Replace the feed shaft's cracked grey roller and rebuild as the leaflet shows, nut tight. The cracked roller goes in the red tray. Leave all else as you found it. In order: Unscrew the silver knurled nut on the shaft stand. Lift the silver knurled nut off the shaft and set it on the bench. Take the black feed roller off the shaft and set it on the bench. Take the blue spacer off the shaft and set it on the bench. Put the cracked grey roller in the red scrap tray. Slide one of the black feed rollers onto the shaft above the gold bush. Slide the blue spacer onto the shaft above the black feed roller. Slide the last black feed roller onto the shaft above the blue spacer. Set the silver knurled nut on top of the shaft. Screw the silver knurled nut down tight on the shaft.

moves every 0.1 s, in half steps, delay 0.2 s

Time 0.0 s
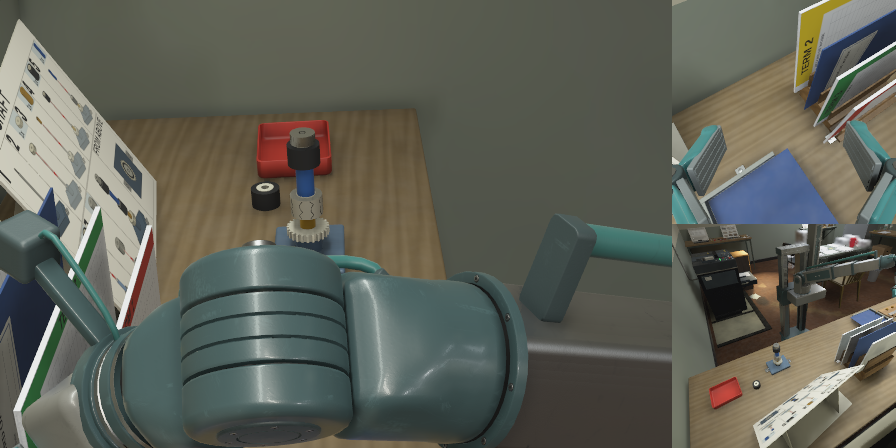C530 R449602363432559544553499585096e509577347

hold
R503502514498504500500
R508504536494512502500
R515508567488522501500
R520512595482532501500
R525514615478538501500
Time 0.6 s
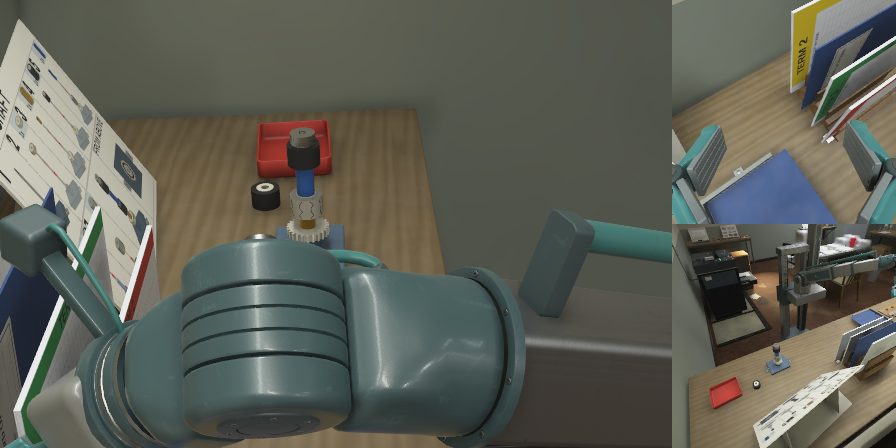C530 R450603368434560545558501582096e509578350

R526516625476540503500
R528518629476542503500
R528518631478544503500
R528518629478544503500
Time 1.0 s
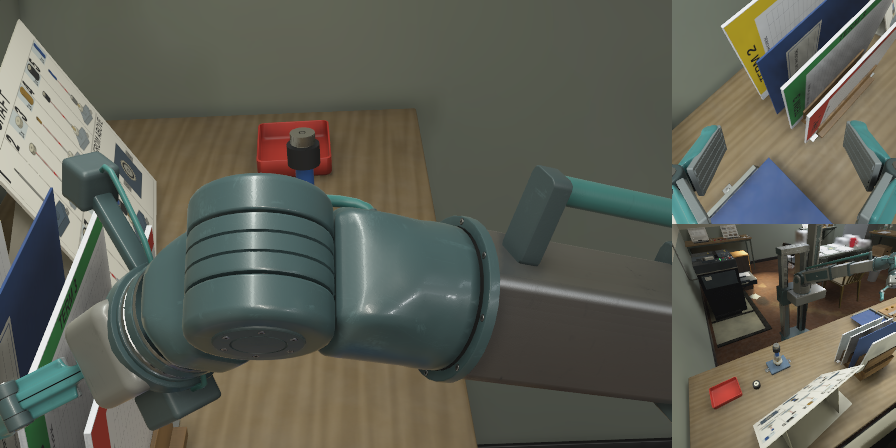C530 R454605386444566550573512567096e508577364

R528516629476544503500
R528516629476542503500
R528516629476542501500
R528516629476542501500
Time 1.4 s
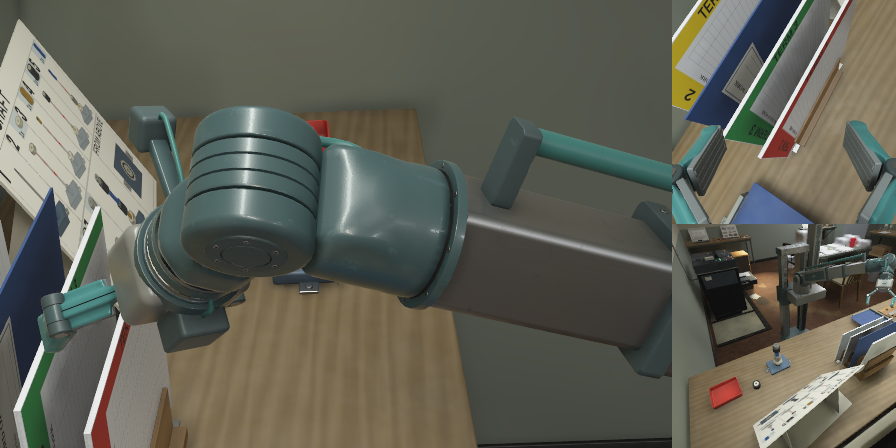C530 R458608405454571553585520548096e507577376

R528516629476544501500
R530516627476544503500
R528516627478544503500
R528516627478542503500
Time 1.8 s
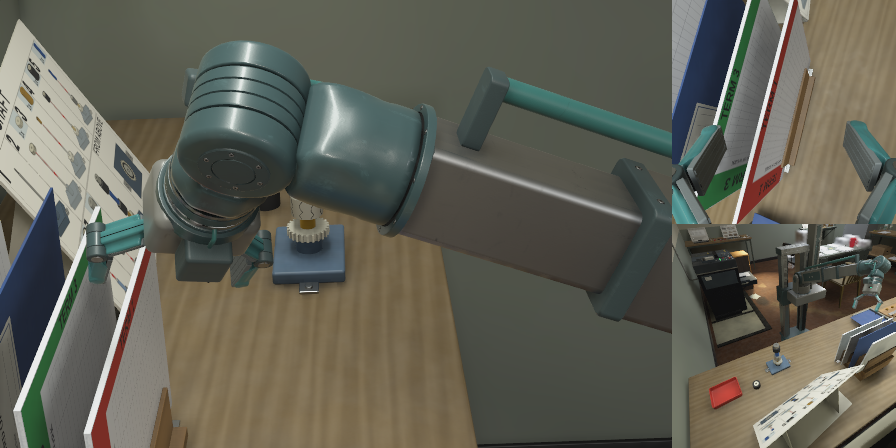C530 R463611428467579552594526521096e504576398

R528516629476542501500
R528516629476542501500
R528516629476542503500
R528518627478544503500
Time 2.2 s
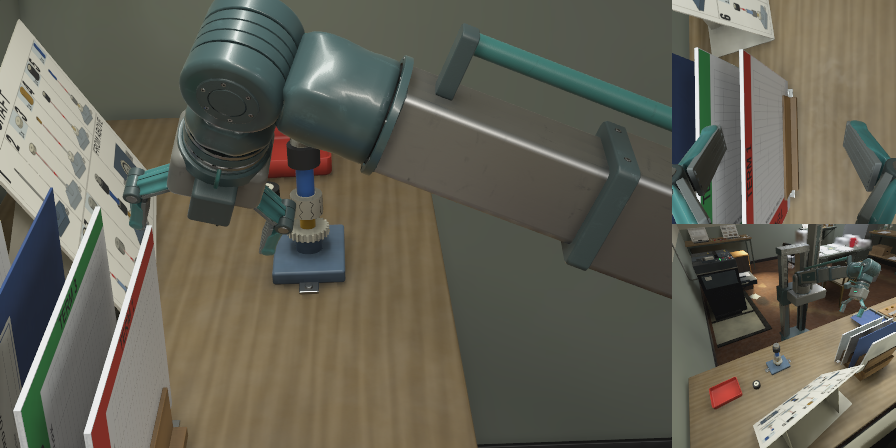C530 R467613448478585548596528495096e502574418

R528518627478544503500
R528516627476544501500
R528516627476542501500
R528516627476542503500
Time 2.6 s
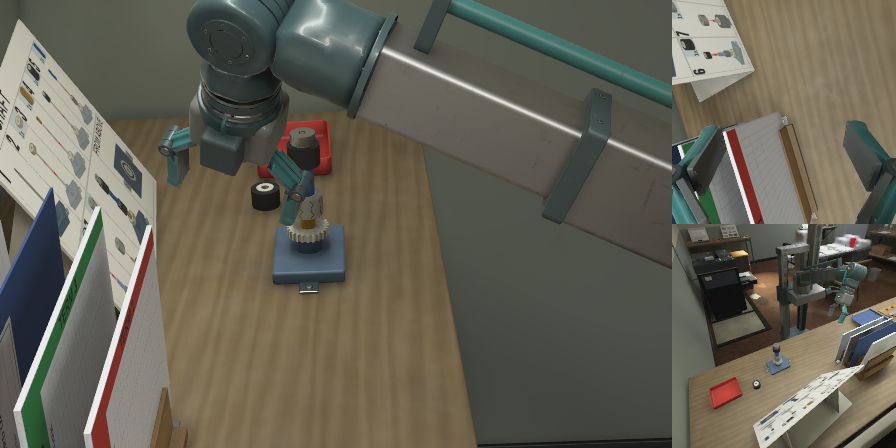C530 R471616469487590541591527469096e501574439

R528516627476542503500
R528516627476542503500
R526516627476542503500
R526516627478542503500
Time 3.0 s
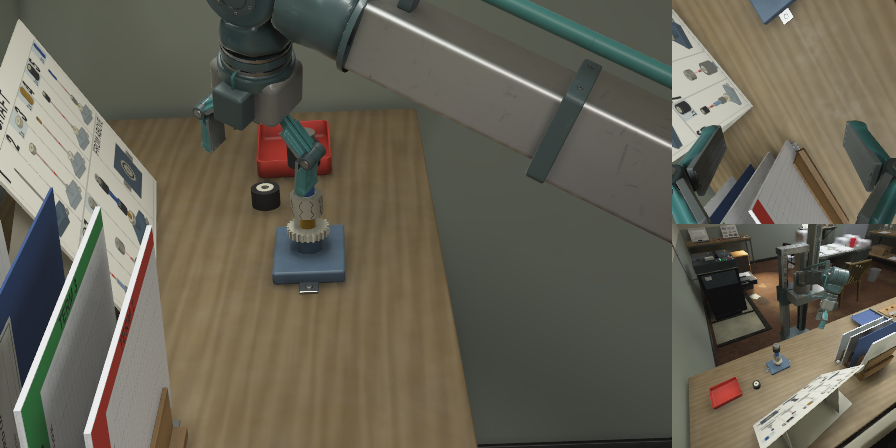C530 R475619489494595530581522445096e500573462

R526516627478542501500
R526516627476542501500
R526516627476544501500
R526516627476544503500
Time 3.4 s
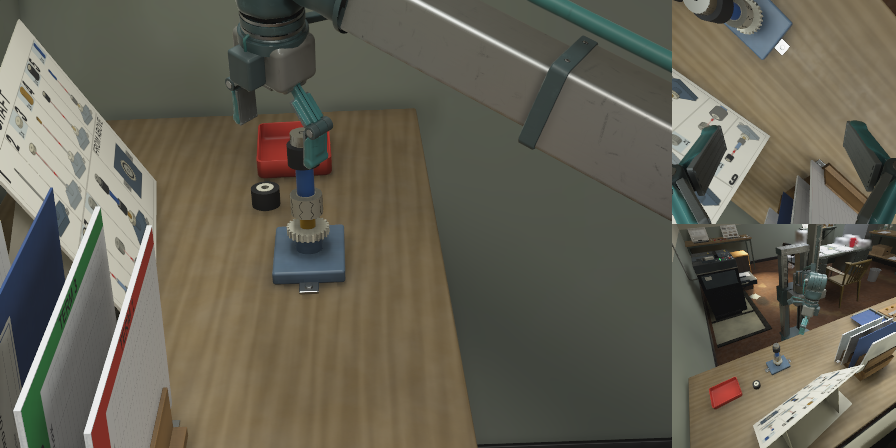C530 R479621506498598520567516428096e500574480

R528516625476542503500
R525514613480538503500
R522512595484532501500
R513508567488522501500
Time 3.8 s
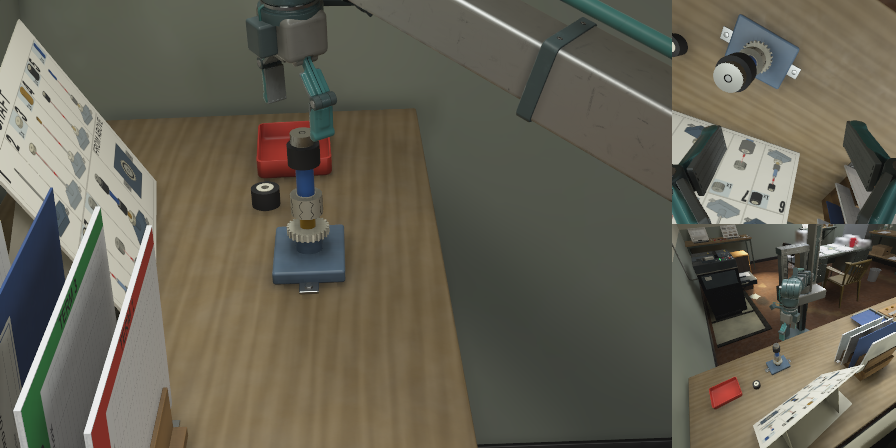C530 R484624529500600505546504411096e502575511

hold
hold
R502500504
hold
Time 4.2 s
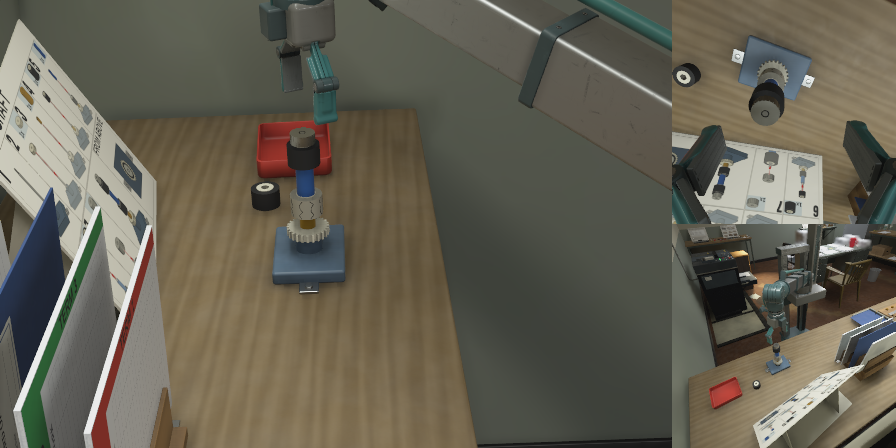C530 R485625537500600500537500407096e503575521

hold
R500502502500502500460
R494508510500514500460
R487516517500528500460
R485528521500540500500
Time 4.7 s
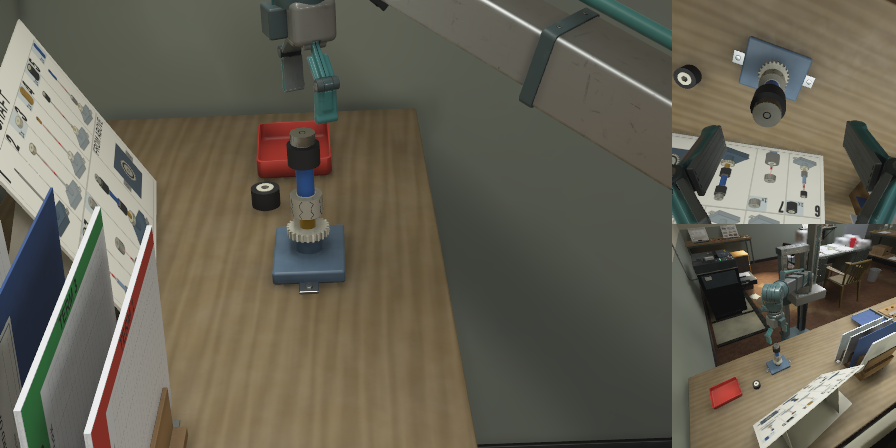C530 R485625537500600500536500407096e503575522

R485536519500546500460
R491542514500546500463
R496540508500550500500
R498530504500578500500
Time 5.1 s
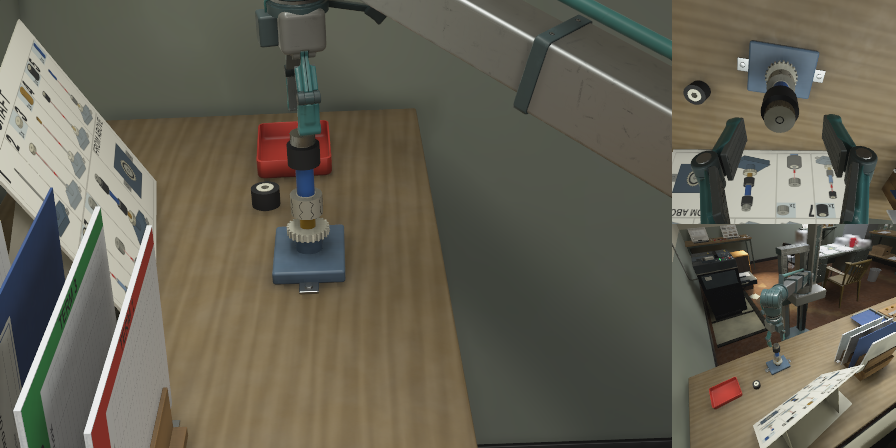C530 R483630541500600500513500401055e501580525

R500516500500608500500
R500506500500632500500
R500502500500644500500
R500500500500650500500
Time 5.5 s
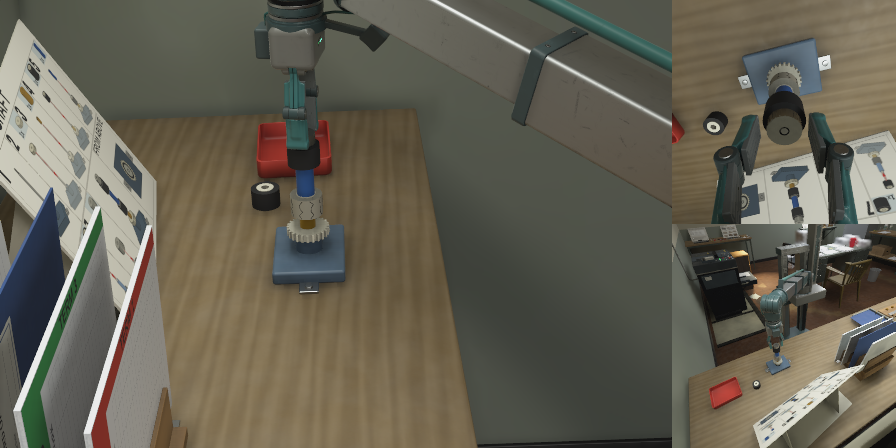C530 R483634541500600500463500407042e501583525

R500500500500652500500
R500500500500652500500
R500500500500652500500
R500500500500652500500
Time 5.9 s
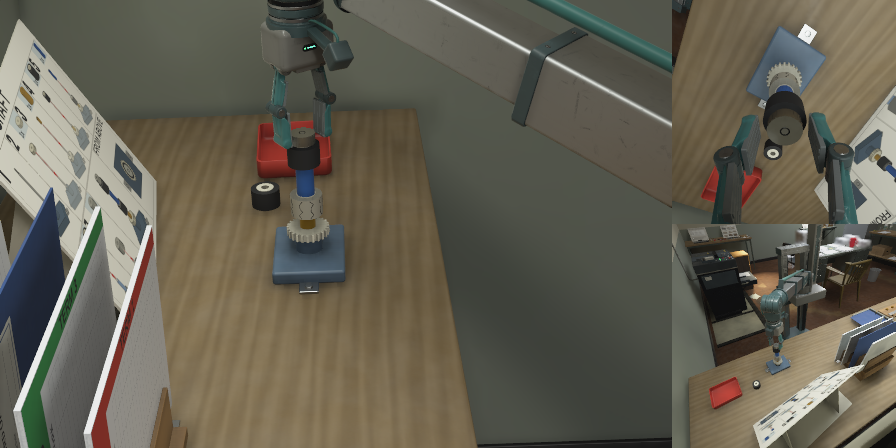C530 R483634541500600500407500464042e501583525

R500500500500652500500
R500500500500652500500
R500500500500652500500
R500500500500652500500
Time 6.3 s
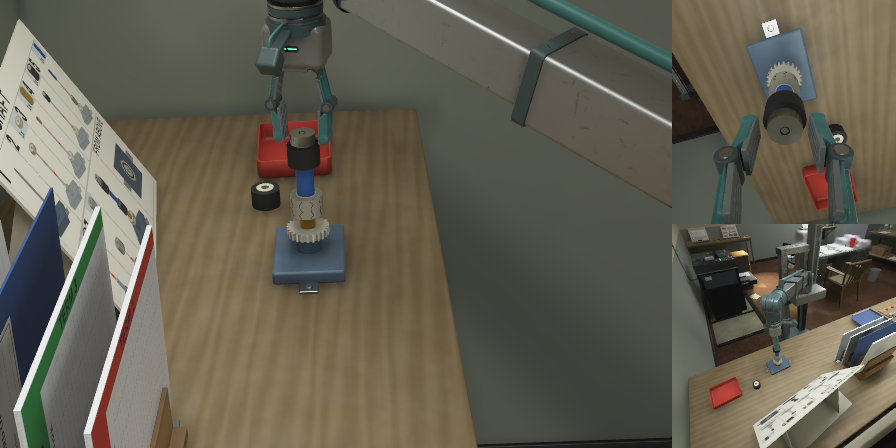C530 R483634541500600500406500535042e501583525

R500500500500644500500
R500500500500604500500
R500500500500560500500
hold
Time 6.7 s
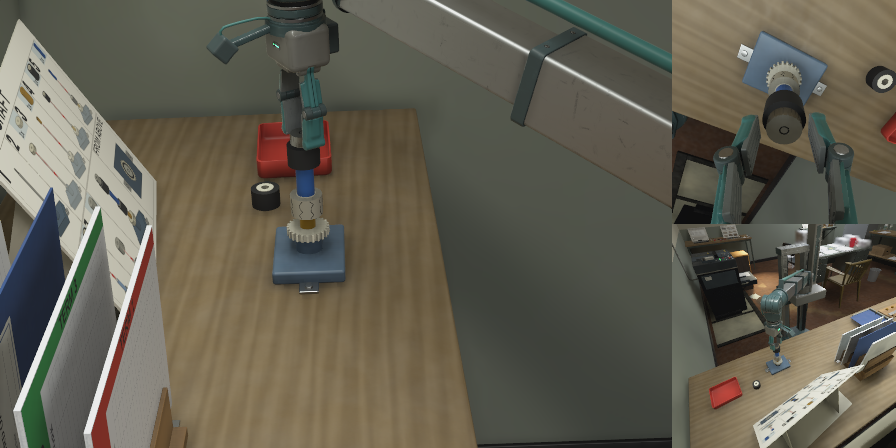C530 R483634541500600500467500594042e500583525

R500500500500510500479
hold
hold
hold
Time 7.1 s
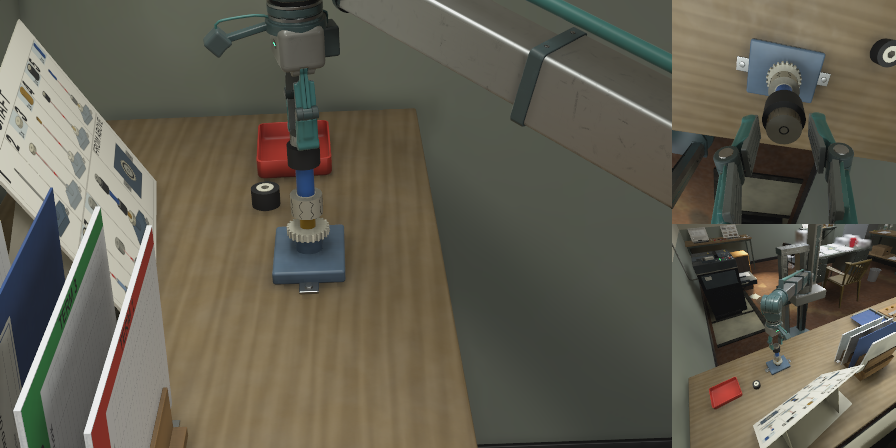C530 R483634541500600500478500597040e500583525

hold
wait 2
R500500500500500500490
hold
hold
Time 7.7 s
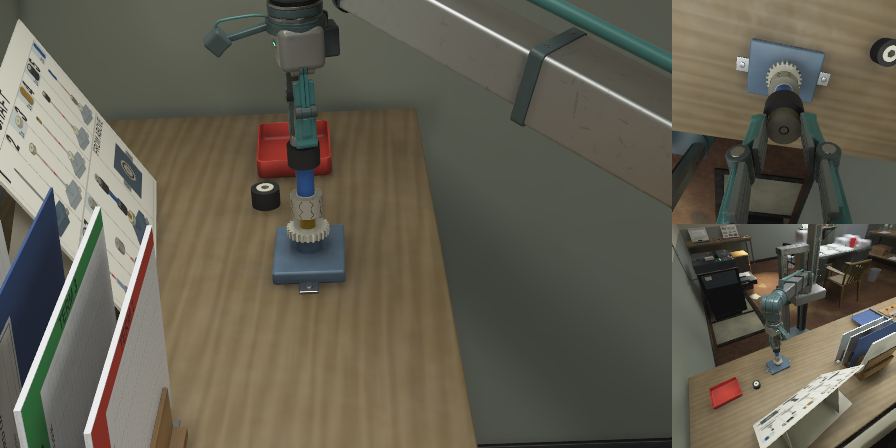C530 R483634541500600500478500598028e500583525

hold
hold
R500500500500456500500
R500500500500412500500
R500500500500378500500
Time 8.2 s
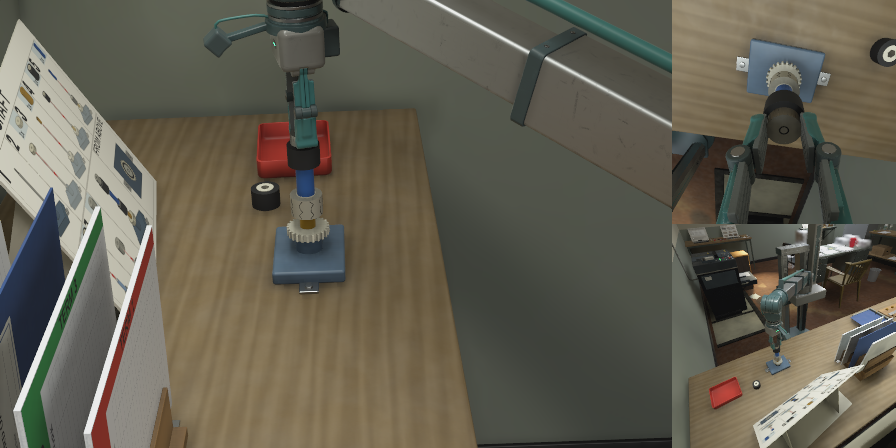C530 R483634541500600500478500598028e500583525

R500500500500366500500
R500500500500360500500
R500500498500358500500
R500500498500356500500
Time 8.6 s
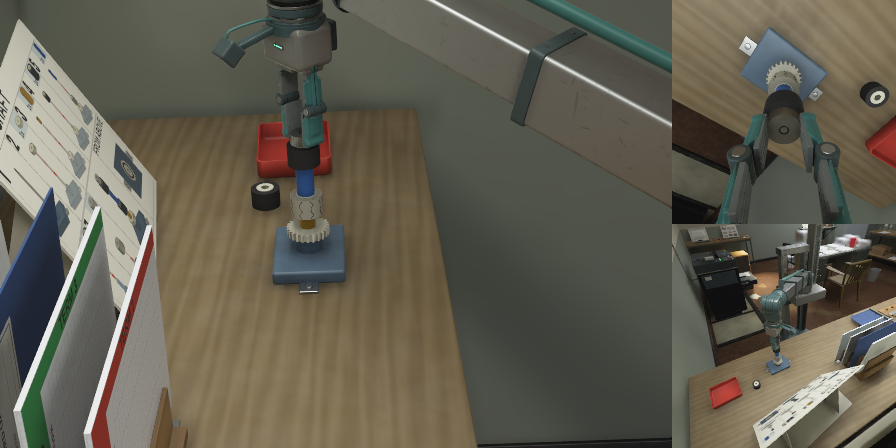C530 R483634541500600500425500566027e501583525

R500500498500356500500
R500500498500356500500
R500500498500358500500
R502500498500358498500
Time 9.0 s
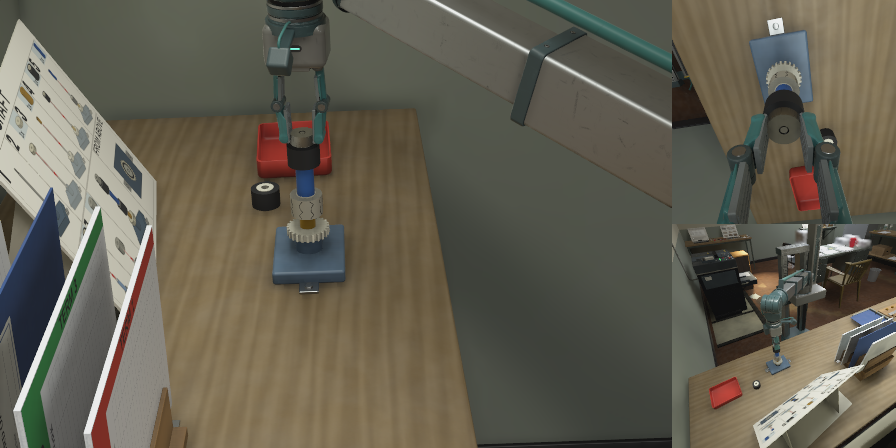C530 R483634541500600500400500493027e501583525

R502500498500358498500
R502500498500358498500
R502500498500358498500
R502500498500358498500
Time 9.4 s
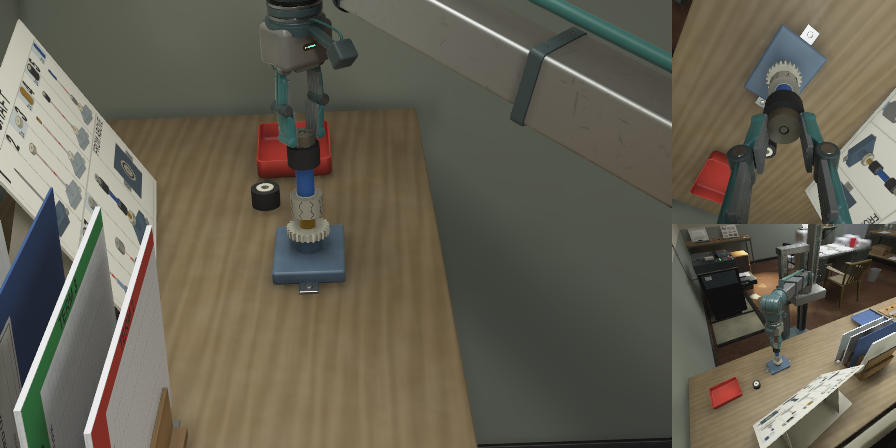C530 R482634541500600500427500432027e501583525

R502500498500358498500
R502500500500358498500
R502500500500358498500
R502500500500356500500
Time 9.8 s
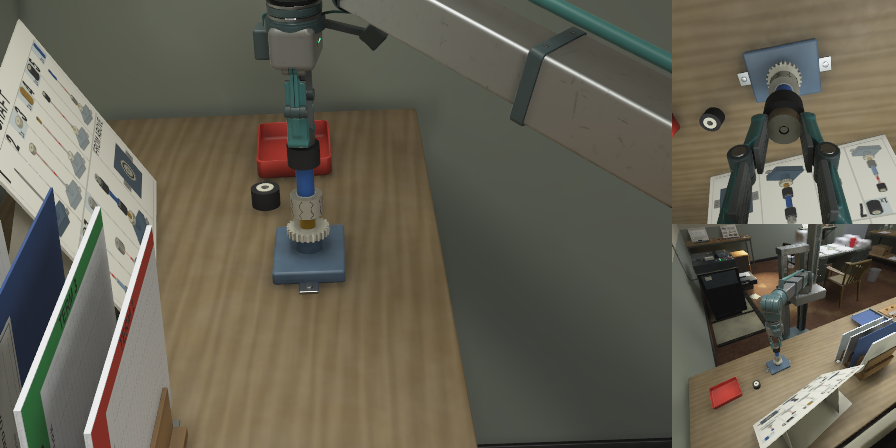C530 R482634541500600500505500400027e500583525

R502500500500356500500
R502500500500358500500
R502500500502358500500
R502500502502358500500
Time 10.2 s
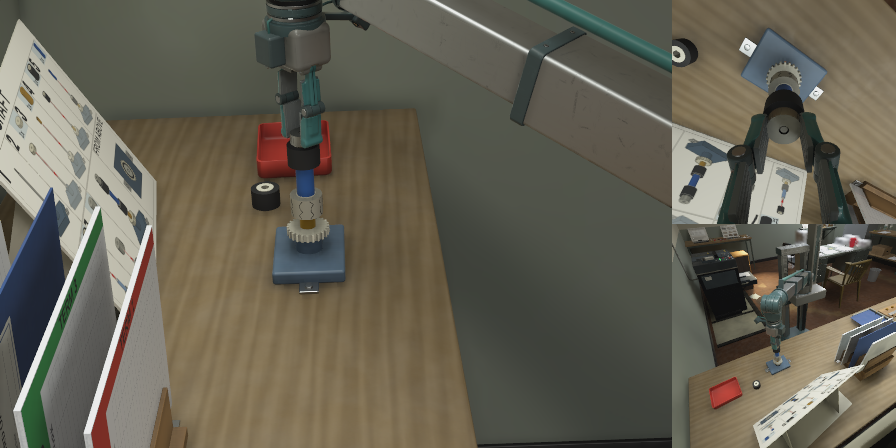C530 R482634541500600500574500433027e500583525

R502500502500358500500
R502500502500358500500
R500500502500364500500
R500500502502400500500
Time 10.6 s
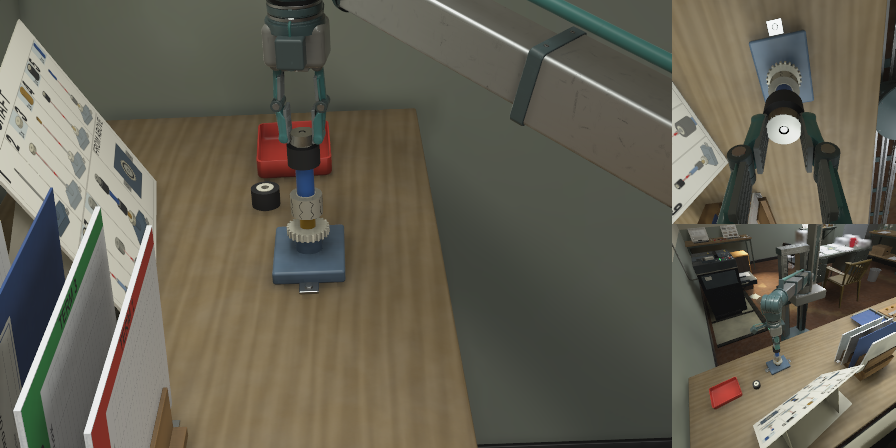C530 R483633541500600500600500504027e501583525

hold
hold
R500500502500492500500
hold
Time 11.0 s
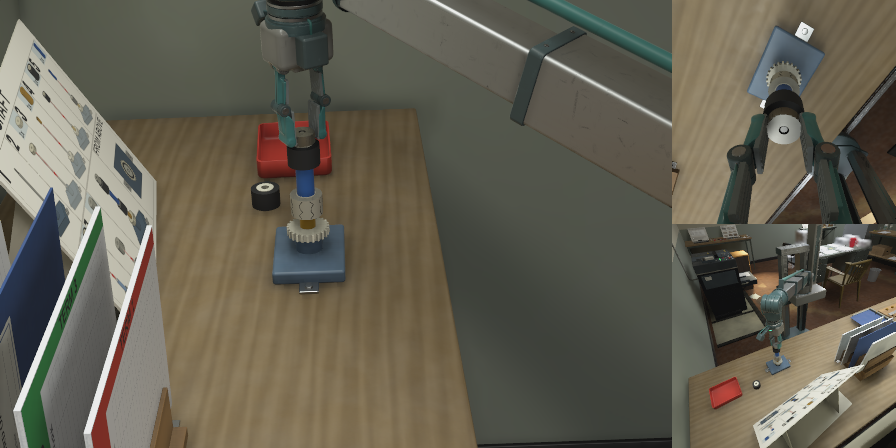C530 R483633541500600500585500553027e501583525

hold
R500500502500502500511
R500500502500512500500
R500500502502550500500
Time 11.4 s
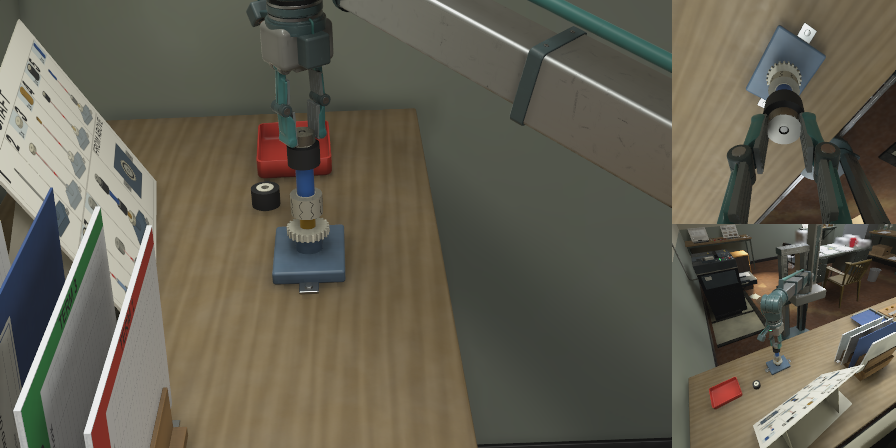C530 R483633541500600500584500555027e501583525

R500500500502594500500
R500500498500626500500
R500500500500642500500
R500500500500646500500
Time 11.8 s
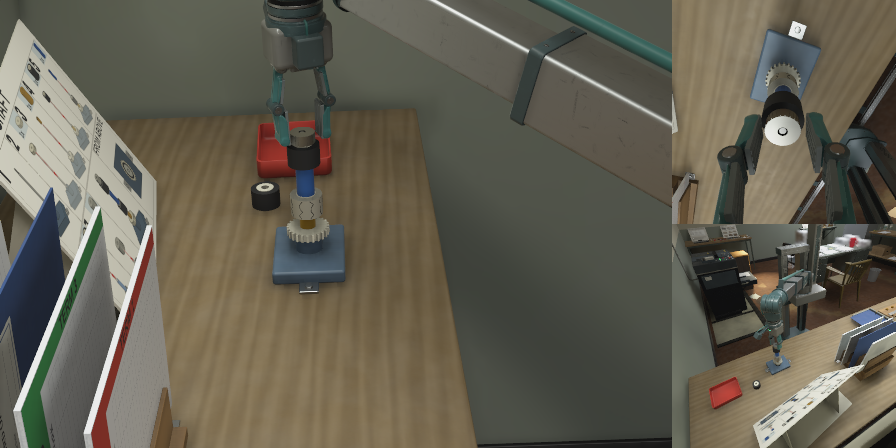C530 R483633541500600500596500527038e501583525

R500500500500648500500
R500500500500650500500
R500500500500650500500
R500500500500650500500
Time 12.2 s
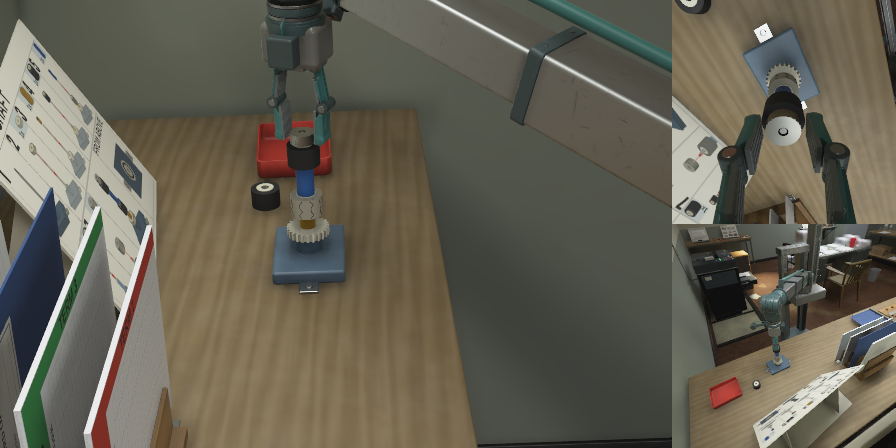C530 R483633541500600500587500450038e501583525

R500500500500650500500
R500500500500650500500
R500500500500650500500
R500500500500648500500
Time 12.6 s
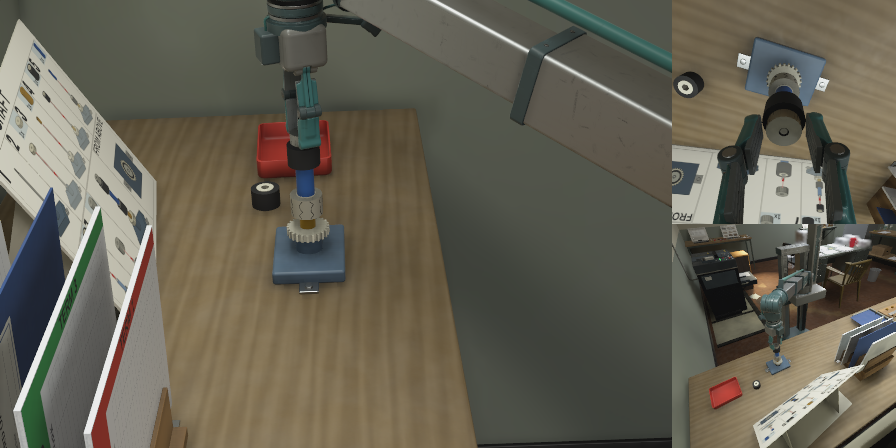C530 R483633541500600500513500401038e501583525

R500500500500648500500
R500500500500650500500
R500500500500650500500
R500500500500650500500
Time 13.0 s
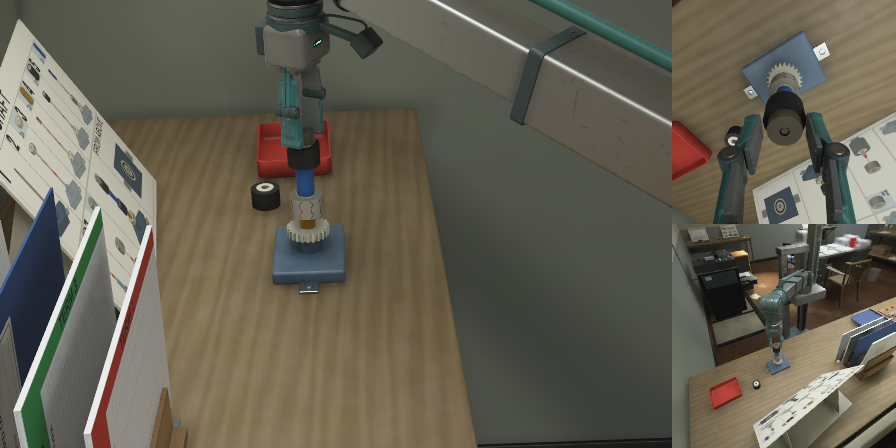C530 R483633541500600500436500423038e501583525

R500500500500650500500
R500500500500650500500
R500500500500650500500
R500500500500650500500
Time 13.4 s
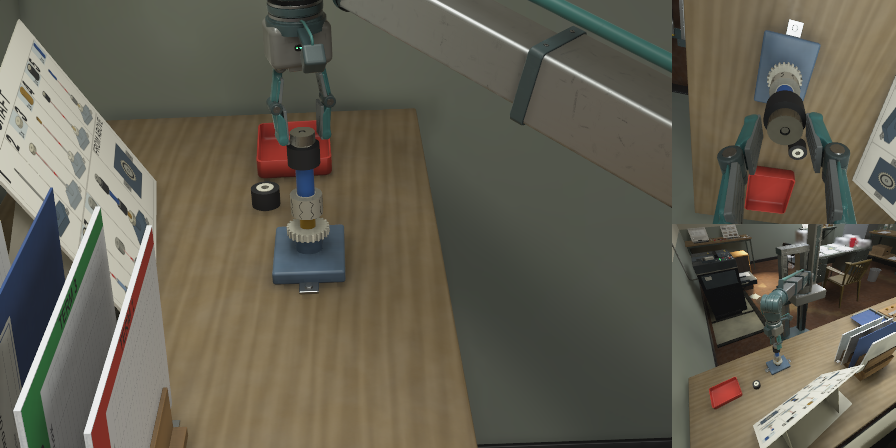C530 R483633541500600500400500494038e501583525

R500500500500650500500
R500500500500648500500
R500500500500648500500
R500500500500650500500
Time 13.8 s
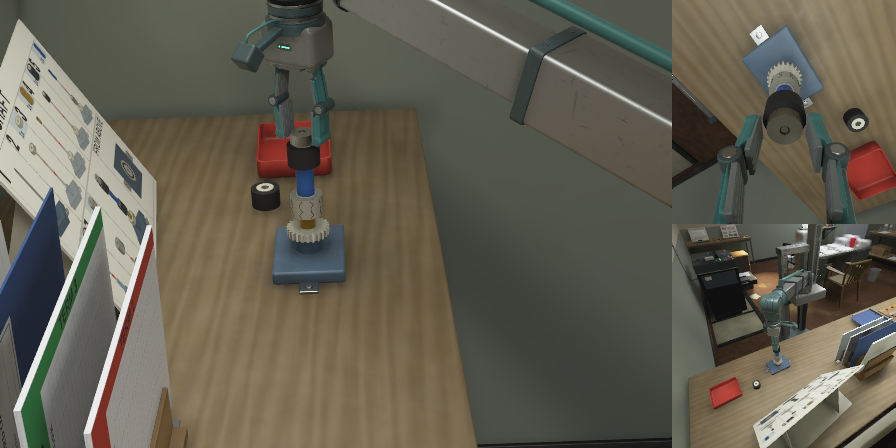C530 R483633541500600500427500569038e501583525

R500500500500650500500
R500500500500650500500
R500500500502642500484
R500500500502602500500
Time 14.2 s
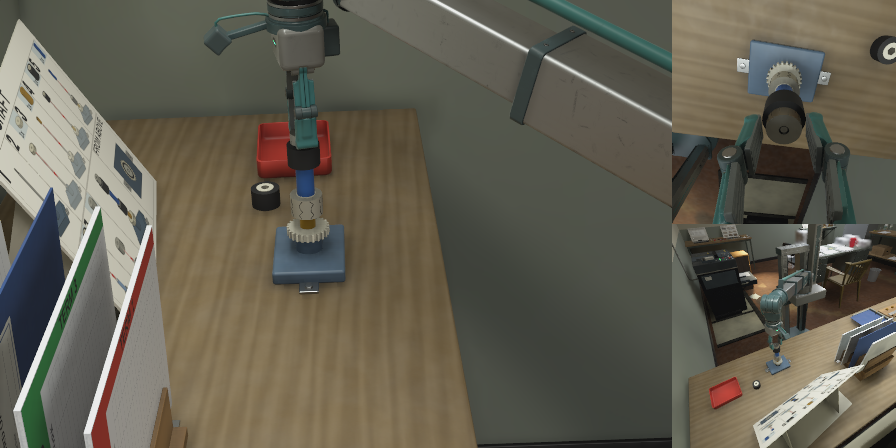C530 R483633541500600500501500600038e501583525

R500500500500548500500
R500500500500476500500
R500500500500416500500
R500500500500376500500
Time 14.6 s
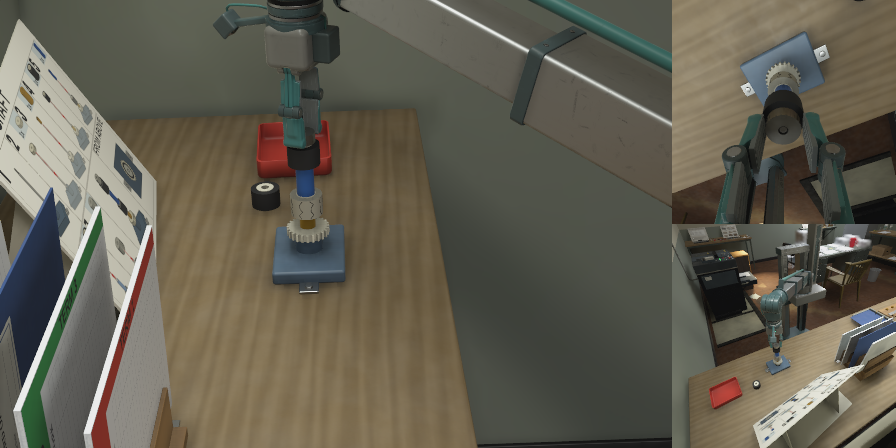C530 R483633541500600500537500593029e501583525

R500500500500360500500
R500500500500354500500
R500500500500352500490
R500500500500350500500
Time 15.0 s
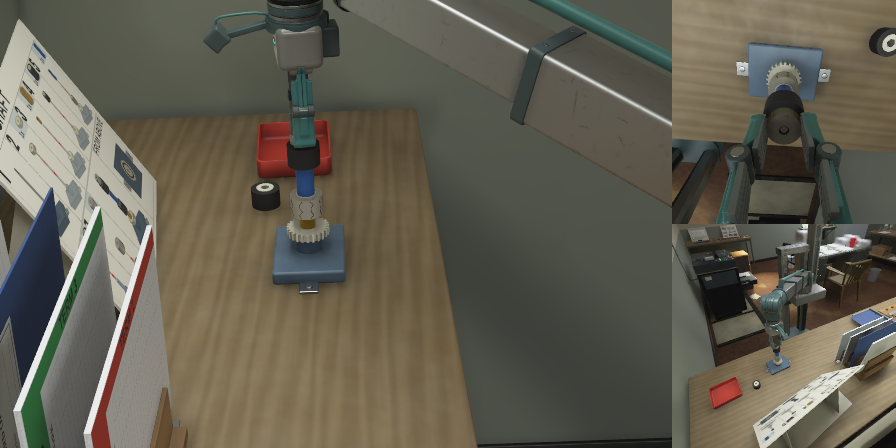C530 R483633541500600500468500595028e501583525

R500500500500350500500
R500500500500350500500
R500500500500350500500
R500500500500350500500
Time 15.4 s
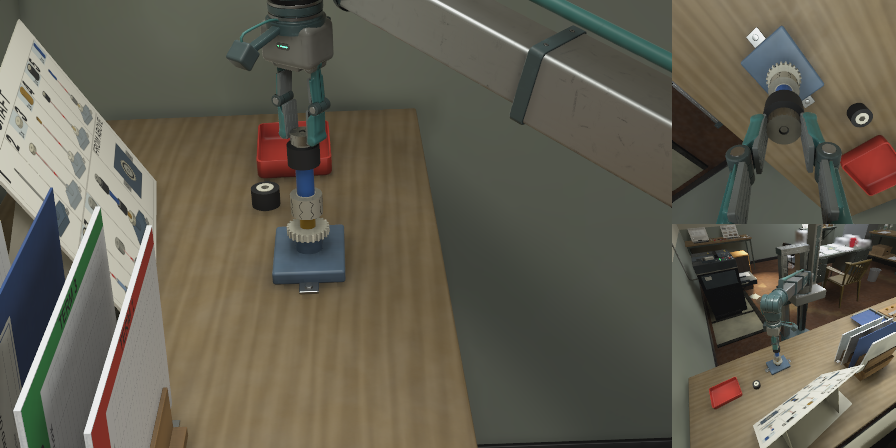C530 R483633541500600500409500542028e501583525

R500500498500350500500
R500500498500350500500
R500500498500350500500
R502500498500350500500
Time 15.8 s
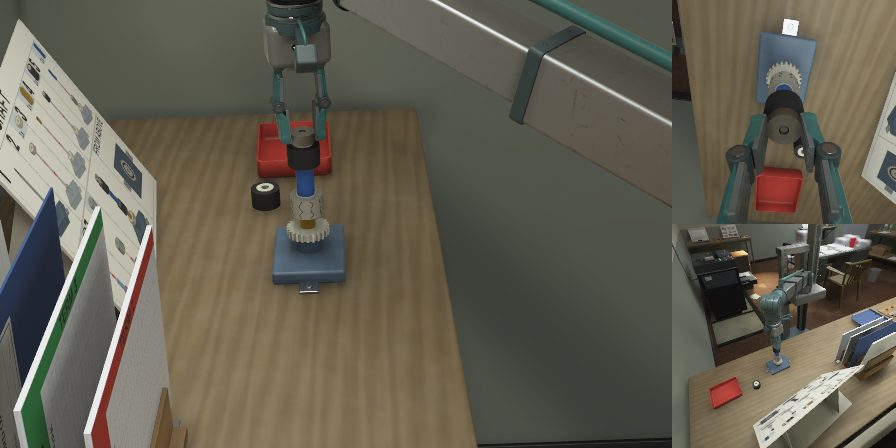C530 R482633541500600500408500462028e500583525

R502500500500350500500
R502500500500350500500
R502500500500350500500
R502500500500350500500
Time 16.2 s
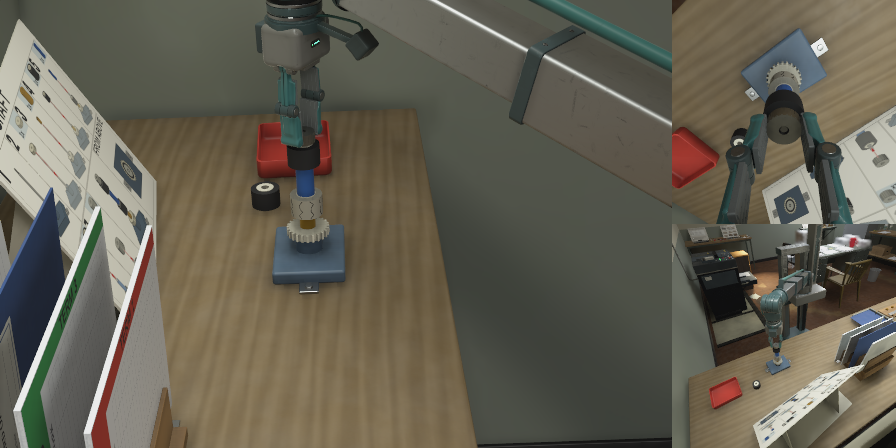C530 R482633541500600500465500406028e500583525

R502500500500350500500
R502500500500350500500
R502500500500350500500
R502500500500350500500
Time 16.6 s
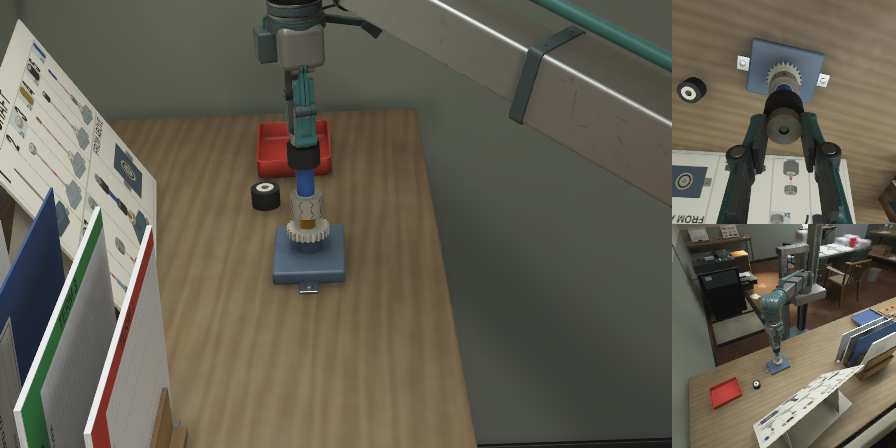C530 R482633541500600500545500410028e500583525

R502500500500350500500
R502500500500350500500
R502500500500350500500
R502500502500350500500
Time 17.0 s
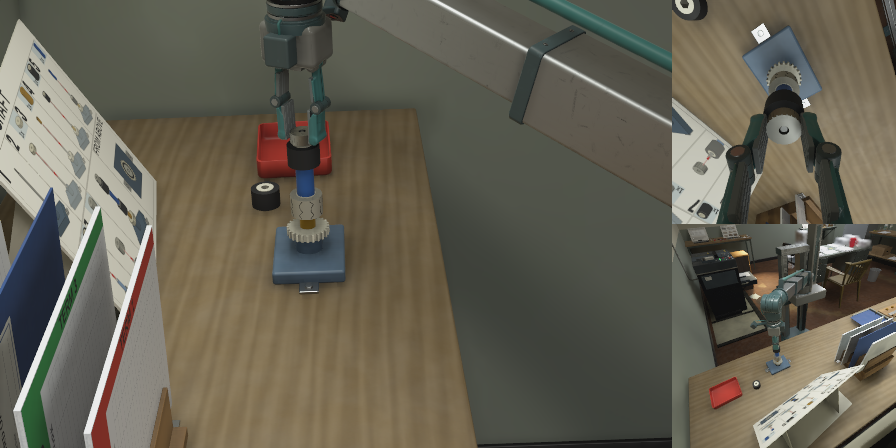C530 R483633541500600500596500471028e501583525

R500500502500358500500
R500500502500396500500
hold
hold
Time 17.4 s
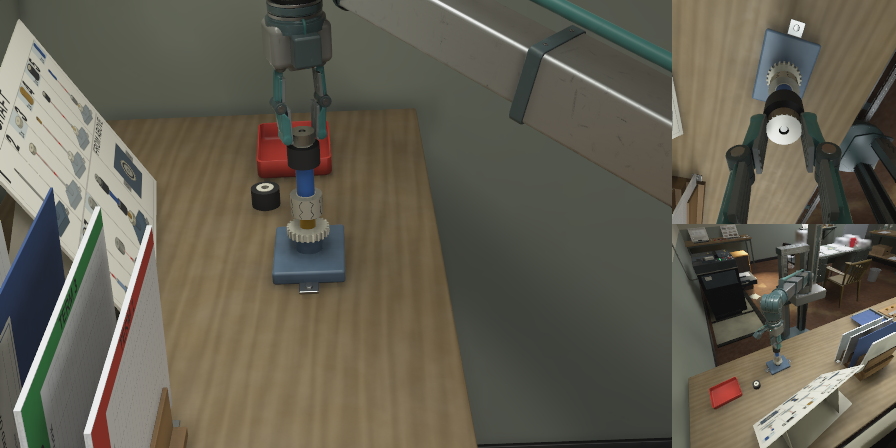C530 R483633541500600500592500539028e501583525

hold
hold
hold
R500502500500502500510
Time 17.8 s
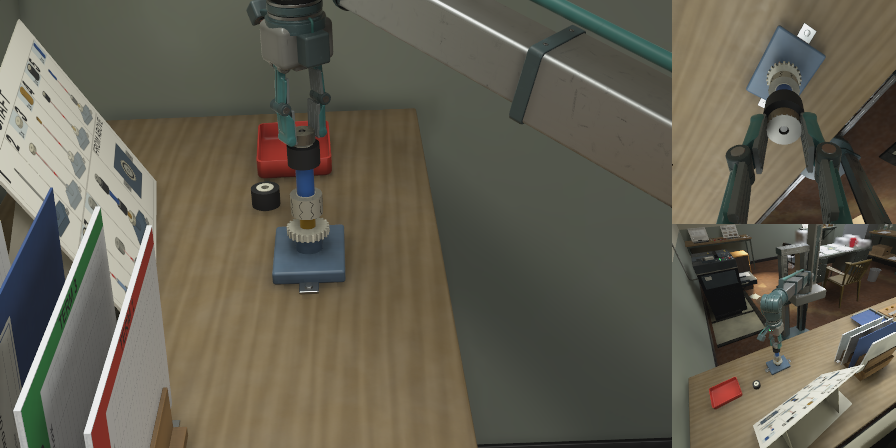C530 R483633541500600500584500555028e500583525

R500502500500512500500
R500502500500550500500
R500500500500594500500
R500500500500626500500
R500500500500640500500
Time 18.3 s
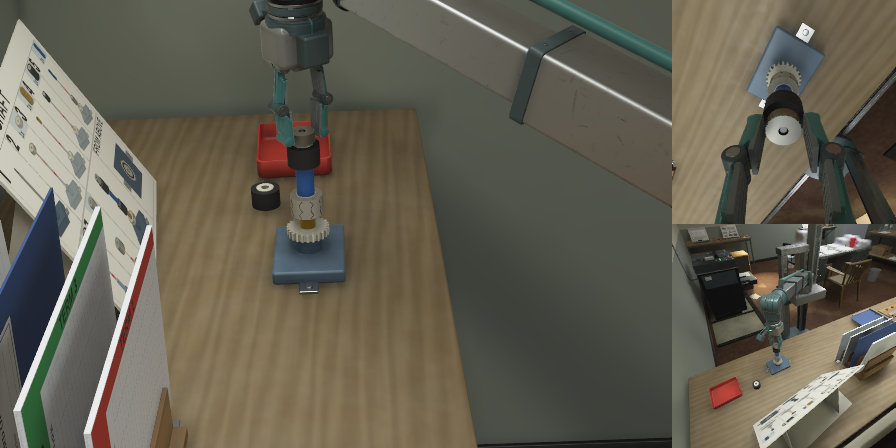C530 R483633541500600500591500543038e501583525

R500500500500646500500
R500500500500648500500
R500500500500650500500
R500500500500650500500
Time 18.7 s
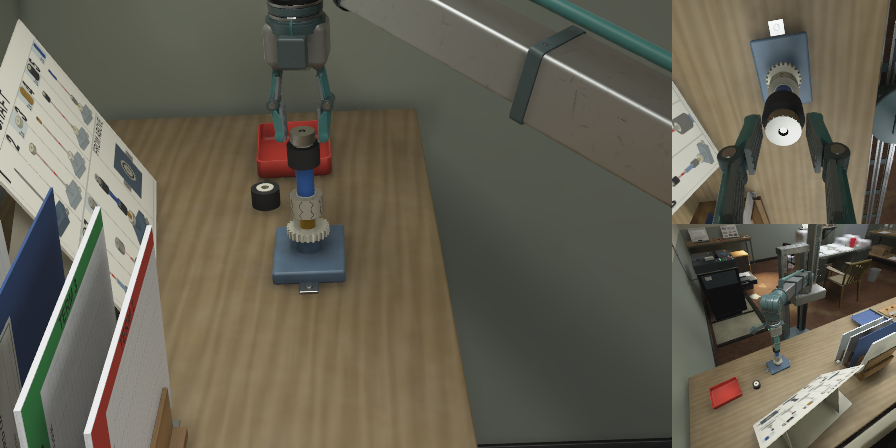C530 R483633541500600500595500469038e501583525

R500500500500650500500
R500500500500650500500
R500500500500650500500
R500500500500650500500
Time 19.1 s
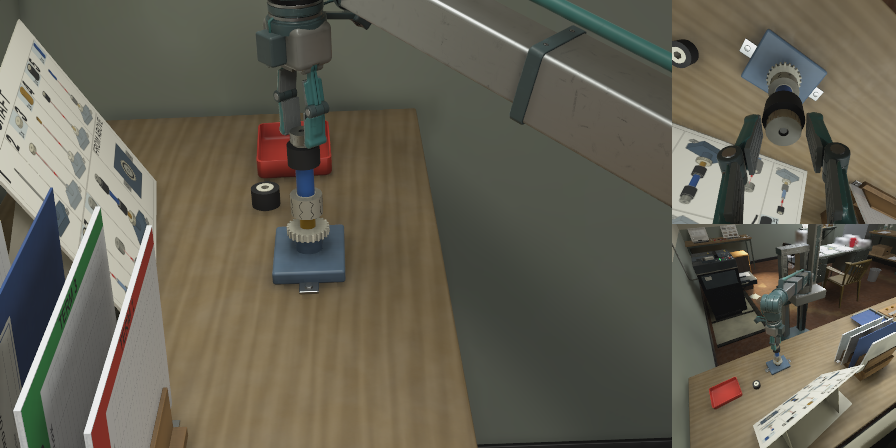C530 R483633541500600500542500409038e501583525

R500500500500650500500
R500500500500648500500
R500500500500648500500
R500500500500650500500
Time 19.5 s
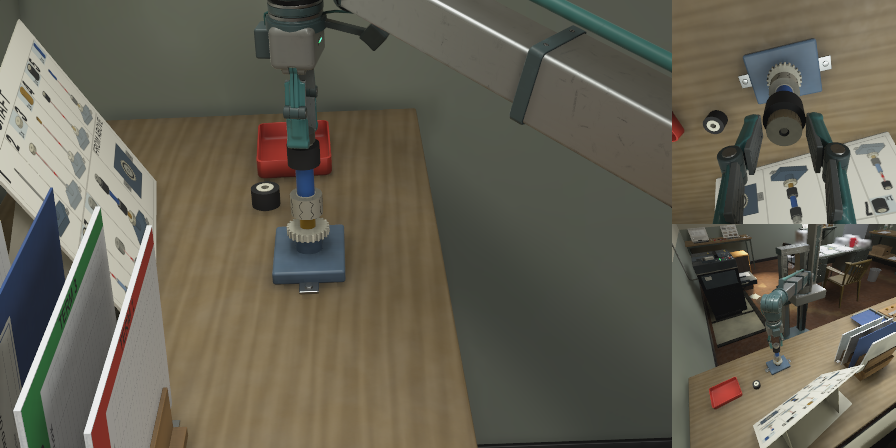C530 R483633541500600500462500407038e501583525

R500500500500650500500
R500500500500650500500
R500500500500650500500
R500500500500650500500
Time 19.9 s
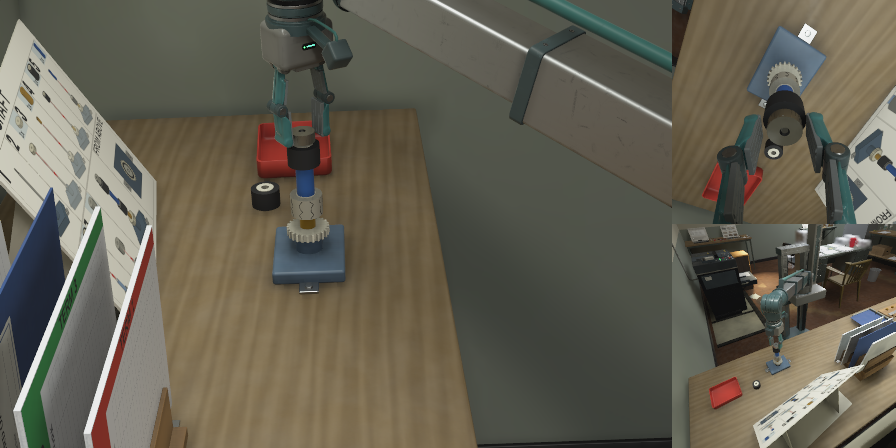C530 R483633541500600500407500464038e501583525

R500500500500650500500
R500500500500650502500
R500500500500650502500
R500500500500648500500
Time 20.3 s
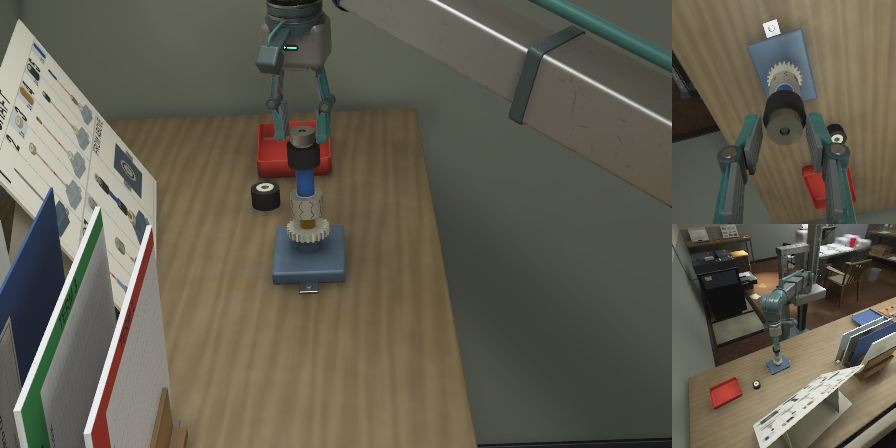C530 R483633541501600500406500534038e500583525

R500500500500648500500
R500500500500650500500
R500500500500650500500
R500500500500642500483
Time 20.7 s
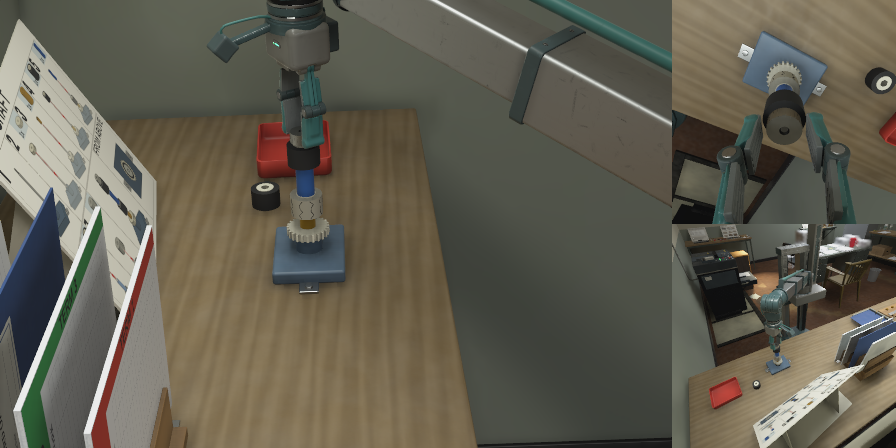C530 R483633541500600500470500595038e501583525

R500500500500602500500
R500500500500548500500
R500500500500476500500
R500500500500416500500
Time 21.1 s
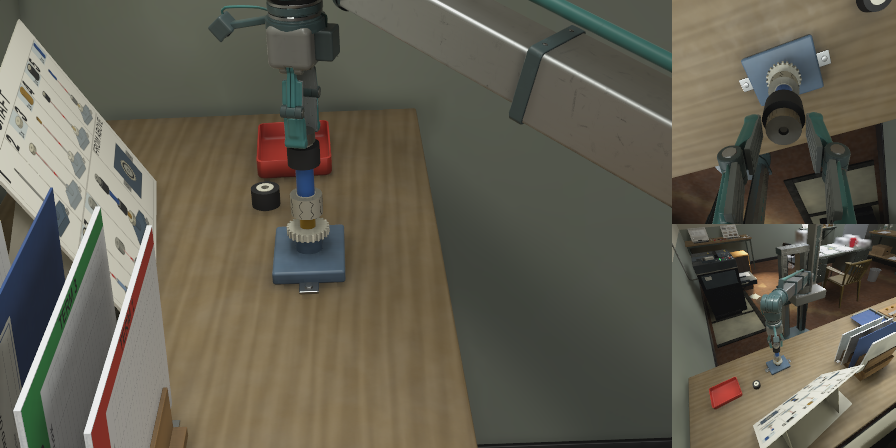C530 R483633541500600500538500592032e501583525

R500500500500376500500
R500500500500360500500
R500500500500354500490
R500500500500352500500
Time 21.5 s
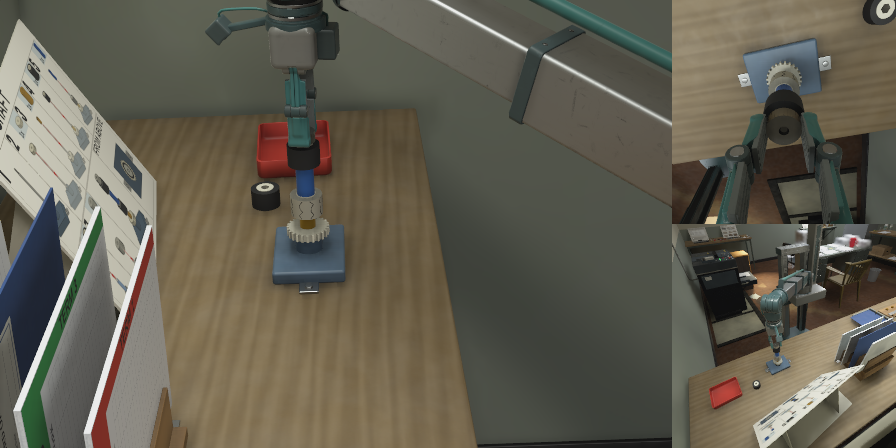C530 R483633541500600500507500600029e501583525

R500500500500350500500
R500500500500350500500
R500500500500350500500
R500500500500350500500
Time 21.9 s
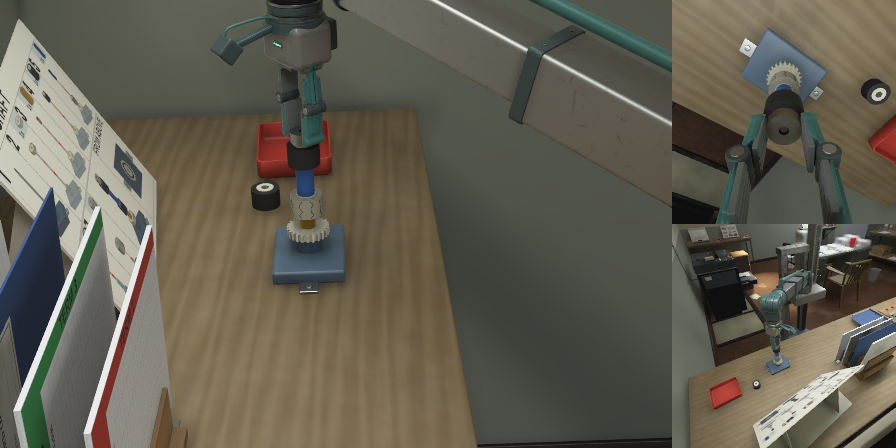C530 R483633541500600500426500567029e500583525

R500500498500350500500
R500500498500350500500
R500500498500350500500
R502500498500350500500
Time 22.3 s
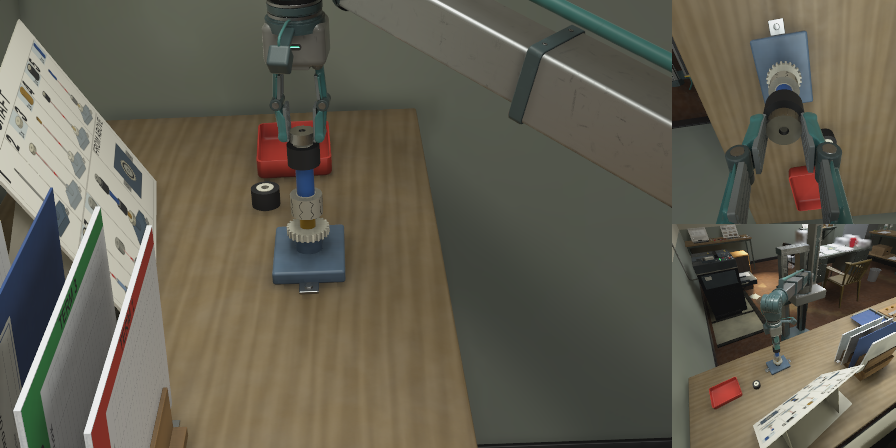C530 R483633541500600500400500492029e500583525

R502500500500350500500
R502500500500350500500
R502500500500350500500
R502500500500350500500
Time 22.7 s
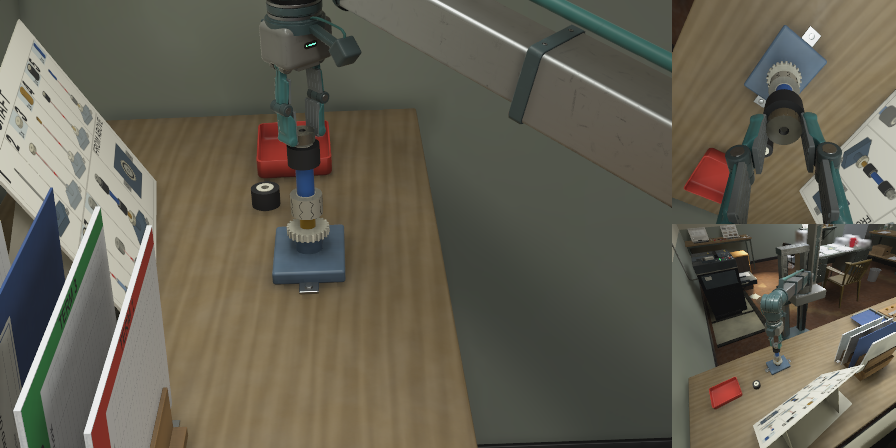C530 R482633541500600500430500428029e501583525

R502500500500350498500
R502500500500350498500
R502500500500350498500
R502500500500350500500
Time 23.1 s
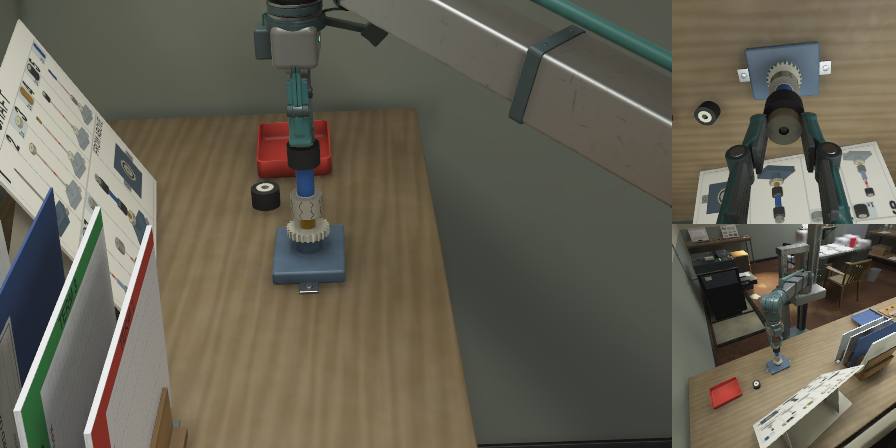C530 R482633541500600500515500401029e500583525

R502500500500350500500
R502500500500350500500
R502500500500350500500
R502500502500350500500
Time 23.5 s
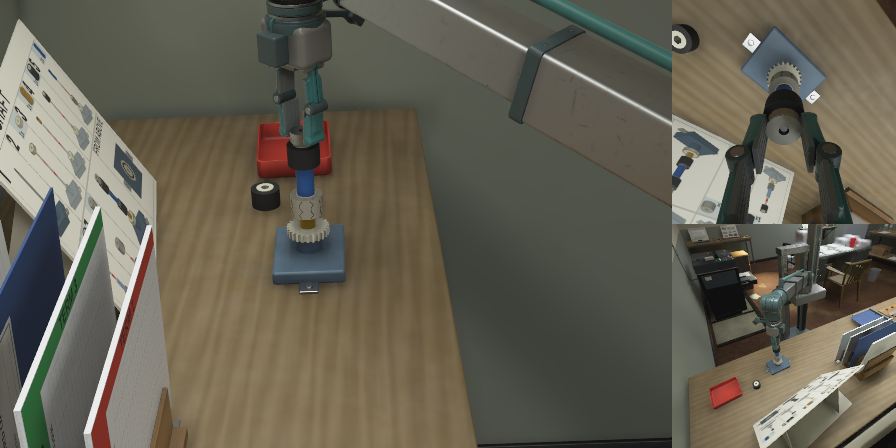C530 R482633541500600500577500436029e501583525

R502500502500350500500
R500500502500358500500
R500500502500396500500
hold
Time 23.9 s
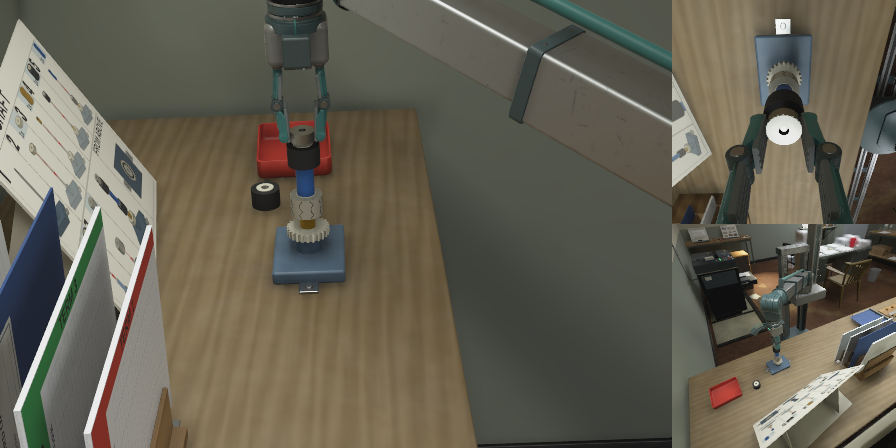C530 R483633541500600500598500522029e501583525

hold
hold
hold
hold
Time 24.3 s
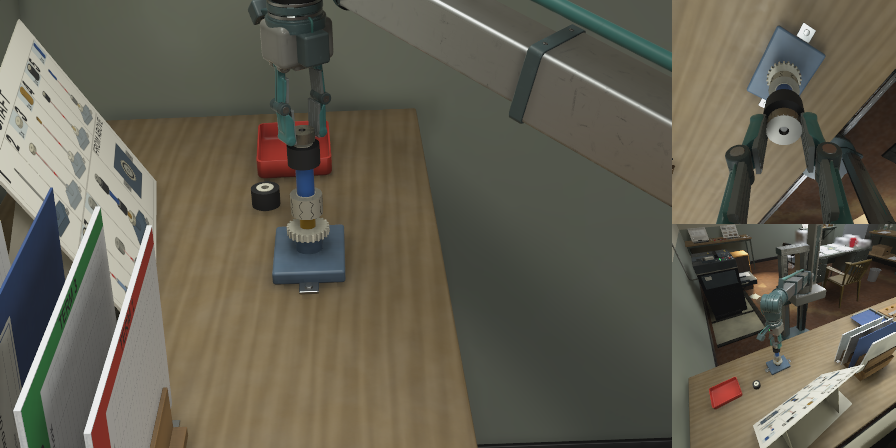C530 R483633541500600500584500554029e501583525

R500500500502502500510
R500500500502512500509
R500500500500550500500
R500500500500594500500
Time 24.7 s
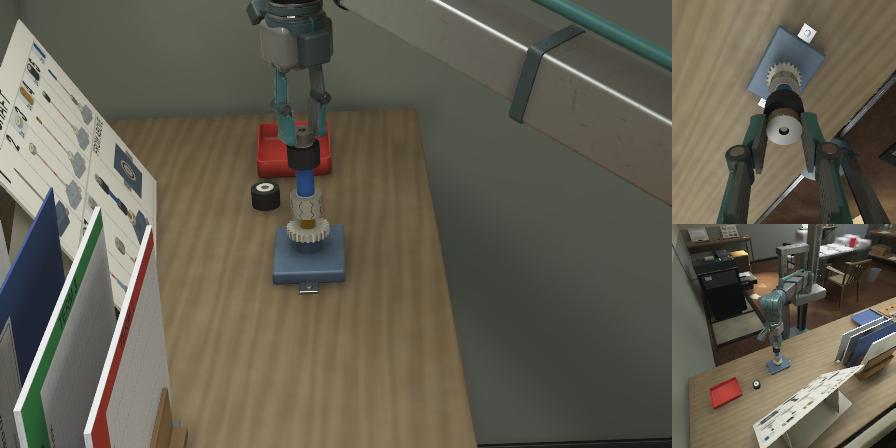C530 R483633541500600500584500554031e501583525

R500500500500626500500
R500500500500642500500
R500500500500646500500
R500500500500648500500
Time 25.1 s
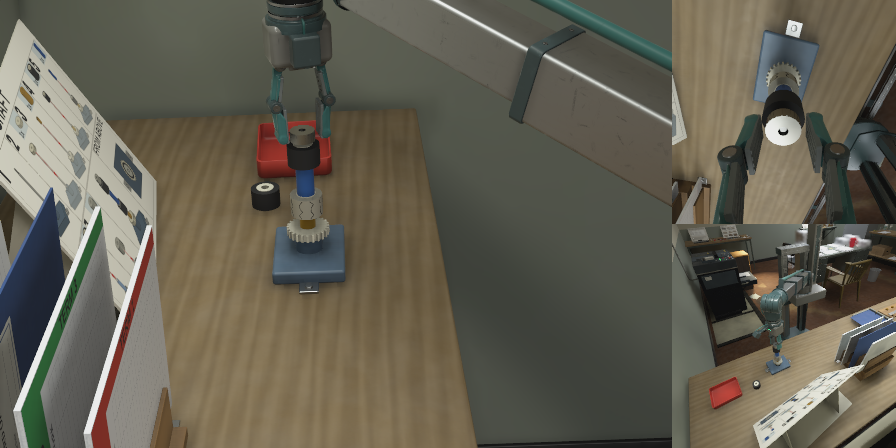C530 R483633541500600500600500508038e501583525

R500500500500648500500
R500500500500650500500
R500500500500650500500
R500500500500650500500
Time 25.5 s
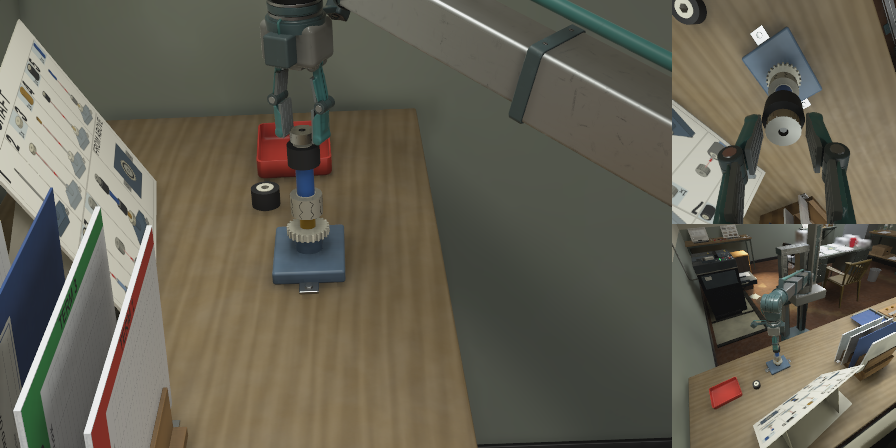C530 R483633541500600500575500434038e501583525

R500500500500650500500
R500500500500650500500
R500500500500650500500
R500500500500650500500
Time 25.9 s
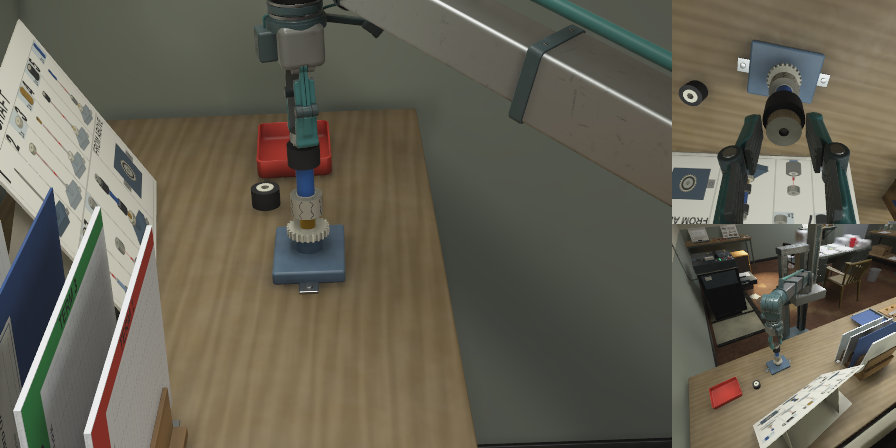C530 R483633541500600500502500400038e501583525

R500500500500650500500
R500500500500648500500
R500500500500648500500
R500500500500650500500
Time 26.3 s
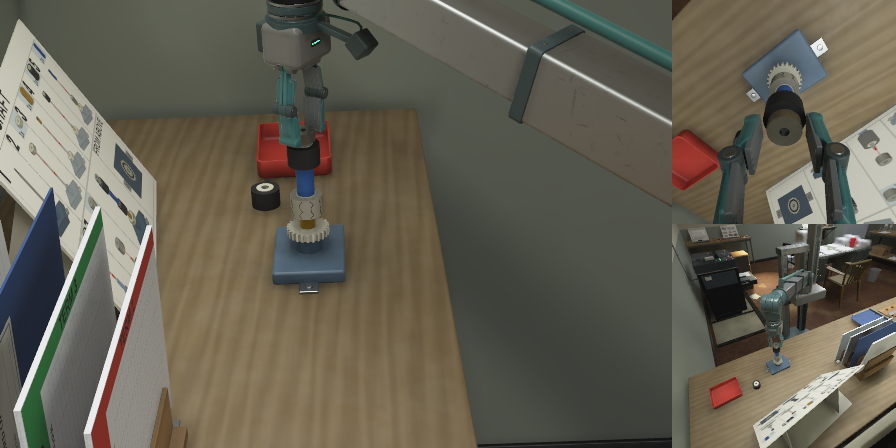C530 R483633541500600500436500423038e500583525

R500500500500650500500
R500500500500650500500
R500500500500650500500
R500500500500650500500
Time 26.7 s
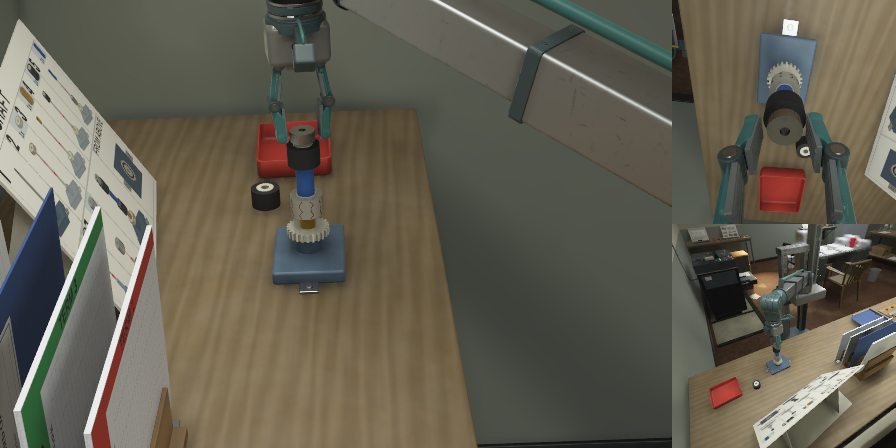C530 R483633541500600500400500504038e500583525

R500500500502650500500
R500500500502650500500
R500500500500650500500
R500500500500648500500
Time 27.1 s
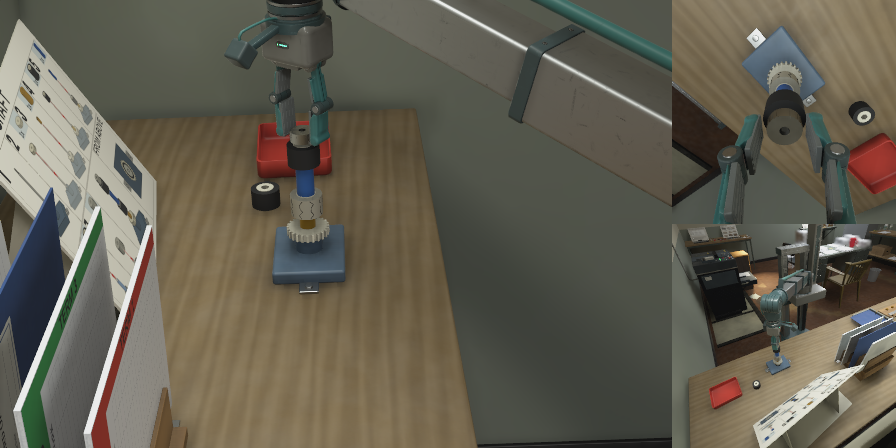C530 R483633541500600500428500569038e500583525

R500500500500648500500
R500500500500642500484
R500500500500602500500
R500500500500548500500
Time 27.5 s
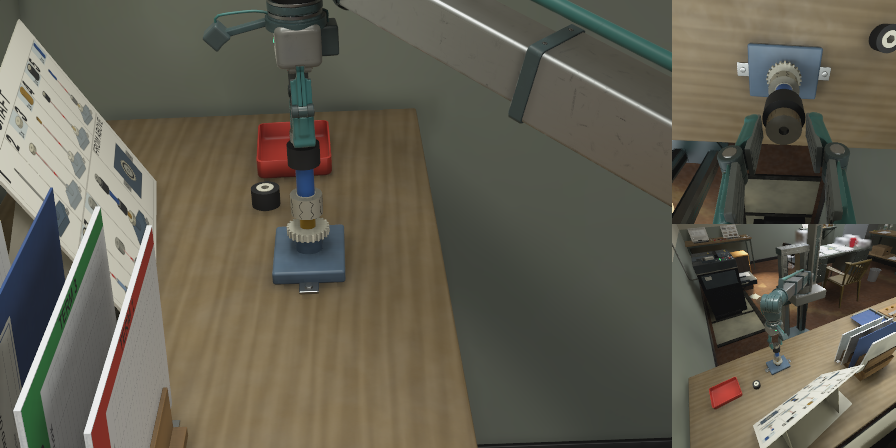C530 R483633541500600500500500600038e500583525

R500500500500476500500
R500500500500416500500
R500500500500376500500
R500500500500360500500
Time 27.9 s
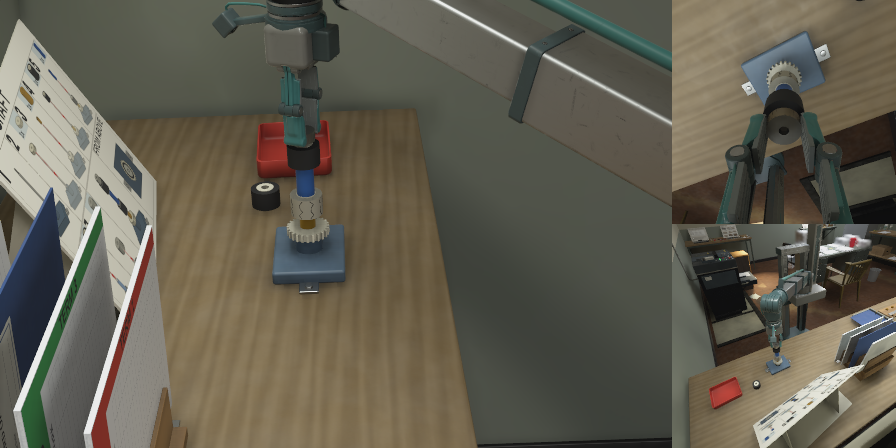C530 R483633541500600500532500595029e500583525

R500500500500354500490
R500500500500352500500
R500500500500350500500
R500500500500350500500
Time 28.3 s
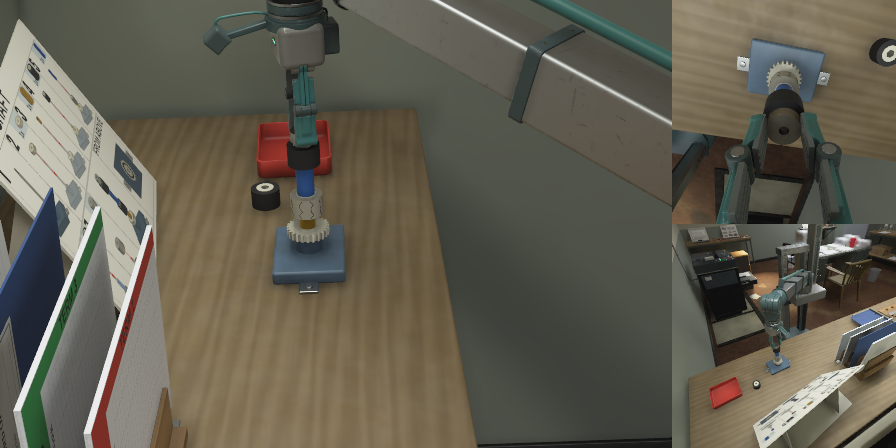C530 R483633541500600500468500595029e500582525

R500500500500350500500
R500500500500350500500
R500500498500350500500
R500500498500350500500
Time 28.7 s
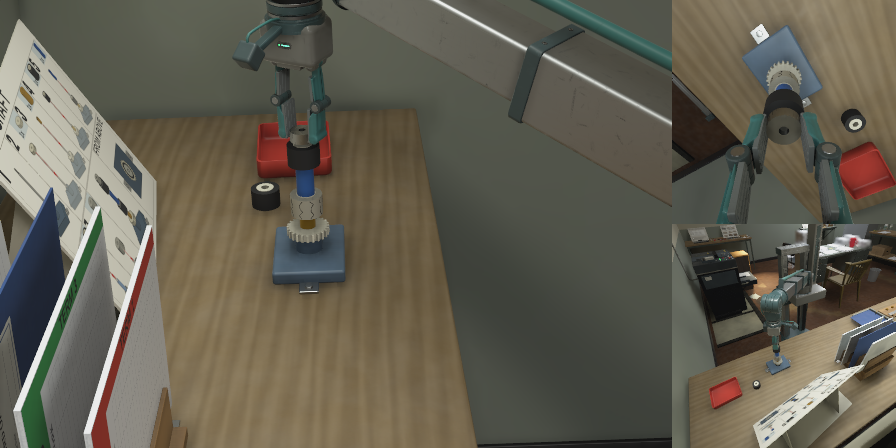C530 R483633541500600500405500532028e500582525

R500500498500350500500
R502500498500350500500
R502500498500350500500
R502500500500350500500
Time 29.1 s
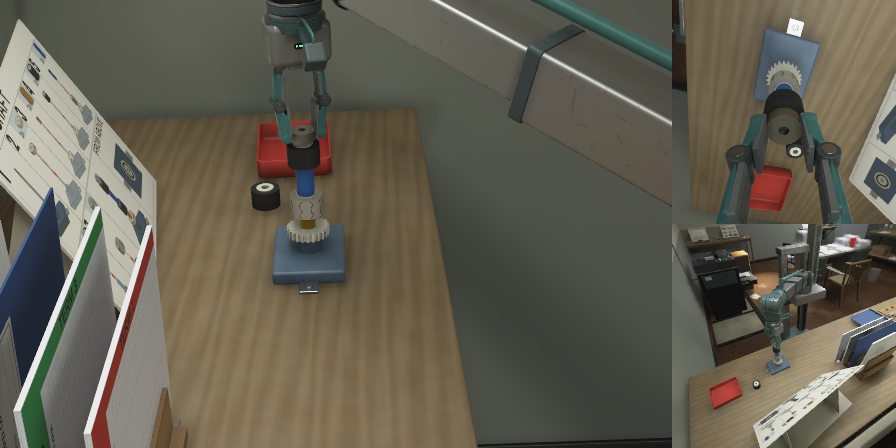C530 R482633541500600500408500462028e500582525

R502500500500350498500
R502500500500350498500
R502500500500350498500
R502500500500350498500
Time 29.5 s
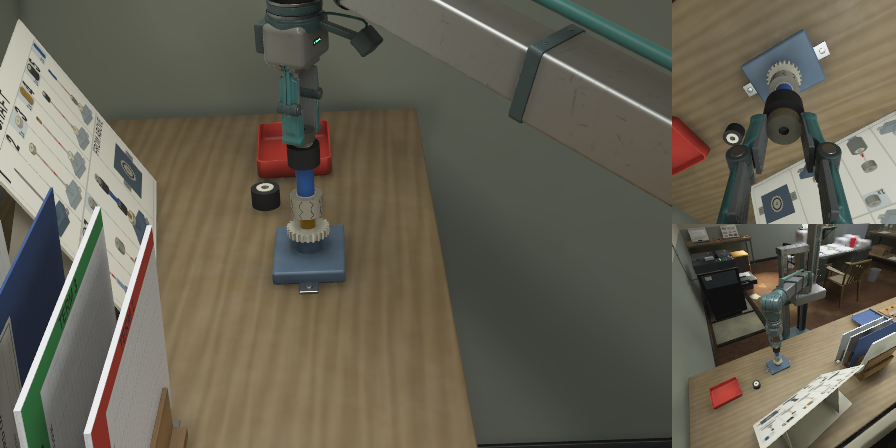C530 R482633541500600500475500403028e501582525

R502500500500350498500
R502500500500350500500
R502500500500350500500
R502500500500350500500
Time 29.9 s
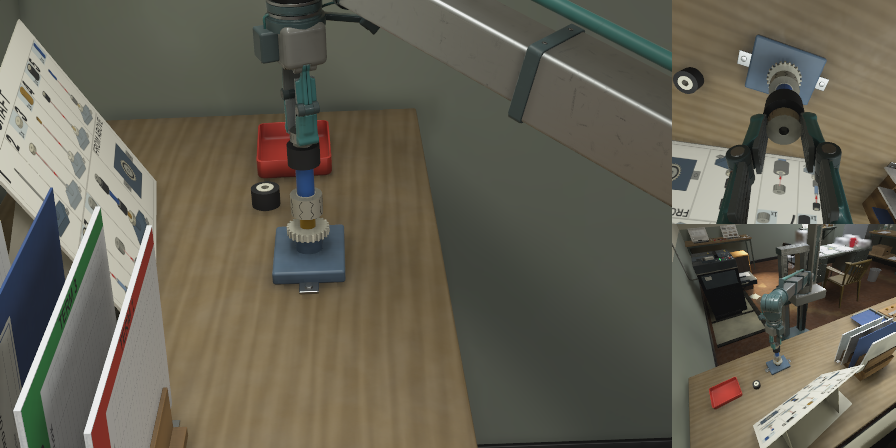C530 R482633541500600500554500416028e500582525

R502500500500352500500
R502500502500352500500
R502500502500350500500
R500500502500358500500
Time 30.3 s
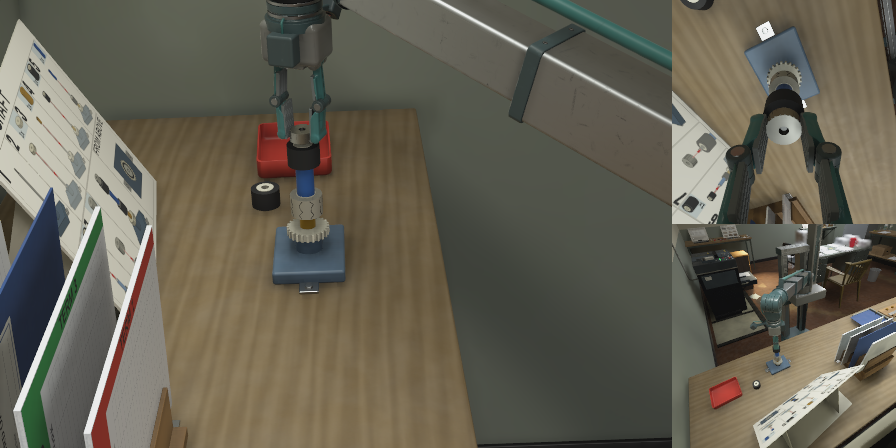C530 R483633541500600500598500481028e501582525

R500500502500396500500
R500500502500440500500
hold
hold
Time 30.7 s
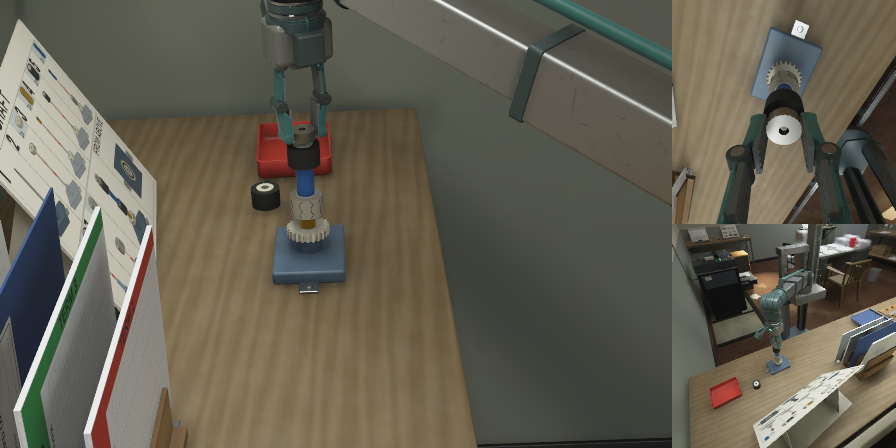C530 R483633541500600500587500549028e501582525

hold
hold
R500500502502502500510
R500500502502512500500
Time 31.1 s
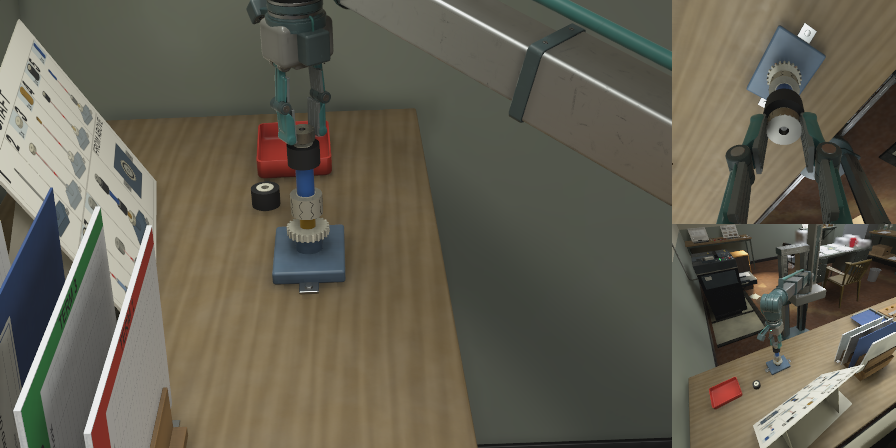C530 R483633541500600500584500555028e501582525

R500500502500552500500
R500500500500594500500
R500500498500626500500
R500500498500640500500
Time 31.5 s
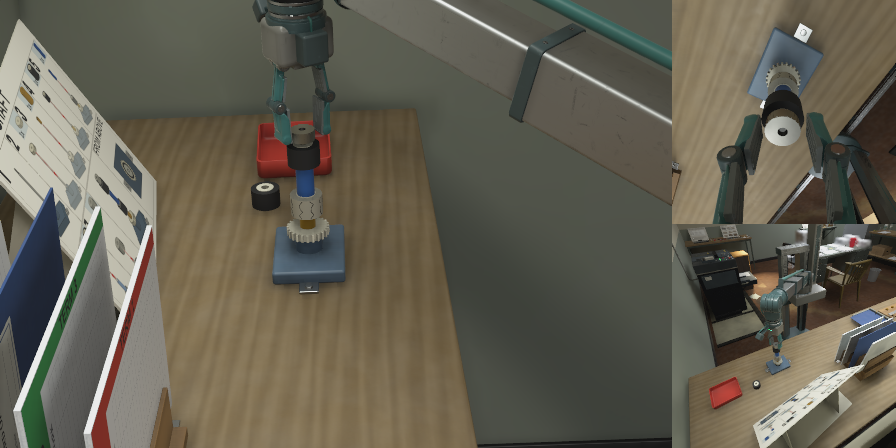C530 R483633541500600500594500535039e501582525

R500500500500646500500
R500500500500648500500
R500500500500650500500
R500500500500650500500
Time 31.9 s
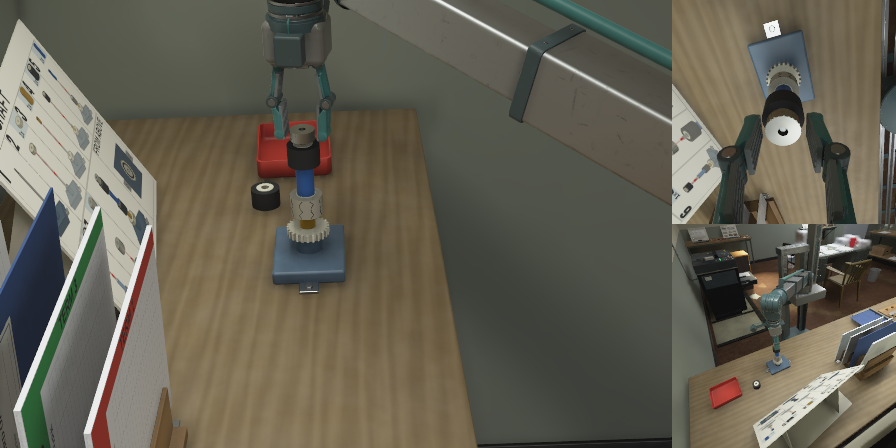C530 R483633541500600500591500460039e501582525

R500500500500650500500
R500500500500650500500
R500500500500650500500
R500500500500650500500
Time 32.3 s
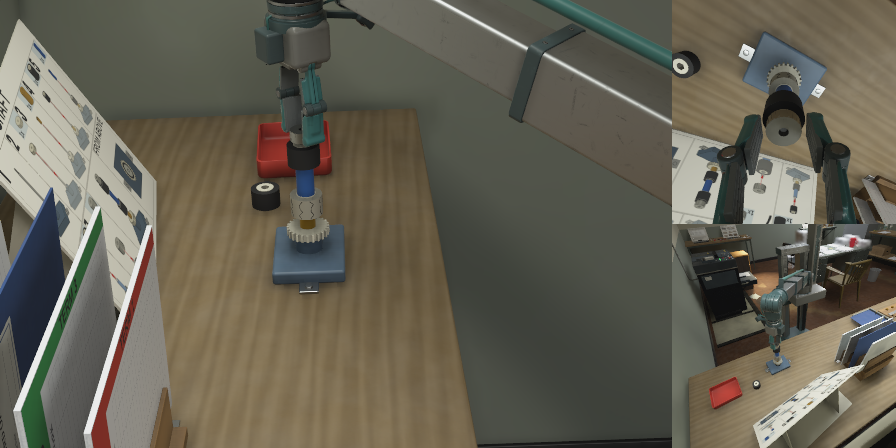C530 R483633541500600500533500406039e501582525

R500500500500650500500
R500500500500650500500
R500500500500650500500
R500500500500648500500
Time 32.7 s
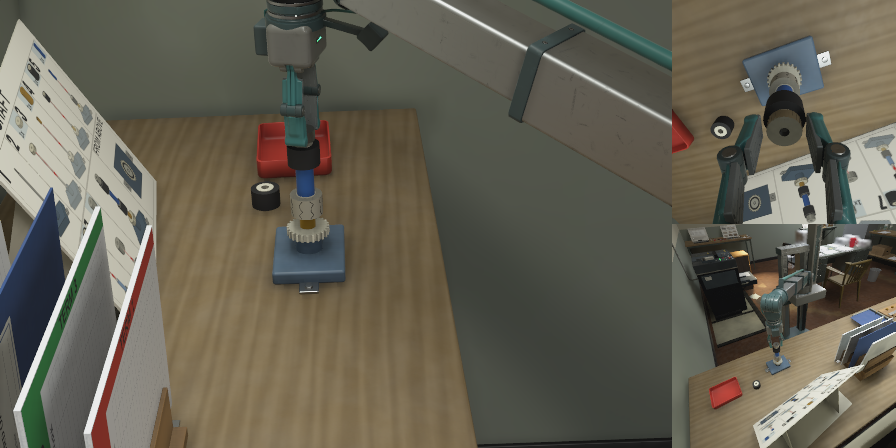C530 R483633541500600500453500412039e501582525

R500500500500648500500
R500500500500650500500
R500500500500650500500
R500500500500650500500
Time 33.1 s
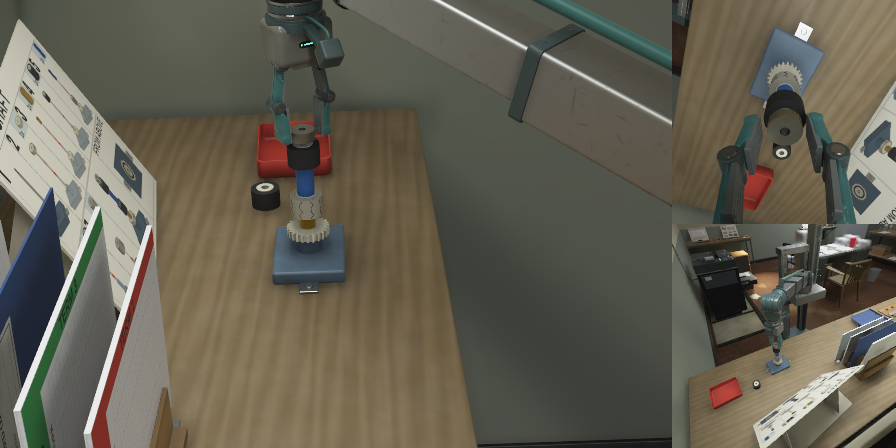C530 R483633541500600500404500474039e500582525

R500500500500650500500
R500500500500650500500
R500500500502650500500
R500500500502650500500
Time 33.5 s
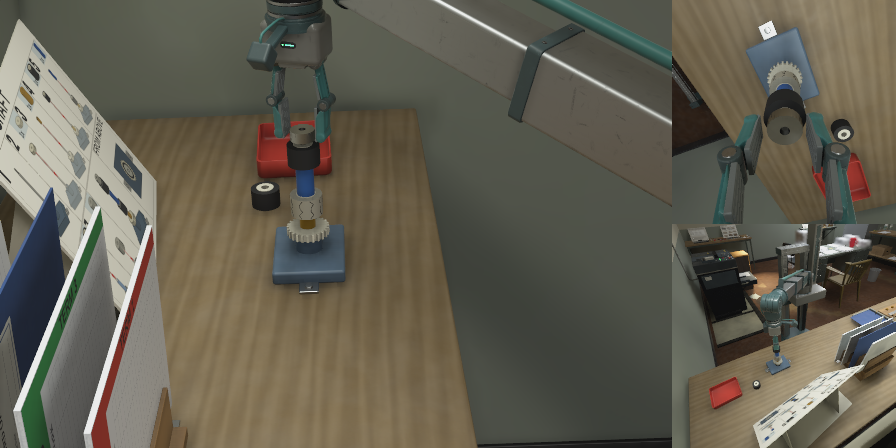C530 R483633541500600500415501553039e500582525

R500500500502650500500
R500500500500648502500
R500500500500648502500
R500500500500642500483
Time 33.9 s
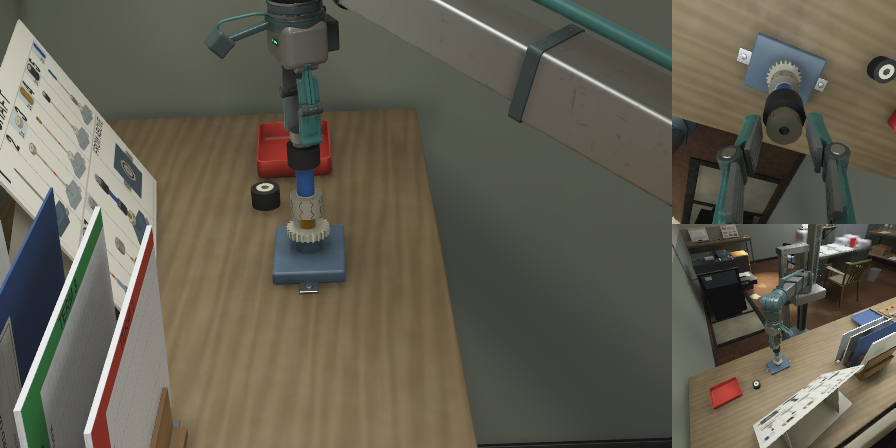C530 R483633541501600500471500596039e500582525

R500500500500602500500
R498500500500548500500
R500500500500478500500
R500500500500422500500
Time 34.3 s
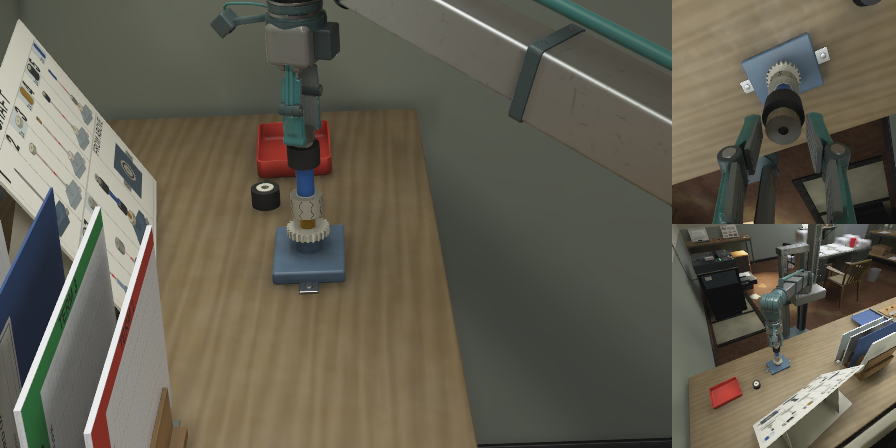C530 R483633541500600500540500592032e501582525

R500500500500386500500
R500500500500370500500
R500500500500364500493
R500500500500362500500
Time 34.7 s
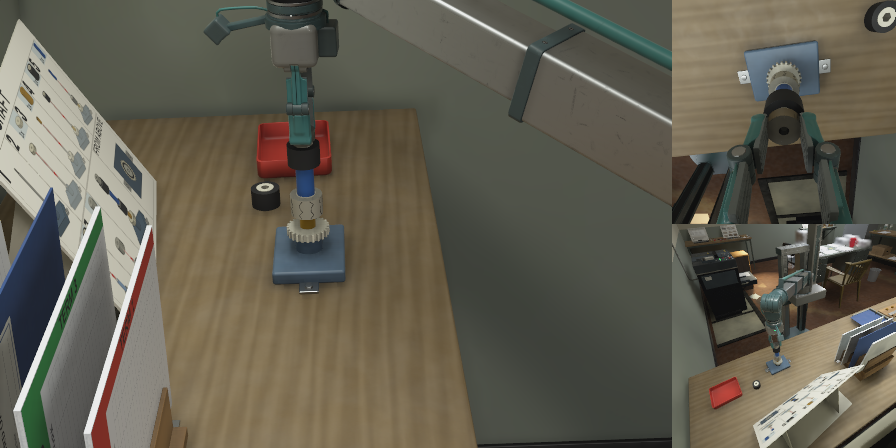C530 R483633541500600500500500600027e501582525

R500500500500360500500
R500500500500360500500
R500500500500360500500
R500500500500360500500
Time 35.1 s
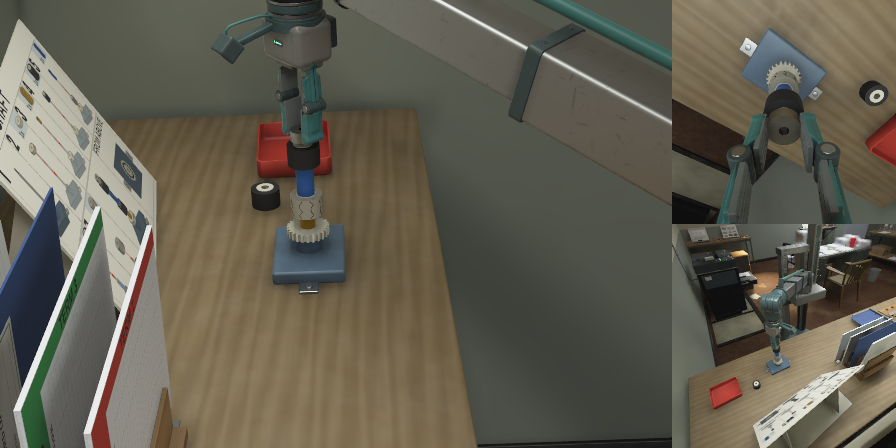C530 R483633541500600500425500566027e501582525

R500500500500360500500
R500500500500360500500
R500500500500360500500
R500500500500360500500
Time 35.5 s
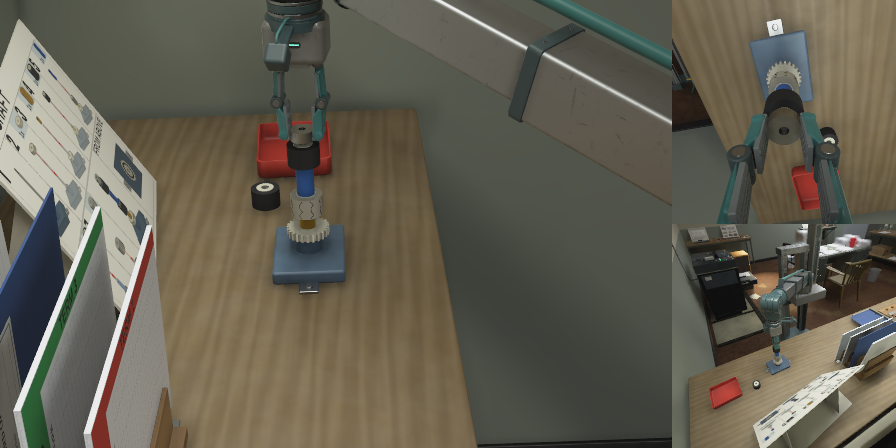C530 R483633541500600500400500506027e501582525

R500500500500360500500
R502500500500360500500
R502500500500360500500
R502498500500360500500
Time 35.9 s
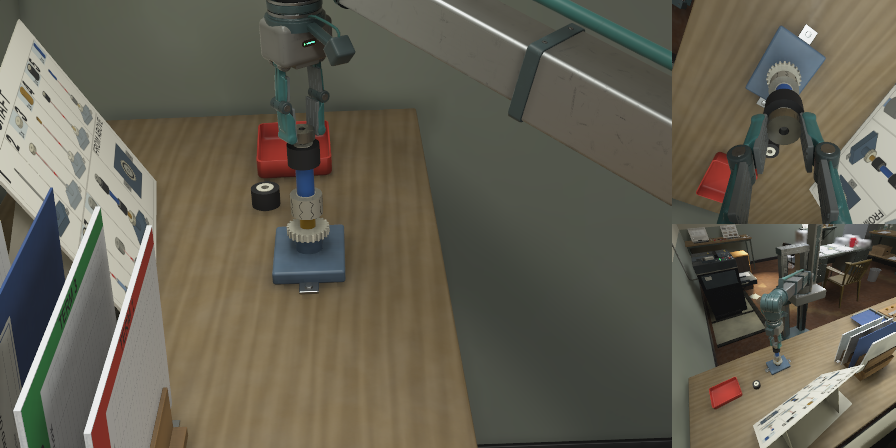C530 R482633541500600500431500428027e500582525

R502498500500360500500
R502498500500360500500
R500498500500360500500
R500496500500362500500
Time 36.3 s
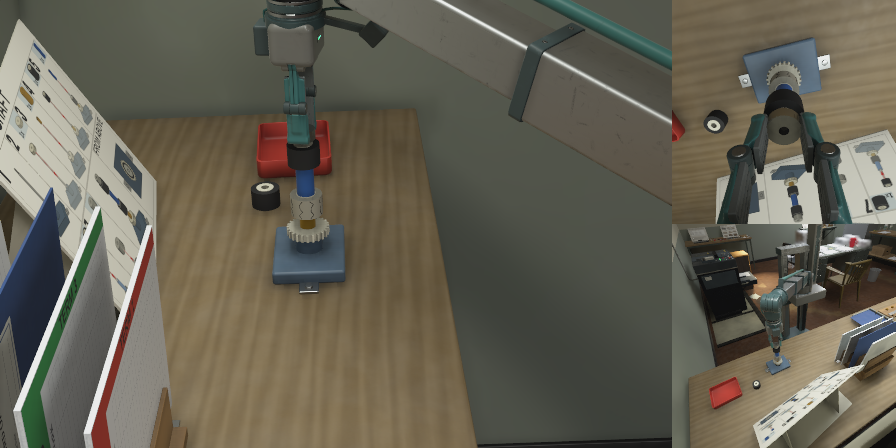C530 R483632541500600500500500400027e501582525

R500496500502362500500
R500496500502368500500
R500498500502402500500
hold
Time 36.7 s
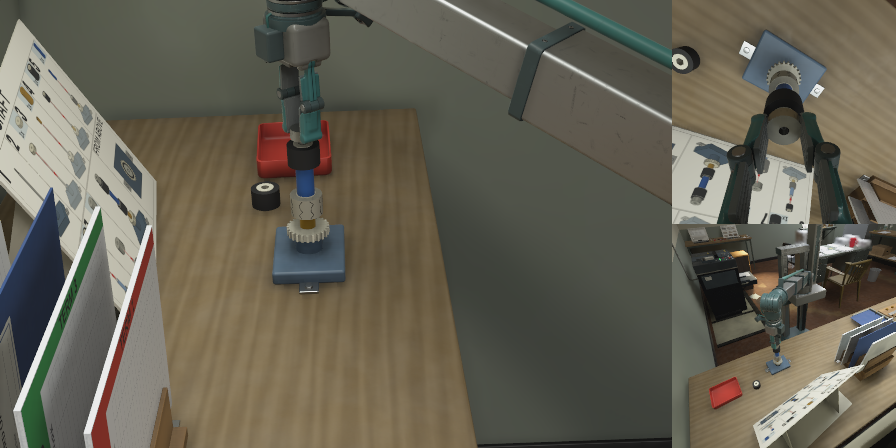C530 R483632541500600500562500421027e501582525

R500500500500476500500
hold
hold
hold
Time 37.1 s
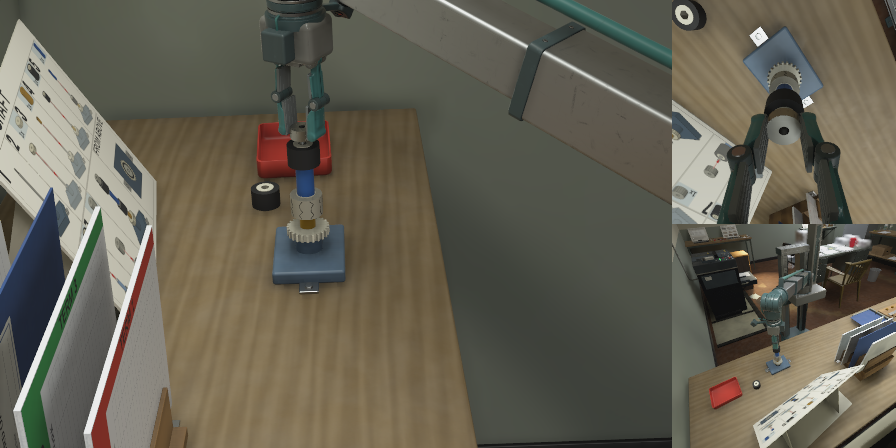C530 R483632541500600500584500446027e501582525

R500482500
R504464500
R516456505500508500500
R532460511500518500500
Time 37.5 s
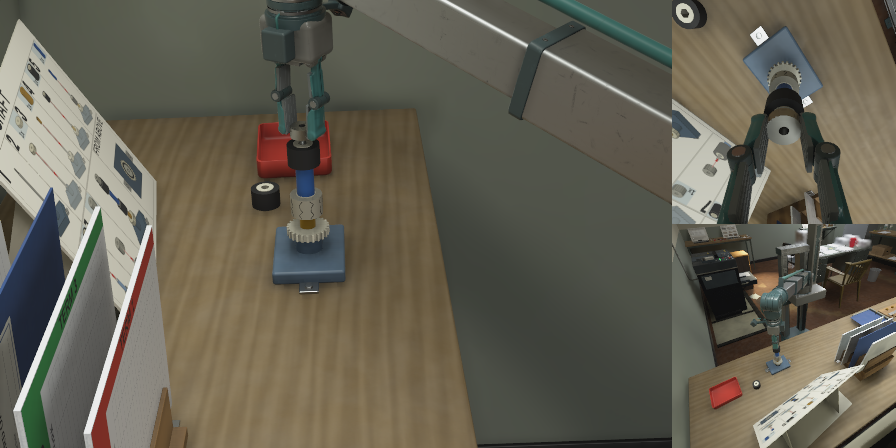C530 R483631541500600500584500446027e501581525

R549476518500530500500
R559496523500540500500
R559520523500546500500
R551542518500548500500
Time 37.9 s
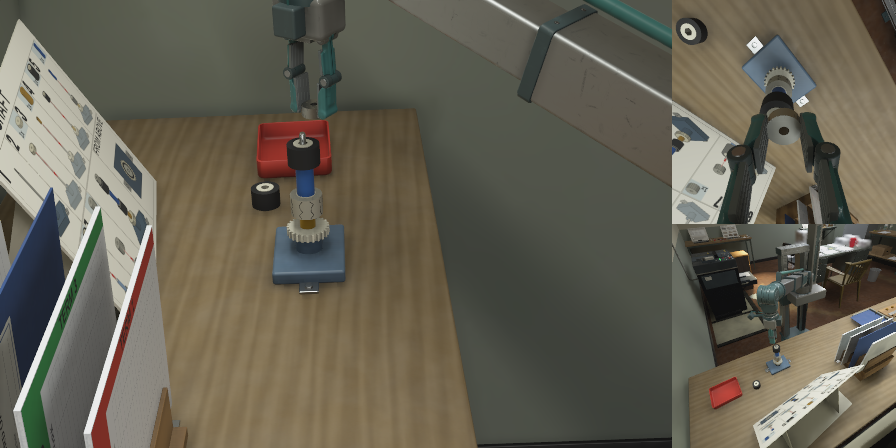C530 R489625543500600500576500435027e506576527

R539560514500550498500
R532568511500550498500
R528574509500550500500
R526574509500548500500
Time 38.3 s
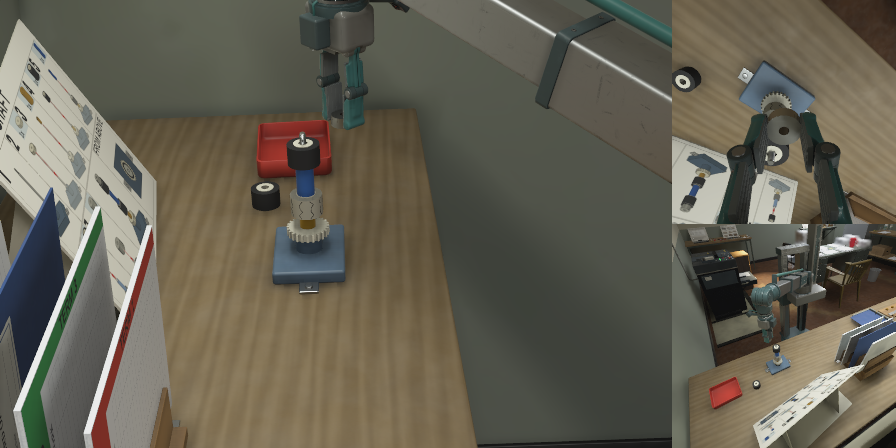C530 R496632546500600500559500419027e512580528

R526576509500548500500
R524576509500548500500
R524576511500550500500
R524576509500550500500
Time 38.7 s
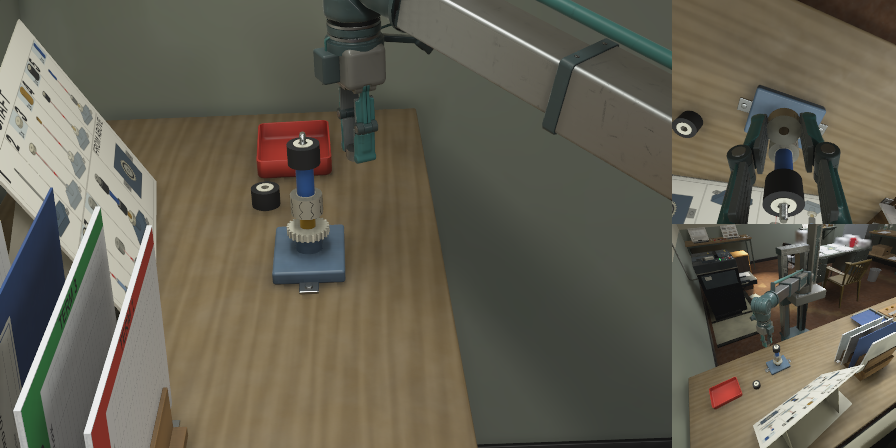C530 R500645548500600500532500405027e517594530

R524574509500550500500
R524574507500548500500
R524574507500546500500
R520576507500540500500
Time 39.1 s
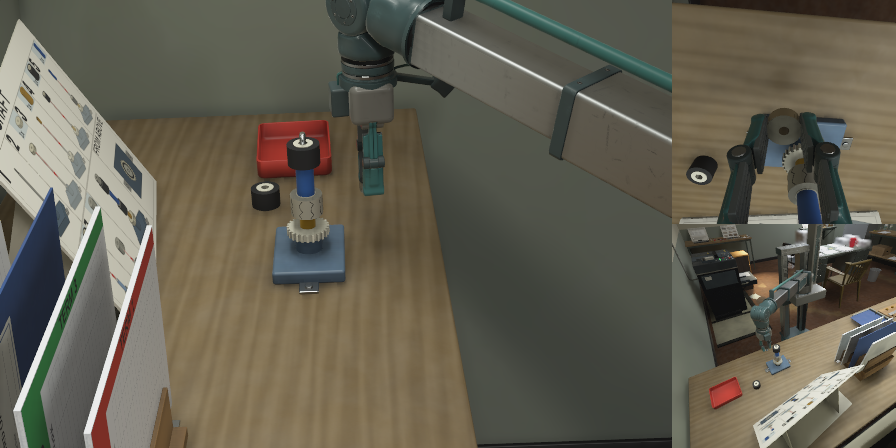C530 R504657549500600500505500400027e520604531

R514574505500528500500
R508570504
R504558502
R502544500
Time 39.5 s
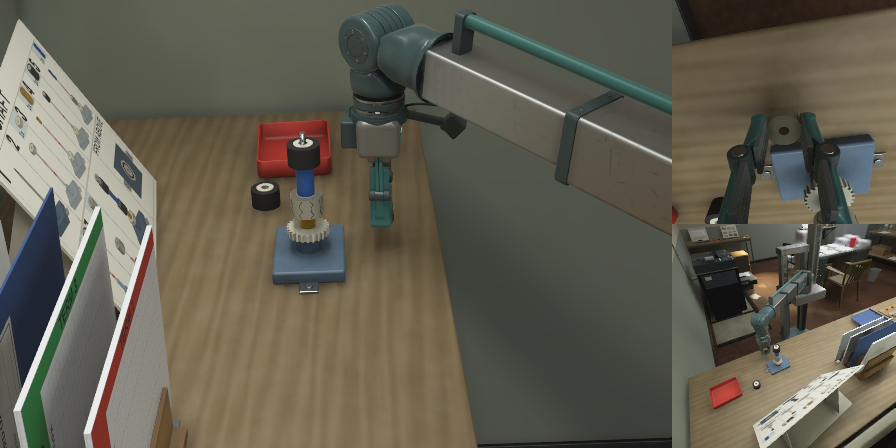C530 R506669550500600500487500401027e523615532

R502528500
R500514500500500500519
R500506500
hold
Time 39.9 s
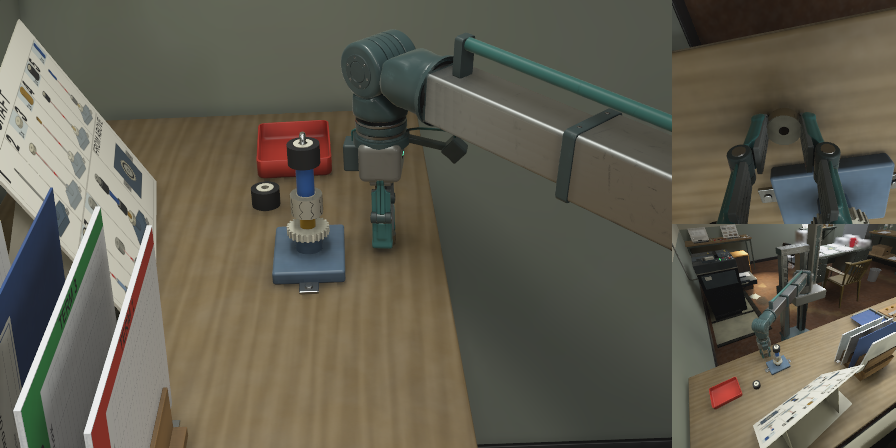C530 R507675550500600500487500401027e523620532

hold
hold
hold
hold
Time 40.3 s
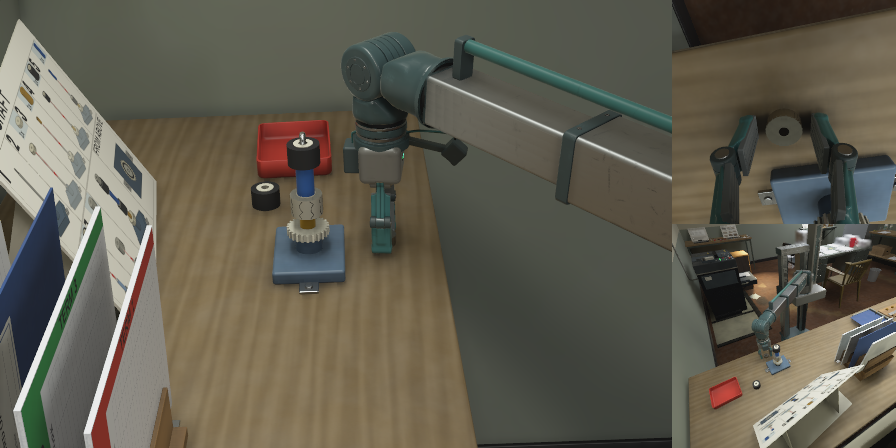C530 R507675550500600500487500401046e523620532

hold
R500476498
R500454496502500502518
R497432486506506508500
R495424474507514516500
R494426462511524525500
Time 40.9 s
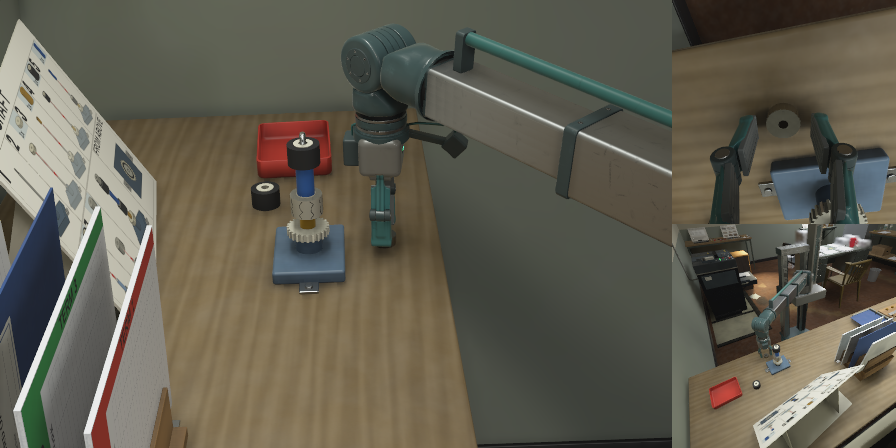C530 R506670549499600501486501401046e524615531

R492428454515528531500
R488430451514530535500
R484428453516532535500
R476428459516532535500
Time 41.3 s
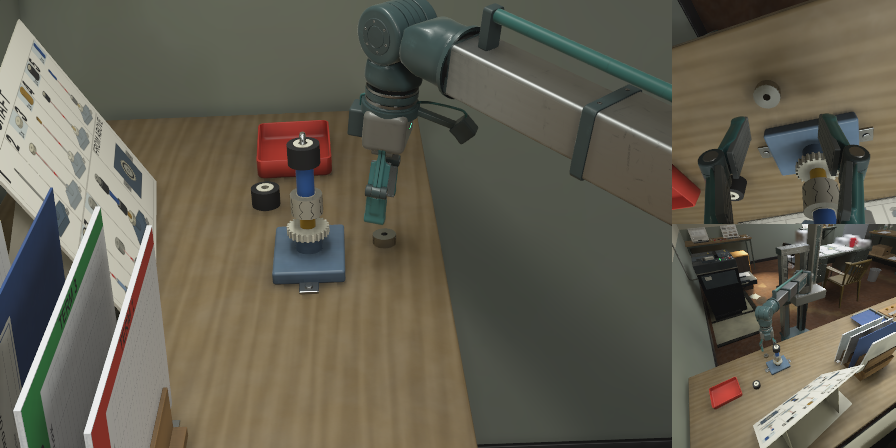C530 R505660544487599507474504403064e528608523

R467428467516532535500
R459428474516532535500
R453428484516532537500
R446430492516532537500
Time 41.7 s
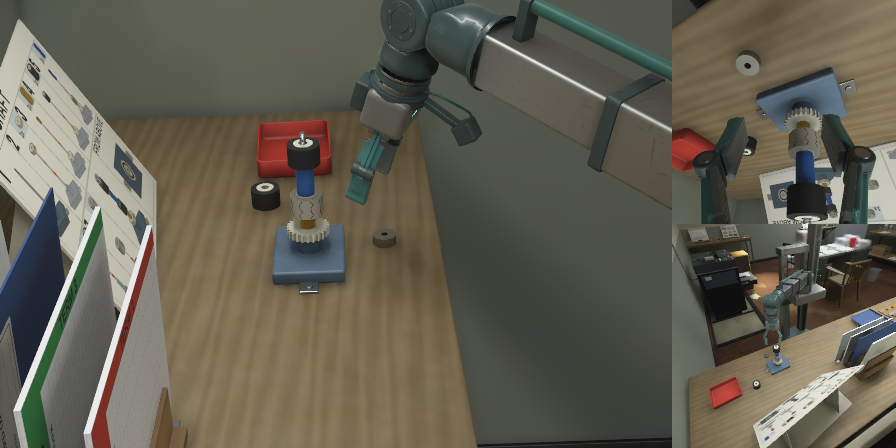C530 R501647537469593521455506411064e535599507

R444432495514530535500
R446438500515528533500
R454446500513524529500
R468464501509516520500
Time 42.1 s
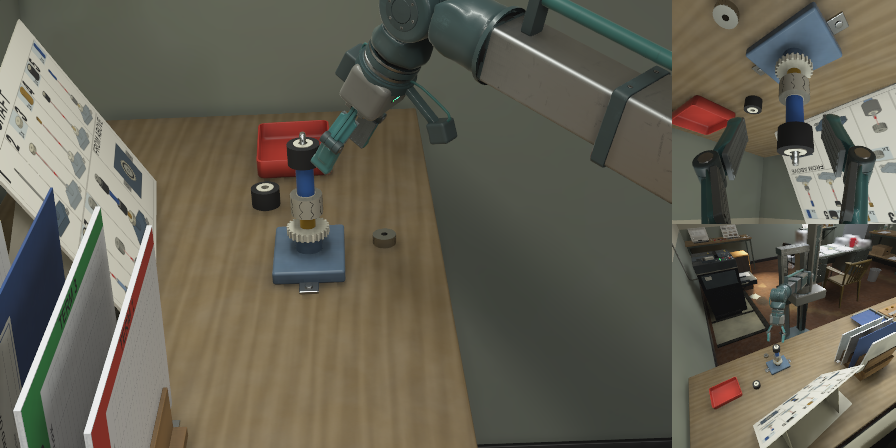C530 R492636536457583535439503421064e534594500

hold
hold
hold
hold
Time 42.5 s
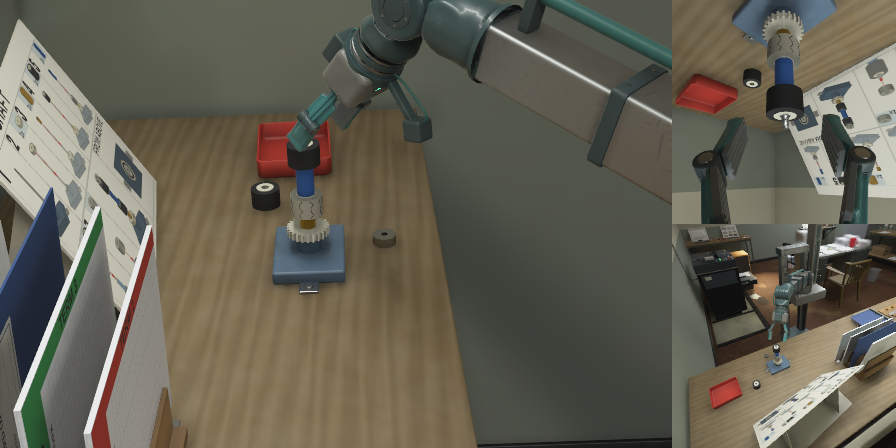C530 R488631536453578541434500425064e533593497

hold
R494510506
R485522511
R479534517
R475540521
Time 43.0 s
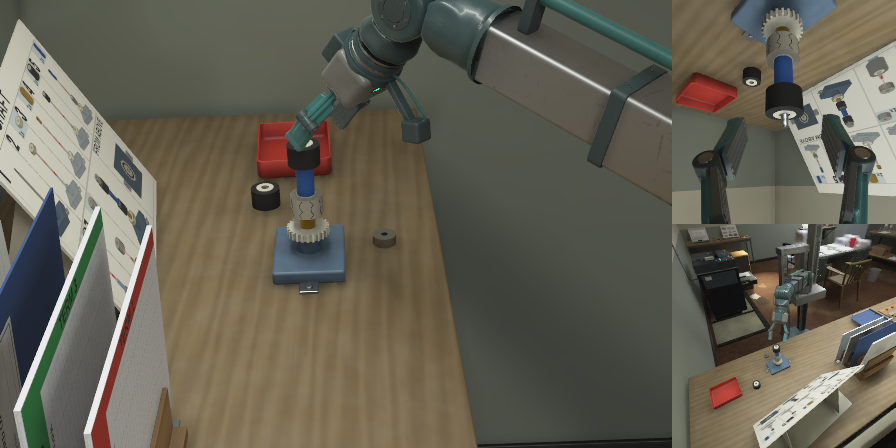C530 R487632537453578541434500425064e532594497

R477540521500502500500
R479534517
R485524511
hold
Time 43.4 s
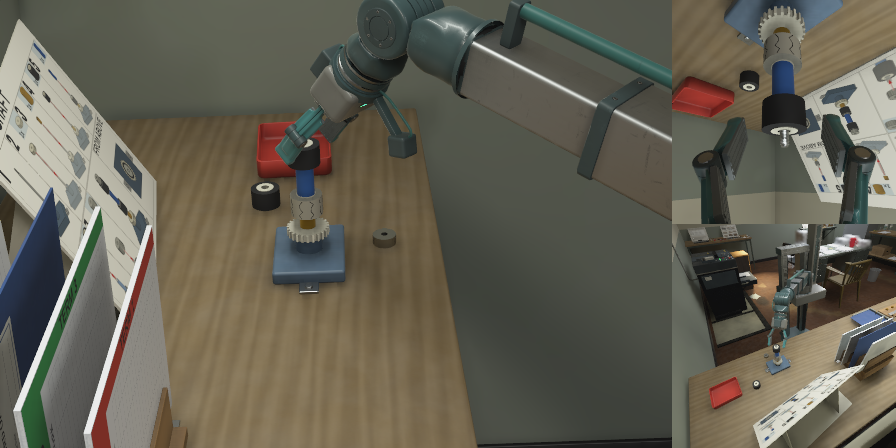C530 R484638540453578542433500425064e529599500

hold
R500500500500500500460
R500500500500500500460
R500500500500500500460
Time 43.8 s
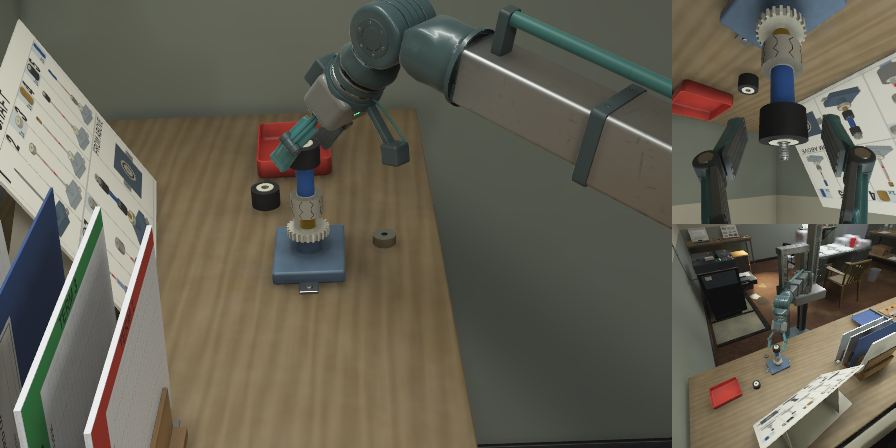C530 R483640541453578542433500426064e528601501

R500500500500500500460
R500500500500500500460
R500500500500500500460
hold
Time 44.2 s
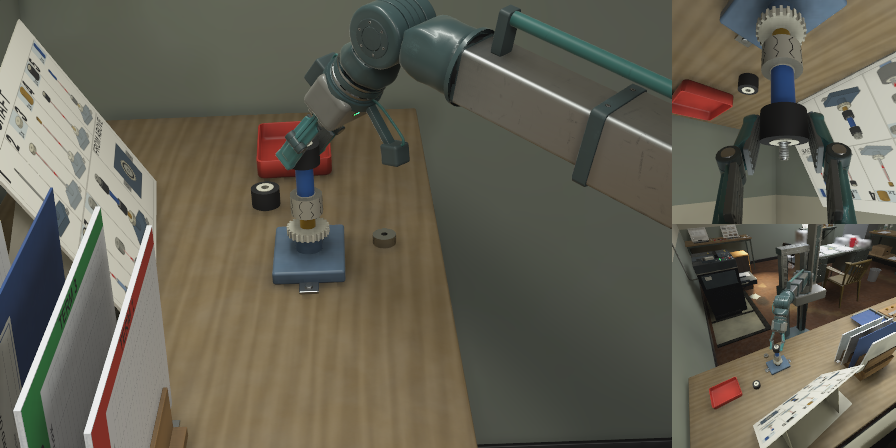C530 R483640541453578542433500426039e528601501

hold
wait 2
R500486500
R500470500
R500450500
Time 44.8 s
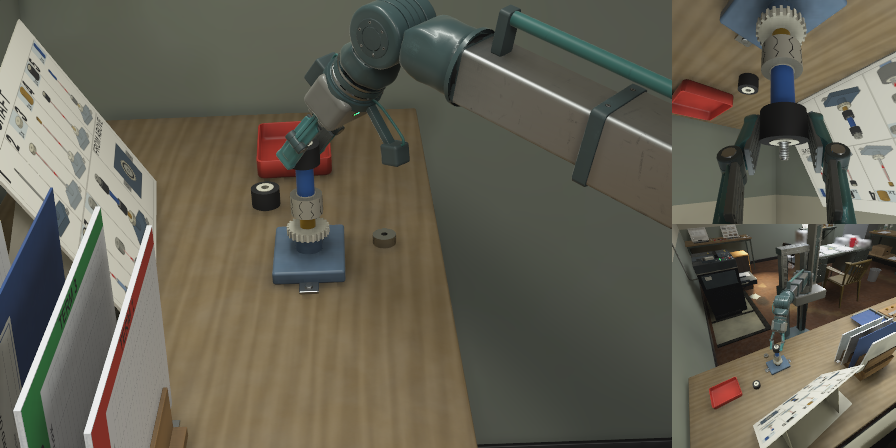C530 R483640541453578542433500426039e528601501

R500440500
R500442500
R500450500
R500468500
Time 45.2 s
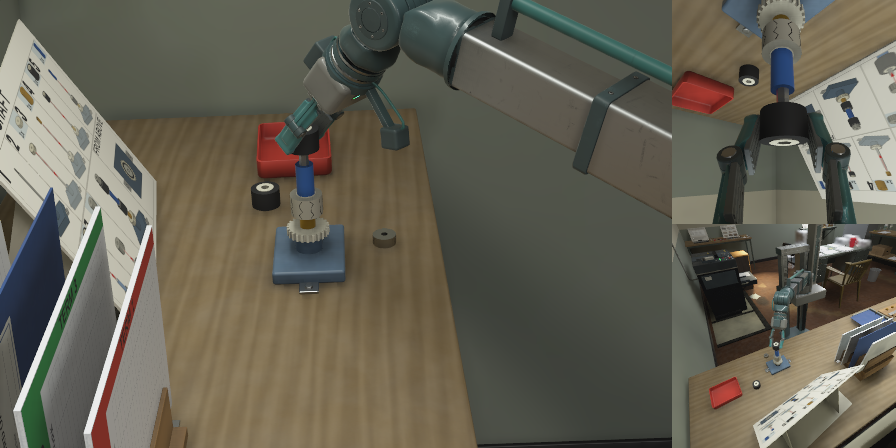C530 R483633541453578542433500426039e527593501

hold
hold
hold
hold
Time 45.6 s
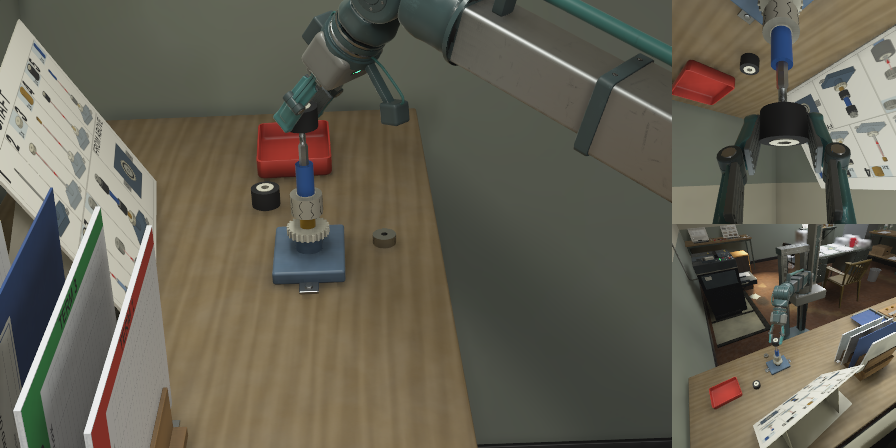C530 R483627541453578542433500426039e527590501

R518488493
R541482482
R571486469500502500500
R592506460
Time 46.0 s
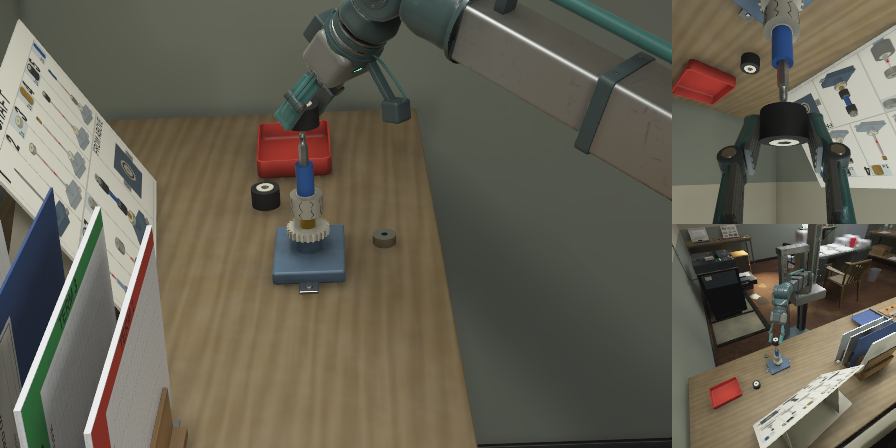C530 R485626540453578542433500426039e529589500

R590546460500504500500
R578584465
R559614473500504500500
R549628478
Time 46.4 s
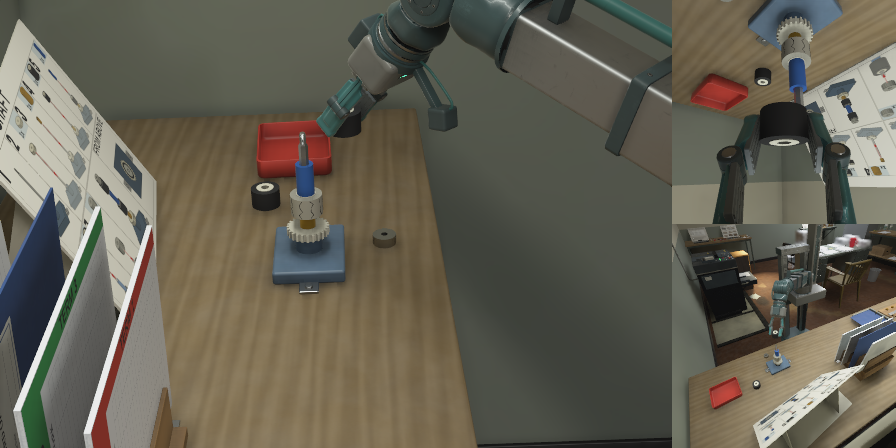C530 R499631534454578543432500427039e542594493

R545632480500504500500
R541632482
R537624484500504498500
R531614487
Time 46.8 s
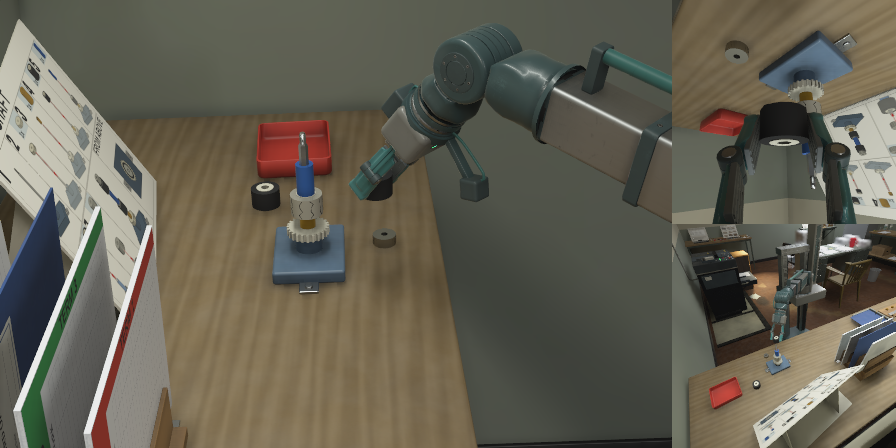C530 R506652531454578544431500428039e550612489

R520596491
R510580494
R504560496
R502544498
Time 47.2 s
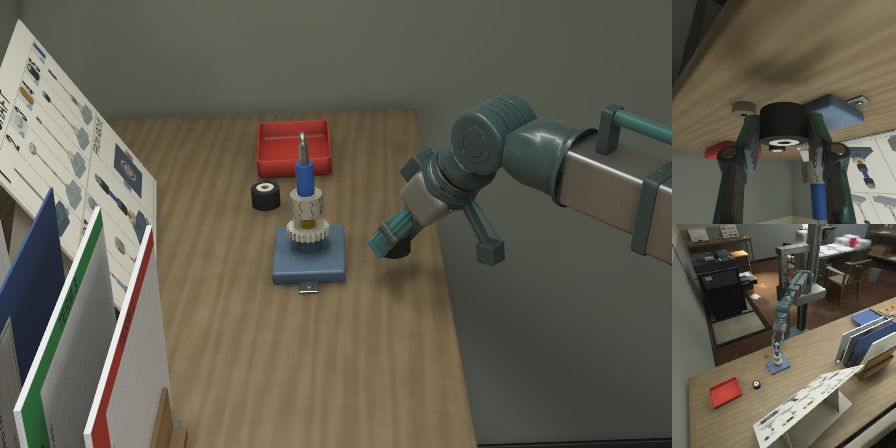C530 R510668529455578544430500429039e553625486

R502528500
R500516500500500500517
hold
hold
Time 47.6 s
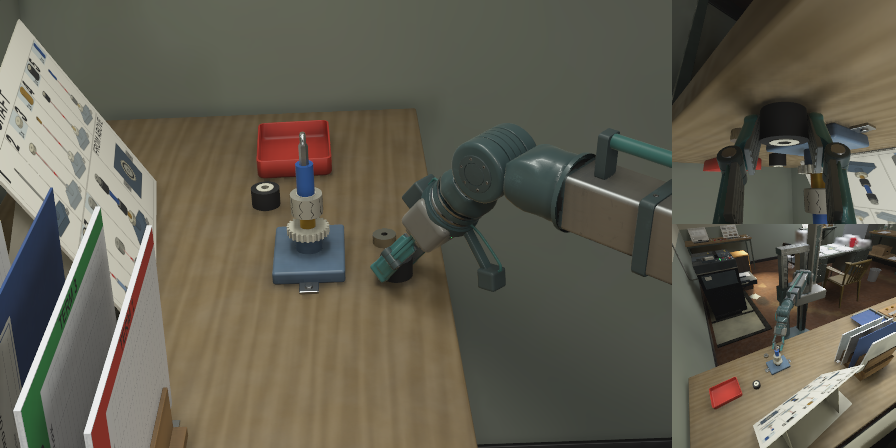C530 R510674529455578544430500429039e553630486

hold
R500500500
hold
hold
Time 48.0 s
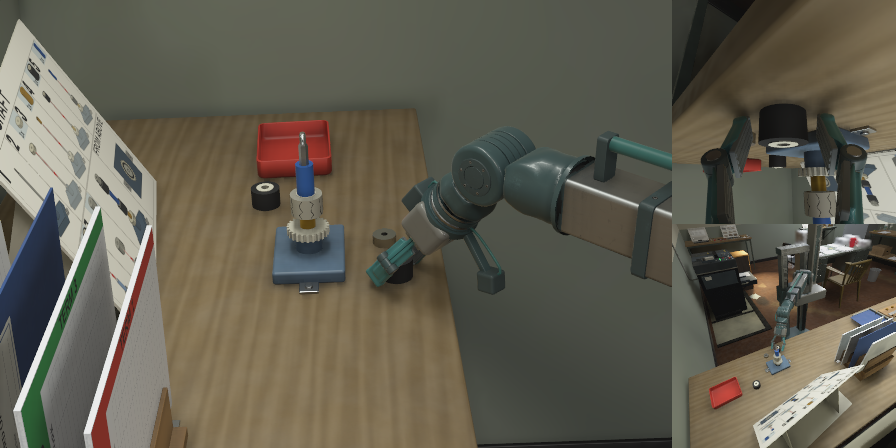C530 R510674529456578544430500429056e553630486

hold
R510484490
R519466483500500500492
R523438475
R519416477500498500500
R497398488
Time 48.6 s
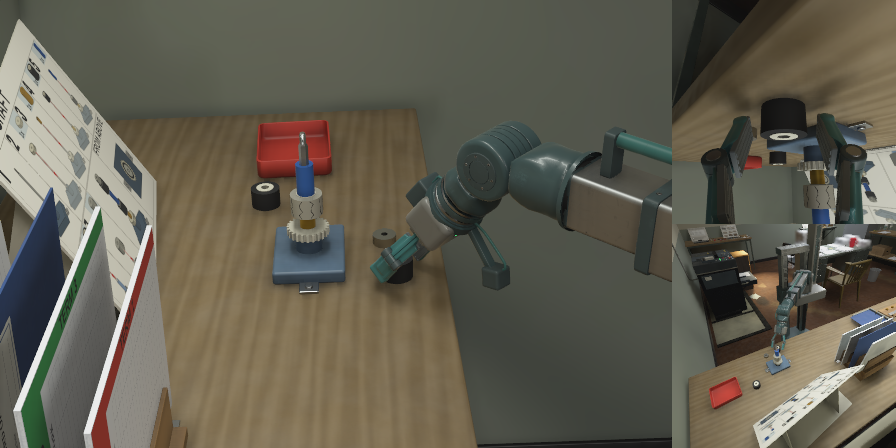C530 R512670527455578544430500429056e555627484

R472392505498496500500
R441398523
R418412536500496500500
R404424542500494502500
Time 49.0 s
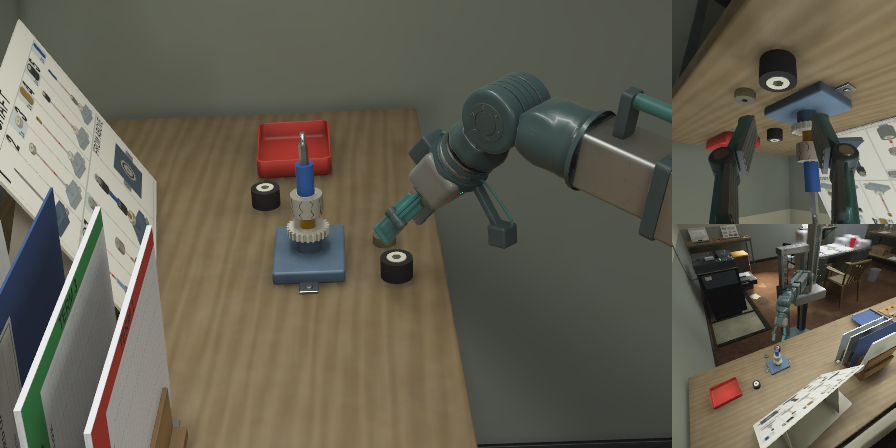C530 R509654526455578543431500428048e553613485

R402432544
R414446536
R435458529500496500500
R459474518
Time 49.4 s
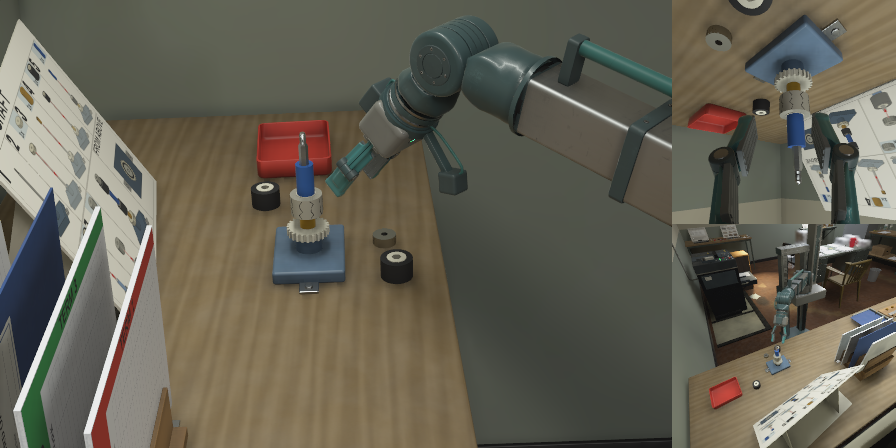C530 R495642533454578542433500426048e539603493

hold
hold
hold
hold
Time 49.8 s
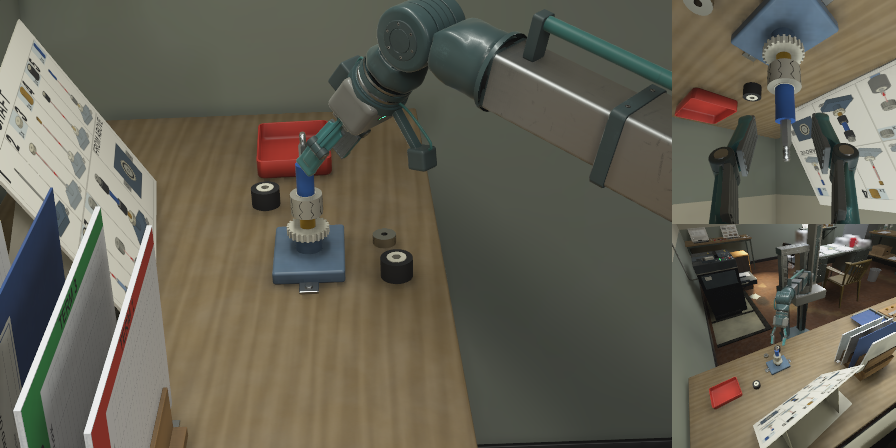C530 R489639535453578541434500425048e534600495

R492514508
R483528515
R475542523
R471546525
R471546525
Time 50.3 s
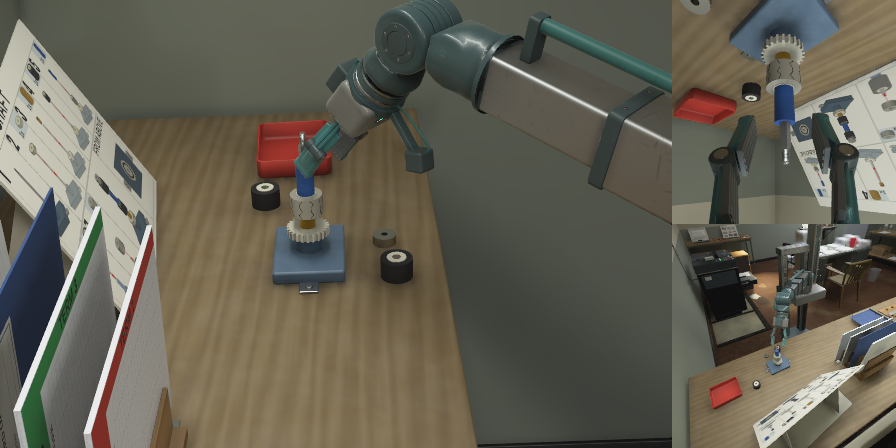C530 R488642536453578541434500425048e532603497

R475542521
R481528515
hold
hold
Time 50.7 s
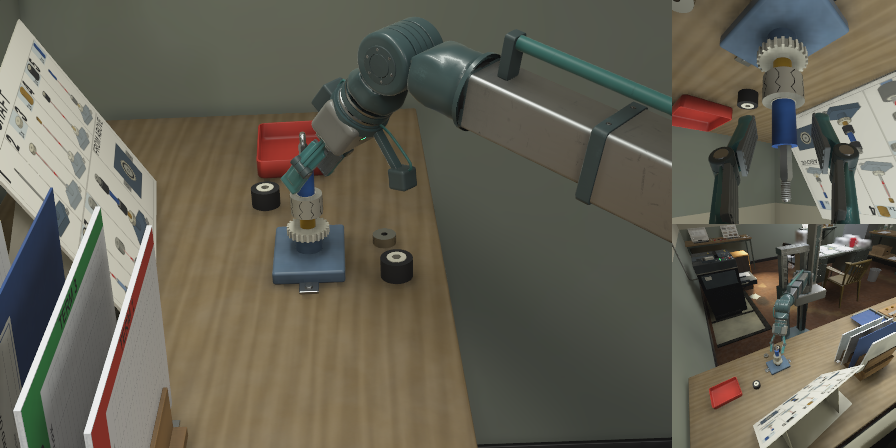C530 R484648540453578541434500425048e529608500

R500502502500502500460
R500500500500502500460
R500500500500500500460
R500500500500500500460
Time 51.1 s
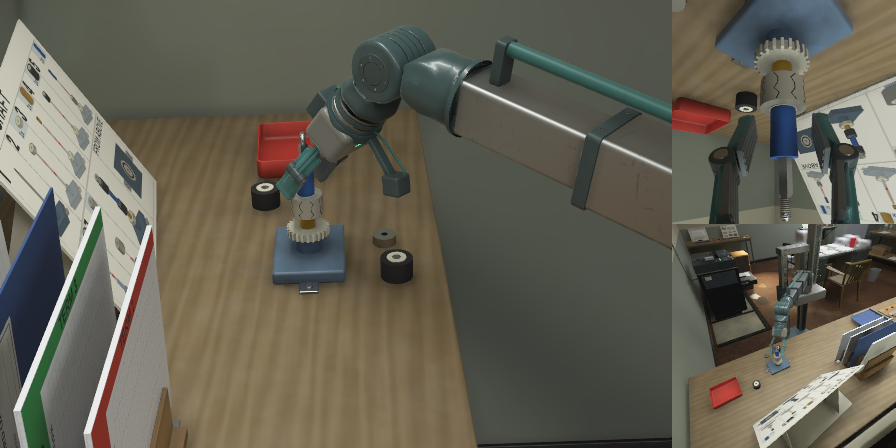C530 R483650541453578541433500425047e528609501

R500500500500500500465
hold
hold
hold
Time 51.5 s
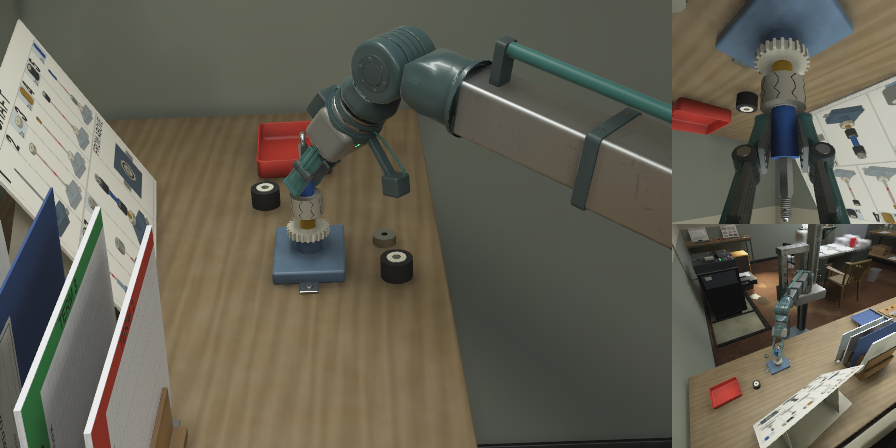C530 R483650541453578541433500425021e528609501

hold
hold
R500482500
R500462500
R500440500
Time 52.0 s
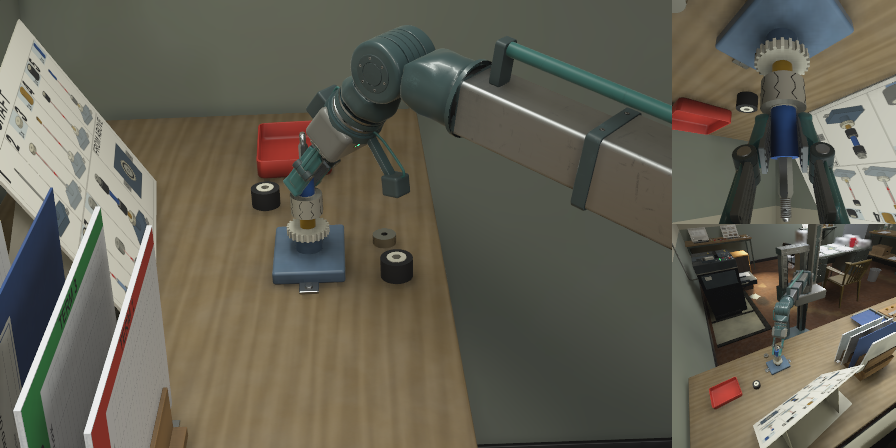C530 R483649541453578541433500425021e528609501

R500426500
R500418500
R500416500
R500424500
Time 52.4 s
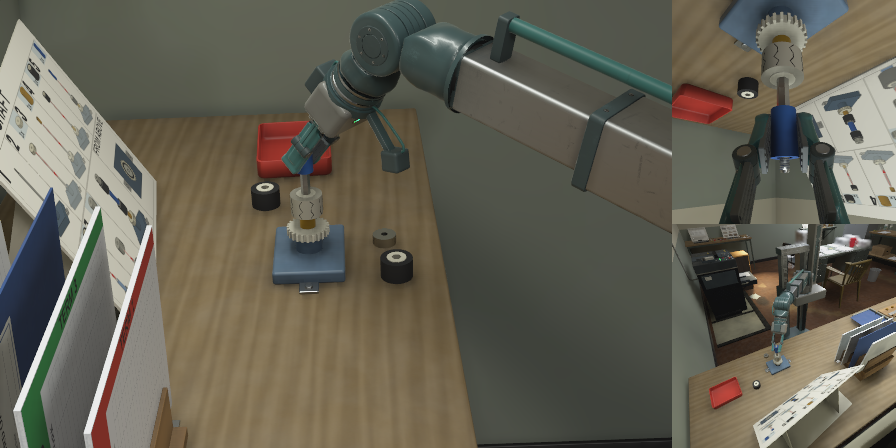C530 R483639541453578541433500425021e527600501

R500438500
R500458500
hold
hold
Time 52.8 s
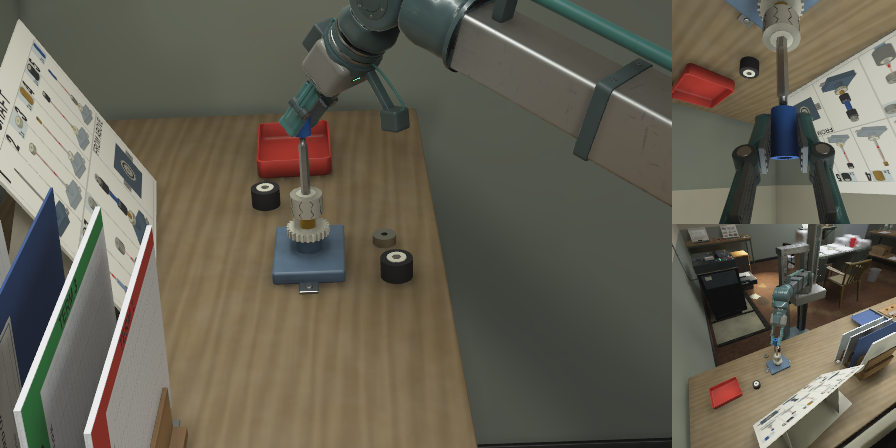C530 R483628541453578541433500425021e527590501

hold
hold
hold
R509502482
R522504463500498500500
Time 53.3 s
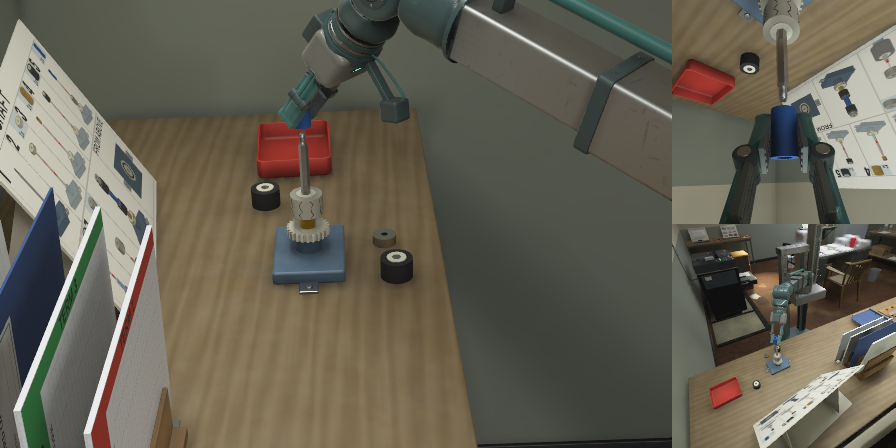C530 R483627541453578541433500425021e527590501

R537518436
R546534418500496500500
R548562414500496500500
R544586422500496500500
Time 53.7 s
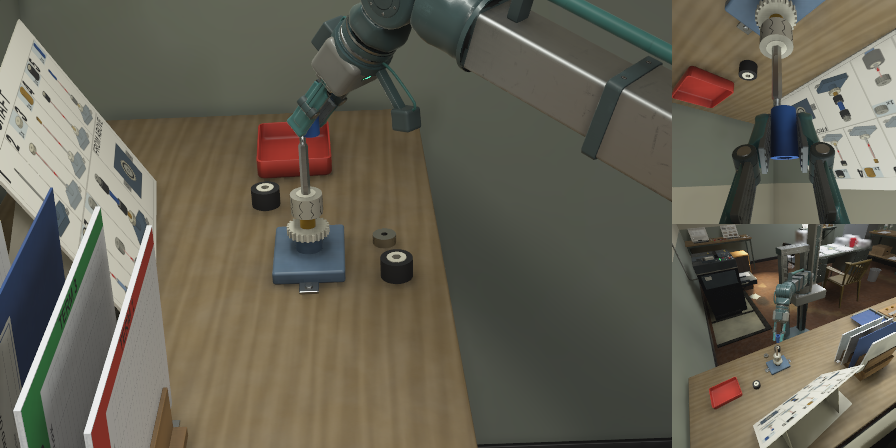C530 R487629533453578541434500425021e532592494

R537604436500496500500
R530616445500496500500
R526620451500496500500
R524620453500496500500
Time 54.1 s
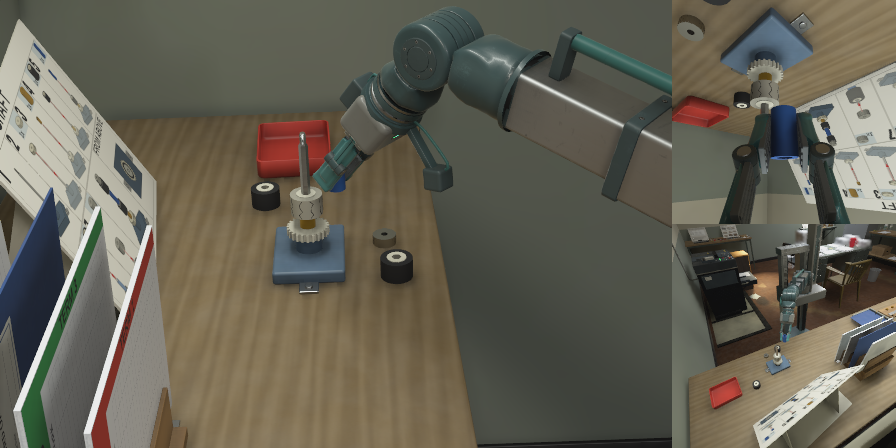C530 R494644522452578540436500423021e540605483

R522612461500496500500
R517600471
R511584482
R506570490
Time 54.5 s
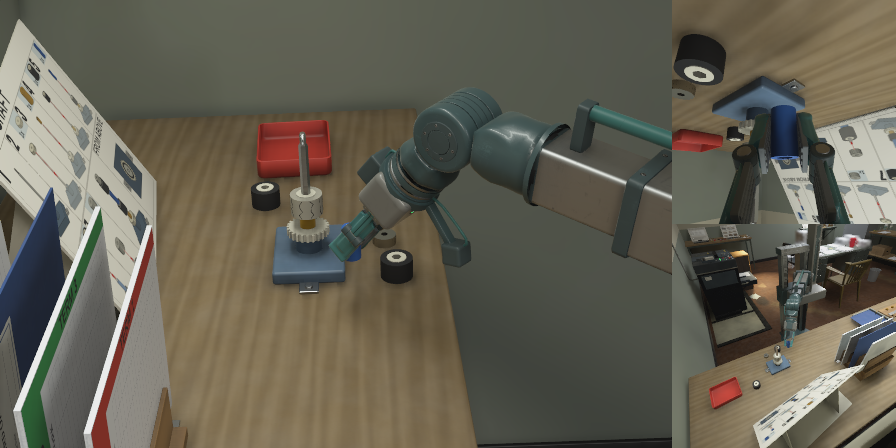C530 R497661516451578540437500422021e544617478

R502554496
R502540498
R500526500
R500514500500500500517
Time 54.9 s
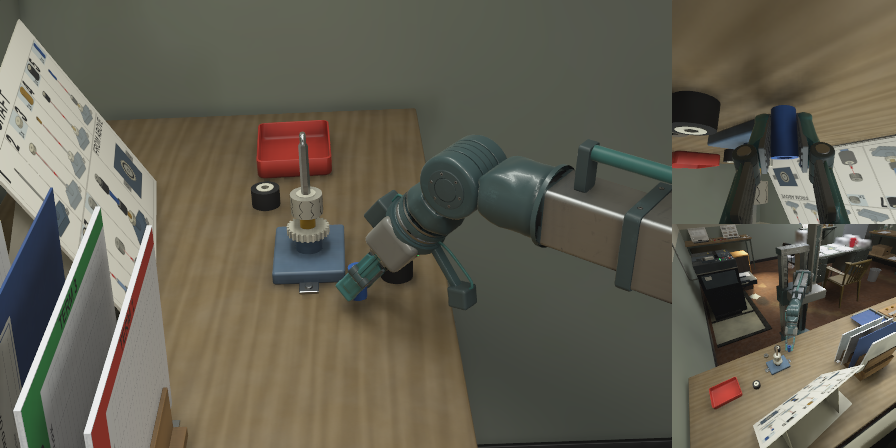C530 R498672514451578539438500422021e545629476

R500506500
hold
hold
hold
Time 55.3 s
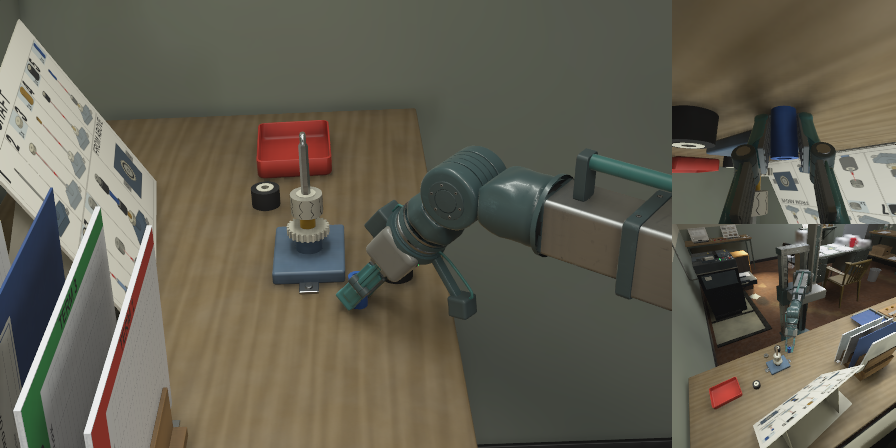C530 R498674514451578539438500422025e545630476

hold
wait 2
R512480491
R523460483500500500526
R527434487
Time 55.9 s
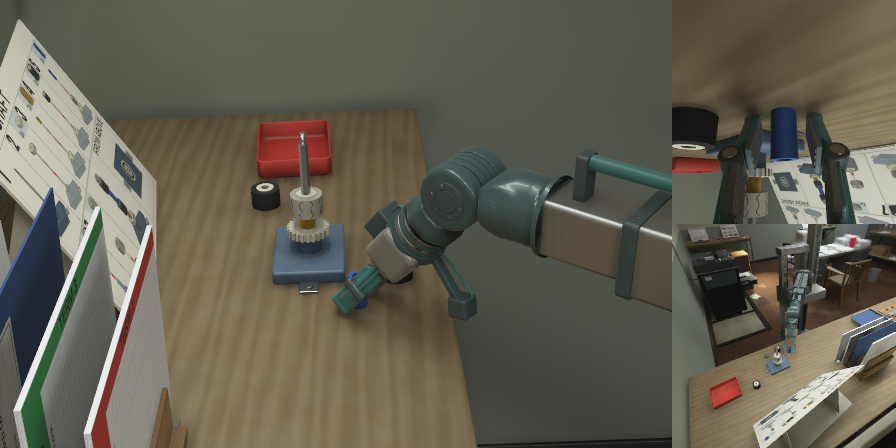C530 R498674514451578539438500422038e546630476

R518418505
R490416544502502502500
R464424578502506504500
R443432602504506504500
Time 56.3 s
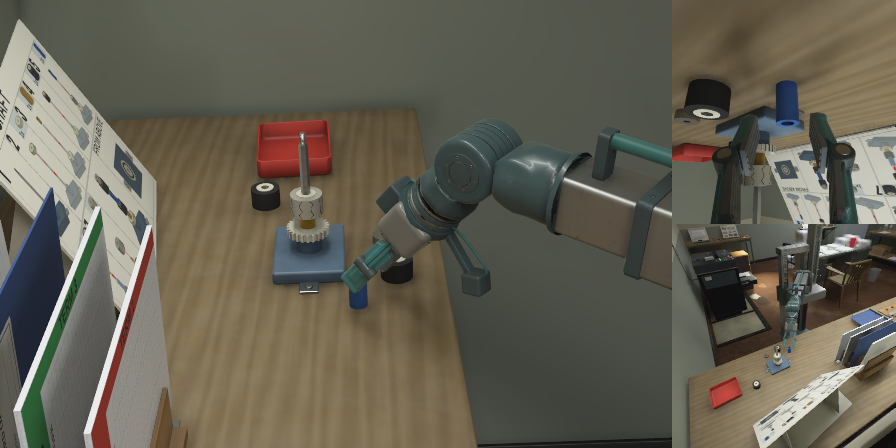C530 R501662514451578540437500422056e548621476

R437436609504508504500
R444446598504506504500
R456456578
R472472549
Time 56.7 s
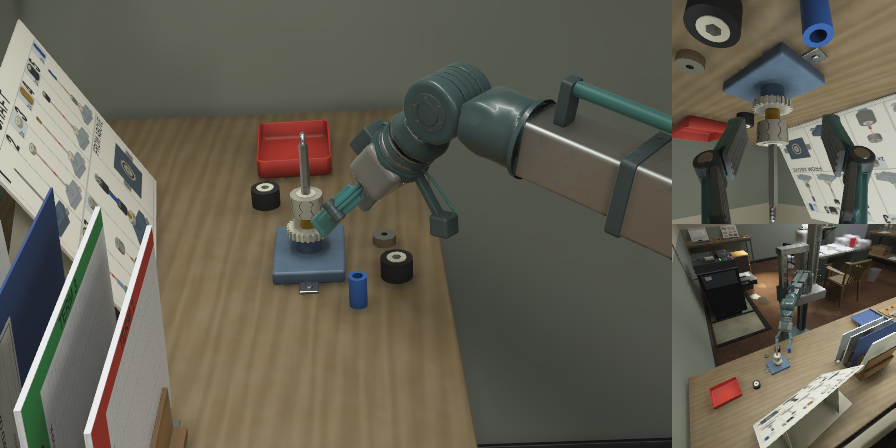C530 R492652530451576543435500424064e539612489

R485486523502502502500
hold
hold
hold
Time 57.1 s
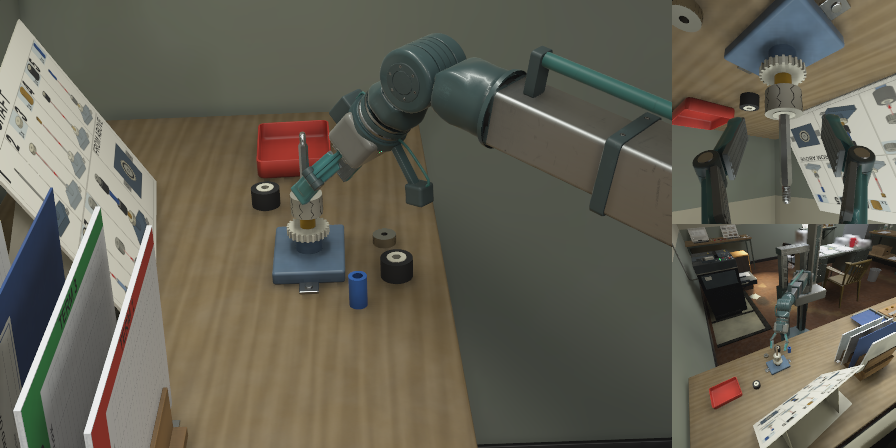C530 R488648536450575544434500425064e535610495

R494510506
R485520511
R479532519
R475538523
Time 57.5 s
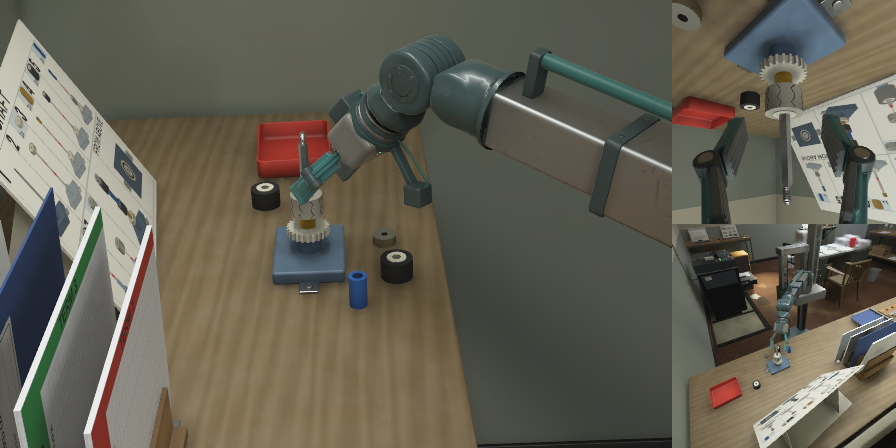C530 R488650537450575544434500425064e534611495

R475536523
R479532519
R485522513
hold
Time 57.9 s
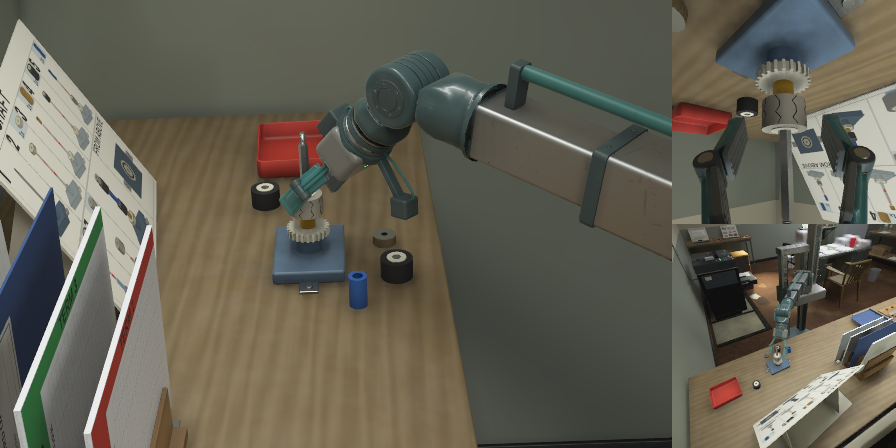C530 R484655540450575544434500425064e531616498

hold
R500502500500500500460
R500502500500500500460
R500502500500500500460
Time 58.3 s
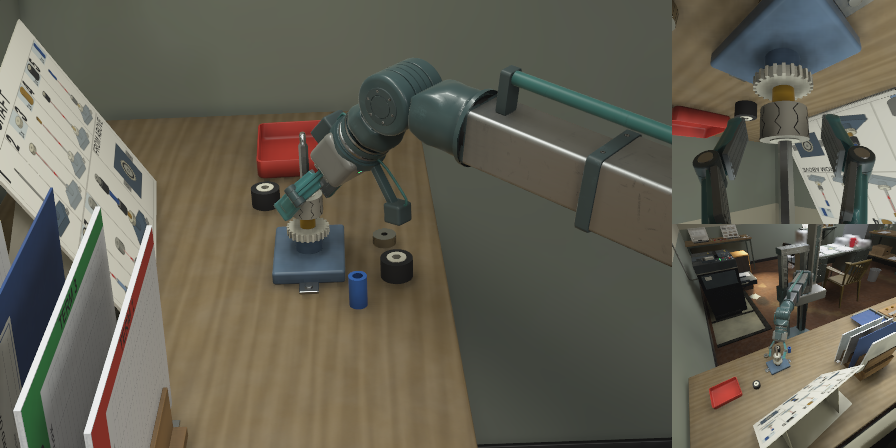C530 R483657541450575544434500425064e530617499

R500500500500500500460
R500500500500500500460
R500500500500500500460
hold
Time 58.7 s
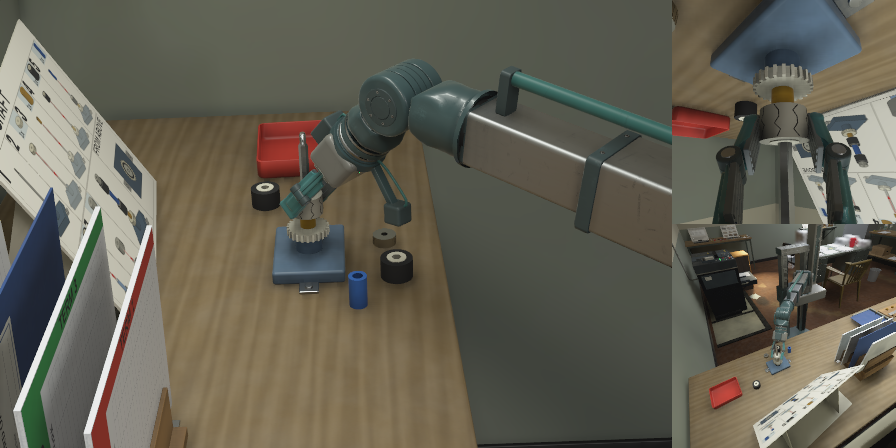C530 R483657541450575544434500425039e530617499

hold
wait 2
R500482500
R500462500
R500440500
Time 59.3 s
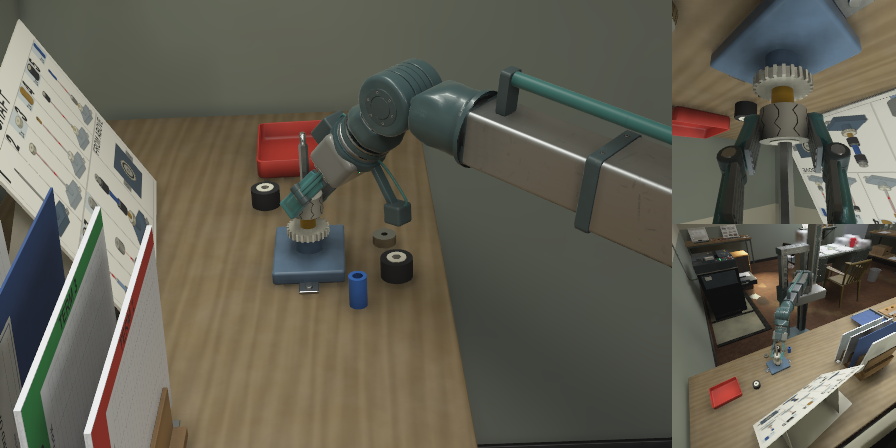C530 R483657541450575544434500425039e530617499

R500424500
R500418500
R500414500
R500414500
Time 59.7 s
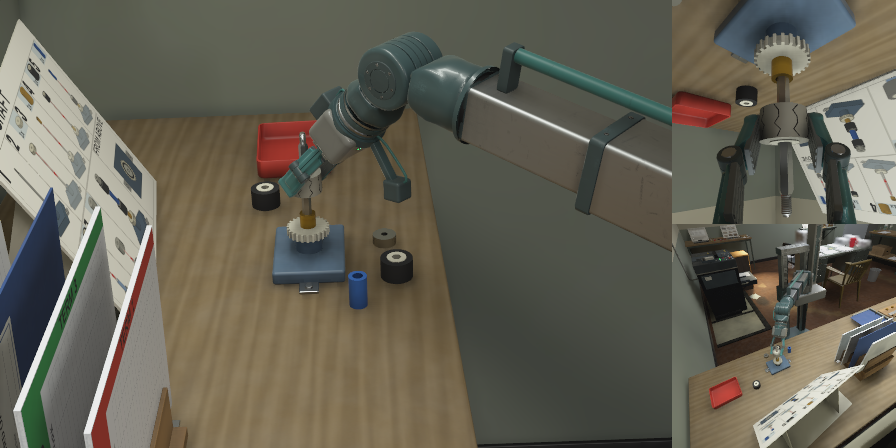C530 R483646541450575544434500425039e529608499

R500414500
R500424500
R500436500
R500458500
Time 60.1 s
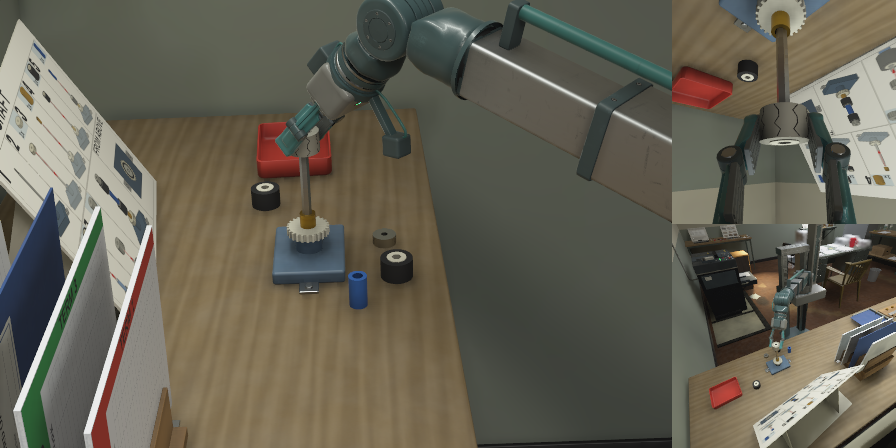C530 R483633541450575544434500425039e529596500

hold
hold
hold
hold
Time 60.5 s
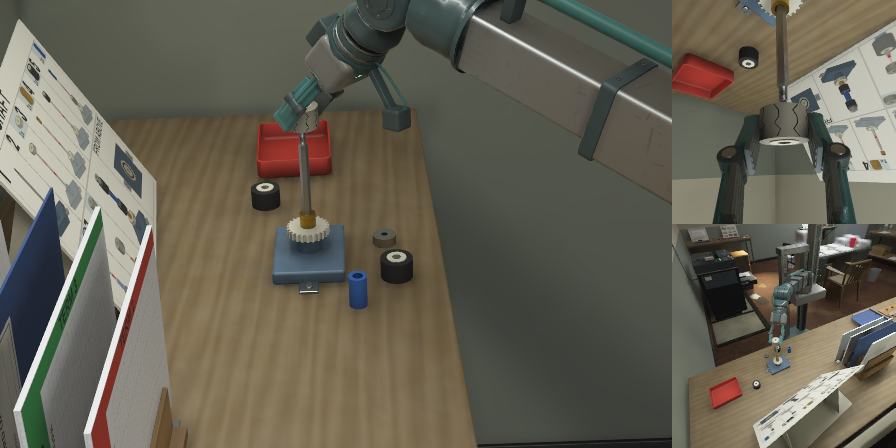C530 R483628541450575544434500425039e529592500

R503494522
R504488548500502500500
R506482584500506500500
R507482612500508500500
R506490630500508500500
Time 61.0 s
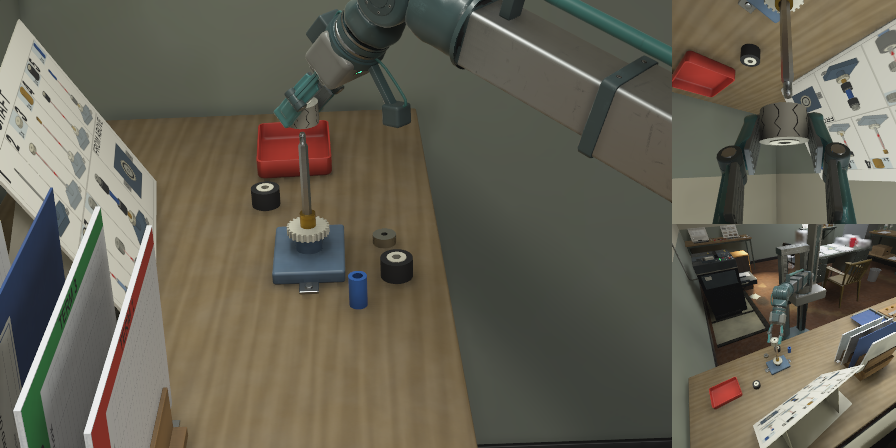C530 R483627543450575544433500425039e529591502

R504502638500508500500
R500518638500508500500
R496534636500510500500
R490550630500510500500
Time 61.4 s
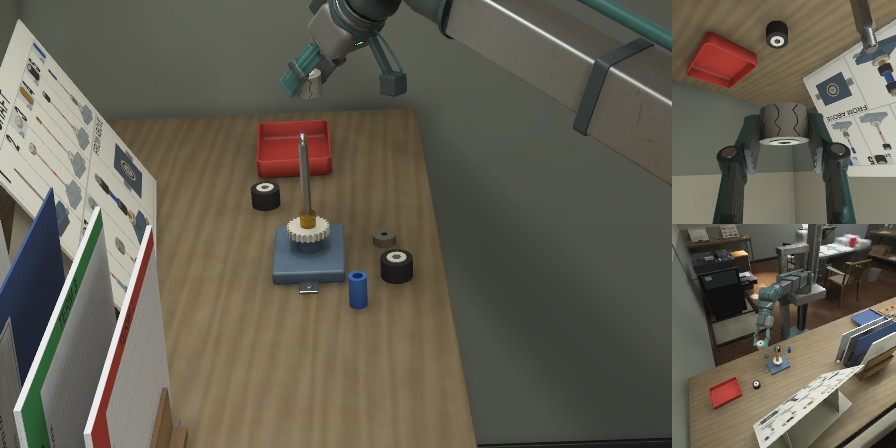C530 R484625565452575546430499429039e527589524

R486564626502510500500
R483576617502508500500
R481586611500508500500
R479592607500508500500
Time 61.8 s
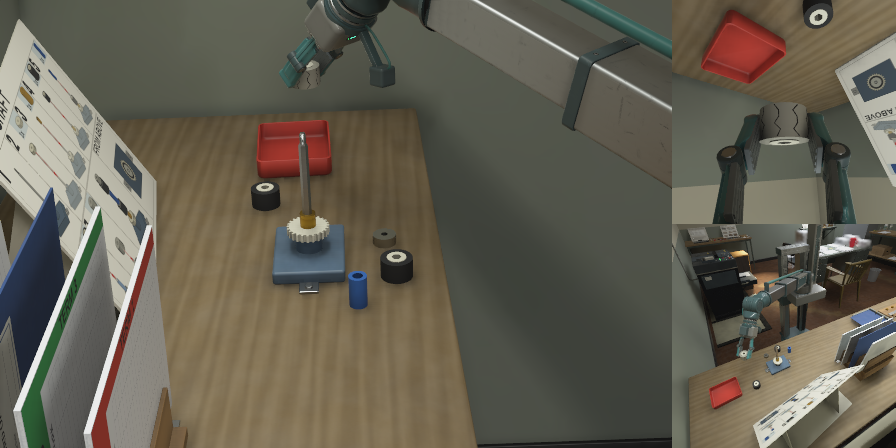C530 R482631583454575548427499432039e524594537

R477594603500510500500
R479596601500510498500
R480592599500510500500
R482578583
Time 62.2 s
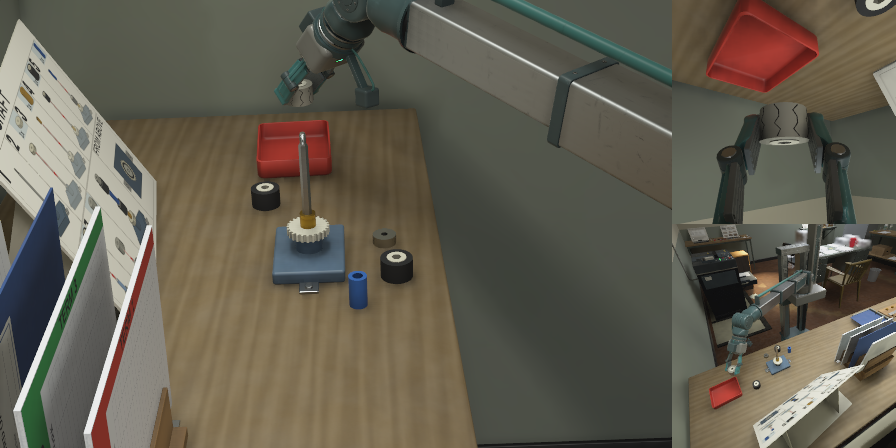C530 R478647603457575551423499436039e517610556

R485562565500506500500
R490538540
hold
hold
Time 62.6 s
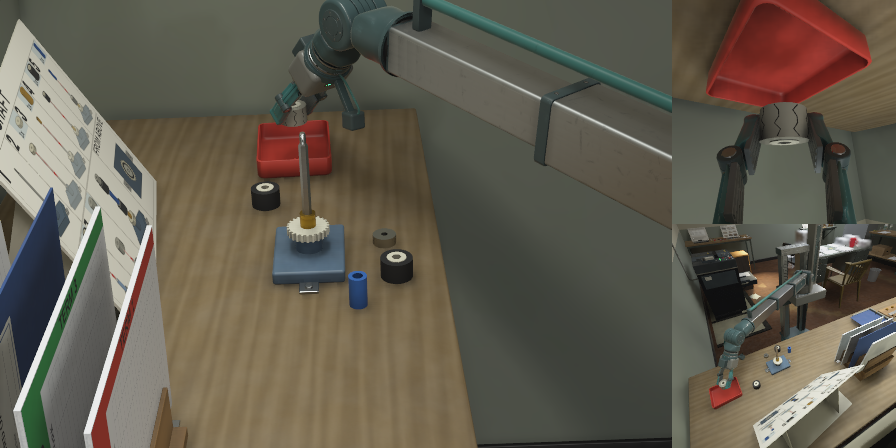C530 R475660616459575552421500439039e513619567

hold
hold
R502518498
R502538496
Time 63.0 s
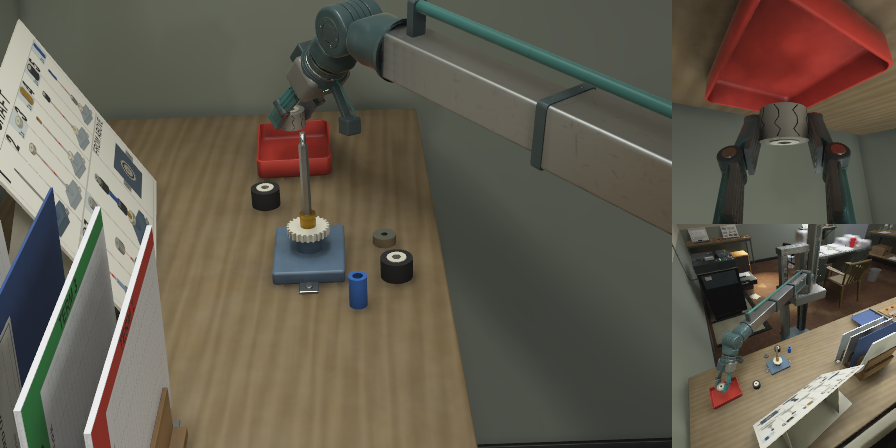C530 R475661617460575552420500439039e513620568

R502554494
R500556494
R500548496
R500540496
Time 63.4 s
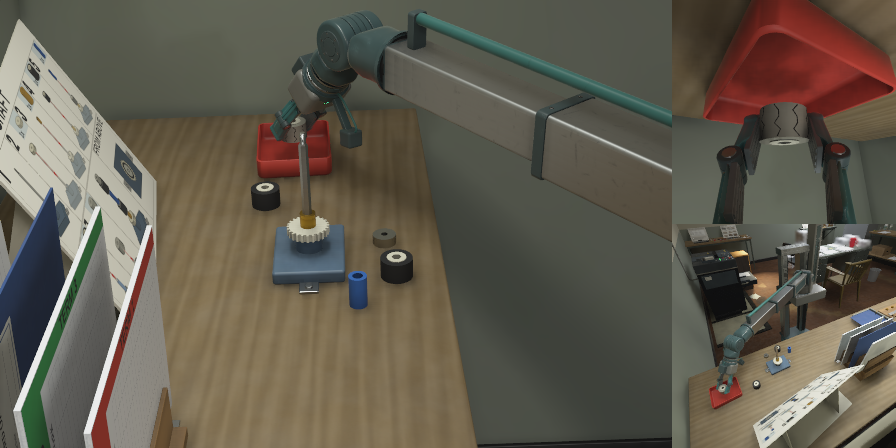C530 R475668617460575552420500439039e513626567

R500526498
R500514498500500500513
R500506500
hold
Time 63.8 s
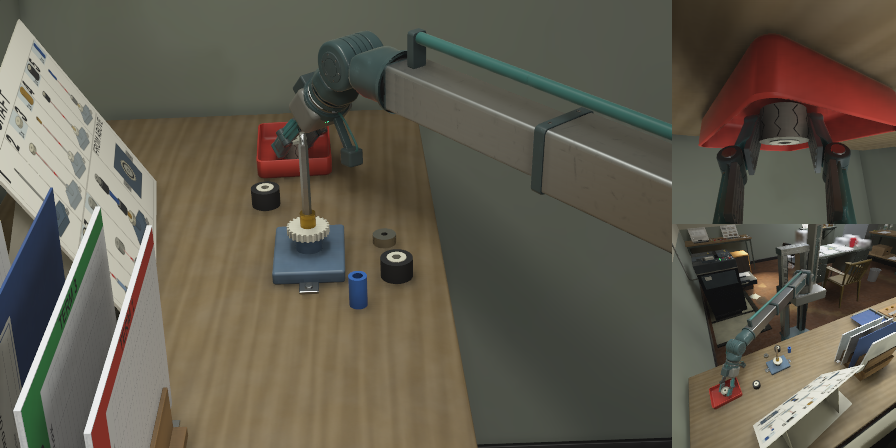C530 R475673616460575552420500439039e513631567

hold
hold
hold
R504480496
R506460490500498500512
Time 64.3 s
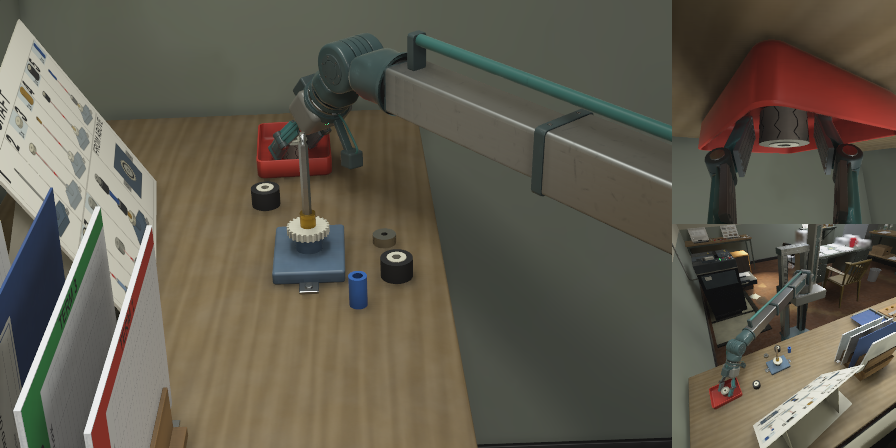C530 R475673616460575552420500439052e513631567

R505442474500496500500
R500436454500492500500
R491456424500484500500
R485482399502474500500
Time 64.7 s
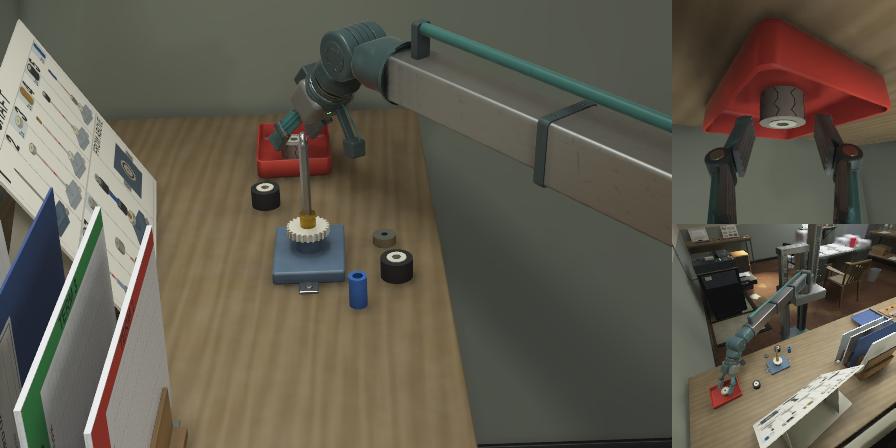C530 R476666613459575552422500438059e515624564

R485500381500468500500
R490508373500464500500
R494508372500464500500
R496508374500464500500
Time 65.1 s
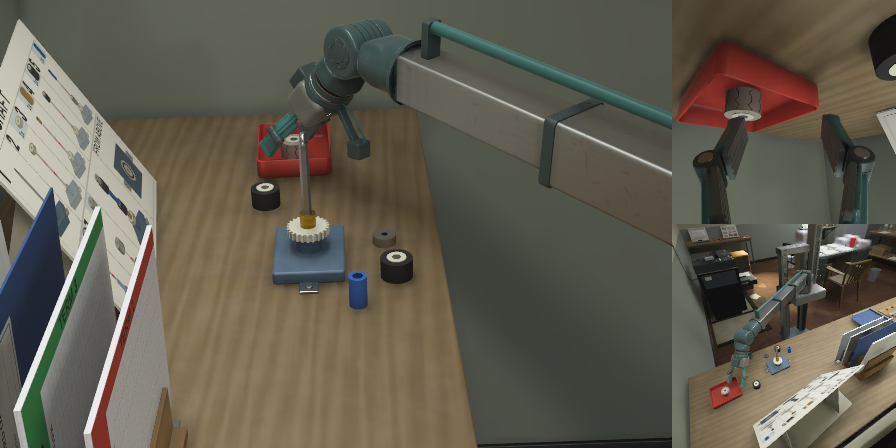C530 R474664596452575545432500427064e517623551

R495506392500470500500
R498504418500476500500
R498502450
hold
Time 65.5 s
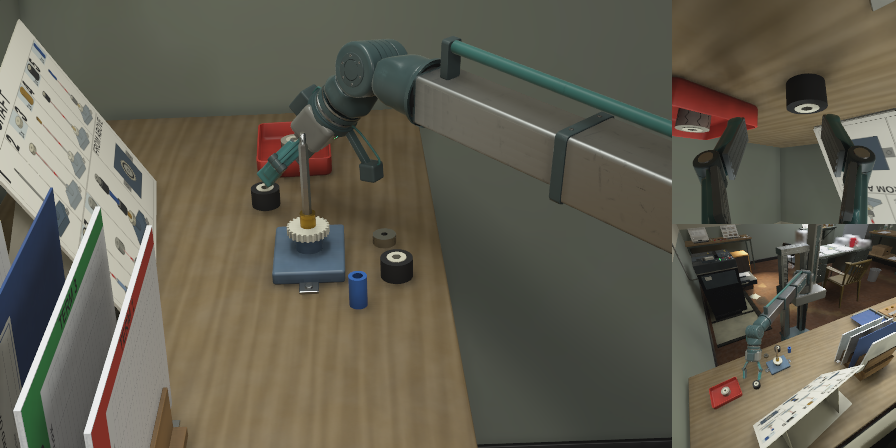C530 R474665578445575536446500416064e521624538

hold
hold
hold
R492510506
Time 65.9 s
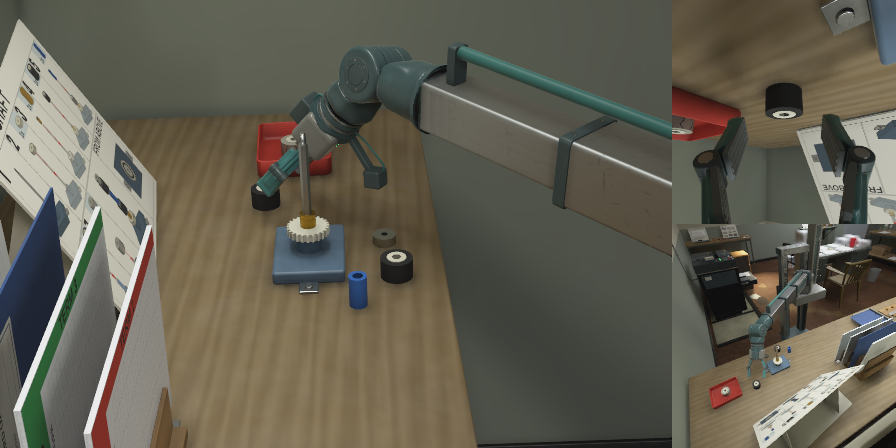C530 R473665575443575534448500414064e522624536

R483522511
R475534517
R469538519
R469538519
R473534517
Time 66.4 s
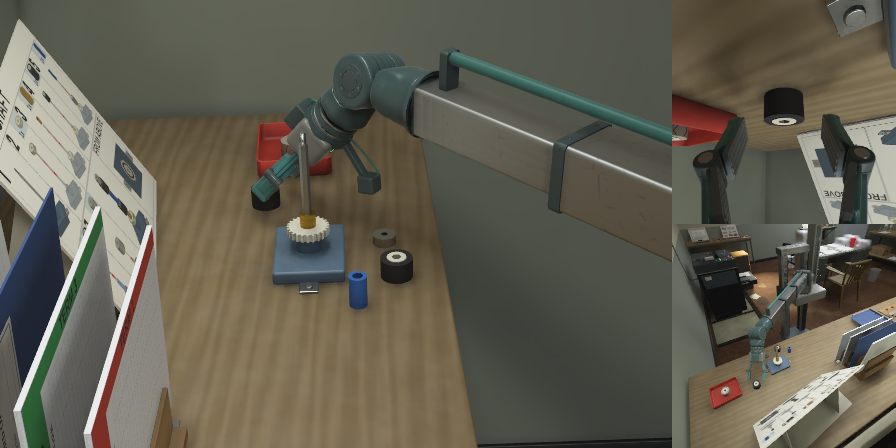C530 R470669577443575534448500414064e519628539

R481522511
hold
hold
R500502500500500500460
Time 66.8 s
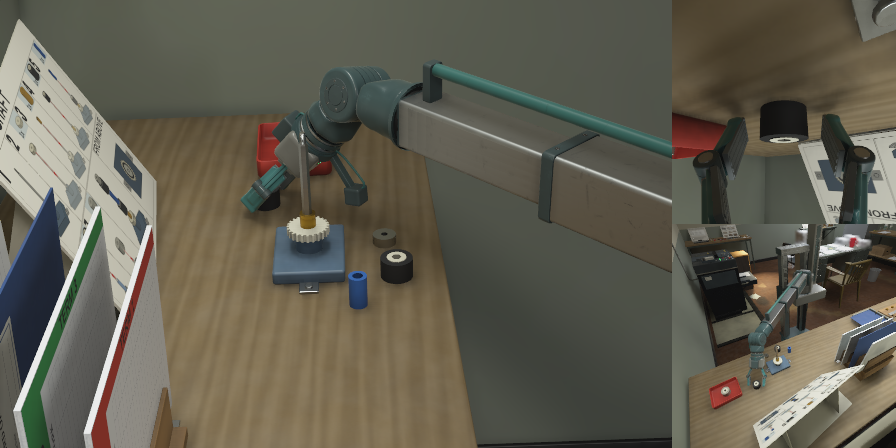C530 R467674579443575534448500414064e515631541

R500502500500500500460
R500500500500500500460
R500500500
R500500500500500500460
R500500500500500500460
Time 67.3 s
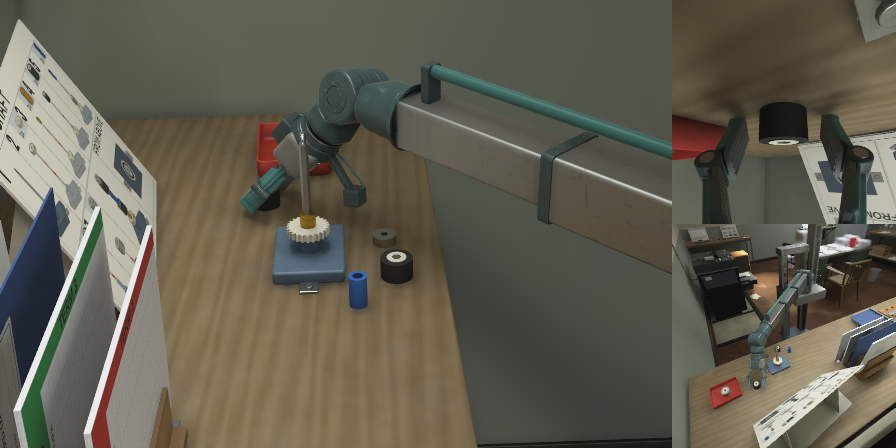C530 R467674579443575534448500414053e515631541

R500500500500500500490
R500500500500500500490
R500500500500500500490
hold
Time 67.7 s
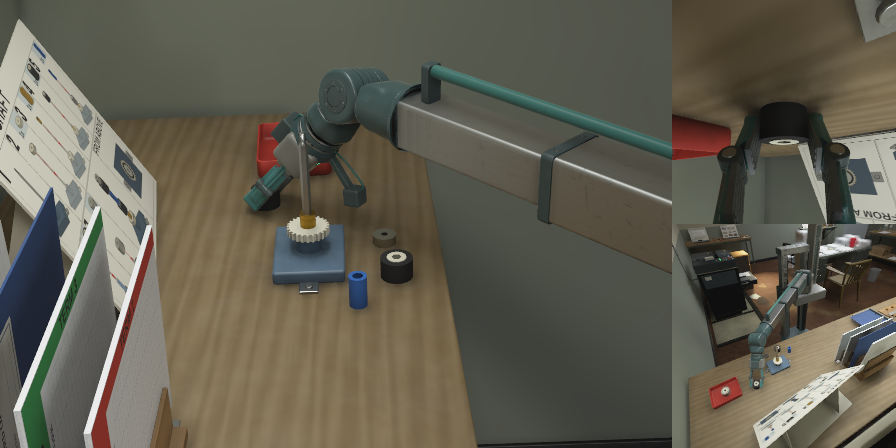C530 R467674579443575534448500414038e515631541

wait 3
R500480500
R502458496
R511428486500504500500
R521408473500512500500
R532398459500518500500
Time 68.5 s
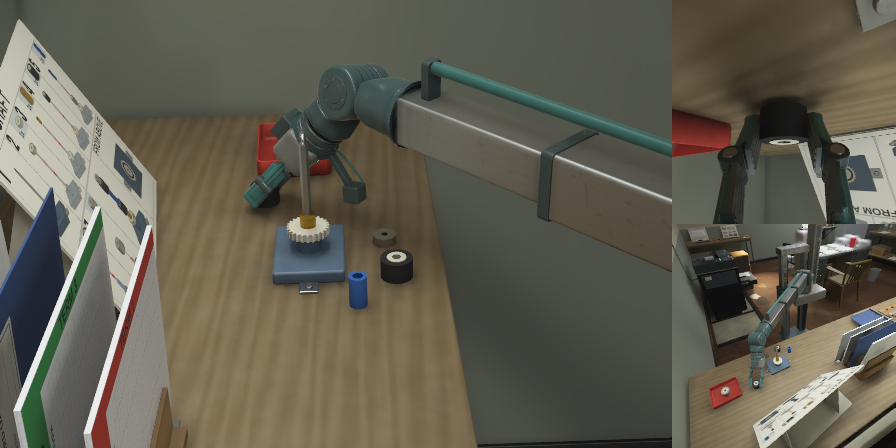C530 R467670579443575535448500415038e516627540

R540394450500524500500
R541394440500526500500
R537392434500526500500
R529394427500526500500
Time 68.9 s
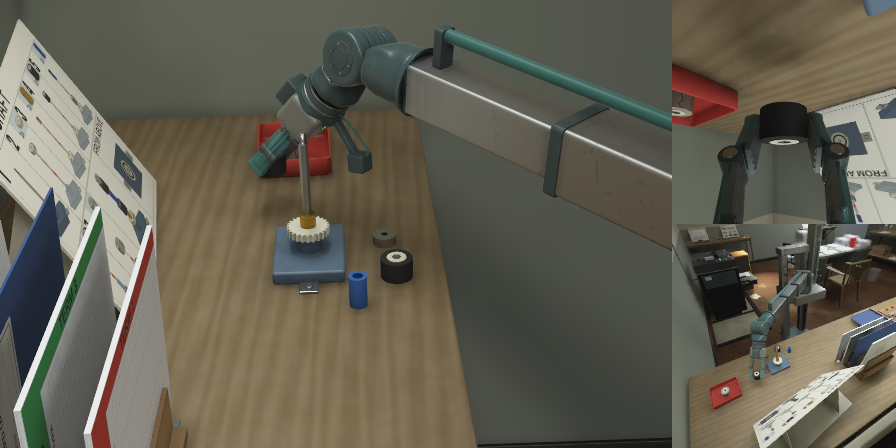C530 R471657574446575539442500419038e518616533

R523398423500528500500
R522404419500528500500
R520414413500526500500
R522436415500524500500
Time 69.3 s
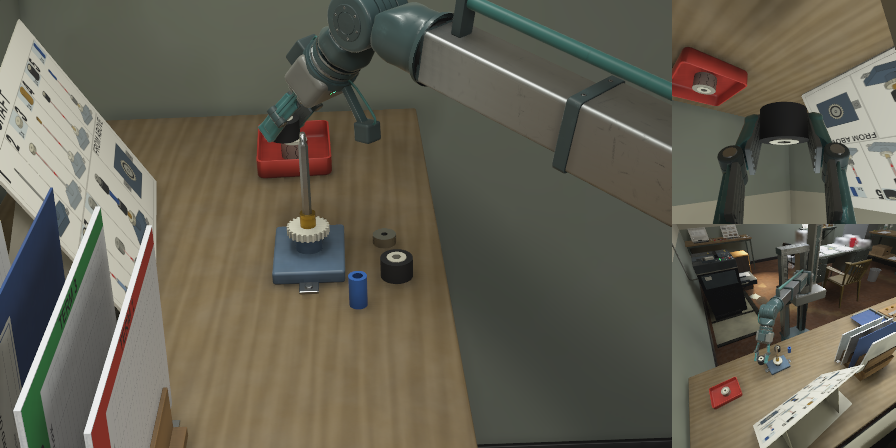C530 R477638561454575547429500430038e521598515

R522460419500520500500
R523482429500518500500
R521496441500514500500
R516502461
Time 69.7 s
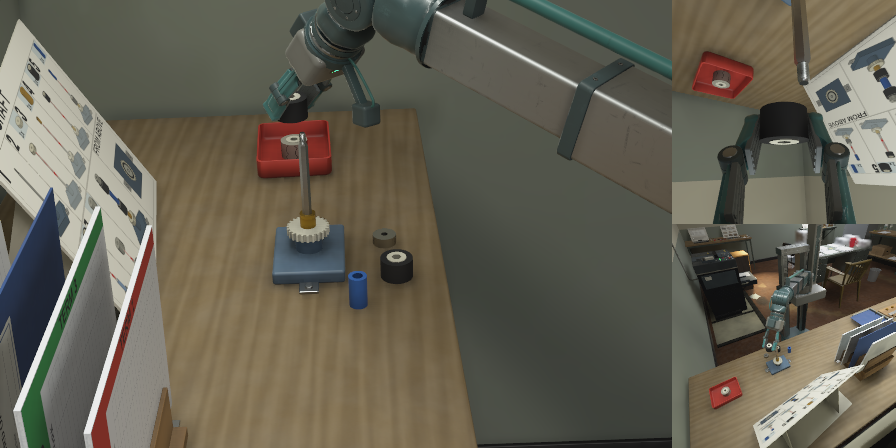C530 R480628548460575553420500439038e521591501

hold
hold
hold
hold
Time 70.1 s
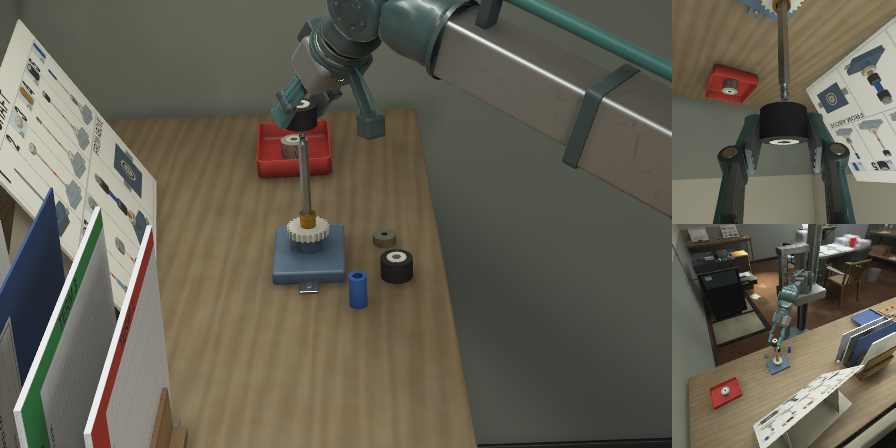C530 R483628541463575554418500443038e523592495

R500510498
R500518496
R500526496
R500530496
R502532498
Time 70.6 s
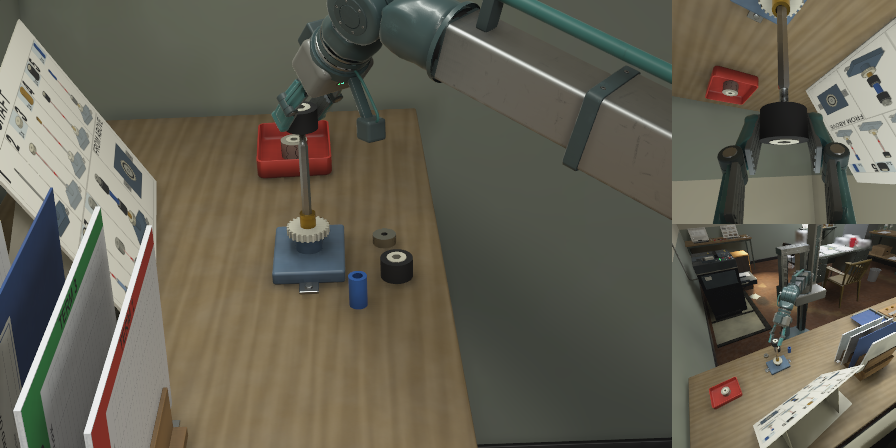C530 R483629541463575554418500443038e523593495

R500536498
R500548500
R500564500
R500578500
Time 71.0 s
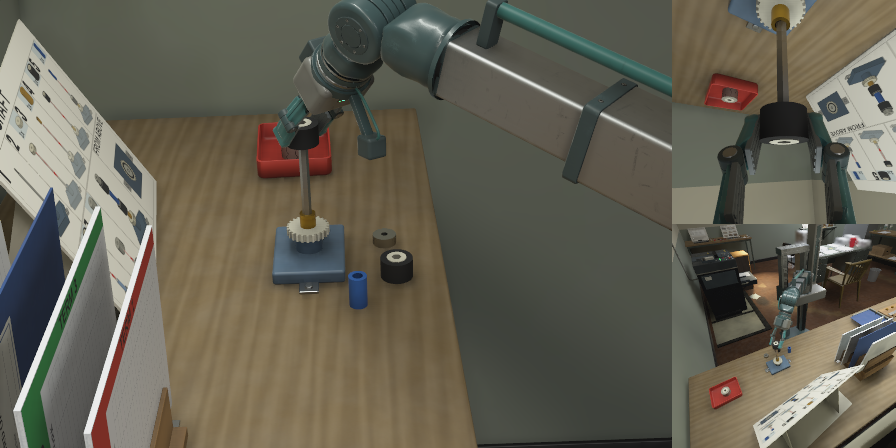C530 R483635541463575554418500443038e523598494

R500584500
R500582500
R500574500
R500560500
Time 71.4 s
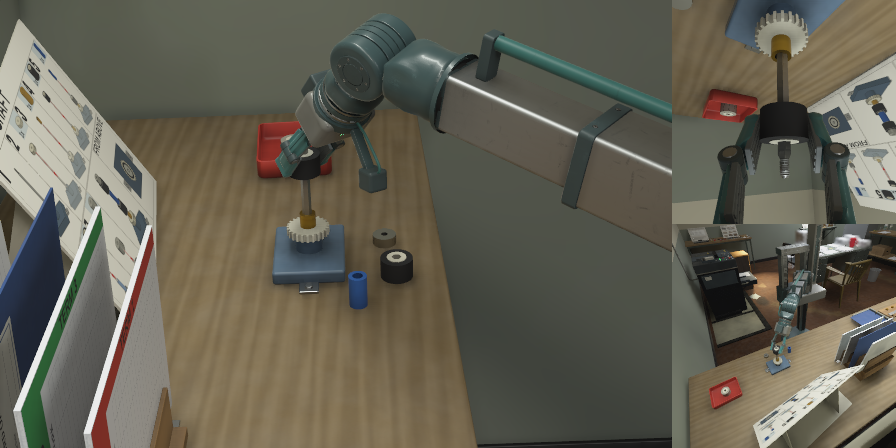C530 R483647541463575555418500443038e523609494

R500544500
R500528500
R500514500500500500518
R500506500
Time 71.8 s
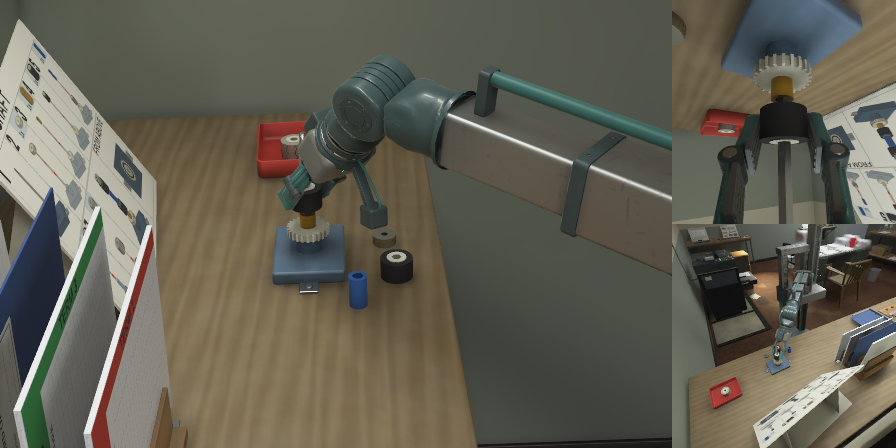C530 R483656541463575554418500443038e523616494

hold
hold
hold
hold
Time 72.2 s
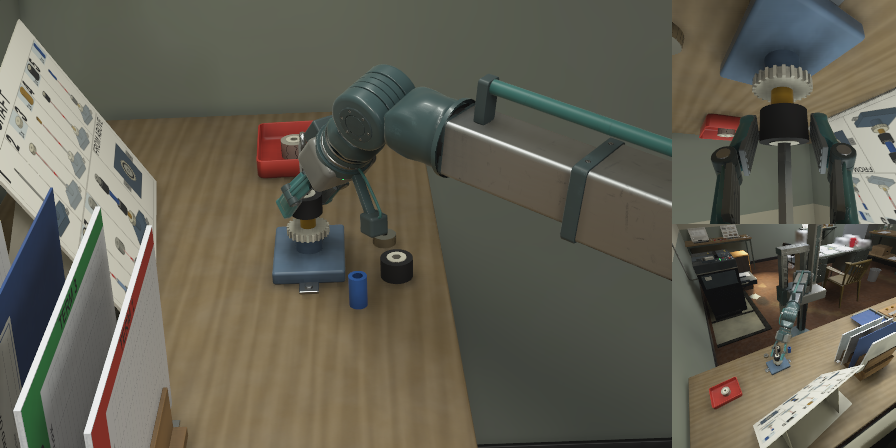C530 R483657541462575555418500443051e523617494

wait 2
R511492482
R524486463500500500492
R541484440500498500500
R554488422500494500500
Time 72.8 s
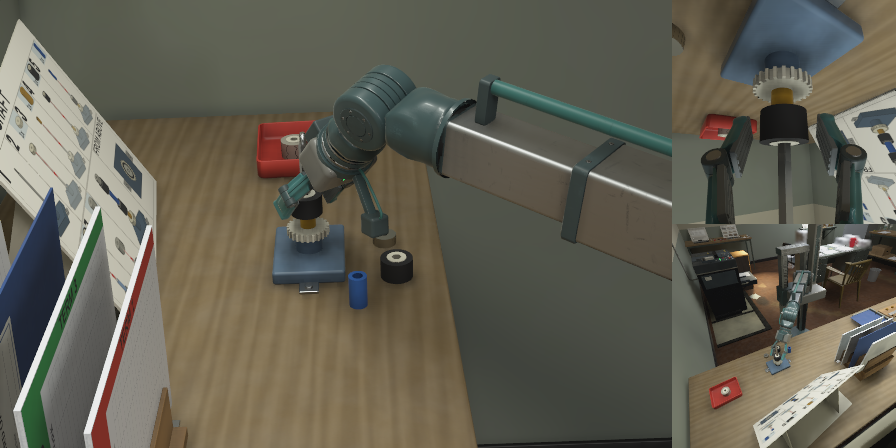C530 R484656539462575554418500443056e525616492

R562504409498482498500
R569522399496472498500
R571536395494464496500
R569540397494462496500
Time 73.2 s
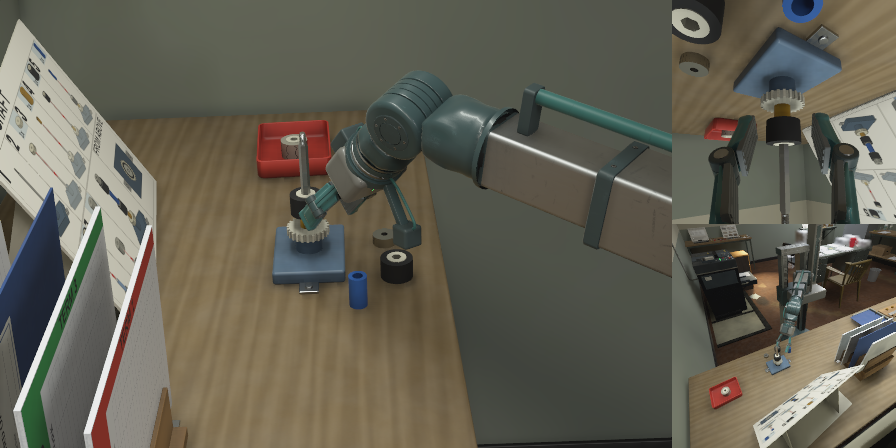C530 R493656525459576551422500437048e536616481

R558536413496468496500
R545528432496474498500
R528518459
hold
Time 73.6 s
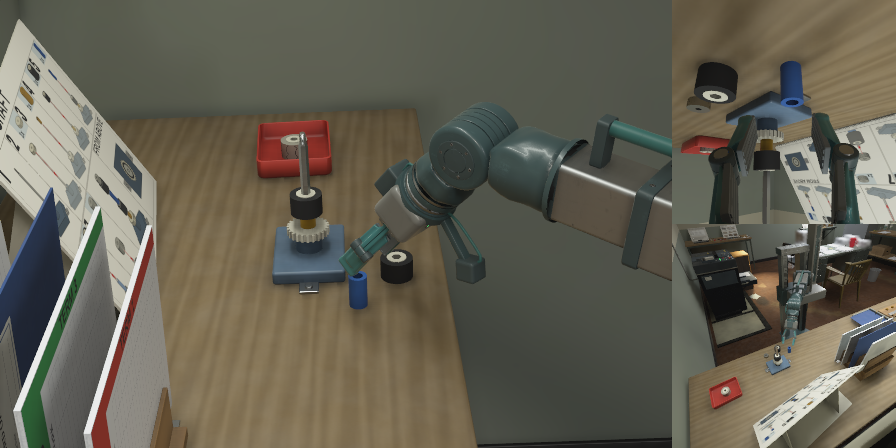C530 R502661512453577542434500425048e547620474

hold
hold
hold
R492514506
R483528513
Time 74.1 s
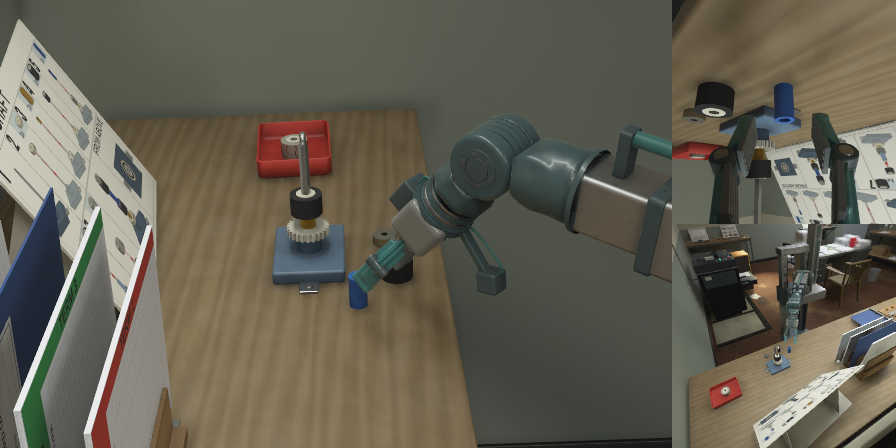C530 R505663508451578539437499422048e552621471

R473542521
R469546525
R471546523
R473542521
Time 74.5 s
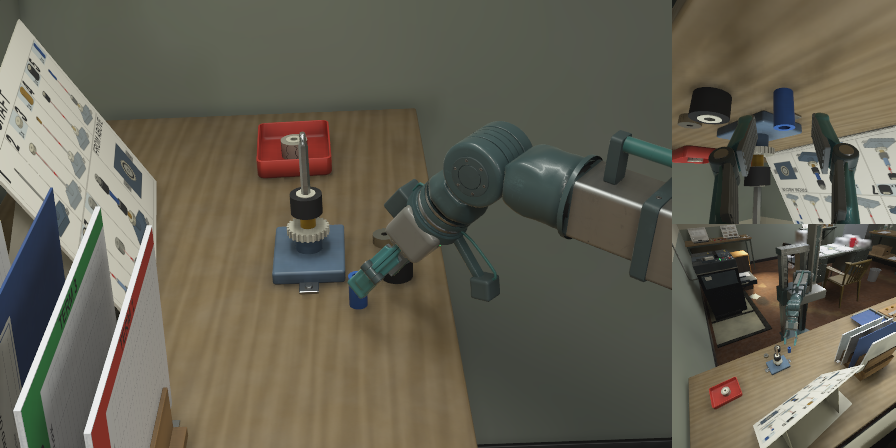C530 R502667511451578539437499422048e549626473

R481528515
hold
hold
R500502500500498500460
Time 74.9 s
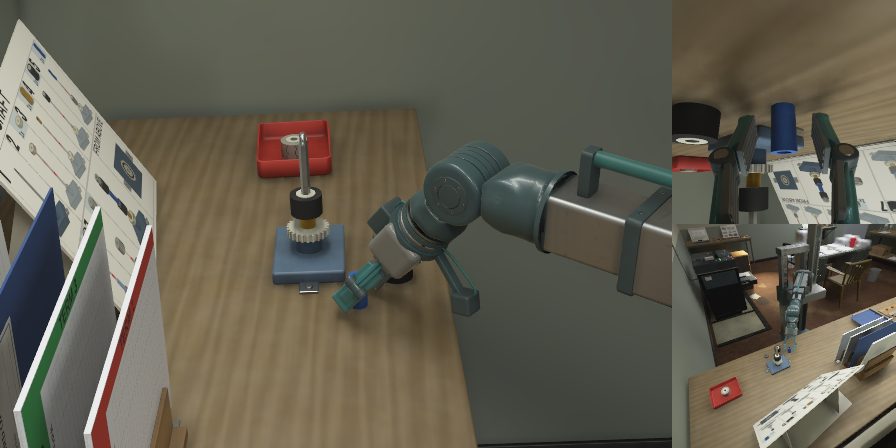C530 R498673513451578539437499422048e546630476

R500500500500498500460
R500500500500500500460
R500500500500500500460
hold
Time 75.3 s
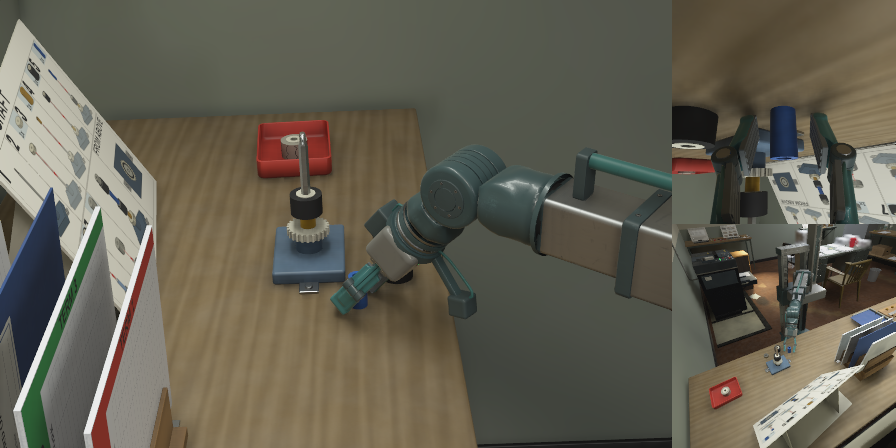C530 R498674514451578539438499422041e545630476

hold
hold
hold
R500478500
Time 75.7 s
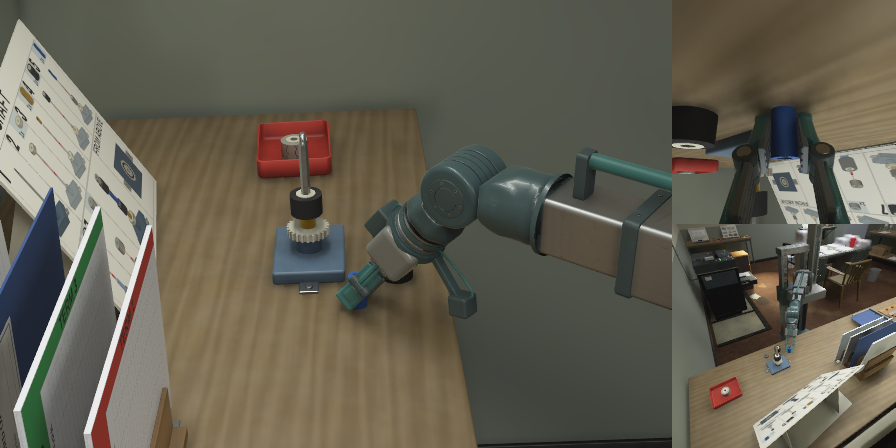C530 R498674514451578539438499422021e545630476

R498454504
R493422514
R487400525500502500500
R478386539
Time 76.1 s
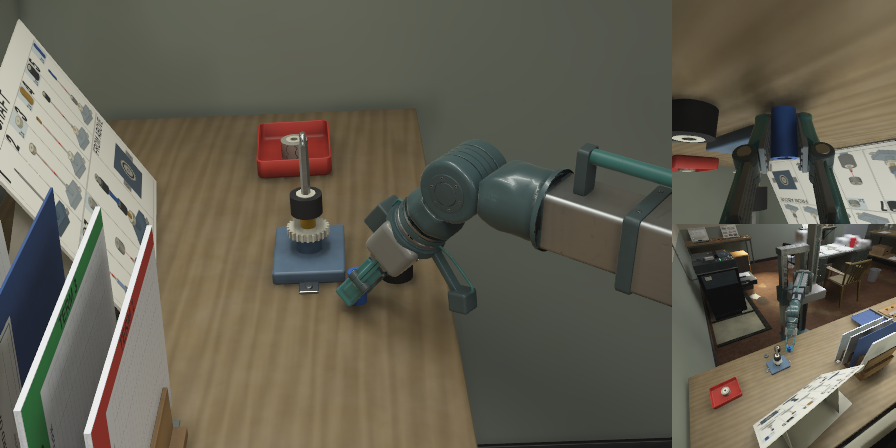C530 R498670514451578539438499422021e545625477

R474378547500504500500
R472376553500504500500
R470376555502504500500
R469378557502504500500
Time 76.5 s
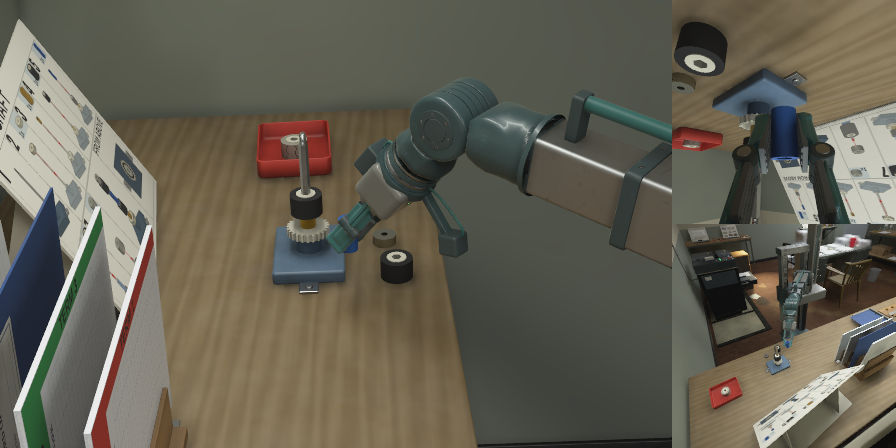C530 R494652520451578539437499422021e540609483

R467386559500504500500
R465410564500504500500
R463438568500504500500
R463470566
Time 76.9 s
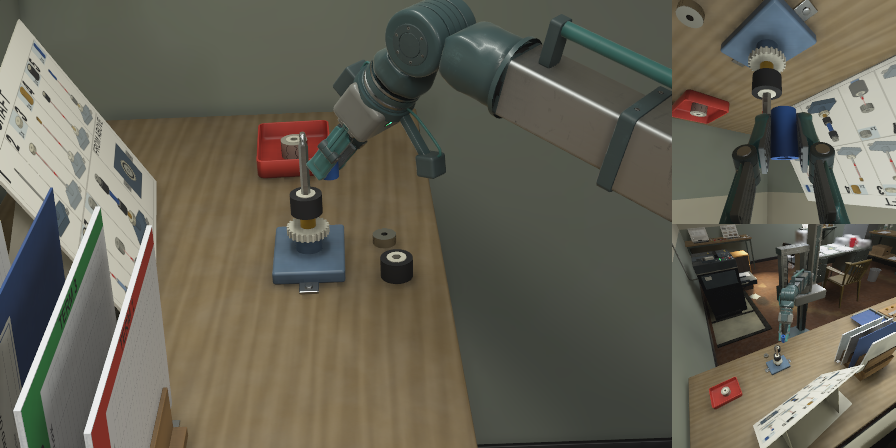C530 R490635528452578540435500424021e536597489

R467490559
R478500539
hold
R496500508
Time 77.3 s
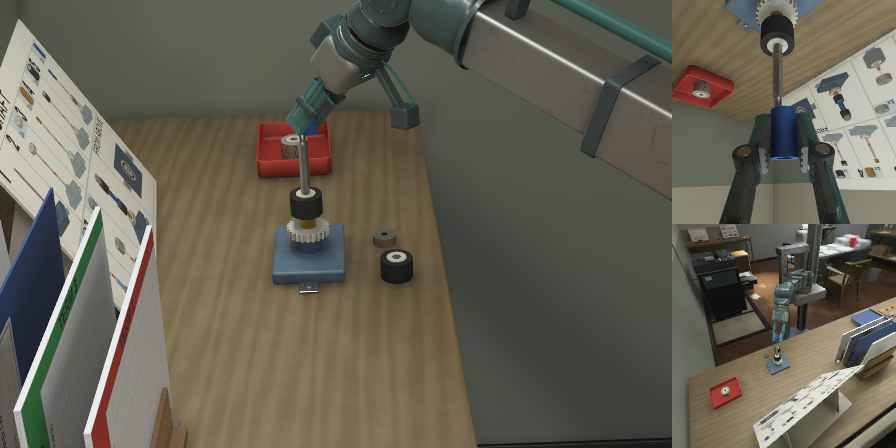C530 R484628539453578541434500425021e528590500

hold
hold
R500500500500502500500
hold
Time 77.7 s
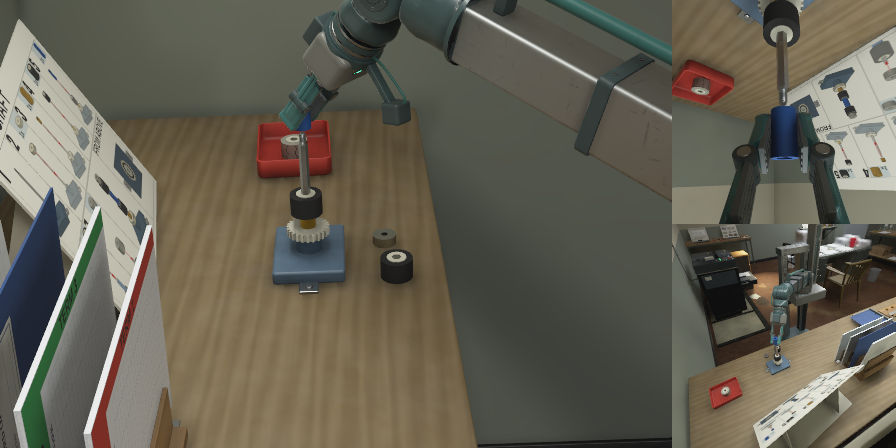C530 R483628541453578541434500425021e528590501

hold
hold
R498510500
R498518500
R498528500
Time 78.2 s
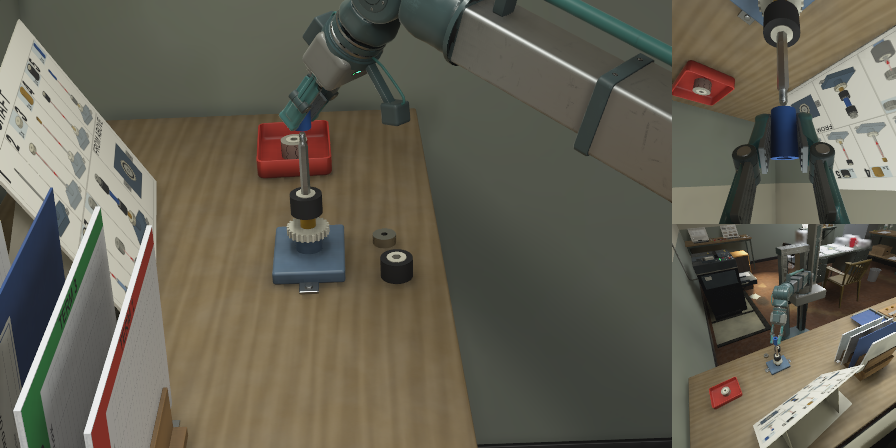C530 R483628541453578541433500425021e527590501

R500530500
R500534500
R500536500
R500550500
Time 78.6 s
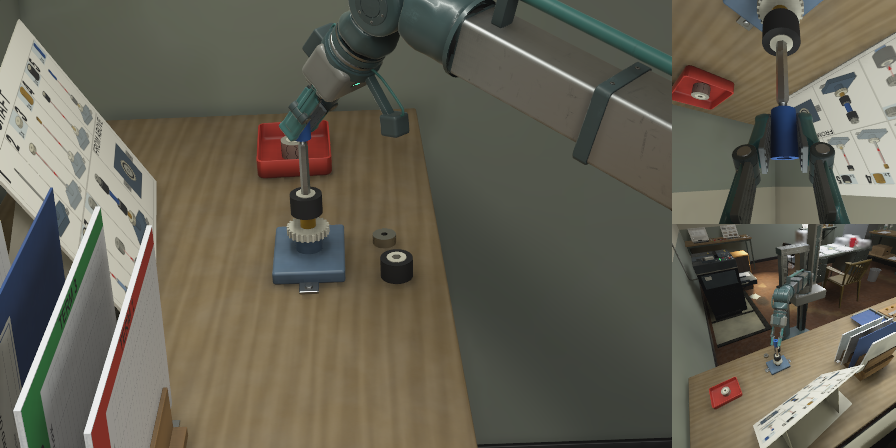C530 R483632541453578541433500425021e527593501

R500562500
R500572500
R500570500
R502558500
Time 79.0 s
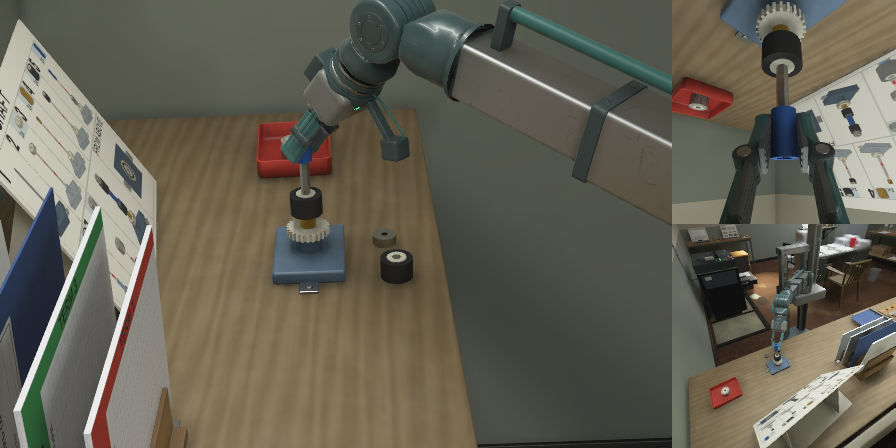C530 R483642541453578541433500425021e527602501

R500544500
R500526498
R500514500500500500517
R500506500
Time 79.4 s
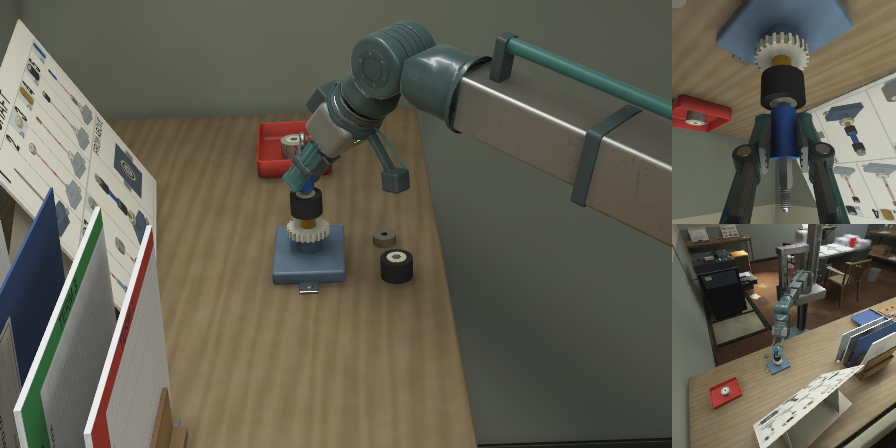C530 R483650541453578541433500425021e528609501

hold
R500502500
hold
hold
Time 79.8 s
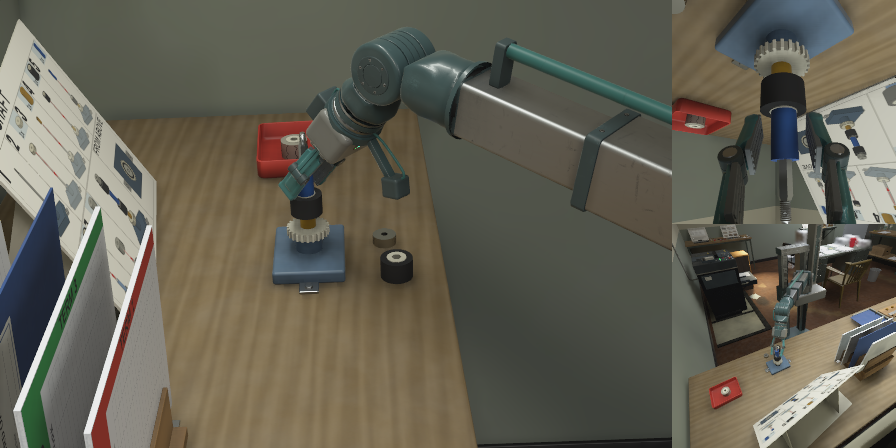C530 R483650541453578542433500425038e528610501

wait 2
R517492487
R533486471500500500526
R558488453
R579500443
R593528444500502500500
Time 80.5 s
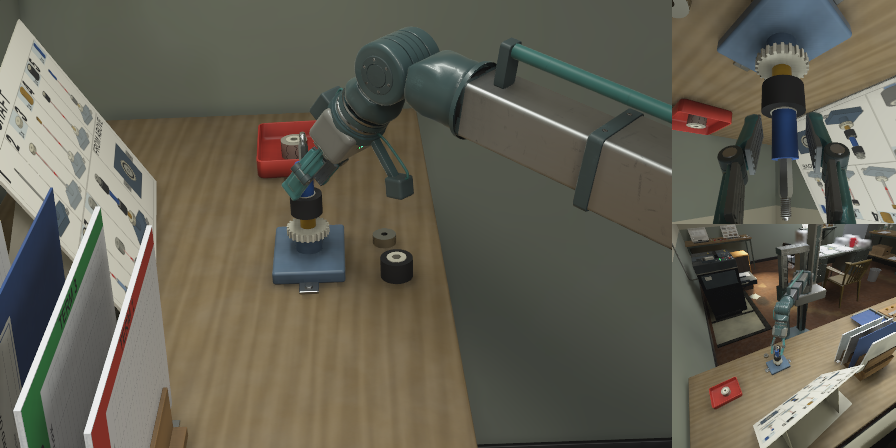C530 R486649538453578542433500425038e532609497

R600552450500504500500
R602570455500506500500
R600576458500506500500
R588566464500506500500
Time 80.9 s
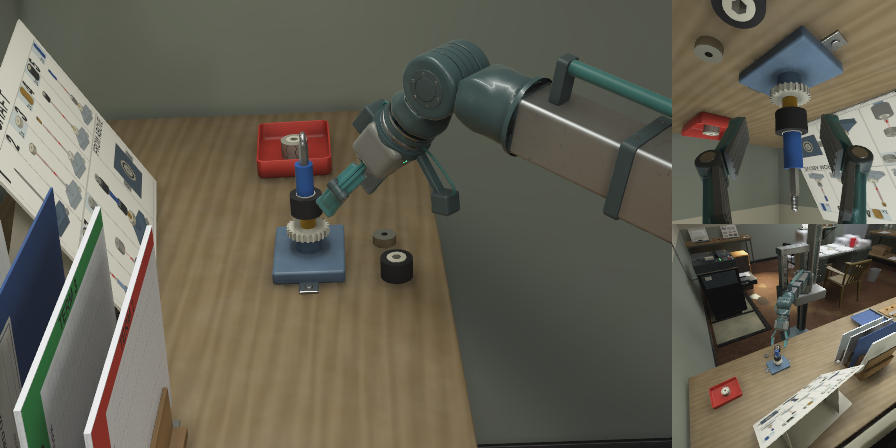C530 R498652531453578542433500426064e543612490

R567552473
R543532484
hold
hold
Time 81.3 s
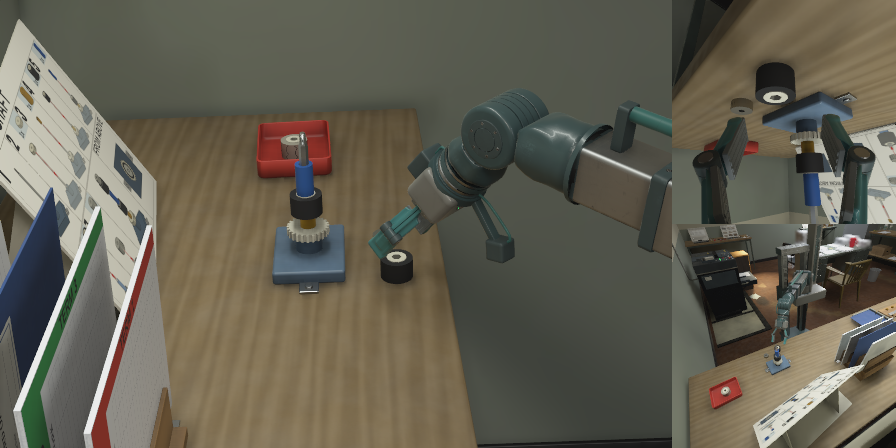C530 R512663525454578543431500428064e556621483

hold
hold
R494512506
R487522511
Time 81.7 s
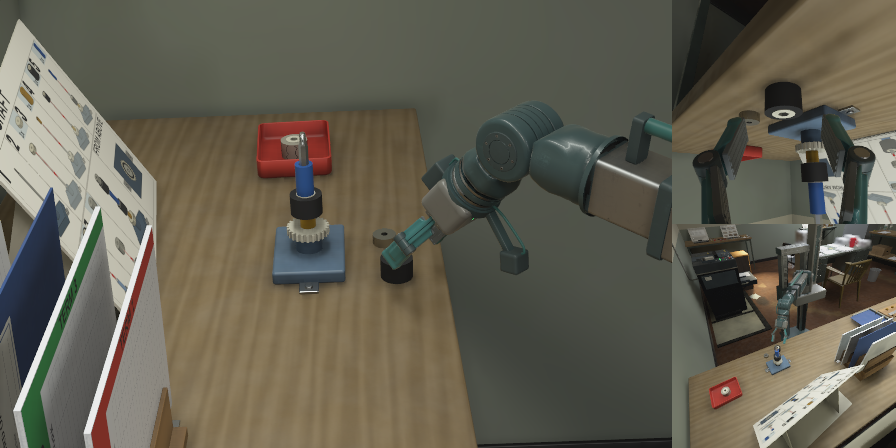C530 R515665524455578544430500428064e558623482

R481534519
R477540523
R479540523
R481534519
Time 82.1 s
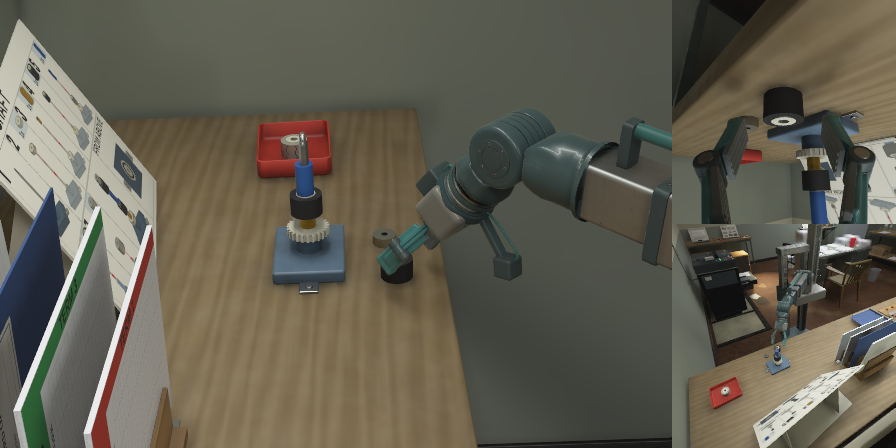C530 R513669526455578544430500428064e556626484

R487524513
hold
hold
R500500500500502500460
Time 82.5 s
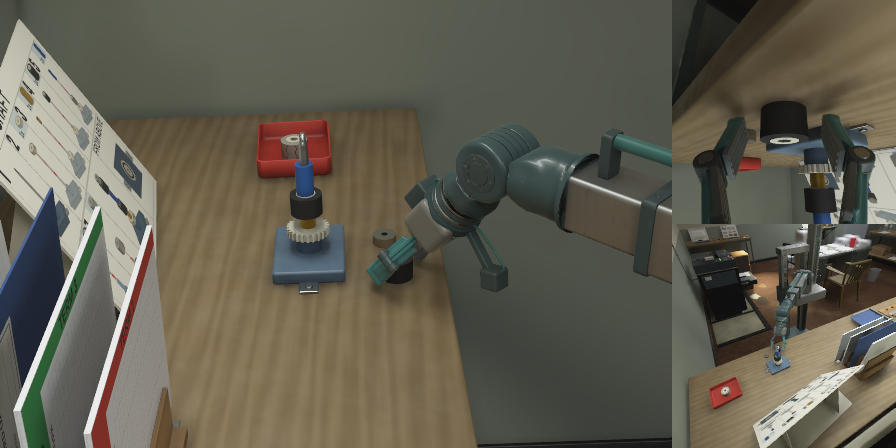C530 R510674529455578544430500428064e554630486

R500500500500502500460
R500500500500500500460
hold
R500500500500500500460
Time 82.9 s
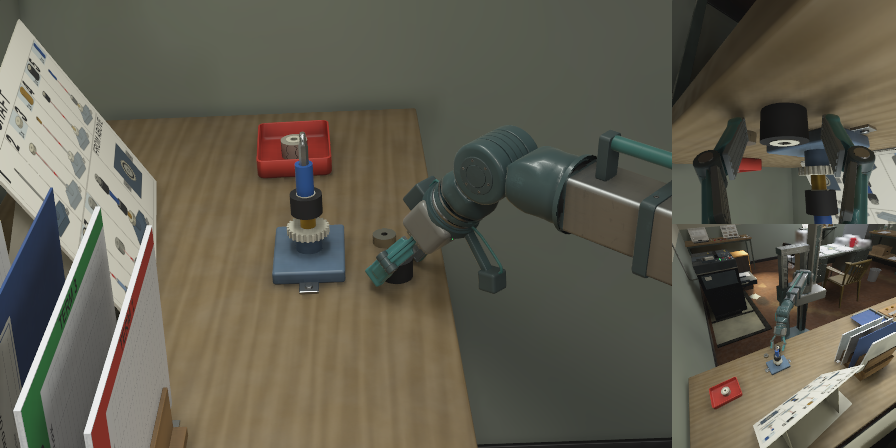C530 R510674529455578544430500429061e553630486

R500500500500500500460
R500500500500500500490
R500500500500500500490
R500500500500500500490
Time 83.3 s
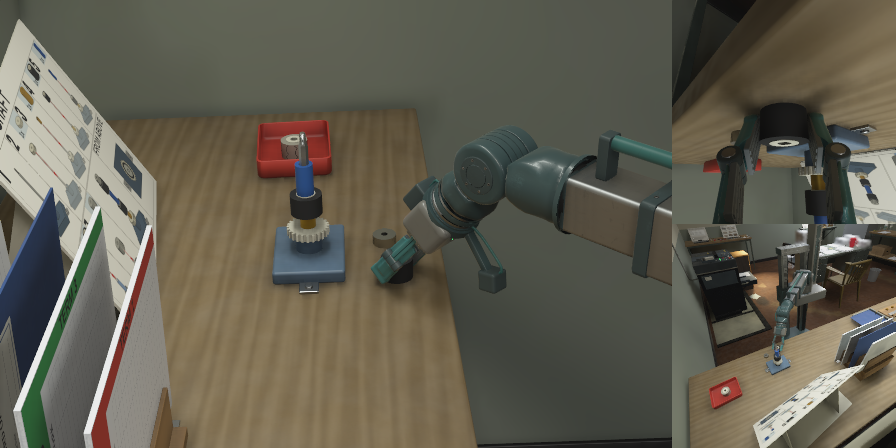C530 R510674529455578544430500429039e553630486

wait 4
R500480500
R498456500
R494424502
R488402505500498500500
R480384509
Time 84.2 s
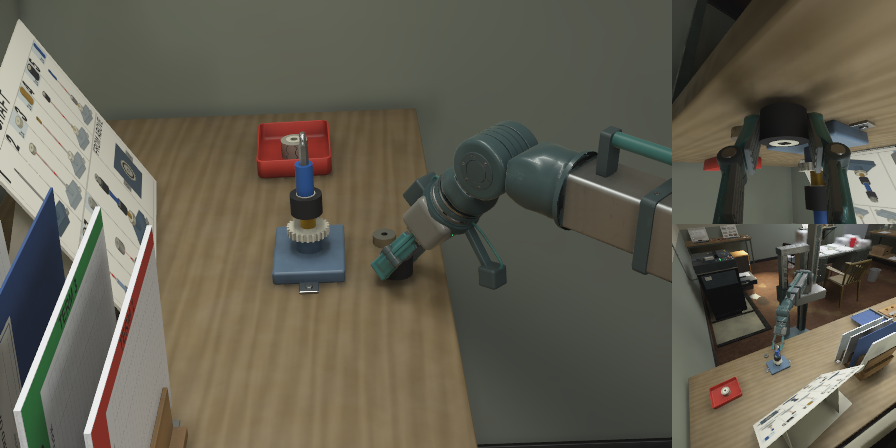C530 R510672529455578544430500429039e553628486

R475376511500496500500
R473372513
R471370513500496500500
R471370515500496500500
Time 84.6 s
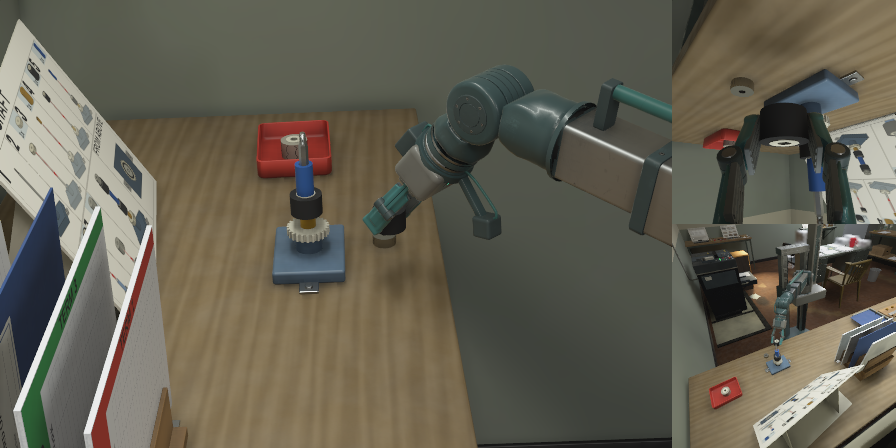C530 R507652530455578543431500428039e550610489

R465376516500496500500
R445404524500496500500
R424436533
R414472538500496500500
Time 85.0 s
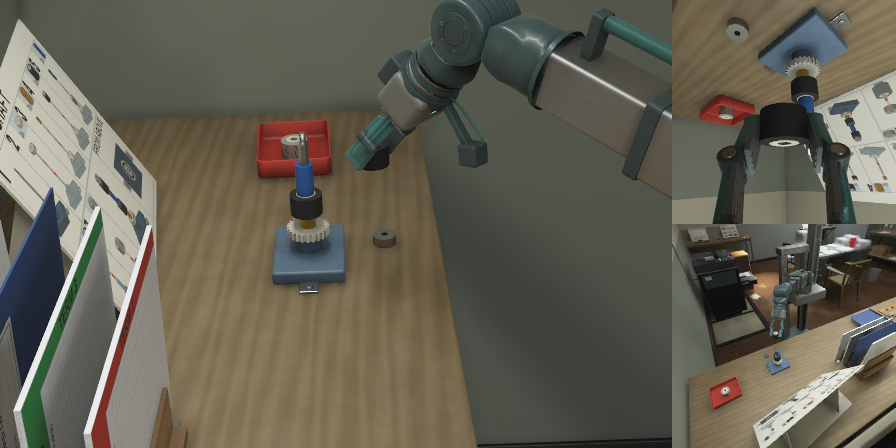C530 R503634532454578542432500426039e546596491

R416494536
R429506531
R441510525
R461508518
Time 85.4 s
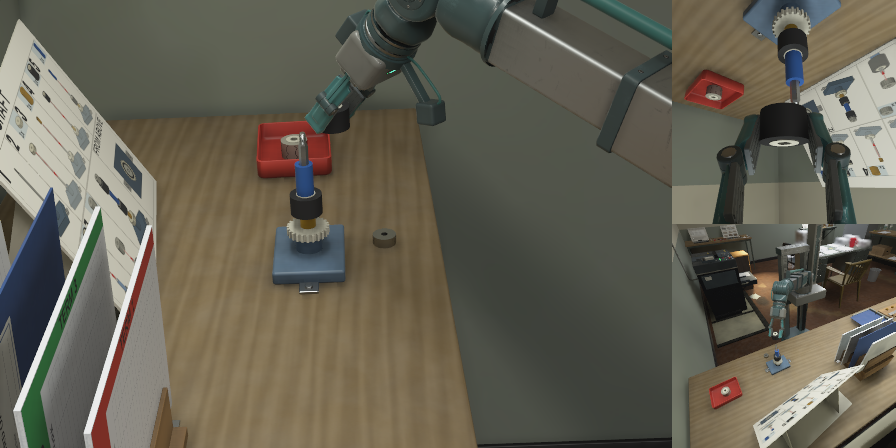C530 R489627538453578541434500425039e532589499

hold
hold
hold
hold
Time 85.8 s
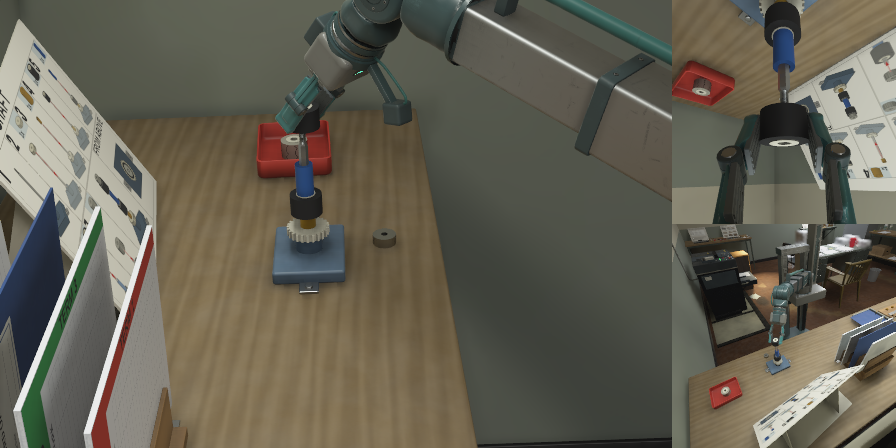C530 R483628541453578541434500425039e527590501

R500508500
R500516498
R500524498
R500528498
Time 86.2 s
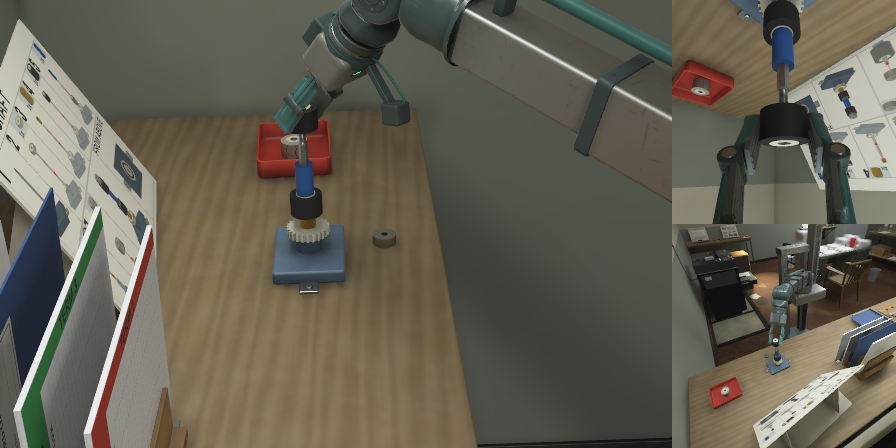C530 R483629541453578541434500425039e527591501

R500528500
R500530500
R500532500
R500536500
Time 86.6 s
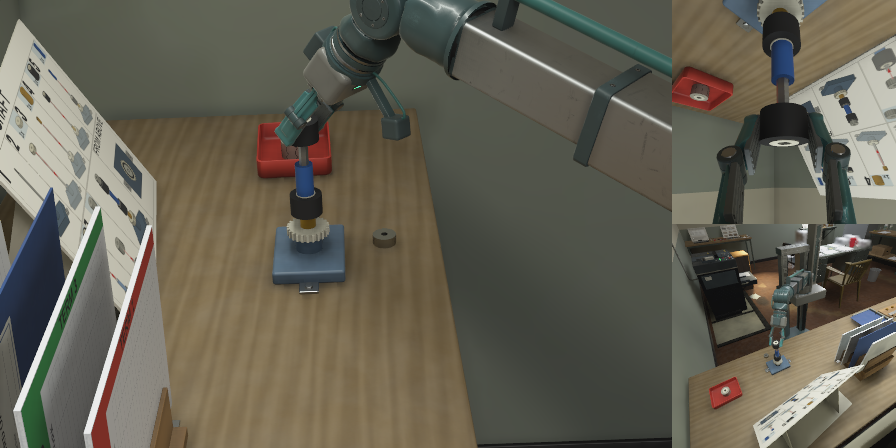C530 R483634541453578541434500425039e528595501

R500534500
R500530500
R500522500
R500512500500498500517
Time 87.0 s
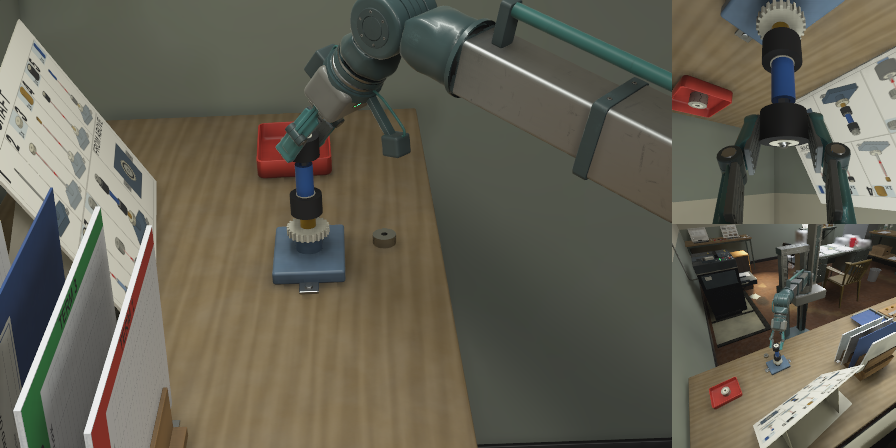C530 R483639541453578541434500425039e528600501

R500506500
hold
hold
hold
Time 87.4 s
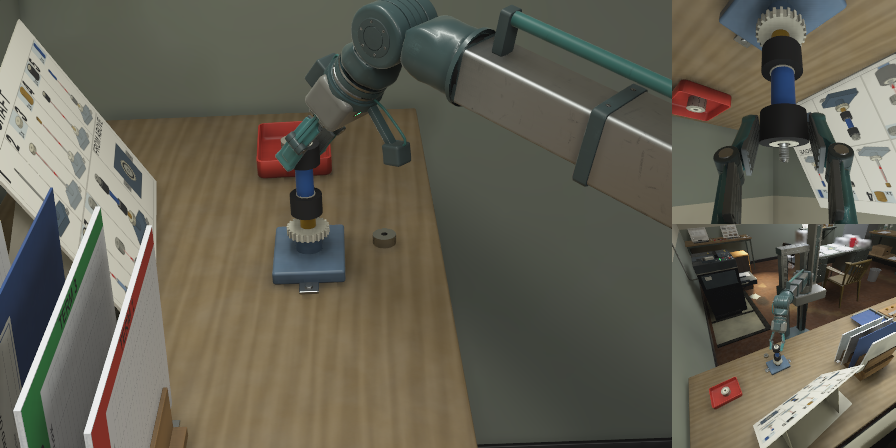C530 R483641541453578541435500424053e528601501

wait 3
R517492485
R533486471500500500490
R556488460498498496500
R568498459496494490500
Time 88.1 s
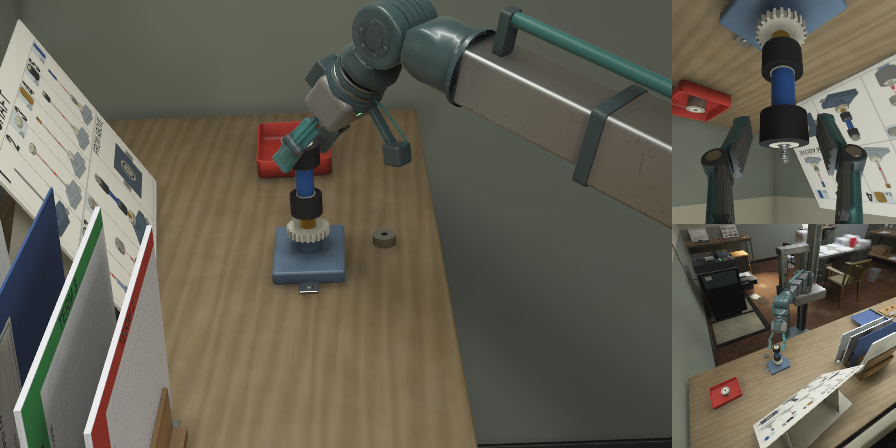C530 R483640540453578541435500424056e528601501

R569518471491486482500
R567538485485480473500
R560550499483476467500
R556558509482474465500
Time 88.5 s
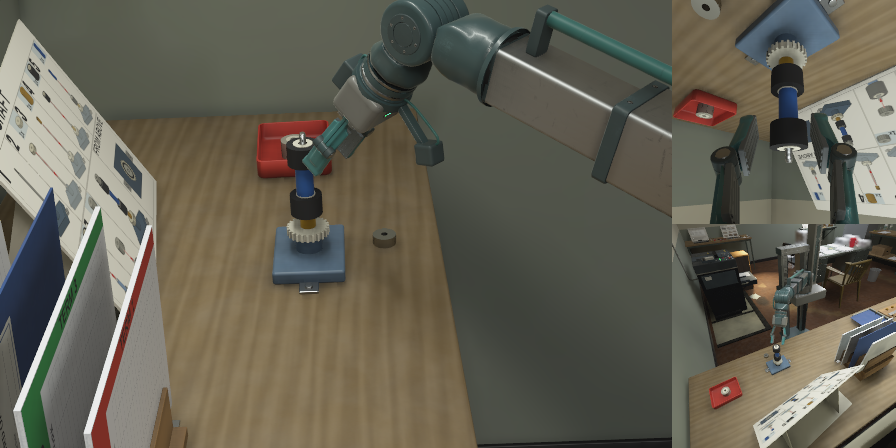C530 R494640534456582537438502422046e538600497

R549562518482472463500
R541564528480472463500
R530562537480472463500
R522560545480472463500
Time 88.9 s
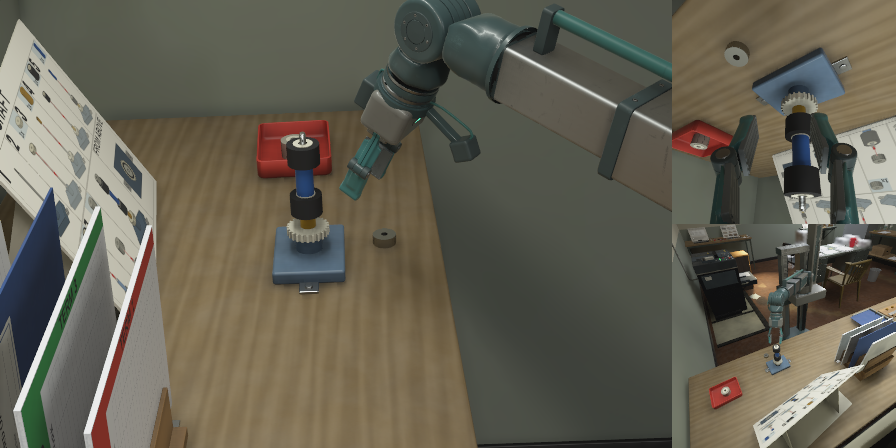C530 R503650536468592523450504413046e538603507

R514558551480472465500
R508554554482472465500
R504550552483474467500
R504544548485478471500
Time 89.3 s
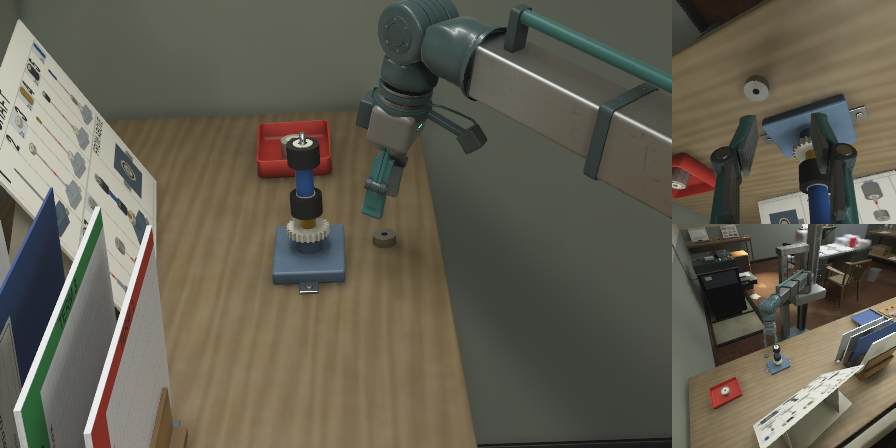C530 R506659543484598509465503406046e530608521

R503530532489486479500
hold
hold
hold
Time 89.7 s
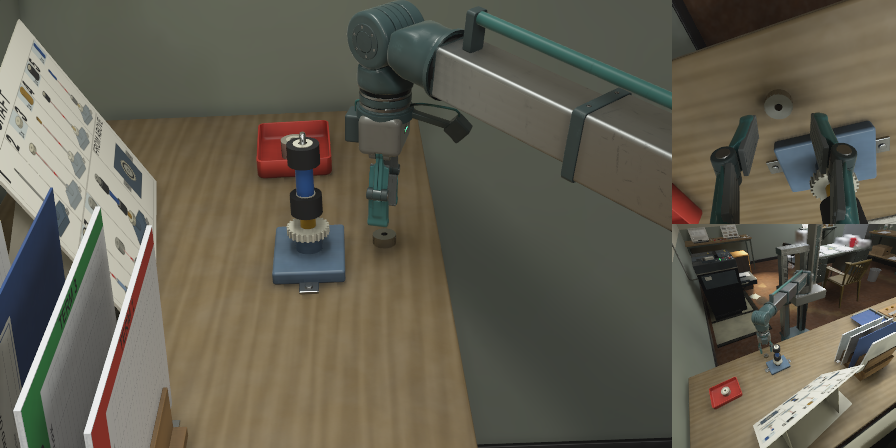C530 R507665549498600501476500403046e524611530

hold
R500518500
R500536500
R500550500
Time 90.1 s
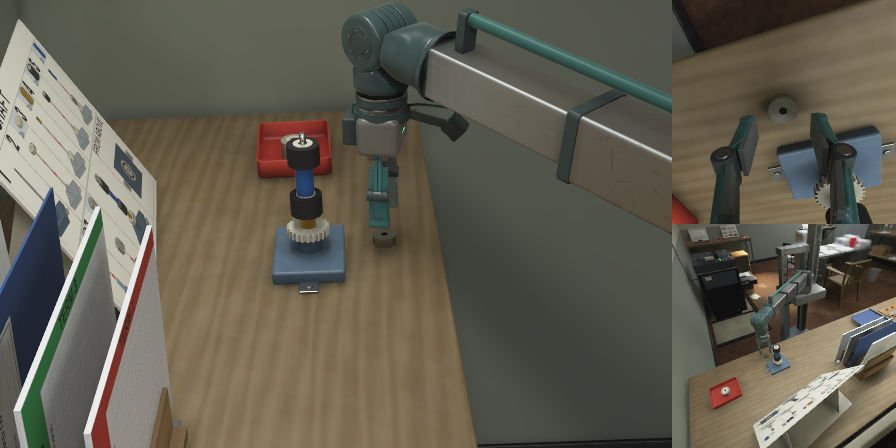C530 R507666550500600500477500403046e523612532

R500550502
R502538500
hold
R500508500
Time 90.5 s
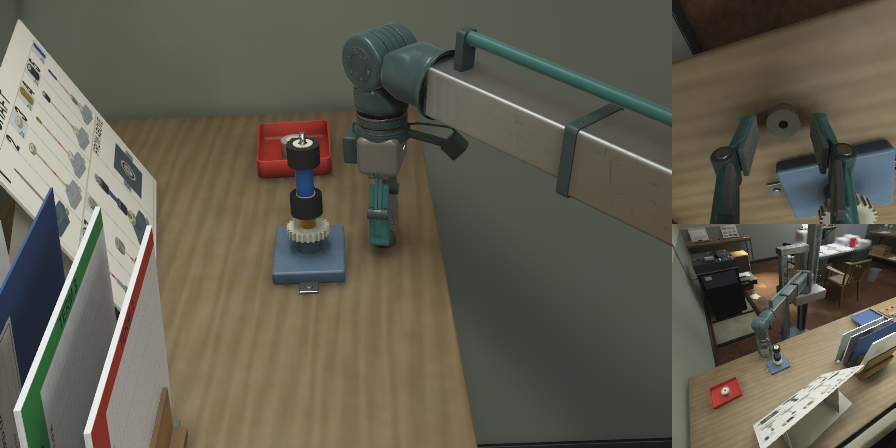C530 R507674550500600499477499403046e523619532

R500502500502498500475
hold
hold
R500500500500500500500
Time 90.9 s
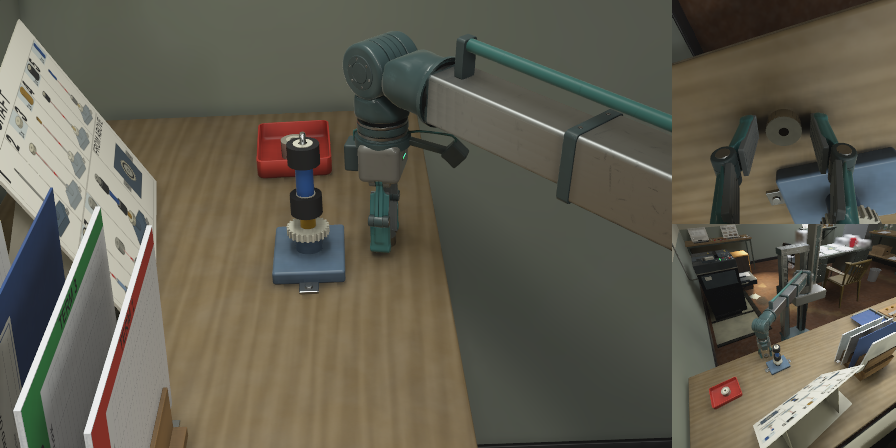C530 R507675550500600500478500403042e523620531

hold
hold
hold
hold
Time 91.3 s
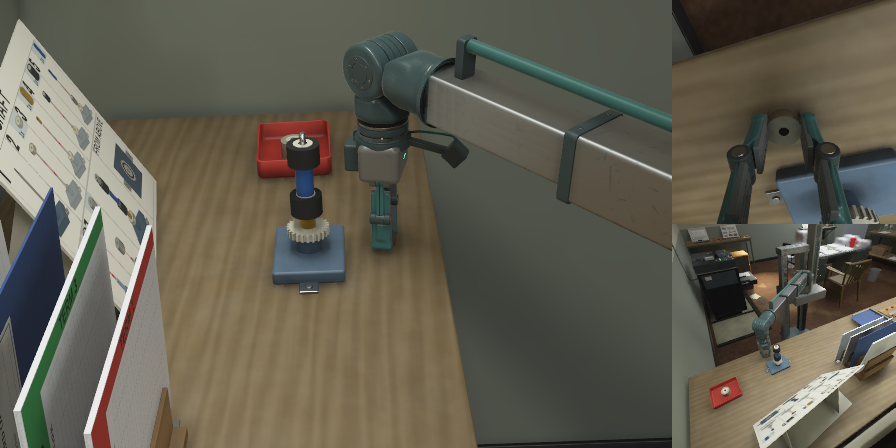C530 R507675550500600500478500403027e523620531

R500478500500500500492
R498456500500498500500
R492432498500490500500
R486420495500480500500
R480418493500468500500
R476416491500460500500
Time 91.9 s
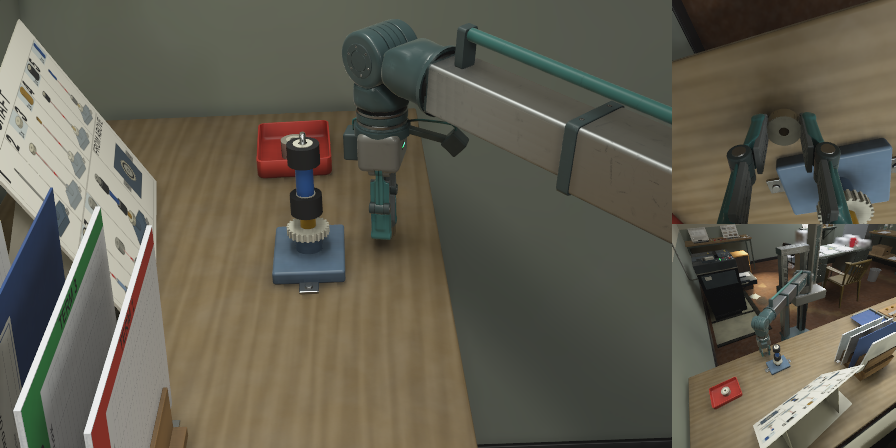C530 R507670550500600500479500402027e523615531

R474418489500456500500
R470418489500454500500
R470420489500454500500
R470418489500454500500
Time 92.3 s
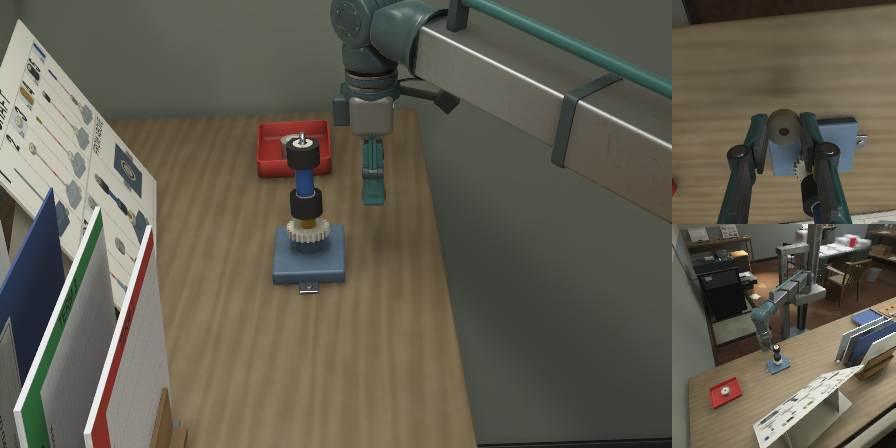C530 R503655548500600500501500400027e519601530

R470418489500452500500
R470418491500452500500
R468420489500452500500
R463426486500454500500
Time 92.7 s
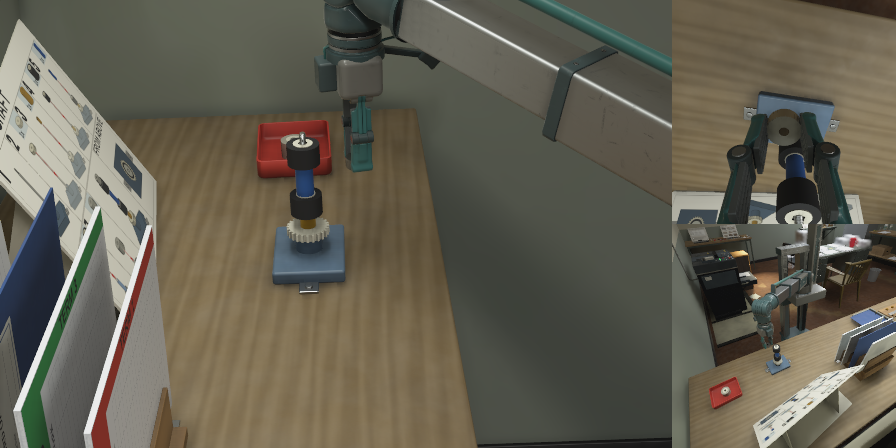C530 R498642547500600500527500404027e514589529

R451438482500454498500
R441456477500454498500
R437476477500458500500
R443492479498464500500
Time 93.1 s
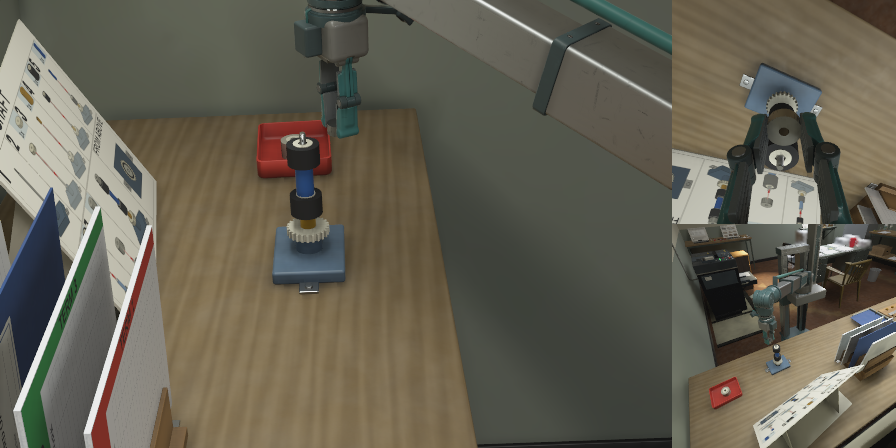C530 R492631544500600500551500414027e507580527

R461500484498476500500
R478502493
hold
R498500498500498502500
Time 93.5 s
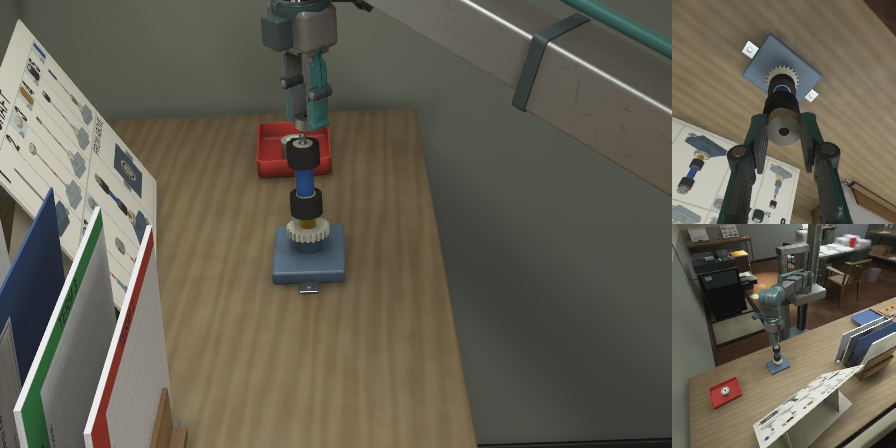C530 R483629541501600500566499425027e501579525

hold
R500500500
hold
R500506500
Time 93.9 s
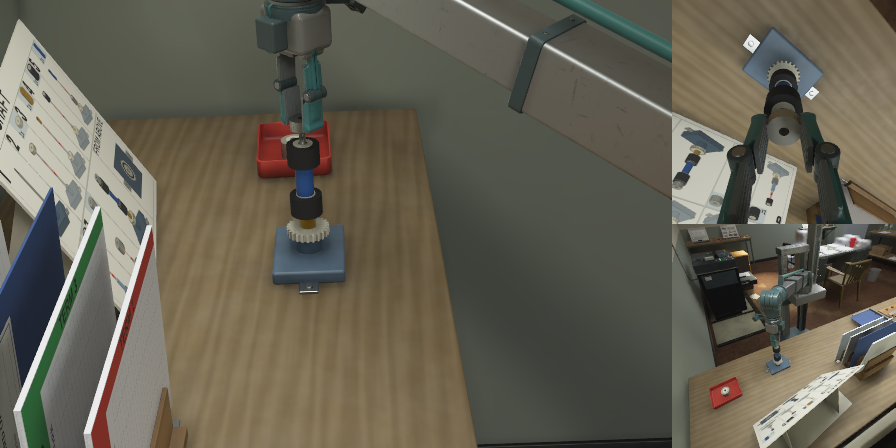C530 R483629541500600500567500426027e501579525

R500514500
R500520500
R500520500
R500516500
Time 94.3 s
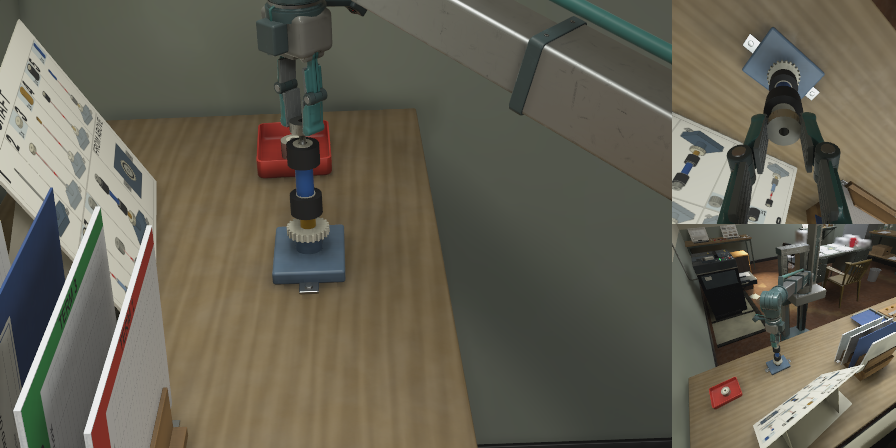C530 R483631541500600500567500426027e501581525

R500510500500508500500
R500504500500544500500
R500502500500586500500
R500502500500618498500
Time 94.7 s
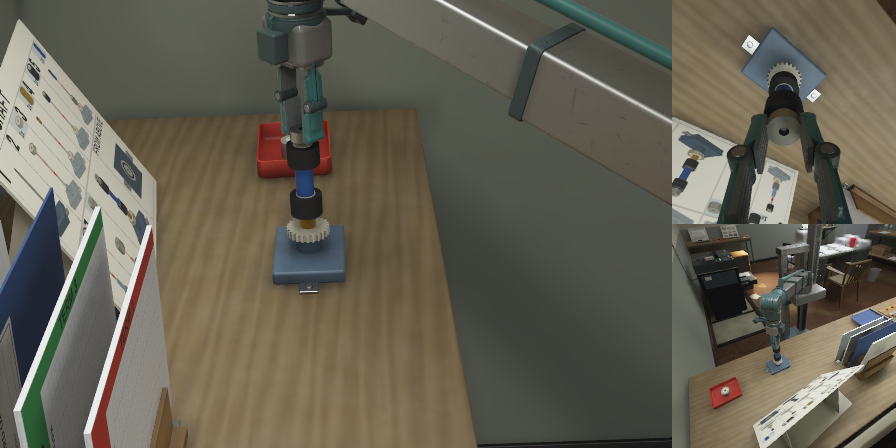C530 R483632541500600500565500424027e501582525

R500502500500634500500
R500502500500640500500
R500502500500642500500
R500502500500642500500
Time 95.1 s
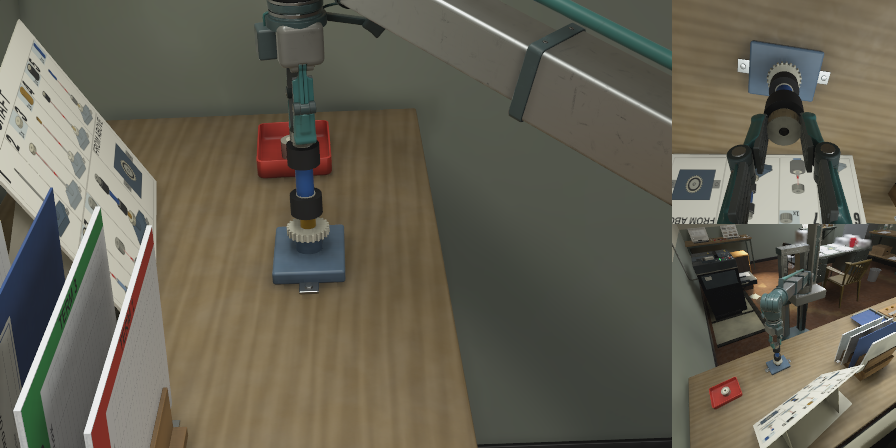C530 R483633541500600500500500400027e501582525

R500502500500642500500
R500502500500642500500
R500502500500642500500
R500502500500644500500
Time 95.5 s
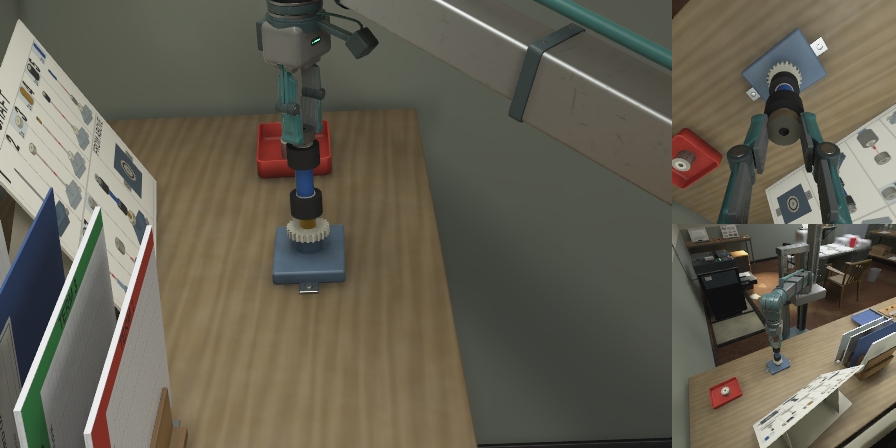C530 R483633541500600500437500423027e501582525

R500502500500644500500
R500502500500644500500
R500502500500642500500
R500502500500642500500
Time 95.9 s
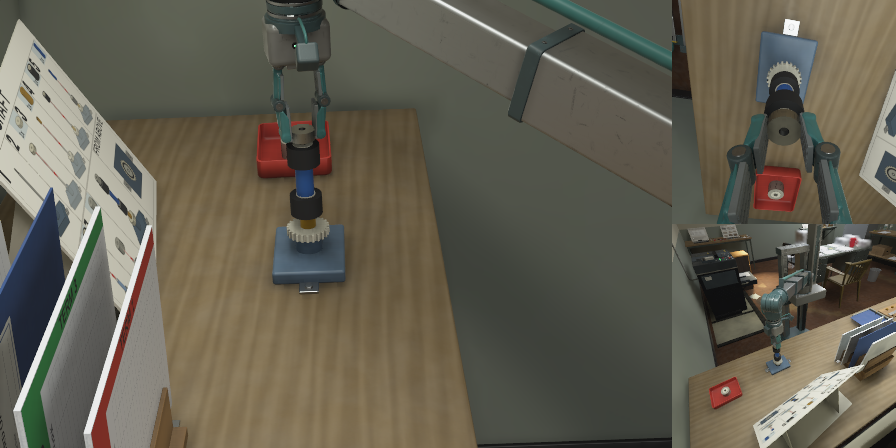C530 R483633541500600500400500500027e500582525

R500502500500642500500
R500502500500644500500
R500502500500644500500
R500502500500644500500
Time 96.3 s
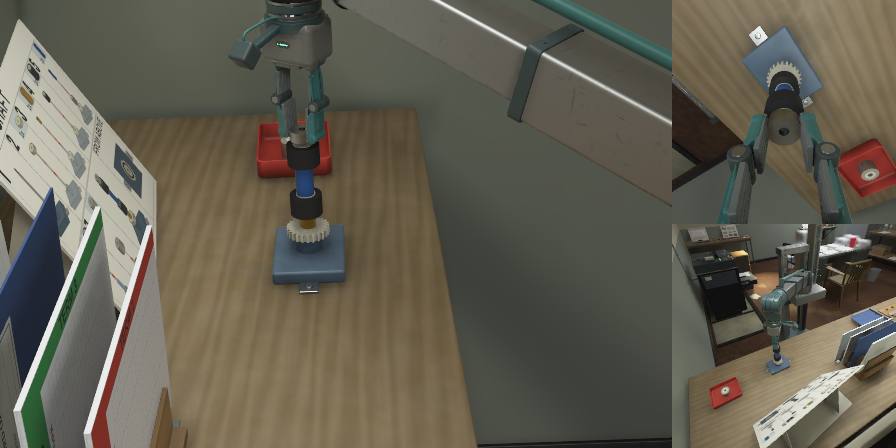C530 R482633541500600500422500563027e500582525

R500502500500644500500
R500502500500642500500
R500502500500636500500
R502502500500600500500
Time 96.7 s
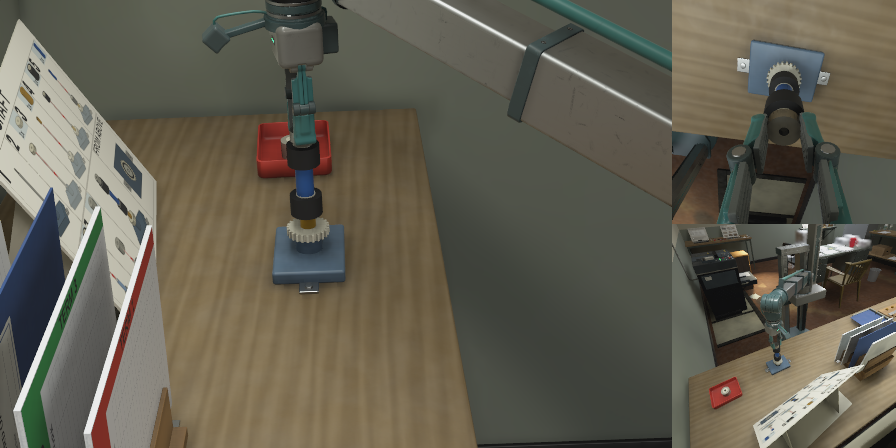C530 R482633541500600500499500600027e500582525

hold
hold
hold
hold
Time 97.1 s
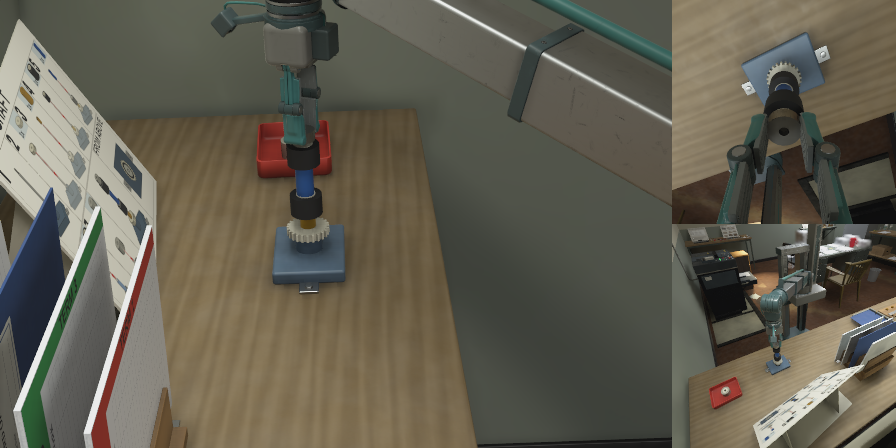C530 R482633541500600500541500591027e500582525

hold
R500500500
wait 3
R500500500500498500511
R502500500502488500500
R502500500502452500500
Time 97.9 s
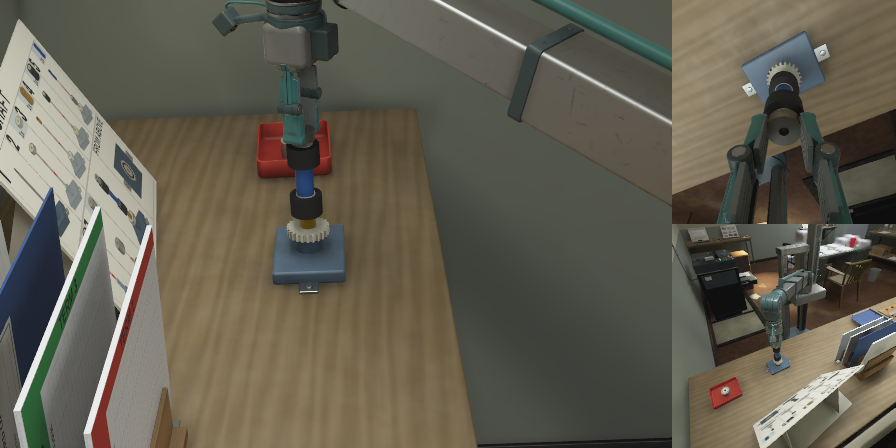C530 R482633541500600500541500591027e500582525

R500500500500410500500
R500500500500380500500
R500500500500366500500
R500500500500360500500
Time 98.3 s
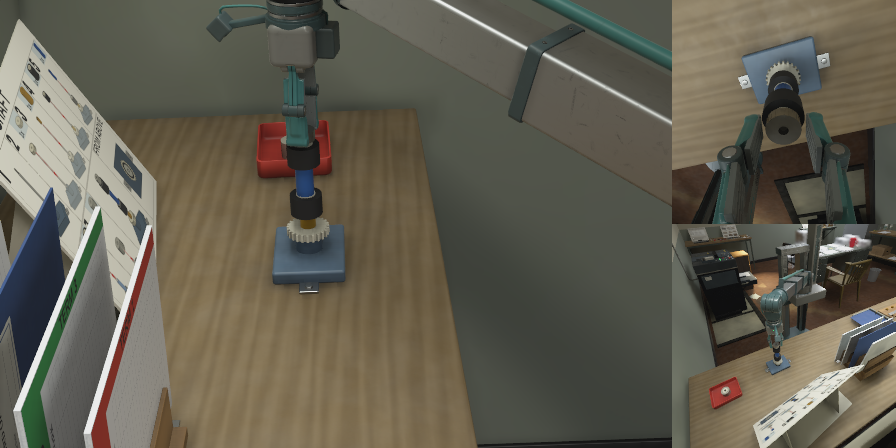C530 R483633541500600500505500600038e500582525

R500500500500358500500
R500500500500358500500
R500500500500358500500
R500500500500358500500
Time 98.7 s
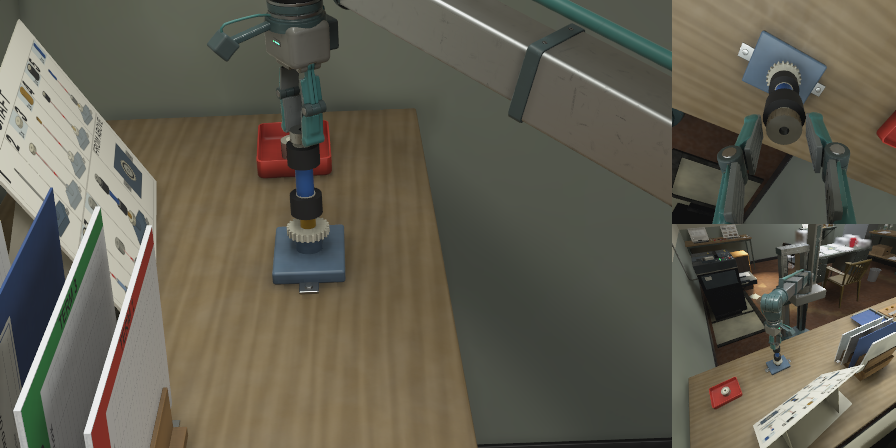C530 R483633541500600500434500575038e501582525

R500500500500358500500
R500500500500358500500
R500500500500358500500
R500500500500358498500
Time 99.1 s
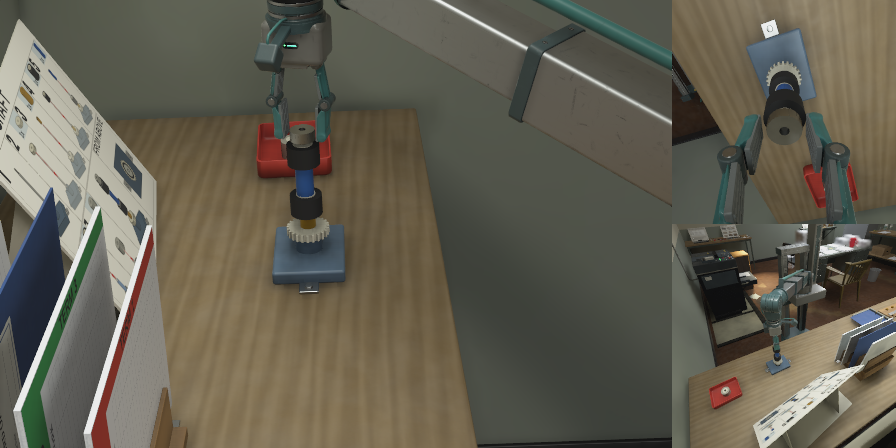C530 R483633541500600500400500507038e501582525

R500500500500356498500
R500500500500356500500
R500500500500358500500
R500500500500358500500
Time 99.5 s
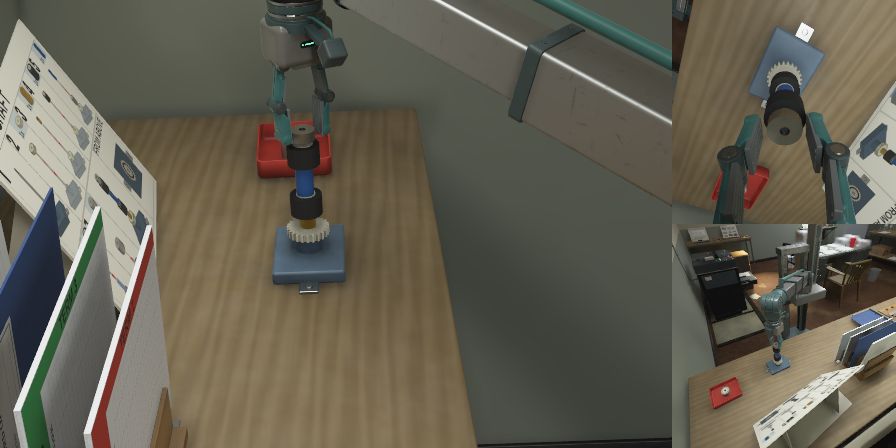C530 R483633541500600500424500435038e501582525

R500500500500358500500
R500500500500358500500
R500500500500358500500
R500500500500358500500
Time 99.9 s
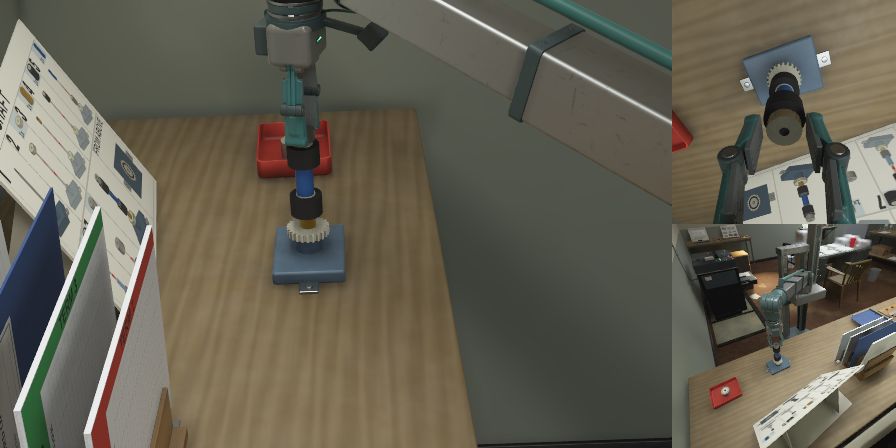C530 R483633541500600500492500400038e501582525

R500500500500356500500
R500500500500356500500
R500500500500358500500
R500502500500358500500
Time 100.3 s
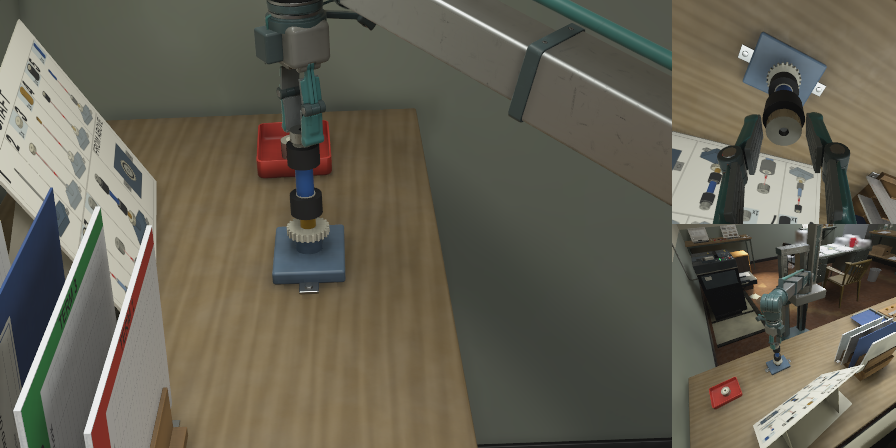C530 R483633541500600500564500424038e501582525

R500502500502358500500
R500500500502358500500
R500500500500364500484
R500500500500404500500
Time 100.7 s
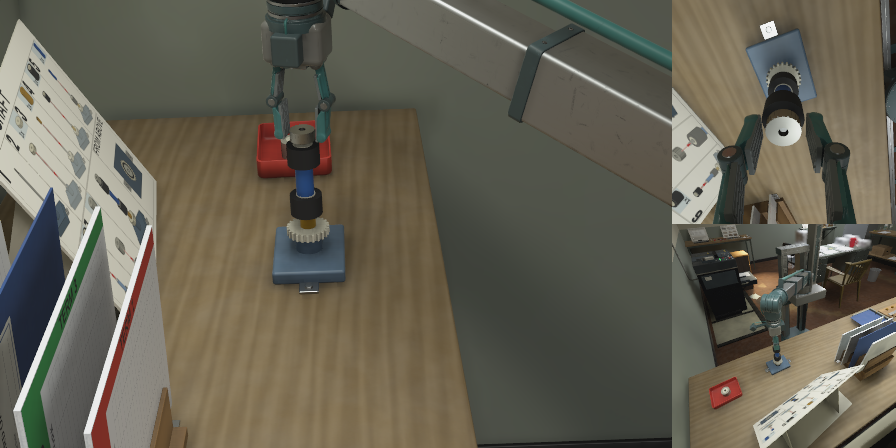C530 R483633541500600500600500491038e501582525

R500500500500454500500
R500500500500524500500
R500500500500580500500
R500500500500618500500
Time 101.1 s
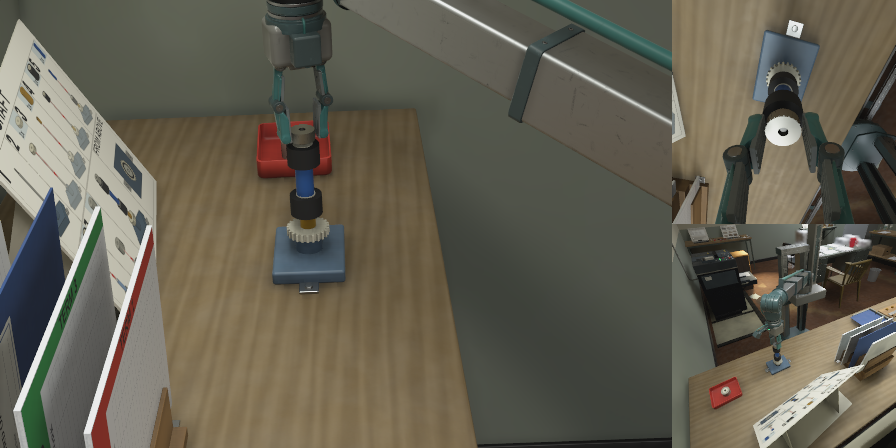C530 R483633541500600500597500526028e501582525

R500500500500634500500
R500500500500640500493
R500500500500642500500
R500500500500642500500
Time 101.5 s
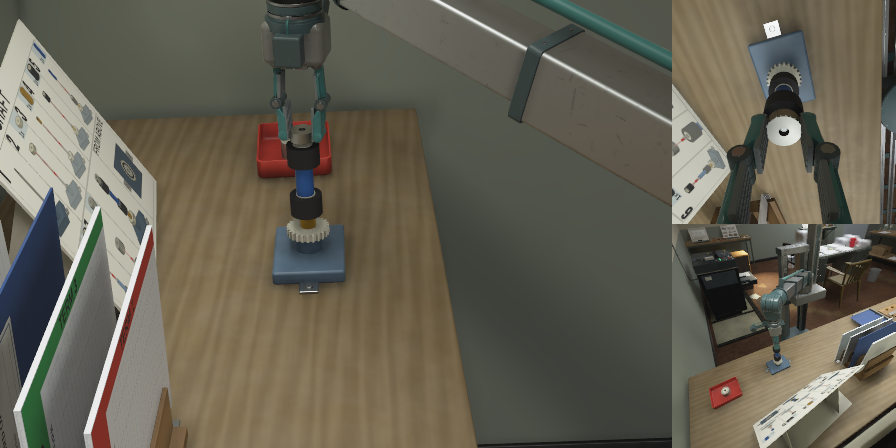C530 R483633541500600500592500460027e501582525

R500500500500642500500
R500500500500642500500
R500500500500642500500
R500500500500642500500
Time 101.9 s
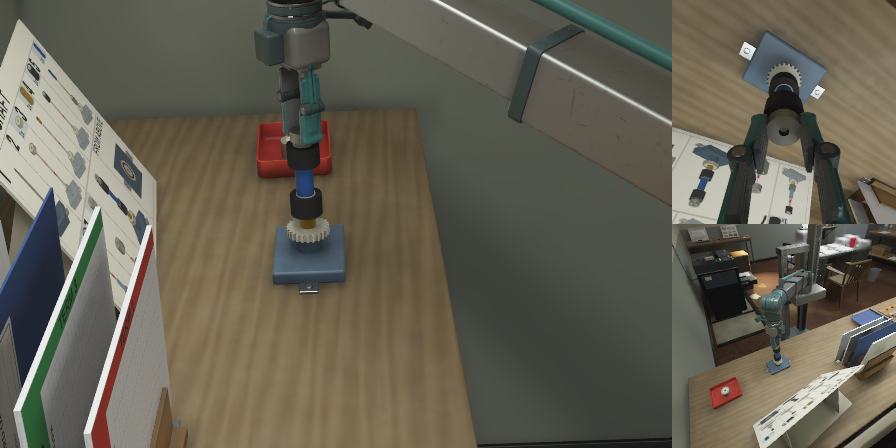C530 R483633541500600500537500407027e500582525

R500500500500642500500
R500500500500644500500
R500500500500644500500
R500500500500644500500
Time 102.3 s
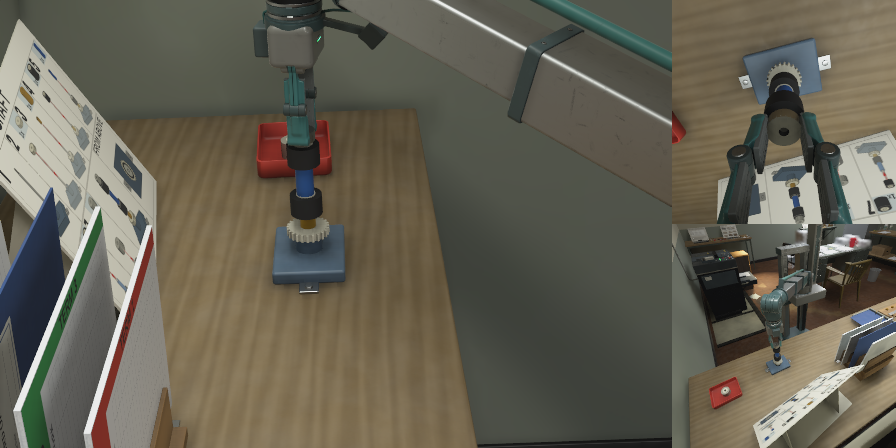C530 R483633541500600500461500408027e500583525

R500500500500642500500
R500500500500642500500
R500500500500642500500
R500500500502642500500
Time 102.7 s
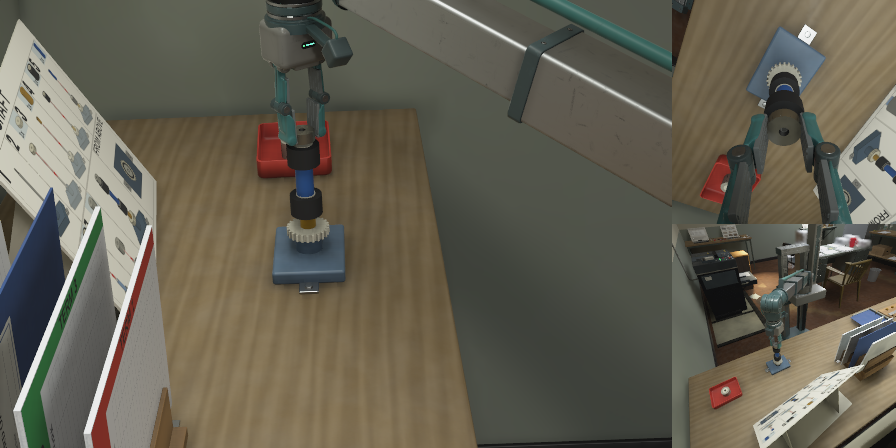C530 R483633541500600500408500462027e500583525

R500500500502644500500
R500500500500644500500
R500500500500644500500
R500500500500642500500
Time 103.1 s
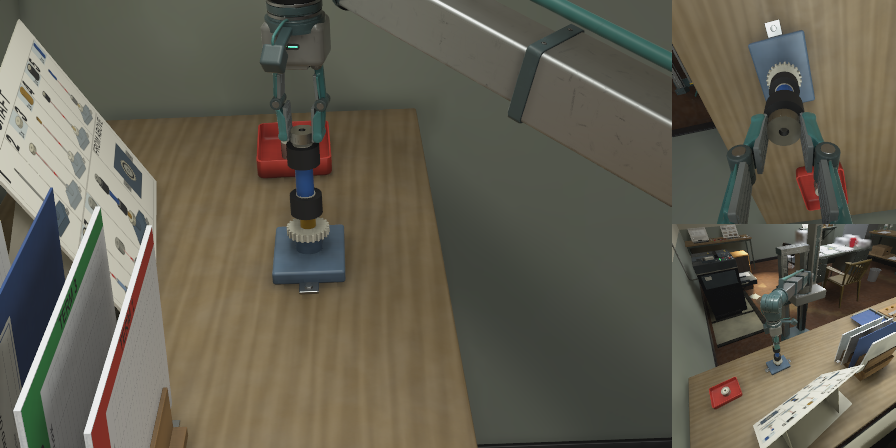C530 R483633541500600500408500538027e500583525

R500500500500642500500
R500500500500642500500
R500500500500642500500
R500500500500642500500
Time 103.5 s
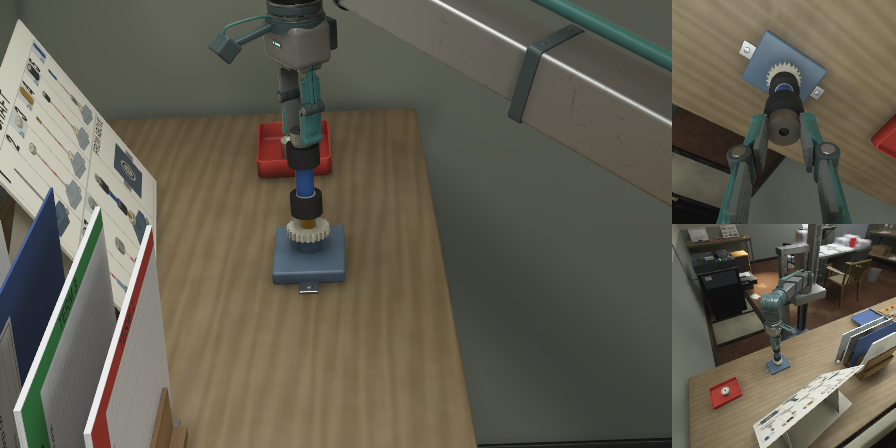C530 R483633541500600500461500592027e500583525

R500500500500636500500
R500500500500600500500
R500500500500558500500
hold
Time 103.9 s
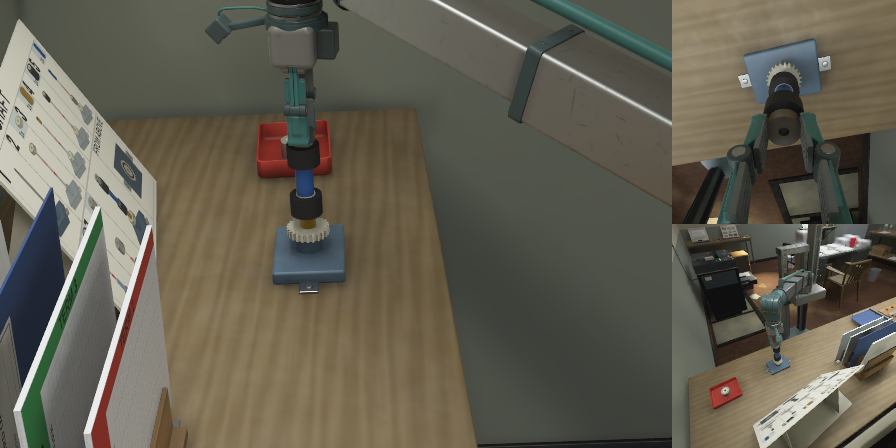C530 R483633541500600500526500597027e501583525

hold
hold
hold
R500500500500498500511
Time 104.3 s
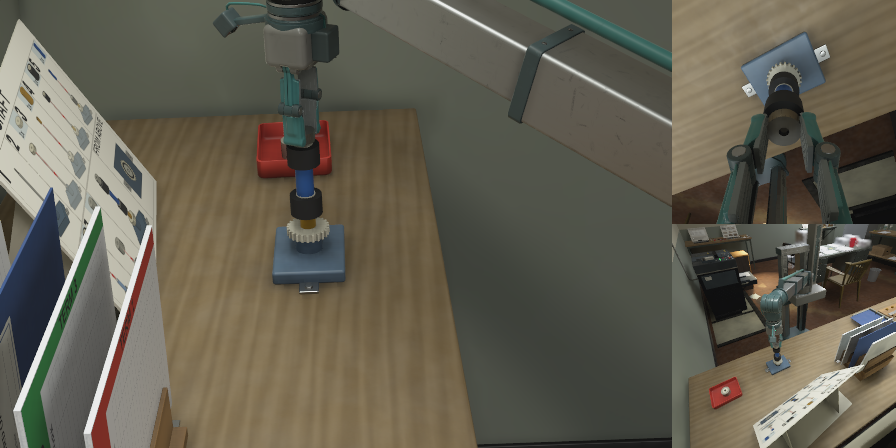C530 R483633541500600500541500591027e501583525

R500500500500488500500
R500500500500452500500
R500500500500412500500
R500500500500380500500
R500500500500366500500
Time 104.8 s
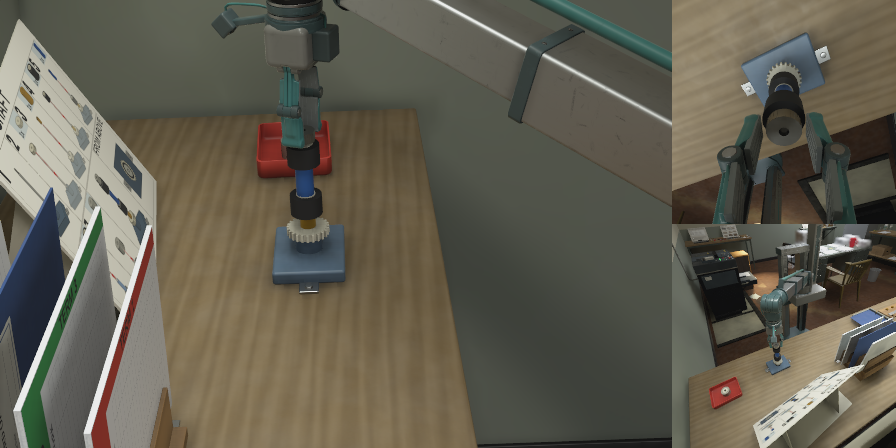C530 R483633541500600500529500596038e501583525

R500500500500360500500
R500500500500358500500
R500500500500358500500
R500500500500358500500
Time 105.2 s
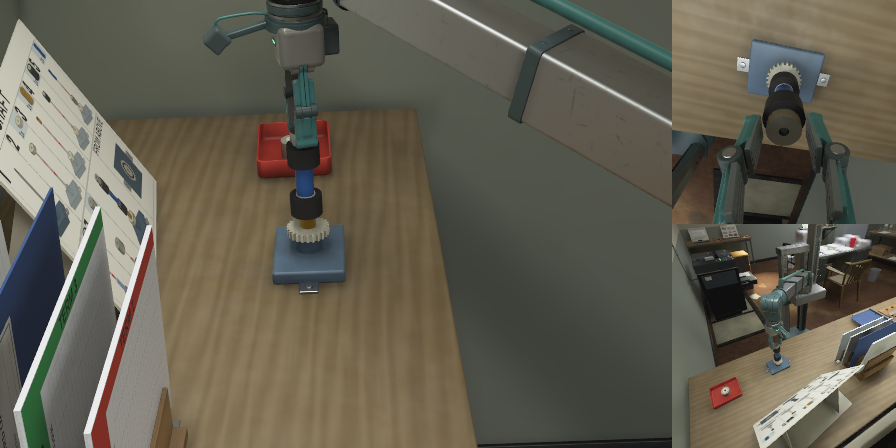C530 R483633541500600500468500595038e501583525

R500500500500358500500
R500500500500358500500
R500500500500358500500
R500500500500358500500
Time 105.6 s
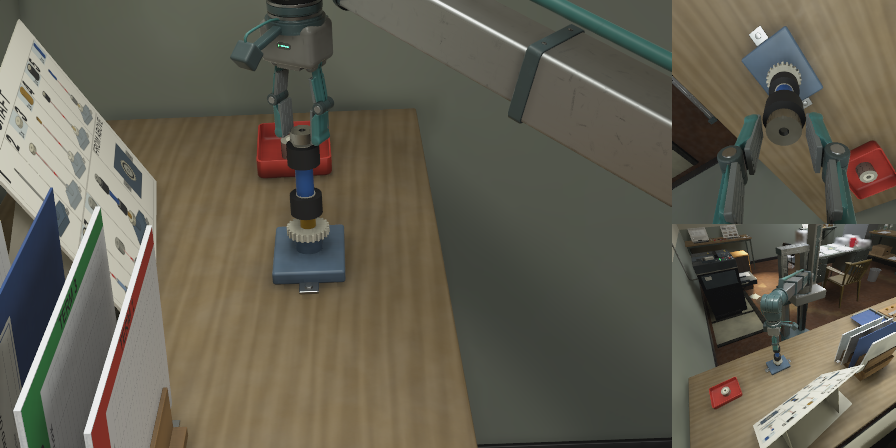C530 R483633541500600500411500545038e500583525

R500500500500356500500
R500500500500356500500
R500500500500358500500
R500500500500358500500
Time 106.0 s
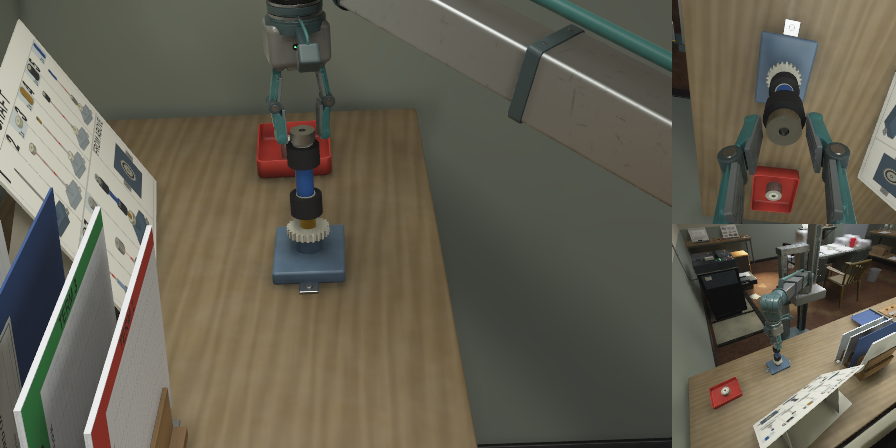C530 R483633541500600500405500469038e500583525

R500500500500358500500
R500500500500358500500
R500500500500358500500
R500500500500358500500
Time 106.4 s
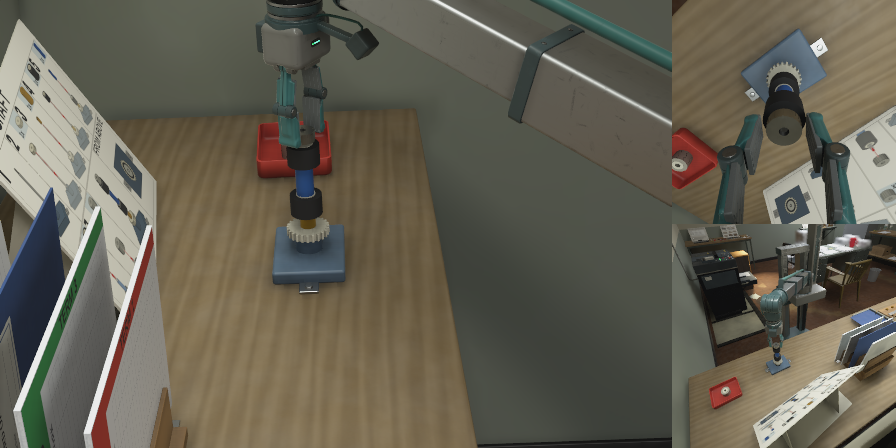C530 R483633541500600500463500407038e500583525

R500500500500356500500
R500500500500356500500
R500500500500358500500
R500500500500358500500
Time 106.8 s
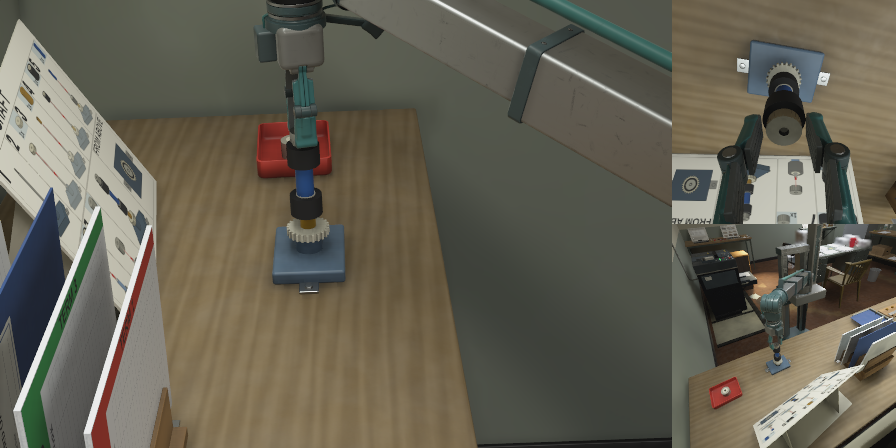C530 R483633541500600500539500408038e500583525

R500500500500358500500
R500500500500358500500
R500500500500358500500
R500500500500364500484
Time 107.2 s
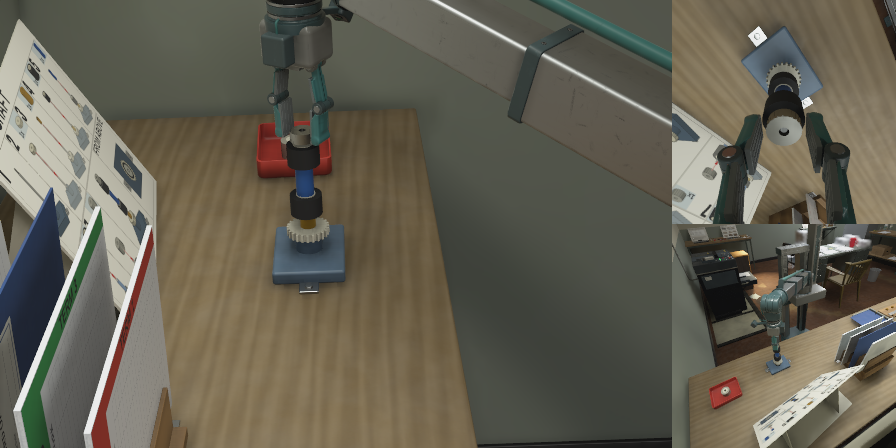C530 R483633541500600500593500462038e500583525

R500500500500402500500
R500500500500454500500
R500500500500524502500
R500500500500580502500
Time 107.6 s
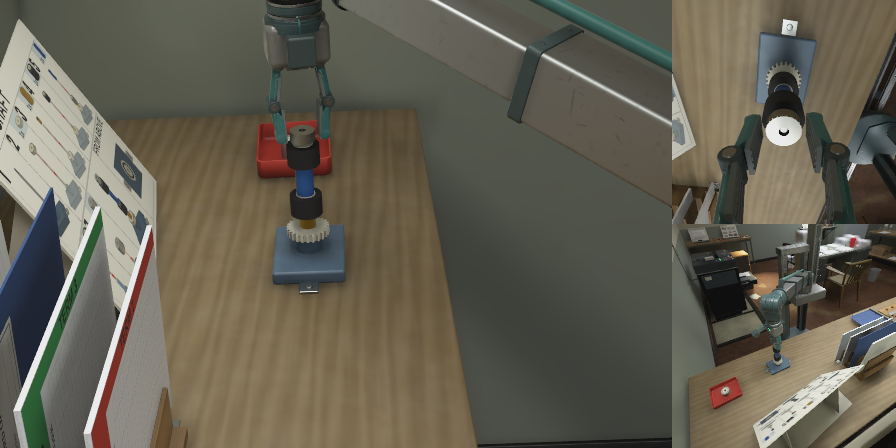C530 R483633541500600500597500524037e500583525

R500500500500618500500
R500500500500634500492
R500500500500640500500
R500500500500642500500
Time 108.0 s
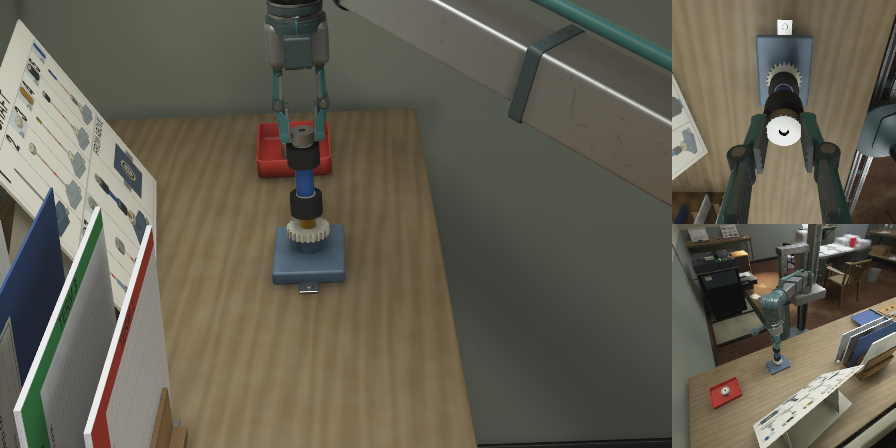C530 R483633541500600500600500497027e501583525

R500500500500642500500
R500500500500642500504
R500500500500642500500
R500500500500642500500
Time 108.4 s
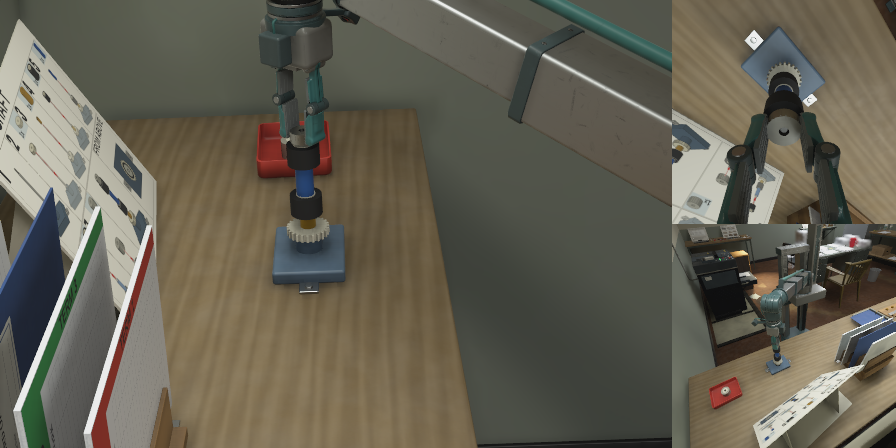C530 R483633541500600500562500422027e501583525

R500500500500642500500
R500500500500644500500
R500500500500644500500
R500500500500644500500
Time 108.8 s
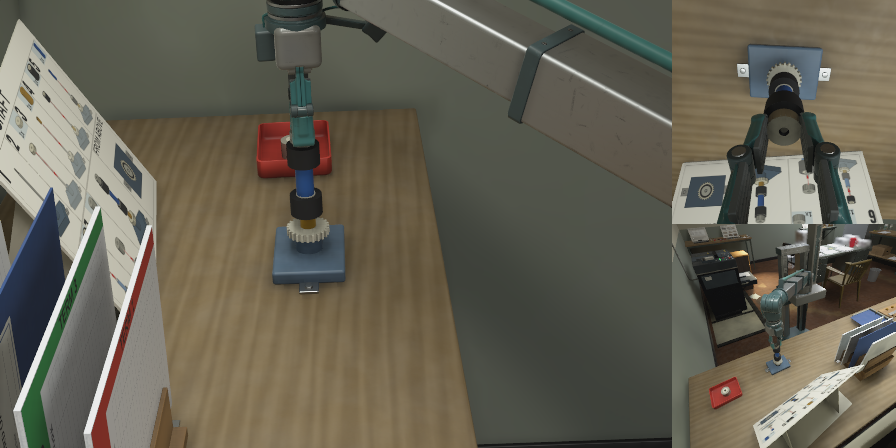C530 R483633541500600500490500401027e500583525

R500500500500642500500
R500500500500642500500
R500500500500642500500
R500500500500642500500
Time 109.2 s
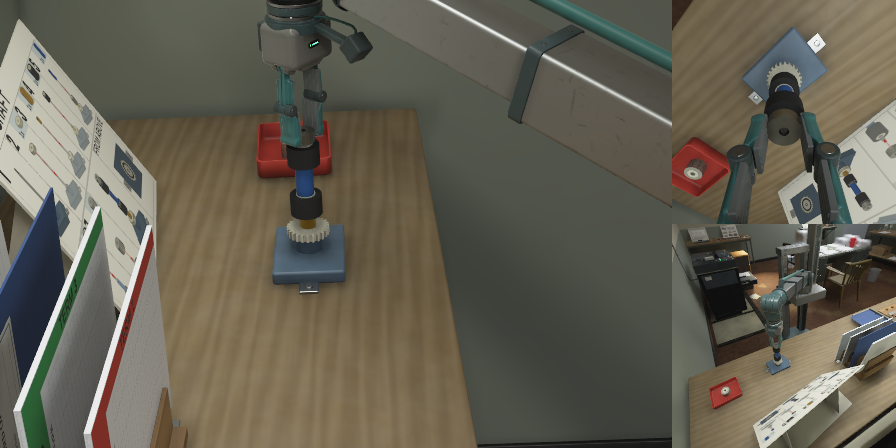C530 R483633541500600500429500430027e500583525

R500500500500644500500
R500500500500644500500
R500500500500644500500
R500500500500642500500
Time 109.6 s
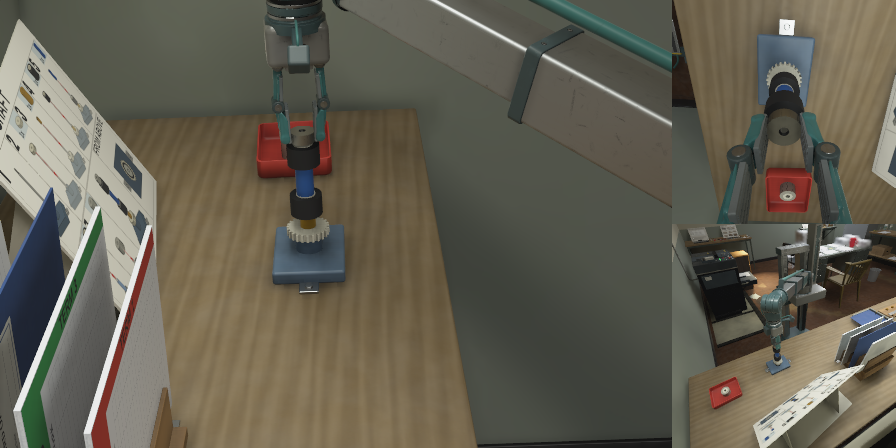C530 R483633541500600500400500510027e500583525

R500500500500642500500
R500500500500642500500
R500500500500642500500
R500500500500642500500
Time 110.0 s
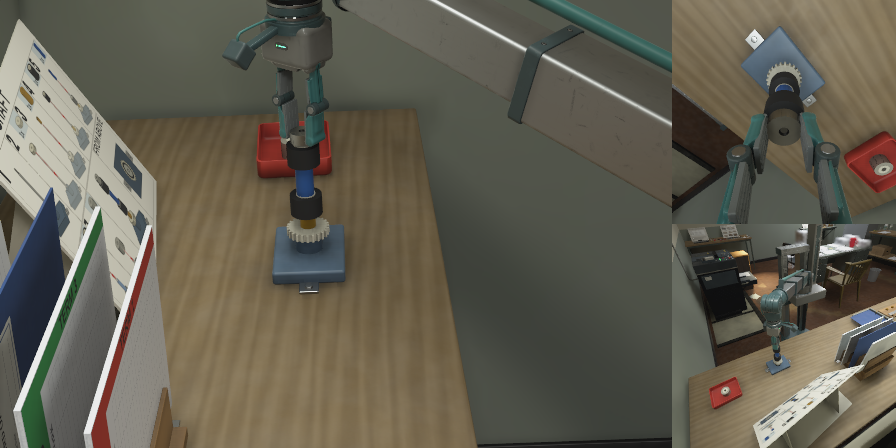C530 R483633541500600500436500577027e500583525

R500500500500644500500
R500500500500636500500
R500500500500600500500
R500500500500558500500
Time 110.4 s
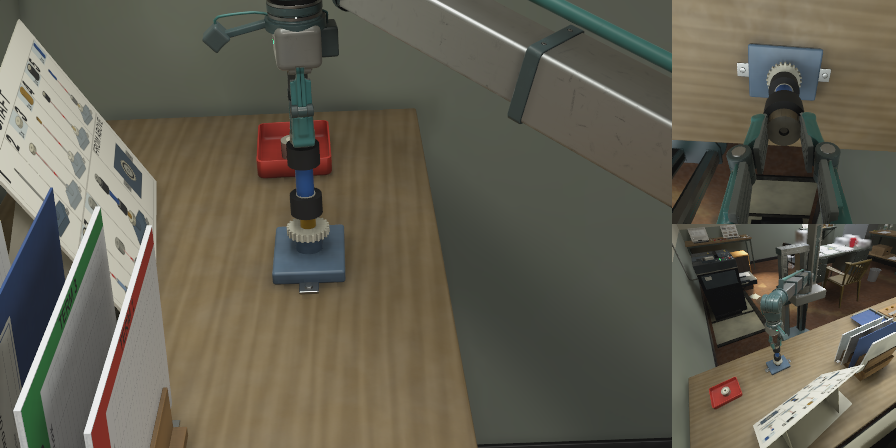C530 R483633541500600500509500600027e500583525

hold
hold
hold
hold
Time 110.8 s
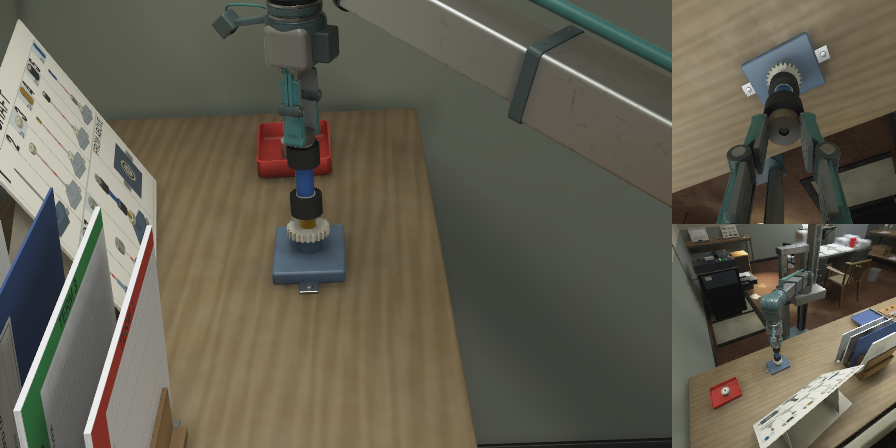C530 R483633541500600500541500591027e500583525

R500500500500498500511
R500500500500488500500
R500500500500452500500
R500500500500410500500
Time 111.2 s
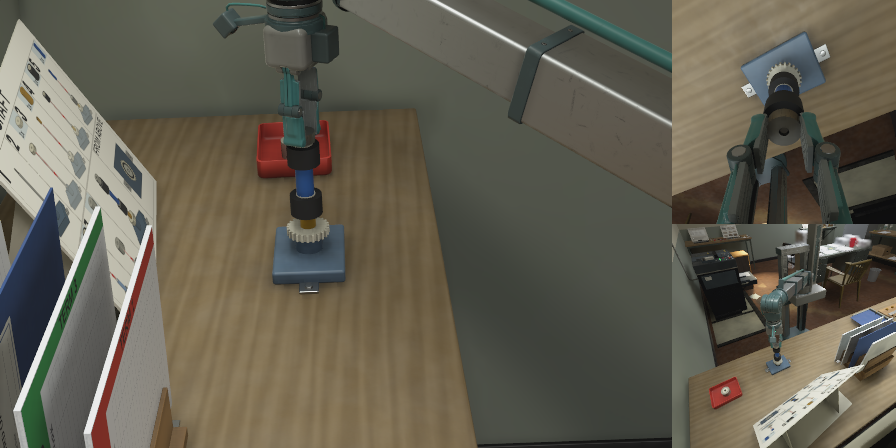C530 R483633541500600500540500591027e500583525

R500500500500380500500
R500500500500366500500
R500500500500360500500
R500500500500358500500
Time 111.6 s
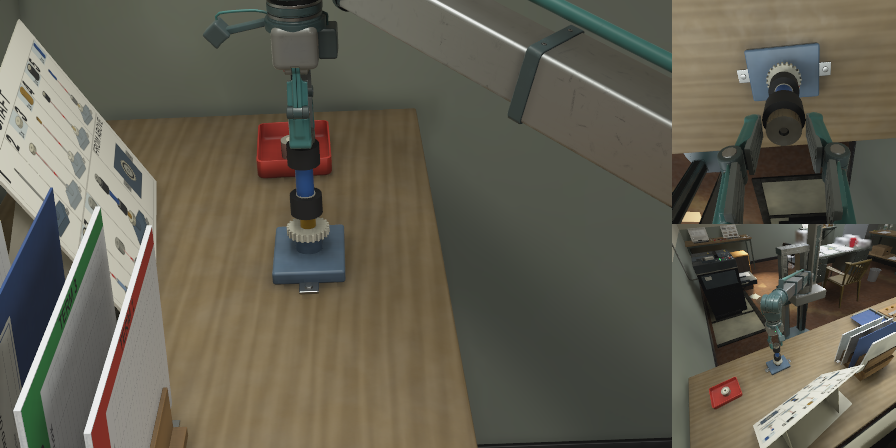C530 R483633541500600500487500599038e500583525

R500500500500358500500
R500500500500358500500
R500500500500358500500
R500500500500358500500
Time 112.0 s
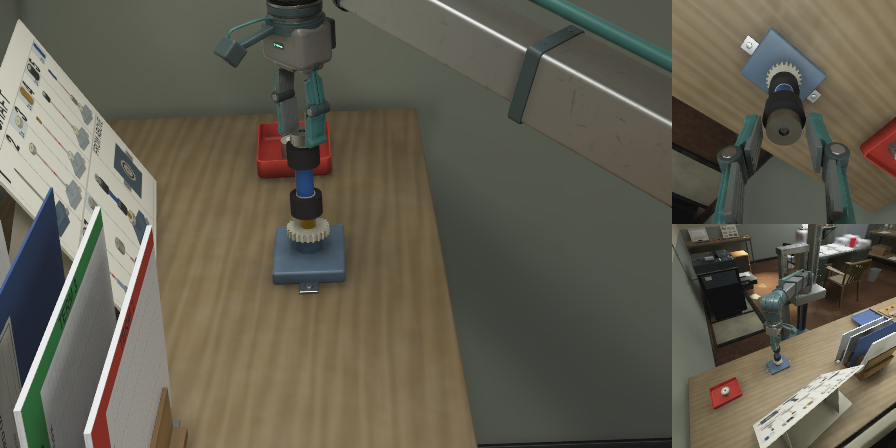C530 R483633541500600500421500561038e500583525

R500500500500358500500
R500500500500356500500
R500500500500356500500
R500500500500358500500
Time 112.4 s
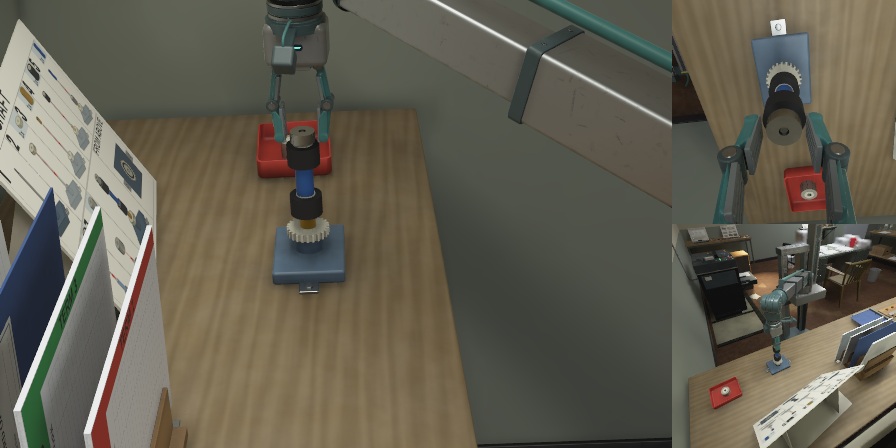C530 R483633541500600500401500488038e501583525

R500500500500358500500
R500500500500358500500
R500500500500358500500
R500500500500358500500
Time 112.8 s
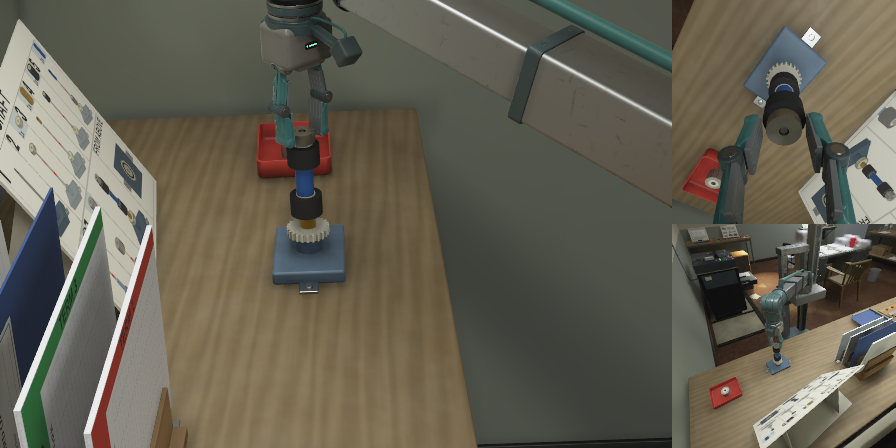C530 R483633541500600500438500422038e501583525

R500500500500358500500
R500500500502356500500
R500500500502356500500
R500500500500356500500
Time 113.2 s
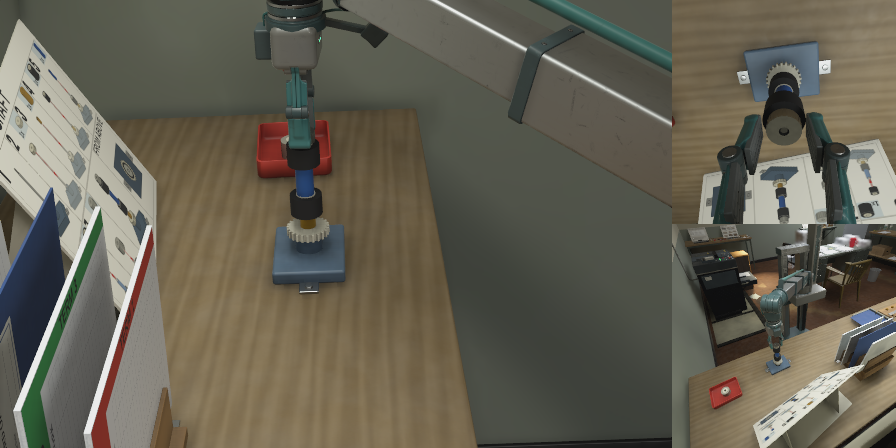C530 R483633541500600500501500400038e501583525

R500500500500358500500
R500500500500358500500
R500500500500358500500
R500500500500358500500
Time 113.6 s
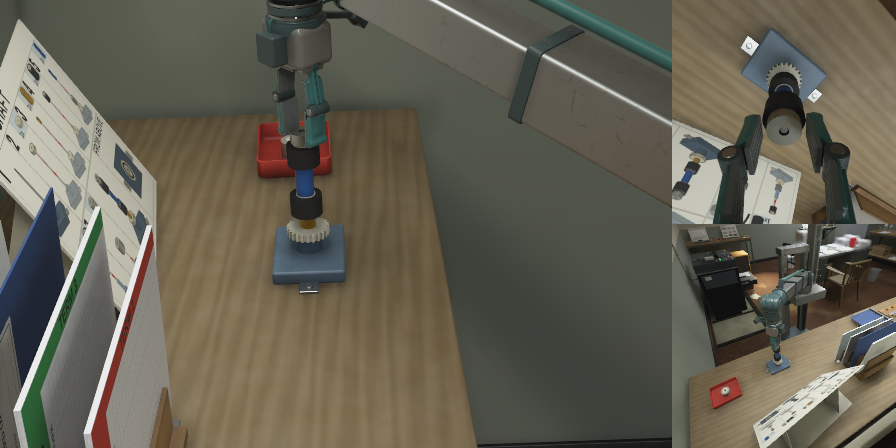C530 R483633541500600500578500437038e501583525

R500500500500358500500
R500500500500364500484
R500500500500404500500
R500500500500454500500
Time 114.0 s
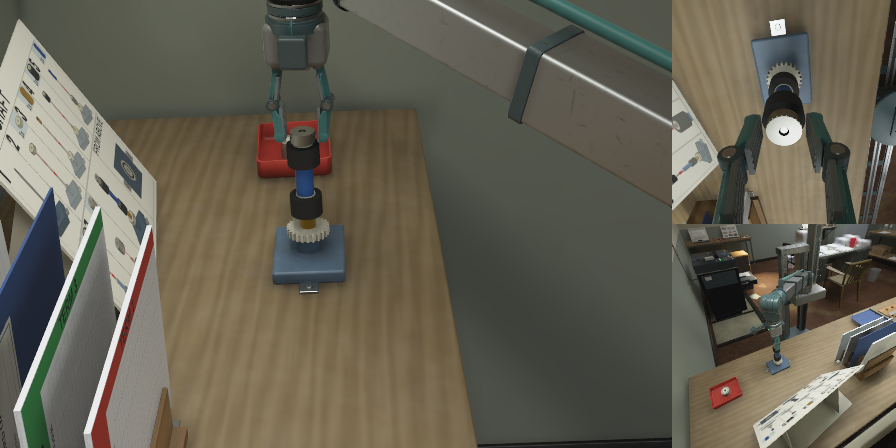C530 R483633541500600500600500500038e501583525

R500500500500524500500
R500500500500580500500
R500500500500618500500
R500500500500634500493
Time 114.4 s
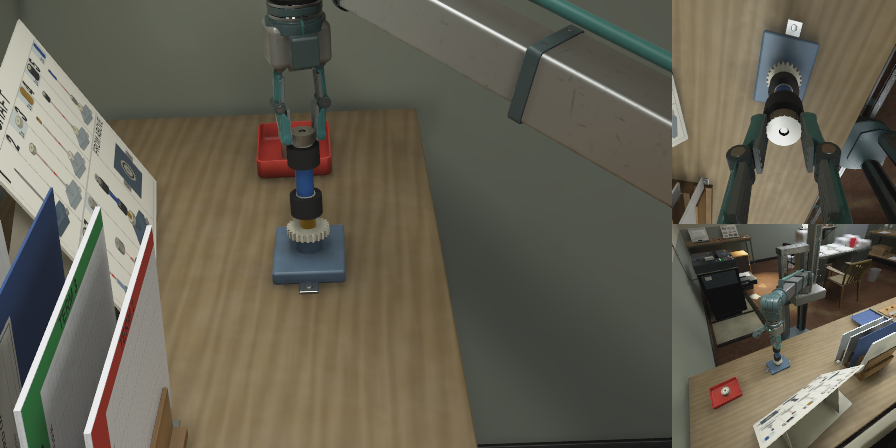C530 R483633541500600500598500521027e500583525

R500500500500640500500
R500500500500642500500
R500500500500642500500
R500500500500642500500
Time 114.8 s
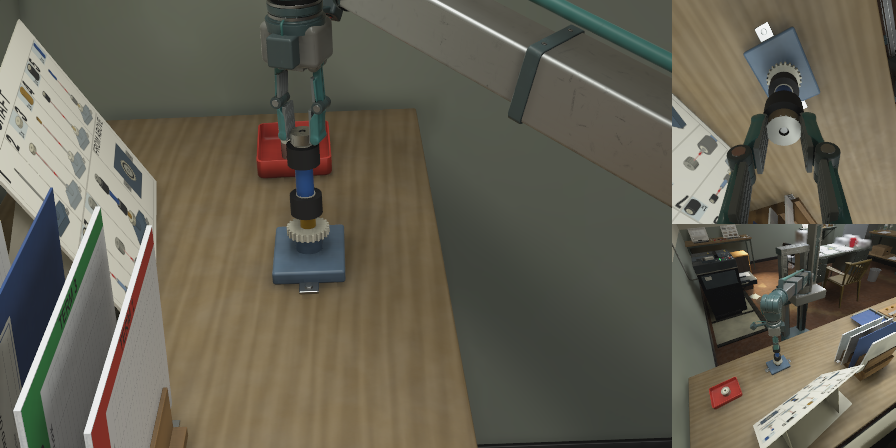C530 R483633541500600500587500451027e501583525

R500500500500642500500
R500500500500642500500
R500500500500644500504
R500500500500644500500
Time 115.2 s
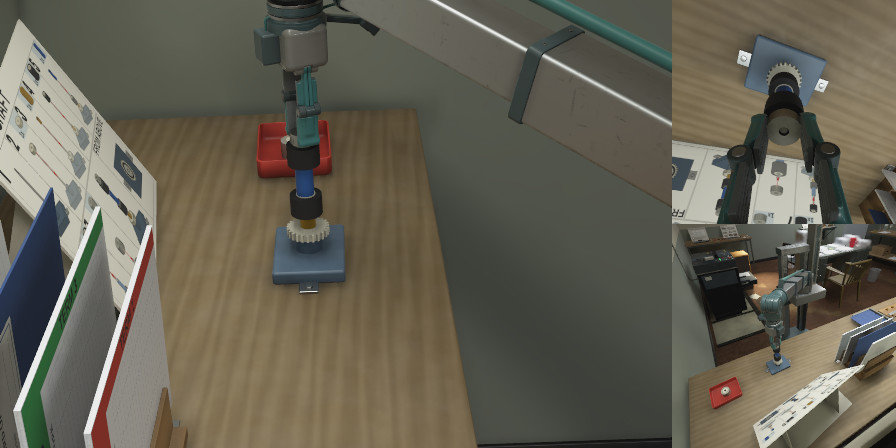C530 R483633541500600500519500402027e501583525

R500500500500644500500
R500500500500642500500
R500500500500642500500
R500500500500642500500
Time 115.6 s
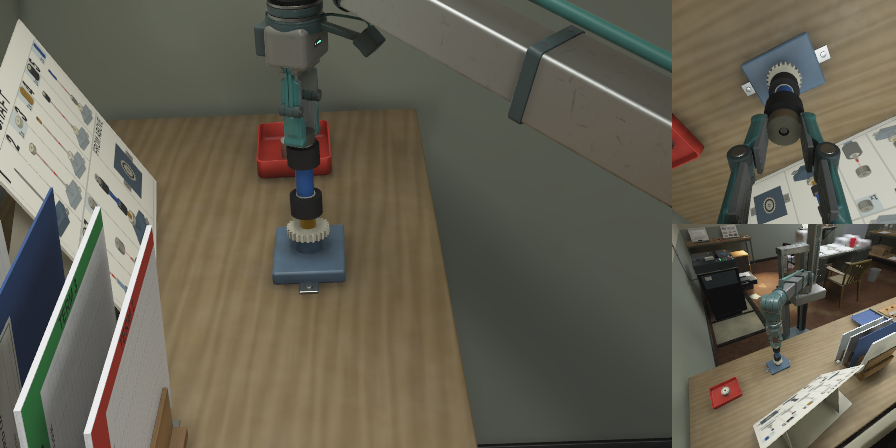C530 R483633541500600500452500412027e501583525

R500500500500642500500
R500500500500642500500
R500500500500644500500
R500500500500644500500
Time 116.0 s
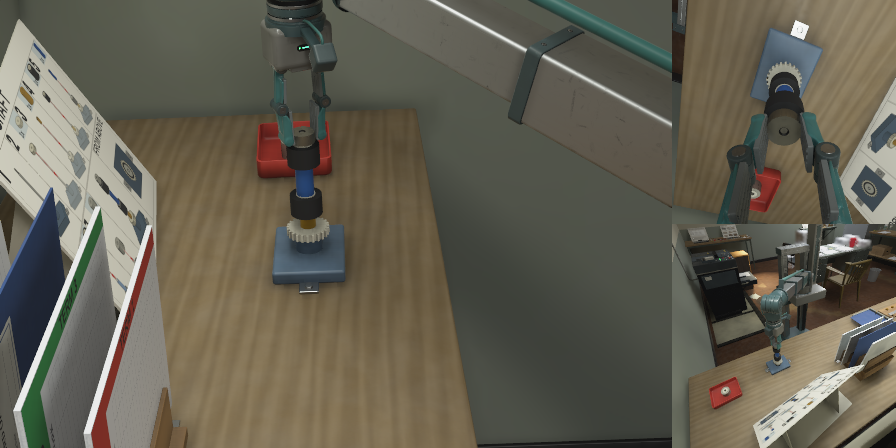C530 R483633541500600500402500480027e500583525

R500500500500644500500
R500500500500642500500
R500500500500642500500
R500500500500642500500
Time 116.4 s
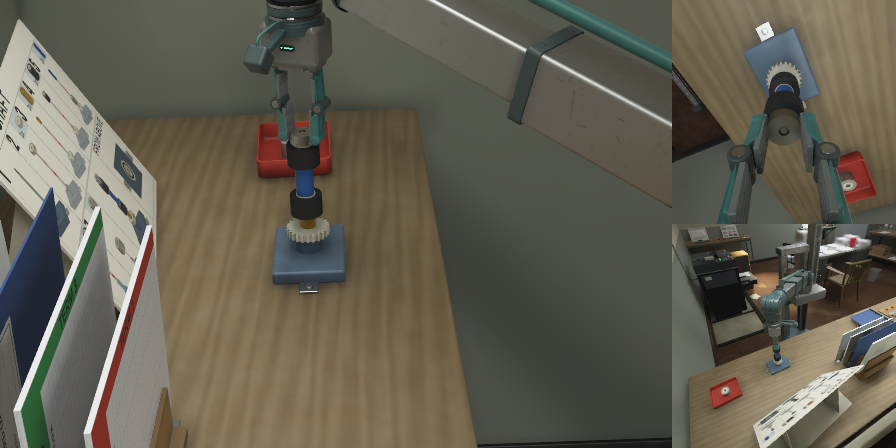C530 R483634541500600500417500555027e500583525

R500500500500642500500
R500500500500642500500
R500500500500644500500
R500500500500636500500
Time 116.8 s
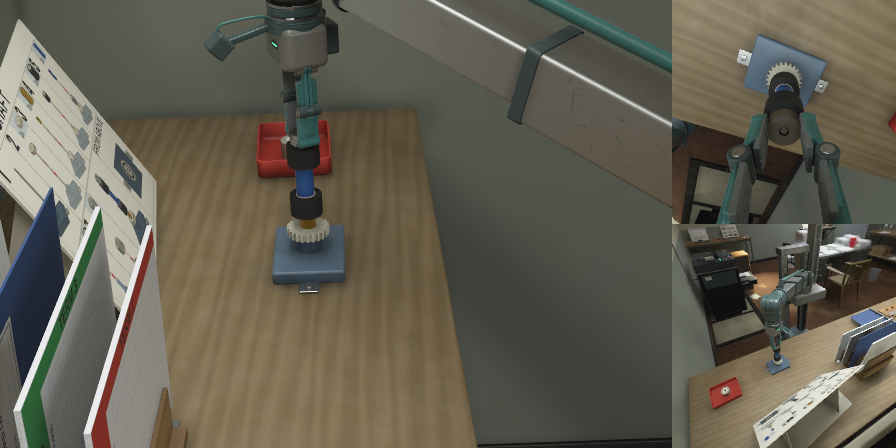C530 R483634541500600500479500598027e500583525

R500500500500600500500
R500500500500558500500
hold
hold
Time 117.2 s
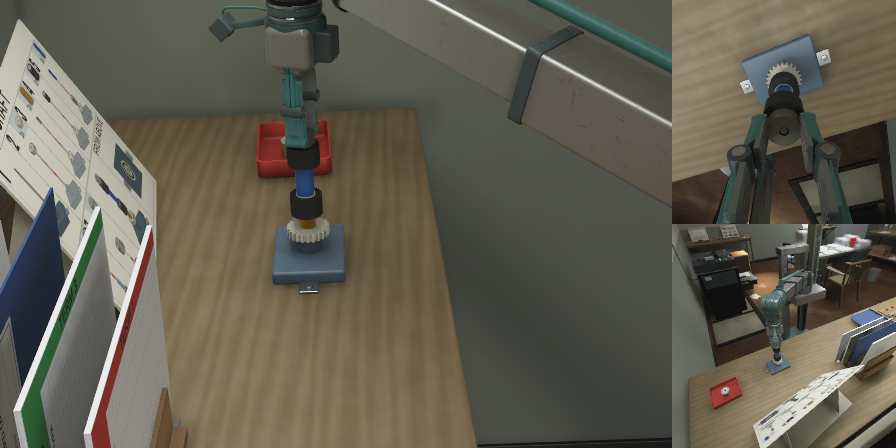C530 R483634541500600500538500592027e500583525

hold
hold
R500500500500498500511
R500500500500488500500
R500500500500450500500
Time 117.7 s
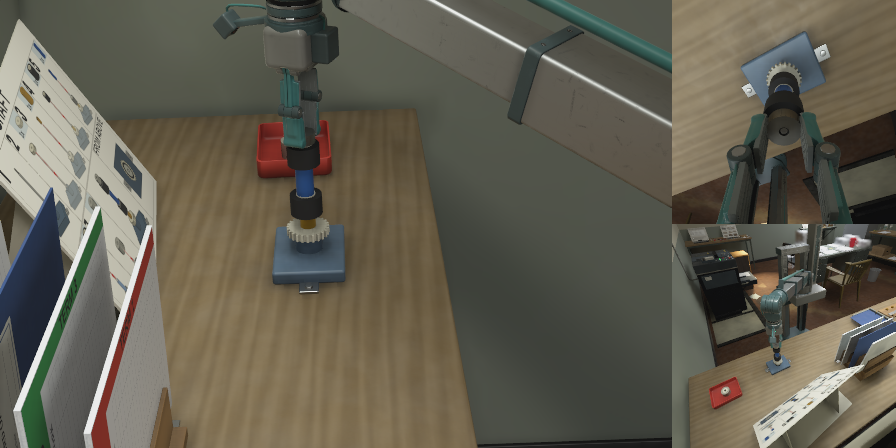C530 R483634541500600500542500591027e500583525

R500500500500408500500
R500500500500376500500
R500500500500360500500
R500500500500354500500
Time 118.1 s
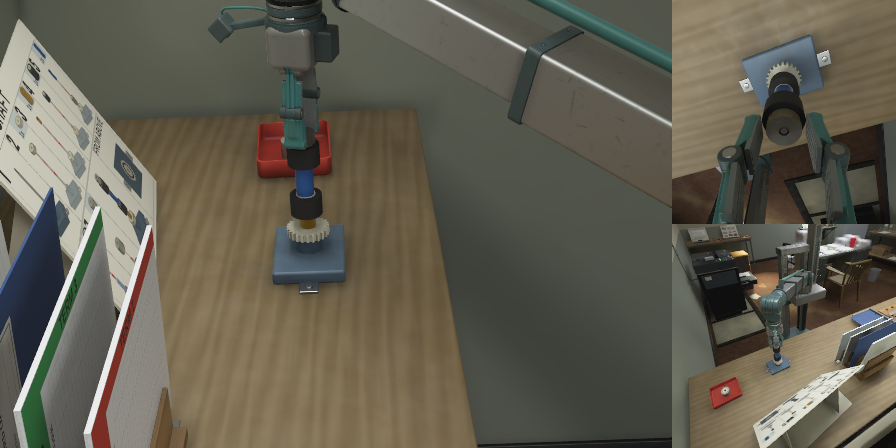C530 R483634541500600500513500599038e500583525

R500500500500352500500
R500500500500352500500
R500500500500352500500
R500500500500352500500
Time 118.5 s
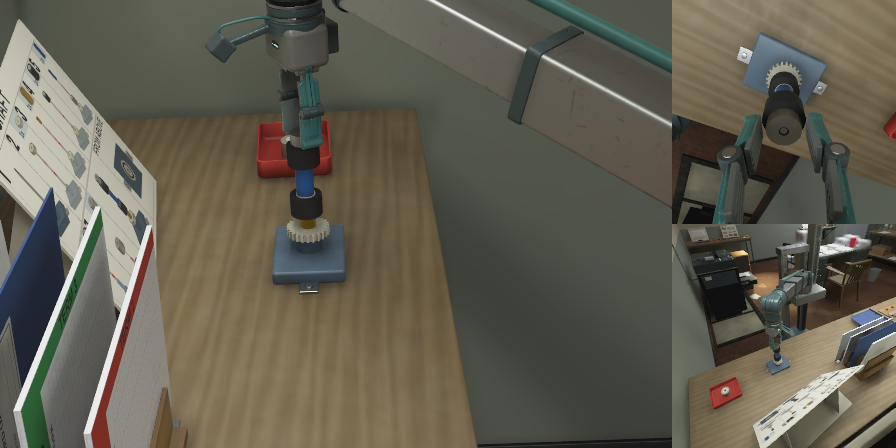C530 R483634541500600500439500579038e500583525

R500500500500352500500
R500500500500352500500
R500500500500352500500
R500500500500352500500
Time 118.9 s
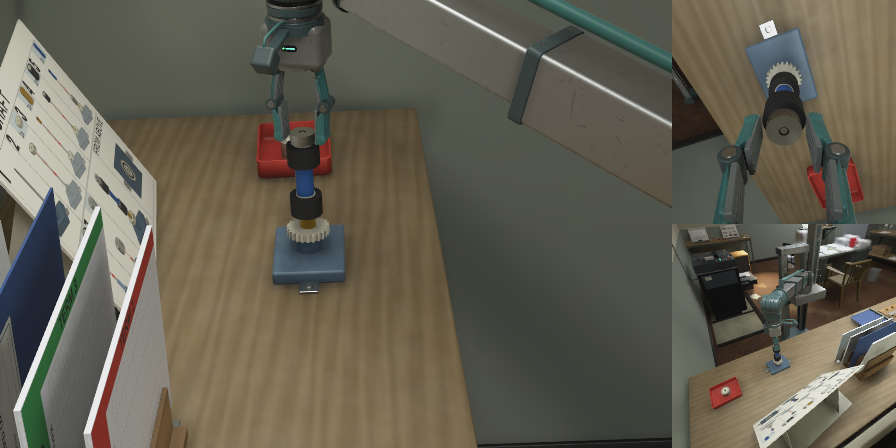C530 R483634541500600500402500520038e500583525

R500500500500352500500
R500500500500352500500
R500500500500352500500
R500500500500352500500
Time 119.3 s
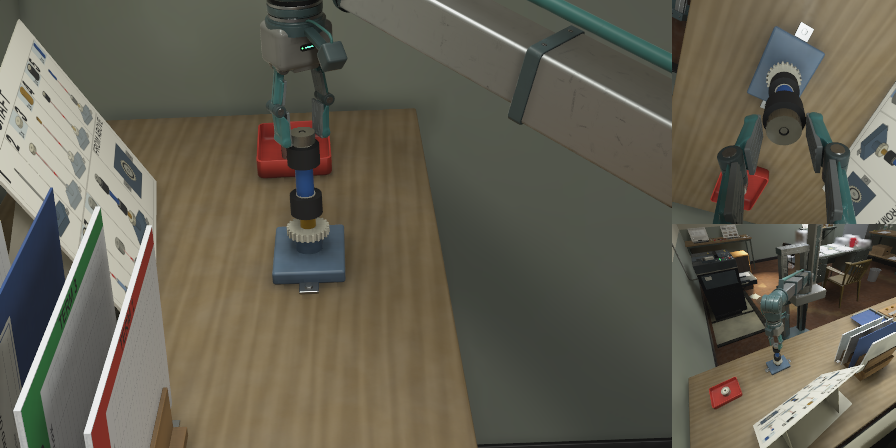C530 R483634541500600500418500443038e501583525

R500500500500352500500
R500500500500352500500
R500500500502352500500
R500500500502352500500
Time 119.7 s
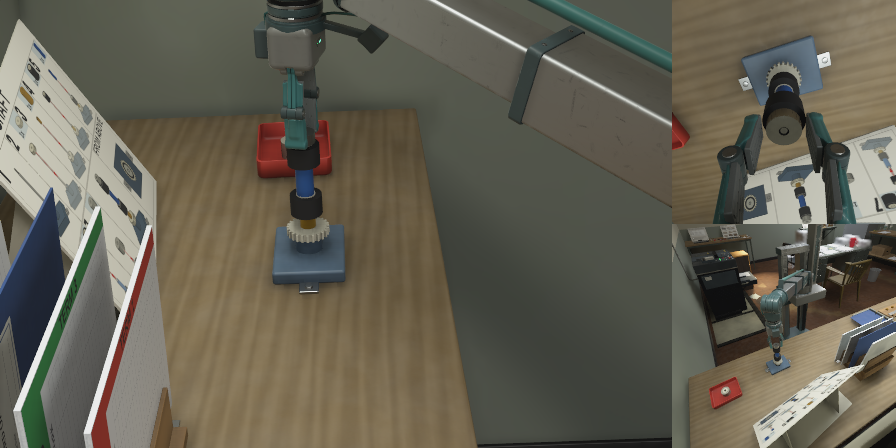C530 R483634541500600500495500400038e501583525

R500500500502352500500
R500500500500352498500
R500500500500352498500
R500500500500352500500
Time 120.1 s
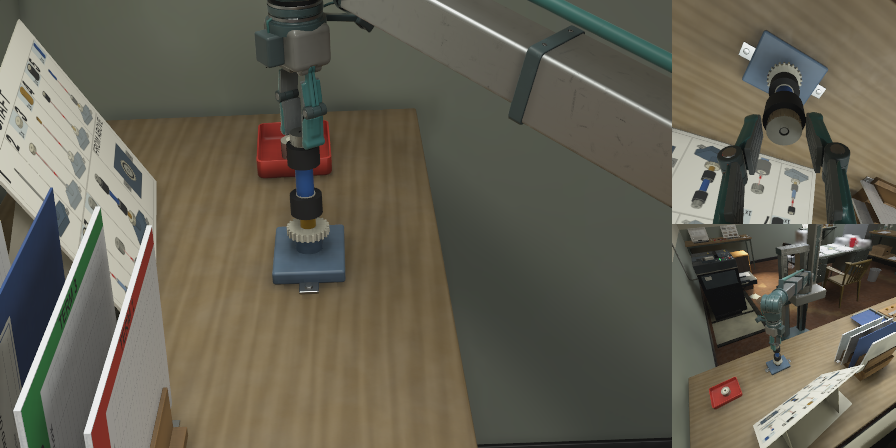C530 R483634541500600500569500428038e501583525

R500500500500352500500
R500500500500352500500
R500500500500360500462
R500500500500400500500
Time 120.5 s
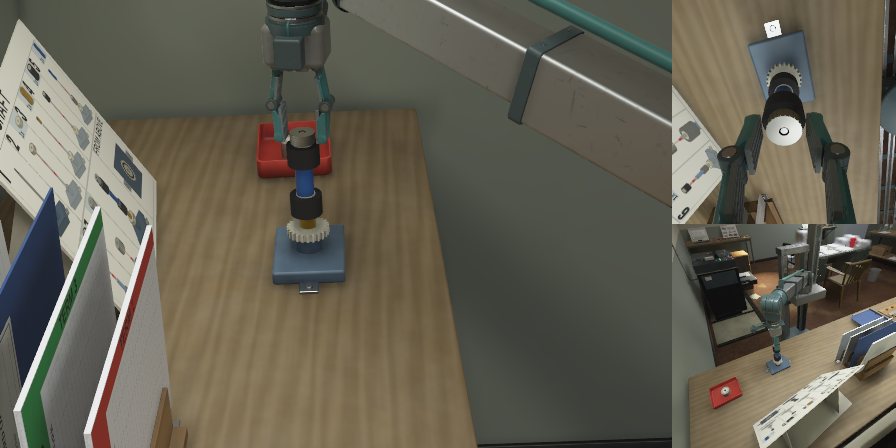C530 R483634541500600500600500500038e501583525

R500500500500454500500
R500500500500522500500
R500500500500578500500
R500500500500616500500
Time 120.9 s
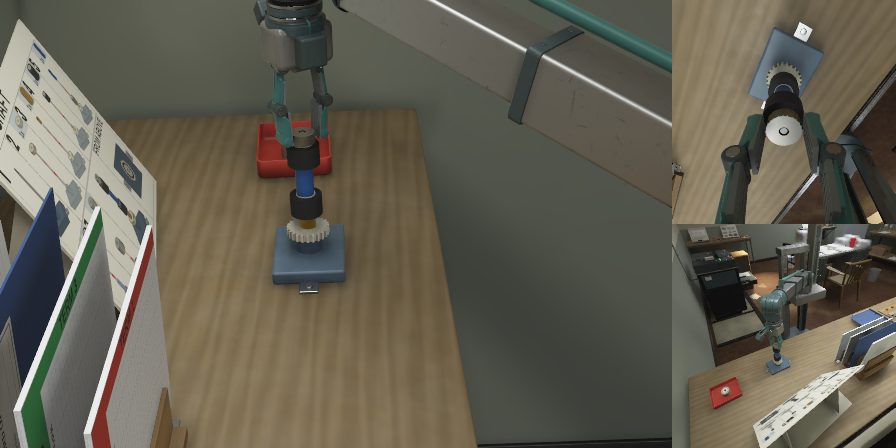C530 R483634541500600500588500547029e500583525

R500500500500632500500
R500500500500638500500
R500500500500640500500
R500500500500642500500
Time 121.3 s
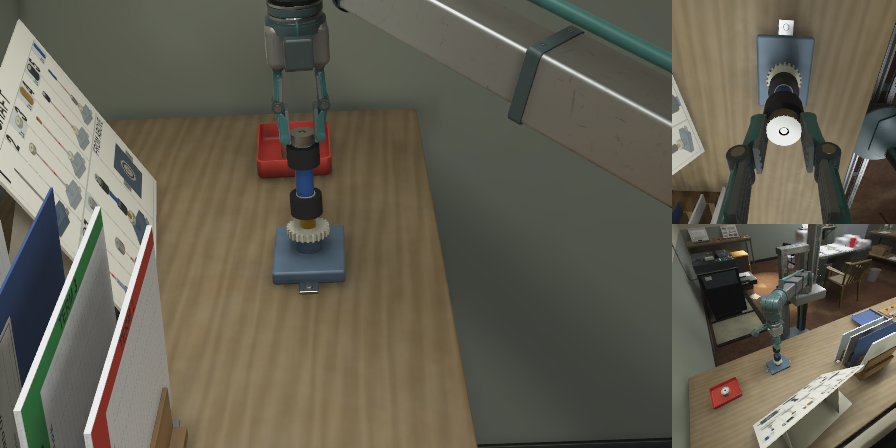C530 R483634541500600500600500499028e501583525

R500500500500642500500
R500500500500642500500
R500500500500642500500
R500500500500642500500
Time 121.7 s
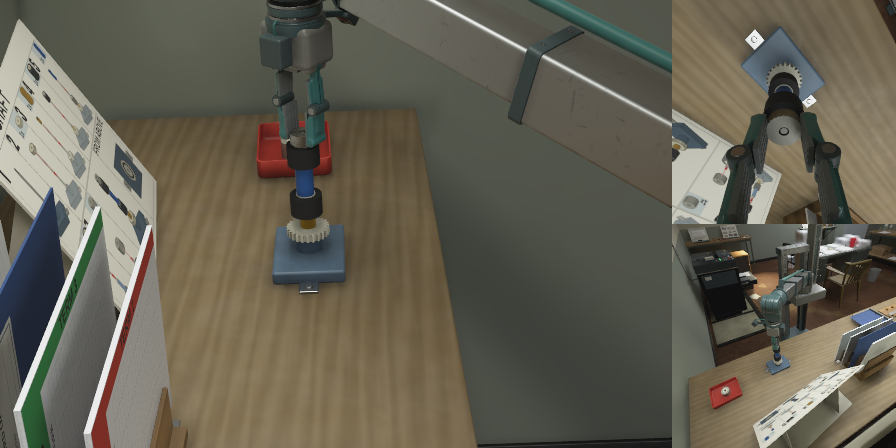C530 R483634541500600500564500423028e500583525

R500500500500642500500
R500500500500642500500
R500500500500642500500
R500500500500642500500
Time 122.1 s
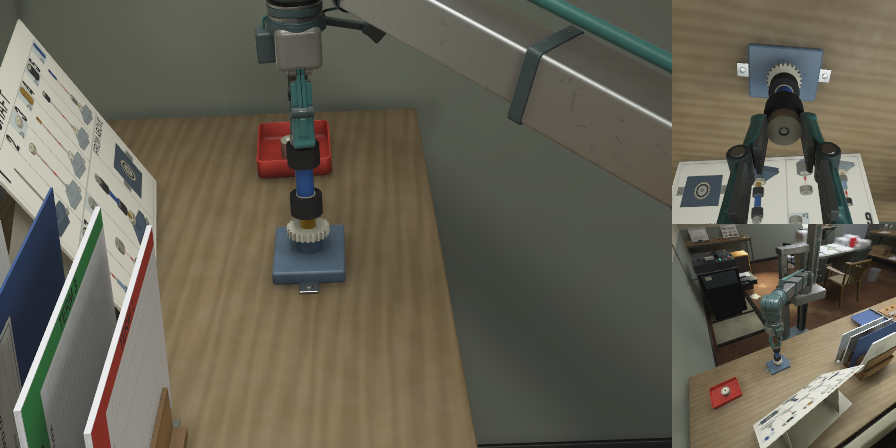C530 R483634541500600500492500400028e500583525

R500500500500642500500
R500500500500642500500
R500500500500640500500
R500500500500640500500
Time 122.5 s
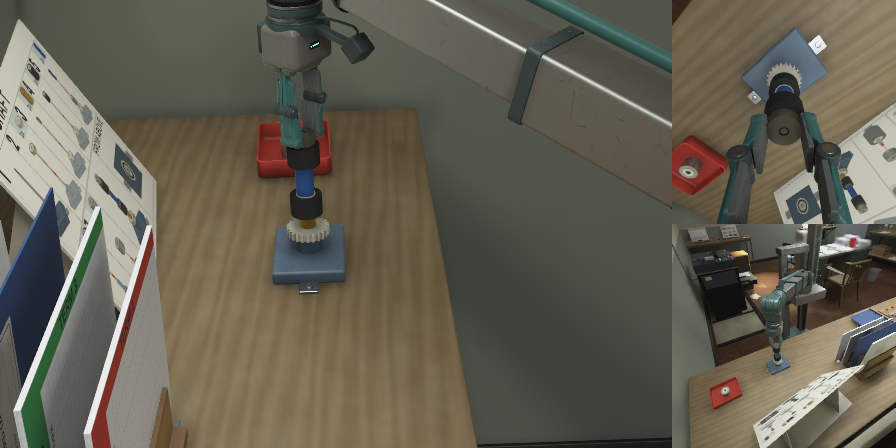C530 R483634541500600500425500434028e500583525

R500500500500642500500
R500500500500642500500
R500500500500640500500
R500500500500630500500
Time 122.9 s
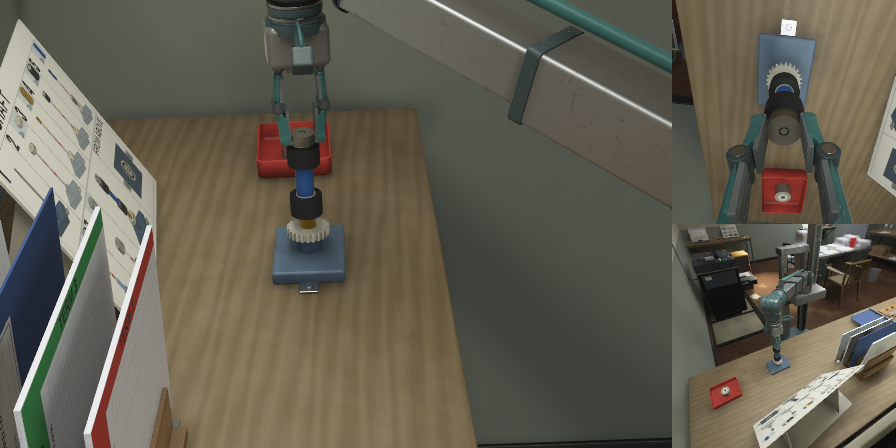C530 R483634541500600500400500496028e500583525

R500500500500616500500
R500500500500604500500
R500500500500592500500
R500500500500582500500
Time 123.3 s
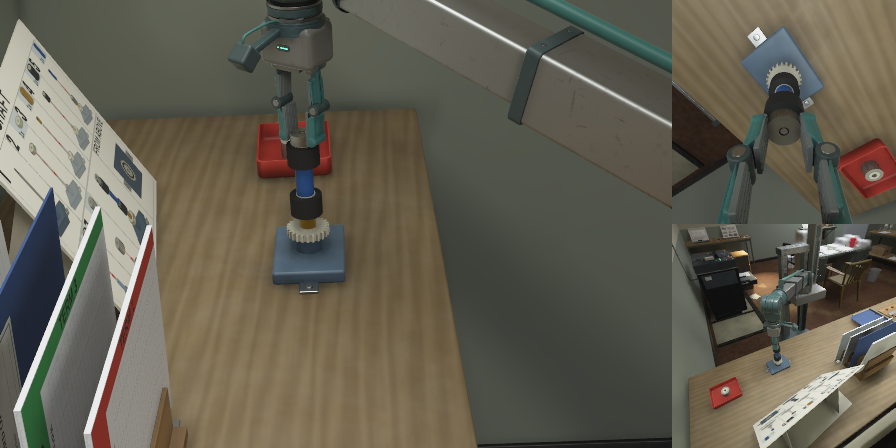C530 R483634541500600500427500568027e500583525

R500500500500568500500
R500500500500550500500
hold
R500500500
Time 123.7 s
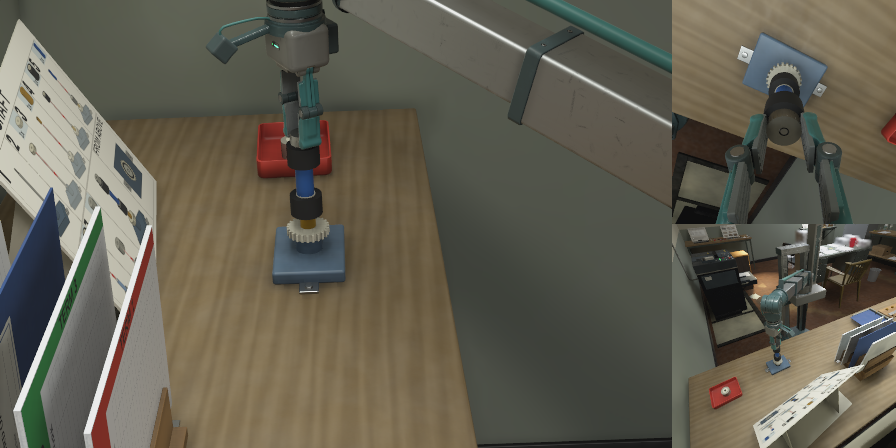C530 R483634541500600500460500592029e501583525

hold
hold
hold
R500500500500502500515
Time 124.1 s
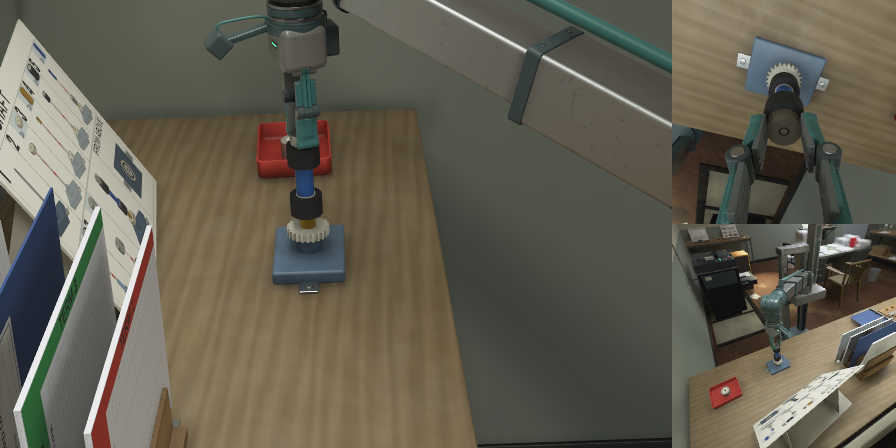C530 R483634541500600500468500595029e501583525

hold
hold
hold
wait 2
R500488500500500500520
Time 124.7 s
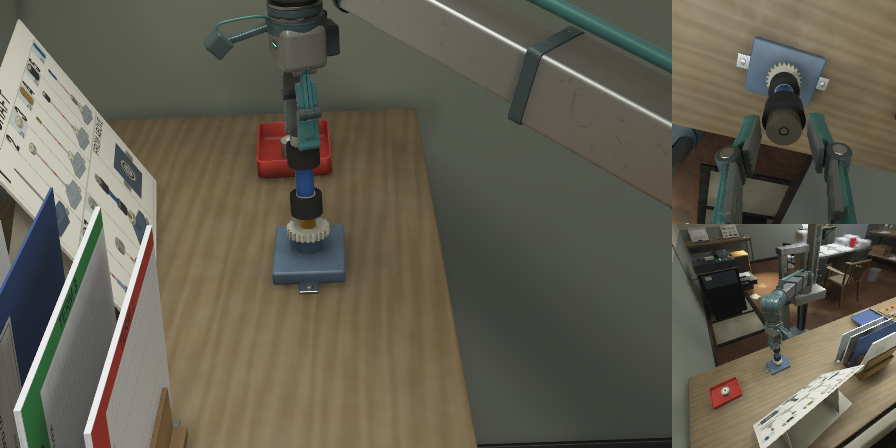C530 R483634541500600500468500595044e501583525

R500464500
R506440494504500502540
R515426487508500508536
R527428475515500515500
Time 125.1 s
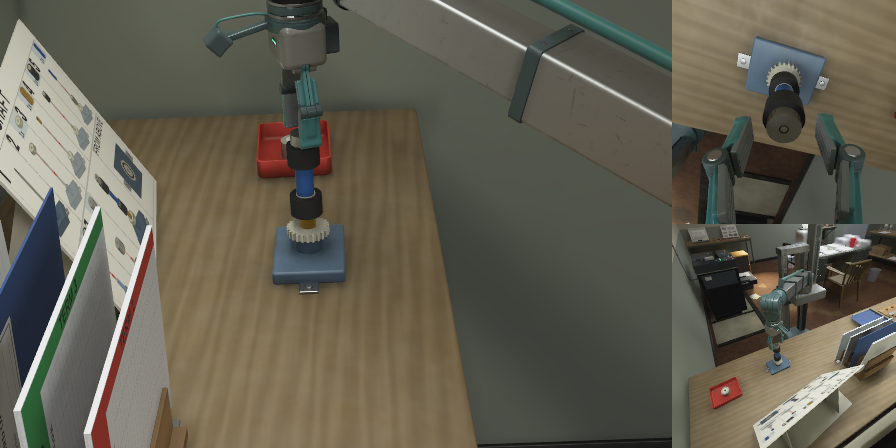C530 R483631541500600500469500595067e501579525

R540444466523500525500
R546460458529500531500
R552470454532500535500
R552474452532500537500
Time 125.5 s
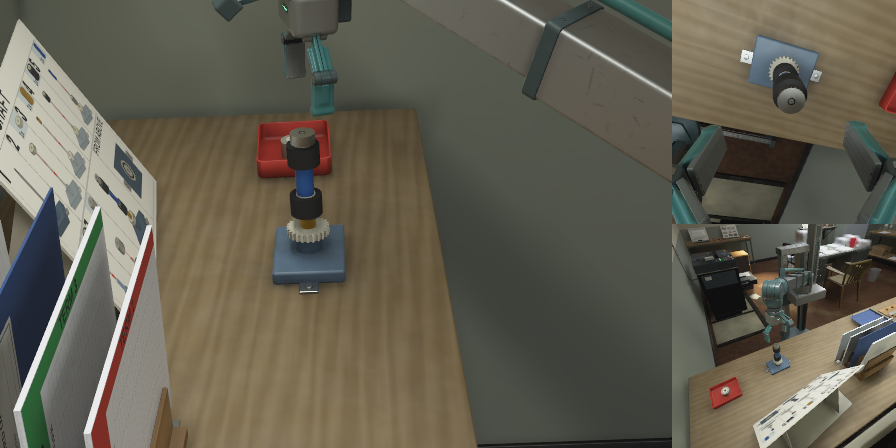C530 R486621538493600507469492595096e507572518

R554476452534500538500
R552476452532500537500
R548476456530500535500
R538482466525500527500
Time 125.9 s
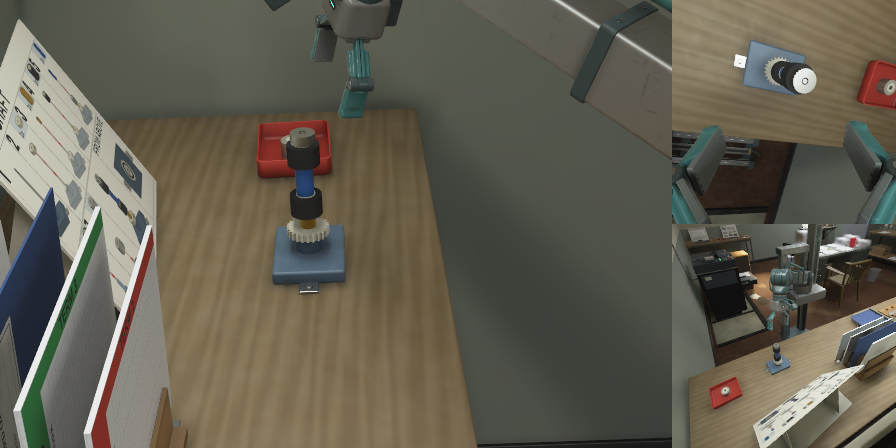C530 R494617531474594524473469591096e526573502

R523488479
hold
hold
hold
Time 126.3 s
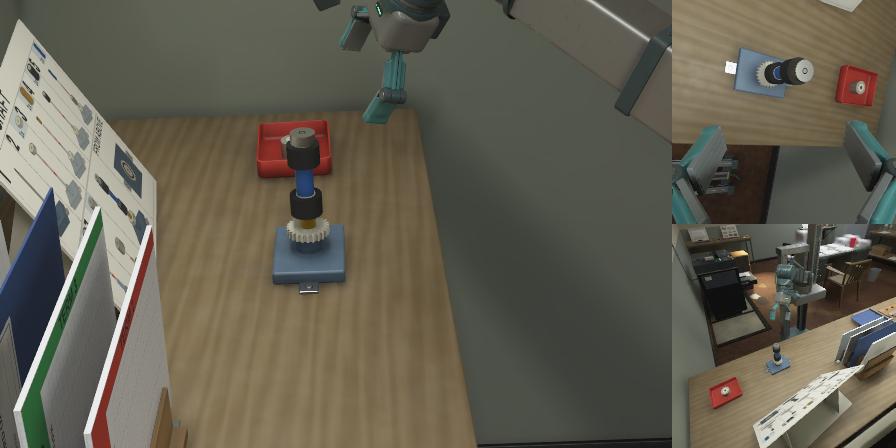C530 R501613525459583537479452585096e542576488

hold
hold
hold
hold
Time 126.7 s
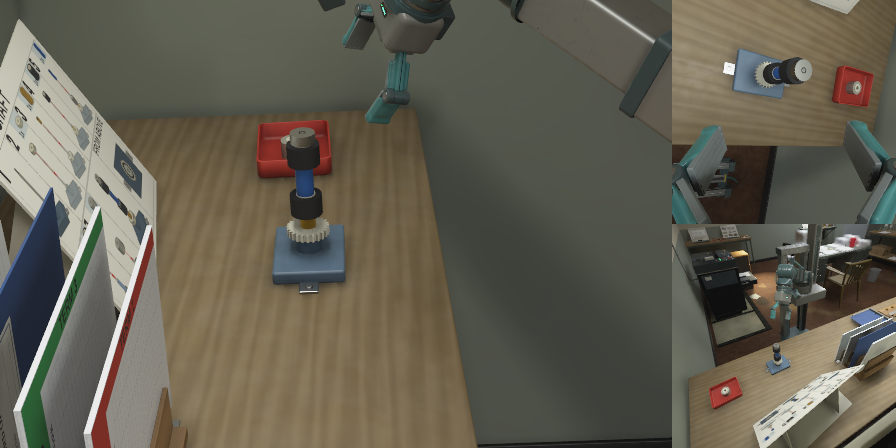C530 R501613524458583537480451585096e542576488

hold
hold
hold
hold
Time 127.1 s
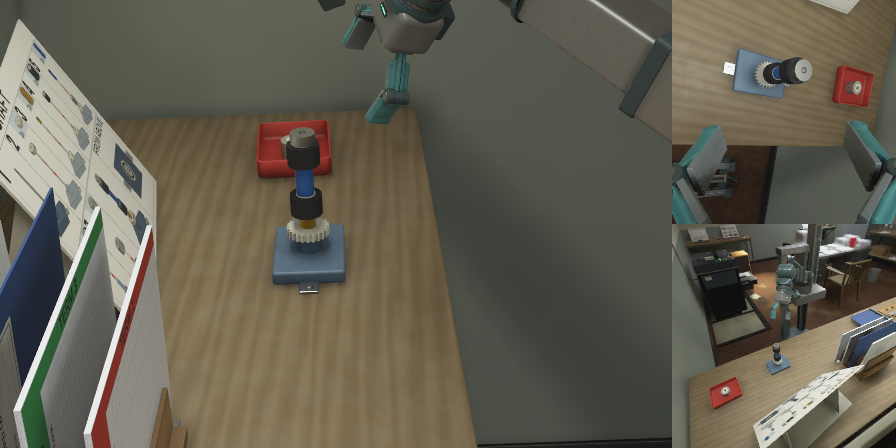C530 R501613524459583537480452585096e542576488

done
